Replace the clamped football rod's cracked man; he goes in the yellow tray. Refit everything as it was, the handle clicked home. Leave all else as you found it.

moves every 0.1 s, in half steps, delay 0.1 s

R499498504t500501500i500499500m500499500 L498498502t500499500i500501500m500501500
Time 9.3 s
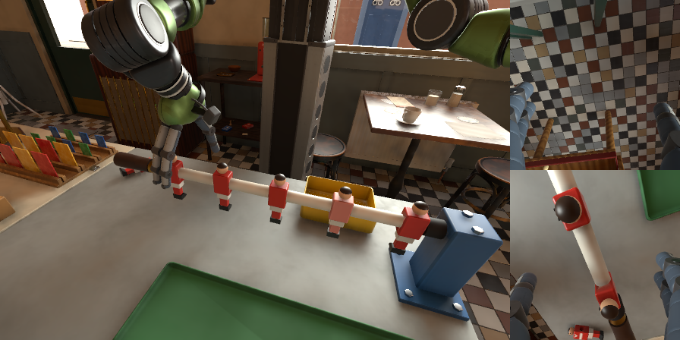C534 R468561351500600500446500416126t500425646i512574647m488574647e464482420 L648556327500600500554500584126t500575645i512426647m488426647e592499386

R497492494494506499500t500509500i500491500m500491500 L480504502494500503500t500491500i500509500m500509500
R494482479484516499500t500512500i500488500m500488500 L453512497487500507500t500488500i500512500m500512500
R488474470474526501500t500511500i500489500m500489500 L415520494478500512500t500489500i500511500m500511500
R482468471467532500500t500510499i500490499m500490499 L384522491470500516500t500489500i500511500m500511500
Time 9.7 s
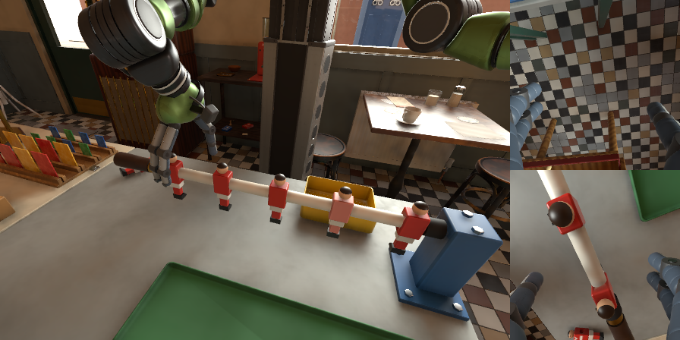C534 R468560348500600496442496419112t500435646i512564647m488564647e464483421 L644558326498600496554504584112t500566646i512436647m488436647e591500387

R476464482463534499500t500511500i500489500m500489500 L364516491465500519500t500489500i500511500m500511500
R473462499461536499500t500511500i500489500m500489500 L353506489463500519500t500489500i500511500m500511500
R470458516461534499500t500512500i500488500m500488500 L353492485461500520500t500489500i500511500m500511500
R471452532459530498500t500511500i500489500m500489500 L354478483459500520500t500489500i500511500m500511500
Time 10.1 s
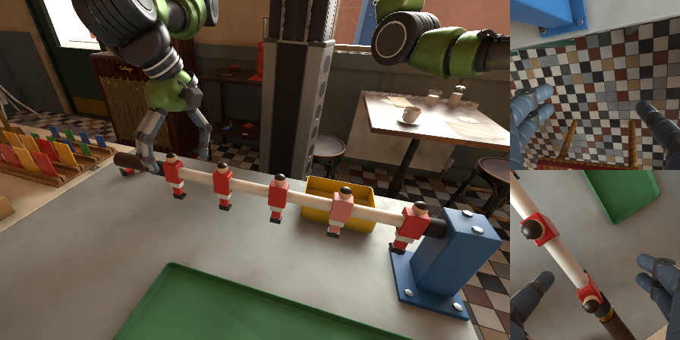C534 R464555345497597476428482433087t500447646i512551647m488551647e463494431 L623560323489597478553524581087t500553646i512448647m488448647e582508397

R476448533457516498500t500511500i500489500m500489500 L358464480459500520500t500489500i500511500m500511500
R480448524456500502500t500506500i500496500m500496500 L360452482459500520500t500489500i500511500m500511500
R486452511456486506500t500522496i500483498m500483498 L363442485459502522500t500489500i500512500m500512500
R490456500459476510500t500504500i500497500m500497500 L364436491461502522500t500488500i500512500m500512500
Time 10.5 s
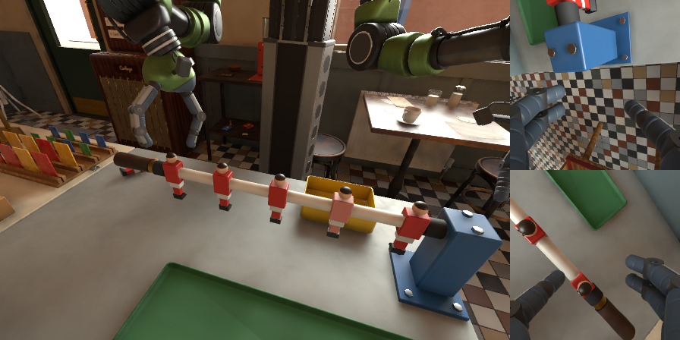C534 R460547348495589455423468445066t500459646i512541647m488541647e462505447 L600555320479588457549547574062t500540646i512461647m488461647e573514408

R495462495463470511500t500520496i500483498m500483498 L365430499464502523500t500494499i500505499m500505499
R497464493466466513500t500492501i500504500m500504500 L369426507466502525500t500478494i500517496m500517496
R500464492466464515500i500505500m500505500 L371422518468504526500t500494499i500505499m500505499
R500466492466464517500 L375418528471504528500t500481494i500515497m500515497
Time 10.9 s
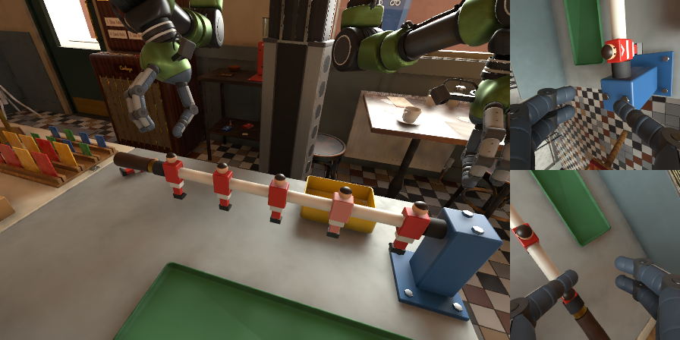C534 R459540347499578437435452442045t500470644i512531646m488531646e463509454 L578544319469575441542566562032t500524644i512474645m488474645e567517419

R502466491468464516500 L388422533474504525500t500508503i500496502m500496502
R505468495471462518500 L402430533478504524500
R507468495471462518500 L430448528485504517500
R507470497473462519500 L459468518t500505501
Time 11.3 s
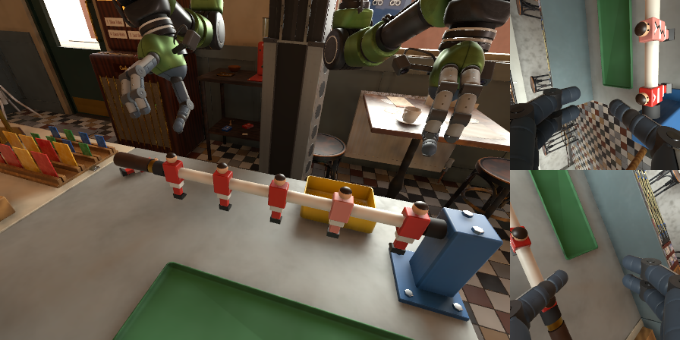C534 R460535345506566425452436440060t500461645i512538646m488538646e463511457 L561532323459561433534579551035t500526645i512475646m488475646e563518429

R508472499475462521500
R508474500475462521500 Li500499500m500499500
R510476500476460523500
R511478502476460523500 L500498502
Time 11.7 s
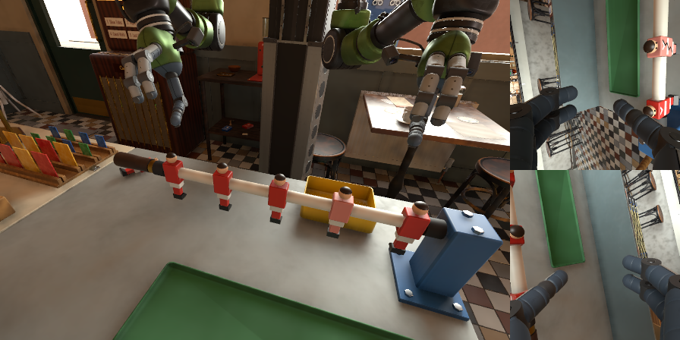C534 R462530344516556419473423442060t500461645i512538646m488538646e463511460 L557529324456559432532581549039t500529646i512473647m488473647e563518431

R511478504478460523500
R510480508480462524500
R510484510480462524500
R510486510481460526500
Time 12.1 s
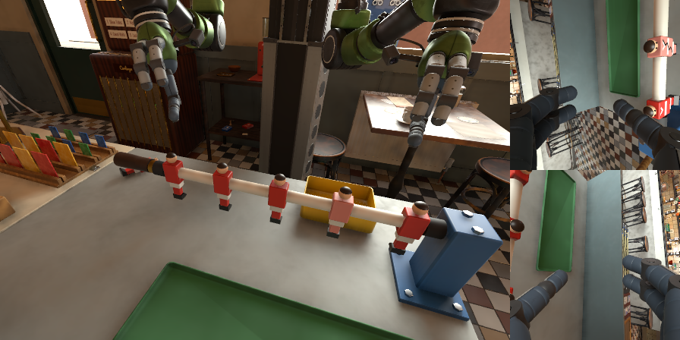C534 R464527344527549417496415448060t500461645i512538646m488538646e463512461 L557529324456559432532581549040t500529646i512472647m488472647e563518431

R510486512482460526500
R510488512483460528500
R509492515485460527500
R509494517485460527500
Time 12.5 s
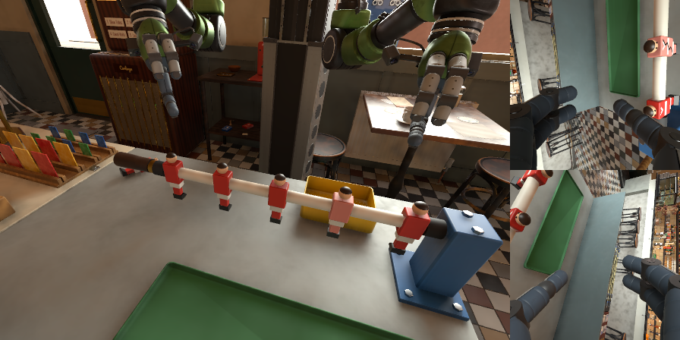C534 R466525346538546420519411458060t500461645i512538646m488538646e463513463 L557529324456559432532581549040t500529646i512472647m488472647e563518431

R507494517485460527500
R508498519487460529500
R504500520489460529500
R504502522489462529500
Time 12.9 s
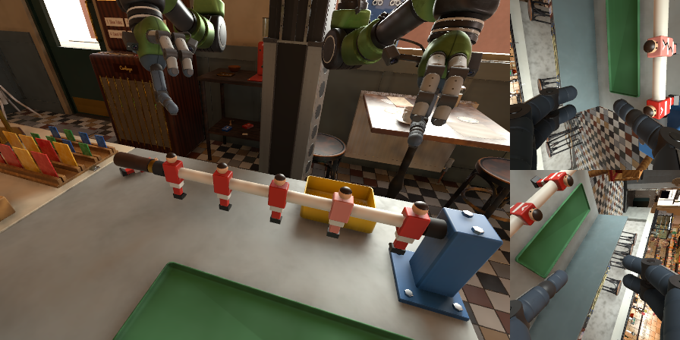C534 R467525348548547426541413471060t500461645i512538646m488538646e463513464 L557529324456559432532581549040t500529646i512472647m488472647e563518431

R502502522489462530500
R501506524491462530500
R499506525492460532500
R497508525492460532500
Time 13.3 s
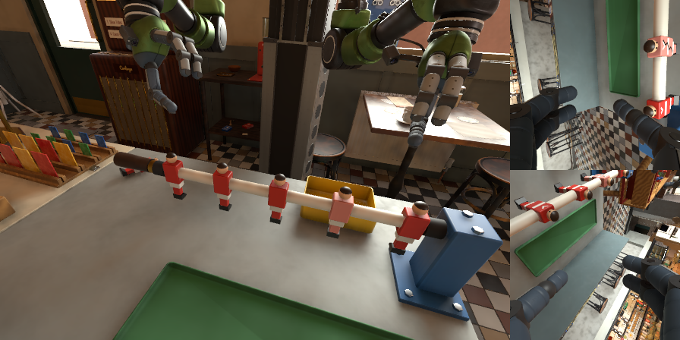C534 R468526351555552435559421487060t500461645i512538646m488538646e464513465 L557529324456559432532581549040t500529646i512472647m488472647e563518431

R494510523494460532500
R492510524494462532500
R488510525496462531500
R486512525496462531500
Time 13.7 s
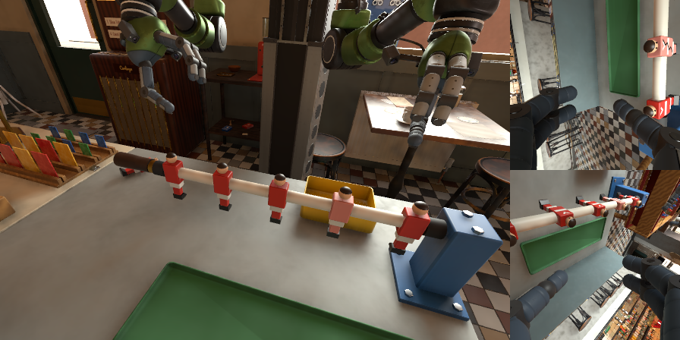C534 R467527355558560445573432504060t500461645i512538646m488538646e464513465 L557529324456559432532581549040t500529646i512472647m488472647e563518431

R485514527498462533500
R483514528498462533500
R481512526498462533500
R478512524498462533500
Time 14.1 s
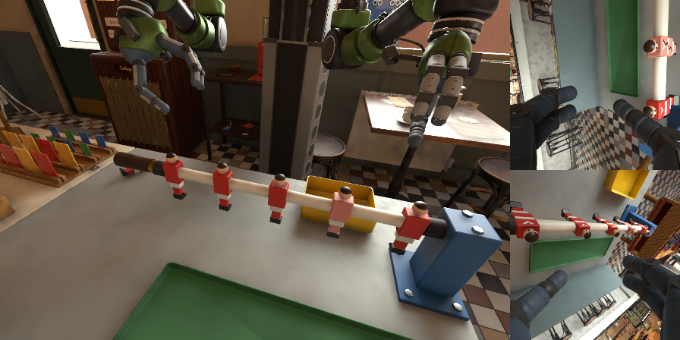C534 R465530359557570457582446521060t500461645i512538646m488538646e464514466 L557529324456559432532581549040t500529646i512472647m488472647e563518431

R474512525500462535500
R472514526502462534500
R470514526502464534500
R470514526502464534500
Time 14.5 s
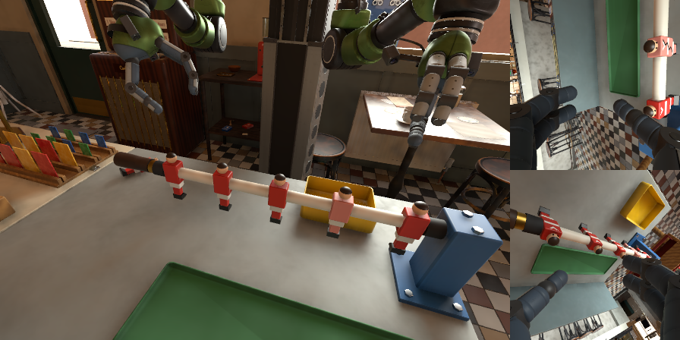C534 R461533363551580469584462539060t500461645i512538646m488538646e464514466 L557529324456559432532581549040t500529646i512472647m488472647e563518431

R466512527503464536500
R464512525505462536500
R460510524505462538500
R458508524507462537500
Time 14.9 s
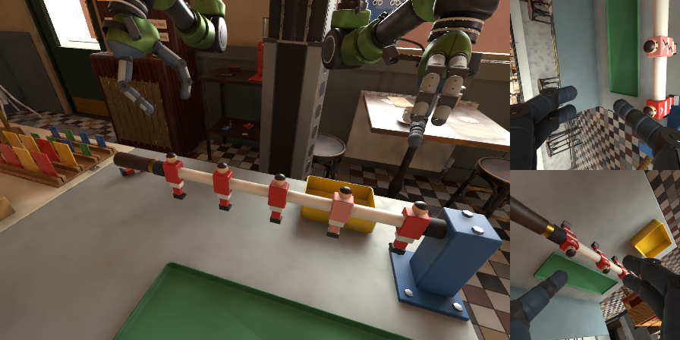C534 R455535367540590480580477555060t500461645i512538646m488538646e464514466 L557529324456559432532581549040t500529646i512472647m488472647e563518431

R455506523507464537500
R455504523507464537500
R453502521507464537500
R451500521509464537500
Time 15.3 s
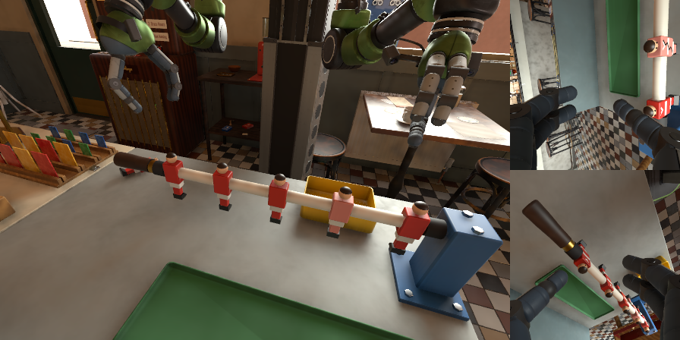C534 R448536370523597490571490570060t500461645i512538646m488538646e464514466 L557529324456559432532581549040t500529646i512472647m488472647e563518431

R451498520509466537500
R452496517511470535500
R462496515507476527500
hold
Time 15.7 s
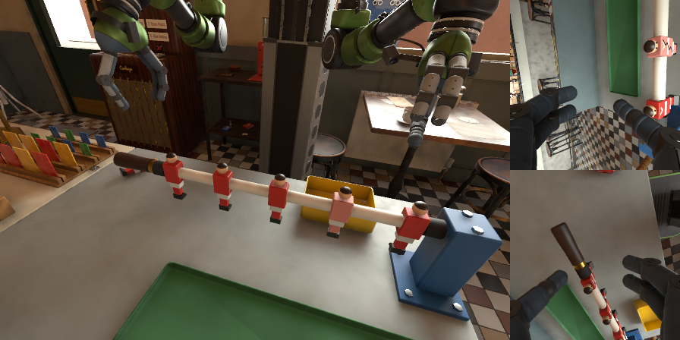C534 R440536373505600498558498582060t500461645i512538646m488538646e464514467 L557529324456559432532581549040t500529646i512472647m488472647e563518431

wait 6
R501498504 L501498504
hold
L499496504
R499498504 L499496504
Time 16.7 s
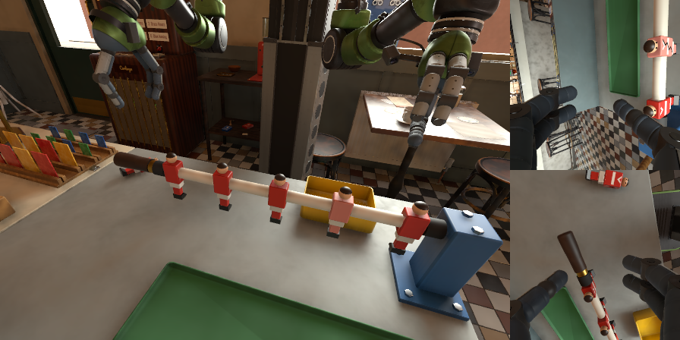C534 R438536374500600500554500584060t500461645i512538646m488538646e464514467 L557529324456559432532581549040t500529646i512472647m488472647e563518431

hold
hold
hold
B500499501
B501492505
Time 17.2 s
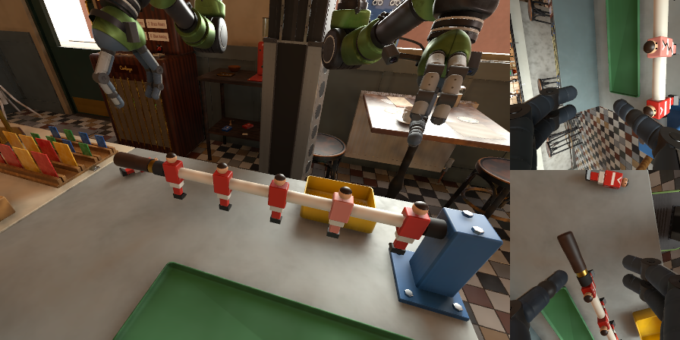C534 R437536374500600500554500584060t500461645i512538646m488538646e464514467 L557529324456559432532581549040t500529646i512472647m488472647e563518431

B503480513
R497500505500500500500 B506466522
B509454530
B510445536
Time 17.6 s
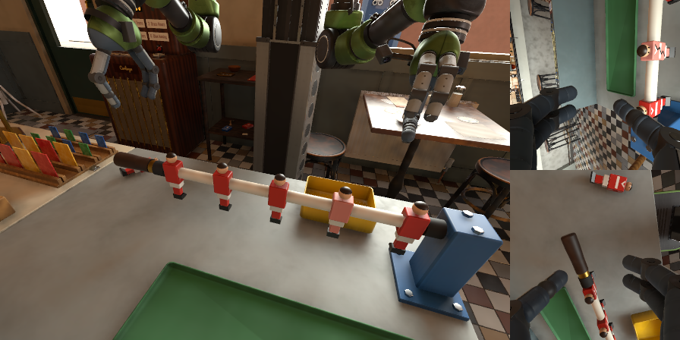C534 R434536374500600500550500587060t500461645i512538646m488538646e457514468 L556529330459559430529581551040t500529646i512472647m488472647e557518436

B511440539
B512439540
B512441539
B511446537
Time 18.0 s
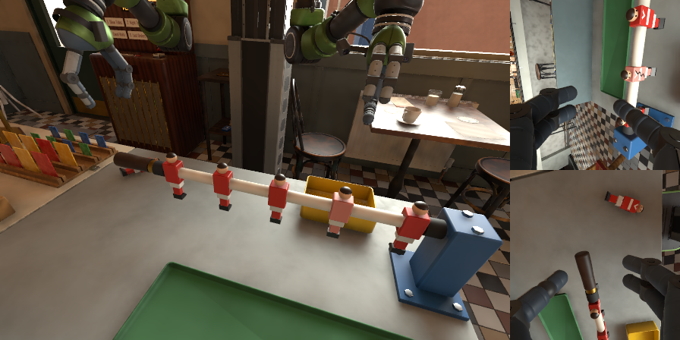C534 R421536374500600500540500592060t500461645i512538646m488538646e435514469 L547528344468559425524581554040t500529646i512472647m488472647e538518449

B509453532
B507463524
B504476516
B501490507
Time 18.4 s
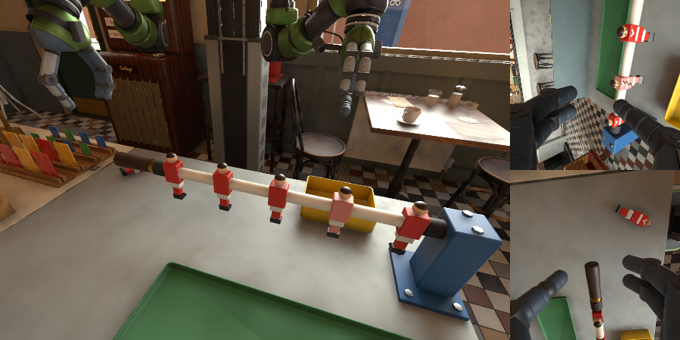C534 R412536372501600500532500595060t500461645i512538646m488538646e417514468 L540528353475559423519581555040t500529646i512472647m488472647e522518457

hold
hold
hold
hold
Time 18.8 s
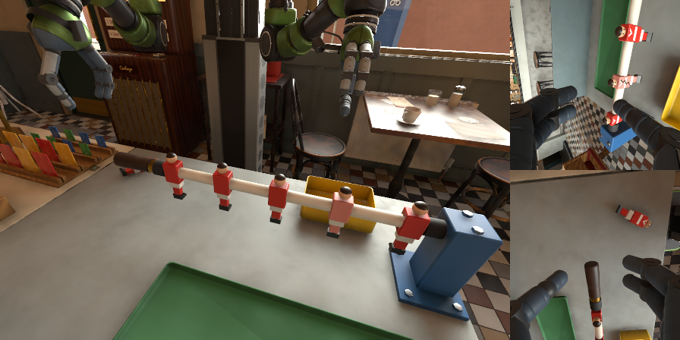C534 R414536372500600500531500595060t500461645i512538646m488538646e415514468 L542529354475558423518581556040t500529646i512472647m488472647e520518458

hold
hold
hold
L503500504
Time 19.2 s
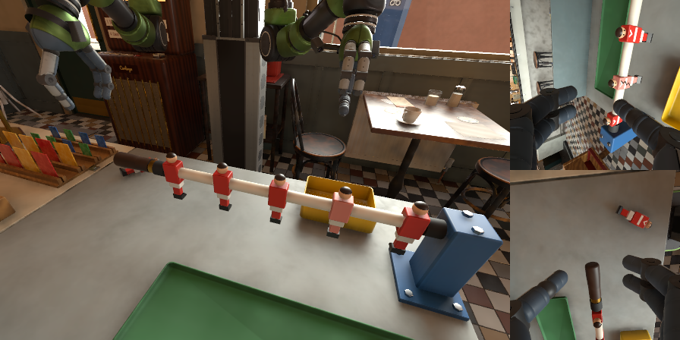C534 R413536372500600500531500595060t500461645i512538646m488538646e415514468 L541529354475559423518581556040t500529646i512472647m488472647e520518458

hold
hold
hold
hold
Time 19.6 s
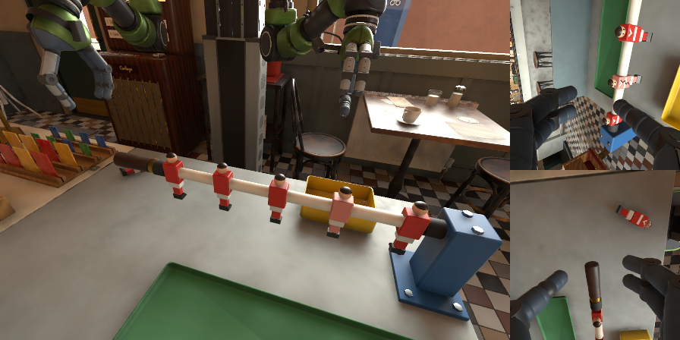C534 R413536372500600500531500595060t500461645i512538646m488538646e415514468 L542529354475559423518581556040t500529646i512472647m488472647e519518459

hold
R498502502 L498500502
R498510502e500512498 L498510502e500512500
R501526504e500528498 L500526502e500528500
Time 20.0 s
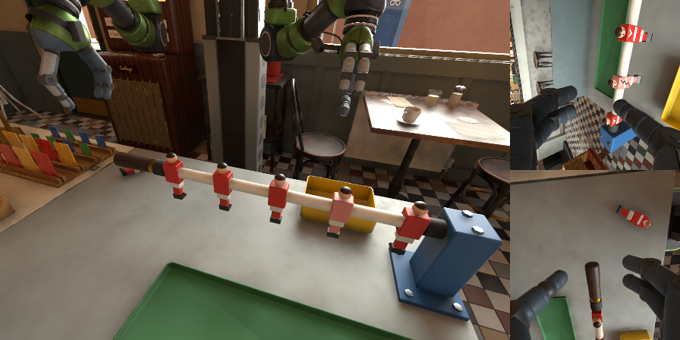C534 R413536371500600500531500595060t500461645i512538646m488538646e415514468 L541529354475559423518581556040t500529646i512472647m488472647e520518459

R501544504e500544500 L500544502e500544500
R500560502e500554502 L500560502e498552502
R498564502e500556502 L498564502e498556502
R498564502e500558502 L499564504e498556502
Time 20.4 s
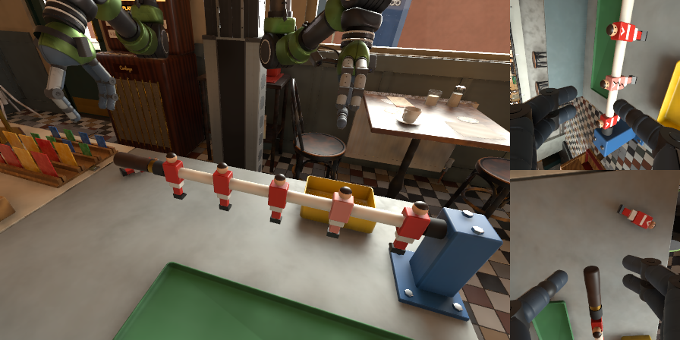C534 R413544372500600500531500595060t500461645i512538646m488538646e415520468 L541537354475559423518581556040t500529646i512472647m488472647e519523459

R498558502e500556500 L499558504e500556500
R498554502e500556498 L499554504e500556500
R498554502e500556498 L498554502e500556500
R498554502e500556498 L498554502e500556498
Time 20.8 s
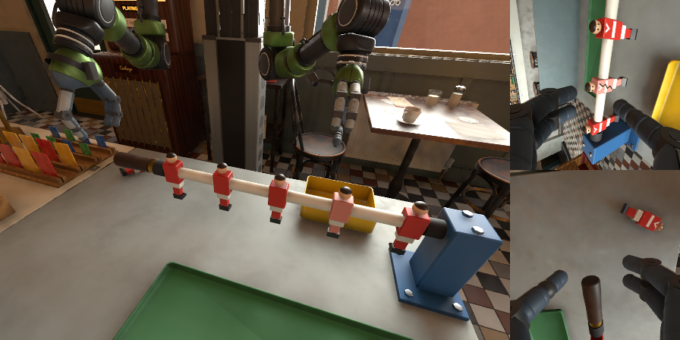C534 R413553372500600500531500595060t500461645i512538646m488538646e415529469 L541546354475559423518581556040t500529646i512472647m488472647e519532459

R498554502e500556498 L498552502e502556498
R500554502e500556498 L500552502e502556498
R500548502e499556496 L500548502e501556496
R500536502e501550494 L500536502e503552493
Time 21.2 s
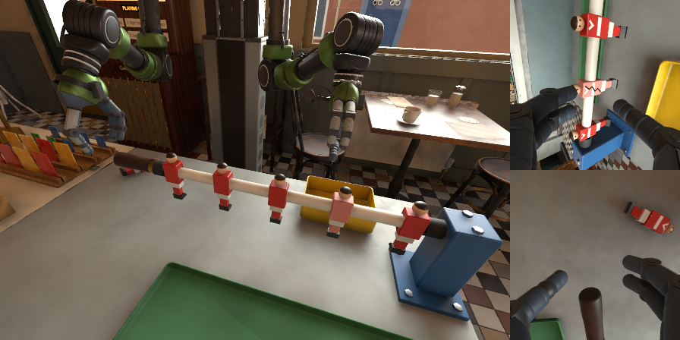C534 R413562372500600500531500595060t500461645i512538646m488538646e415538469 L541555354475559423518581556040t500529646i512472647m488472647e519541459

L498520502e503536493
R498508502
L498502502
R499502504
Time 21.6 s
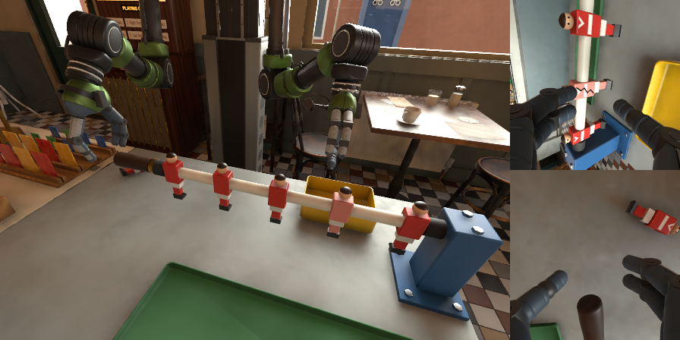C534 R413566371500600500531500595060t500461645i512538646m488538646e415544468 L541559354475559423518581556040t500529646i512472647m488472647e520548458

hold
hold
hold
R522504488t500505500i500495500m500495500
R546510475
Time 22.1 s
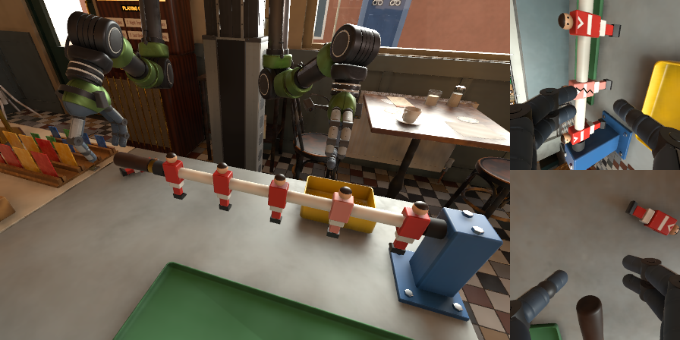C534 R413566372500600500531500595060t500461645i512538646m488538646e415544468 L541559354475559423518581556040t500529646i512472647m488472647e520548458

R573510464t500505500
R588510459t500505500i500495500m500495500
R591506462t500505500i500495500m500495500
R582504470t500505500
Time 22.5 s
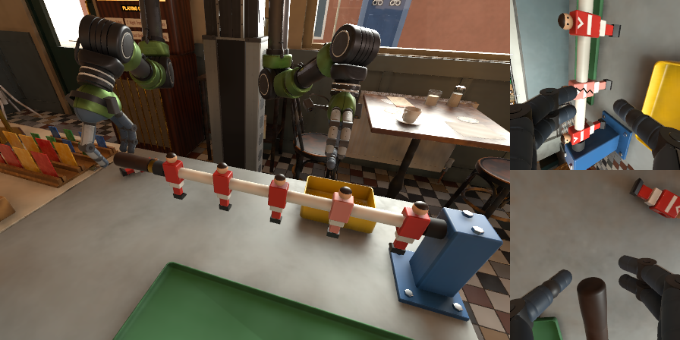C534 R422568367500600500531500595050t500466645i512533646m488533646e418543464 L541559354475559423518581556040t500529646i512472647m488472647e520548459

R555502481t500505500i500495500m500495500
R533500490t500505500i500495500m500495500
Rt500505500
R504498501t500505500i500495500m500495500
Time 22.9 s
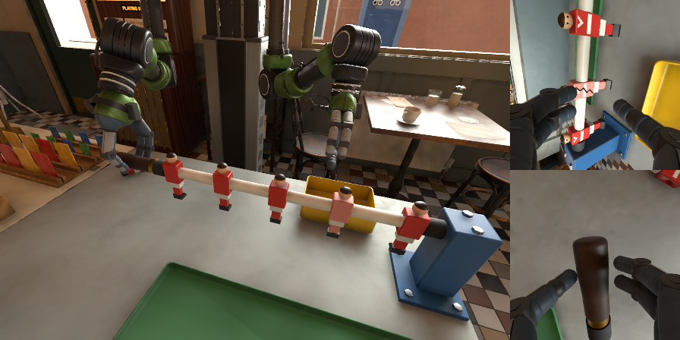C534 R433568362500600500531500595038t500472645i512528646m488528646e421541459 L541559354475559423518581556040t500529646i512472647m488472647e519548459

Rt500504500i500496500m500496500
Rt500499500i500496500m500496500
Rt500499500i500496500m500496500
Ri500495500m500496500
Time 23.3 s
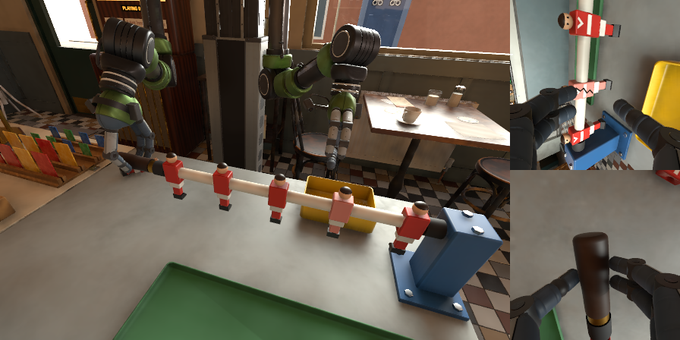C534 R434568362500600500531500595031t500475646i512523646m488523646e422541459 L541559354475559423518581556040t500529646i512472647m488472647e519548459

Ri500501500m500496500
Rm500495500
R496498501t500517494i500487496m500489496 L502498500t500499500i500501500m500501500
R489498504t500533484i500474489m500476489 L519500482498500500500t500495499i500504499m500504499
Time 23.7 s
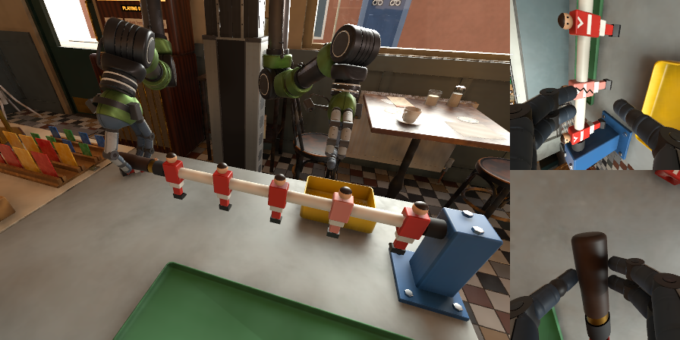C534 R434568362500600500531500595030t500474646i512523647m488520647e422541459 L541559354475559423518581556040t500529646i512472647m488472647e520548459

R481498508t500543473i500465483m500466482 L540502462496500501500t500499500i500501500m500501500
R470498512t500541474 L563504437494500501500t500493498i500505499m500505499
R456496516t500541475 L577506422494500501500t500501500i500500501m500500501
R449496520t500539477i500465483m500466482 L577504424494500501500
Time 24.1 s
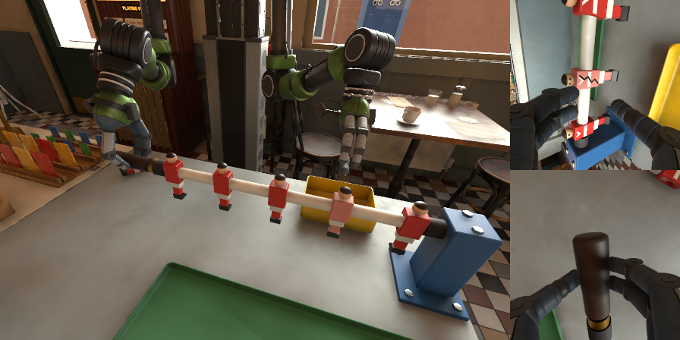C534 R431568363500600500531500595025t500478643i512520646m488519646e421541460 L548560347475557422518582554032t500525645i512475646m488475646e522548453

R447498520 L569504434494500501500i500498500m500498500
R458498516 L547502457i500499500m500499500
L524500477
hold
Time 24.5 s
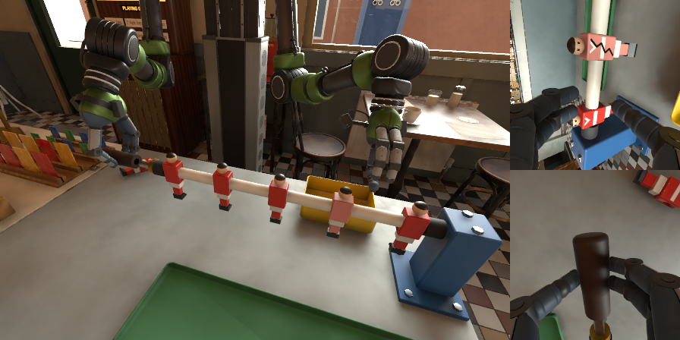C534 R424568365500600500531500595025t500478643i512520646m488519646e418542463 L558561336474555420517584552036t500527645i512474647m488474647e529546443

hold
hold
hold
R493520497t500537479i500467484m500468484
R492542489t500532484i500471487m500472487
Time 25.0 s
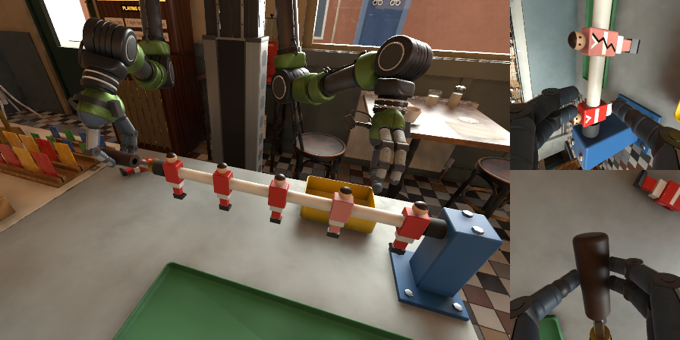C534 R423568366500600500531500595025t500478643i512520646m488519646e418542463 L559561336474555420517584552036t500527645i512474647m488474647e530545441

R498574478t500527488i500475490m500476490
R509594470t500522492i500479493m500480492
R516608464t500520493i500481493m500482493
R518608466t500519494i500482494m500483493
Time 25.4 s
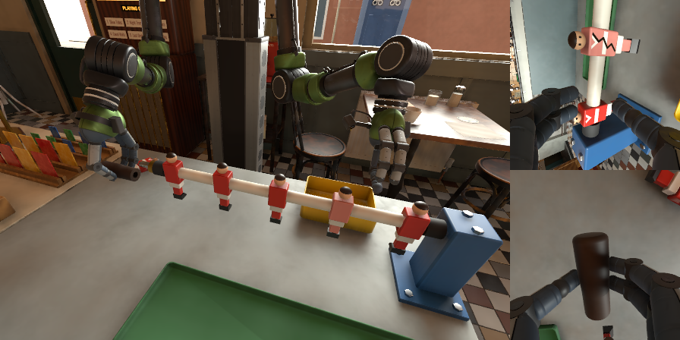C534 R423578362500600500531500595025t500478644i512521646m488519646e418542463 L559561336474555420517584552036t500527645i512474647m488474647e530545441

R514598475t500518494i500483494m500484494
R510582486t500513496i500488496m500488496
R505556495t500505499i500496499m500496499
R502532500t500499500i500501500m500501500
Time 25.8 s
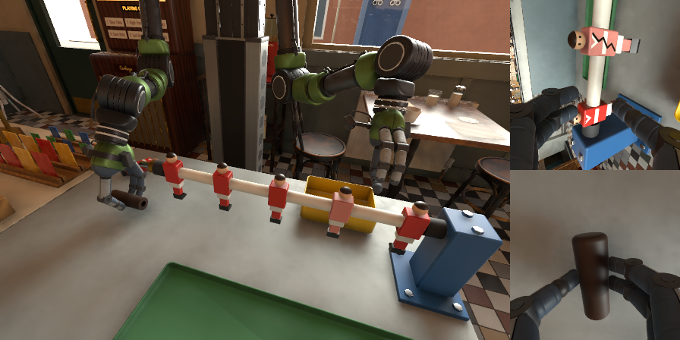C534 R425594357500600500531500595026t500477644i512520646m488519646e419541460 L559561336474555420517584552036t500527645i512474647m488474647e530545441

Rt500498500i500502500m500502500
Rt500497500i500503500m500503500
Rt500497500i500504500m500504500
Rt500494500i500507500m500508500
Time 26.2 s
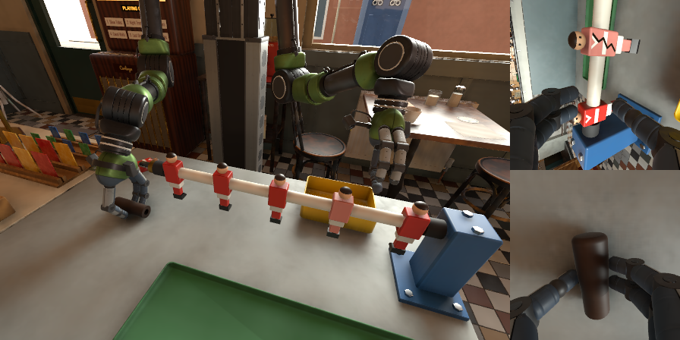C534 R426598357500600500531500595031t500474645i512523646m488521647e419541460 L559561336474555420517584552036t500527645i512474647m488474647e530545441

Rt500496500
hold
hold
R503468504500494500500t500500501i500501500m500502500 L492512479
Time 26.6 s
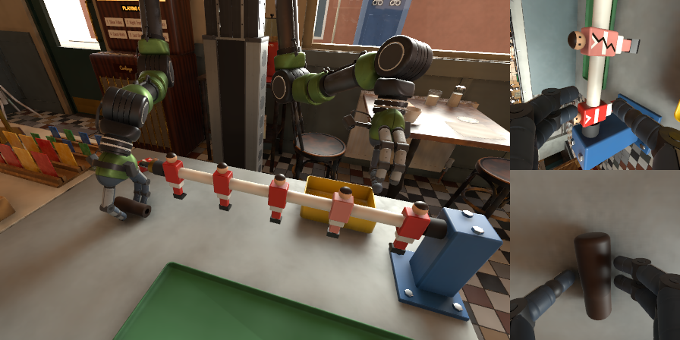C534 R426598357500600500531500595043t500469645i512529647m488529647e419541460 L559561336474555420517584552036t500527645i512474647m488474647e530545441

R509438506500488500500m500501500 L486528458
R524402510500480500500 L478540439
R541384515500476500500 L478544435t500497500i500505500m500505500
R558378515500472500500 L483532452t500496500
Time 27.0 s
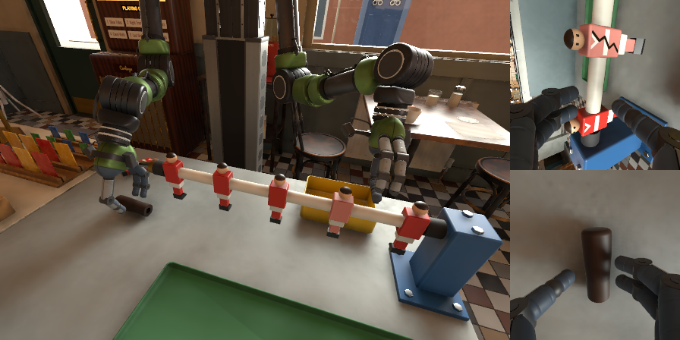C534 R427591358500600500526500597044t500469646i512530647m488530647e419541460 L557564330474554420517584552036t500527645i512474647m488474647e530545439

R570384513500470500500 L489518472t500496500i500505500m500505500
R576408506500472500500 Lt500496501i500505500m500505500
R575436500500478500500t500505500i500496500m500496500 Lt500496500i500505500m500505500
R556466495502484498500t500513500i500488500m500488500 Lt500495500i500505500m500505500
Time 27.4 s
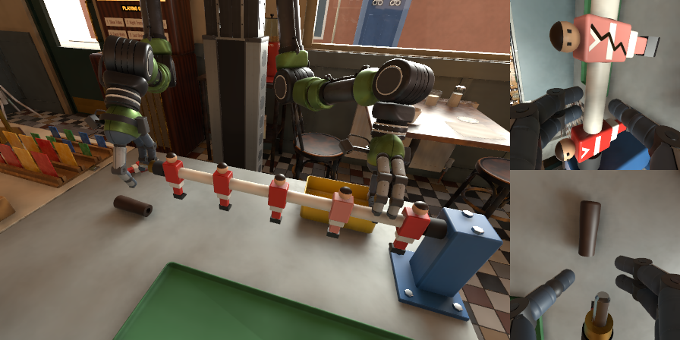C534 R437573359500600499511501599044t500469646i512530647m488530647e422541459 L555569324474555420517584552026t500523645i512479647m488479647e531544435

R532484496m500488500 Lt500495500i500505500m500505500
Ri500488500m500488500 Lt500495500i500501500m500502500
R504498501500500500500t500501500i500495500m500495500 Lt500499499i500502499m500502499
Rt500502499i500499500m500499500 Lt500496498i500505498m500505498
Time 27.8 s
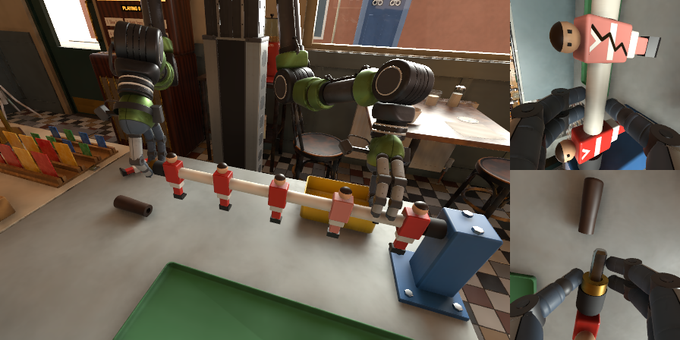C534 R444569358500600500504500600022t500480646i512519647m488519647e424539456 L555569324474555420517584552019t500519646i512483647m488483647e530544435

Rt500506498i500499499m500498499 Lt500493497i500508497m500508497
Rt500510497i500496498m500496498 Lt500492497
Rt500510497i500495498m500495498
Rt500510497i500495498m500494498
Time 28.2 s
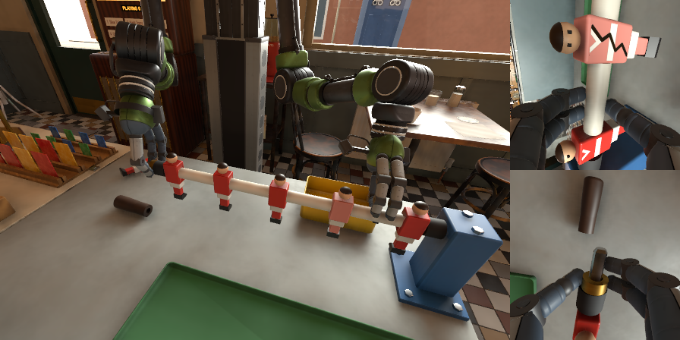C534 R445569358500600500504500600020t500481646i512517646m488518647e424539456 L555569324474555420517584552017t500518645i512483647m488483647e530544435

R499496504
hold
hold
R478496510
R455496519
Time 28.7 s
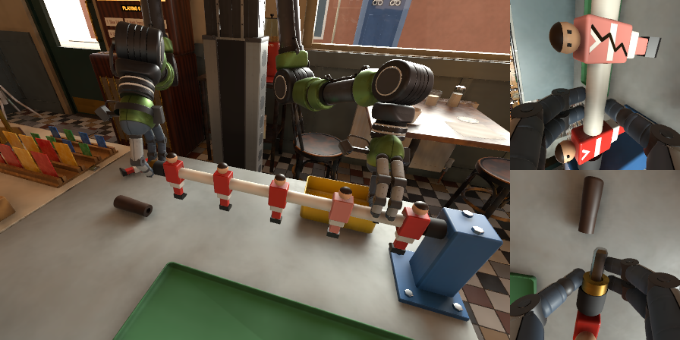C534 R445569358500600500504500600019t500482646i512517646m488517646e424539456 L555569324474555420517584552017t500518645i512483647m488483647e530544435

R430496526
R421500533 L495498505
R433524545500502500500 L480498510
R454550560500506500500 L462498515
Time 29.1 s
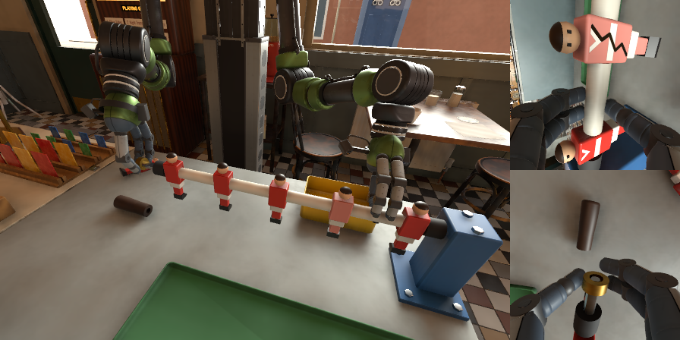C534 R435569361500600500505500600016t500482645i512513645m488517647e421541459 L555569324474555420517584552017t500518645i512483647m488483647e530544435

R481576571500508500500i500498500m500492498 L449498520
R498594576500510500500m500491497 L447498520
R510602573500510500500m500490497 L458498516
R513606567500510500500i500499500
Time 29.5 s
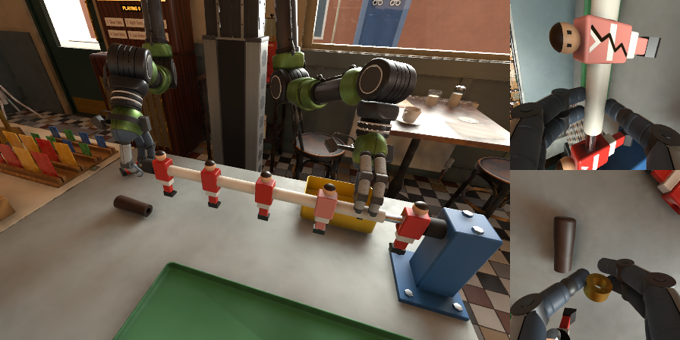C534 R432581372500600500509500600012t500486644i512511645m488518647e418545471 L548569326474555420517584552017t500518645i512483647m488483647e528545439

R512596553500508500500
R509584537500506500500t500504499m500493498
R504558522500504500500t500501500m500498499
Rt500499500i500501500m500501500
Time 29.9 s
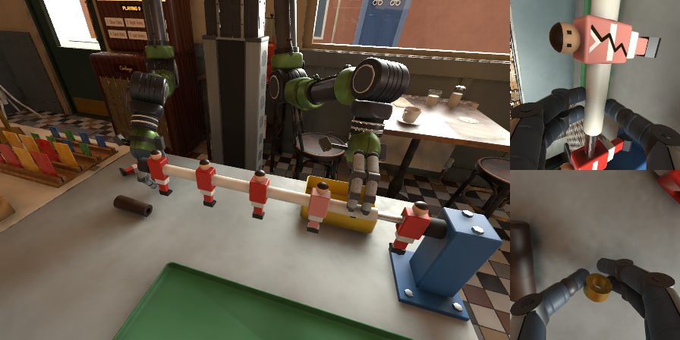C534 R434596380500600500513500599012t500486645i512511644m488518647e417547481 L546569327474554420517584552017t500518645i512483647m488483647e527545440

R499512504t500498500i500503500m500502500
Rt500497500i500504500m500503500
Rt500496500i500505501m500504500
Rt500487500i500513501m500511500
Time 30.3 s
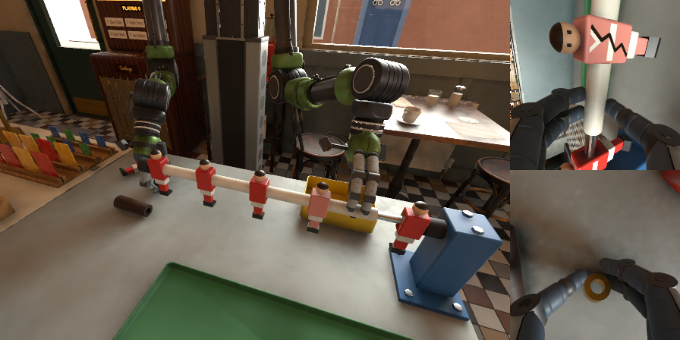C534 R434599380500600500514500599017t500483645i512513644m488520647e417547482 L546569327474555420517584552017t500518645i512483647m488483647e527545440

Rt500489501i500513502m500513500
Rm500512499
Ri500506501m500509500
R498496502t500495500i500505500m500503500
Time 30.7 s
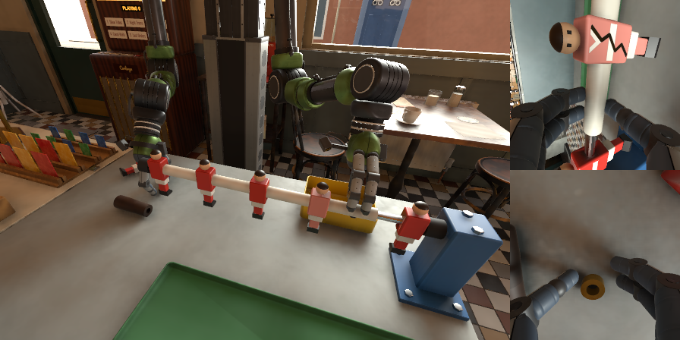C534 R434599380500600500514500599039t500473645i512526646m488532646e417547482 L546569327474554420517584552017t500518645i512483647m488483647e527545440

R498476498500504500500t500495500m500498500
R496448491500506500500m500496500
R491418473498510500500t500499500i500501500
R486398458498512500500
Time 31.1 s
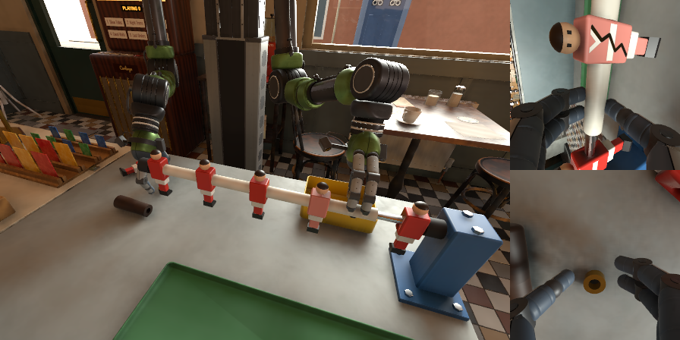C534 R434595379500600500516500599045t500468646i512530646m488532646e417547481 L546569327474555420517584552017t500518645i512483647m488483647e527545440

R485390444500514500500
R487392433500514500500
R507402429500514500500
R528416432500516500500t500503500i500498500m500497500
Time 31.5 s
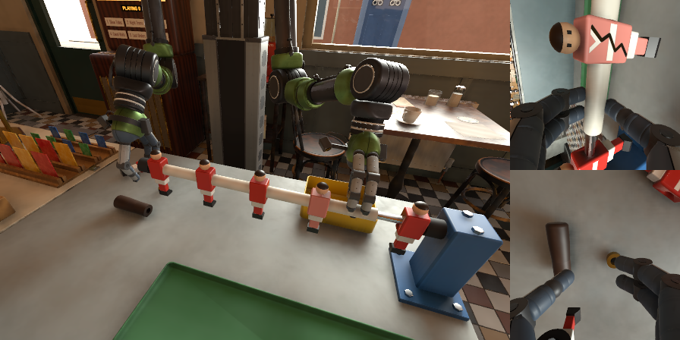C534 R432578370500600500523500597045t500468646i512530646m488530646e419545471 L546569327474555420517584552017t500518645i512483647m488483647e527545440

R548440444500514500500t500505499i500497500
R555462459500512500500t500503500
R544482475t500505500i500496500m500496500
R528492487i500496500m500496500
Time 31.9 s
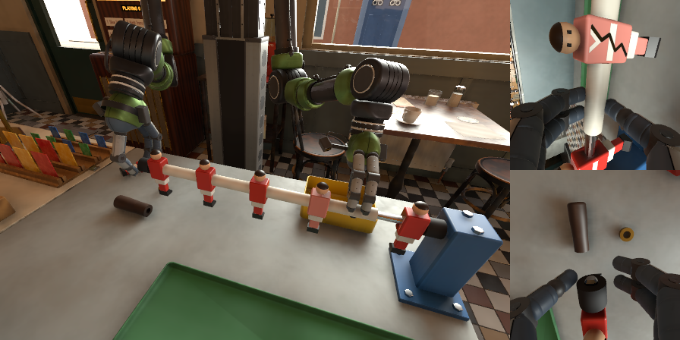C534 R439569361500600500530500595039t500472645i512527646m488528646e423540458 L546569327474555420517584552017t500518645i512483647m488483647e527545440

Rt500505500i500496500m500496500
Rt500505500i500496500m500496500
Rt500502500i500496500m500496500
R501498504t500499500i500496500m500496500
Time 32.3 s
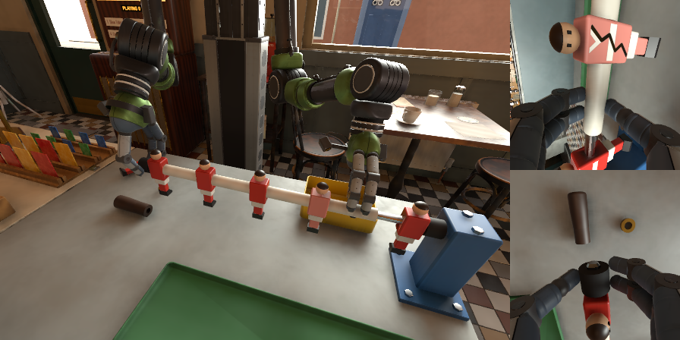C534 R441569359500600500531500595030t500476646i512523646m488523646e424539456 L546569327474555420517584552017t500518645i512483647m488483647e527545440

Ri500501500m500499500
Rt500508498i500497499m500497499
R496498503t500516495i500492498m500493498 Lt500492498i500509497m500510497
R483498507t500520493i500487496m500489496 Lt500487495i500514495m500514495
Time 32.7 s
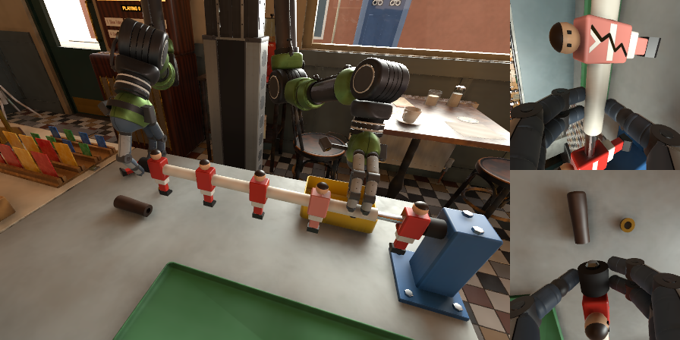C534 R441569360500600500531500595028t500477645i512522646m488522646e424539456 L546569327474554420517584552017t500518645i512483647m488483647e527545440

R466498515t500517494m500488496 Lt500486495
R449498520i500487496m500487496 Lm500514494
R438502528 L495498505
R437522543 L474498511
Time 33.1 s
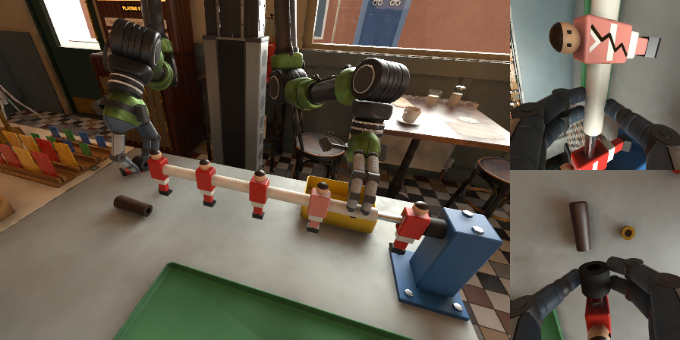C534 R436569361500600500531500595025t500479645i512521646m488521646e423540458 L546569327474554420517584552016t500517645i512484646m488484646e527545440

R443546562 L455498519
R452572578t500514495i500488496m500489496 L457498518
R460588587t500508498i500493499m500493499
R470598587i500495499 L487498507
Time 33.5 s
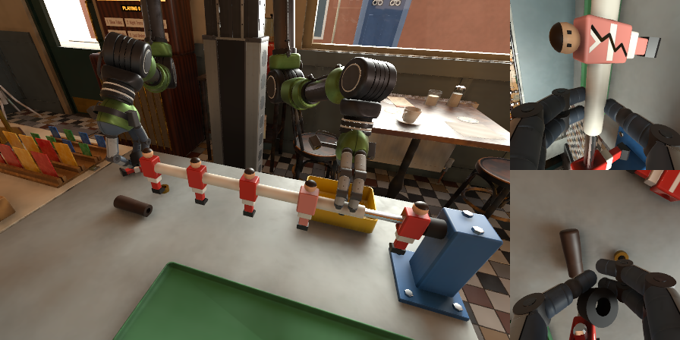C534 R428576370500600500531500595000t500494639i512509642m488509642e419544467 L540569328474555420517584552016t500517645i512484646m488484646e525546443

R476602580t500504500i500496500m500496500
R482594565t500493506i500503504m500503504
R489566541t500493506i500503504m500502504
Rt500496505i500501503
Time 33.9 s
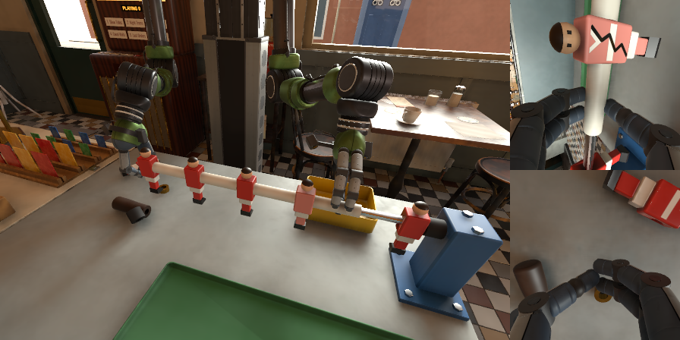C534 R424592382500600500531500595000t500494642i512508645m488508645e416547483 L540569329474554420517584552016t500517644i512484646m488484646e524546443

Rt500501502i500497501m500497501
Rt500504500i500496500m500495500
R498500502t500503499i500498499m500497499
Rt500509496i500493497m500493497
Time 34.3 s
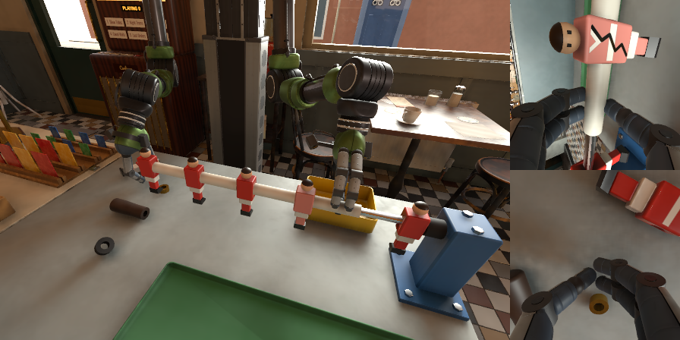C534 R424595383500600500531500595000t500493645i512506647m488506647e415548485 L540569329474555420517584552016t500517644i512484646m488484646e524546443

Rt500514493i500489495m500489495
Rt500516492i500488495m500488495
Rt500508496i500493497m500493497
Rt500501500i500499500m500499500
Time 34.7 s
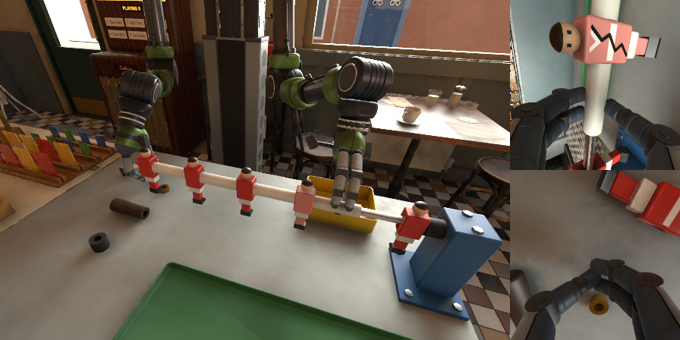C534 R424595383500600500531500595000t500498644i512503645m488503645e415548485 L540569329474555420517584552016t500517645i512484646m488484646e524546443

Rt500499500i500500501m500499500
Rt500499500i500501500m500501500
Rt500495500i500505500m500505500
Rt500485501i500514501m500515501
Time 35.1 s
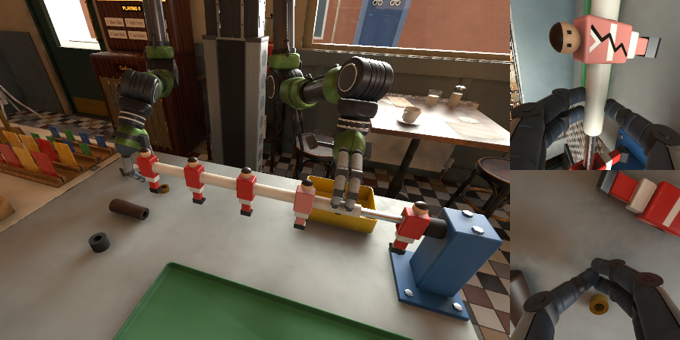C534 R424595383500600500531500595000t500495644i512505646m488505646e415548485 L540569329474555420517584552016t500517645i512484646m488484646e524546443

Rt500478501i500521501m500521501
Rt500481501i500518501m500518501
Rt500488500i500512500
hold
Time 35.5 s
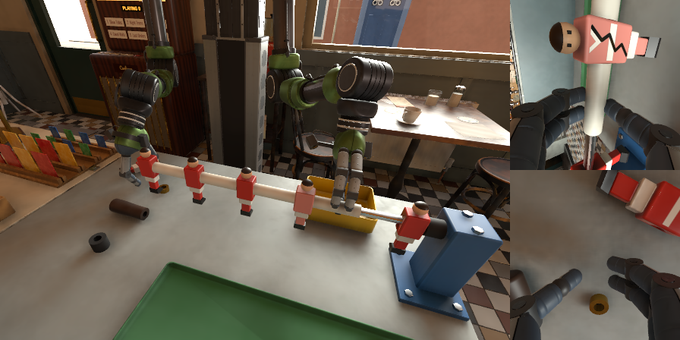C534 R424595383500600500531500595032t500475645i512523647m488524647e415548485 L540569329474555420517584552016t500517645i512484646m488484646e524546443

hold
hold
Li500515494m500514494
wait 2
R501472496t500498500i500502500m500502499
R506446487t500500501i500500499m500501499
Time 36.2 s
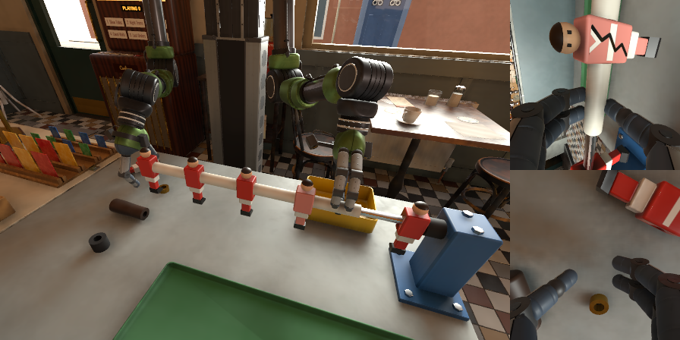C534 R424595383500600500531500595038t500472645i512527647m488526647e415548485 L539569329474555420517584552016t500517645i512484646m488484646e524546443

R511418463t500500501i500499500
R518404444t500501500i500499500
R527402426
R537406416
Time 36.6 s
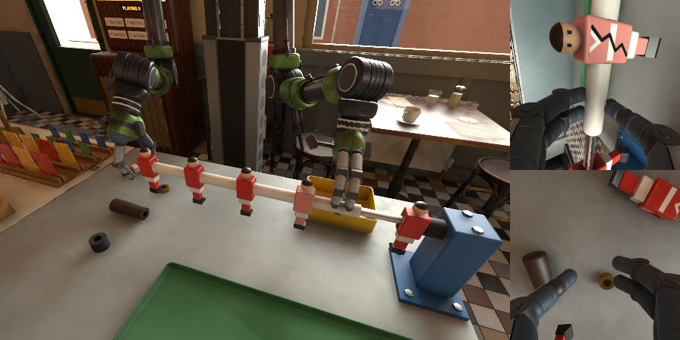C534 R426583377500600500531500595039t500472646i512527647m488527646e416547479 L539569329474554420517584552016t500517645i512484646m488484646e524546443

R551420417
R565436425t500502500i500497500m500497500
R572456441t500505499i500497499
R569472458t500503500i500497500
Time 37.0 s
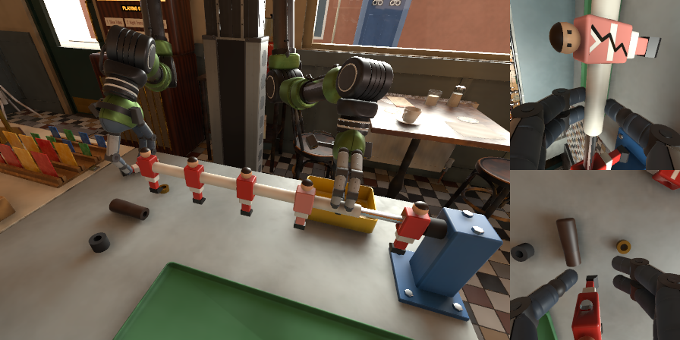C534 R434571364500600500531500595036t500473645i512526647m488526646e421542463 L539569329474555420517584552016t500517645i512484646m488484646e524546443

R552486476t500505500i500495500m500496500
R530494488m500496500
Rt500504500i500495500m500496500
Rt500505500i500495500m500496500
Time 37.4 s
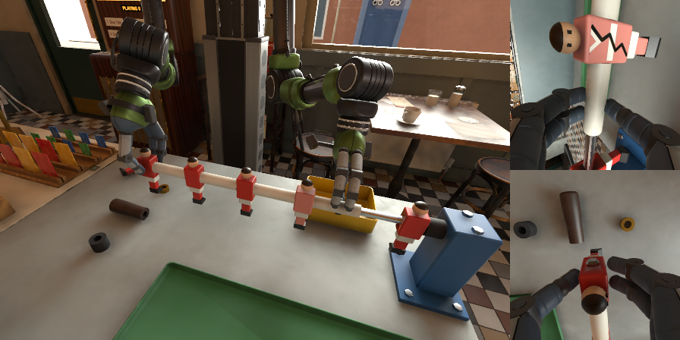C534 R442568359500600500531500595027t500478645i512521646m488522646e425539456 L539569329474554420517584552016t500517645i512484646m488484646e524546443

R500498502t500505500i500495500m500496500
Rt500499500i500501500m500496500
Rt500503499i500497499m500499500
Rt500510496i500492497m500494498
R496498503t500517493i500487495m500490496
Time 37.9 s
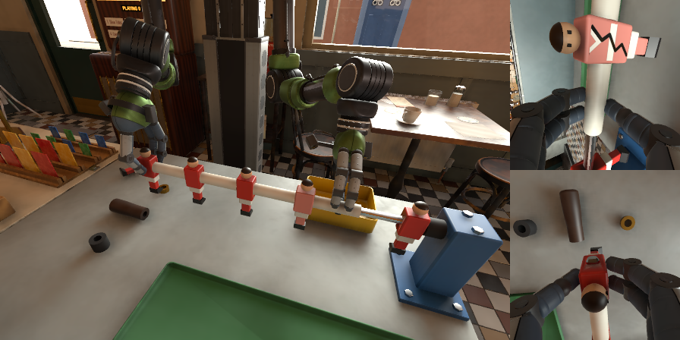C534 R442568359500600500531500595024t500479646i512520647m488520647e425539455 L539569329474554420517584552016t500517645i512484646m488484646e524546443

R480498510t500518493i500486495m500488495
R458498516m500488496
R439498524t500516494
R431496523 L497498505
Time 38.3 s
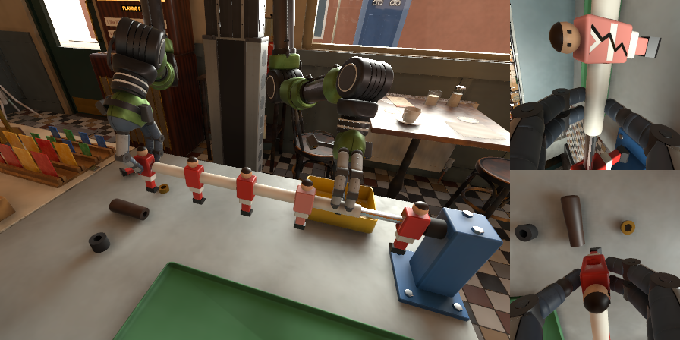C534 R439568360500600500531500595021t500481645i512519646m488519646e424539456 L540569329474554420517584552016t500517645i512484646m488484646e524546443

R437480510 L483498507
R451466489 L468498512
R472472450 L454498517
R490490416 L452498517
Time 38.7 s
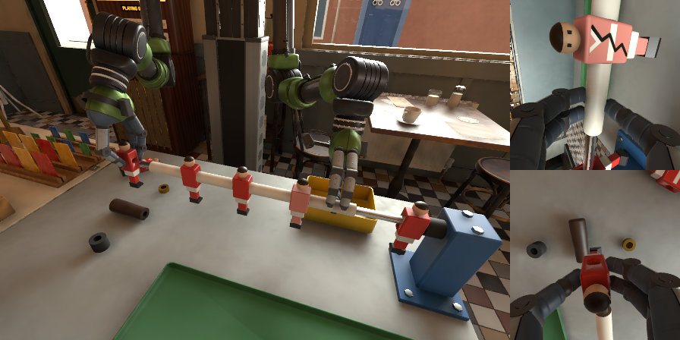C534 R430565361500600500531500595021t500481645i512519646m488519646e421540458 L537569330474555420517584552016t500517645i512484646m488484646e524546444

R506518393 L464498515
R514540390
R517560405
R515572428
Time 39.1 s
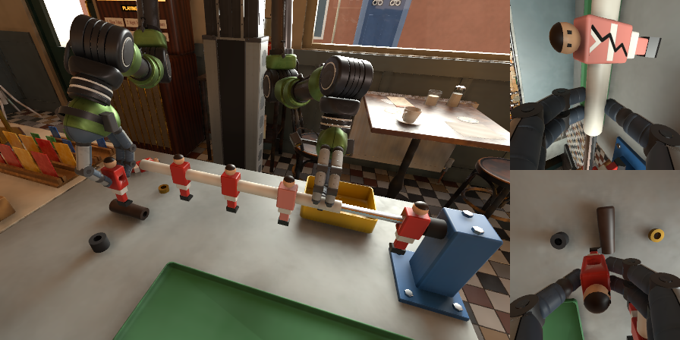C534 R430569344500600501531499595021t500481645i512519646m488519646e422534446 L532569331475555420517584552016t500517645i512484646m488484646e522547447

R510578455
R504574477t500512496i500490497m500491497
R501556494t500504499i500496499m500497499
R500532500t500499500i500501500m500501500
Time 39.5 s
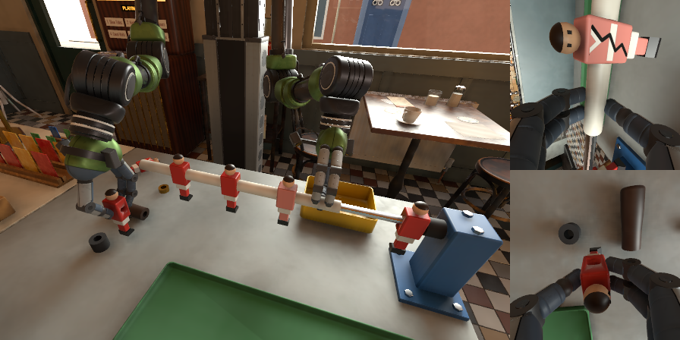C534 R432581336500600501531499595021t500481645i512519646m488519646e423529439 L532569331474555420517584552016t500517645i512484646m488484646e522547448

R500514502498498500500t500498500i500502500m500502500
Rt500497500i500503500m500503500
Rt500496500i500504500m500504500
Rt500495500i500505500m500504500
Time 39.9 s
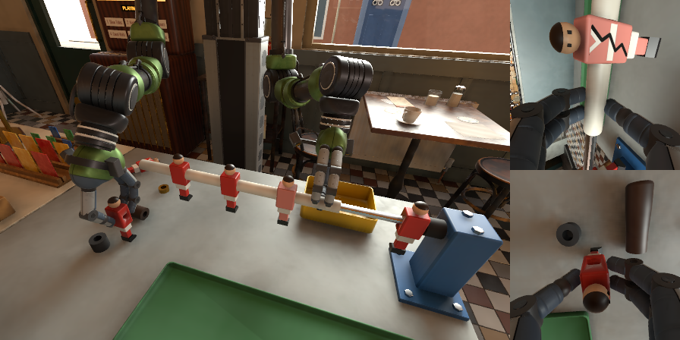C534 R432583336500600500531500595027t500478645i512522647m488522646e423529439 L531569331474555420517584552016t500517645i512484646m488484646e522547448

hold
Rm500502500
R498492502t500498500i500502500m500502500
R498464502
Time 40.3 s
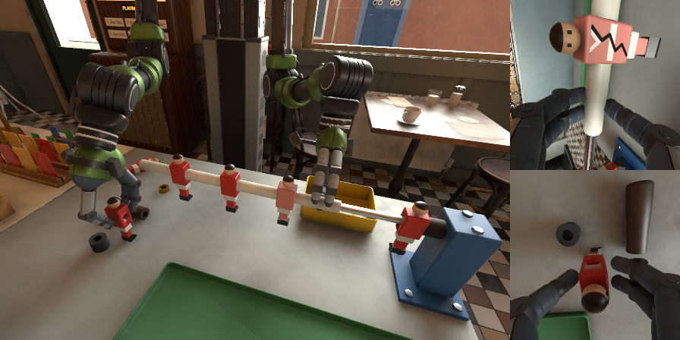C534 R432584336500600500530500595035t500474645i512526647m488525646e423529439 L531569331474555420517584552016t500517645i512484646m488484646e522547448

R499430504
R504394511
R515374526500502500500i500499500
R536380552t500504499i500496499m500497499
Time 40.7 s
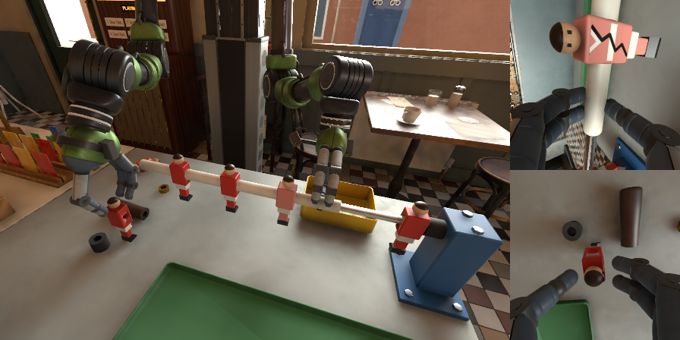C534 R432573337500600499530501595037t500473645i512527647m488526646e423529439 L531569331474555420517584552016t500517645i512484646m488484646e522547448

R556404579t500499500i500499500m500500501
R570450599t500505499i500496499m500496499
R573494604t500502501i500498501m500498501
R559536585t500504499i500497499m500497499
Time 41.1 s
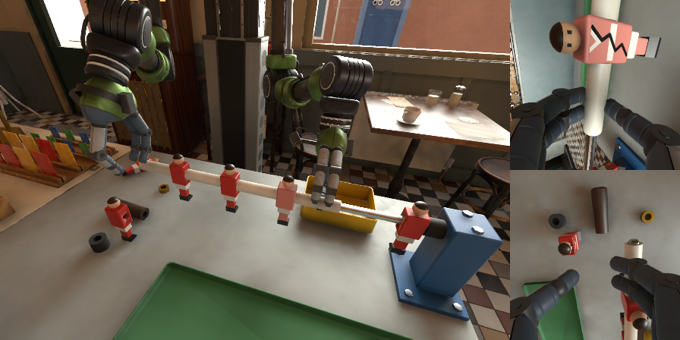C534 R441559348500600499531501595032t500475645i512524646m488524646e426532443 L531569331474554420517584552016t500517645i512484646m488484646e522547448

R539558558502500500500t500501501i500498501m500498501
R520554531t500504501i500495500m500495500 L498498502
R507536515t500503501
Rt500504500i500495500m500495500
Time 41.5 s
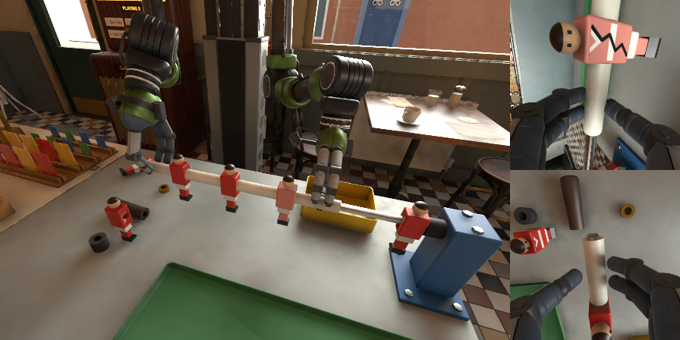C534 R448567357500600500531500595026t500478646i512521647m488521647e428537452 L531569331474555420517584552016t500517645i512484646m488484646e522547447

Rt500505500i500495500m500495500
Rt500501500i500495500m500495500
Ri500499500m500499500
Rt500507497i500495498m500495498
Rt500515494i500490496m500491496
R494500503t500518492i500487495m500487495
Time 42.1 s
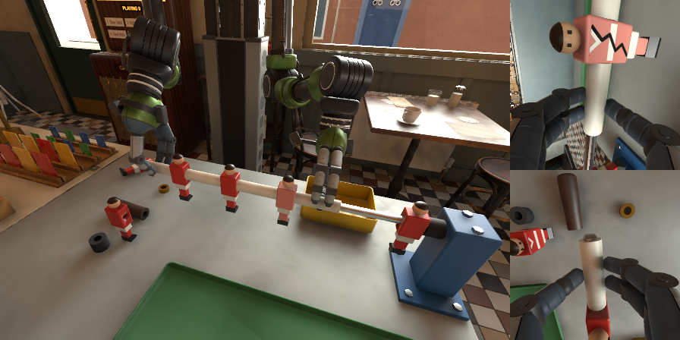C534 R448568357500600500531500595020t500480646i512517647m488517647e427537453 L531569331474555420517584552016t500517645i512484646m488484646e522547447

R474498511t500517493
R449498520i500487495
R424500527
R410500531
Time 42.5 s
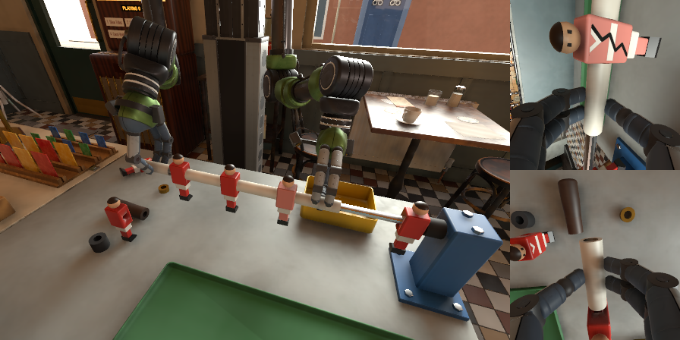C534 R445568358500600500531500595017t500482644i512516646m488516646e426538454 L531569331474555420517584552016t500517645i512484646m488484646e522547447

R404500532
R405504536 L497498505
R419524546 L481498508
R437548557 L464498515
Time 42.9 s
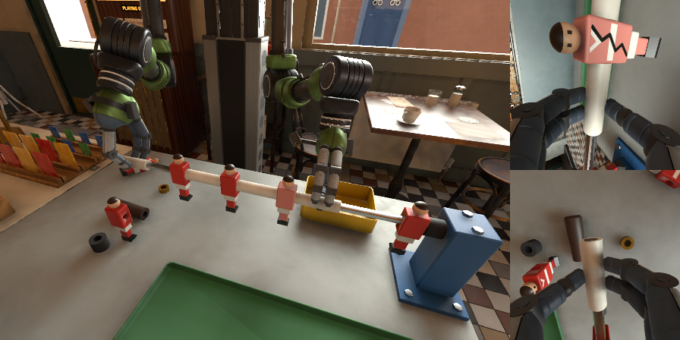C534 R430568363500600500531500595017t500482644i512516646m488516646e420541460 L531569331474555420517584552016t500517645i512484646m488484646e522547447

R458576569 L447498520
R473594574 L439498524
R481604573 L435498524
R488606567 L435498522
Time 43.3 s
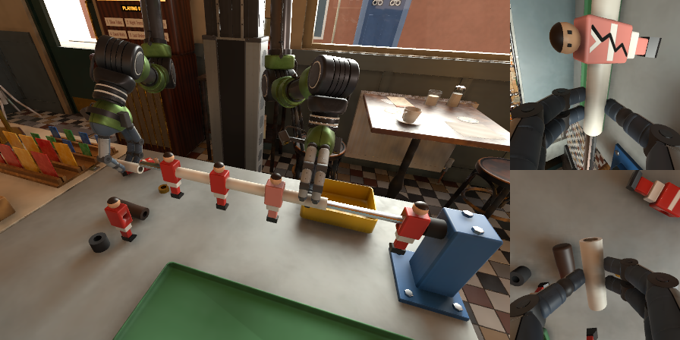C534 R422578372500600500531500595017t500482644i512516646m488516646e417545472 L525569333474555420517584552016t500517645i512484646m488484646e521548451

R492598552 L439498522
R495582536t500512496i500490496m500490496 L445498521
R498556521t500504499i500497499m500497499 L460498516
R498532511t500499500i500501500m500501500
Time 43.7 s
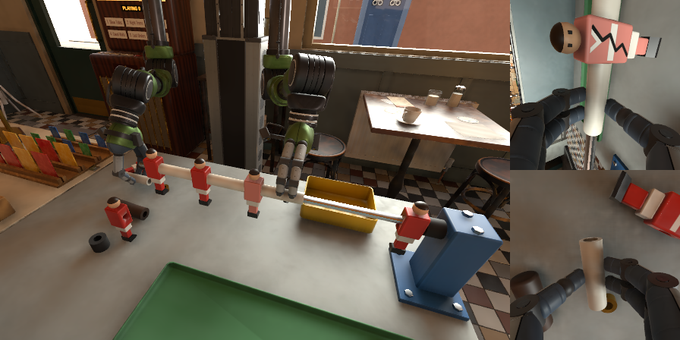C534 R421594381500600500531500595017t500482644i512516646m488516646e415547483 L515569337475555420517584552016t500517645i512484646m488484646e519548455

R499514504t500498500i500502500m500502500
Rt500497500i500503500m500503500
Rt500496500i500504500m500504500
Rt500494500i500506500m500506500
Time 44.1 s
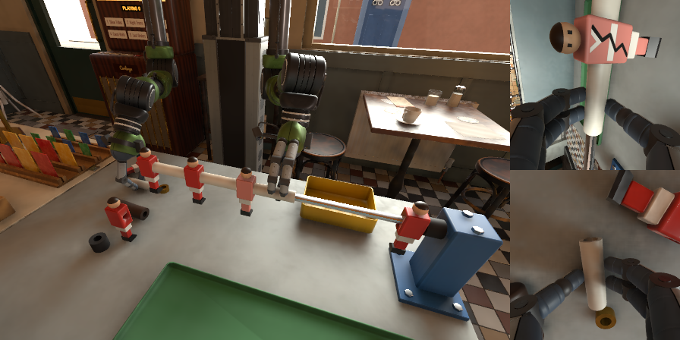C534 R421598382500600500531500595022t500480645i512519647m488519646e415548485 L512569338474555420517584552016t500517645i512484646m488484646e519548456

Rt500497500
Rt500498500
R500494502t500497500i500504500m500504500
R503470495
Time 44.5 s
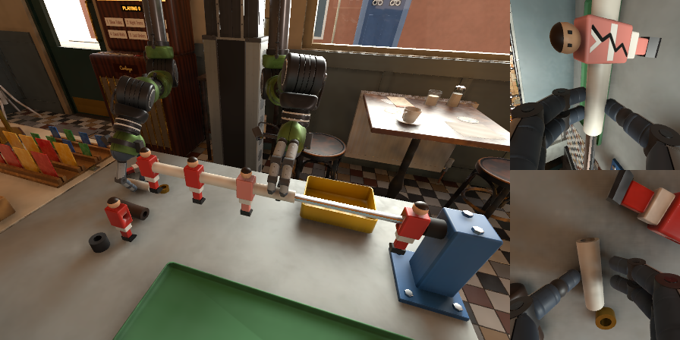C534 R420598382500600500531500595032t500475645i512524647m488524647e415548485 L512569338474555420517584552016t500517645i512484646m488484646e519548456

R510442486
R518412466
R527396448
R538390432
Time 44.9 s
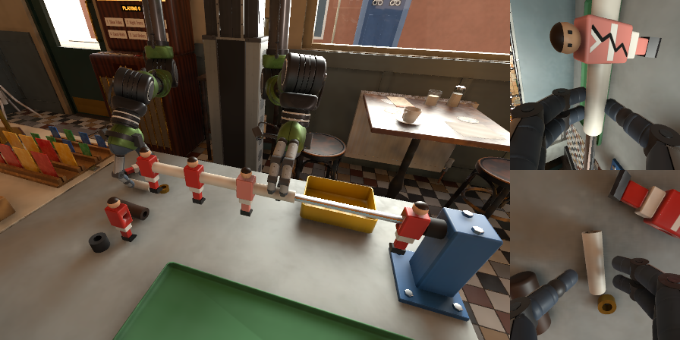C534 R422591380500600500531500595038t500472645i512527647m488527647e415547482 L512569338474555420517584552016t500517645i512484646m488484646e519548456

R548394422
R562408421
R572424429t500502501i500498500m500498500
R579448442t500503499i500496499m500497499
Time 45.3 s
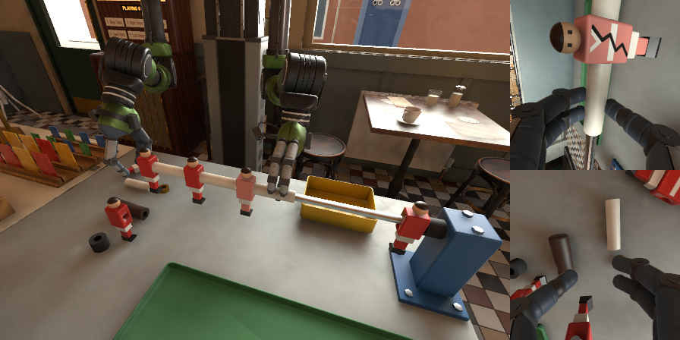C534 R429575368500600500531500595038t500472645i512527647m488527647e419544467 L512569338474555420517584552016t500517645i512484646m488484646e519548456

R575466457t500502500i500497500m500497500
R556482475t500505500i500495500m500495500
R532492488t500503501
Rt500504500i500495500m500496500
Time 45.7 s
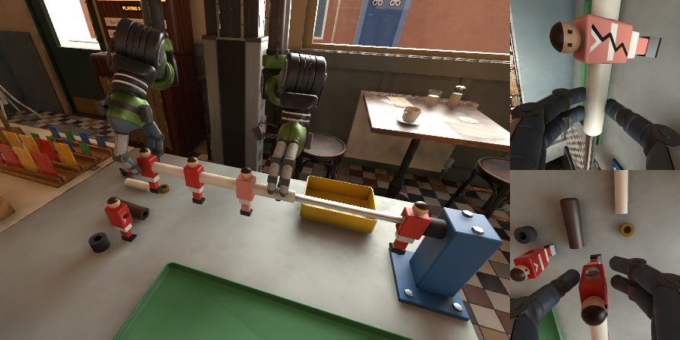C534 R440568360500600500531500595032t500475645i512524646m488524646e424539456 L512569338474555420517584552016t500517645i512484646m488484646e519548456

R504500501t500504500i500495500m500495500
Rt500505500i500495500
Rt500499500i500499500m500495500
Rt500503499i500497499m500498499
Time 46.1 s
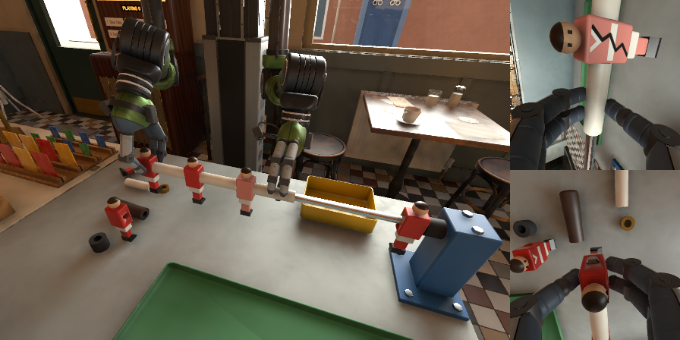C534 R442568359500600500531500595023t500479646i512519647m488519647e425539455 L512569338474555420517584552016t500517645i512484646m488484646e519548456

Rt500510496i500492497m500493497
R496498503t500517494i500488496m500489496
R479498508t500517493i500487495m500488496
R460498516
R441498521
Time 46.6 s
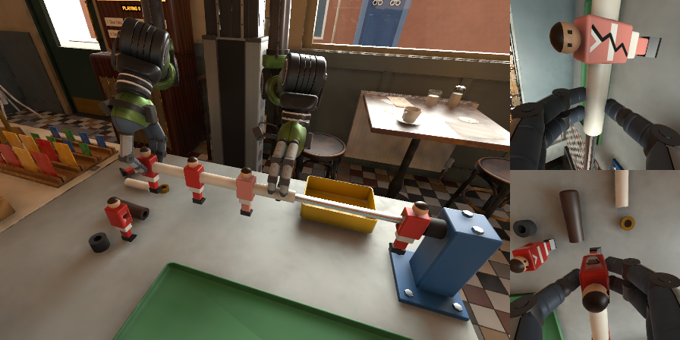C534 R442568359500600500531500595021t500481645i512518646m488518646e425539456 L512569338474555420517584552016t500517645i512484646m488484646e519548456

R429500522 L497498505
R421506501 L483498509
R418514473 L468498514
R420524442 L454498517
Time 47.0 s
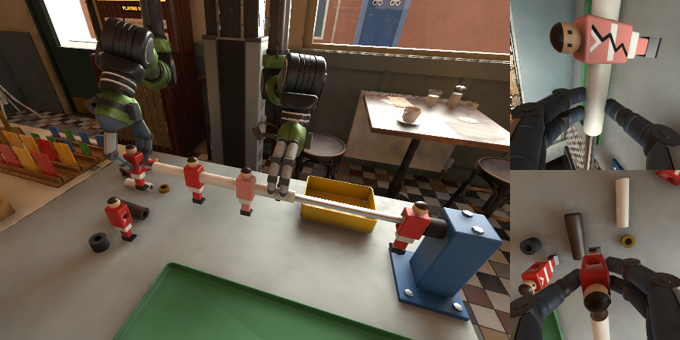C534 R432569362500600500531500595021t500481644i512518646m488519646e421541459 L512569338474554420517584552016t500517645i512484646m488484646e519548456

R422532421 L452500517
R427540416 L464498515
R436546421 L480498510
R452552442
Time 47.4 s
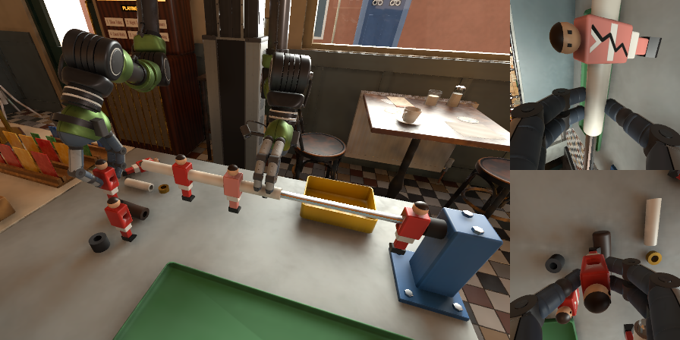C534 R419573351500600500531500595021t500481644i512518646m488519646e417537451 L505569340475555420517584552016t500517645i512484646m488484646e519548458

R471554465t500511496i500490497m500490497
R487542484t500504499i500496499m500497499
R495526495t500499500i500501500m500501500
Rt500498500i500502500m500502500
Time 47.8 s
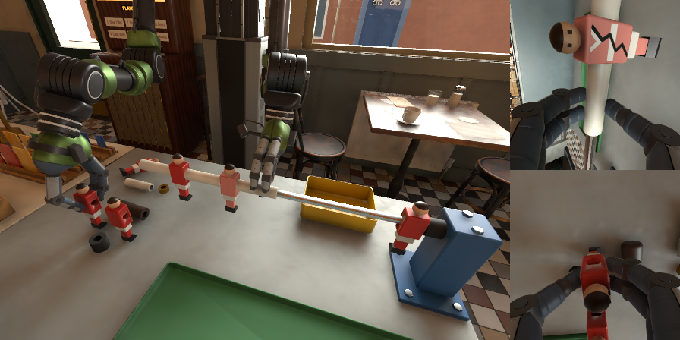C534 R413582343500600501531499595021t500480644i512519647m488519646e416534446 L504569340474555420517584552016t500517645i512484646m488484646e519548459

Rt500497500i500503500m500503500
Rt500496500i500504500m500504500
Rt500495500i500505500m500505500
hold
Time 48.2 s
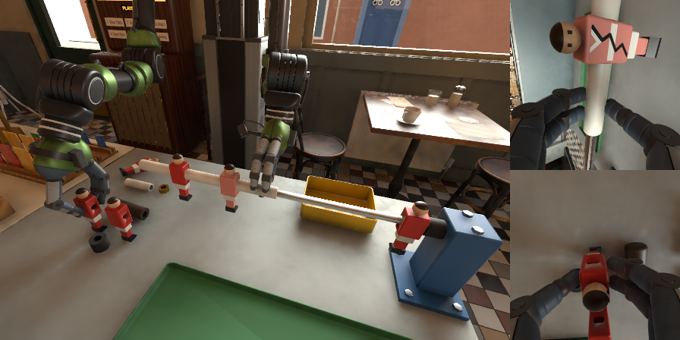C534 R413583343500600500531500595028t500477645i512522647m488522647e415534446 L504569340474555420517584552016t500517645i512484646m488484646e519548459

Rt500498501
R498494502t500498501i500502500m500502500
R498470502
R501440504
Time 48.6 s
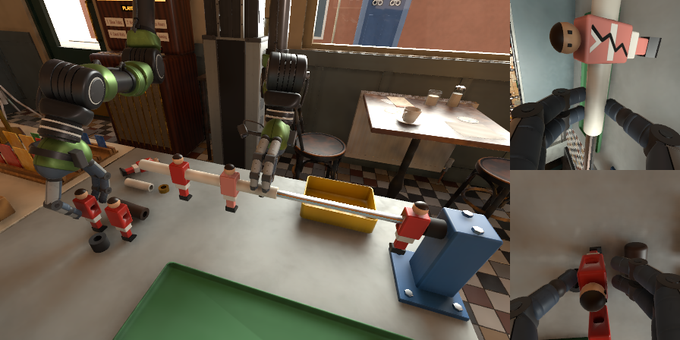C534 R413583343500600500531500595036t500473645i512526647m488526647e415534446 L504569340474555420517584552016t500517645i512484646m488484646e519548459

R507404507
R521384514t500501500i500499500m500499500
R547388532
R572408547
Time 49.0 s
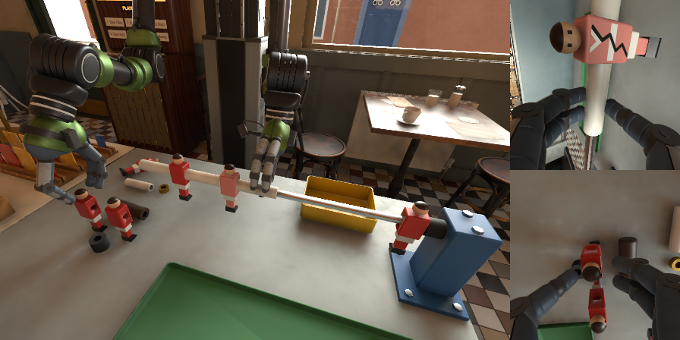C534 R414571343500600500531500595037t500472646i512526647m488526647e416534445 L504569340474555420517584552016t500517645i512484646m488484646e519548459

R597444563
R611474569
R616504564
R614524552t500501500
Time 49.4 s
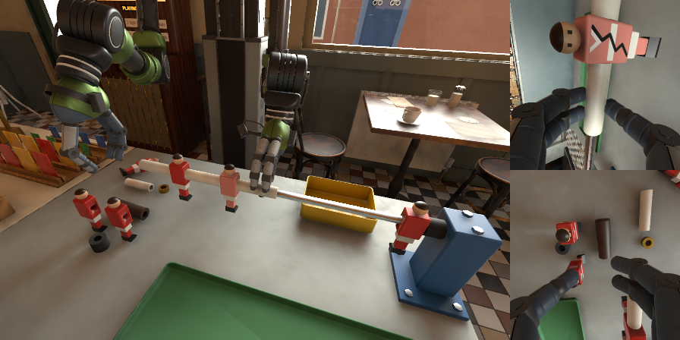C534 R428560351500600499531501595035t500473646i512526647m488526647e421536448 L504569340474555420517584552016t500517645i512484646m488484646e519548459

R600538534t500505499i500496499m500496499
R581544517t500504500i500496500m500497500
R552536506t500505500i500495500m500495500
Rt500504500i500496500m500496500
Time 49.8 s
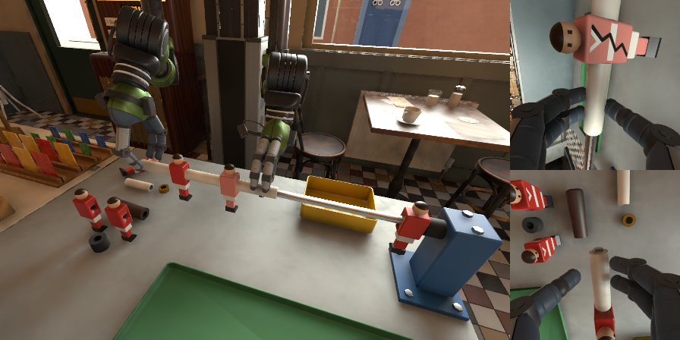C534 R444565357500600500531500595030t500476645i512523646m488523646e426537453 L504569340474555420517584552016t500517645i512484646m488484646e519548459

Rt500505500i500495500m500495500
R502502502t500505500i500495500m500495500
Rt500502500i500495500m500496500
Rt500499500i500498500m500495500
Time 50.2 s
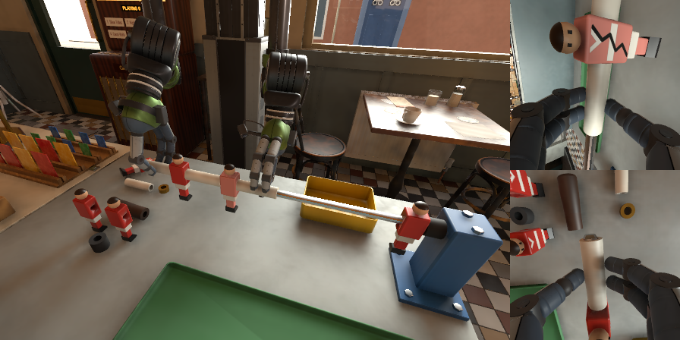C534 R448568357500600500531500595021t500481646i512518647m488519646e428537453 L504569340474555420517584552016t500517645i512484646m488484646e519548459

Rt500504498i500497499m500498499
Rt500512496i500493498m500494498
R494498503t500518493i500489496m500490496
R474498511t500518493i500487495m500488496
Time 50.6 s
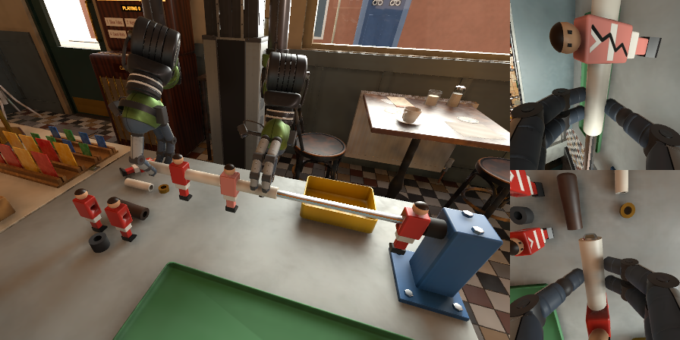C534 R448568357500600500531500595018t500482645i512517647m488517646e428537453 L504569340474555420517584552016t500517645i512484646m488484646e519548459

R447498520m500487495
R424500527
R410500531i500487495
R405498534
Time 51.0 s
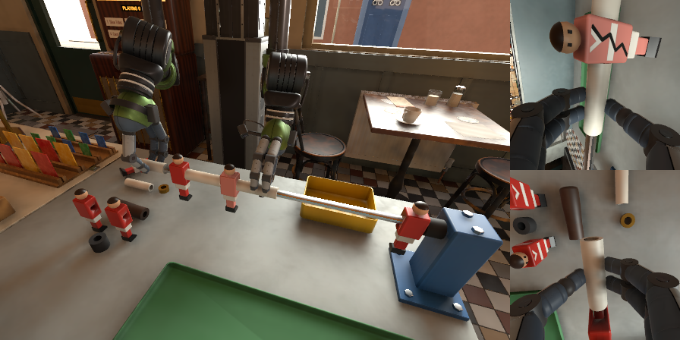C534 R442568359500600500531500595016t500483645i512517646m488517646e425539455 L504569340474555420517584552016t500517645i512484646m488484646e519548459

R400502533 L497498505
R395522528 L483498509
R390546519 L464498515
R388570511 L449498520
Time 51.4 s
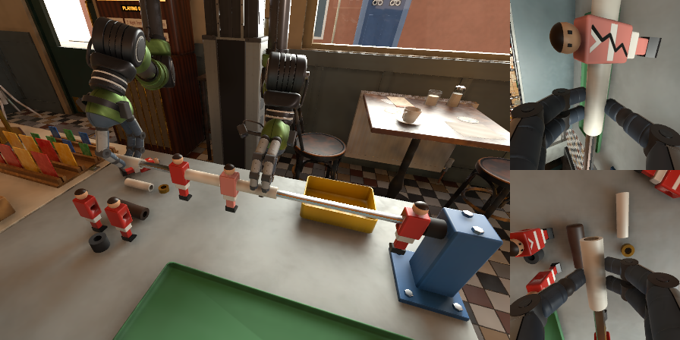C534 R426569364500600500531500595016t500483645i512516646m488516646e419542462 L504569340474555420517584552016t500517645i512484646m488484646e519548459

R391588504 L439498522
R405600502 L435498524
R423606500 L435498524
R447600500 L437498524
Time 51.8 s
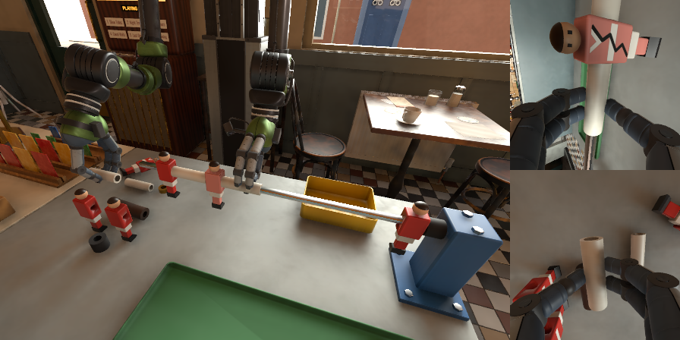C534 R409582365500600500531500595016t500483645i512516646m488516646e414544466 L495569343475555420517584552016t500517645i512484646m488484646e519548461

R468590502t500512496i500490497m500491497 L445498521t500490496i500512495m500510496
R484564503t500504499i500497499m500497499 L462498515t500497499i500504499m500504499
R493536503t500499500i500501500m500501500 L480498512t500501500i500499500m500499500
R498514502t500498500i500502500m500502500 Lt500502500i500498500m500498500
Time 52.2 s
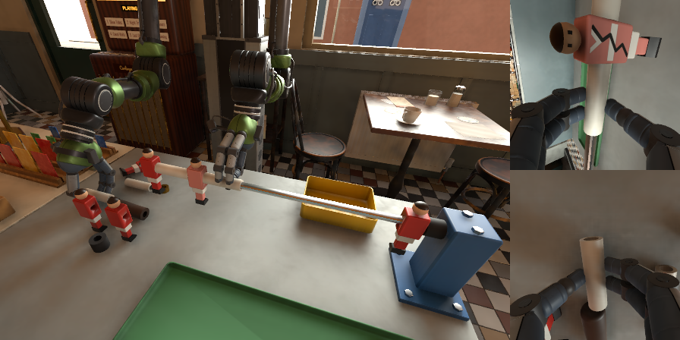C534 R402596365500600500531500595017t500483645i512517646m488517646e412544468 L486569346475555420517584552017t500518645i512484646m488484646e519548462

Rt500497500i500503500m500503500 Lt500503500i500497500m500497500
R500500502t500496500i500504500m500504500 Lt500504500i500496500m500496500
Rt500494500i500506500m500505500 Lt500506500i500493500m500493500
hold
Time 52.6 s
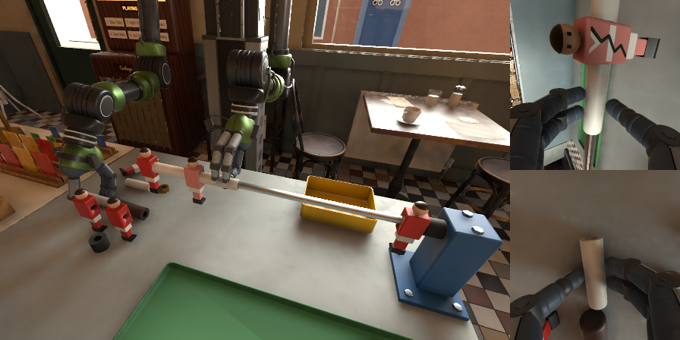C534 R402598365500600500531500595023t500479645i512520647m488520646e412544468 L485569347474555420517584552023t500521645i512481647m488481647e519548462

Rm500503500 Li500496500m500496500
hold
Lt500501501
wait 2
R500498500
hold
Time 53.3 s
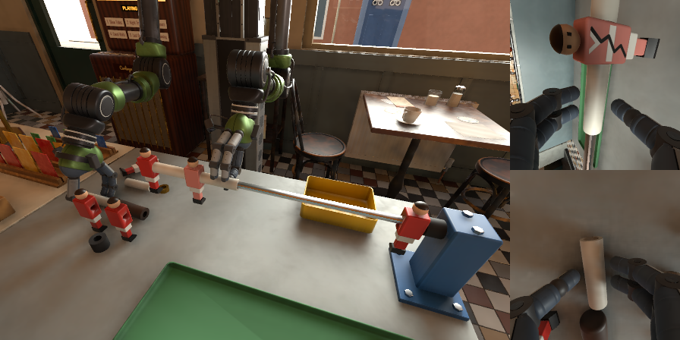C534 R402598365500600500531500595033t500475645i512525647m488524646e412544468 L485569347474555420517584552034t500527646i512475647m488475647e519548462

hold
R500498502
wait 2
R509474502t500497500i500502500m500503500 L511480524t500503500i500497500m500497500
R518448501 L527462546
R541422500i500502500 L557442556
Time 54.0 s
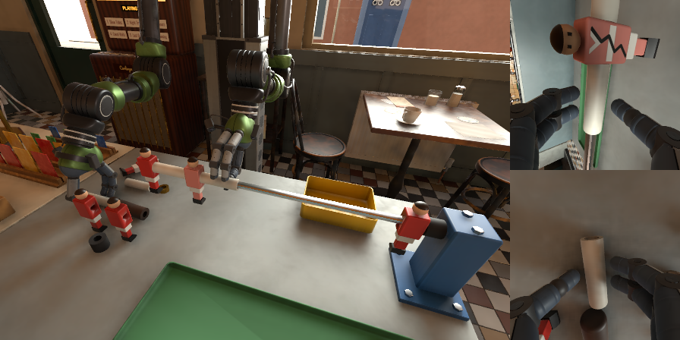C534 R402598365500600500531500595034t500474645i512525647m488525646e412544468 L485568347474555420517584552035t500527646i512475647m488475647e519548463

R563408500 L587428549
R583406498 L611424536
R595408496 L620424522
R602416493 L613434515
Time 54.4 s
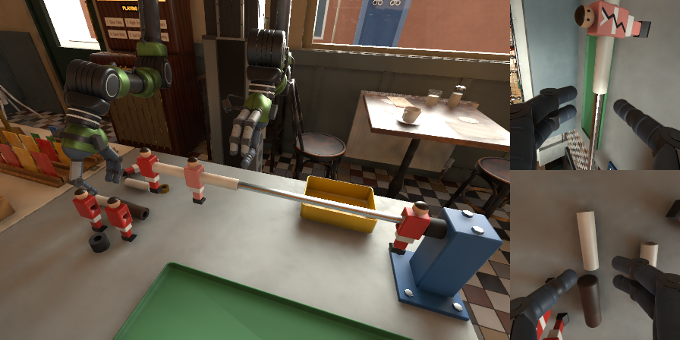C534 R410585364500600500531501595038t500472645i512527647m488527647e414544467 L497558355474554420517584552040t500529646i512472647m488472647e520548469

R608424490 L598444510498500500500
R608438488 L565462508
R605450484t500503500i500498500m500497500
R595466484t500504499i500496499m500497499 L513490504500500500500
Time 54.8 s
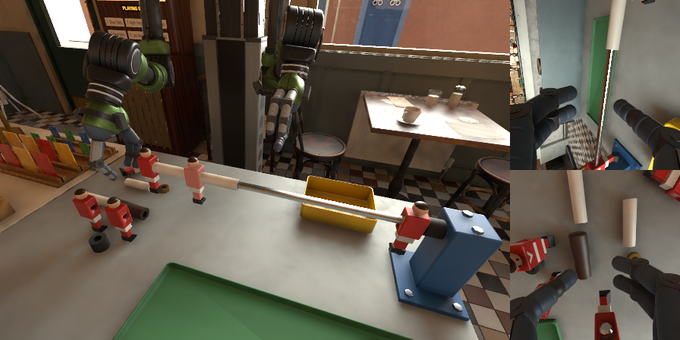C534 R427572362500600500531500595038t500472645i512527647m488527647e419542461 L513549357474554420517584551040t500529646i512472647m488472647e518548466

R581478485t500503500i500496500m500497500
R555488488t500504500i500495500m500496500
R531494494t500504500i500496500
Rt500504500i500495500m500496500
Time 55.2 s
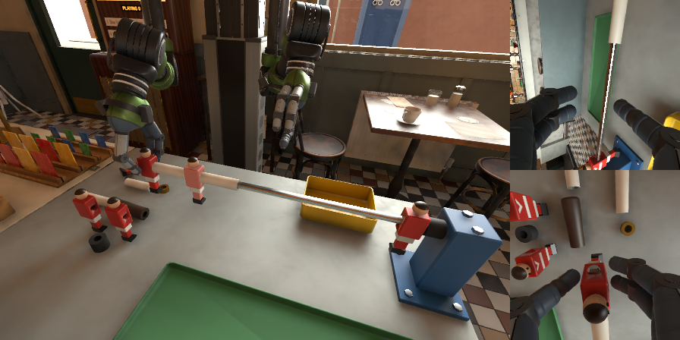C534 R441568359500600500531500595031t500475645i512523647m488524646e424539456 L515548357474554420517584551040t500529646i512472647m488472647e518548466

Rt500504500i500495500m500496500
R500498502t500504500i500495500m500496500
Rt500499500i500501500m500496500
Rt500501500i500499500m500499500
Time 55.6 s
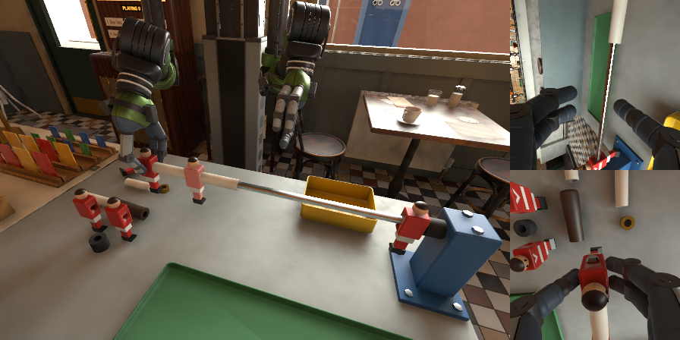C534 R442568359500600500531500595024t500479645i512519647m488520646e425539455 L515548357474554420517584551040t500529646i512472647m488472647e518548466

Rt500507498i500494498m500496499
R496500503t500515495i500488496m500491497
R479498508t500518493i500486495m500488496
R460498516i500486495m500487495
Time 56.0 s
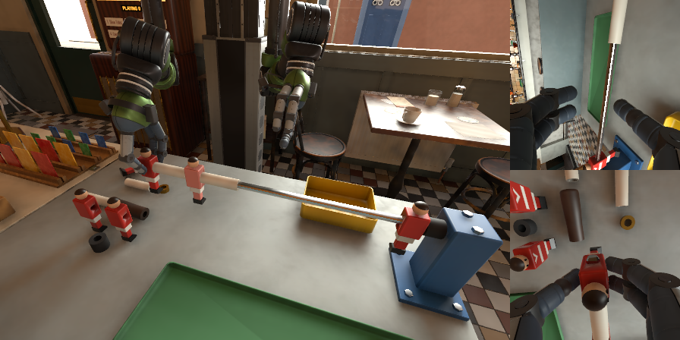C534 R442568359500600500531500595022t500480645i512519647m488519647e425539455 L515548357474554420517584551040t500529646i512472647m488472647e518548466

R439498522i500485495
R426500526m500486495
R411500523
R397504517
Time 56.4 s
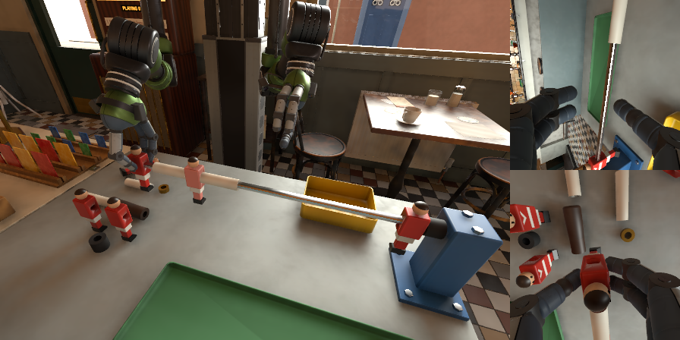C534 R435568361500600500531500595021t500481645i512518647m488519646e422540458 L515548357474554420517584551040t500529646i512472647m488472647e518548466

R388508501
R384516481
R392522455
R400530435
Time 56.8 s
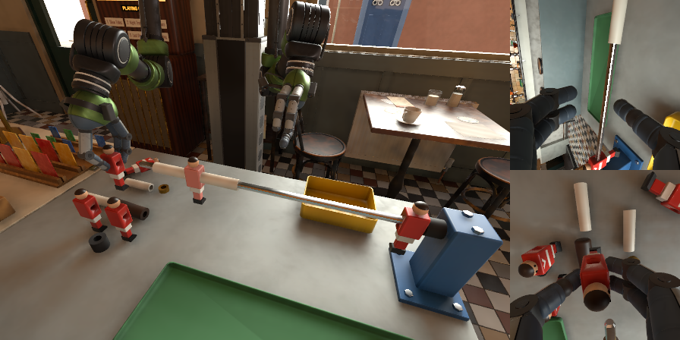C534 R418569362500600500531500595021t500481645i512518647m488519646e417542461 L515548357474554420517584551040t500529646i512472647m488472647e518548466

R411538427
R424544431
R446550449
R466552470t500512496i500489496m500490497
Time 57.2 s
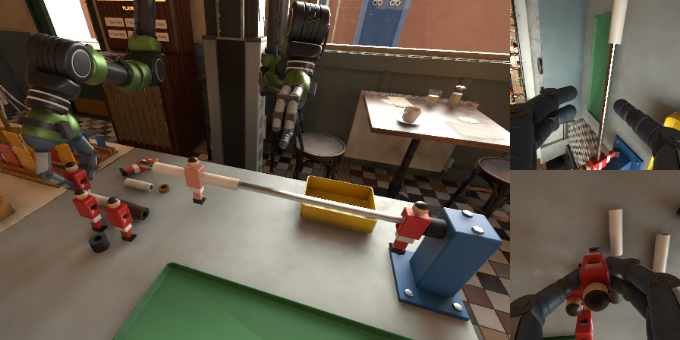C534 R403575351500600501531499595021t500481645i512518647m488519646e412538452 L515548357474554420517584551040t500529646i512472647m488472647e518548466

R483542487t500504499i500496499m500497499
R493526495t500499500i500501500m500501500
Rt500498500i500502500m500502500
Rt500497500i500503500m500503500
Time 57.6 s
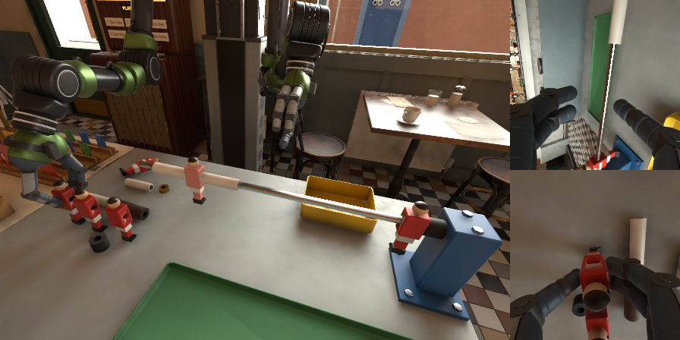C534 R399582347500600500531500595023t500480645i512519647m488520647e410537450 L515548357474554420517584551040t500529646i512472647m488472647e518548466

Rt500496500i500504500m500504500
Rt500495500i500506500m500505500
Ri500504500
hold
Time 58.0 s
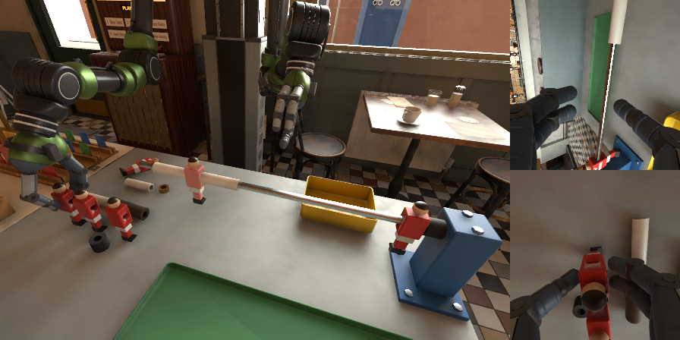C534 R399583347500600500531500595031t500476645i512523647m488524647e410537450 L515548357474554420517584551040t500529646i512472647m488472647e518548466

R500494502i500501500
R500472502t500499501m500501500
R500442502
R509408502t500499500
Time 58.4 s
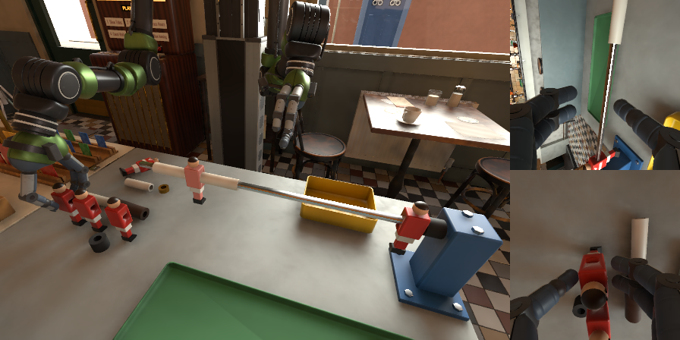C534 R399582347500600500531500595036t500473645i512526647m488526647e410537450 L515548357474554420517584551040t500529646i512472647m488472647e518548466

R520388506t500501500m500499500
R547390513
R577406518i500499500
R604436523
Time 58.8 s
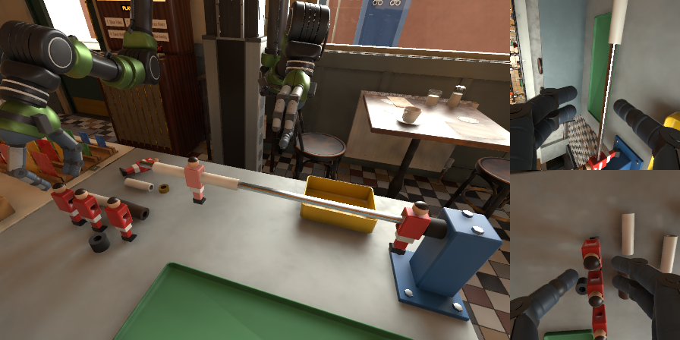C534 R402567348500600499531501595036t500473646i512526647m488526647e411536448 L515548357474554420517584551040t500529646i512472647m488472647e518548466

R621462526
R630484528
R632496530
R634504530
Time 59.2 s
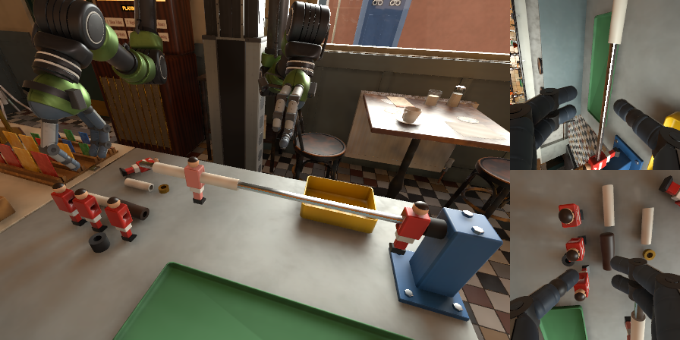C534 R419559351500600500531500595035t500474646i512525647m488525647e418536448 L515548357474554420517584551040t500529646i512472647m488472647e518548466

R633510526
R628520521
R618528512t500501500i500499500
R601536505t500505499i500495499m500496499
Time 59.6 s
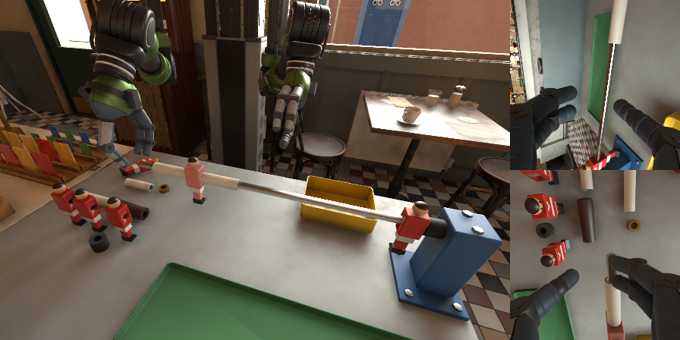C534 R440560355500600500531500595035t500474646i512525647m488525647e426536450 L515548357474554420517584551040t500529646i512472647m488472647e518548466

R579540499t500504500i500496500m500496500
R551532499t500505500i500494500m500495500
R524520499t500505500i500495500m500496500
Rt500505500i500494500m500495500
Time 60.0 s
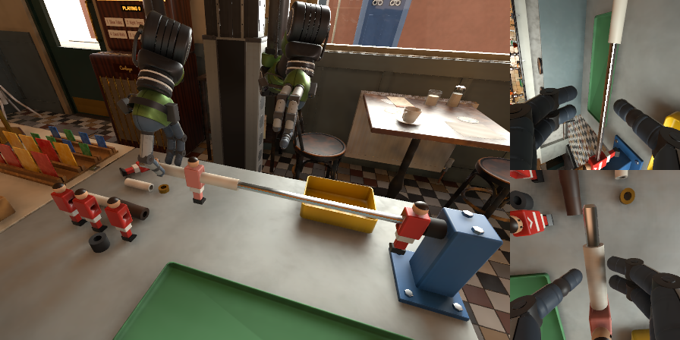C534 R455566355500600500531500595027t500478646i512521647m488522646e431535449 L515548357474554420517584551040t500529646i512472647m488472647e518548466

R500502502t500505500i500494500m500495500
Rt500499500i500499500
Rt500501500i500498499m500499500
Rt500508497i500494497m500496498
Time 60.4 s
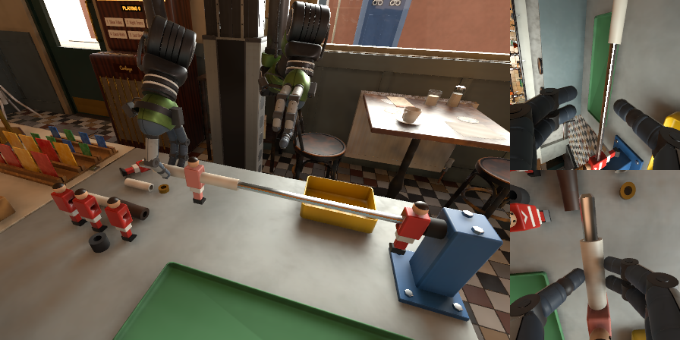C534 R456567355500600500531500595020t500481646i512518647m488518647e431534449 L515548357474554420517584551040t500529646i512472647m488472647e518548466

Rt500515494i500489496m500491497
R494500503t500519492i500486495m500488495
R474500511t500517493i500486495
R447500520m500488496
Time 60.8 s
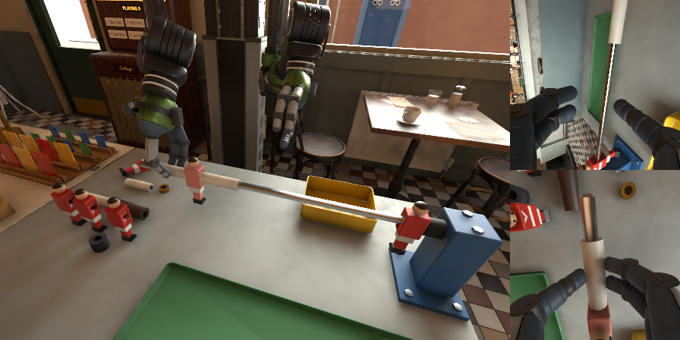C534 R456567354500600500531500595016t500484645i512517646m488517646e431534449 L515548357474554420517584551040t500529646i512472647m488472647e518548466

R422500529t500515494i500485495
R408500532
R401500535
R399500535
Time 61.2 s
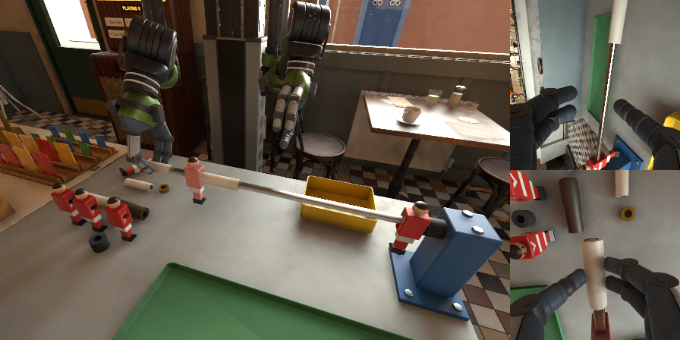C534 R444567358500600500531500595016t500483645i512517647m488517646e427537453 L515548357474554420517584551040t500529646i512472647m488472647e518548466

R399500535
R403504537
R425514545
R457530555
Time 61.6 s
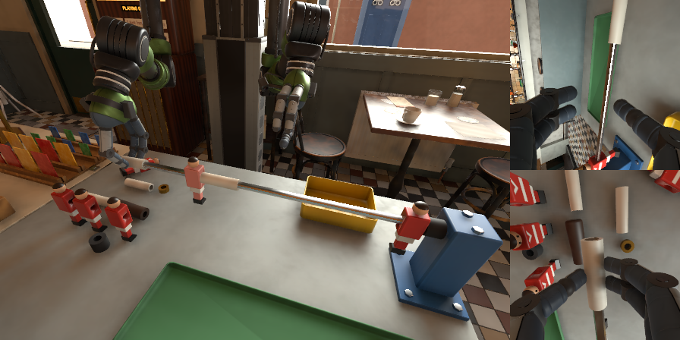C534 R429568363500600500531500595016t500483645i512516647m488516646e420541460 L515548357474554420517584551040t500529646i512472647m488472647e518548466

R508548564
R553564567
R584574568
R598578565
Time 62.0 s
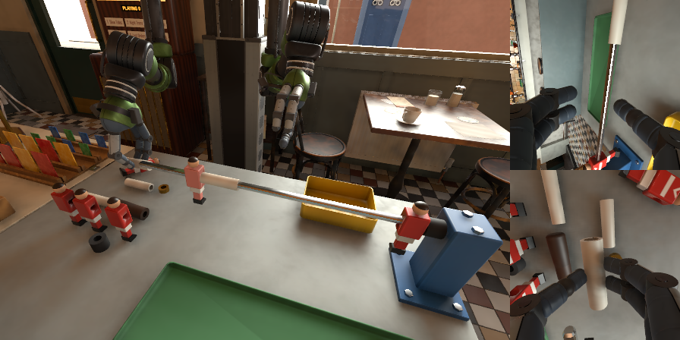C534 R430576373500600500531500595016t500484645i512516647m488517646e418545470 L515548357474554420517584551040t500529646i512472647m488472647e518548466

R599582563
R592584558
R574582545
R551576533t500511496i500489496m500491497
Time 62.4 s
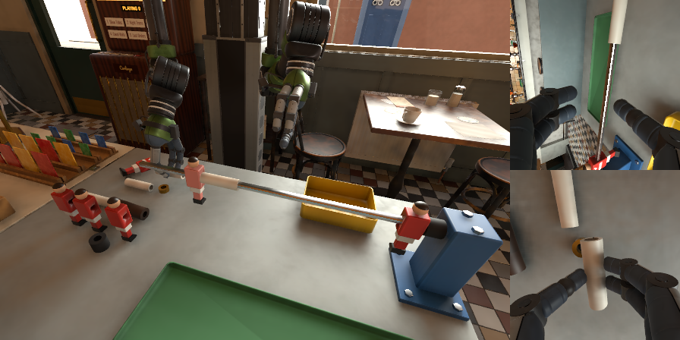C534 R446589382499600500531500595016t500484645i512516647m488517646e420546478 L515548357474554420517584551040t500529646i512472647m488472647e518548466

R528554519t500504499i500496499m500497499
R514532510t500499500i500501500m500501500
Rt500498500i500502500m500502500
R501504504t500497500i500503500m500503500
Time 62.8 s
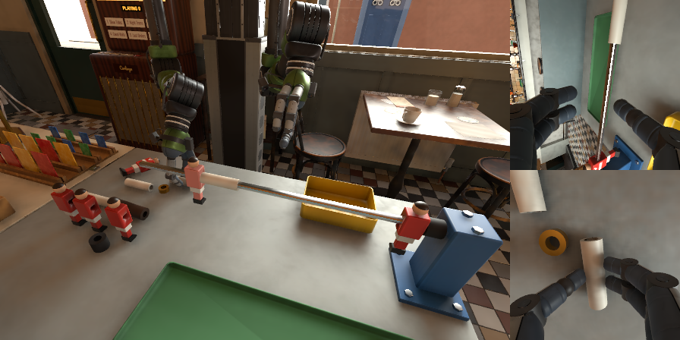C534 R451598385500600500531500595019t500482645i512518647m488518647e420547480 L515548357474554420517584551040t500529646i512472647m488472647e518548465

Rt500496500i500504500m500504500
Rt500493500i500507500m500506500
Rt500495500
Ri500503499
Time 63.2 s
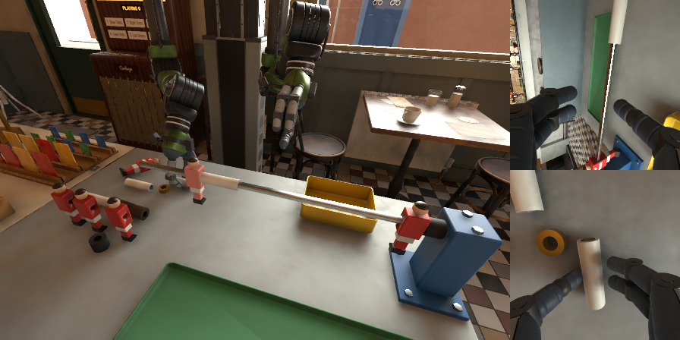C534 R451598385500600500531500595029t500477645i512523647m488522647e420547481 L515548357474554420517584551040t500529646i512472647m488472647e518548465

hold
R498494502t500497500i500503500m500503500
R498470502i500503500
R498442502
R500408502
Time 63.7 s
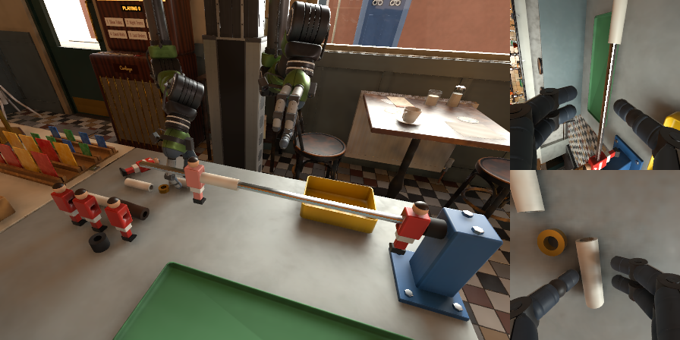C534 R451597385500600500531500595036t500473645i512526647m488526647e420547481 L515548357474554420517584551040t500529646i512472647m488472647e518548466

R500384502
R500368500
R500362498
R496364491
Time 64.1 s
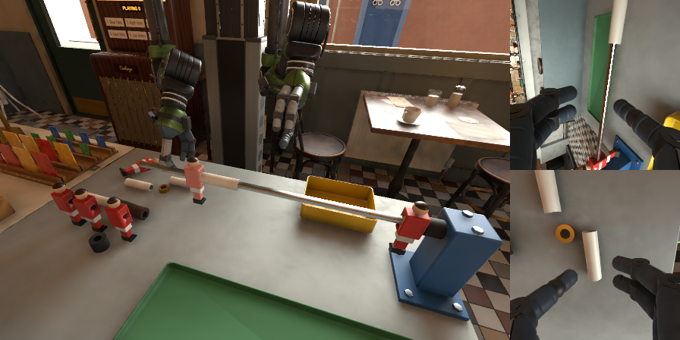C534 R451581385500600500531500595038t500472645i512527646m488527647e421546478 L515548357474554420517584551040t500529646i512472647m488472647e518548466

R494374479
R491406453
R490442427
R502472402
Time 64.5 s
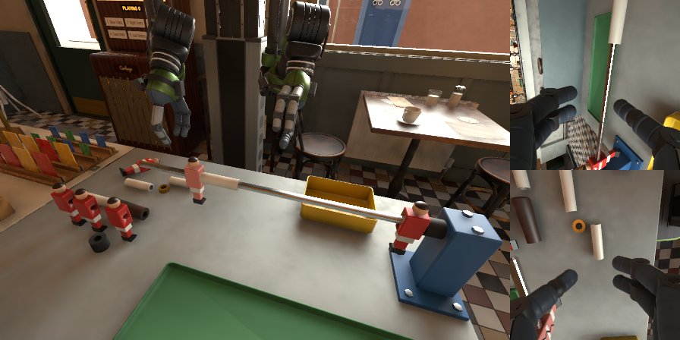C534 R450561382500600500531500595038t500472645i512527646m488527647e425544470 L515548357474554420517584551040t500529646i512472647m488472647e518548466

R519486386
R544496386
R563504392
R577522414
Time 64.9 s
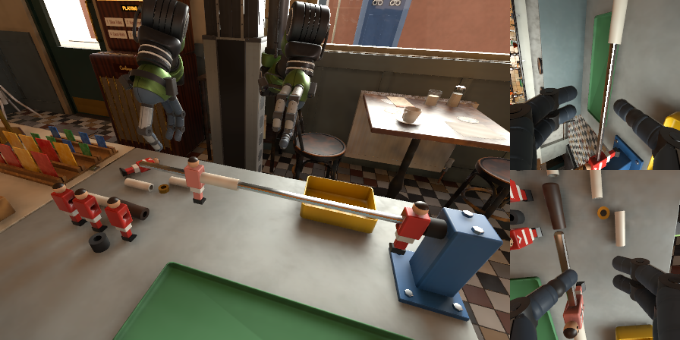C534 R452557365500600501531500595038t500472645i512527646m488527647e429538455 L515548357474554420517584551040t500529646i512472647m488472647e518548466

R579540434t500502500i500497500m500498500
R573552456t500504499m500497499
R564552472t500502500m500497500
R542540486t500504500i500495500m500495500
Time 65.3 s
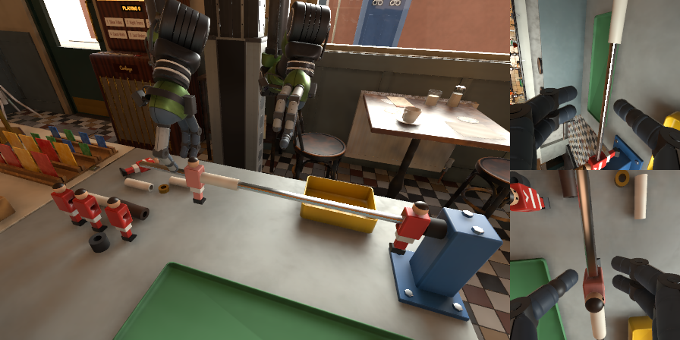C534 R464562352500600501531499595035t500473645i512525646m488526646e436531445 L515548357474554420517584551040t500529646i512472647m488472647e518548466

R521524494t500503501
Rt500504500i500495500m500496500
Rt500504500i500495500m500495500
Rt500505500i500496500
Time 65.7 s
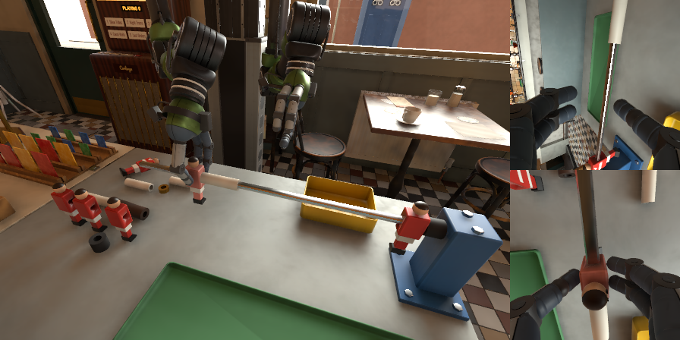C534 R469568350500600500531500595027t500477645i512521646m488521646e438529443 L515548357474554420517584551040t500529646i512472647m488472647e518548466

Rt500499500i500499500m500495500
Rt500503499i500497499m500498499
Rt500509496i500492497m500493497
Rt500517494i500488496m500489496
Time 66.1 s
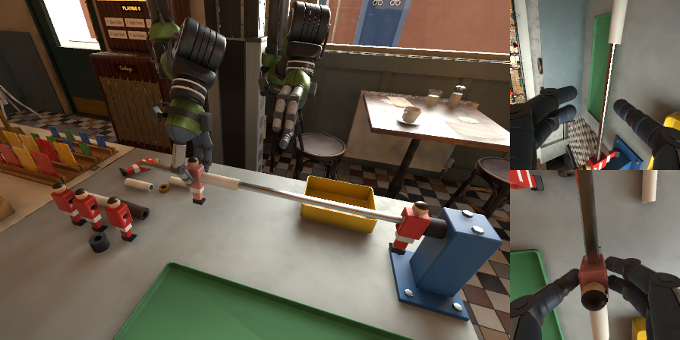C534 R469568350500600500531500595024t500478645i512519647m488519647e438529443 L515548357474554420517584551040t500529646i512472647m488472647e518548466

Rt500517494i500488496m500488496
Ri500488496
R499498504i500487496
hold
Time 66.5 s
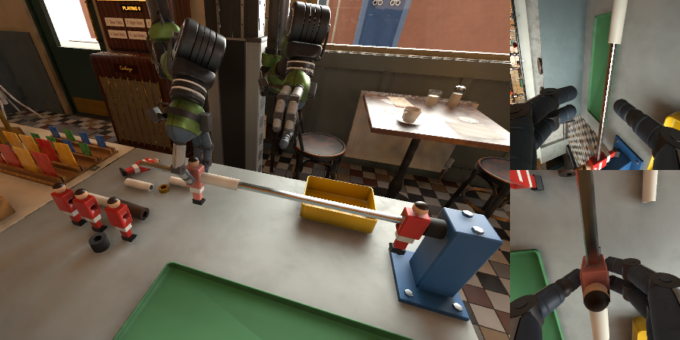C534 R469568350500600500531500595021t500481644i512518646m488519646e438529443 L515548357474554420517584551040t500529646i512472647m488472647e518548466

hold
R472498511
R445498521
R418498528
R406498532
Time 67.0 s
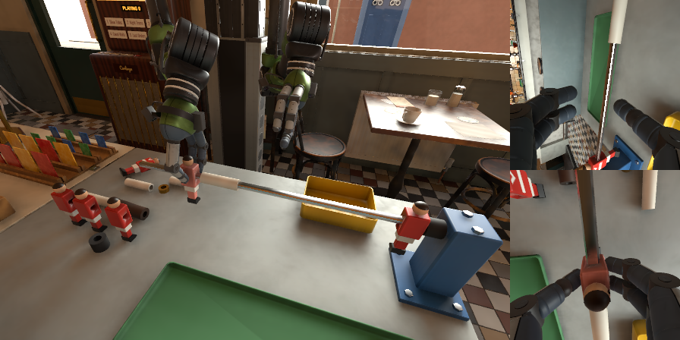C534 R465568352500600500531500595021t500481644i512518646m488519646e437531445 L515548357474554420517584551040t500529646i512472647m488472647e518548466

R401500535
R401500535
R401498535
R401498535
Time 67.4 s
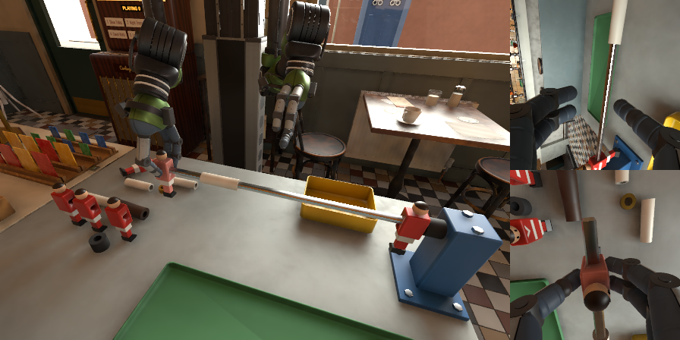C534 R449568357500600500531500595021t500481644i512518646m488519646e429536451 L515548357474554420517584551040t500529646i512472647m488472647e518548466

R398498534
R400496533
R409486525499506496500
R427470512497512493500
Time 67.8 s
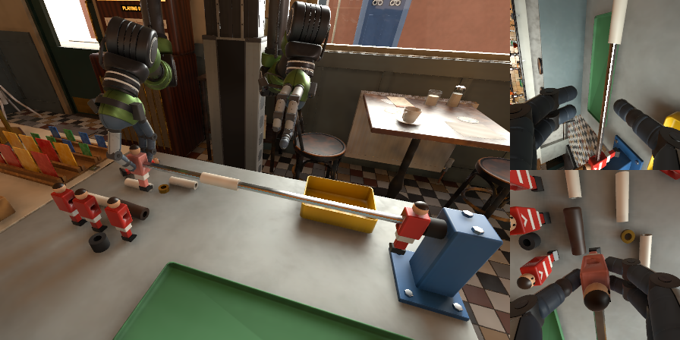C534 R434568362500600500531500595021t500481644i512518646m488519646e422540458 L515548357474554420517584551040t500529646i512472647m488472647e518548466

R467446486494524489500
R511426461491532483500
R552414441488538482500
R577414434488540480500
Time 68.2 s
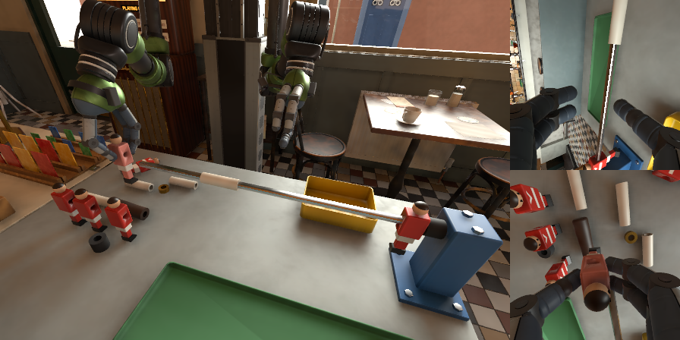C534 R429560359507600496543501590021t500481644i512518646m488519646e420540457 L515548357474554420517584551040t500529646i512472647m488472647e518548466

R591420432486542478500
R599426432486542478500
R603430434486542478500
R606434435488540478500
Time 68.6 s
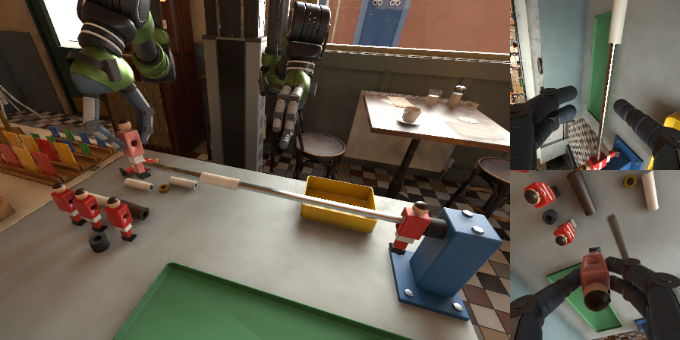C534 R444547347516598486563501578021t500481644i512518646m488519646e426533445 L515548357474554420517584551040t500529646i512472647m488472647e518548466

R597444443488536480500
R581454454491530483500
R554470472492520489500
R526482487
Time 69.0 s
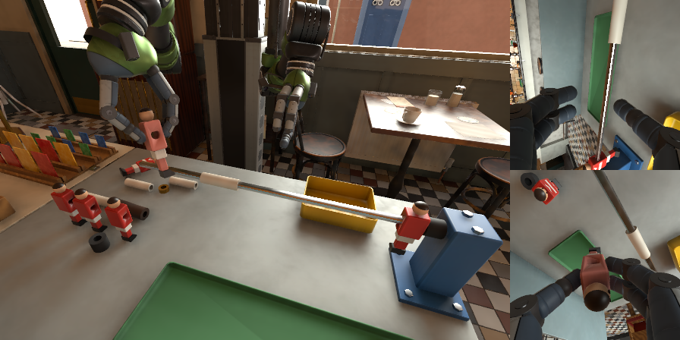C534 R459539338522595476576498564021t500481644i512518646m488519646e434525436 L515548357474554420517584551040t500529646i512472647m488472647e518548466

hold
hold
hold
Rt500514495i500486495m500487495
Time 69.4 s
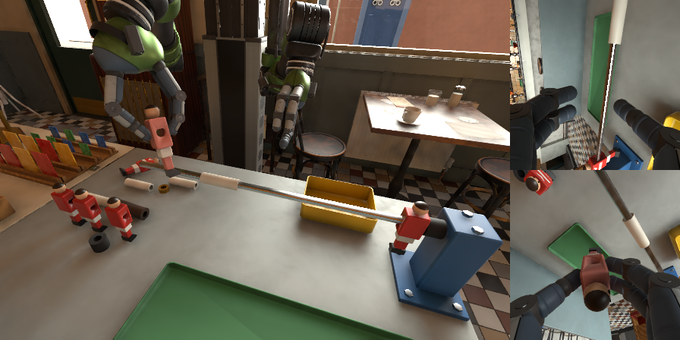C534 R461538336523594474578498562021t500481644i512518646m488519646e435523435 L515548357474554420517584551040t500529646i512472647m488472647e518548466

B500500501
B498501510
R498498502 B494504526
B490506544
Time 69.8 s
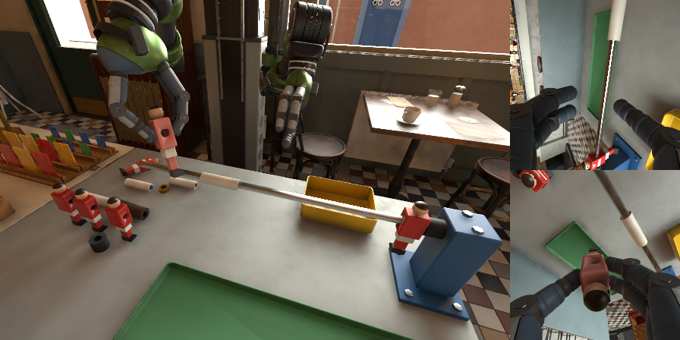C534 R464538336524594475577497564021t500481644i512518646m488518646e436523435 L518548358475554420516584552040t500529646i512472647m488472647e519548466

B487508556
B486508562
B486508562
B487507556
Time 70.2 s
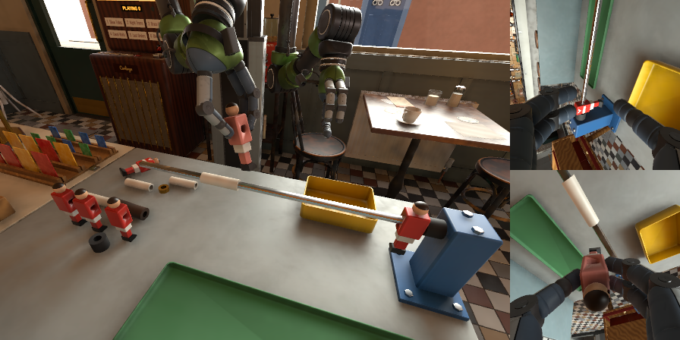C534 R497537342527594479565498576021t500481644i512518646m488518646e451523434 L546548372489554417507584554040t500529646i512472647m488472647e527548478

B490506544
B494504526
B499501512
B503500515
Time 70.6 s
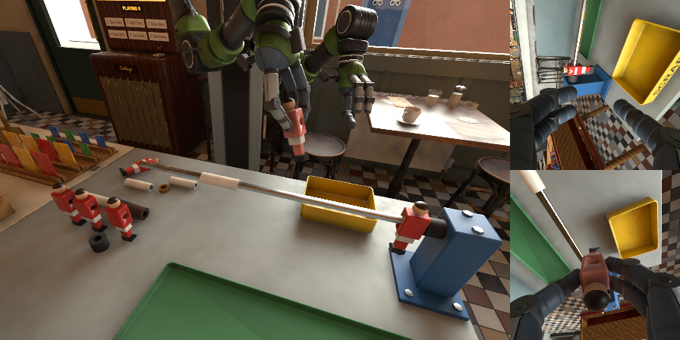C534 R517537349530594482556498583021t500481644i512518646m488518646e463523435 L562548384498554416501584554040t500529646i512472647m488472647e533548489

B506501531
B508503548
B509504558
B509504562
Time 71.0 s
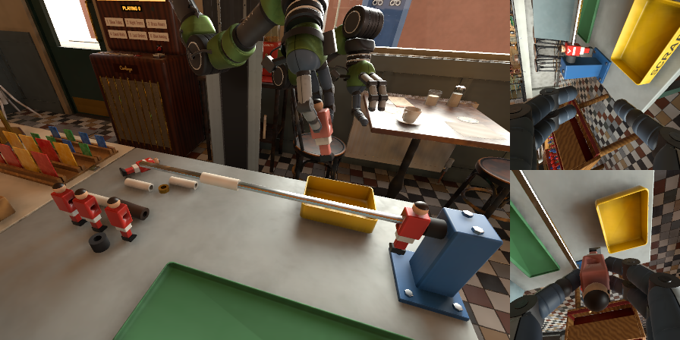C534 R533538350532594486547497588021t500481644i512518646m488518646e469523431 L574548390507554416495584554040t500529646i512472647m488472647e534548491

B509504560
B508503550
B505502535
B502500517
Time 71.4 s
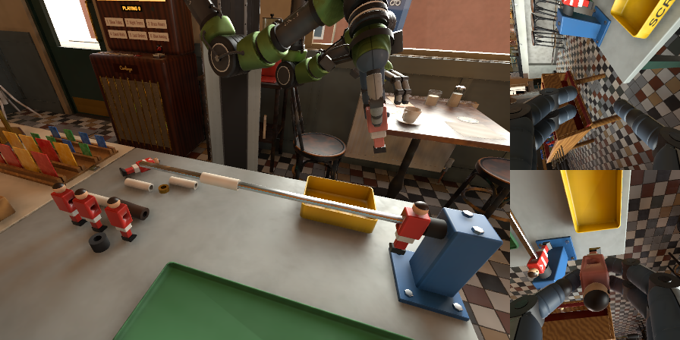C534 R560538358533594491532498595021t500481644i512518646m488518646e484523427 L594548404521554418486584552040t500529646i512472647m488472647e538548497

hold
hold
hold
hold
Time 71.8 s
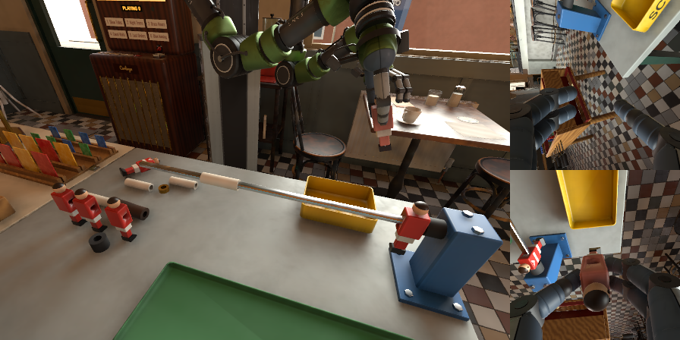C534 R561537359534594491531498595021t500481644i512518646m488518646e486523427 L595548406522554419486584552040t500529646i512472647m488472647e538548498

hold
hold
hold
hold
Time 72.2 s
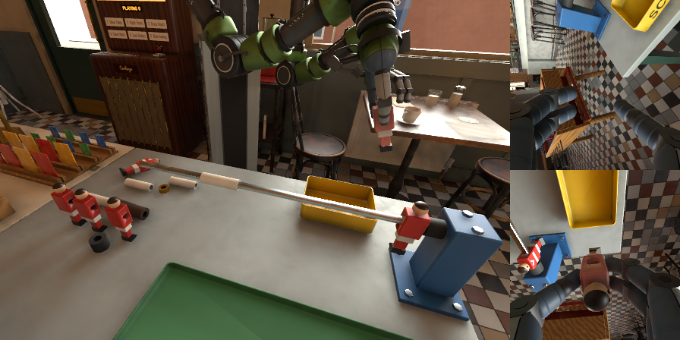C534 R562538359534594491531498595021t500481644i512518646m488518646e486523427 L596548406522554419486584552040t500529646i512472647m488472647e538548498

R496520503
R498544502
R498576502
R498596502
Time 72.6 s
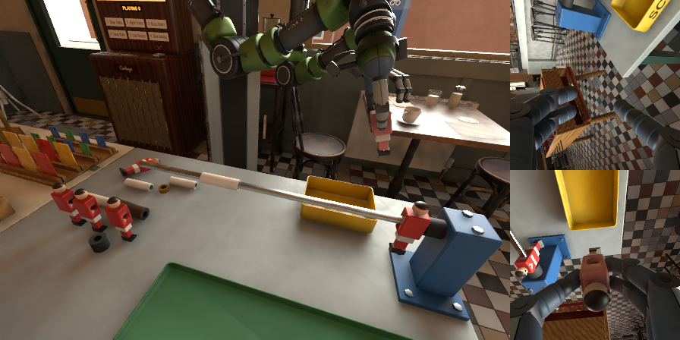C534 R562541359534594491531498595021t500481644i512518646m488518646e486524427 L595548406522554419486584552040t500529646i512472647m488472647e538548498

R497610505
R497612505
R497600505
R498580502
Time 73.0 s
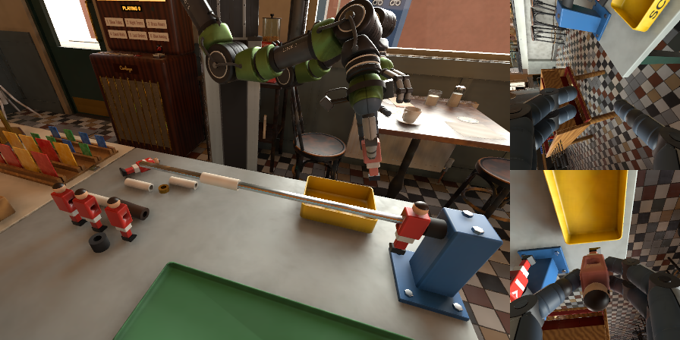C534 R562559359533594492531498595021t500481644i512518646m488518646e482528430 L596548406522554419486584552040t500529646i512472647m488472647e538548498

R498552502
hold
hold
hold
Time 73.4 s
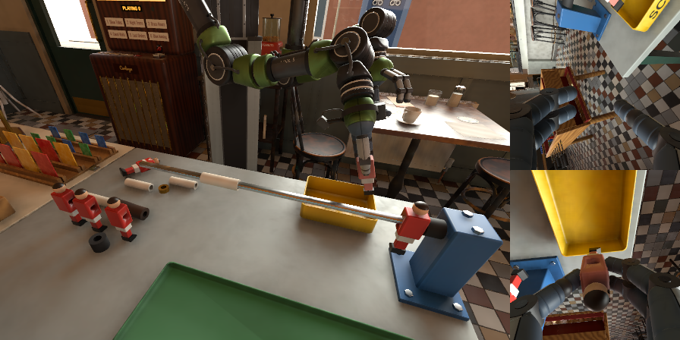C534 R562567359534594492531498595021t500481644i512518646m488518646e480529431 L596548406522554419486584552040t500529646i512472647m488472647e538548498

hold
hold
R498522500t500512496i500487495m500489496
R500546500500500502500t500510497i500488495
R500570500i500489496m500490497
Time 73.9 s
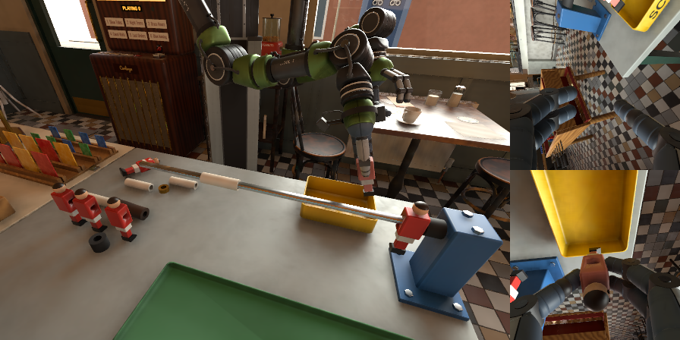C534 R562569359534594491531498595021t500480645i512518646m488518646e480530431 L596548406522554419486584552040t500529646i512472647m488472647e538548498

R500578502501500504500t500509497i500490496m500491497
R491568506m500492497
R479554508t500509497
R466538513i500491497
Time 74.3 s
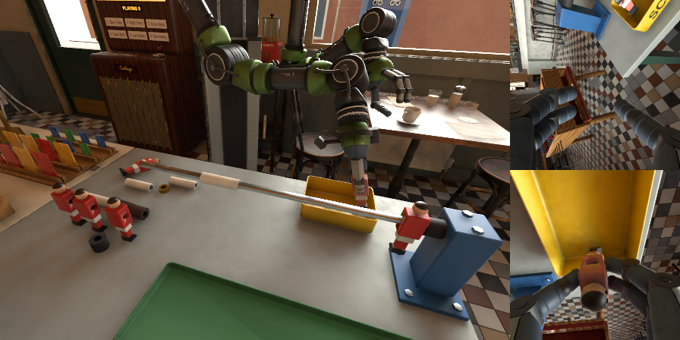C534 R562581359532595492531498595021t500480645i512518646m488518646e480530432 L596548406522554419486584552040t500529646i512472647m488472647e538548498

R460532514i500492497
R456532514
R458536514m500493498
R462540513
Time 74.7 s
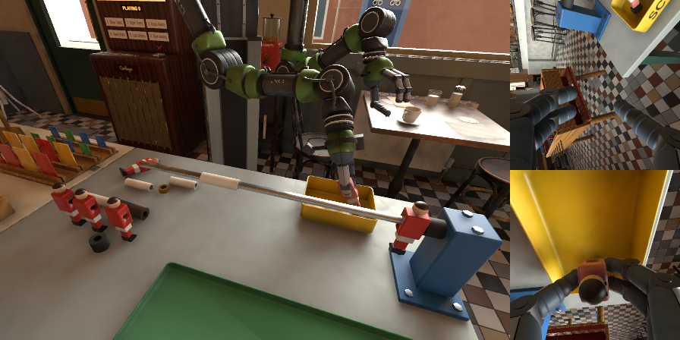C534 R556586361532594492531498595021t500480645i512518646m488518645e476533434 L595548406522554419486584552040t500529646i512472647m488472647e538548498

R467540510t500508498
R470542512
R475538509t500507498i500494498m500495499
R481530508t500503499i500498499m500498499
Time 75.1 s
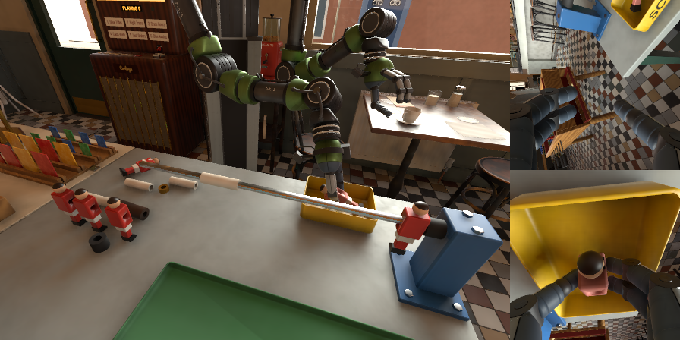C534 R551592363532594492531498595022t500479645i512518646m488518645e471536437 L596548406522554419486584552040t500529646i512472647m488472647e538548498

Rt500499500i500501500m500501500
R494508501t500498500i500502500m500502500
Rt500497500i500503500m500503500
hold
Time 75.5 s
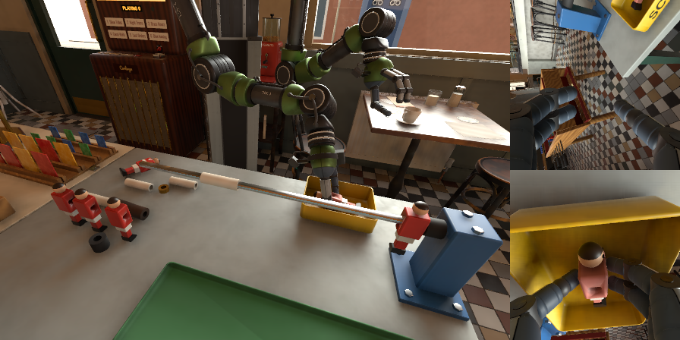C534 R550596363532595492531498595025t500477645i512520646m488520646e469537438 L596548406522554419486584552040t500529646i512472647m488472647e538548498

Ri500503500m500502500
Ri500503500m500502501
Rt500499500m500503501
R498494502t500496500i500505500m500506501
R494470503500500502500t500487500i500513500m500514500
R489442506501498506500t500480500i500521500m500521500
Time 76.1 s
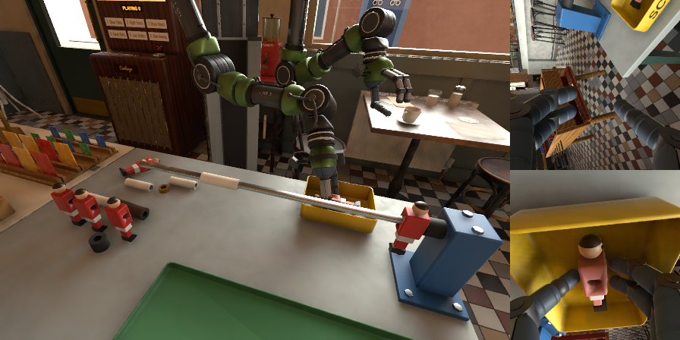C534 R550596363532595492531498595032t500475645i512524646m488524646e469537438 L596548406522554419486584552040t500529646i512472647m488472647e538548498

R468418512502496512500t500474500i500526500m500526500
R441410523503496518500t500472500i500528500m500528500
R411428535504496520500t500472500i500527500m500528500
R390454543505496517500t500479500i500523500m500523499
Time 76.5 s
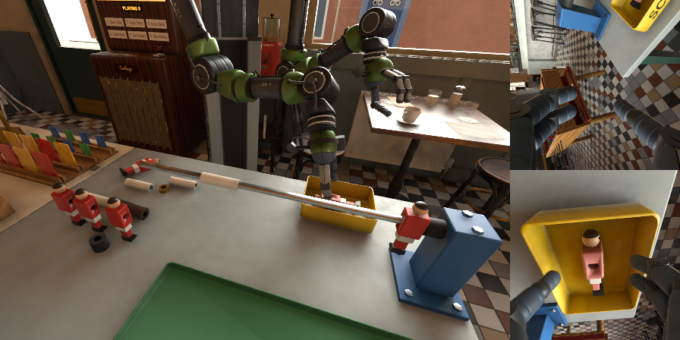C534 R546585365527596493530499596085t500448646i512550647m488550647e468538439 L596548406522554419486584552040t500529646i512472647m488472647e538548498

R375482548505496517500t500486499i500515499m500515499
R371498549505496515500i500507500
R369506551503496516500t500497500
R369508551503496516500
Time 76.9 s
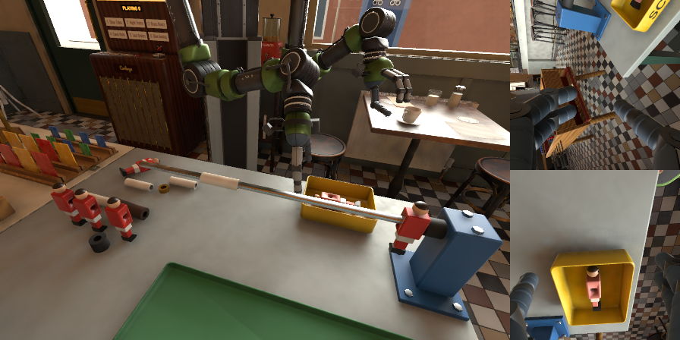C534 R528580372518598496528499596126t500426645i512573646m488574646e458543445 L595548406522554419486584552040t500529646i512472647m488472647e538548498

R367510552503496516500
R369510551503496516500
R369510551503496516500
R371510551503496516500
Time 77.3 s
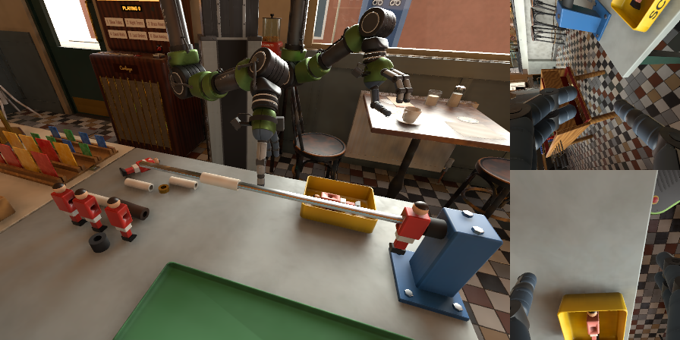C534 R507582380510599498526500597126t500425646i512574647m488574646e444547456 L595548406522554419486584552040t500529646i512472647m488472647e538548498

R384510544503498514500
R403508537502498512500
R435504524
R466502515
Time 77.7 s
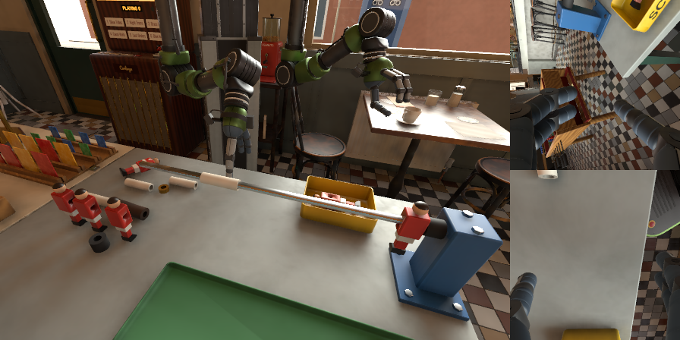C534 R488583387502600499524500597126t500425646i512574647m488574646e433548466 L595548406522554419486584552040t500529646i512472647m488472647e538548498

hold
R496500503500500502500
hold
hold
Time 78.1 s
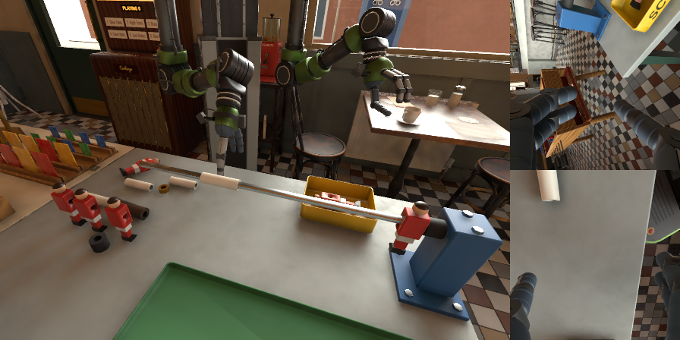C534 R484584389501600500524500597126t500425646i512574647m488574646e431548469 L595548406522554419486584552040t500529646i512472647m488472647e538548498

B500500499
B498499490
B496499474
B493498456
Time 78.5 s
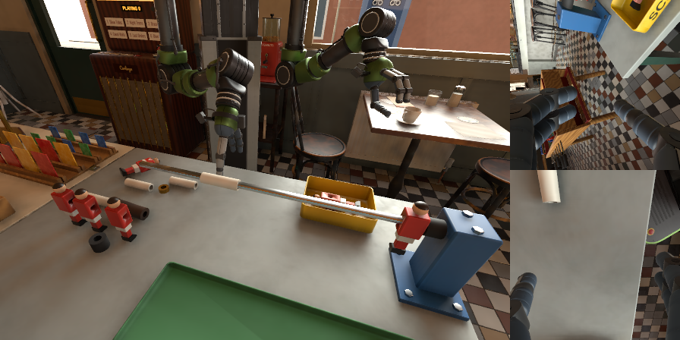C534 R483584389500600500525500597126t500425646i512574647m488574646e431548469 L594548405521554419486584552040t500529646i512472647m488472647e538548498

B492497444
B491497438
B491497438
B491498446
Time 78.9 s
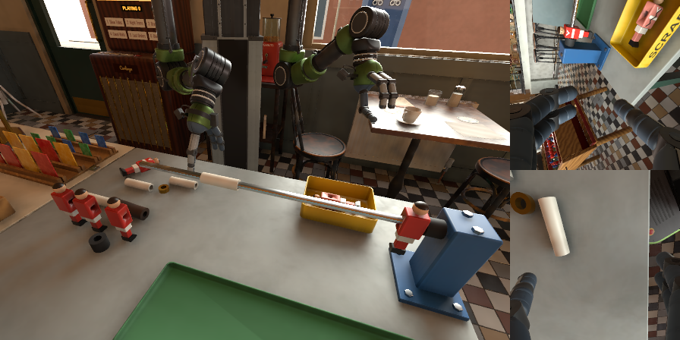C534 R464584393500600500539500592126t500425646i512574647m488574646e425548480 L577548392509554416494584554040t500529646i512472647m488472647e535548492

B494498459
B497499477
B500499488
B504498483
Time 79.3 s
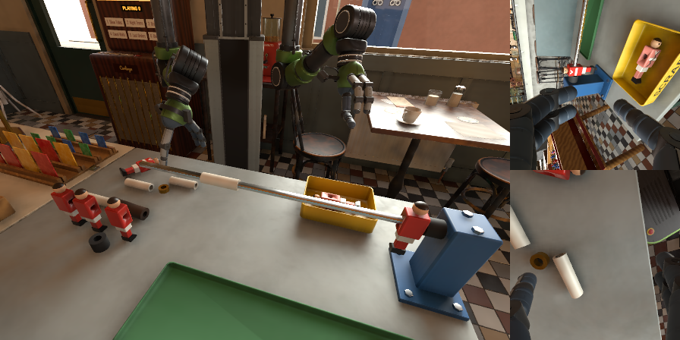C534 R449584399500600500551500586126t500425646i512574647m488574646e422548490 L561548383498554416501584554040t500529646i512472647m488472647e532548488

B508495466
B511492450
B513490441
B514489438
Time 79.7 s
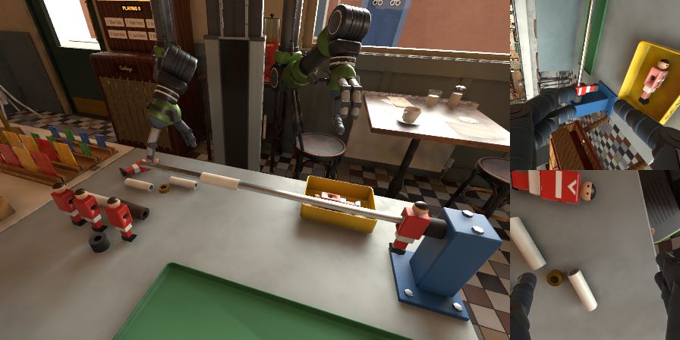C534 R438583400500600500558501581126t500425646i512574647m488574646e419548493 L548548374490554416506584554040t500529646i512472647m488472647e529548480

B513490441
B511492451
B507495466
B503498485
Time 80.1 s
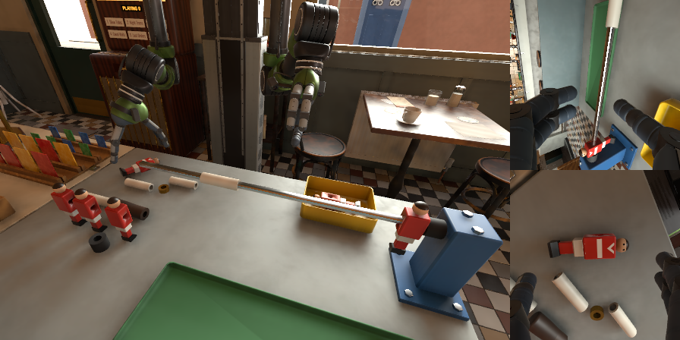C534 R415584403500600500571500570126t500425646i512574647m488574646e413548498 L519548358476554419516584552040t500529646i512472647m488472647e519548467

hold
hold
hold
hold
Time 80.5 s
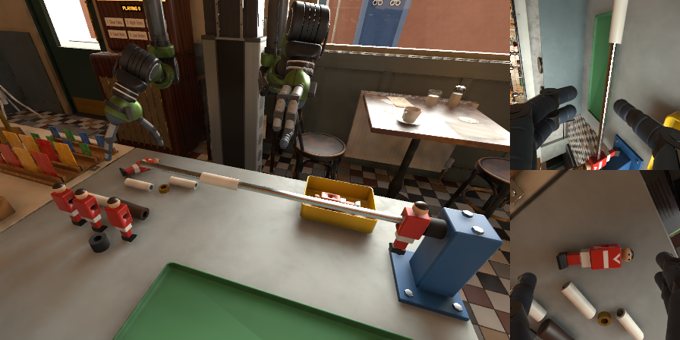C534 R413584404500600500573500568126t500425646i512574647m488574646e412548499 L515548357474554420517584551040t500529646i512472647m488472647e518548465

hold
hold
hold
hold
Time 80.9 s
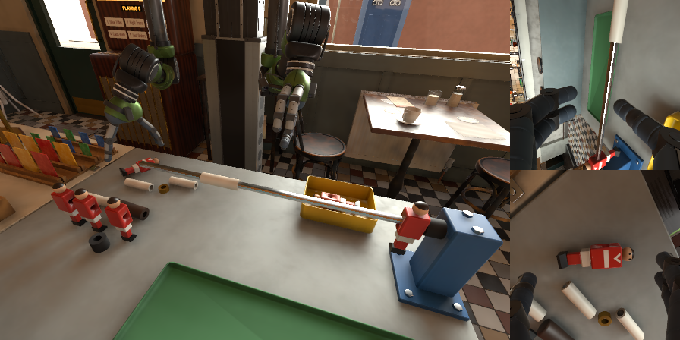C534 R412584404500600500573500568126t500425646i512574647m488574646e412548499 L515548356474554420517584551040t500529646i512472647m488472647e518548465

hold
hold
hold
R500528502
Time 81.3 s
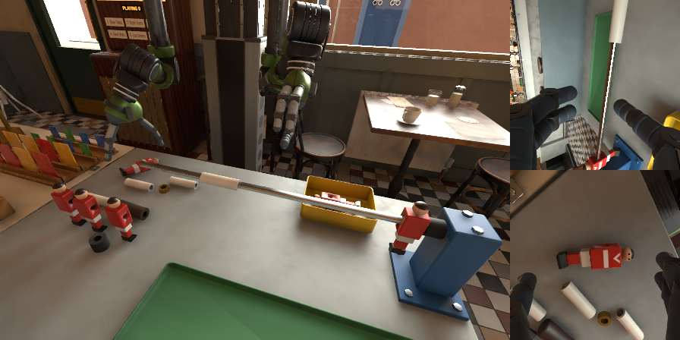C534 R413584404500600500573500568126t500425646i512574647m488574646e412548499 L515548357474554420517584551040t500529646i512472647m488472647e518548465

R500556502500502500500t500504500i500496500m500495501
R500578502t500503501i500498500m500497501
R500582502t500508503i500494502m500493503
R500562502t500505500i500495500m500494500
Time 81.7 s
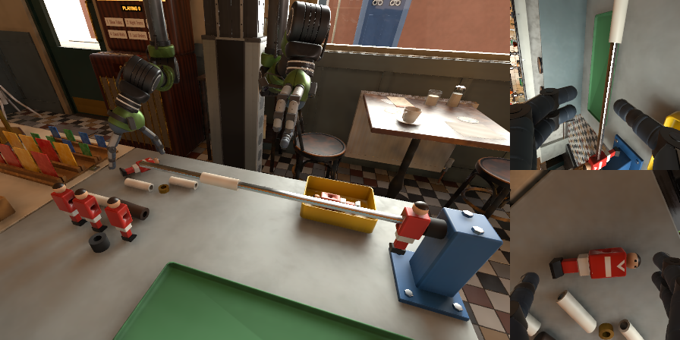C534 R413592404500600500574500568126t500428646i512571647m488571647e412548500 L515548357474554420517584551040t500529646i512472647m488472647e518548465

R500538502t500509499i500490499m500490499
Rt500507498
Rt500506499i500496499
Rt500503502i500500502m500498502
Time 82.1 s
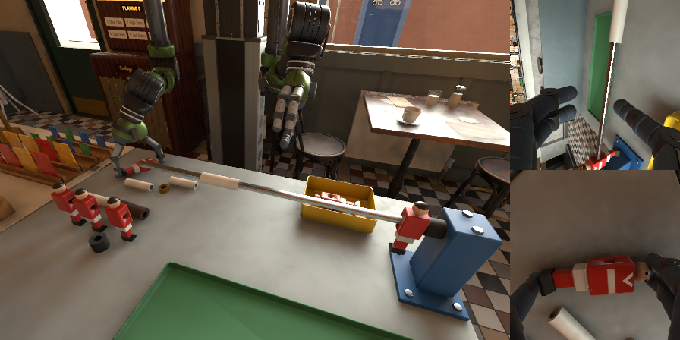C534 R413599404500600500574500568111t500435645i512563646m488563646e412548501 L515548357474554420517584551040t500529646i512472647m488472647e518548465

Rt500510504i500493503m500492503
Rt500515504i500488503m500487504
Rt500515503
Rt500516502i500487502m500485502
hold
R500498502498502498500
R502486500487508498500
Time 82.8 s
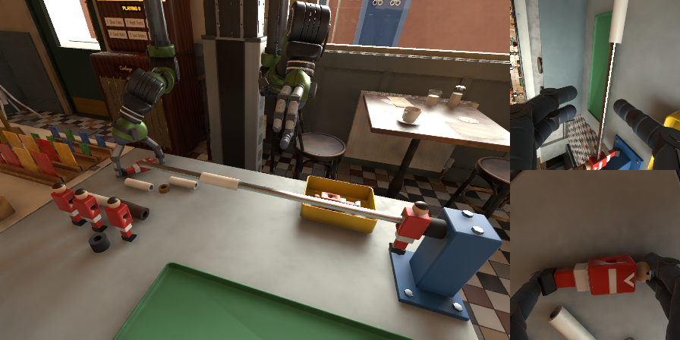C534 R413598404500600500574500568108t500438647i512562648m488563648e412548501 L515548356474554420517584551040t500529646i512472647m488472647e518548465

R503474495477516498500
R506464487467522498500
R510462478461526497500
R512464469459526498500
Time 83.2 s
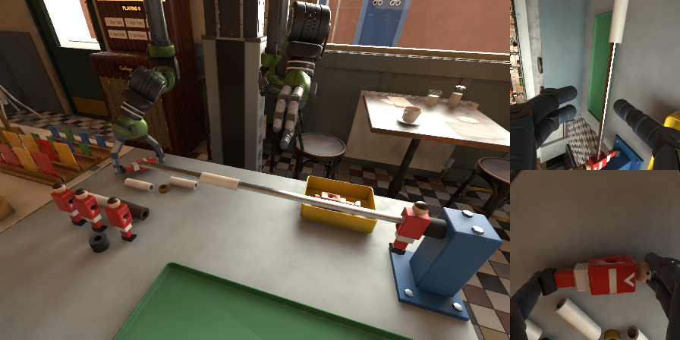C534 R413596402501600490578506562108t500438647i512562648m488563648e411548504 L515548356474554420517584551040t500529646i512472647m488472647e518548465

R517466462456526496500
R518468458456526496500
R522468455456524494500
R525468450454522494500
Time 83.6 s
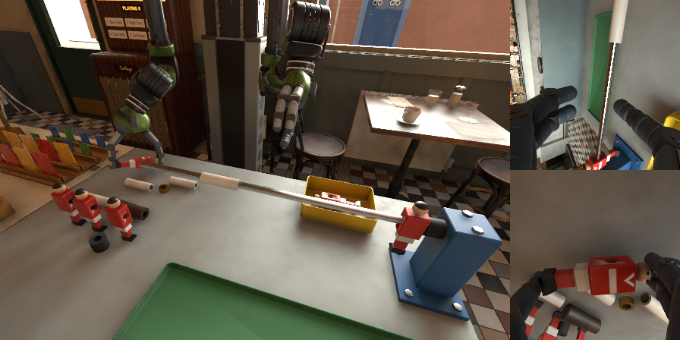C534 R415590396499595468586517547108t500438647i512562648m488563648e410547506 L515548357474554420517584551040t500529646i512472647m488472647e518548465

R529466450452520493500
R531464451454518492500
R531466458457520488500
R523474471467546468500
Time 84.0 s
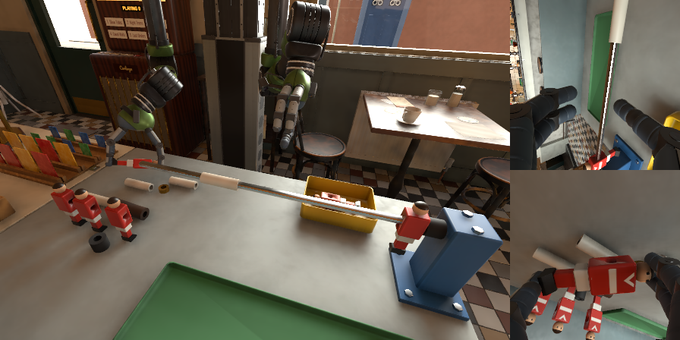C534 R420585387497584445592524531108t500438647i512562648m488563648e409547505 L515548356474554420517584551040t500529646i512472647m488472647e518548465

R513484485479574441500
R505492495489598419500
R502498500493608408500
R500498500496610405500
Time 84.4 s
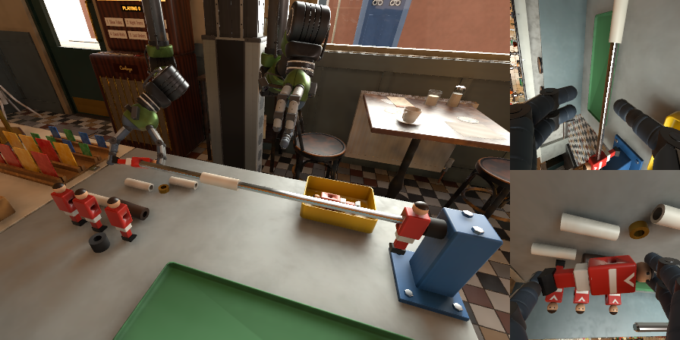C534 R422582383497575434600502497108t500438647i512562648m488563648e411548500 L515548357474554420517584551040t500529646i512472647m488472647e518548465

R498498502496612405500
R498496502498612403500
R500496502495606407500
R503492493484580428500
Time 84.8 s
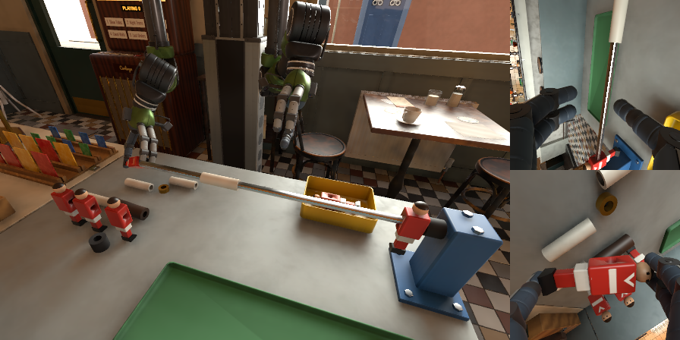C534 R422582383496575434568453443108t500438647i512562648m488563648e414548492 L515548356474554420517584551040t500529646i512472647m488472647e518548465

R507490484473552454500
R510488476463532476500
R513486471457524486500
R514486469453522491500
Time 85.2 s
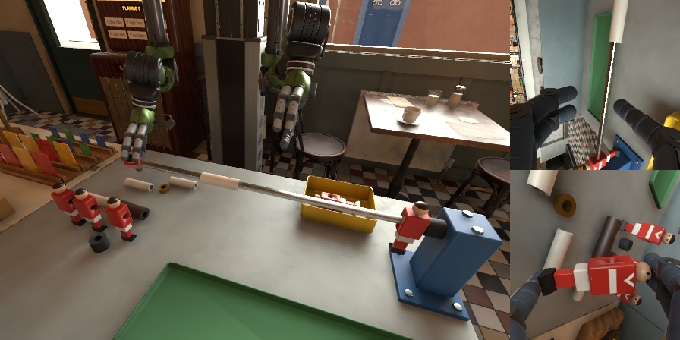C534 R423580381494568427525430433108t500438647i512562648m488563648e414548492 L515548356474554420517584551040t500529646i512472647m488472647e518548465

R516486468451520491500
R516486466451520491500
R518486466451520491500
R518486468451520491500
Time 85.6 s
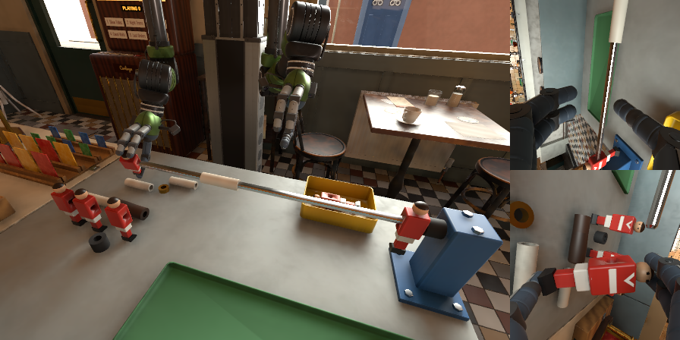C534 R425578375487548413514414451108t500438647i512562648m488563648e412548497 L515548357474554420517584551040t500529646i512472647m488472647e518548465

R518486468449520491500
R518488468449520491500
R521490470451520491500
R523492473454518492500
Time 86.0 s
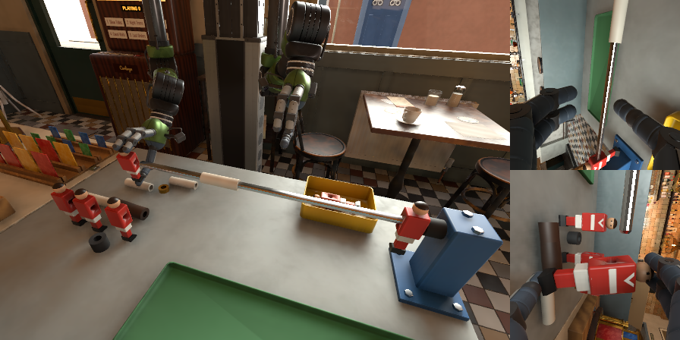C534 R428575369478524405506403475108t500438647i512562648m488563648e412548498 L515548357474554420517584551040t500529646i512472647m488472647e518548465

R524492477458516492500
R518494486470512493500
R511496494483506497500i500488501m500484502
R504498499
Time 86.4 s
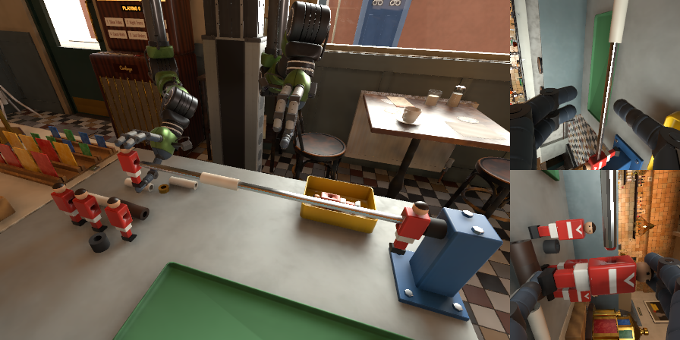C534 R431574364469502405500400497108t500438647i512562648m488563648e412548495 L515548356474554420517584551040t500529646i512472647m488472647e518548465

hold
hold
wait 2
R502500502500502500500
R506500499500504500500
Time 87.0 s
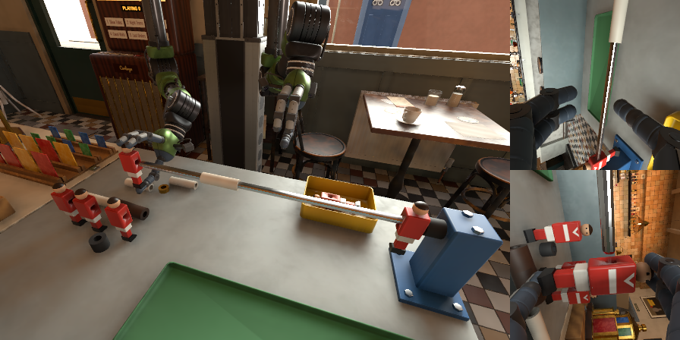C534 R432574364468500405500400500107t500438647i512562648m488563648e413548495 L515548357474554420517584551040t500529646i512472647m488472647e518548465

R510500498
R514500497
R514500497
R512500498
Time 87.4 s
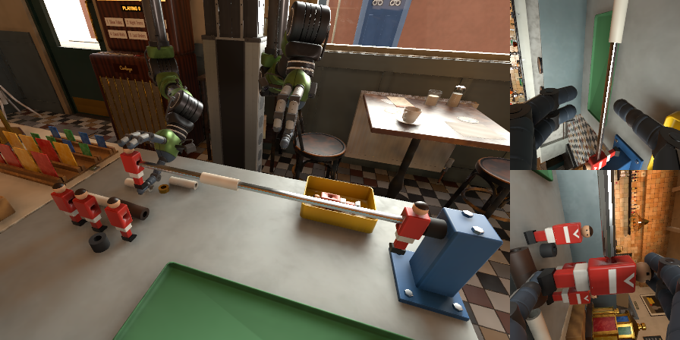C534 R433574363467500406500400500107t500438647i512562648m488563648e413548493 L515548356474554420517584551040t500529646i512472647m488472647e518548465

R508498499
hold
hold
hold
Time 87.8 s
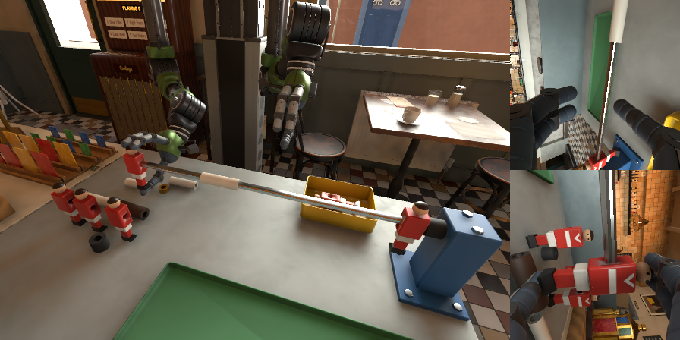C534 R435574363467500406500400500107t500438647i512562647m488563648e414548492 L515548356474554420517584551040t500529646i512472647m488472647e518548465

R527498493
R550498486t500512502i500491502m500488502
R552498486t500504501i500497501m500496501
R535498491t500499500i500501500m500501500
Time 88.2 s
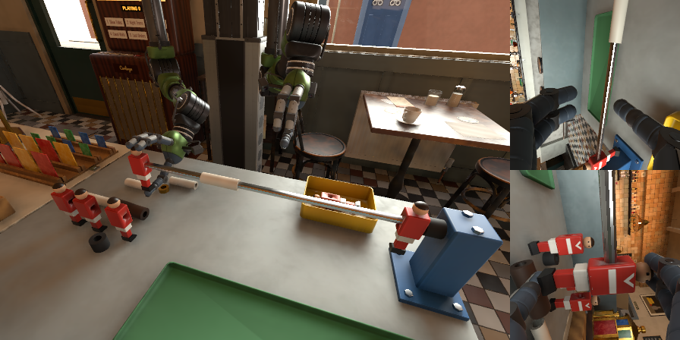C534 R439574361467500406500400500108t500437647i512562648m488563648e415548490 L515548357474554420517584551040t500529646i512472647m488472647e518548465

R516498497t500498500i500502500m500502500
Rt500497500i500503500m500503500
Rt500496500i500505500m500504500
Rt500493500i500507500m500506500
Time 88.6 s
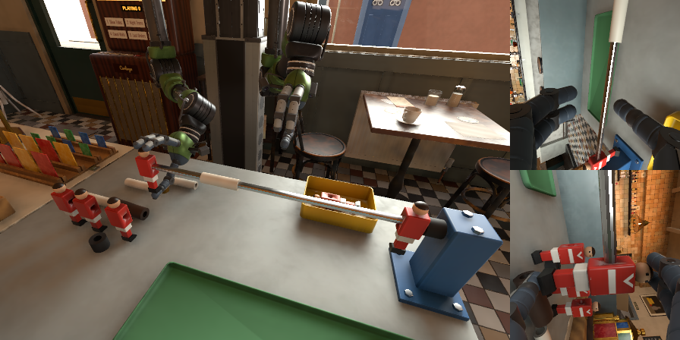C534 R442574360467500406500400500115t500434647i512565648m488566647e417548487 L515548356474554420517584551040t500529646i512472647m488472647e518548465

Rt500494499i500506499
hold
Rm500501499
Ri500501500
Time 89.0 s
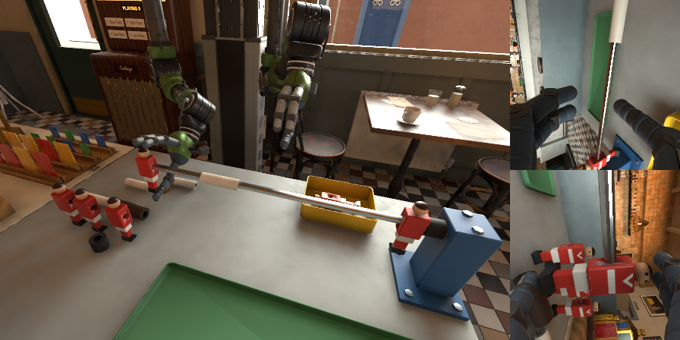C534 R442574360467500406500400500126t500427646i512571647m488571647e417548487 L515548356474554420517584551040t500529646i512472647m488472647e518548465

Rt500499500i500502500m500502500
R496498511508498500500t500498500i500502500m500503500
R493498526520494500500m500502500
R491496540533488500500
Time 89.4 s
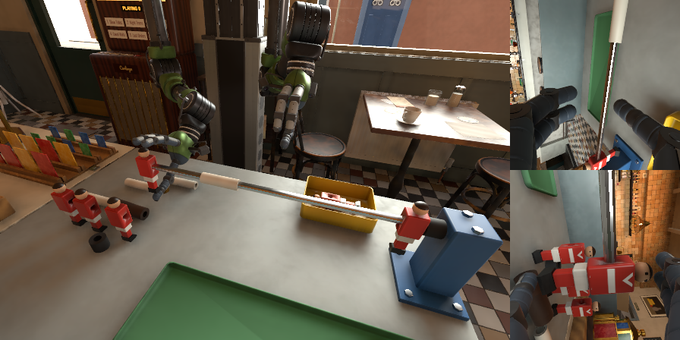C534 R442574361467502406500400498126t500426646i512573647m488574647e417548487 L515548356474554420517584551040t500529646i512472647m488472647e518548465

R489494551543484500500
R488492555547482499500
R488492557549482499500
R490492557549482499500
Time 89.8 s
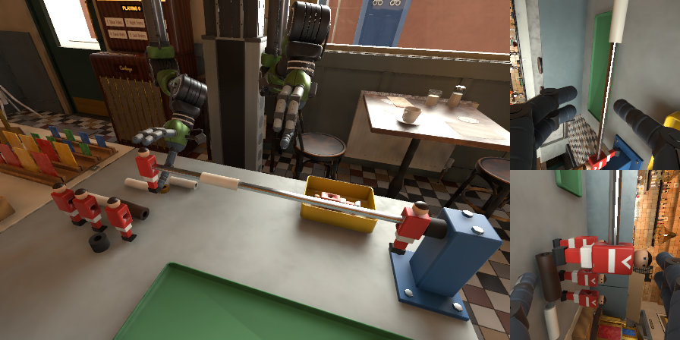C534 R440574368475523406501403476126t500425646i512574647m488574647e414548492 L515548357474554420517584551040t500529646i512472647m488472647e518548465

R490492557549482499500t500501500i500499500m500499500
R492492552547482499500t500509500i500491500m500491500
R495488548545484502500t500512500i500488500m500488500
R498488535539472525500t500511500i500489500m500489500
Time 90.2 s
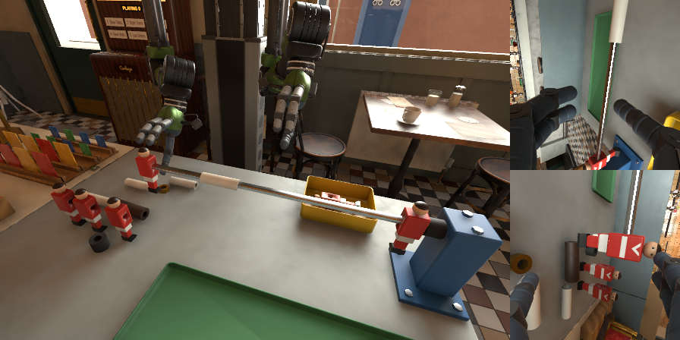C534 R439573377484547413504413451121t500430646i512568647m488569647e413548494 L515548356474554420517584551040t500529646i512472647m488472647e518548465

R500492520532454561500t500510499i500489499m500489499
R500496510523434591500t500511500i500489500m500489500
R499498504519422610500t500511500i500489500m500489500
R499498504518418617500t500512500i500488500m500488500
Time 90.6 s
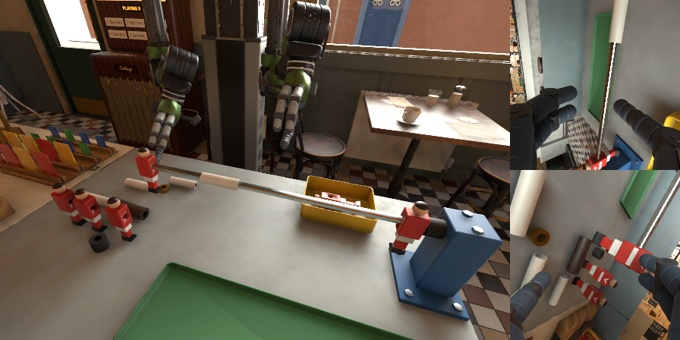C534 R439573380488558419544430444094t500444646i512554647m488554647e415548490 L515548356474554420517584551040t500529646i512472647m488472647e518548465

R499498504516416619500t500511500i500488500m500488500
R501498504517416621500t500511500i500488500m500489500
R499500504517414621500t500511500i500488500m500488500
R498500502517414621500t500512500i500488500m500488500
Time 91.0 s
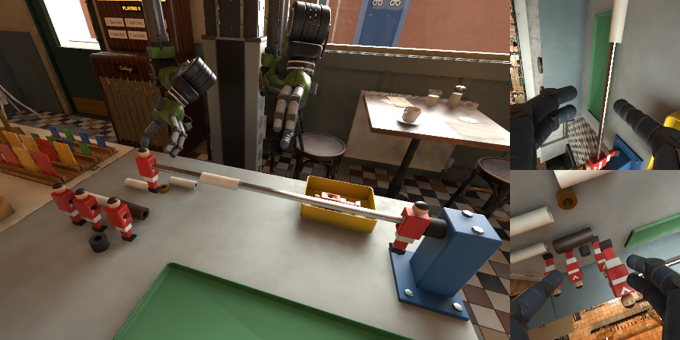C534 R439572380489558419595482474067t500457646i512541647m488541647e415548491 L515548357474554420517584551040t500529646i512472647m488472647e518548465

R498498502517414621500t500512500i500488500m500488500
R499498504517414621500t500502500i500499500m500499500
R499498504515414621500t500507499i500495499m500495499
R501504506519426598500t500505500i500496500m500496500
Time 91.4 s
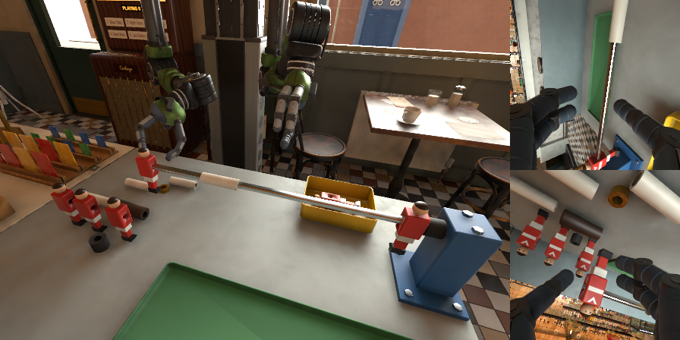C534 R439572380489559420586546521047t500467646i512531647m488532647e411548497 L515548356474554420517584551040t500529646i512472647m488472647e518548465

R505510507526448560500t500507498i500494499m500494499
R509516506532466529500t500512497i500490498m500490498
R511518506539478511500t500503500i500498500m500498500
R513522506542482504500t500498501i500501501m500501501
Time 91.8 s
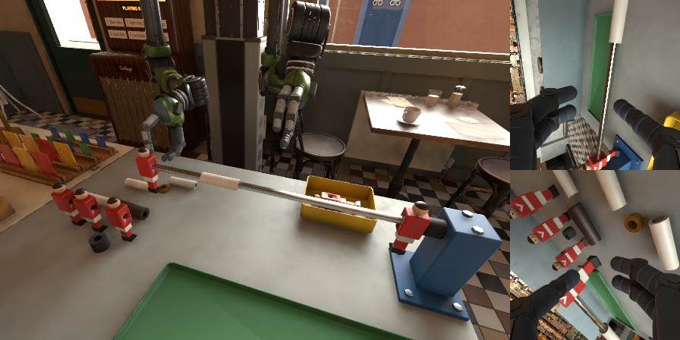C534 R440574381490567426556565551030t500477644i512523645m488524645e407547503 L515548357474554420517584551040t500529646i512472647m488472647e518548465

R516522507543482502500
R516522507543482500500t500496501
R516522507545482500500
R515522505545484502500
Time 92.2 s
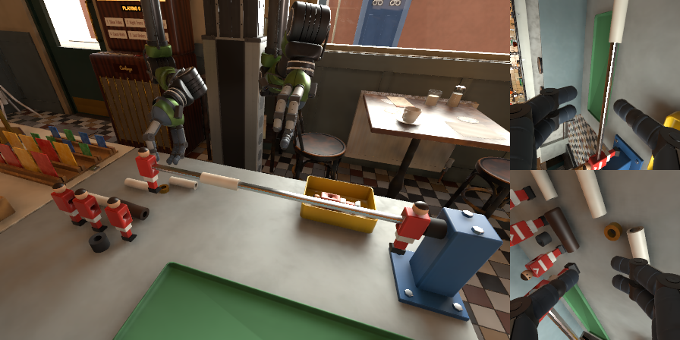C534 R443579382496582443549551570036t500473645i512526647m488526647e409548501 L515548356474554420517584551040t500529646i512472647m488472647e518548465

R515522505545484502500
R515524505545484502500
R516524507545482502500
R516524507545482502500
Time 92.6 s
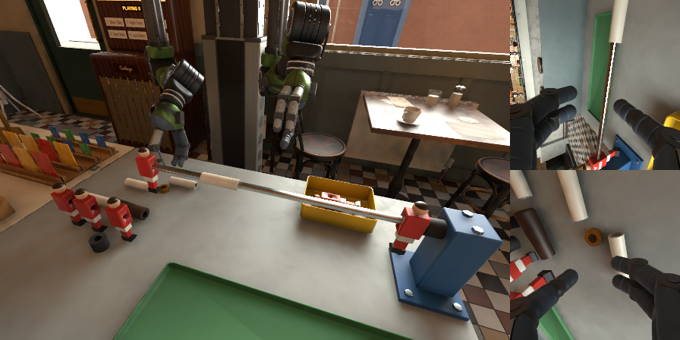C534 R445583383499594465542532585037t500472646i512526647m488526647e413548495 L515548356474554420517584551040t500529646i512472647m488472647e518548465

R516524507545482502500
R515522505543484502500
R513520504541484500500
R511514504531488500500
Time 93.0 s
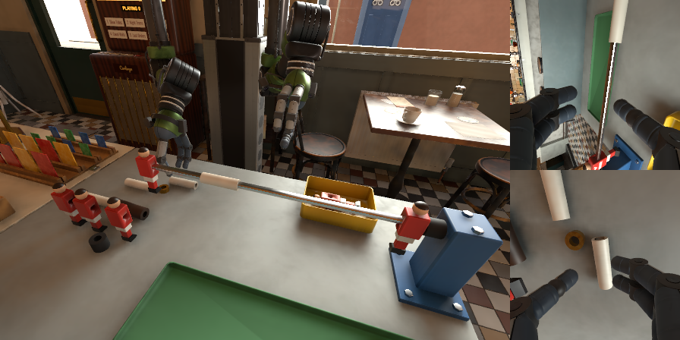C534 R448587384500599489533511594037t500472646i512526647m488526647e417548486 L515548357474554420517584551040t500529646i512472647m488472647e518548465

hold
R503504504508498500500
hold
hold
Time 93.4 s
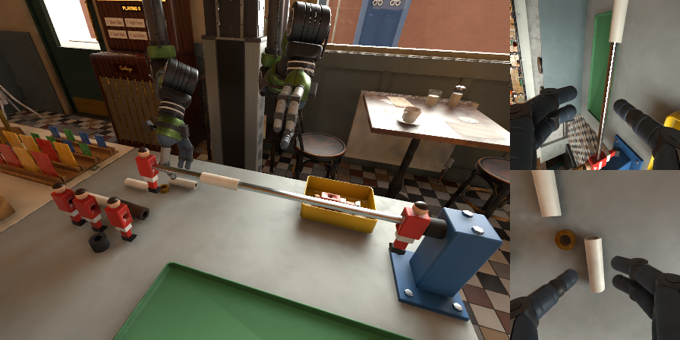C534 R449589385500600499529500596037t500472646i512526647m488526647e419547480 L515548356474554420517584551040t500529646i512472647m488472647e518548465

hold
R498498502
hold
R502510502
R506530501t500501500i500499500m500499500
R510546500t500503499i500498499m500498499
R510554500500500500500t500508498i500494499m500493499
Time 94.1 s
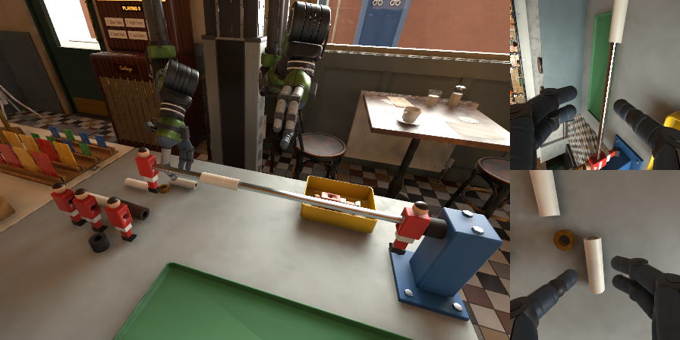C534 R449590385500600500530500595037t500473646i512526647m488526647e419547480 L515548356474554420517584551040t500529646i512472647m488472647e518548465

R508546500t500505500i500495500m500495500
R504530501
R502516502t500502501i500496500m500496500
R500506502t500504500i500495500m500495500
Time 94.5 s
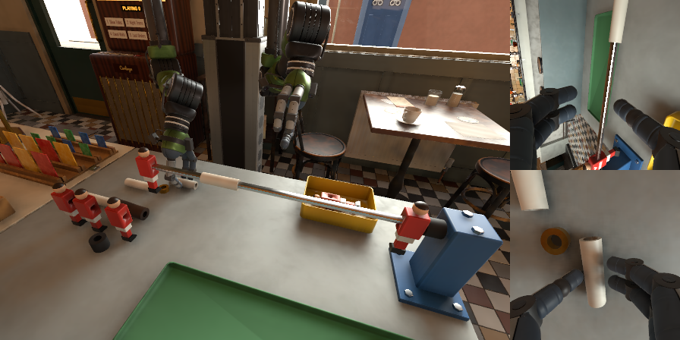C534 R451598385500600500530500595026t500478645i512521646m488521646e420547480 L515548356474554420517584551040t500529646i512472647m488472647e518548465

Rt500504500
Rt500505500i500496500m500496500
Rt500499500i500500501m500498500
Rt500506498i500495499m500495499
Rt500512495i500490496m500491496
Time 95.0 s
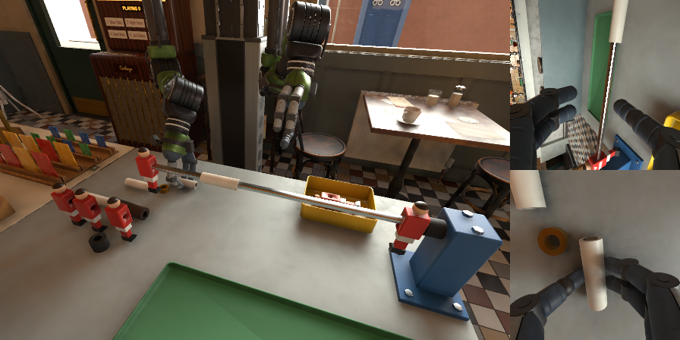C534 R451599385500600500530500595019t500481646i512517647m488517647e420547480 L515548357474554420517584551040t500529646i512472647m488472647e518548465

R498482502t500517493i500487495m500488495
R498456502m500488495
R498420502i500487495m500487496
R498392500
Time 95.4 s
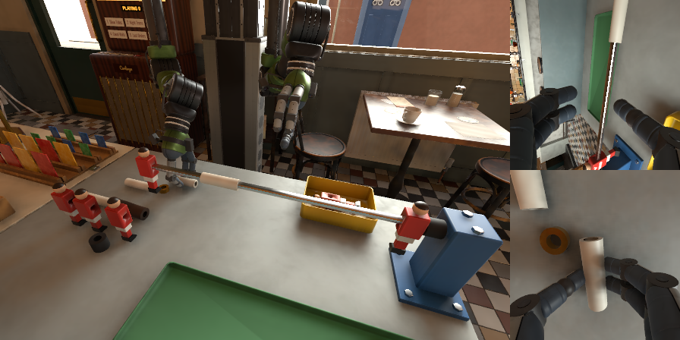C534 R451597385500600500530500595016t500483644i512516646m488516646e420547480 L515548356474554420517584551040t500529646i512472647m488472647e518548465

R496374499
R491366496500502500500
R473376487
R448394473
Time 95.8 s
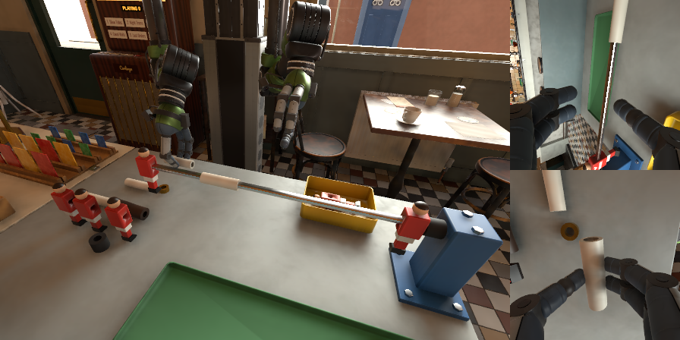C534 R450579384500600499530500595016t500483644i512516646m488516647e421546477 L515548357474554420517584551040t500529646i512472647m488472647e518548465

R423428458
R402462447
R392492437
R389512431
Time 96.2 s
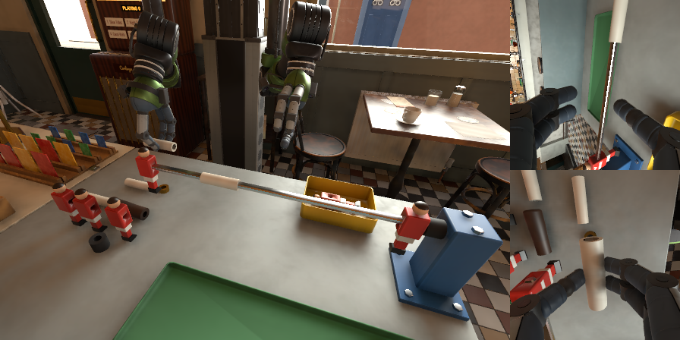C534 R440565378501600500531500595016t500483644i512516646m488516647e421545470 L515548356474554420517584551040t500529646i512472647m488472647e518548465

R416516432500502500500
R456516441
R488510458
R502504477
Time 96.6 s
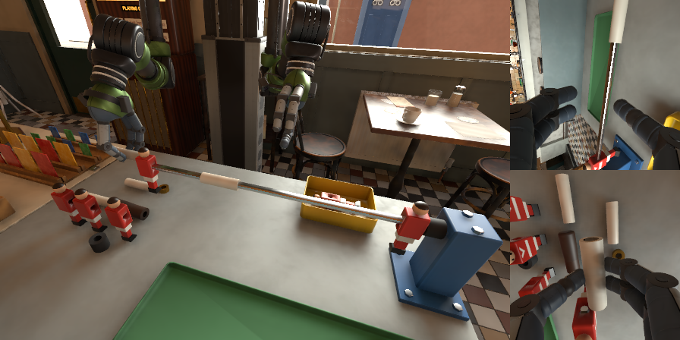C534 R426567368501600500531499595016t500483644i512516646m488516647e418543464 L515548356474554420517584551040t500529646i512472647m488472647e518548465

hold
hold
hold
hold
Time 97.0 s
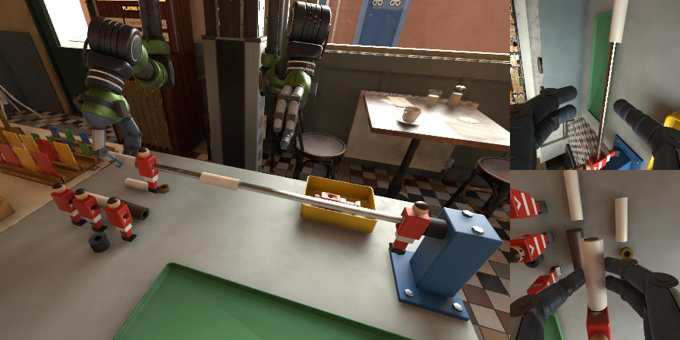C534 R426568364501600500531500595016t500483644i512516646m488516647e419542461 L515548357474554420517584551040t500529646i512472647m488472647e518548465

R502500500
R506500499
R511500496
R519500494
R537498489
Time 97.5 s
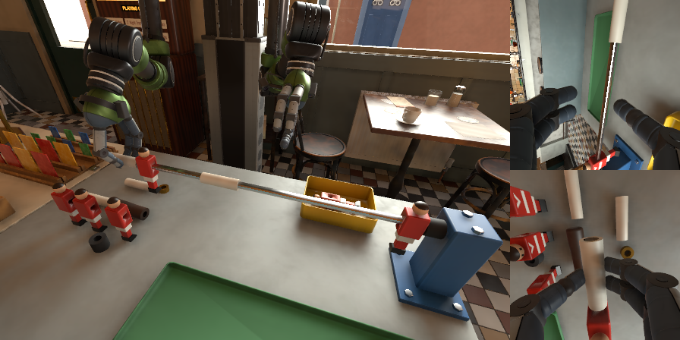C534 R427568364501600500531500595016t500483644i512516646m488516647e419542461 L515548356474554420517584551040t500529646i512472647m488472647e518548465

R554498486
R570498481
R577500477
R579498477498500500500
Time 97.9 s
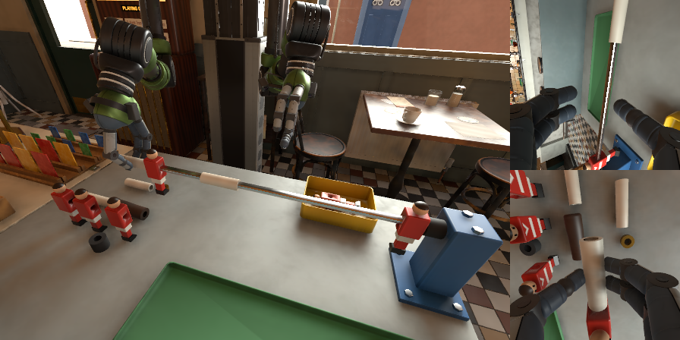C534 R434568362500600500531500595016t500483644i512516646m488516647e421541458 L515548357474554420517584551040t500529646i512472647m488472647e518548465

R573498478t500511496i500490496m500490496
R552498486t500504499i500496499m500496499
R531500492t500499500i500501500m500501500
R514500497500500500500t500498500i500502500m500502500
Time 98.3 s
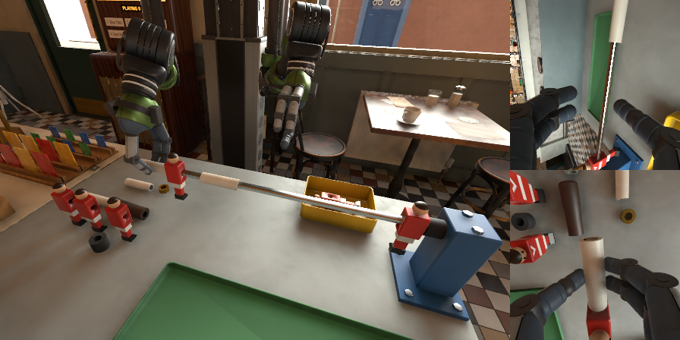C534 R446568358500600500531500595017t500483645i512516646m488516647e426538453 L515548356474554420517584551040t500529646i512472647m488472647e518548465

Rt500497500i500503500m500503500
Rt500496500i500504500m500504500
hold
Ri500503500m500504500
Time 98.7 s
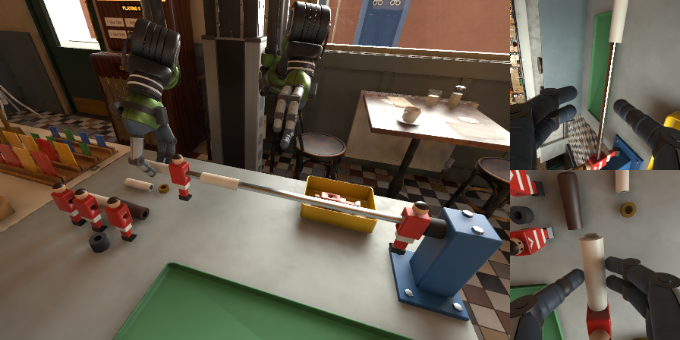C534 R448568357500600500531500595023t500480645i512519647m488519647e427537453 L515548356474554420517584551040t500529646i512472647m488472647e518548465

Rm500502500
R495496505t500496501i500504500m500504500
R476490511t500494501i500506500m500506500
R450480516
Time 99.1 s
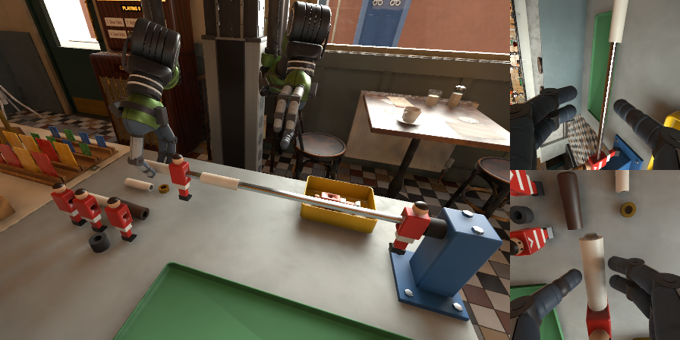C534 R448568357500600500531500595031t500476645i512523647m488524647e427537453 L515548356474554420517584551040t500529646i512472647m488472647e518548465

R418474520500498500500t500496500
R394470518
R378476509
R371486496500498500500
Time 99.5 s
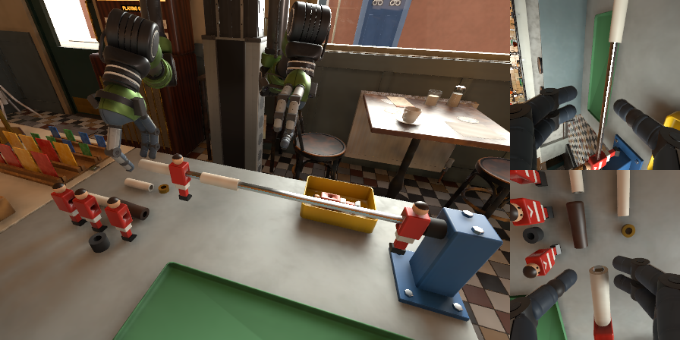C534 R435564360500600500531500595040t500471645i512528647m488528647e423539455 L515548356474554420517584551040t500529646i512472647m488472647e518548465

R372500478
R375510465500498500500
R379518454
R382522449500498502500
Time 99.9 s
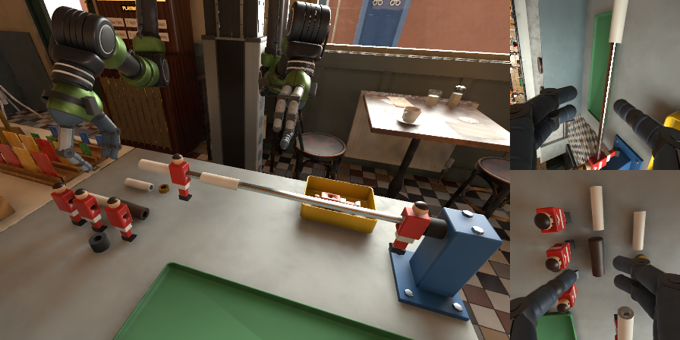C534 R415565356501600500530500596040t500471645i512528647m488528647e416539454 L515548357474554420517584551040t500529646i512472647m488472647e518548465

R395522453
R415518461498498500500
R445512476498498500500
hold
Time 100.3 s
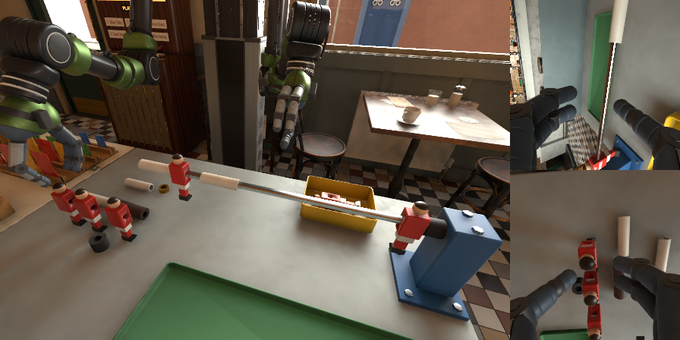C534 R399568348500600500529499596040t500471645i512528647m488528647e411536449 L515548356474554420517584551040t500529646i512472647m488472647e518548465

hold
hold
hold
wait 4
R502498502
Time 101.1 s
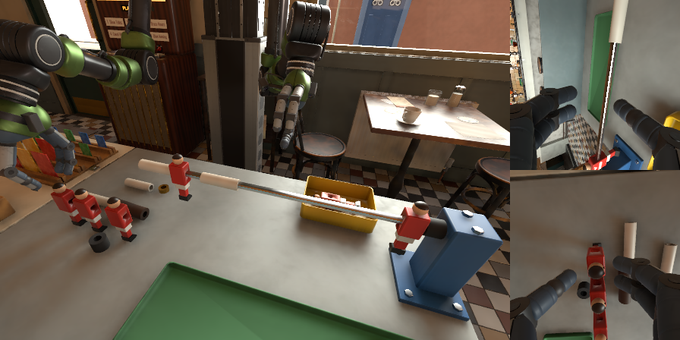C534 R397569347500600500528500596040t500471645i512528647m488528647e409536448 L515548356474554420517584551040t500529646i512472647m488472647e518548465

hold
hold
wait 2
R504530501
R508560500t500504500i500497500m500496500
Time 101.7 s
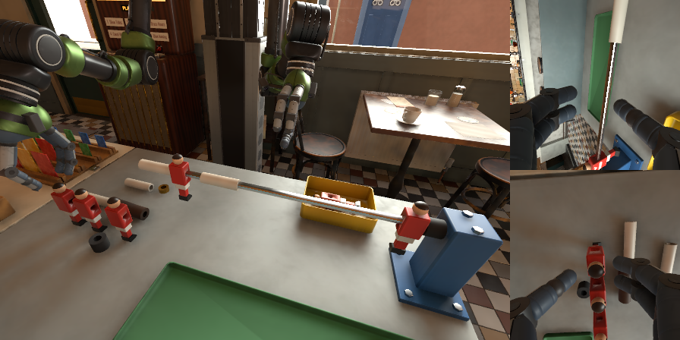C534 R397569347500600500528500596040t500471645i512528647m488528647e409536447 L515548356474554420517584551040t500529646i512472647m488472647e518548465

R511582502t500504499i500496499m500496499
R509580502t500503500i500496500m500496500
R507558503t500505500i500495500m500495500
R502534502i500496500m500495500
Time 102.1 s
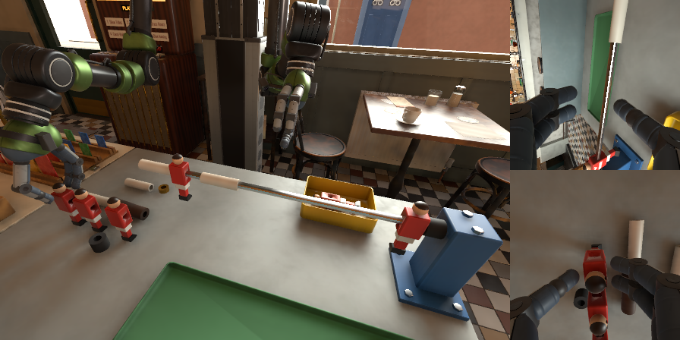C534 R398579347500600500528500596034t500474645i512525646m488525646e410537449 L515548357474554420517584551040t500529646i512472647m488472647e518548465

Rt500504500i500495500m500495500
Rt500505500i500495500m500495500
Ri500495500m500495500
Rt500499500i500499500m500498500
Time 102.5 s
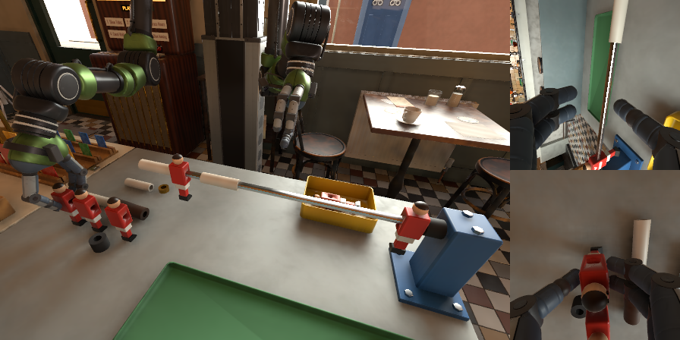C534 R399584347500600500528500596024t500479645i512520647m488520647e410537450 L515548357474554420517584551040t500529646i512472647m488472647e518548465

Rt500506498i500495498m500495498
Rt500513495i500491496m500491496
R501496504t500518493i500487495m500487495
R508476509
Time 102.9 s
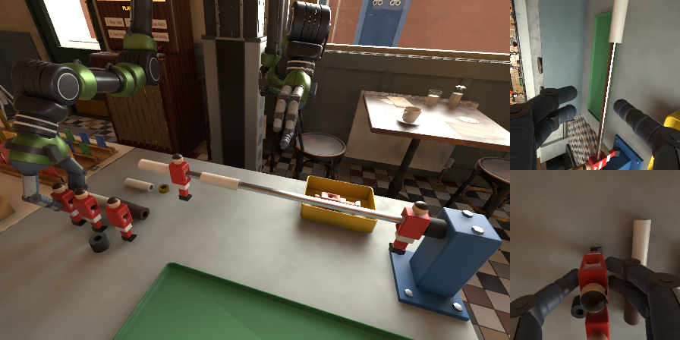C534 R399584347500600500528500596022t500479645i512518646m488518646e410537450 L515548357474554420517584551040t500529646i512472647m488472647e518548465

R520452521
R542438541
R565436561
R586444575500502500500
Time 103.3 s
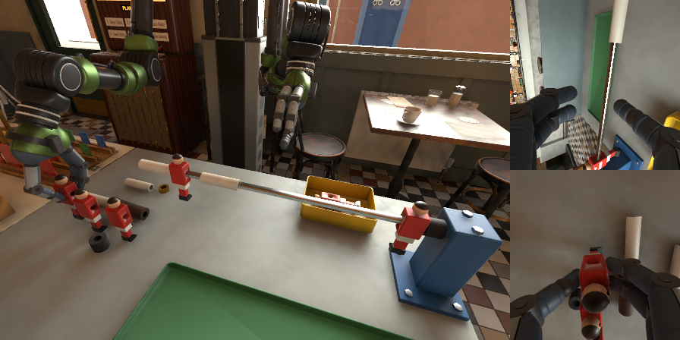C534 R401578349500600500528500596021t500481645i512518646m488518646e411538452 L515548356474554420517584551040t500529646i512472647m488472647e518548465

R596452577
R604464564
R606472545
R600484524
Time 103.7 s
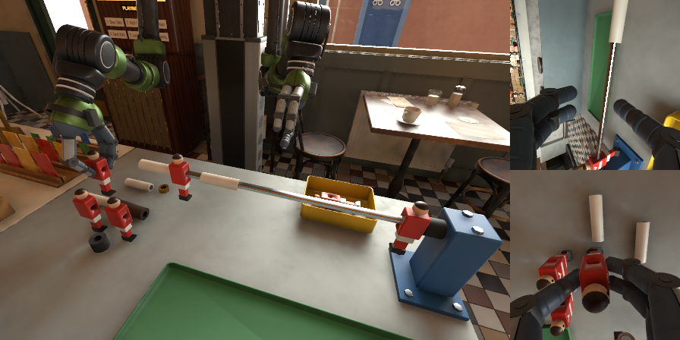C534 R416570360500600499529501596021t500481645i512518646m488518646e416542460 L515548357474554420517584551040t500529646i512472647m488472647e518548465

R587490506502502500500
R559494499
hold
hold
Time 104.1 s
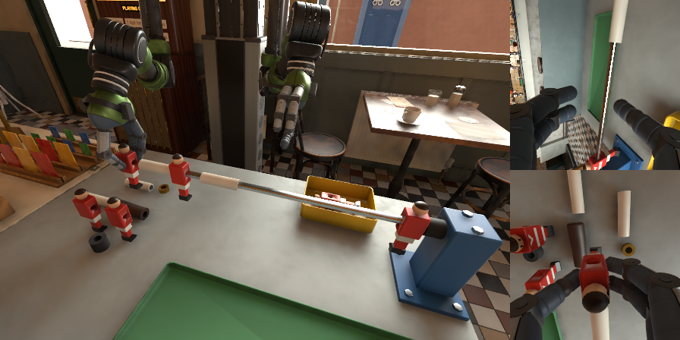C534 R430568363499600500530500595021t500481645i512518646m488518646e420541460 L515548356474554420517584551040t500529646i512472647m488472647e518548465

hold
hold
hold
hold
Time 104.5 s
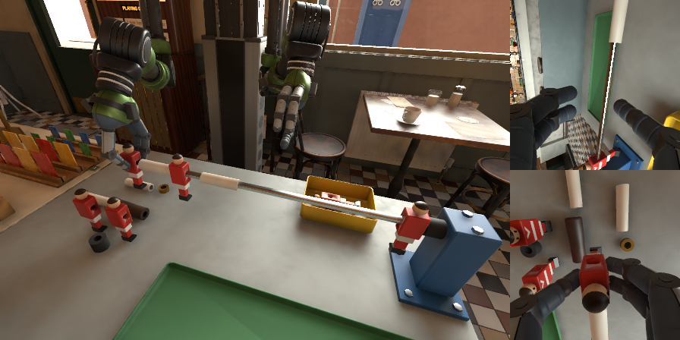C534 R432568362500600500530500595021t500481645i512518646m488518646e421541459 L515548357474554420517584551040t500529646i512472647m488472647e518548465

R500498500500498500500
R504498499
R510498498
R518498497
R527498493
R537496491
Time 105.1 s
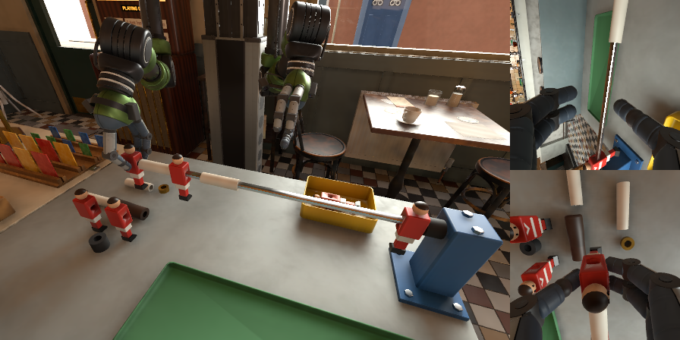C534 R433568362500600500529500596021t500481645i512518646m488518646e421541458 L515548356474554420517584551040t500529646i512472647m488472647e518548465

R542498488
R542498488t500512496i500490497m500490497
R533498492t500504499i500497499m500497499
R522496496t500499500i500501500m500501500
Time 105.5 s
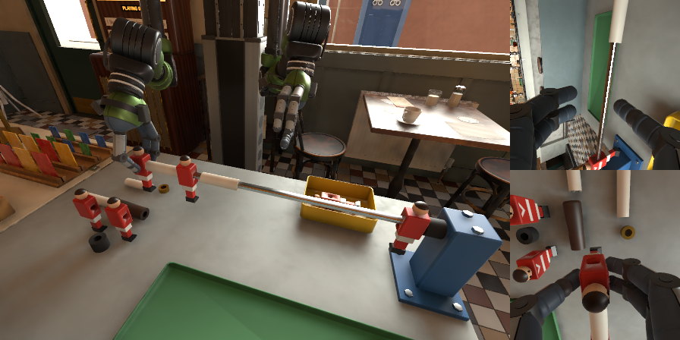C534 R439568360500600501529500596021t500481645i512518646m488518646e423540456 L515548356474554420517584551040t500529646i512472647m488472647e518548465

Rt500498500i500502500m500502500
R502498502t500497500i500503500m500503500
Rt500496500i500504500m500504500
hold
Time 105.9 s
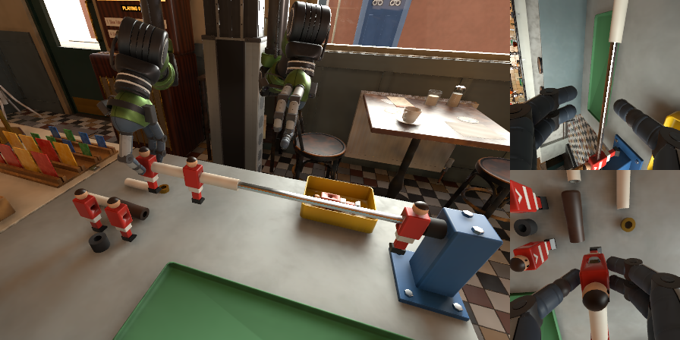C534 R442568359500600500529500596026t500478645i512521646m488520647e424539455 L515548356474554420517584551040t500529646i512472647m488472647e518548465

Ri500503500m500503500
Rm500502500
Rt500499500m500502500
Ri500501500
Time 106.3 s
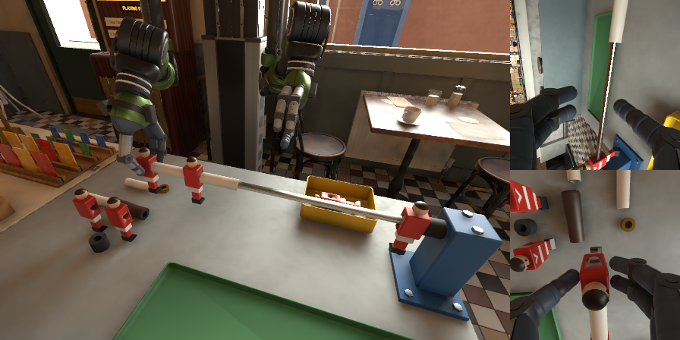C534 R442568359500600500529500596033t500475645i512524647m488524647e424539455 L515548356474554420517584551040t500529646i512472647m488472647e518548465

hold
hold
hold
R471502510t500497500i500502500m500502500
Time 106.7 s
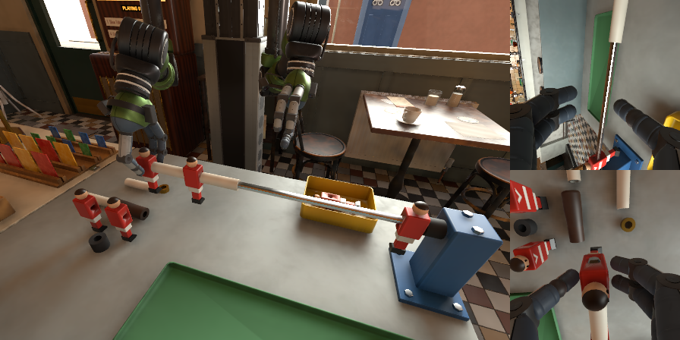C534 R442568359500600500529500596034t500474645i512525647m488525647e424539455 L515548356474554420517584551040t500529646i512472647m488472647e518548465

R442508517t500498500i500501500m500501500
R409522523
R388536523498502500500
R380552521
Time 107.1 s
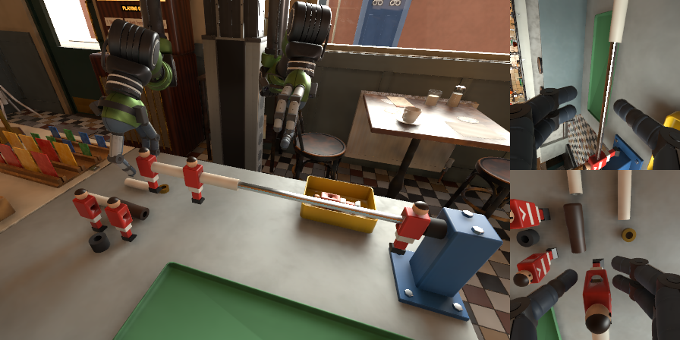C534 R435569361500600500529500596037t500472645i512526647m488526647e422540458 L515548356474554420517584551040t500529646i512472647m488472647e518548465

R377560519
R379568515
R383570514500502500500
R396564512
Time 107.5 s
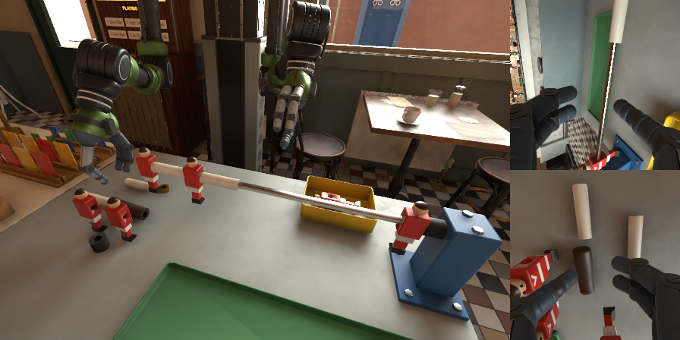C534 R416578363500600500530500595037t500472645i512526647m488526647e415543464 L515548357474554420517584551040t500529646i512472647m488472647e518548465

R412554510
R443534509
hold
R489506504
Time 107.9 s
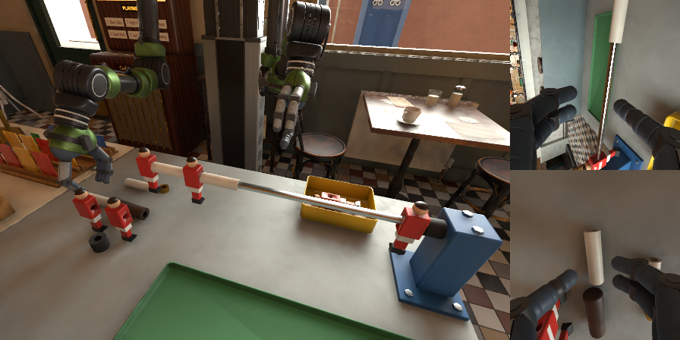C534 R401588365500600500530500595037t500472645i512526647m488526647e412544467 L515548356474554420517584551040t500529646i512472647m488472647e518548465

hold
hold
hold
R506518501
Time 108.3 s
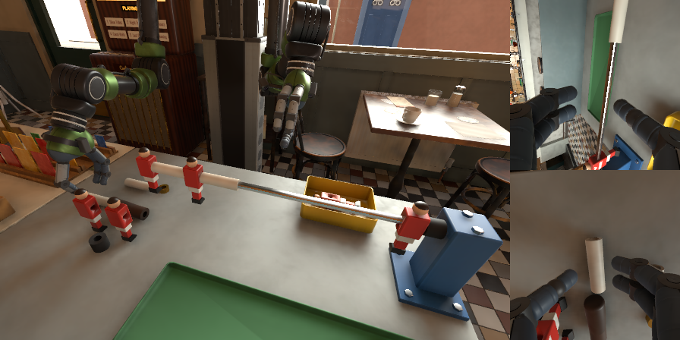C534 R400589365500600500531500595037t500472645i512526647m488526647e411544468 L515548357474554420517584551040t500529646i512472647m488472647e518548465

R510536500t500503500i500497500m500497500
R512552500t500502500i500498500
R510552500t500507499i500494499m500494499
R508540500t500504500i500495500m500495500
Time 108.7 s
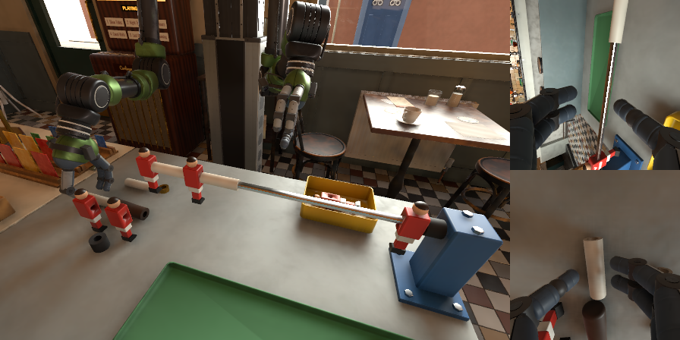C534 R401594365500600500531500595033t500474645i512524647m488524647e412544468 L515548357474554420517584551040t500529646i512472647m488472647e518548465

R504524501t500504500i500495500m500495500
Rt500503501i500496501m500496501
Rt500503501i500496500m500495500
Rt500504500i500495500m500495500
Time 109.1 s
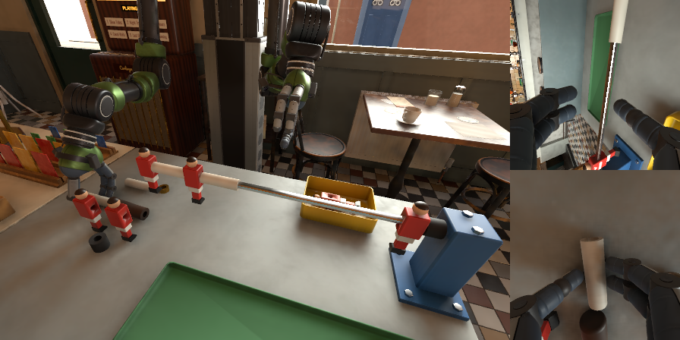C534 R402599365500600500530500595023t500479645i512519647m488519647e412544468 L515548356474554420517584551040t500529646i512472647m488472647e518548465

Rt500505500i500494500m500494500
Rt500501500m500499500
Rt500506498i500496498m500495498
R500496502t500513495i500492496m500491496
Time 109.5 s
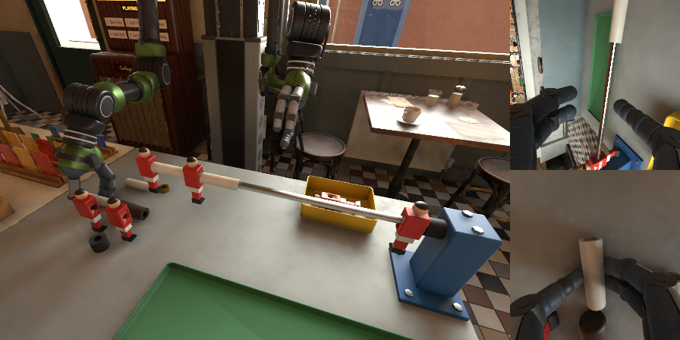C534 R402599365500600500531500595019t500480646i512516647m488516647e412544468 L515548357474554420517584551040t500529646i512472647m488472647e518548465

R502476502t500518492i500488494m500487494
R507448503
R517416503i500487495m500486495
R532396506
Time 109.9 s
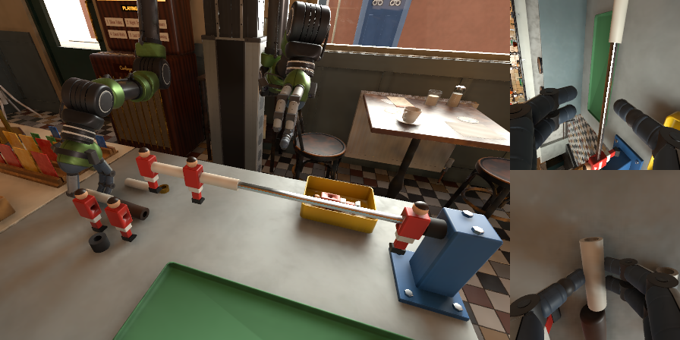C534 R402594365500600500531500595016t500483645i512516646m488516646e412544468 L515548356474554420517584551040t500529646i512472647m488472647e518548465

R551390509
R569394509
R581404509
R590418503500498500500
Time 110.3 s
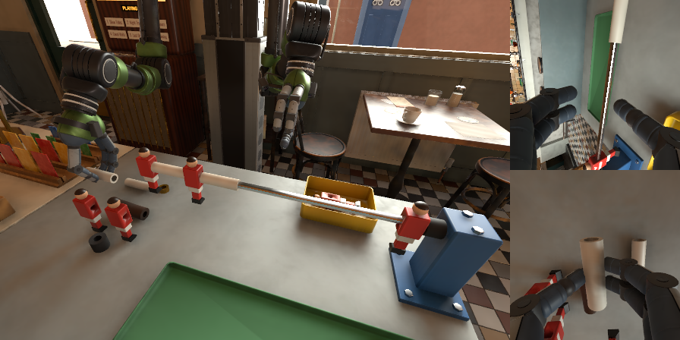C534 R410578366499600500531501595016t500483645i512516646m488516647e414544467 L515548357474554420517584551040t500529646i512472647m488472647e518548465

R587440498
R576460494
R552478494
hold
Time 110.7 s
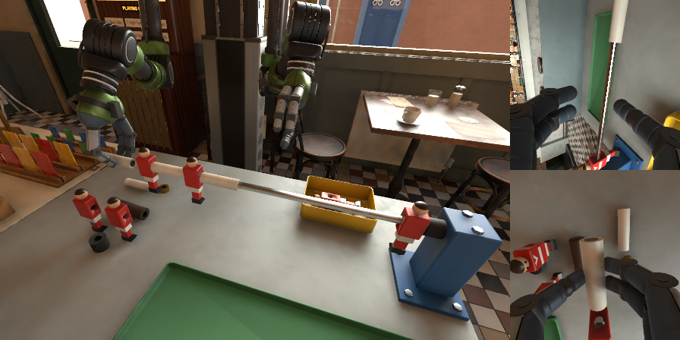C534 R424568365499600500530501595016t500483645i512516646m488516647e417543463 L515548356474554420517584551040t500529646i512472647m488472647e518548465

R510496500
hold
hold
hold
R502500500502502500500
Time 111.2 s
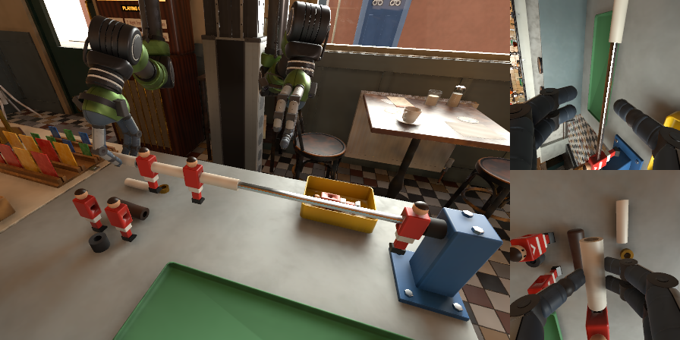C534 R426568365499600500530501595016t500483645i512516646m488516647e419542462 L515548356474554420517584551040t500529646i512472647m488472647e518548465

R506500499
R511500496
R519500494
R537498489
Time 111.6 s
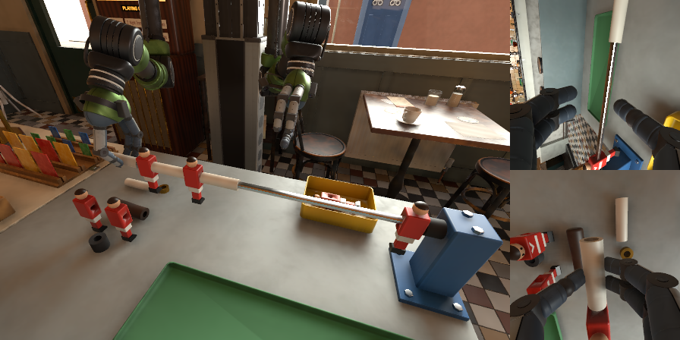C534 R427568364499600501531500595016t500483645i512516646m488516647e419542461 L515548356474554420517584551040t500529646i512472647m488472647e518548465

R554498486
R570498481
R577500477
R579498477
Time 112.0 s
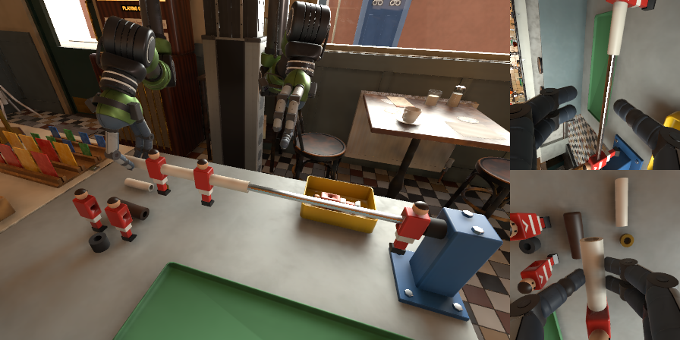C534 R436568361499600501531500595016t500483644i512516646m488516647e422540458 L515548357474554420517584551040t500529646i512472647m488472647e518548465

R573498478t500511496i500490496m500489496
R552498486t500504499i500496499m500496499
R531498492t500499500i500501500m500501500
Rt500498500i500502500m500502500
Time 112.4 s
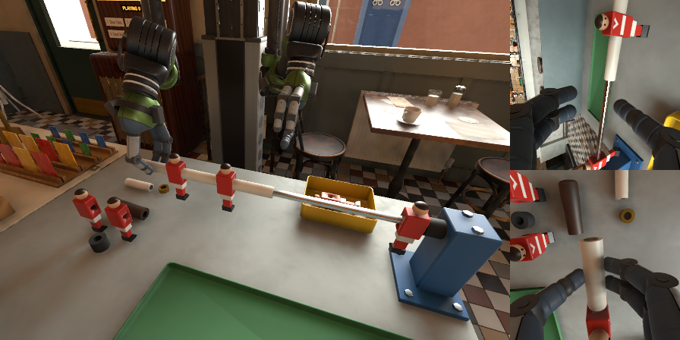C534 R446568358499600501531500595017t500482645i512516646m488516647e426538453 L515548356474554420517584551040t500529646i512472647m488472647e518548465

Rt500497500i500503500m500503500
Rt500496500i500504500m500504500
hold
Rt500498500i500503500m500504500
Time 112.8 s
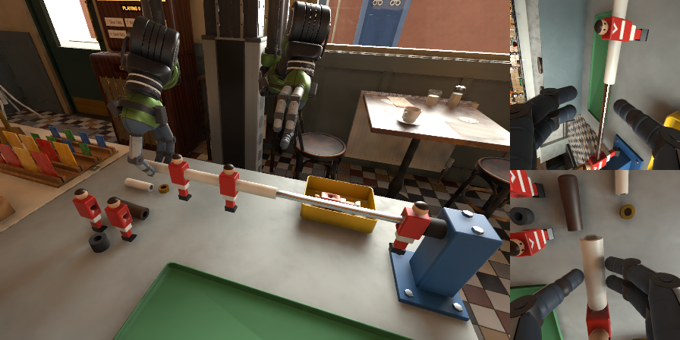C534 R447568357499600501531500595024t500478645i512520647m488520647e427537452 L515548356474554420517584551040t500529646i512472647m488472647e518548465

hold
R496496503t500496501i500504500m500505500
R490478500t500494501i500506500m500506500
R478460494
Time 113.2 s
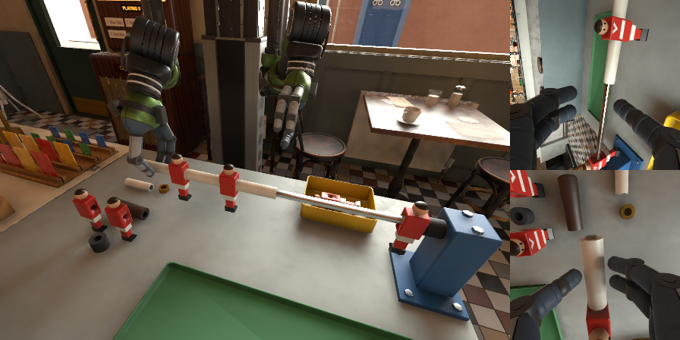C534 R447568357499600501531500595031t500476645i512523647m488524647e427537452 L515548356474554420517584551040t500529646i512472647m488472647e518548465

R452458483
R421468470
R397492461500502500500i500501500
R384512457
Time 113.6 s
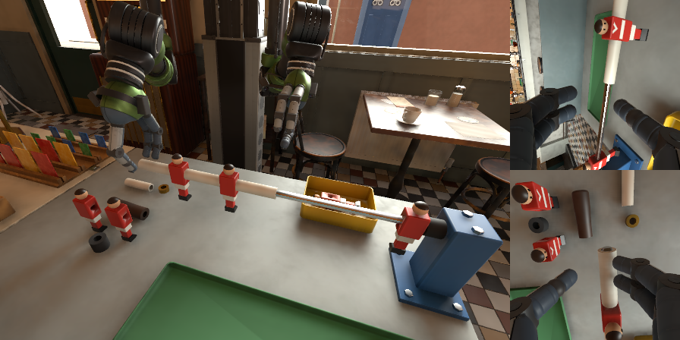C534 R439562354500600501531500595039t500472646i512527647m488528647e425536450 L515548357474554420517584551040t500529646i512472647m488472647e518548465

R378526456
R378530456
R391528460
R410524468
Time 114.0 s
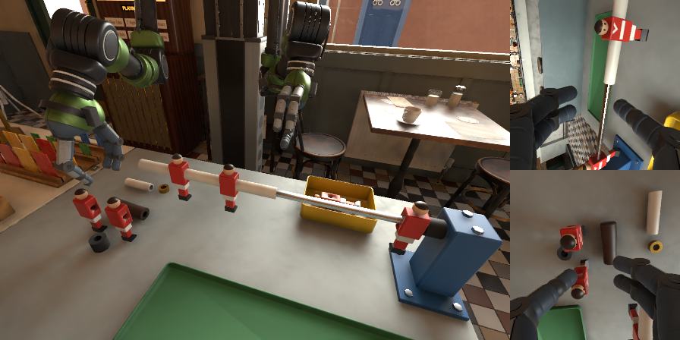C534 R420566347500600501531499595039t500471646i512528647m488528647e419535446 L515548356474554420517584551040t500529646i512472647m488472647e518548465

R441516481
hold
hold
hold
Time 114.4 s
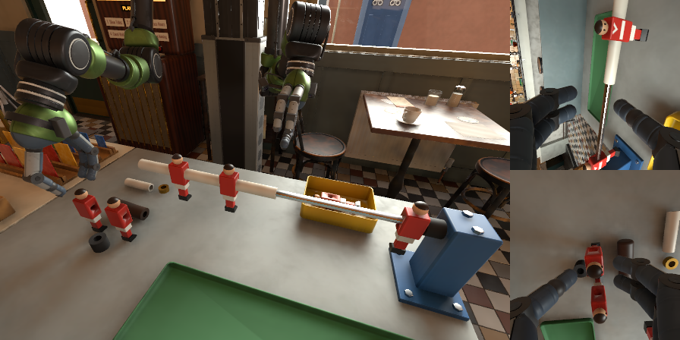C534 R411569343500600501531499595039t500471646i512528647m488528647e415534444 L515548356474554420517584551040t500529646i512472647m488472647e518548465

hold
R504530499500500498500
R510560498t500503500i500497500m500497500
R512580500500498498500t500506498i500496499m500495498
R510580500t500504500i500497500m500496500
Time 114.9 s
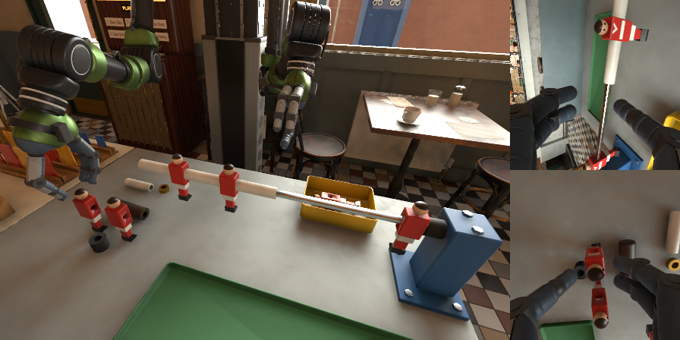C534 R412572343500600501531499595039t500472646i512528647m488528647e415534444 L515548357474554420517584551040t500529646i512472647m488472647e518548465

R506558501498498500500t500505500i500495500m500495500
R502534502t500504500
Rt500505500i500495500m500495500
Rt500505500i500495500m500495500
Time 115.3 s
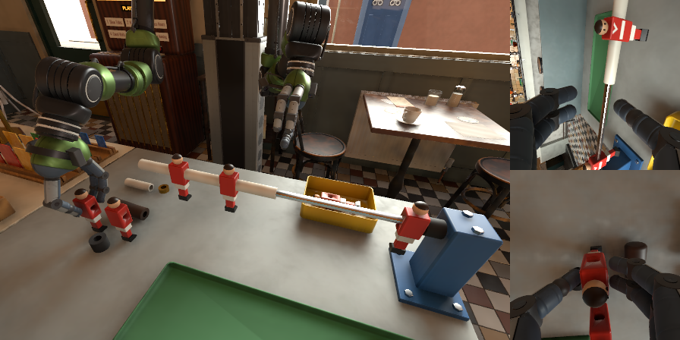C534 R413583342500600500530500595028t500478646i512523647m488522647e415535445 L515548356474554420517584551040t500529646i512472647m488472647e518548465

Rt500502500i500495500m500495500
Rt500503499i500498499m500498499
Rt500509496i500494497m500493497
Rt500516494i500490496m500489496
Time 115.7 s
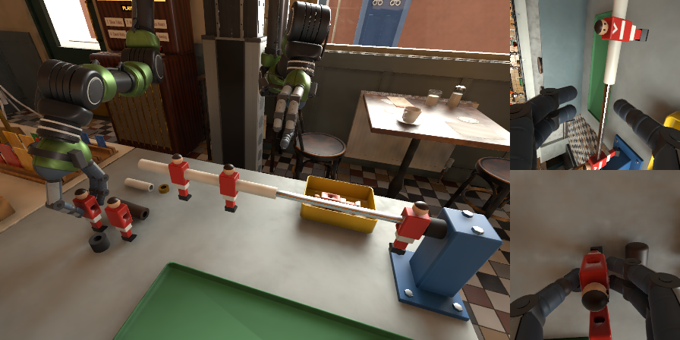C534 R413583342500600500530500595023t500479646i512520647m488519647e415535445 L515548357474554420517584551040t500529646i512472647m488472647e518548465

R501496504t500517493i500488496m500487496
R509474513
R521452525i500487496m500487495
R539438544m500486495
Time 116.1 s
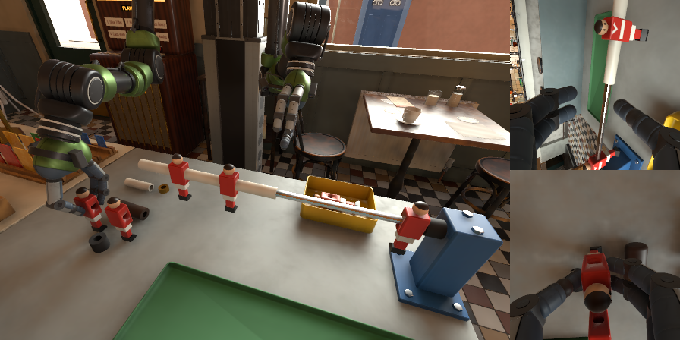C534 R413583343500600500530500595021t500482645i512520646m488519647e415535446 L515548356474554420517584551040t500529646i512472647m488472647e518548465

R554436561
R565444575500498500500
R570454580
R567464577
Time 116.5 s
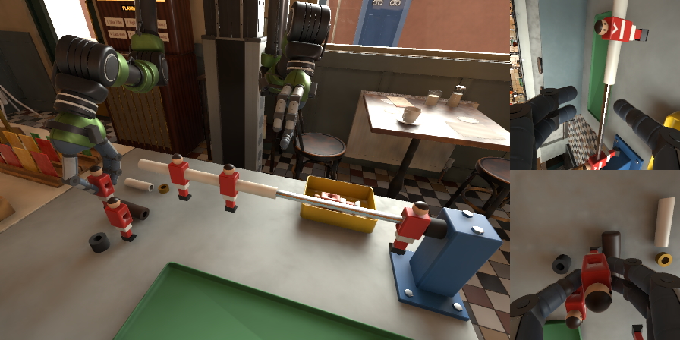C534 R421573351500600500530500595021t500482644i512520646m488519647e418538451 L515548357474554420517584551040t500529646i512472647m488472647e518548465

R559472566
R539480546
R521488526
hold
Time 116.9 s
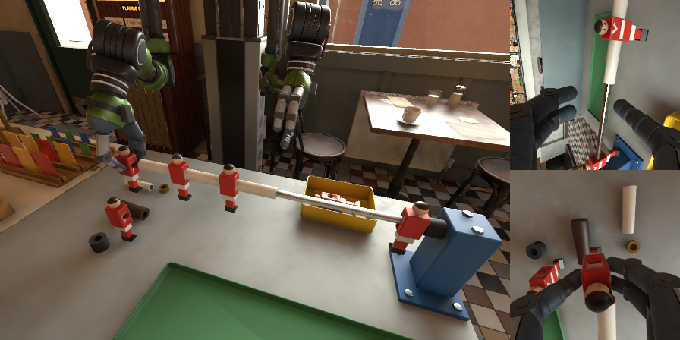C534 R430569361500600499530501596021t500482644i512520646m488519647e420541459 L515548357474554420517584551040t500529646i512472647m488472647e518548465

hold
hold
R502500500
R504502499502500500500
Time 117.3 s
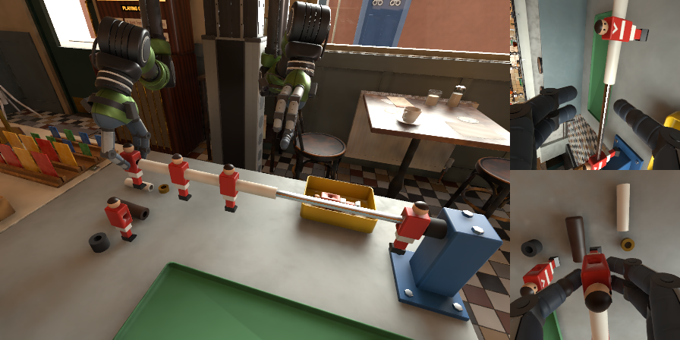C534 R432568362500600500530500596021t500482644i512520646m488519647e420541459 L515548356474554420517584551040t500529646i512472647m488472647e518548465

R511502496
R517500495
R529498492
R537498491
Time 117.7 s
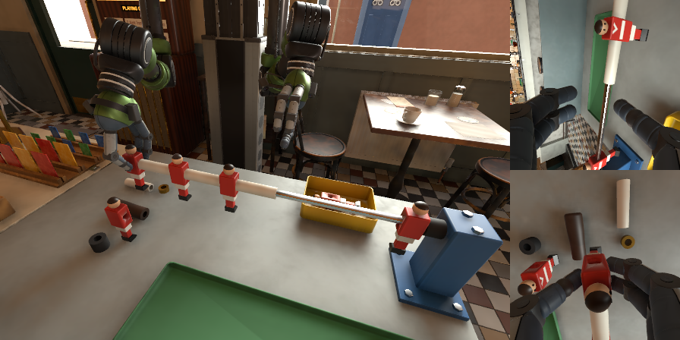C534 R434568361500600501530499596021t500482644i512520646m488519646e421541458 L515548356474554420517584551040t500529646i512472647m488472647e518548465

R543498490
R542498488t500511496i500490497m500489496
R533498492t500504499i500497499m500496499
R522498496t500499500i500501500m500501500
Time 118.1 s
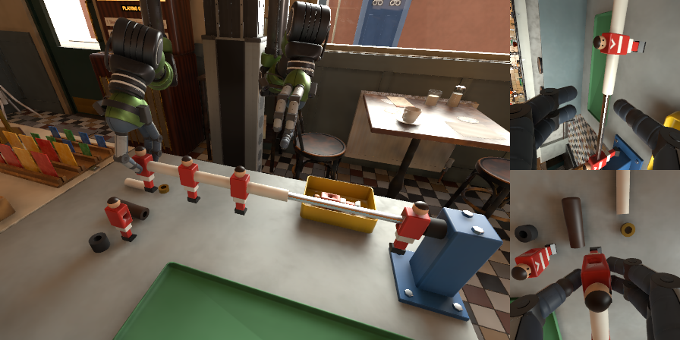C534 R440568359500600501530499596021t500482645i512520646m488519647e423539456 L515548356474554420517584551040t500529646i512472647m488472647e518548465

Rt500498500i500502500m500502500
Rt500497500i500503500m500503500
Rt500496500i500504500m500504500
hold
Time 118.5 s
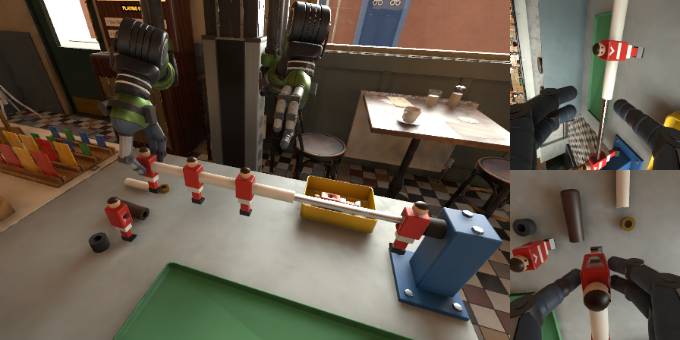C534 R442568359500600501530499596027t500479645i512522646m488522647e425539455 L515548356474554420517584551040t500529646i512472647m488472647e518548465

Rt500497500i500502500m500503500
Rt500498500
Rt500498500
hold
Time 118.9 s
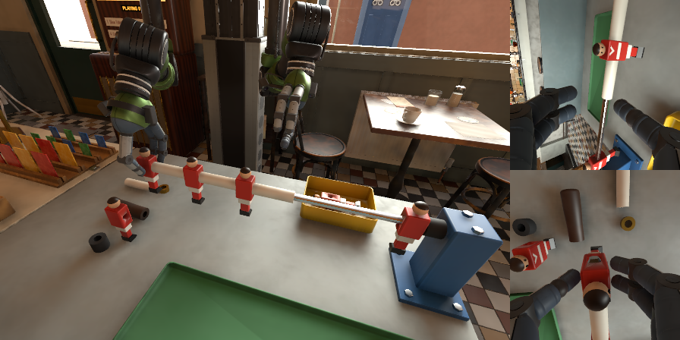C534 R442568359500600501530499596033t500475645i512525646m488525647e425539455 L515548356474554420517584551040t500529646i512472647m488472647e518548465

hold
hold
R472504515t500498501i500502500m500501500
R443514531
R419534554
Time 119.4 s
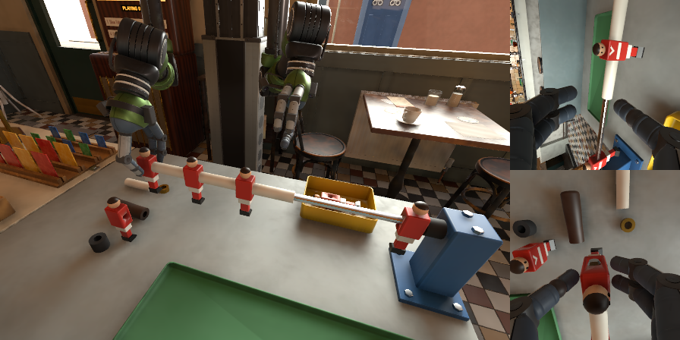C534 R440569360500600501529499596035t500473645i512526647m488526647e424539455 L515548356474554420517584551040t500529646i512472647m488472647e518548465

R410554572
R413574588498502500500
R422584594
R435580588500502500500
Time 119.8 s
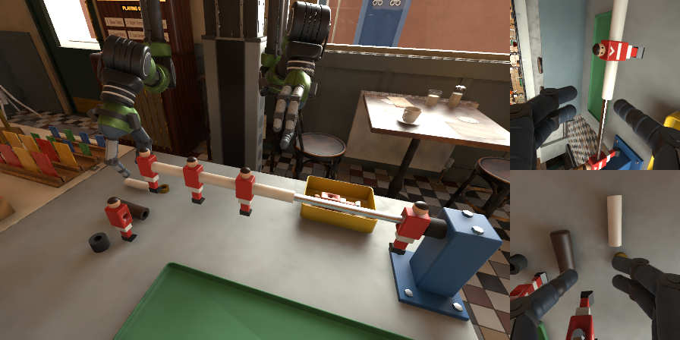C534 R427578371500600500530500595037t500472646i512527647m488526647e418544467 L515548357474554420517584551040t500529646i512472647m488472647e518548465

R449570573500502500500
R467546549
hold
hold
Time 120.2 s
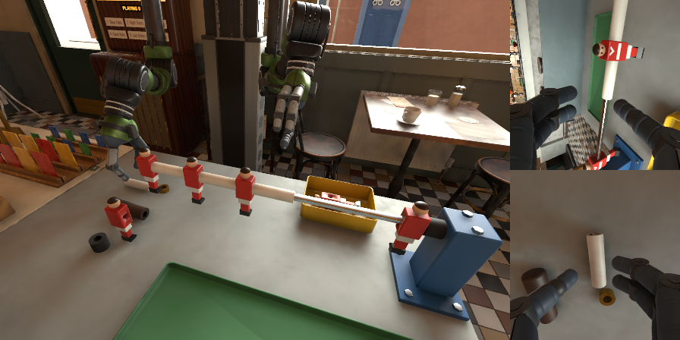C534 R419588381500600500531500595037t500472646i512527647m488526647e415547482 L515548357474554420517584551040t500529646i512472647m488472647e518548465

hold
hold
hold
R504518501
R508538500t500504500i500496500m500497500
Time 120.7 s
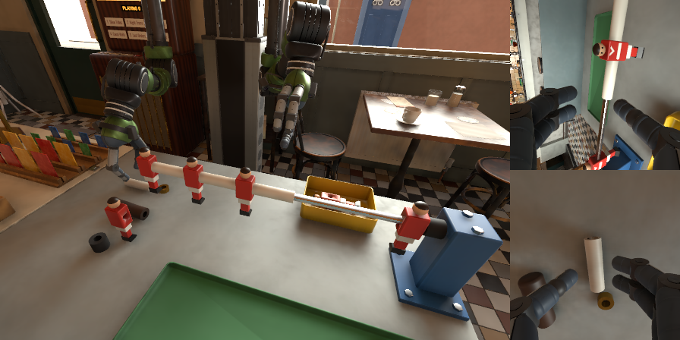C534 R419589382500600500531500595037t500472646i512527647m488526647e414547483 L515548356474554420517584551040t500529646i512472647m488472647e518548465

R510554500t500505498i500497499m500496499
R510554500t500504500i500497500m500496500
R506540501t500505500i500495500m500495500
R502524502m500496500
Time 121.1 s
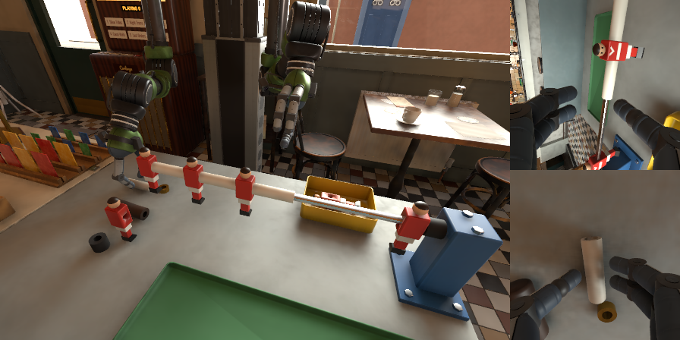C534 R420597382500600501531499595030t500477645i512524646m488523646e415547484 L515548356474554420517584551040t500529646i512472647m488472647e518548465

Rt500505500i500496500m500495500
R500504502t500505500i500495500m500495500
Rt500505500m500495500
Rt500503500i500496500m500495500
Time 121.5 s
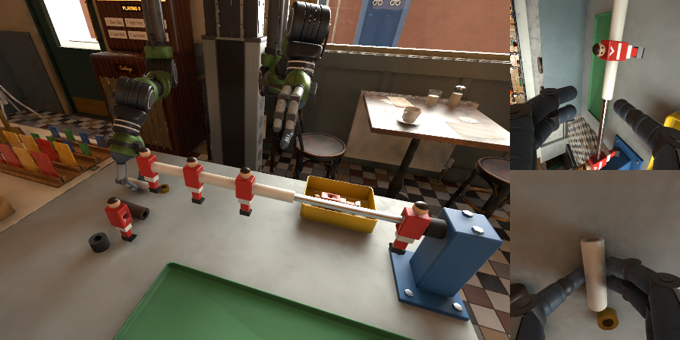C534 R420599382500600500531500595020t500482646i512519646m488518647e415547484 L515548357474554420517584551040t500529646i512472647m488472647e518548465

Rt500503498i500498499m500497499
Rt500510496i500494498m500493497
R500494500t500516493i500489496m500488495
R503468493t500517493i500488496m500487495
R505436485500498500500i500487495
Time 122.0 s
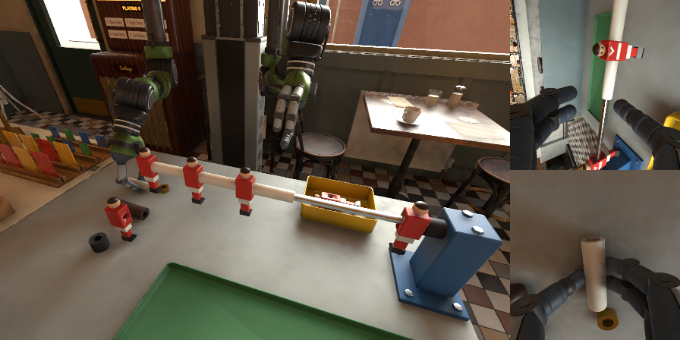C534 R420599382500600500531500595017t500484645i512518646m488517647e415548484 L515548357474554420517584551040t500529646i512472647m488472647e518548465

R510410468m500486495
R516396454
R519394441
R522394435500498500500
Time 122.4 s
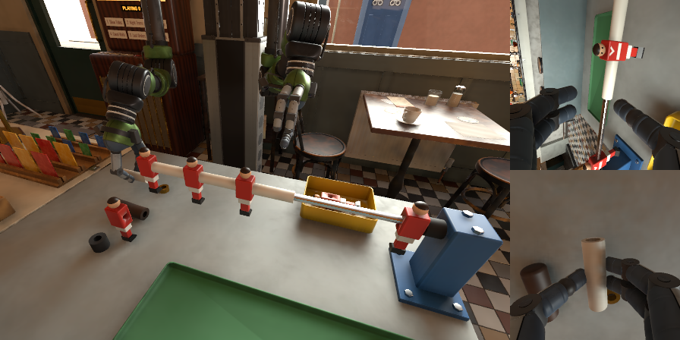C534 R422587377500600500530500595016t500484645i512517646m488517647e415547478 L515548357474554420517584551040t500529646i512472647m488472647e518548465

R521404437
R520416443
R513442463
hold
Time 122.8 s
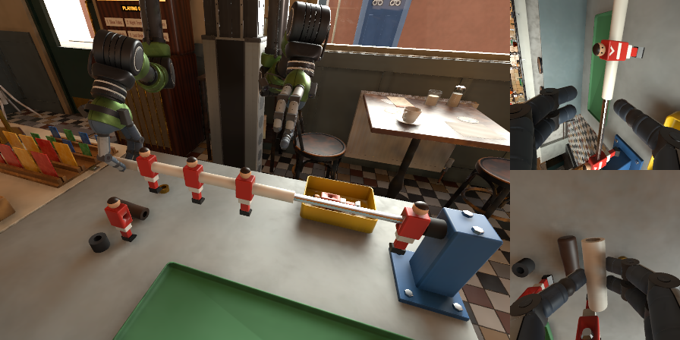C534 R425572367500600500529500596016t500484645i512517646m488517647e418543465 L515548356474554420517584551040t500529646i512472647m488472647e518548465

hold
hold
hold
hold
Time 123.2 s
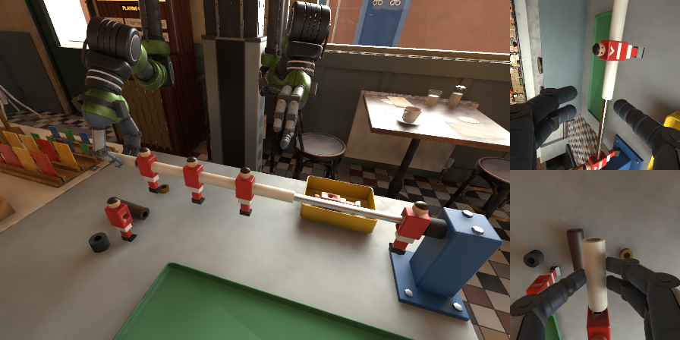C534 R426568364500600500529500596016t500484645i512517646m488517647e418542461 L515548357474554420517584551040t500529646i512472647m488472647e518548465

R500498500497500496500
R502498498497500493500
R507498497497500493500
R517500495
R535500489
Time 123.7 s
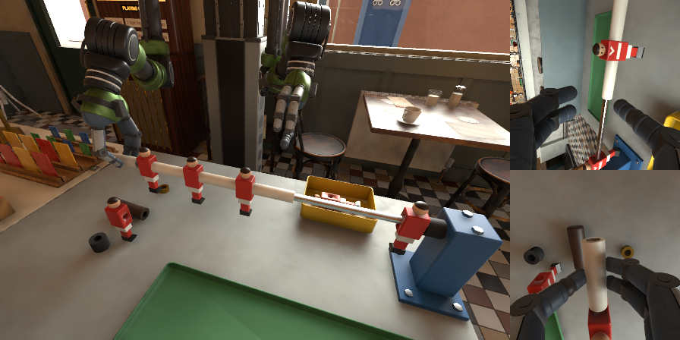C534 R427568364503600499529500596016t500484645i512517646m488517647e418542461 L515548356474554420517584551040t500529646i512472647m488472647e518548465

R554500484
R570498481
R577498477
R579498477
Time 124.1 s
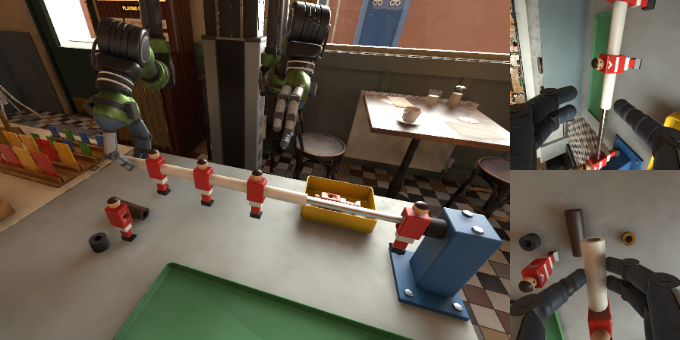C534 R435568361504600499529500596016t500484645i512517646m488517647e420541459 L515548357474554420517584551040t500529646i512472647m488472647e518548465

R573498478t500511496i500490497m500489496
R552498486t500504499i500497499m500496499
R531498492t500499500i500501500m500501500
Rt500498500i500502500m500502500
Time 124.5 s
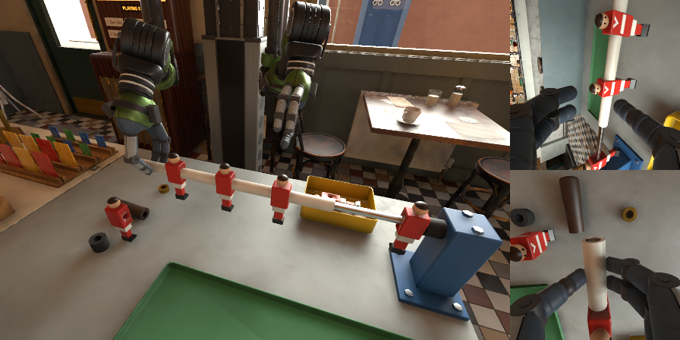C534 R446568357503600499529500596017t500484645i512518646m488517647e425538454 L515548356474554420517584551040t500529646i512472647m488472647e518548465

Rt500497500i500503500m500503500
R500500502t500496500i500504500m500504500
hold
Rt500497500i500502500
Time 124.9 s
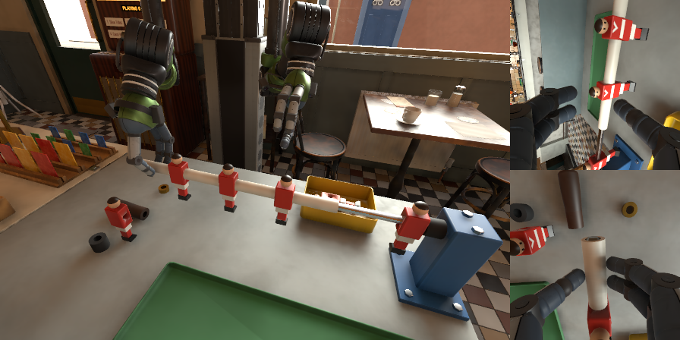C534 R447568357504600499529500596024t500480645i512521646m488521647e426538454 L515548356474554420517584551040t500529646i512472647m488472647e518548465

Rt500498500
R498494502t500495500i500503500m500504499
R498474500t500493500i500505500m500506499
R495452497i500505500m500505500
R485438487500502502500
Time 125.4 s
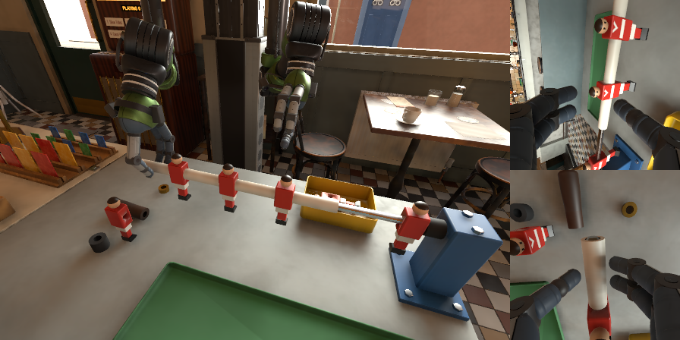C534 R447567357504600499529500596033t500474645i512525647m488525646e426538453 L515548356474554420517584551040t500529646i512472647m488472647e518548465

R474438472
R459464453501502504500
R445496437501502504500
R437530426501502504500
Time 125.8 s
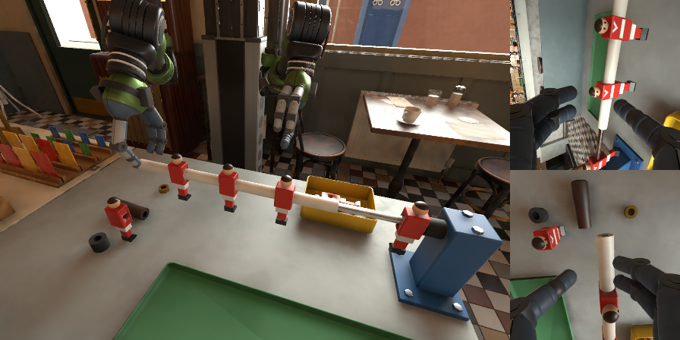C534 R444559353503600499530500595040t500471645i512528647m488528647e426535448 L515548357474554420517584551040t500529646i512472647m488472647e518548465

R435550425501502504500
R443552434
R453544446
R469530467498500502500
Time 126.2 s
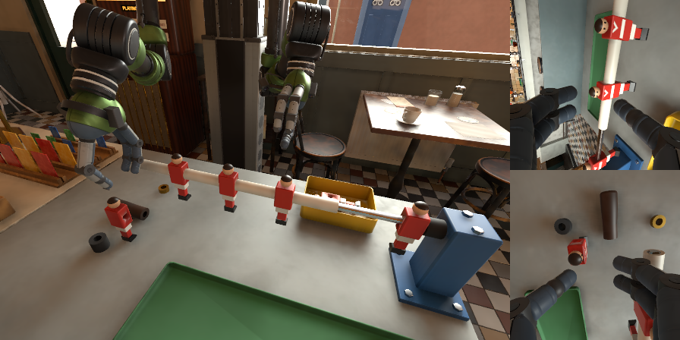C534 R434565341501600500531499595040t500471645i512528647m488528647e424531440 L515548356474554420517584551040t500529646i512472647m488472647e518548465

hold
R493504495
hold
hold
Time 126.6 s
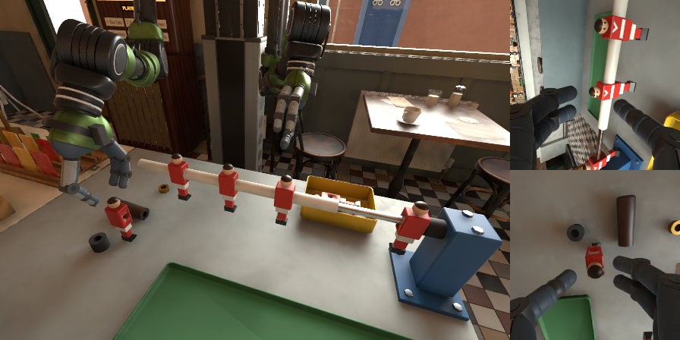C534 R430569337500600500531500595040t500471645i512528647m488528647e422529438 L515548356474554420517584551040t500529646i512472647m488472647e518548465

hold
R504530501
R508560500t500503500i500497500m500497500
R511582502m500496499
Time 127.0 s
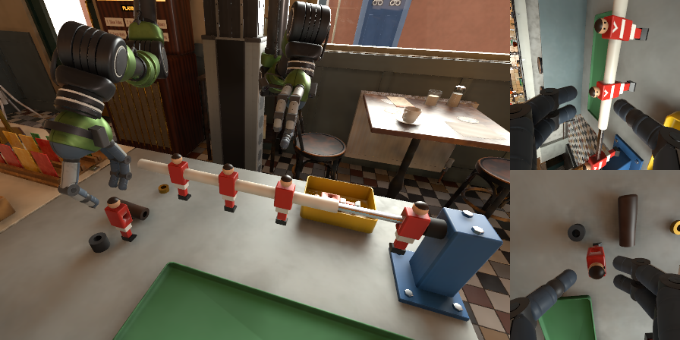C534 R431571336499600500531500595040t500471645i512528647m488528647e422529438 L515548356474554420517584551040t500529646i512472647m488472647e518548465

R509580502i500497500m500497500
R507558503500498498500t500504500i500495500m500495500
R502534502t500504500i500495500
R500514502t500504500i500495500m500495500
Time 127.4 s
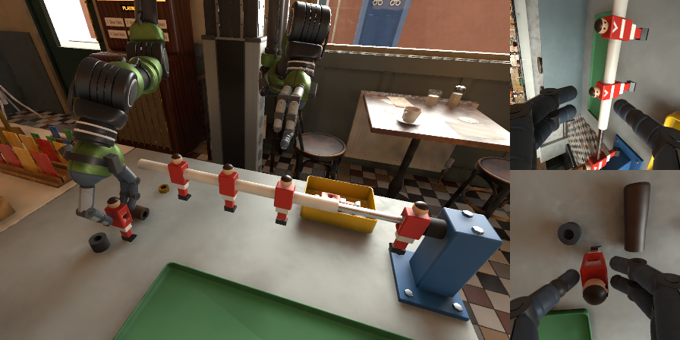C534 R432582336500600500531500595031t500475645i512524647m488523647e423529438 L515548356474554420517584551040t500529646i512472647m488472647e518548465

R498506502500500500500t500504500i500495500m500495500
Rt500504500i500495500m500495500
Rt500501500i500495500m500495500
Rt500503499i500498499m500497499
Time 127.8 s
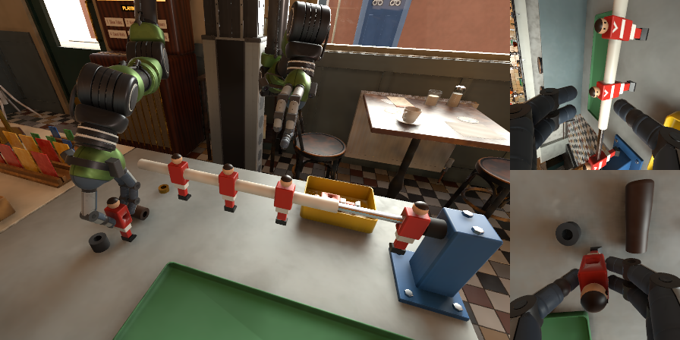C534 R432584336500600500530500595024t500478645i512519647m488519647e423529438 L515548357474554420517584551040t500529646i512472647m488472647e518548465

Rt500510496i500493497m500493497
R498494502t500516494i500489496m500489496
R499468504t500517494i500488496m500488496
R498438509
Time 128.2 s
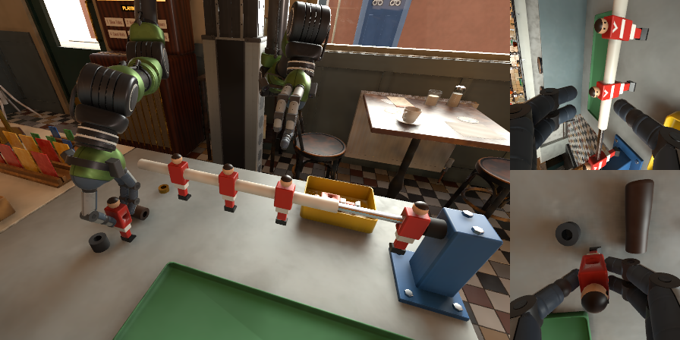C534 R432583336500600500530500595021t500480644i512518646m488518646e423529438 L515548356474554420517584551040t500529646i512472647m488472647e518548465

R494406523m500487495
R490392543i500487495
R482400575
R477424602
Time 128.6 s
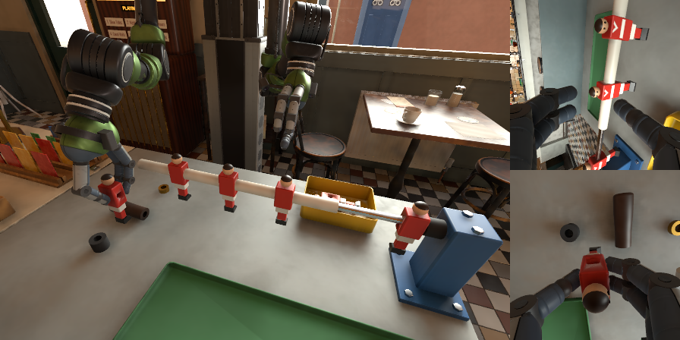C534 R431570340500600500531500595021t500480644i512518646m488518646e423531440 L515548356474554420517584551040t500529646i512472647m488472647e518548465

R478458622
R487490623
R506518595
R520536561
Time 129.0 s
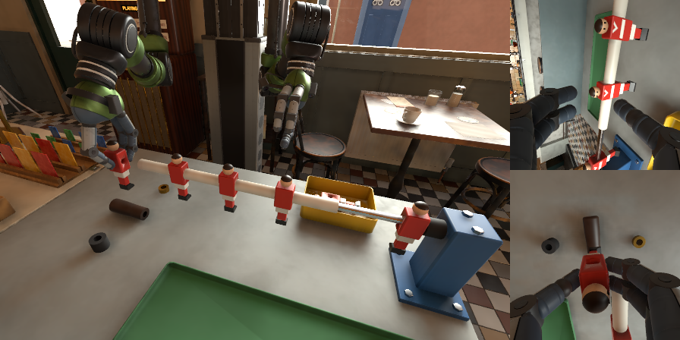C534 R429563357500600499530501595021t500480644i512518646m488518646e420538452 L515548357474554420517584551040t500529646i512472647m488472647e518548465

R522532530
R515522513
hold
hold
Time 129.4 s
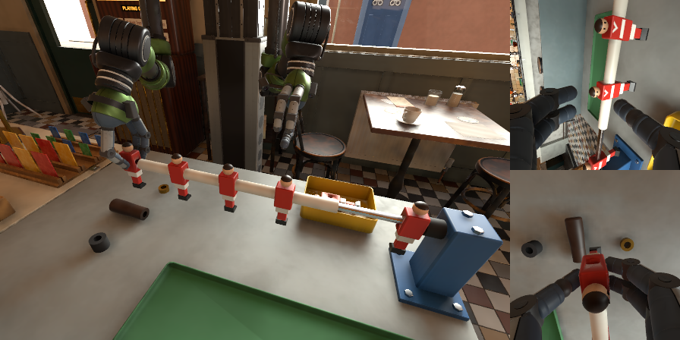C534 R432568363500600500530500595021t500480644i512518646m488518646e420541459 L515548356474554420517584551040t500529646i512472647m488472647e518548465

hold
hold
R500498500
R504500497
R511500496
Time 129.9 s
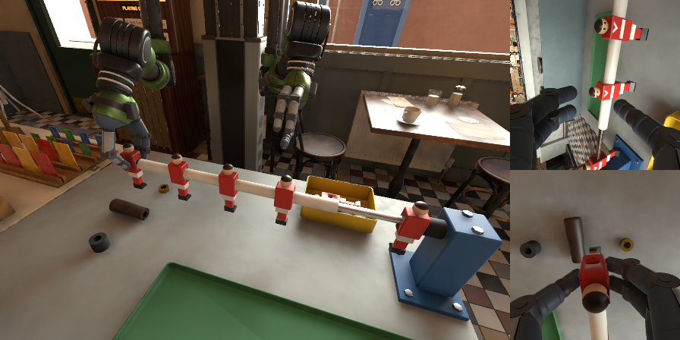C534 R432568363500600500530500595021t500480644i512518646m488518646e421541459 L515548357474554420517584551040t500529646i512472647m488472647e518548465

R517500495
R527498493
R537498491
R545498489
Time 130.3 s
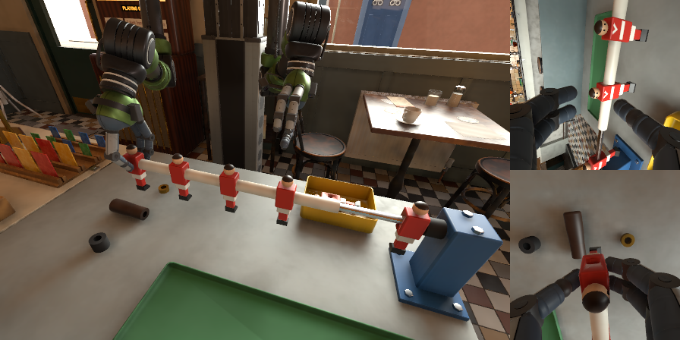C534 R435568361500600500531500595021t500480644i512518646m488518646e421541458 L515548356474554420517584551040t500529646i512472647m488472647e518548465

R542498488t500511497i500490497m500490497
R533498492t500504499i500497499m500497499
R520498496t500499500i500501500m500501500
R510498500t500498500i500502500m500502500
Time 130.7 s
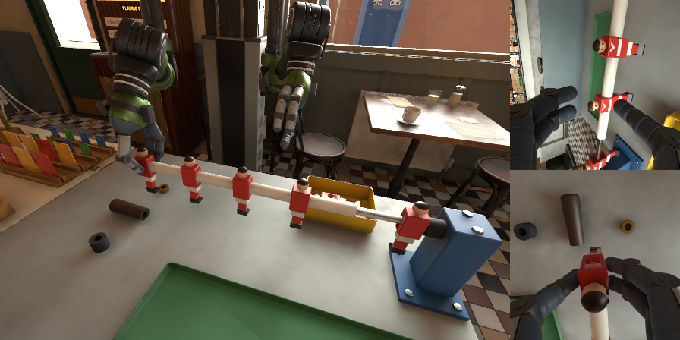C534 R441568359500600500531500595022t500480645i512519646m488518647e424539455 L515548356474554420517584551040t500529646i512472647m488472647e518548465

R504498501t500497500i500503500m500503500
Rt500497500i500504500m500504500
hold
Ri500504500m500504500
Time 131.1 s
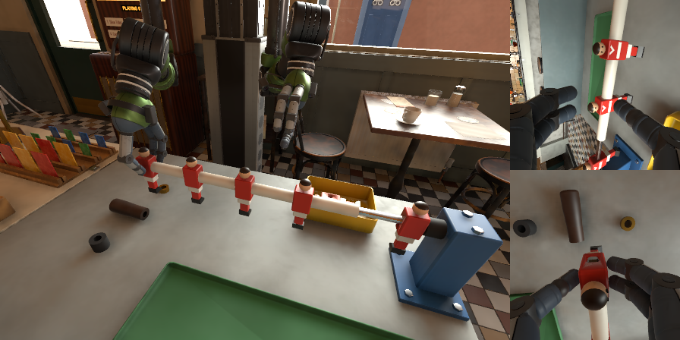C534 R442568359500600500531500595029t500476645i512522647m488522647e425539455 L515548356474554420517584551040t500529646i512472647m488472647e518548465

Rt500498500
R493498503t500496500i500504500m500505500
R469500510t500495501i500504500
R440502515m500504500
R411510505500504500500m500502500
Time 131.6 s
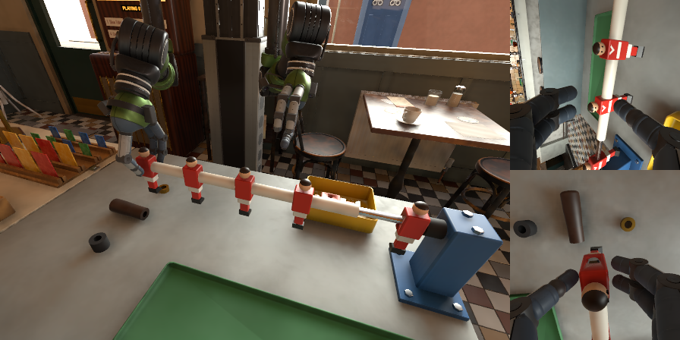C534 R441568359500600500530500595037t500472645i512527647m488527647e424539455 L515548356474554420517584551040t500529646i512472647m488472647e518548465

R395518483500510500500t500499500i500501500
R407534448500518500500
R429546414500524500500
R454552389498528500500
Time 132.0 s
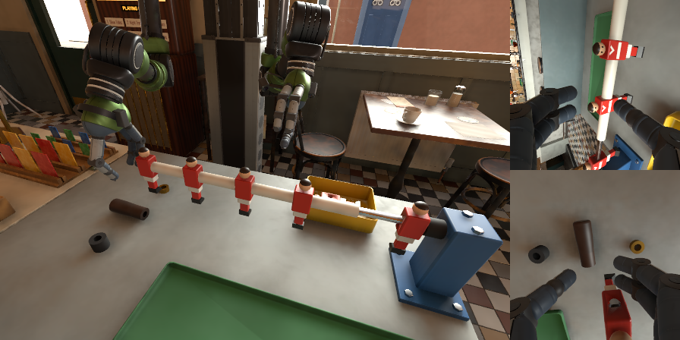C534 R427571357500600501535499594041t500470646i512528647m488529647e420540456 L515548357474554420517584551040t500529646i512472647m488472647e518548465

R473554377498530500500
R485548387498526500500
R490538404498522500500
R494524438
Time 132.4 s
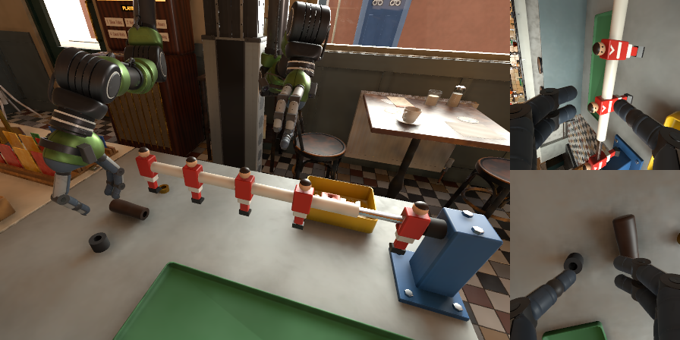C534 R421580339500600501548499587042t500470646i512529647m488529647e419531440 L515548356474554420517584551040t500529646i512472647m488472647e518548465

R498510468498508500500
hold
hold
hold
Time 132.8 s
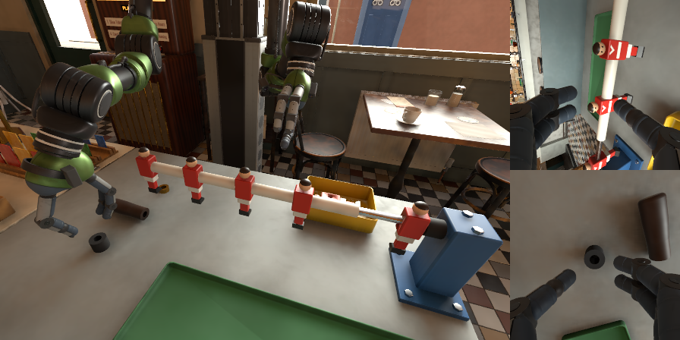C534 R420583331500600501554499584042t500470646i512529647m488529647e420525432 L515548356474554420517584551040t500529646i512472647m488472647e518548465

hold
hold
hold
R498528502498490500500
R498556502498478500500t500504500i500496500m500496500
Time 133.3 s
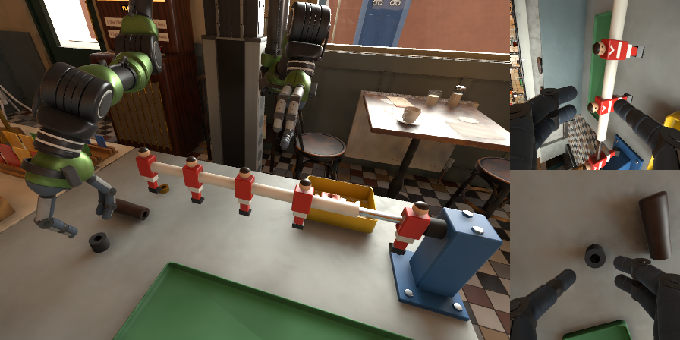C534 R420583331500600500554500584042t500470646i512529647m488529647e420524432 L515548356474554420517584551040t500529646i512472647m488472647e518548465

R499580504500470500500t500505499i500496499m500496499
R500582502500468500500t500503500i500497500m500497500
R500562502500476500500t500505500i500495500m500495500
R500536502t500504500
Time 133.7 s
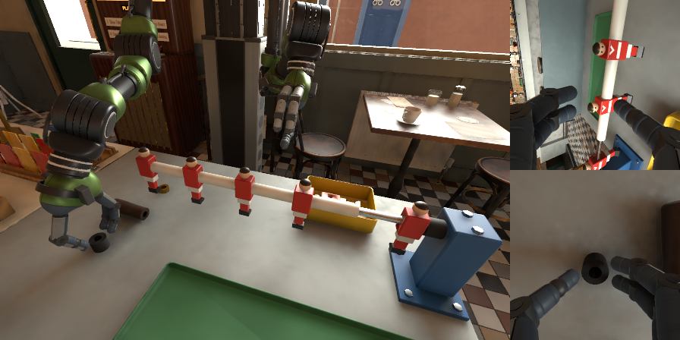C534 R420595331500600501540500591034t500474645i512525646m488526646e419525432 L515548357474554420517584551040t500529646i512472647m488472647e518548465

Rt500505500i500495500m500495500
Rt500505500i500495500m500495500
Rt500505500i500495500m500495500
Rt500499500i500495500m500500499
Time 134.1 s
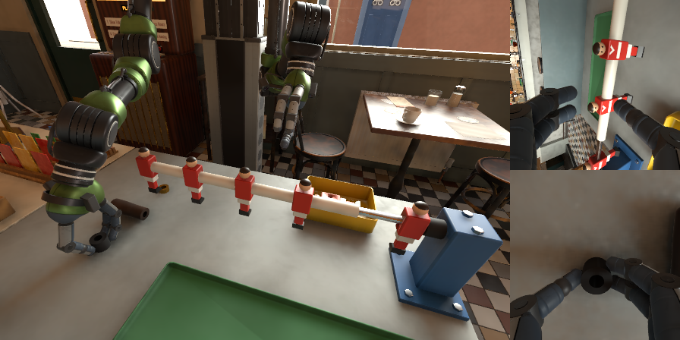C534 R420598331500600500537500593025t500479646i512520647m488521647e419524432 L515548356474554420517584551040t500529646i512472647m488472647e518548465

Rt500504498i500497499m500496499
Rt500511496i500493497m500491497
R500498502500502498500t500514495i500493497m500490497
R499488504502506487500
R499476506503512475500i500492497
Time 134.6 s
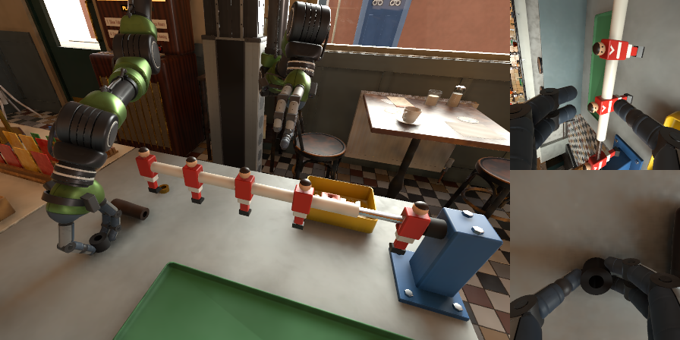C534 R420598331500600500537500593023t500480645i512518646m488520646e419524432 L515548356474554420517584551040t500529646i512472647m488472647e518548465

R498466511505516464500m500490497
R499464515506520458500i500491497
R500462520508520456500t500512496m500489497
R501464524508520456500t500513496
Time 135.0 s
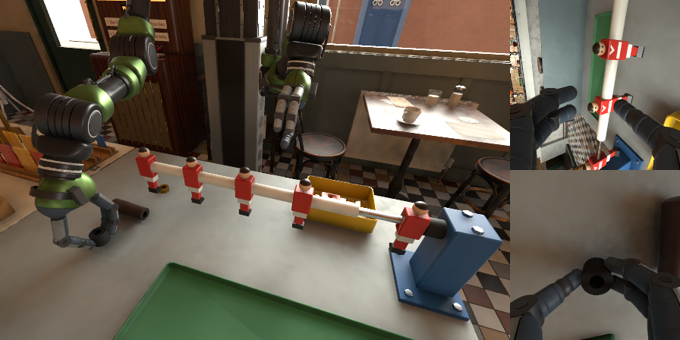C534 R421594332516599502543491590022t500480645i512519646m488520646e416525433 L515548356474554420517584551040t500529646i512472647m488472647e518548465

R503466528508520456500
R504468530510522455500t500513495i500490497m500488496
R504470530509522453500
R506472531509522453500t500514495
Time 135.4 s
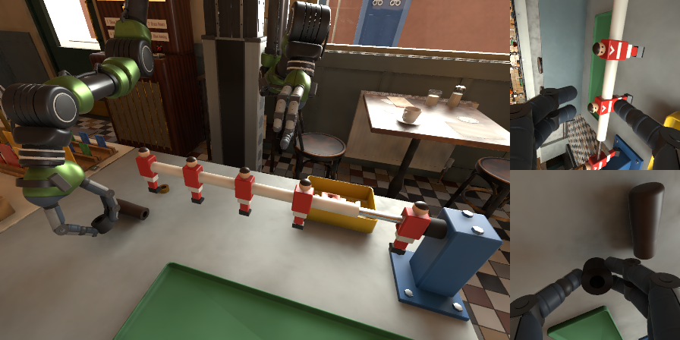C534 R422589336539592503549476584022t500481645i512519646m488520647e411528435 L515548356474554420517584551040t500529646i512472647m488472647e518548465

R505474536508522454500i500489496m500487496
R507472537508520454500
R507474539509520453500
R507474537509520453500t500515495i500488496m500486495
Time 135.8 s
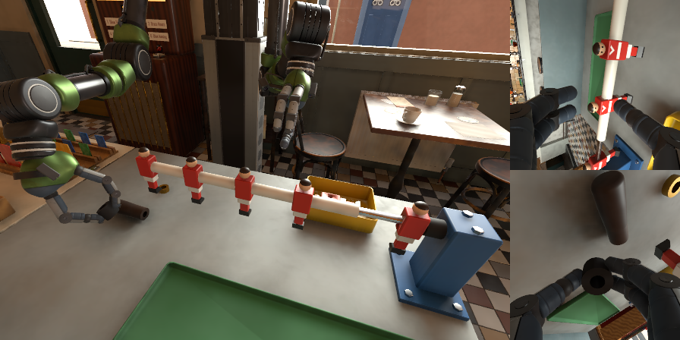C534 R423585341562579501551460576022t500481645i512519646m488520647e407531440 L515548356474554420517584551040t500529646i512472647m488472647e518548465

R509476539510522455500
R509476539508522456500t500515494
R510478541508522456500
R510478541508522454500
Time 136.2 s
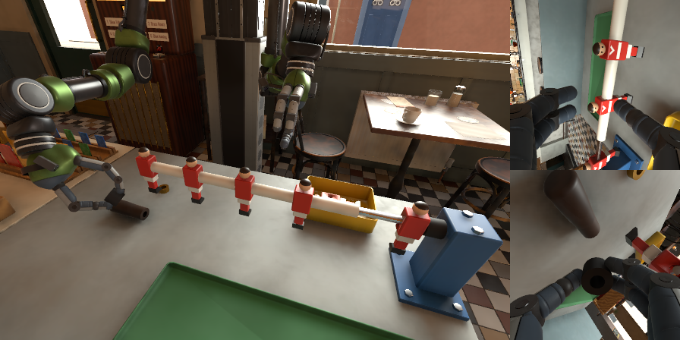C534 R425580346579561496547444568022t500481645i512519646m488520646e405535446 L515548356474554420517584551040t500529646i512472647m488472647e518548465

R510476541509520453500
R510476541509520453500
R510478541509520453500
R510478541508522454500
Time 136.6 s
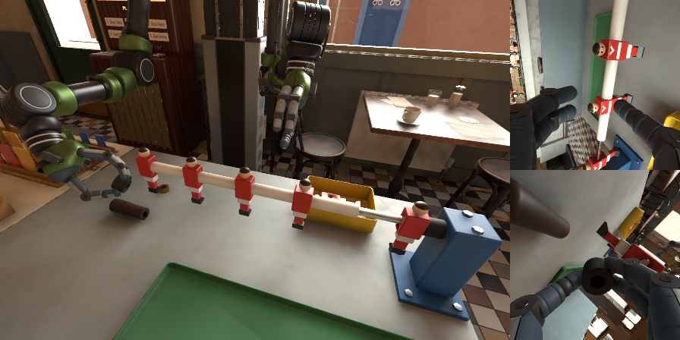C534 R427576352591540488539430560022t500481645i512519646m488520646e404539454 L515548357474554420517584551040t500529646i512472647m488472647e518548465

R512478542508522454500
R512478542508522456500
R512478541508520458500
R511480535507518460500
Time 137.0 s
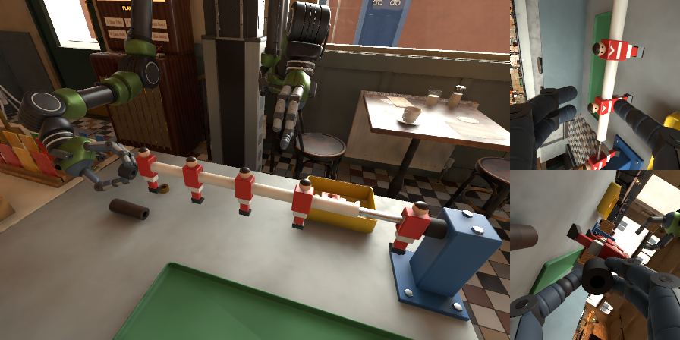C534 R429573358596517477527419552022t500481645i512519646m488520646e404543463 L515548357474554420517584551040t500529646i512472647m488472647e518548465

R507486525505512473500
hold
R501496508501502494500
hold
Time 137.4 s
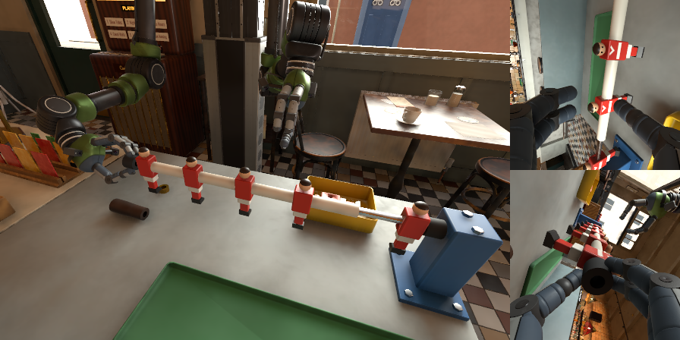C534 R430570363595502470517414548022t500481645i512519646m488520646e406545470 L515548357474554420517584551040t500529646i512472647m488472647e518548465

hold
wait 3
R502500502
hold
hold
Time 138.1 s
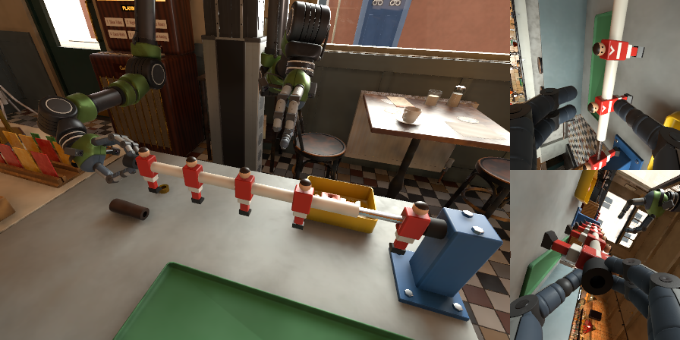C534 R431570363595501470516414548022t500481645i512519646m488520646e406545470 L515548357474554420517584551040t500529646i512472647m488472647e518548465

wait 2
R504498499500500498500
R506500497499500496500
R509500496
R511500496
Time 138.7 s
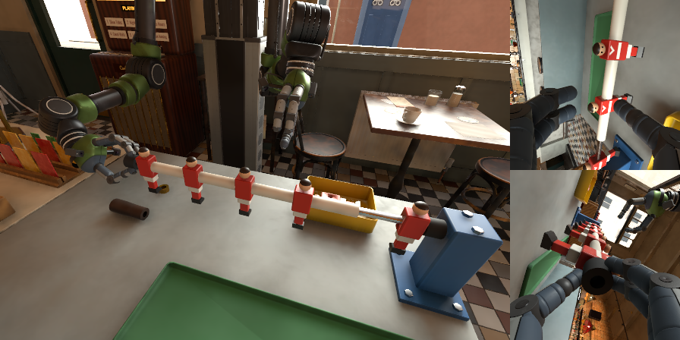C534 R431570362595500470515413548022t500481645i512519646m488520646e406545470 L515548357474554420517584551040t500529646i512472647m488472647e518548465

R514498497
R514498497
hold
hold
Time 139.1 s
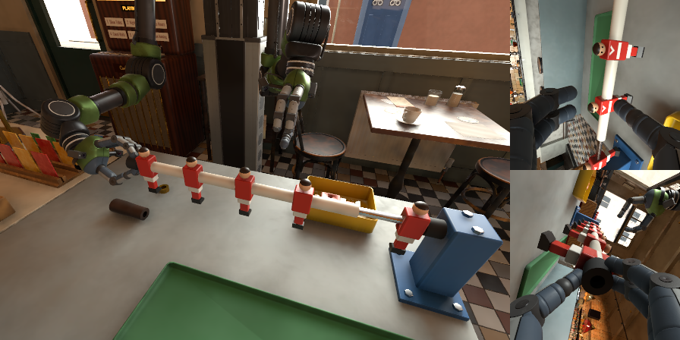C534 R433570362595499470514413548022t500481645i512519646m488520646e406545469 L515548357474554420517584551040t500529646i512472647m488472647e518548465

hold
R502498502
hold
hold
R522498496
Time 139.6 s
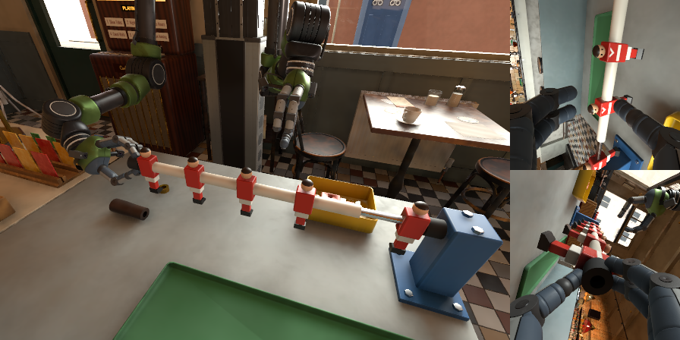C534 R434570361595499470514413548022t500481645i512519646m488520646e406545469 L515548357474554420517584551040t500529646i512472647m488472647e518548465

R537498491t500511496i500490496m500489496
R539498489t500504499i500497499m500496499
R527498493t500499500i500501500m500501500
Rt500498500i500502500m500502500
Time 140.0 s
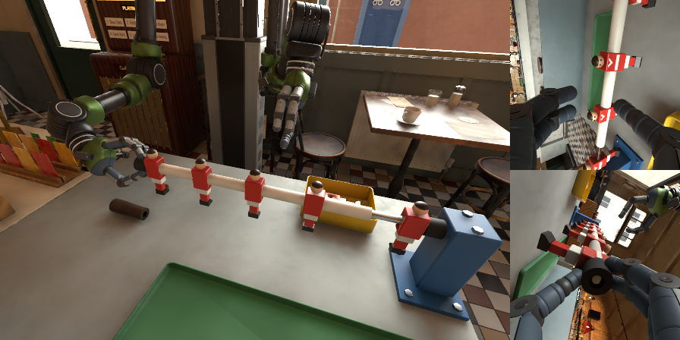C534 R438570360595499470514413548023t500480645i512519646m488521646e407544469 L515548357474554420517584551040t500529646i512472647m488472647e518548465

Rt500497500i500503500m500503500
Rt500496500i500504500m500504500
Rt500494500i500506500m500505500
hold
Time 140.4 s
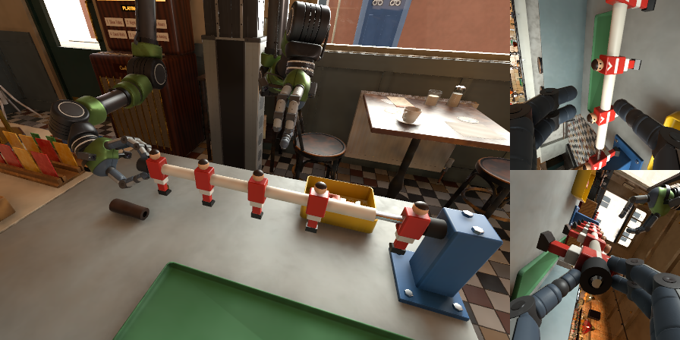C534 R439570360595499470514413548030t500476645i512522646m488524647e408544469 L515548357474554420517584551040t500529646i512472647m488472647e518548465

Rm500502500
R498500502500500502500i500502500m500501500
R487498507503498514500
R473496509505496528500t500499500
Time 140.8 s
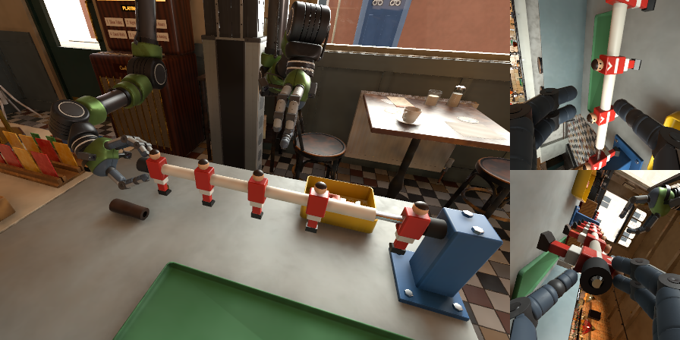C534 R439570360595500470515413548038t500472645i512527646m488527647e408544469 L515548357474554420517584551040t500529646i512472647m488472647e518548465

R462494513508494541500i500501500
R458496516507494548500
R461496518508494551500
R465498519508494551500
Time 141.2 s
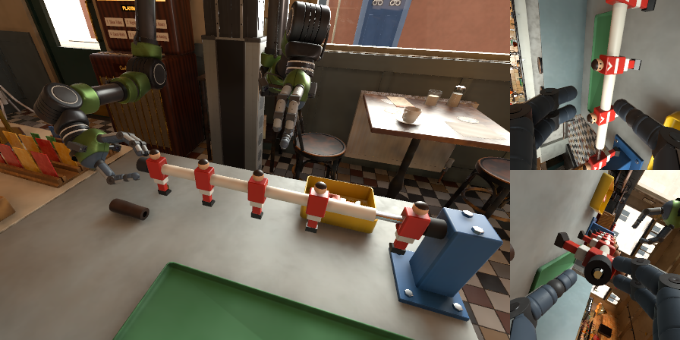C534 R434570362594521473532417545039t500471645i512527646m488527647e407544469 L515548357474554420517584551040t500529646i512472647m488472647e518548465

R471500520510494553500
R475502521510494553500
R482504522510492553500
R488506521510492553500m500499500
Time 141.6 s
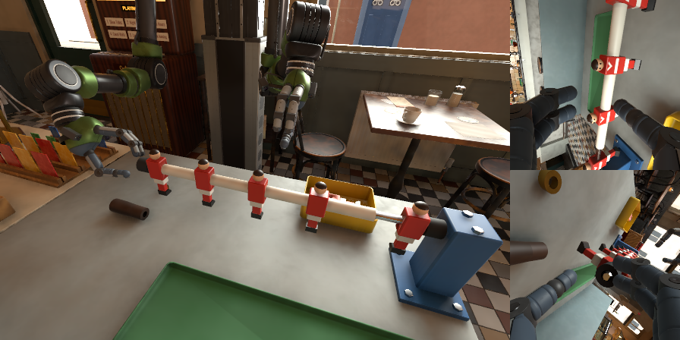C534 R429571365585549478553427543039t500471645i512528646m488527647e408544468 L515548357474554420517584551040t500529646i512472647m488472647e518548465

R494508522508492553500t500503500i500497500m500497500
R500510522508494553500t500499500i500501500m500499500
R506514523508494551500t500500501i500500501m500501500
R511516524510494551500i500501500
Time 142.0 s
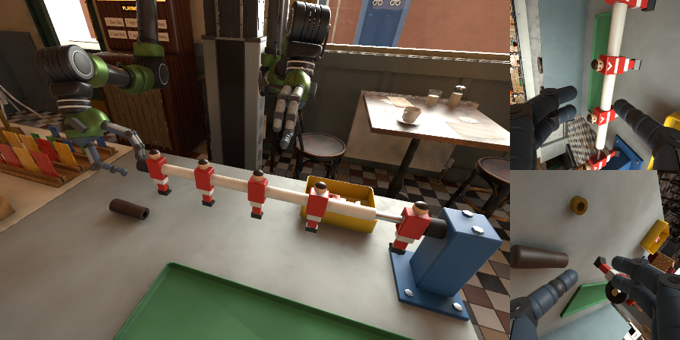C534 R427573368567572484571443542037t500472645i512527646m488526647e410544468 L515548356474554420517584551040t500529646i512472647m488472647e518548465

R517518525510492553500m500501500
R521518526510492553500
R528520527508492553500
R533522526508494551500
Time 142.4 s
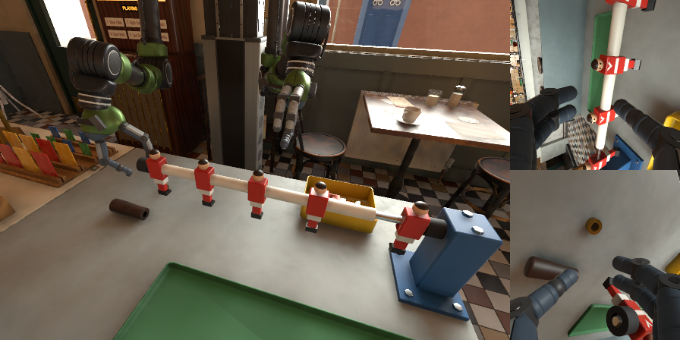C534 R429577372545589491583463542039t500471646i512527646m488527647e414544467 L515548357474554420517584551040t500529646i512472647m488472647e518548465

R538526527508494553500
R540526527510494551500
R538526527509494549500
R535524524509494545500
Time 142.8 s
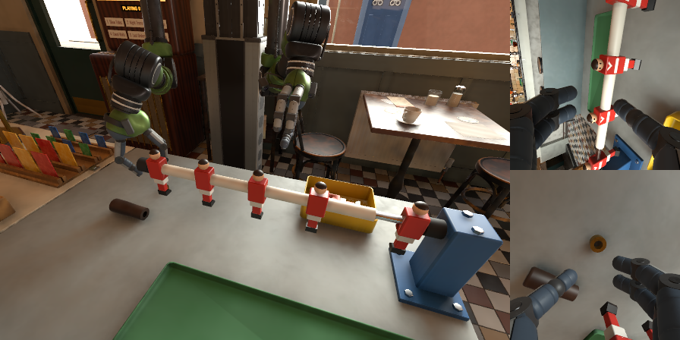C534 R435581376517598497589486544039t500472646i512527646m488527647e419544467 L515548357474554420517584551040t500529646i512472647m488472647e518548465

R524516518504496532500
hold
hold
R501500504500500502500
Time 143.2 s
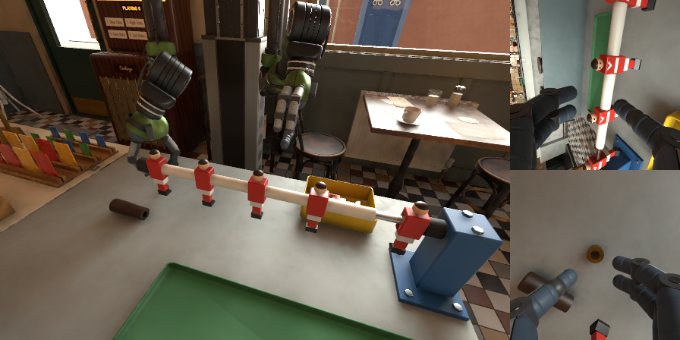C534 R438584378501600500589500545039t500472646i512527646m488527647e424543466 L515548356474554420517584551040t500529646i512472647m488472647e518548465

hold
hold
R498528502500510500500
R498556502500520500500t500504499i500496500m500496500
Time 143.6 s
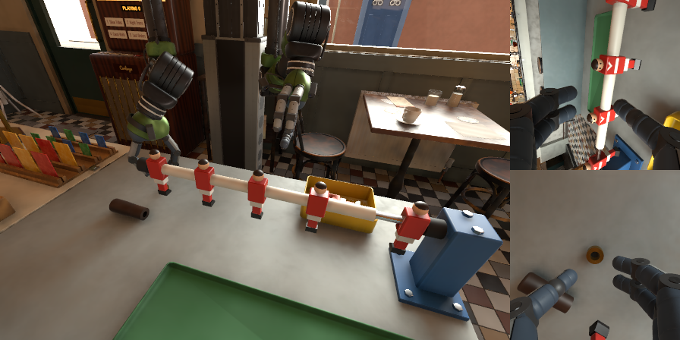C534 R438584378500600500589500545039t500472646i512527646m488527647e424543466 L515548356474554420517584551040t500529646i512472647m488472647e518548465

R499578504500528500500i500499500m500498500
R499580504500528500500t500507498i500496499m500495499
R499562504500522500500t500505500i500496500m500495500
R498536502
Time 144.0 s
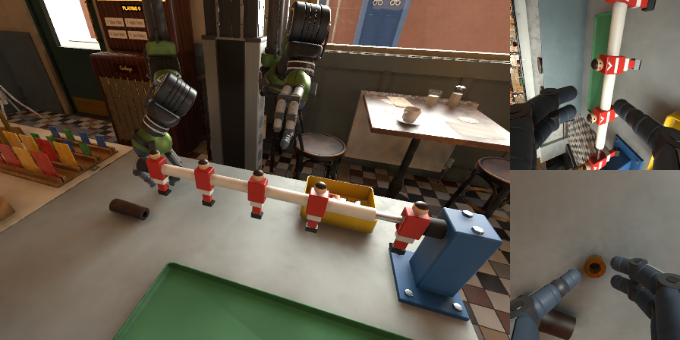C534 R438596379500600500595500532030t500477645i512525646m488524646e424543465 L515548356474554420517584551040t500529646i512472647m488472647e518548465

Rt500503501i500497501m500496501
R500504502t500504500i500496500m500495500
Rt500504500i500496500m500495500
R500500502t500499500i500495500m500499500
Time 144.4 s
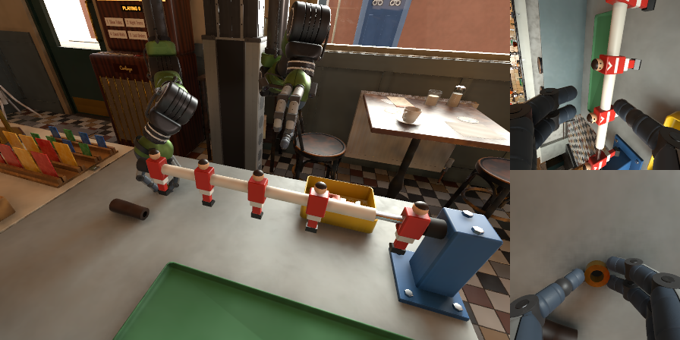C534 R438599379500600500596500529022t500480645i512520646m488519647e424543465 L515548356474554420517584551040t500529646i512472647m488472647e518548465

Rt500499500i500495500
Rt500502499i500499500m500498499
Rt500507498i500499499m500495498
Rt500509498i500499499
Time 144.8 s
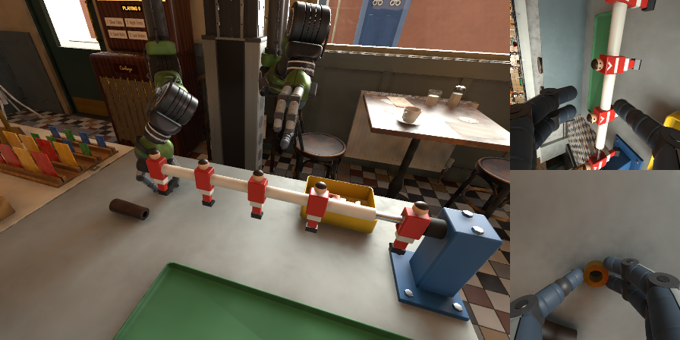C534 R438599379500600500596500529022t500479645i512518647m488518647e424543465 L515548357474554420517584551040t500529646i512472647m488472647e518548465

Ri500497499m500495499
R496500501i500496499
Rt500506498m500494498
hold
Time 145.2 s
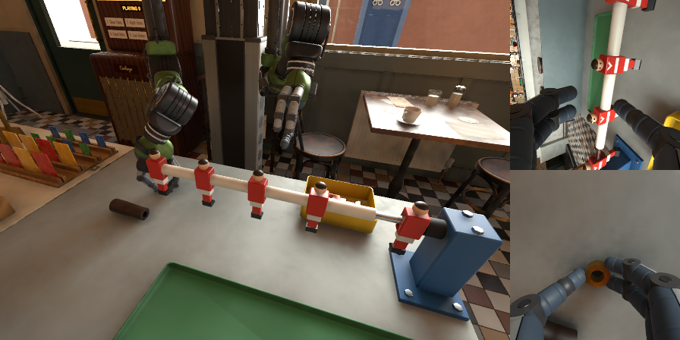C534 R438599379500600500596500529020t500482645i512519647m488518647e424543465 L515548356474554420517584551040t500529646i512472647m488472647e518548465

R498500502i500495498m500493498
hold
Rt500506498
Rm500493498
R498494502499500492500
R496484503494500481500
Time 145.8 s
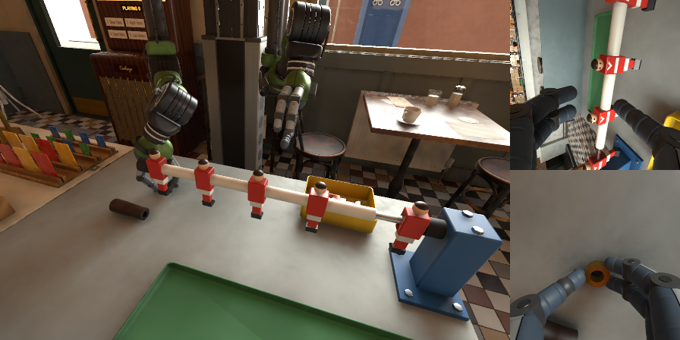C534 R438599379500600500596500529020t500482645i512518646m488518647e424543465 L515548356474554420517584551040t500529646i512472647m488472647e518548465

R494472501492502467500
R492462501488502458500t500507497
R492460500487502454500i500495498
R491458496486502450500
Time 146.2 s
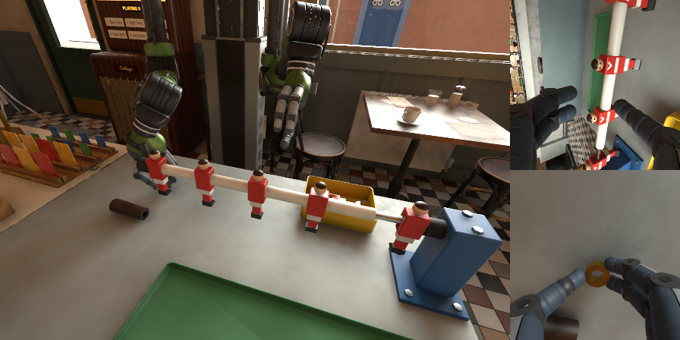C534 R438595378517598496595485529019t500482645i512518646m488518647e421544468 L515548356474554420517584551040t500529646i512472647m488472647e518548465

R489460494486502450500
R488460492486502448500i500494499m500492498
R486462490484502448500
R486464490484502448500
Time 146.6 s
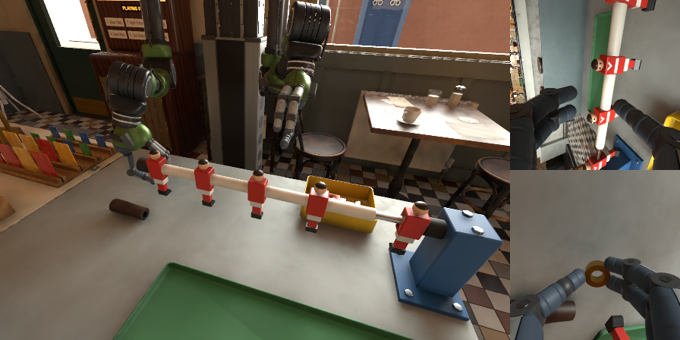C534 R437589377544589488587461530019t500482645i512518646m488518647e417546473 L515548357474554420517584551040t500529646i512472647m488472647e518548465

R486464488484502450500t500508498i500494498
R485466485486504450500
R483468483486504448500
R482470481486504448500
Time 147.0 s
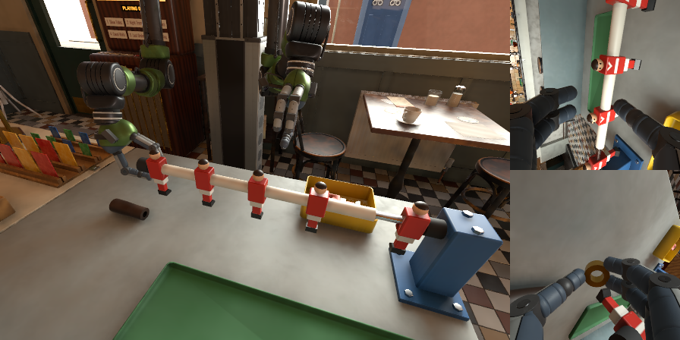C534 R435583375566572481574441532019t500482645i512518646m488518647e413546476 L515548357474554420517584551040t500529646i512472647m488472647e518548465

R482470479486502448500
R481472477486502448500
R481472475484502450500
R483472475484502450500
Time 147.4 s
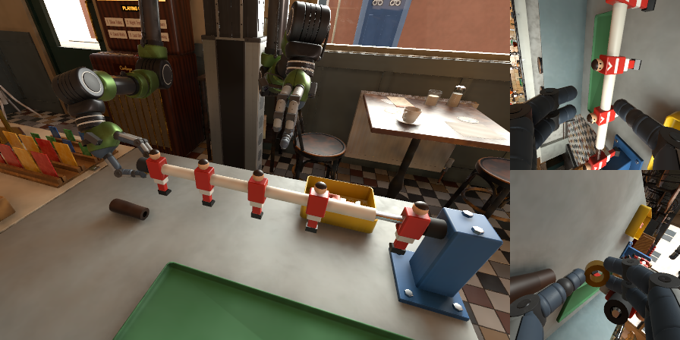C534 R433578371584549475555425537019t500482645i512518646m488518647e411546476 L515548357474554420517584551040t500529646i512472647m488472647e518548465

R483472473484504450500
R485472472486504448500
R491474473486504450500
R501476473487502454500
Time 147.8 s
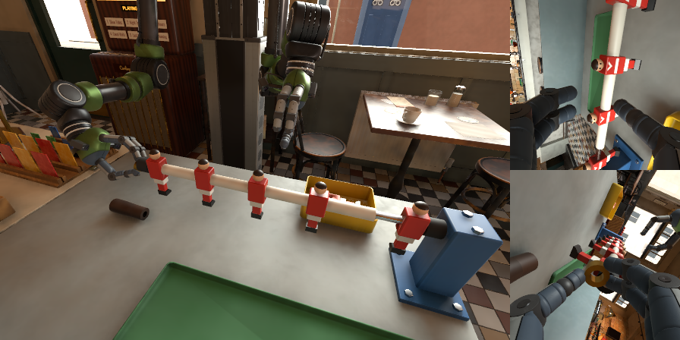C534 R431573366593522471533416543019t500482645i512518646m488518647e408546474 L515548357474554420517584551040t500529646i512472647m488472647e518548465

R504482477489502463500
R505488485
hold
R500496500499500496500
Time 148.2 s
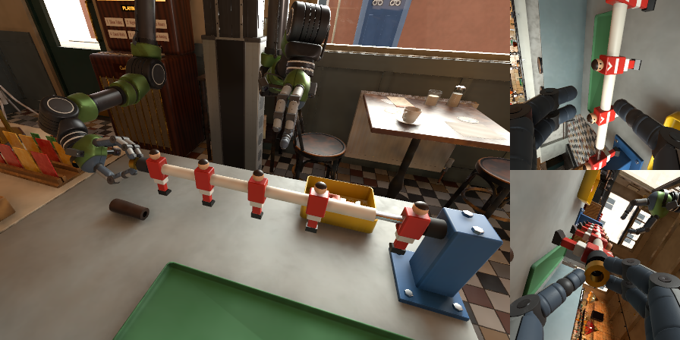C534 R431570362595502470517413547019t500482645i512518646m488518647e406545470 L515548356474554420517584551040t500529646i512472647m488472647e518548465

hold
hold
hold
R504498501500504498500
R508498500497512496500
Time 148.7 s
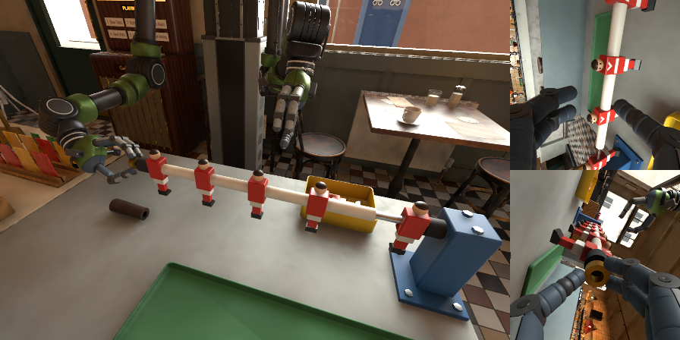C534 R431570362595501470516413547019t500482645i512518646m488518647e406545470 L515548357474554420517584551040t500529646i512472647m488472647e518548465

R513498502497514496500
R515498501
R514498499500506498500
R514498497
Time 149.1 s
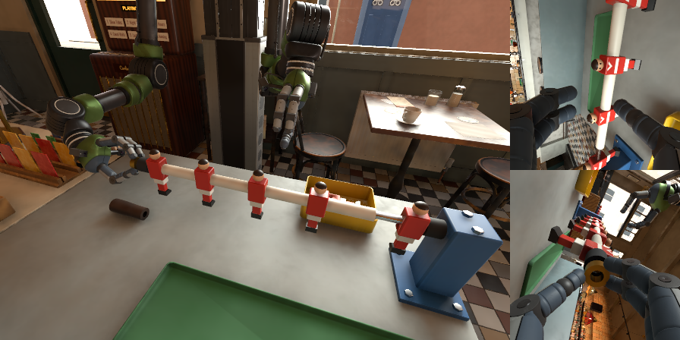C534 R433570362593499464517413547019t500482645i512518646m488518647e407545473 L515548357474554420517584551040t500529646i512472647m488472647e518548465

R512498498
hold
hold
hold
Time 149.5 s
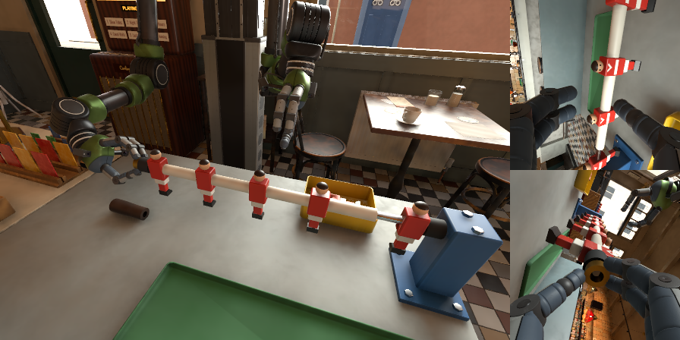C534 R434570361593499463517413547019t500482645i512518646m488518647e408546473 L515548357474554420517584551040t500529646i512472647m488472647e518548465

hold
R508498500
R514498497t500506498i500496499m500495498
R516498497t500502500i500499500m500498500
R514500497t500499500i500501500m500501500
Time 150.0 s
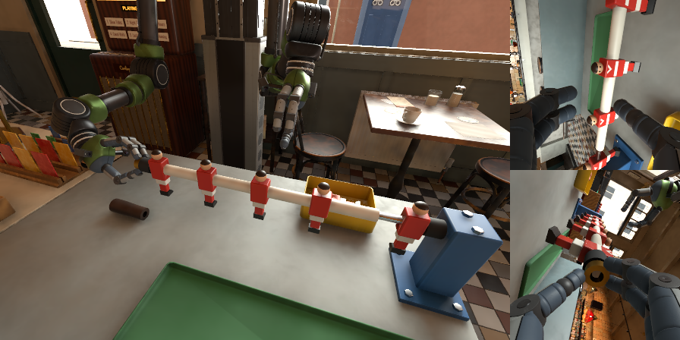C534 R435570361593499463517413547019t500482645i512518646m488517647e408546473 L515548357474554420517584551040t500529646i512472647m488472647e518548465

Rt500498500i500502500m500502500
Rt500497500i500504500m500503500
Rt500496500i500505500m500505500
Rt500495500i500505500m500506500
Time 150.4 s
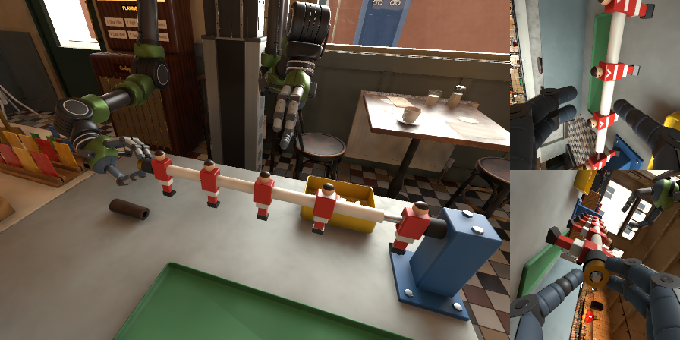C534 R437570361593499463517413547024t500479645i512520646m488519647e408546473 L515548357474554420517584551040t500529646i512472647m488472647e518548465

Ri500503500
hold
R496498503498498502500t500496500i500503500m500503500
R485498507496492511500t500493500i500508500m500507500
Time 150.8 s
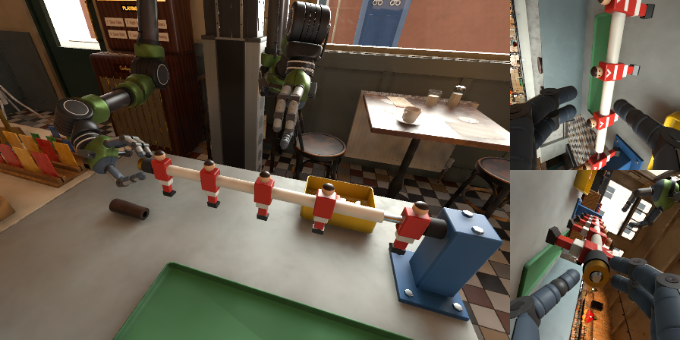C534 R437570360593499463517413547033t500474646i512524646m488525647e408546473 L515548357474554420517584551040t500529646i512472647m488472647e518548465

R471496510494486523500t500493500
R462498513492480534500
R458500514491476540500i500502500
R458504512492474544500
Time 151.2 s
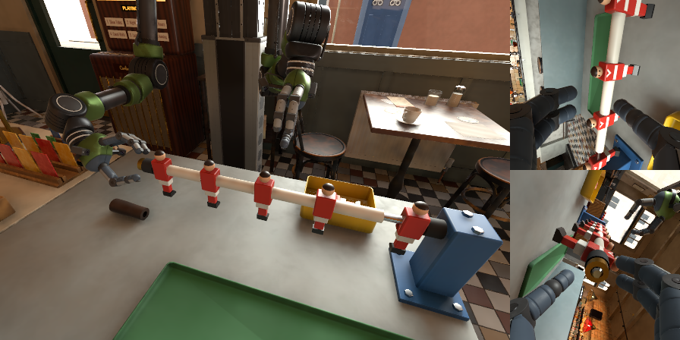C534 R434570362595507469523417550047t500468646i512531646m488531647e407545471 L515548357474554420517584551040t500529646i512472647m488472647e518548465

R459508510490474545500
R466514502491474547500
R473520497491474547500
R482526491491474547500
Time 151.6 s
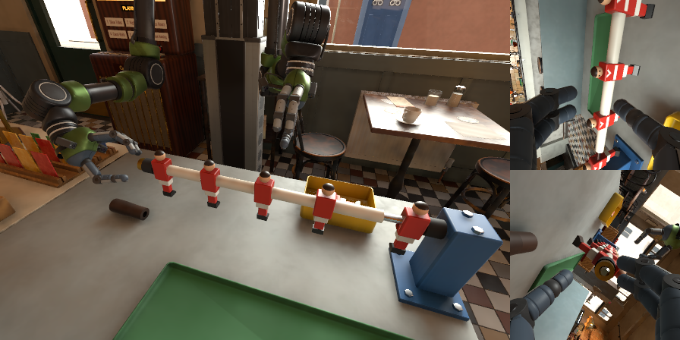C534 R427572363594529481535426558048t500467646i512532646m488532647e405544467 L515548357474554420517584551040t500529646i512472647m488472647e518548465

R491528487491474547500
R495526487491474547500
R497522486491476547500
R500518488491476547500
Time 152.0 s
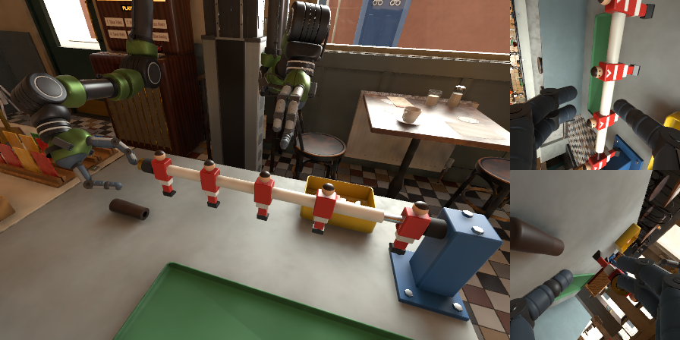C534 R425577362585552492543439567048t500467646i512532646m488532647e405542462 L515548356474554420517584551040t500529646i512472647m488472647e518548465

R500516490491476547500
R500514490491476547500
R500514492491476547500
R500514492491476547500
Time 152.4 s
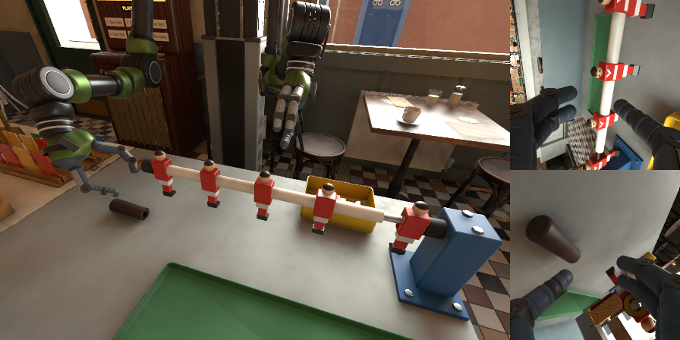C534 R424581360570571500547455576048t500467646i512532646m488532647e407541458 L515548357474554420517584551040t500529646i512472647m488472647e518548465

R500514492491476547500
R502512491489476549500
R502512491489476547500
R501512494489478547500
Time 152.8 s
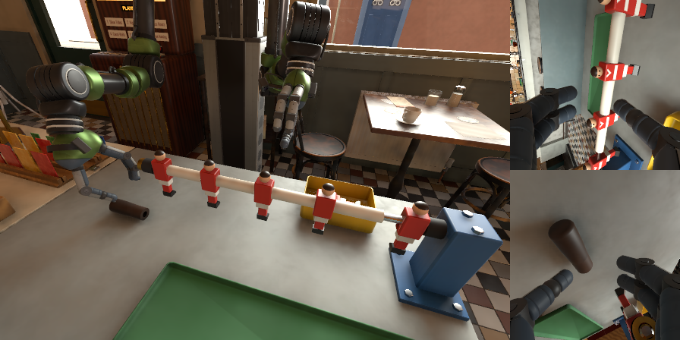C534 R424584358549587504546471584048t500467646i512532646m488532647e411540457 L515548357474554420517584551040t500529646i512472647m488472647e518548465

R501512494491478547500
R501512494491478547500
R503512493491478547500
R501512494490478543500
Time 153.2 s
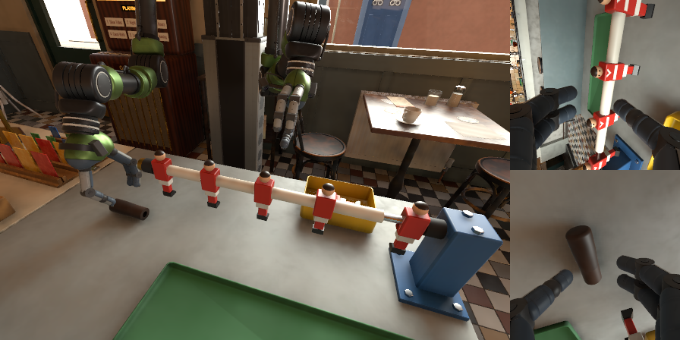C534 R423586357524597503540487591048t500467646i512532646m488532647e414540457 L515548357474554420517584551040t500529646i512472647m488472647e518548465

R501510496491480538500
R500506498495486527500
hold
hold
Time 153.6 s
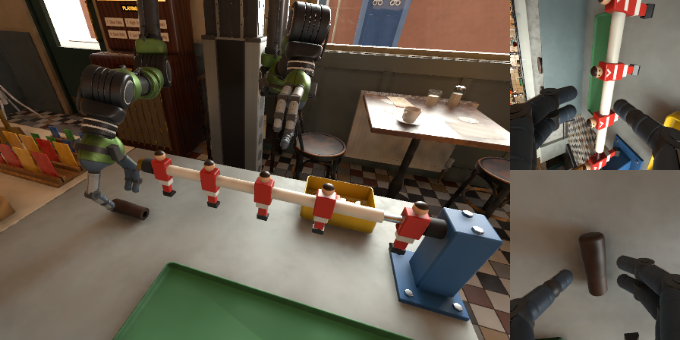C534 R423588356503600500532499595048t500467646i512532646m488532647e417541458 L515548356474554420517584551040t500529646i512472647m488472647e518548465

R500500502
hold
hold
hold
R505518503
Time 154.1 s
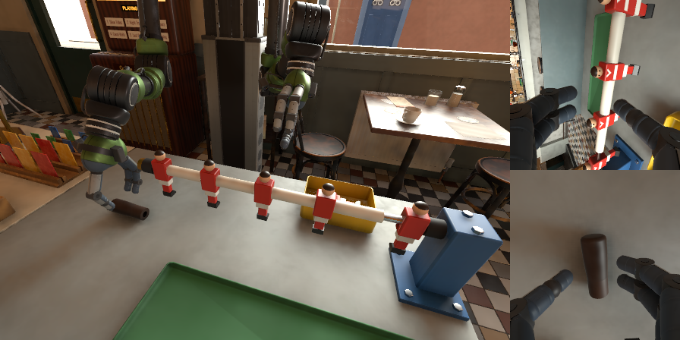C534 R423588355500600500531500595048t500467646i512532646m488532647e418541458 L515548356474554420517584551040t500529646i512472647m488472647e518548465

R511536502t500504500i500496500m500496500
R513552502t500503499i500498500m500497499
R510552500t500508498i500494499m500493498
R506540501t500505500i500495500m500494500
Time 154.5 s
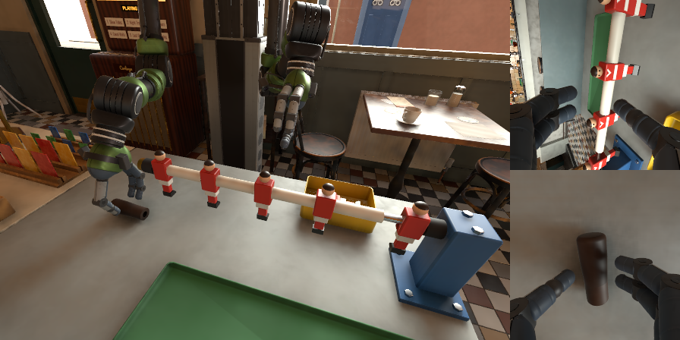C534 R425594355500600500531500595043t500470645i512530646m488529647e418541458 L515548357474554420517584551040t500529646i512472647m488472647e518548465

R502524502
Rt500503501i500496501m500497501
Rt500504500i500496500m500495500
Rt500505500i500495500m500495500
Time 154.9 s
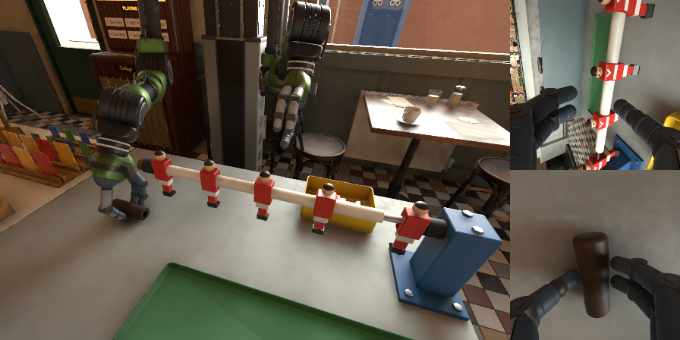C534 R425598355500600500531500595032t500475645i512525647m488524647e418541458 L515548356474554420517584551040t500529646i512472647m488472647e518548465

Rt500502500i500495500m500495500
Rt500504499i500497499m500497499
Rt500510496i500492497m500492497
R498494502t500517494i500488496m500488496
R499472504498500498500t500517494i500487496m500487496
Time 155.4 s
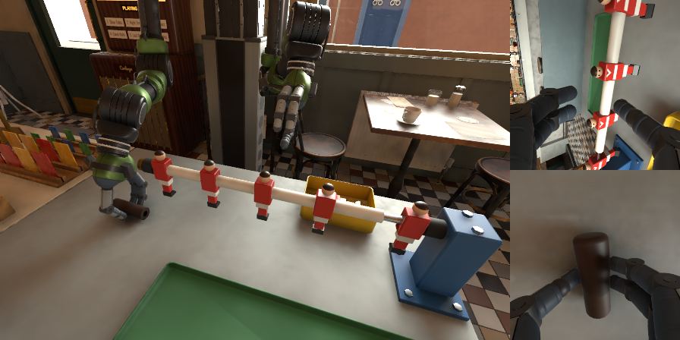C534 R425598355500600500531500595028t500477645i512522646m488521647e418541458 L515548357474554420517584551040t500529646i512472647m488472647e518548465

R500444510m500486495
R499418518497500496500i500486496
R497402529499500496500
R497396537
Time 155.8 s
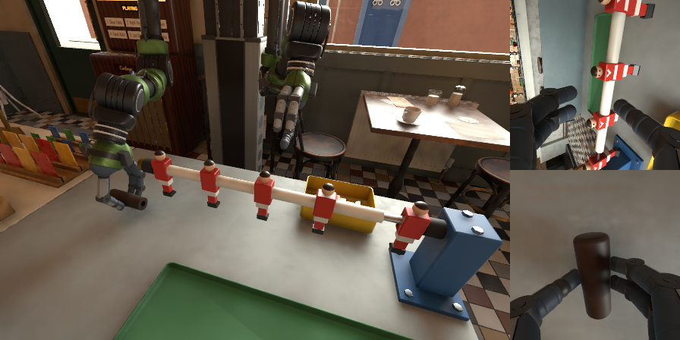C534 R425590357501600499531501595026t500478645i512522646m488521646e418541459 L515548356474554420517584551040t500529646i512472647m488472647e518548465

R497396539499502496500
R497404539
R499418537
R499444527502500498500
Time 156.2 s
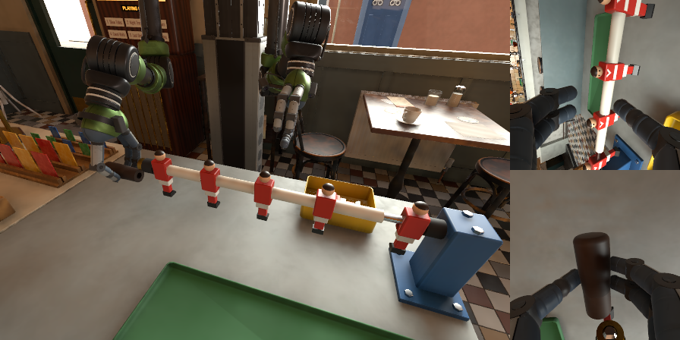C534 R425574362503600498531501595026t500478645i512522646m488521646e418542462 L515548357474554420517584551040t500529646i512472647m488472647e518548465

hold
hold
hold
hold
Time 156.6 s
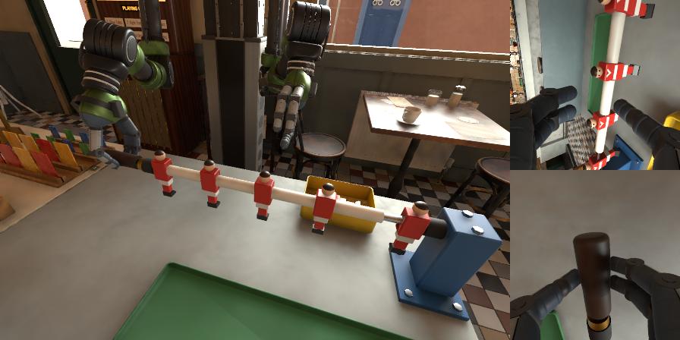C534 R425569365504600499531500595026t500478645i512522646m488521646e417543463 L515548356474554420517584551040t500529646i512472647m488472647e518548465

hold
R502498500
R504498497
R511498496498500500500
R515498495
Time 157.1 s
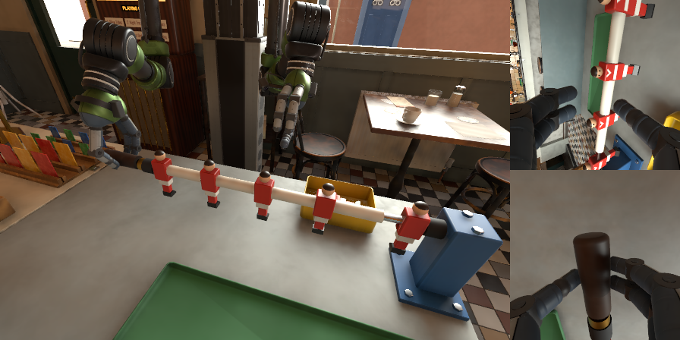C534 R425569364504600499531500595026t500478645i512522646m488521646e418543462 L515548357474554420517584551040t500529646i512472647m488472647e518548465

R521498494
R521498494
R516498497
hold
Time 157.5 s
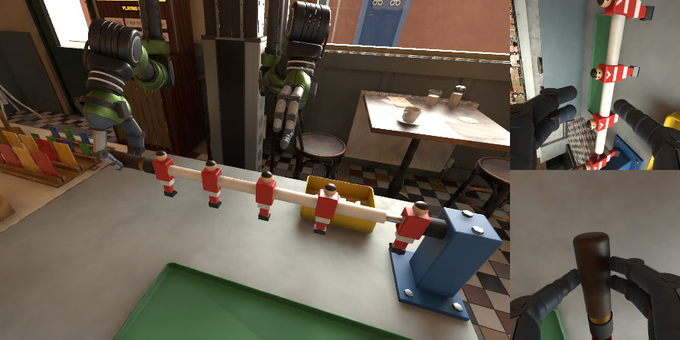C534 R428569363503600498531500595026t500478645i512522646m488521646e419542461 L515548357474554420517584551040t500529646i512472647m488472647e518548465

R504498501
hold
hold
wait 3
R512498498t500526488i500478491m500478491
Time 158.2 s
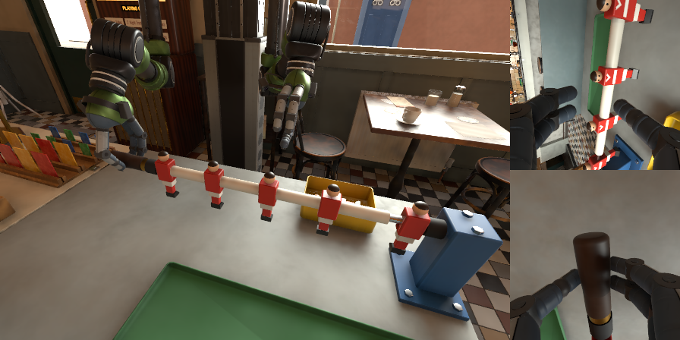C534 R429569363504600498531500595026t500478645i512522646m488521646e419542461 L515548356474554420517584551040t500529646i512472647m488472647e518548465

R521498494t500538477i500467484m500467484
R529498492t500540475i500465483m500465483
R529498492m500465482
R529496494t500538477i500464482
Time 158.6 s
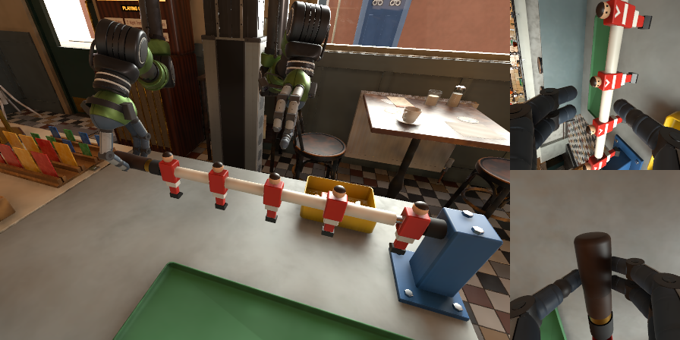C534 R432569362504600498531500595025t500480643i512522646m488521646e420542460 L515548356474554420517584551040t500529646i512472647m488472647e518548465

R528496495
hold
R522496496t500539476i500465483m500465483
hold
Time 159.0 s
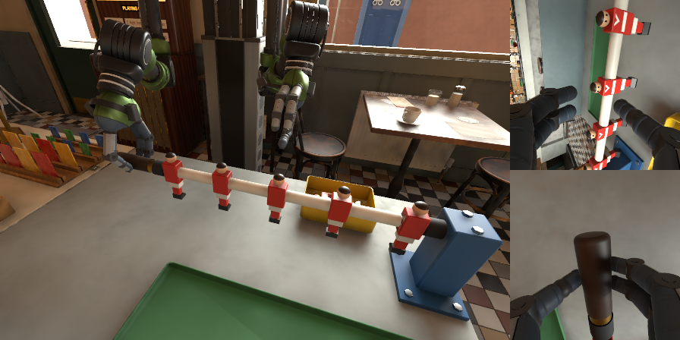C534 R434569361503600499532500595024t500480643i512522646m488521646e421541459 L514548357474554420517584551040t500529646i512472647m488472647e518548465

hold
R512494500
R504494501
R499494504
R495494505
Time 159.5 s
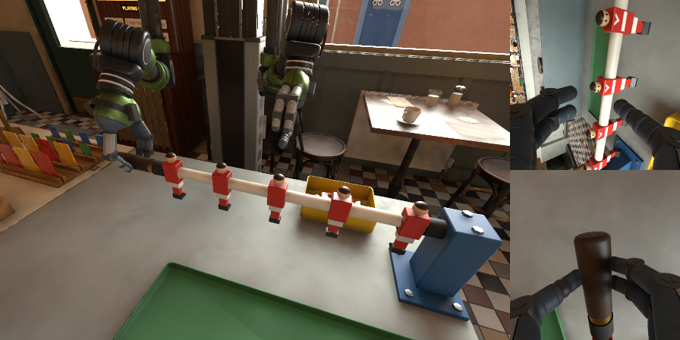C534 R434569361503600499531500595024t500480643i512522646m488521646e421541459 L515548357474554420517584551040t500529646i512472647m488472647e518548465

R495494505
hold
hold
hold
R495494505
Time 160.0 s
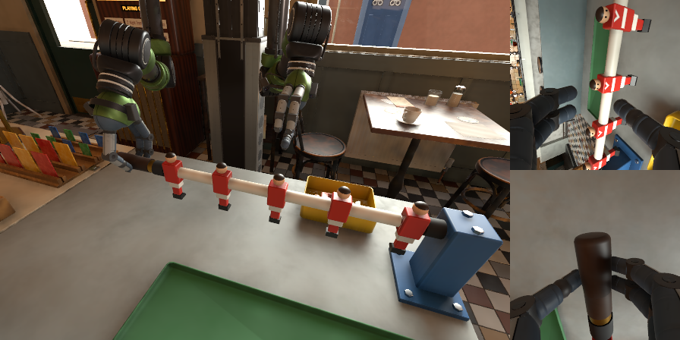C534 R433569361504600498531500595025t500480643i512522646m488521646e420541459 L516548356474554420517584551040t500529646i512472647m488472647e518548465

R491494506
hold
hold
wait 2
R495496505t500522490i500481493m500481493
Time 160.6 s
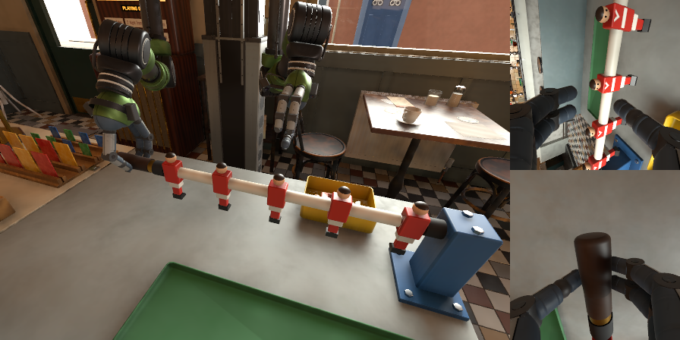C534 R433569361504600498531500595025t500480643i512522646m488521646e420541460 L516548356474554420517584551040t500529646i512472647m488472647e518548465

R499490504t500499500i500499500m500499500
R499468504t500499500i500501500m500501500
R494440503t500498500i500503500m500503500
R485408507t500498500i500503500m500503500
R473390509t500492501i500508500m500509500
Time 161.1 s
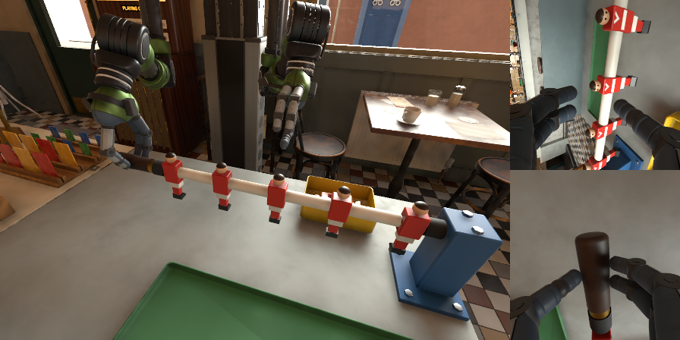C534 R433565362504600498531501595029t500477644i512524647m488523647e420541459 L515548357474554420517584551040t500529646i512472647m488472647e518548465

R458380514t500483501i500516500m500517500
R447380520t500476501i500522500m500522500
R445394521t500481501m500518500
R451414521
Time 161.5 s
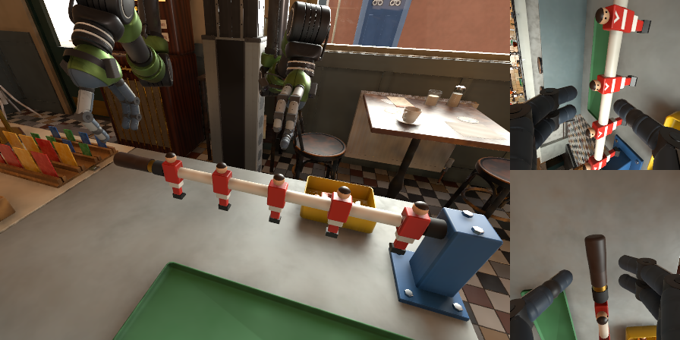C534 R428547363504600498531501595058t500462645i512538647m488537647e420538453 L515548356474554420517584551040t500529646i512472647m488472647e518548465

R466442515
hold
hold
hold
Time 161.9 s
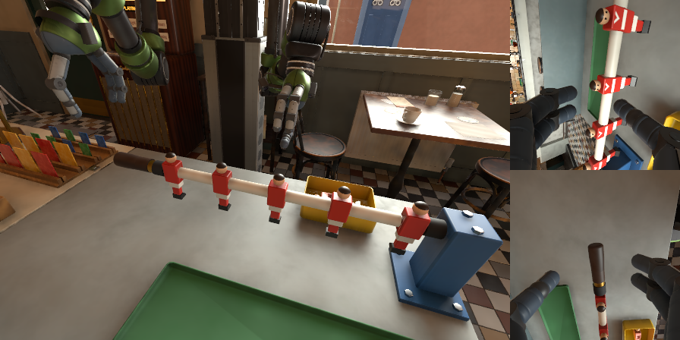C534 R422536366504600498531501595079t500451646i512548647m488548647e418537449 L515548357474554420517584551040t500529646i512472647m488472647e518548465

hold
hold
hold
hold
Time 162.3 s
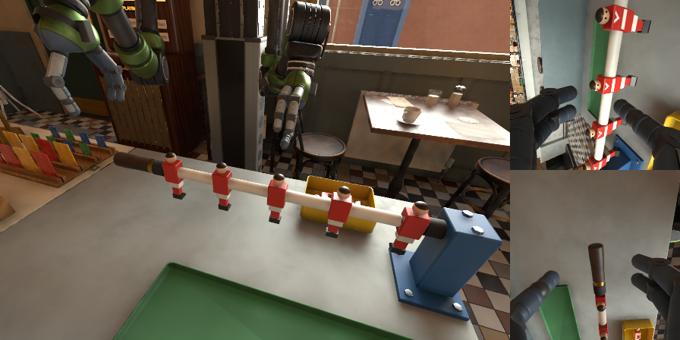C534 R421536366504600498531500595080t500451646i512548647m488548647e418536449 L515548356474554420517584551040t500529646i512472647m488472647e518548465

hold
hold
hold
hold
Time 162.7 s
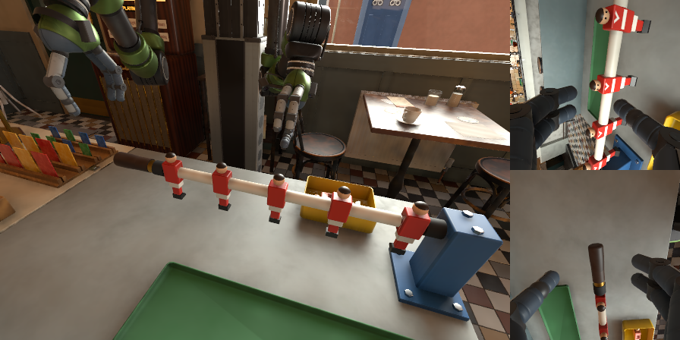C534 R421536366504600498531500595080t500451646i512548647m488548647e418536449 L515548356474554420517584551040t500529646i512472647m488472647e518548465

done
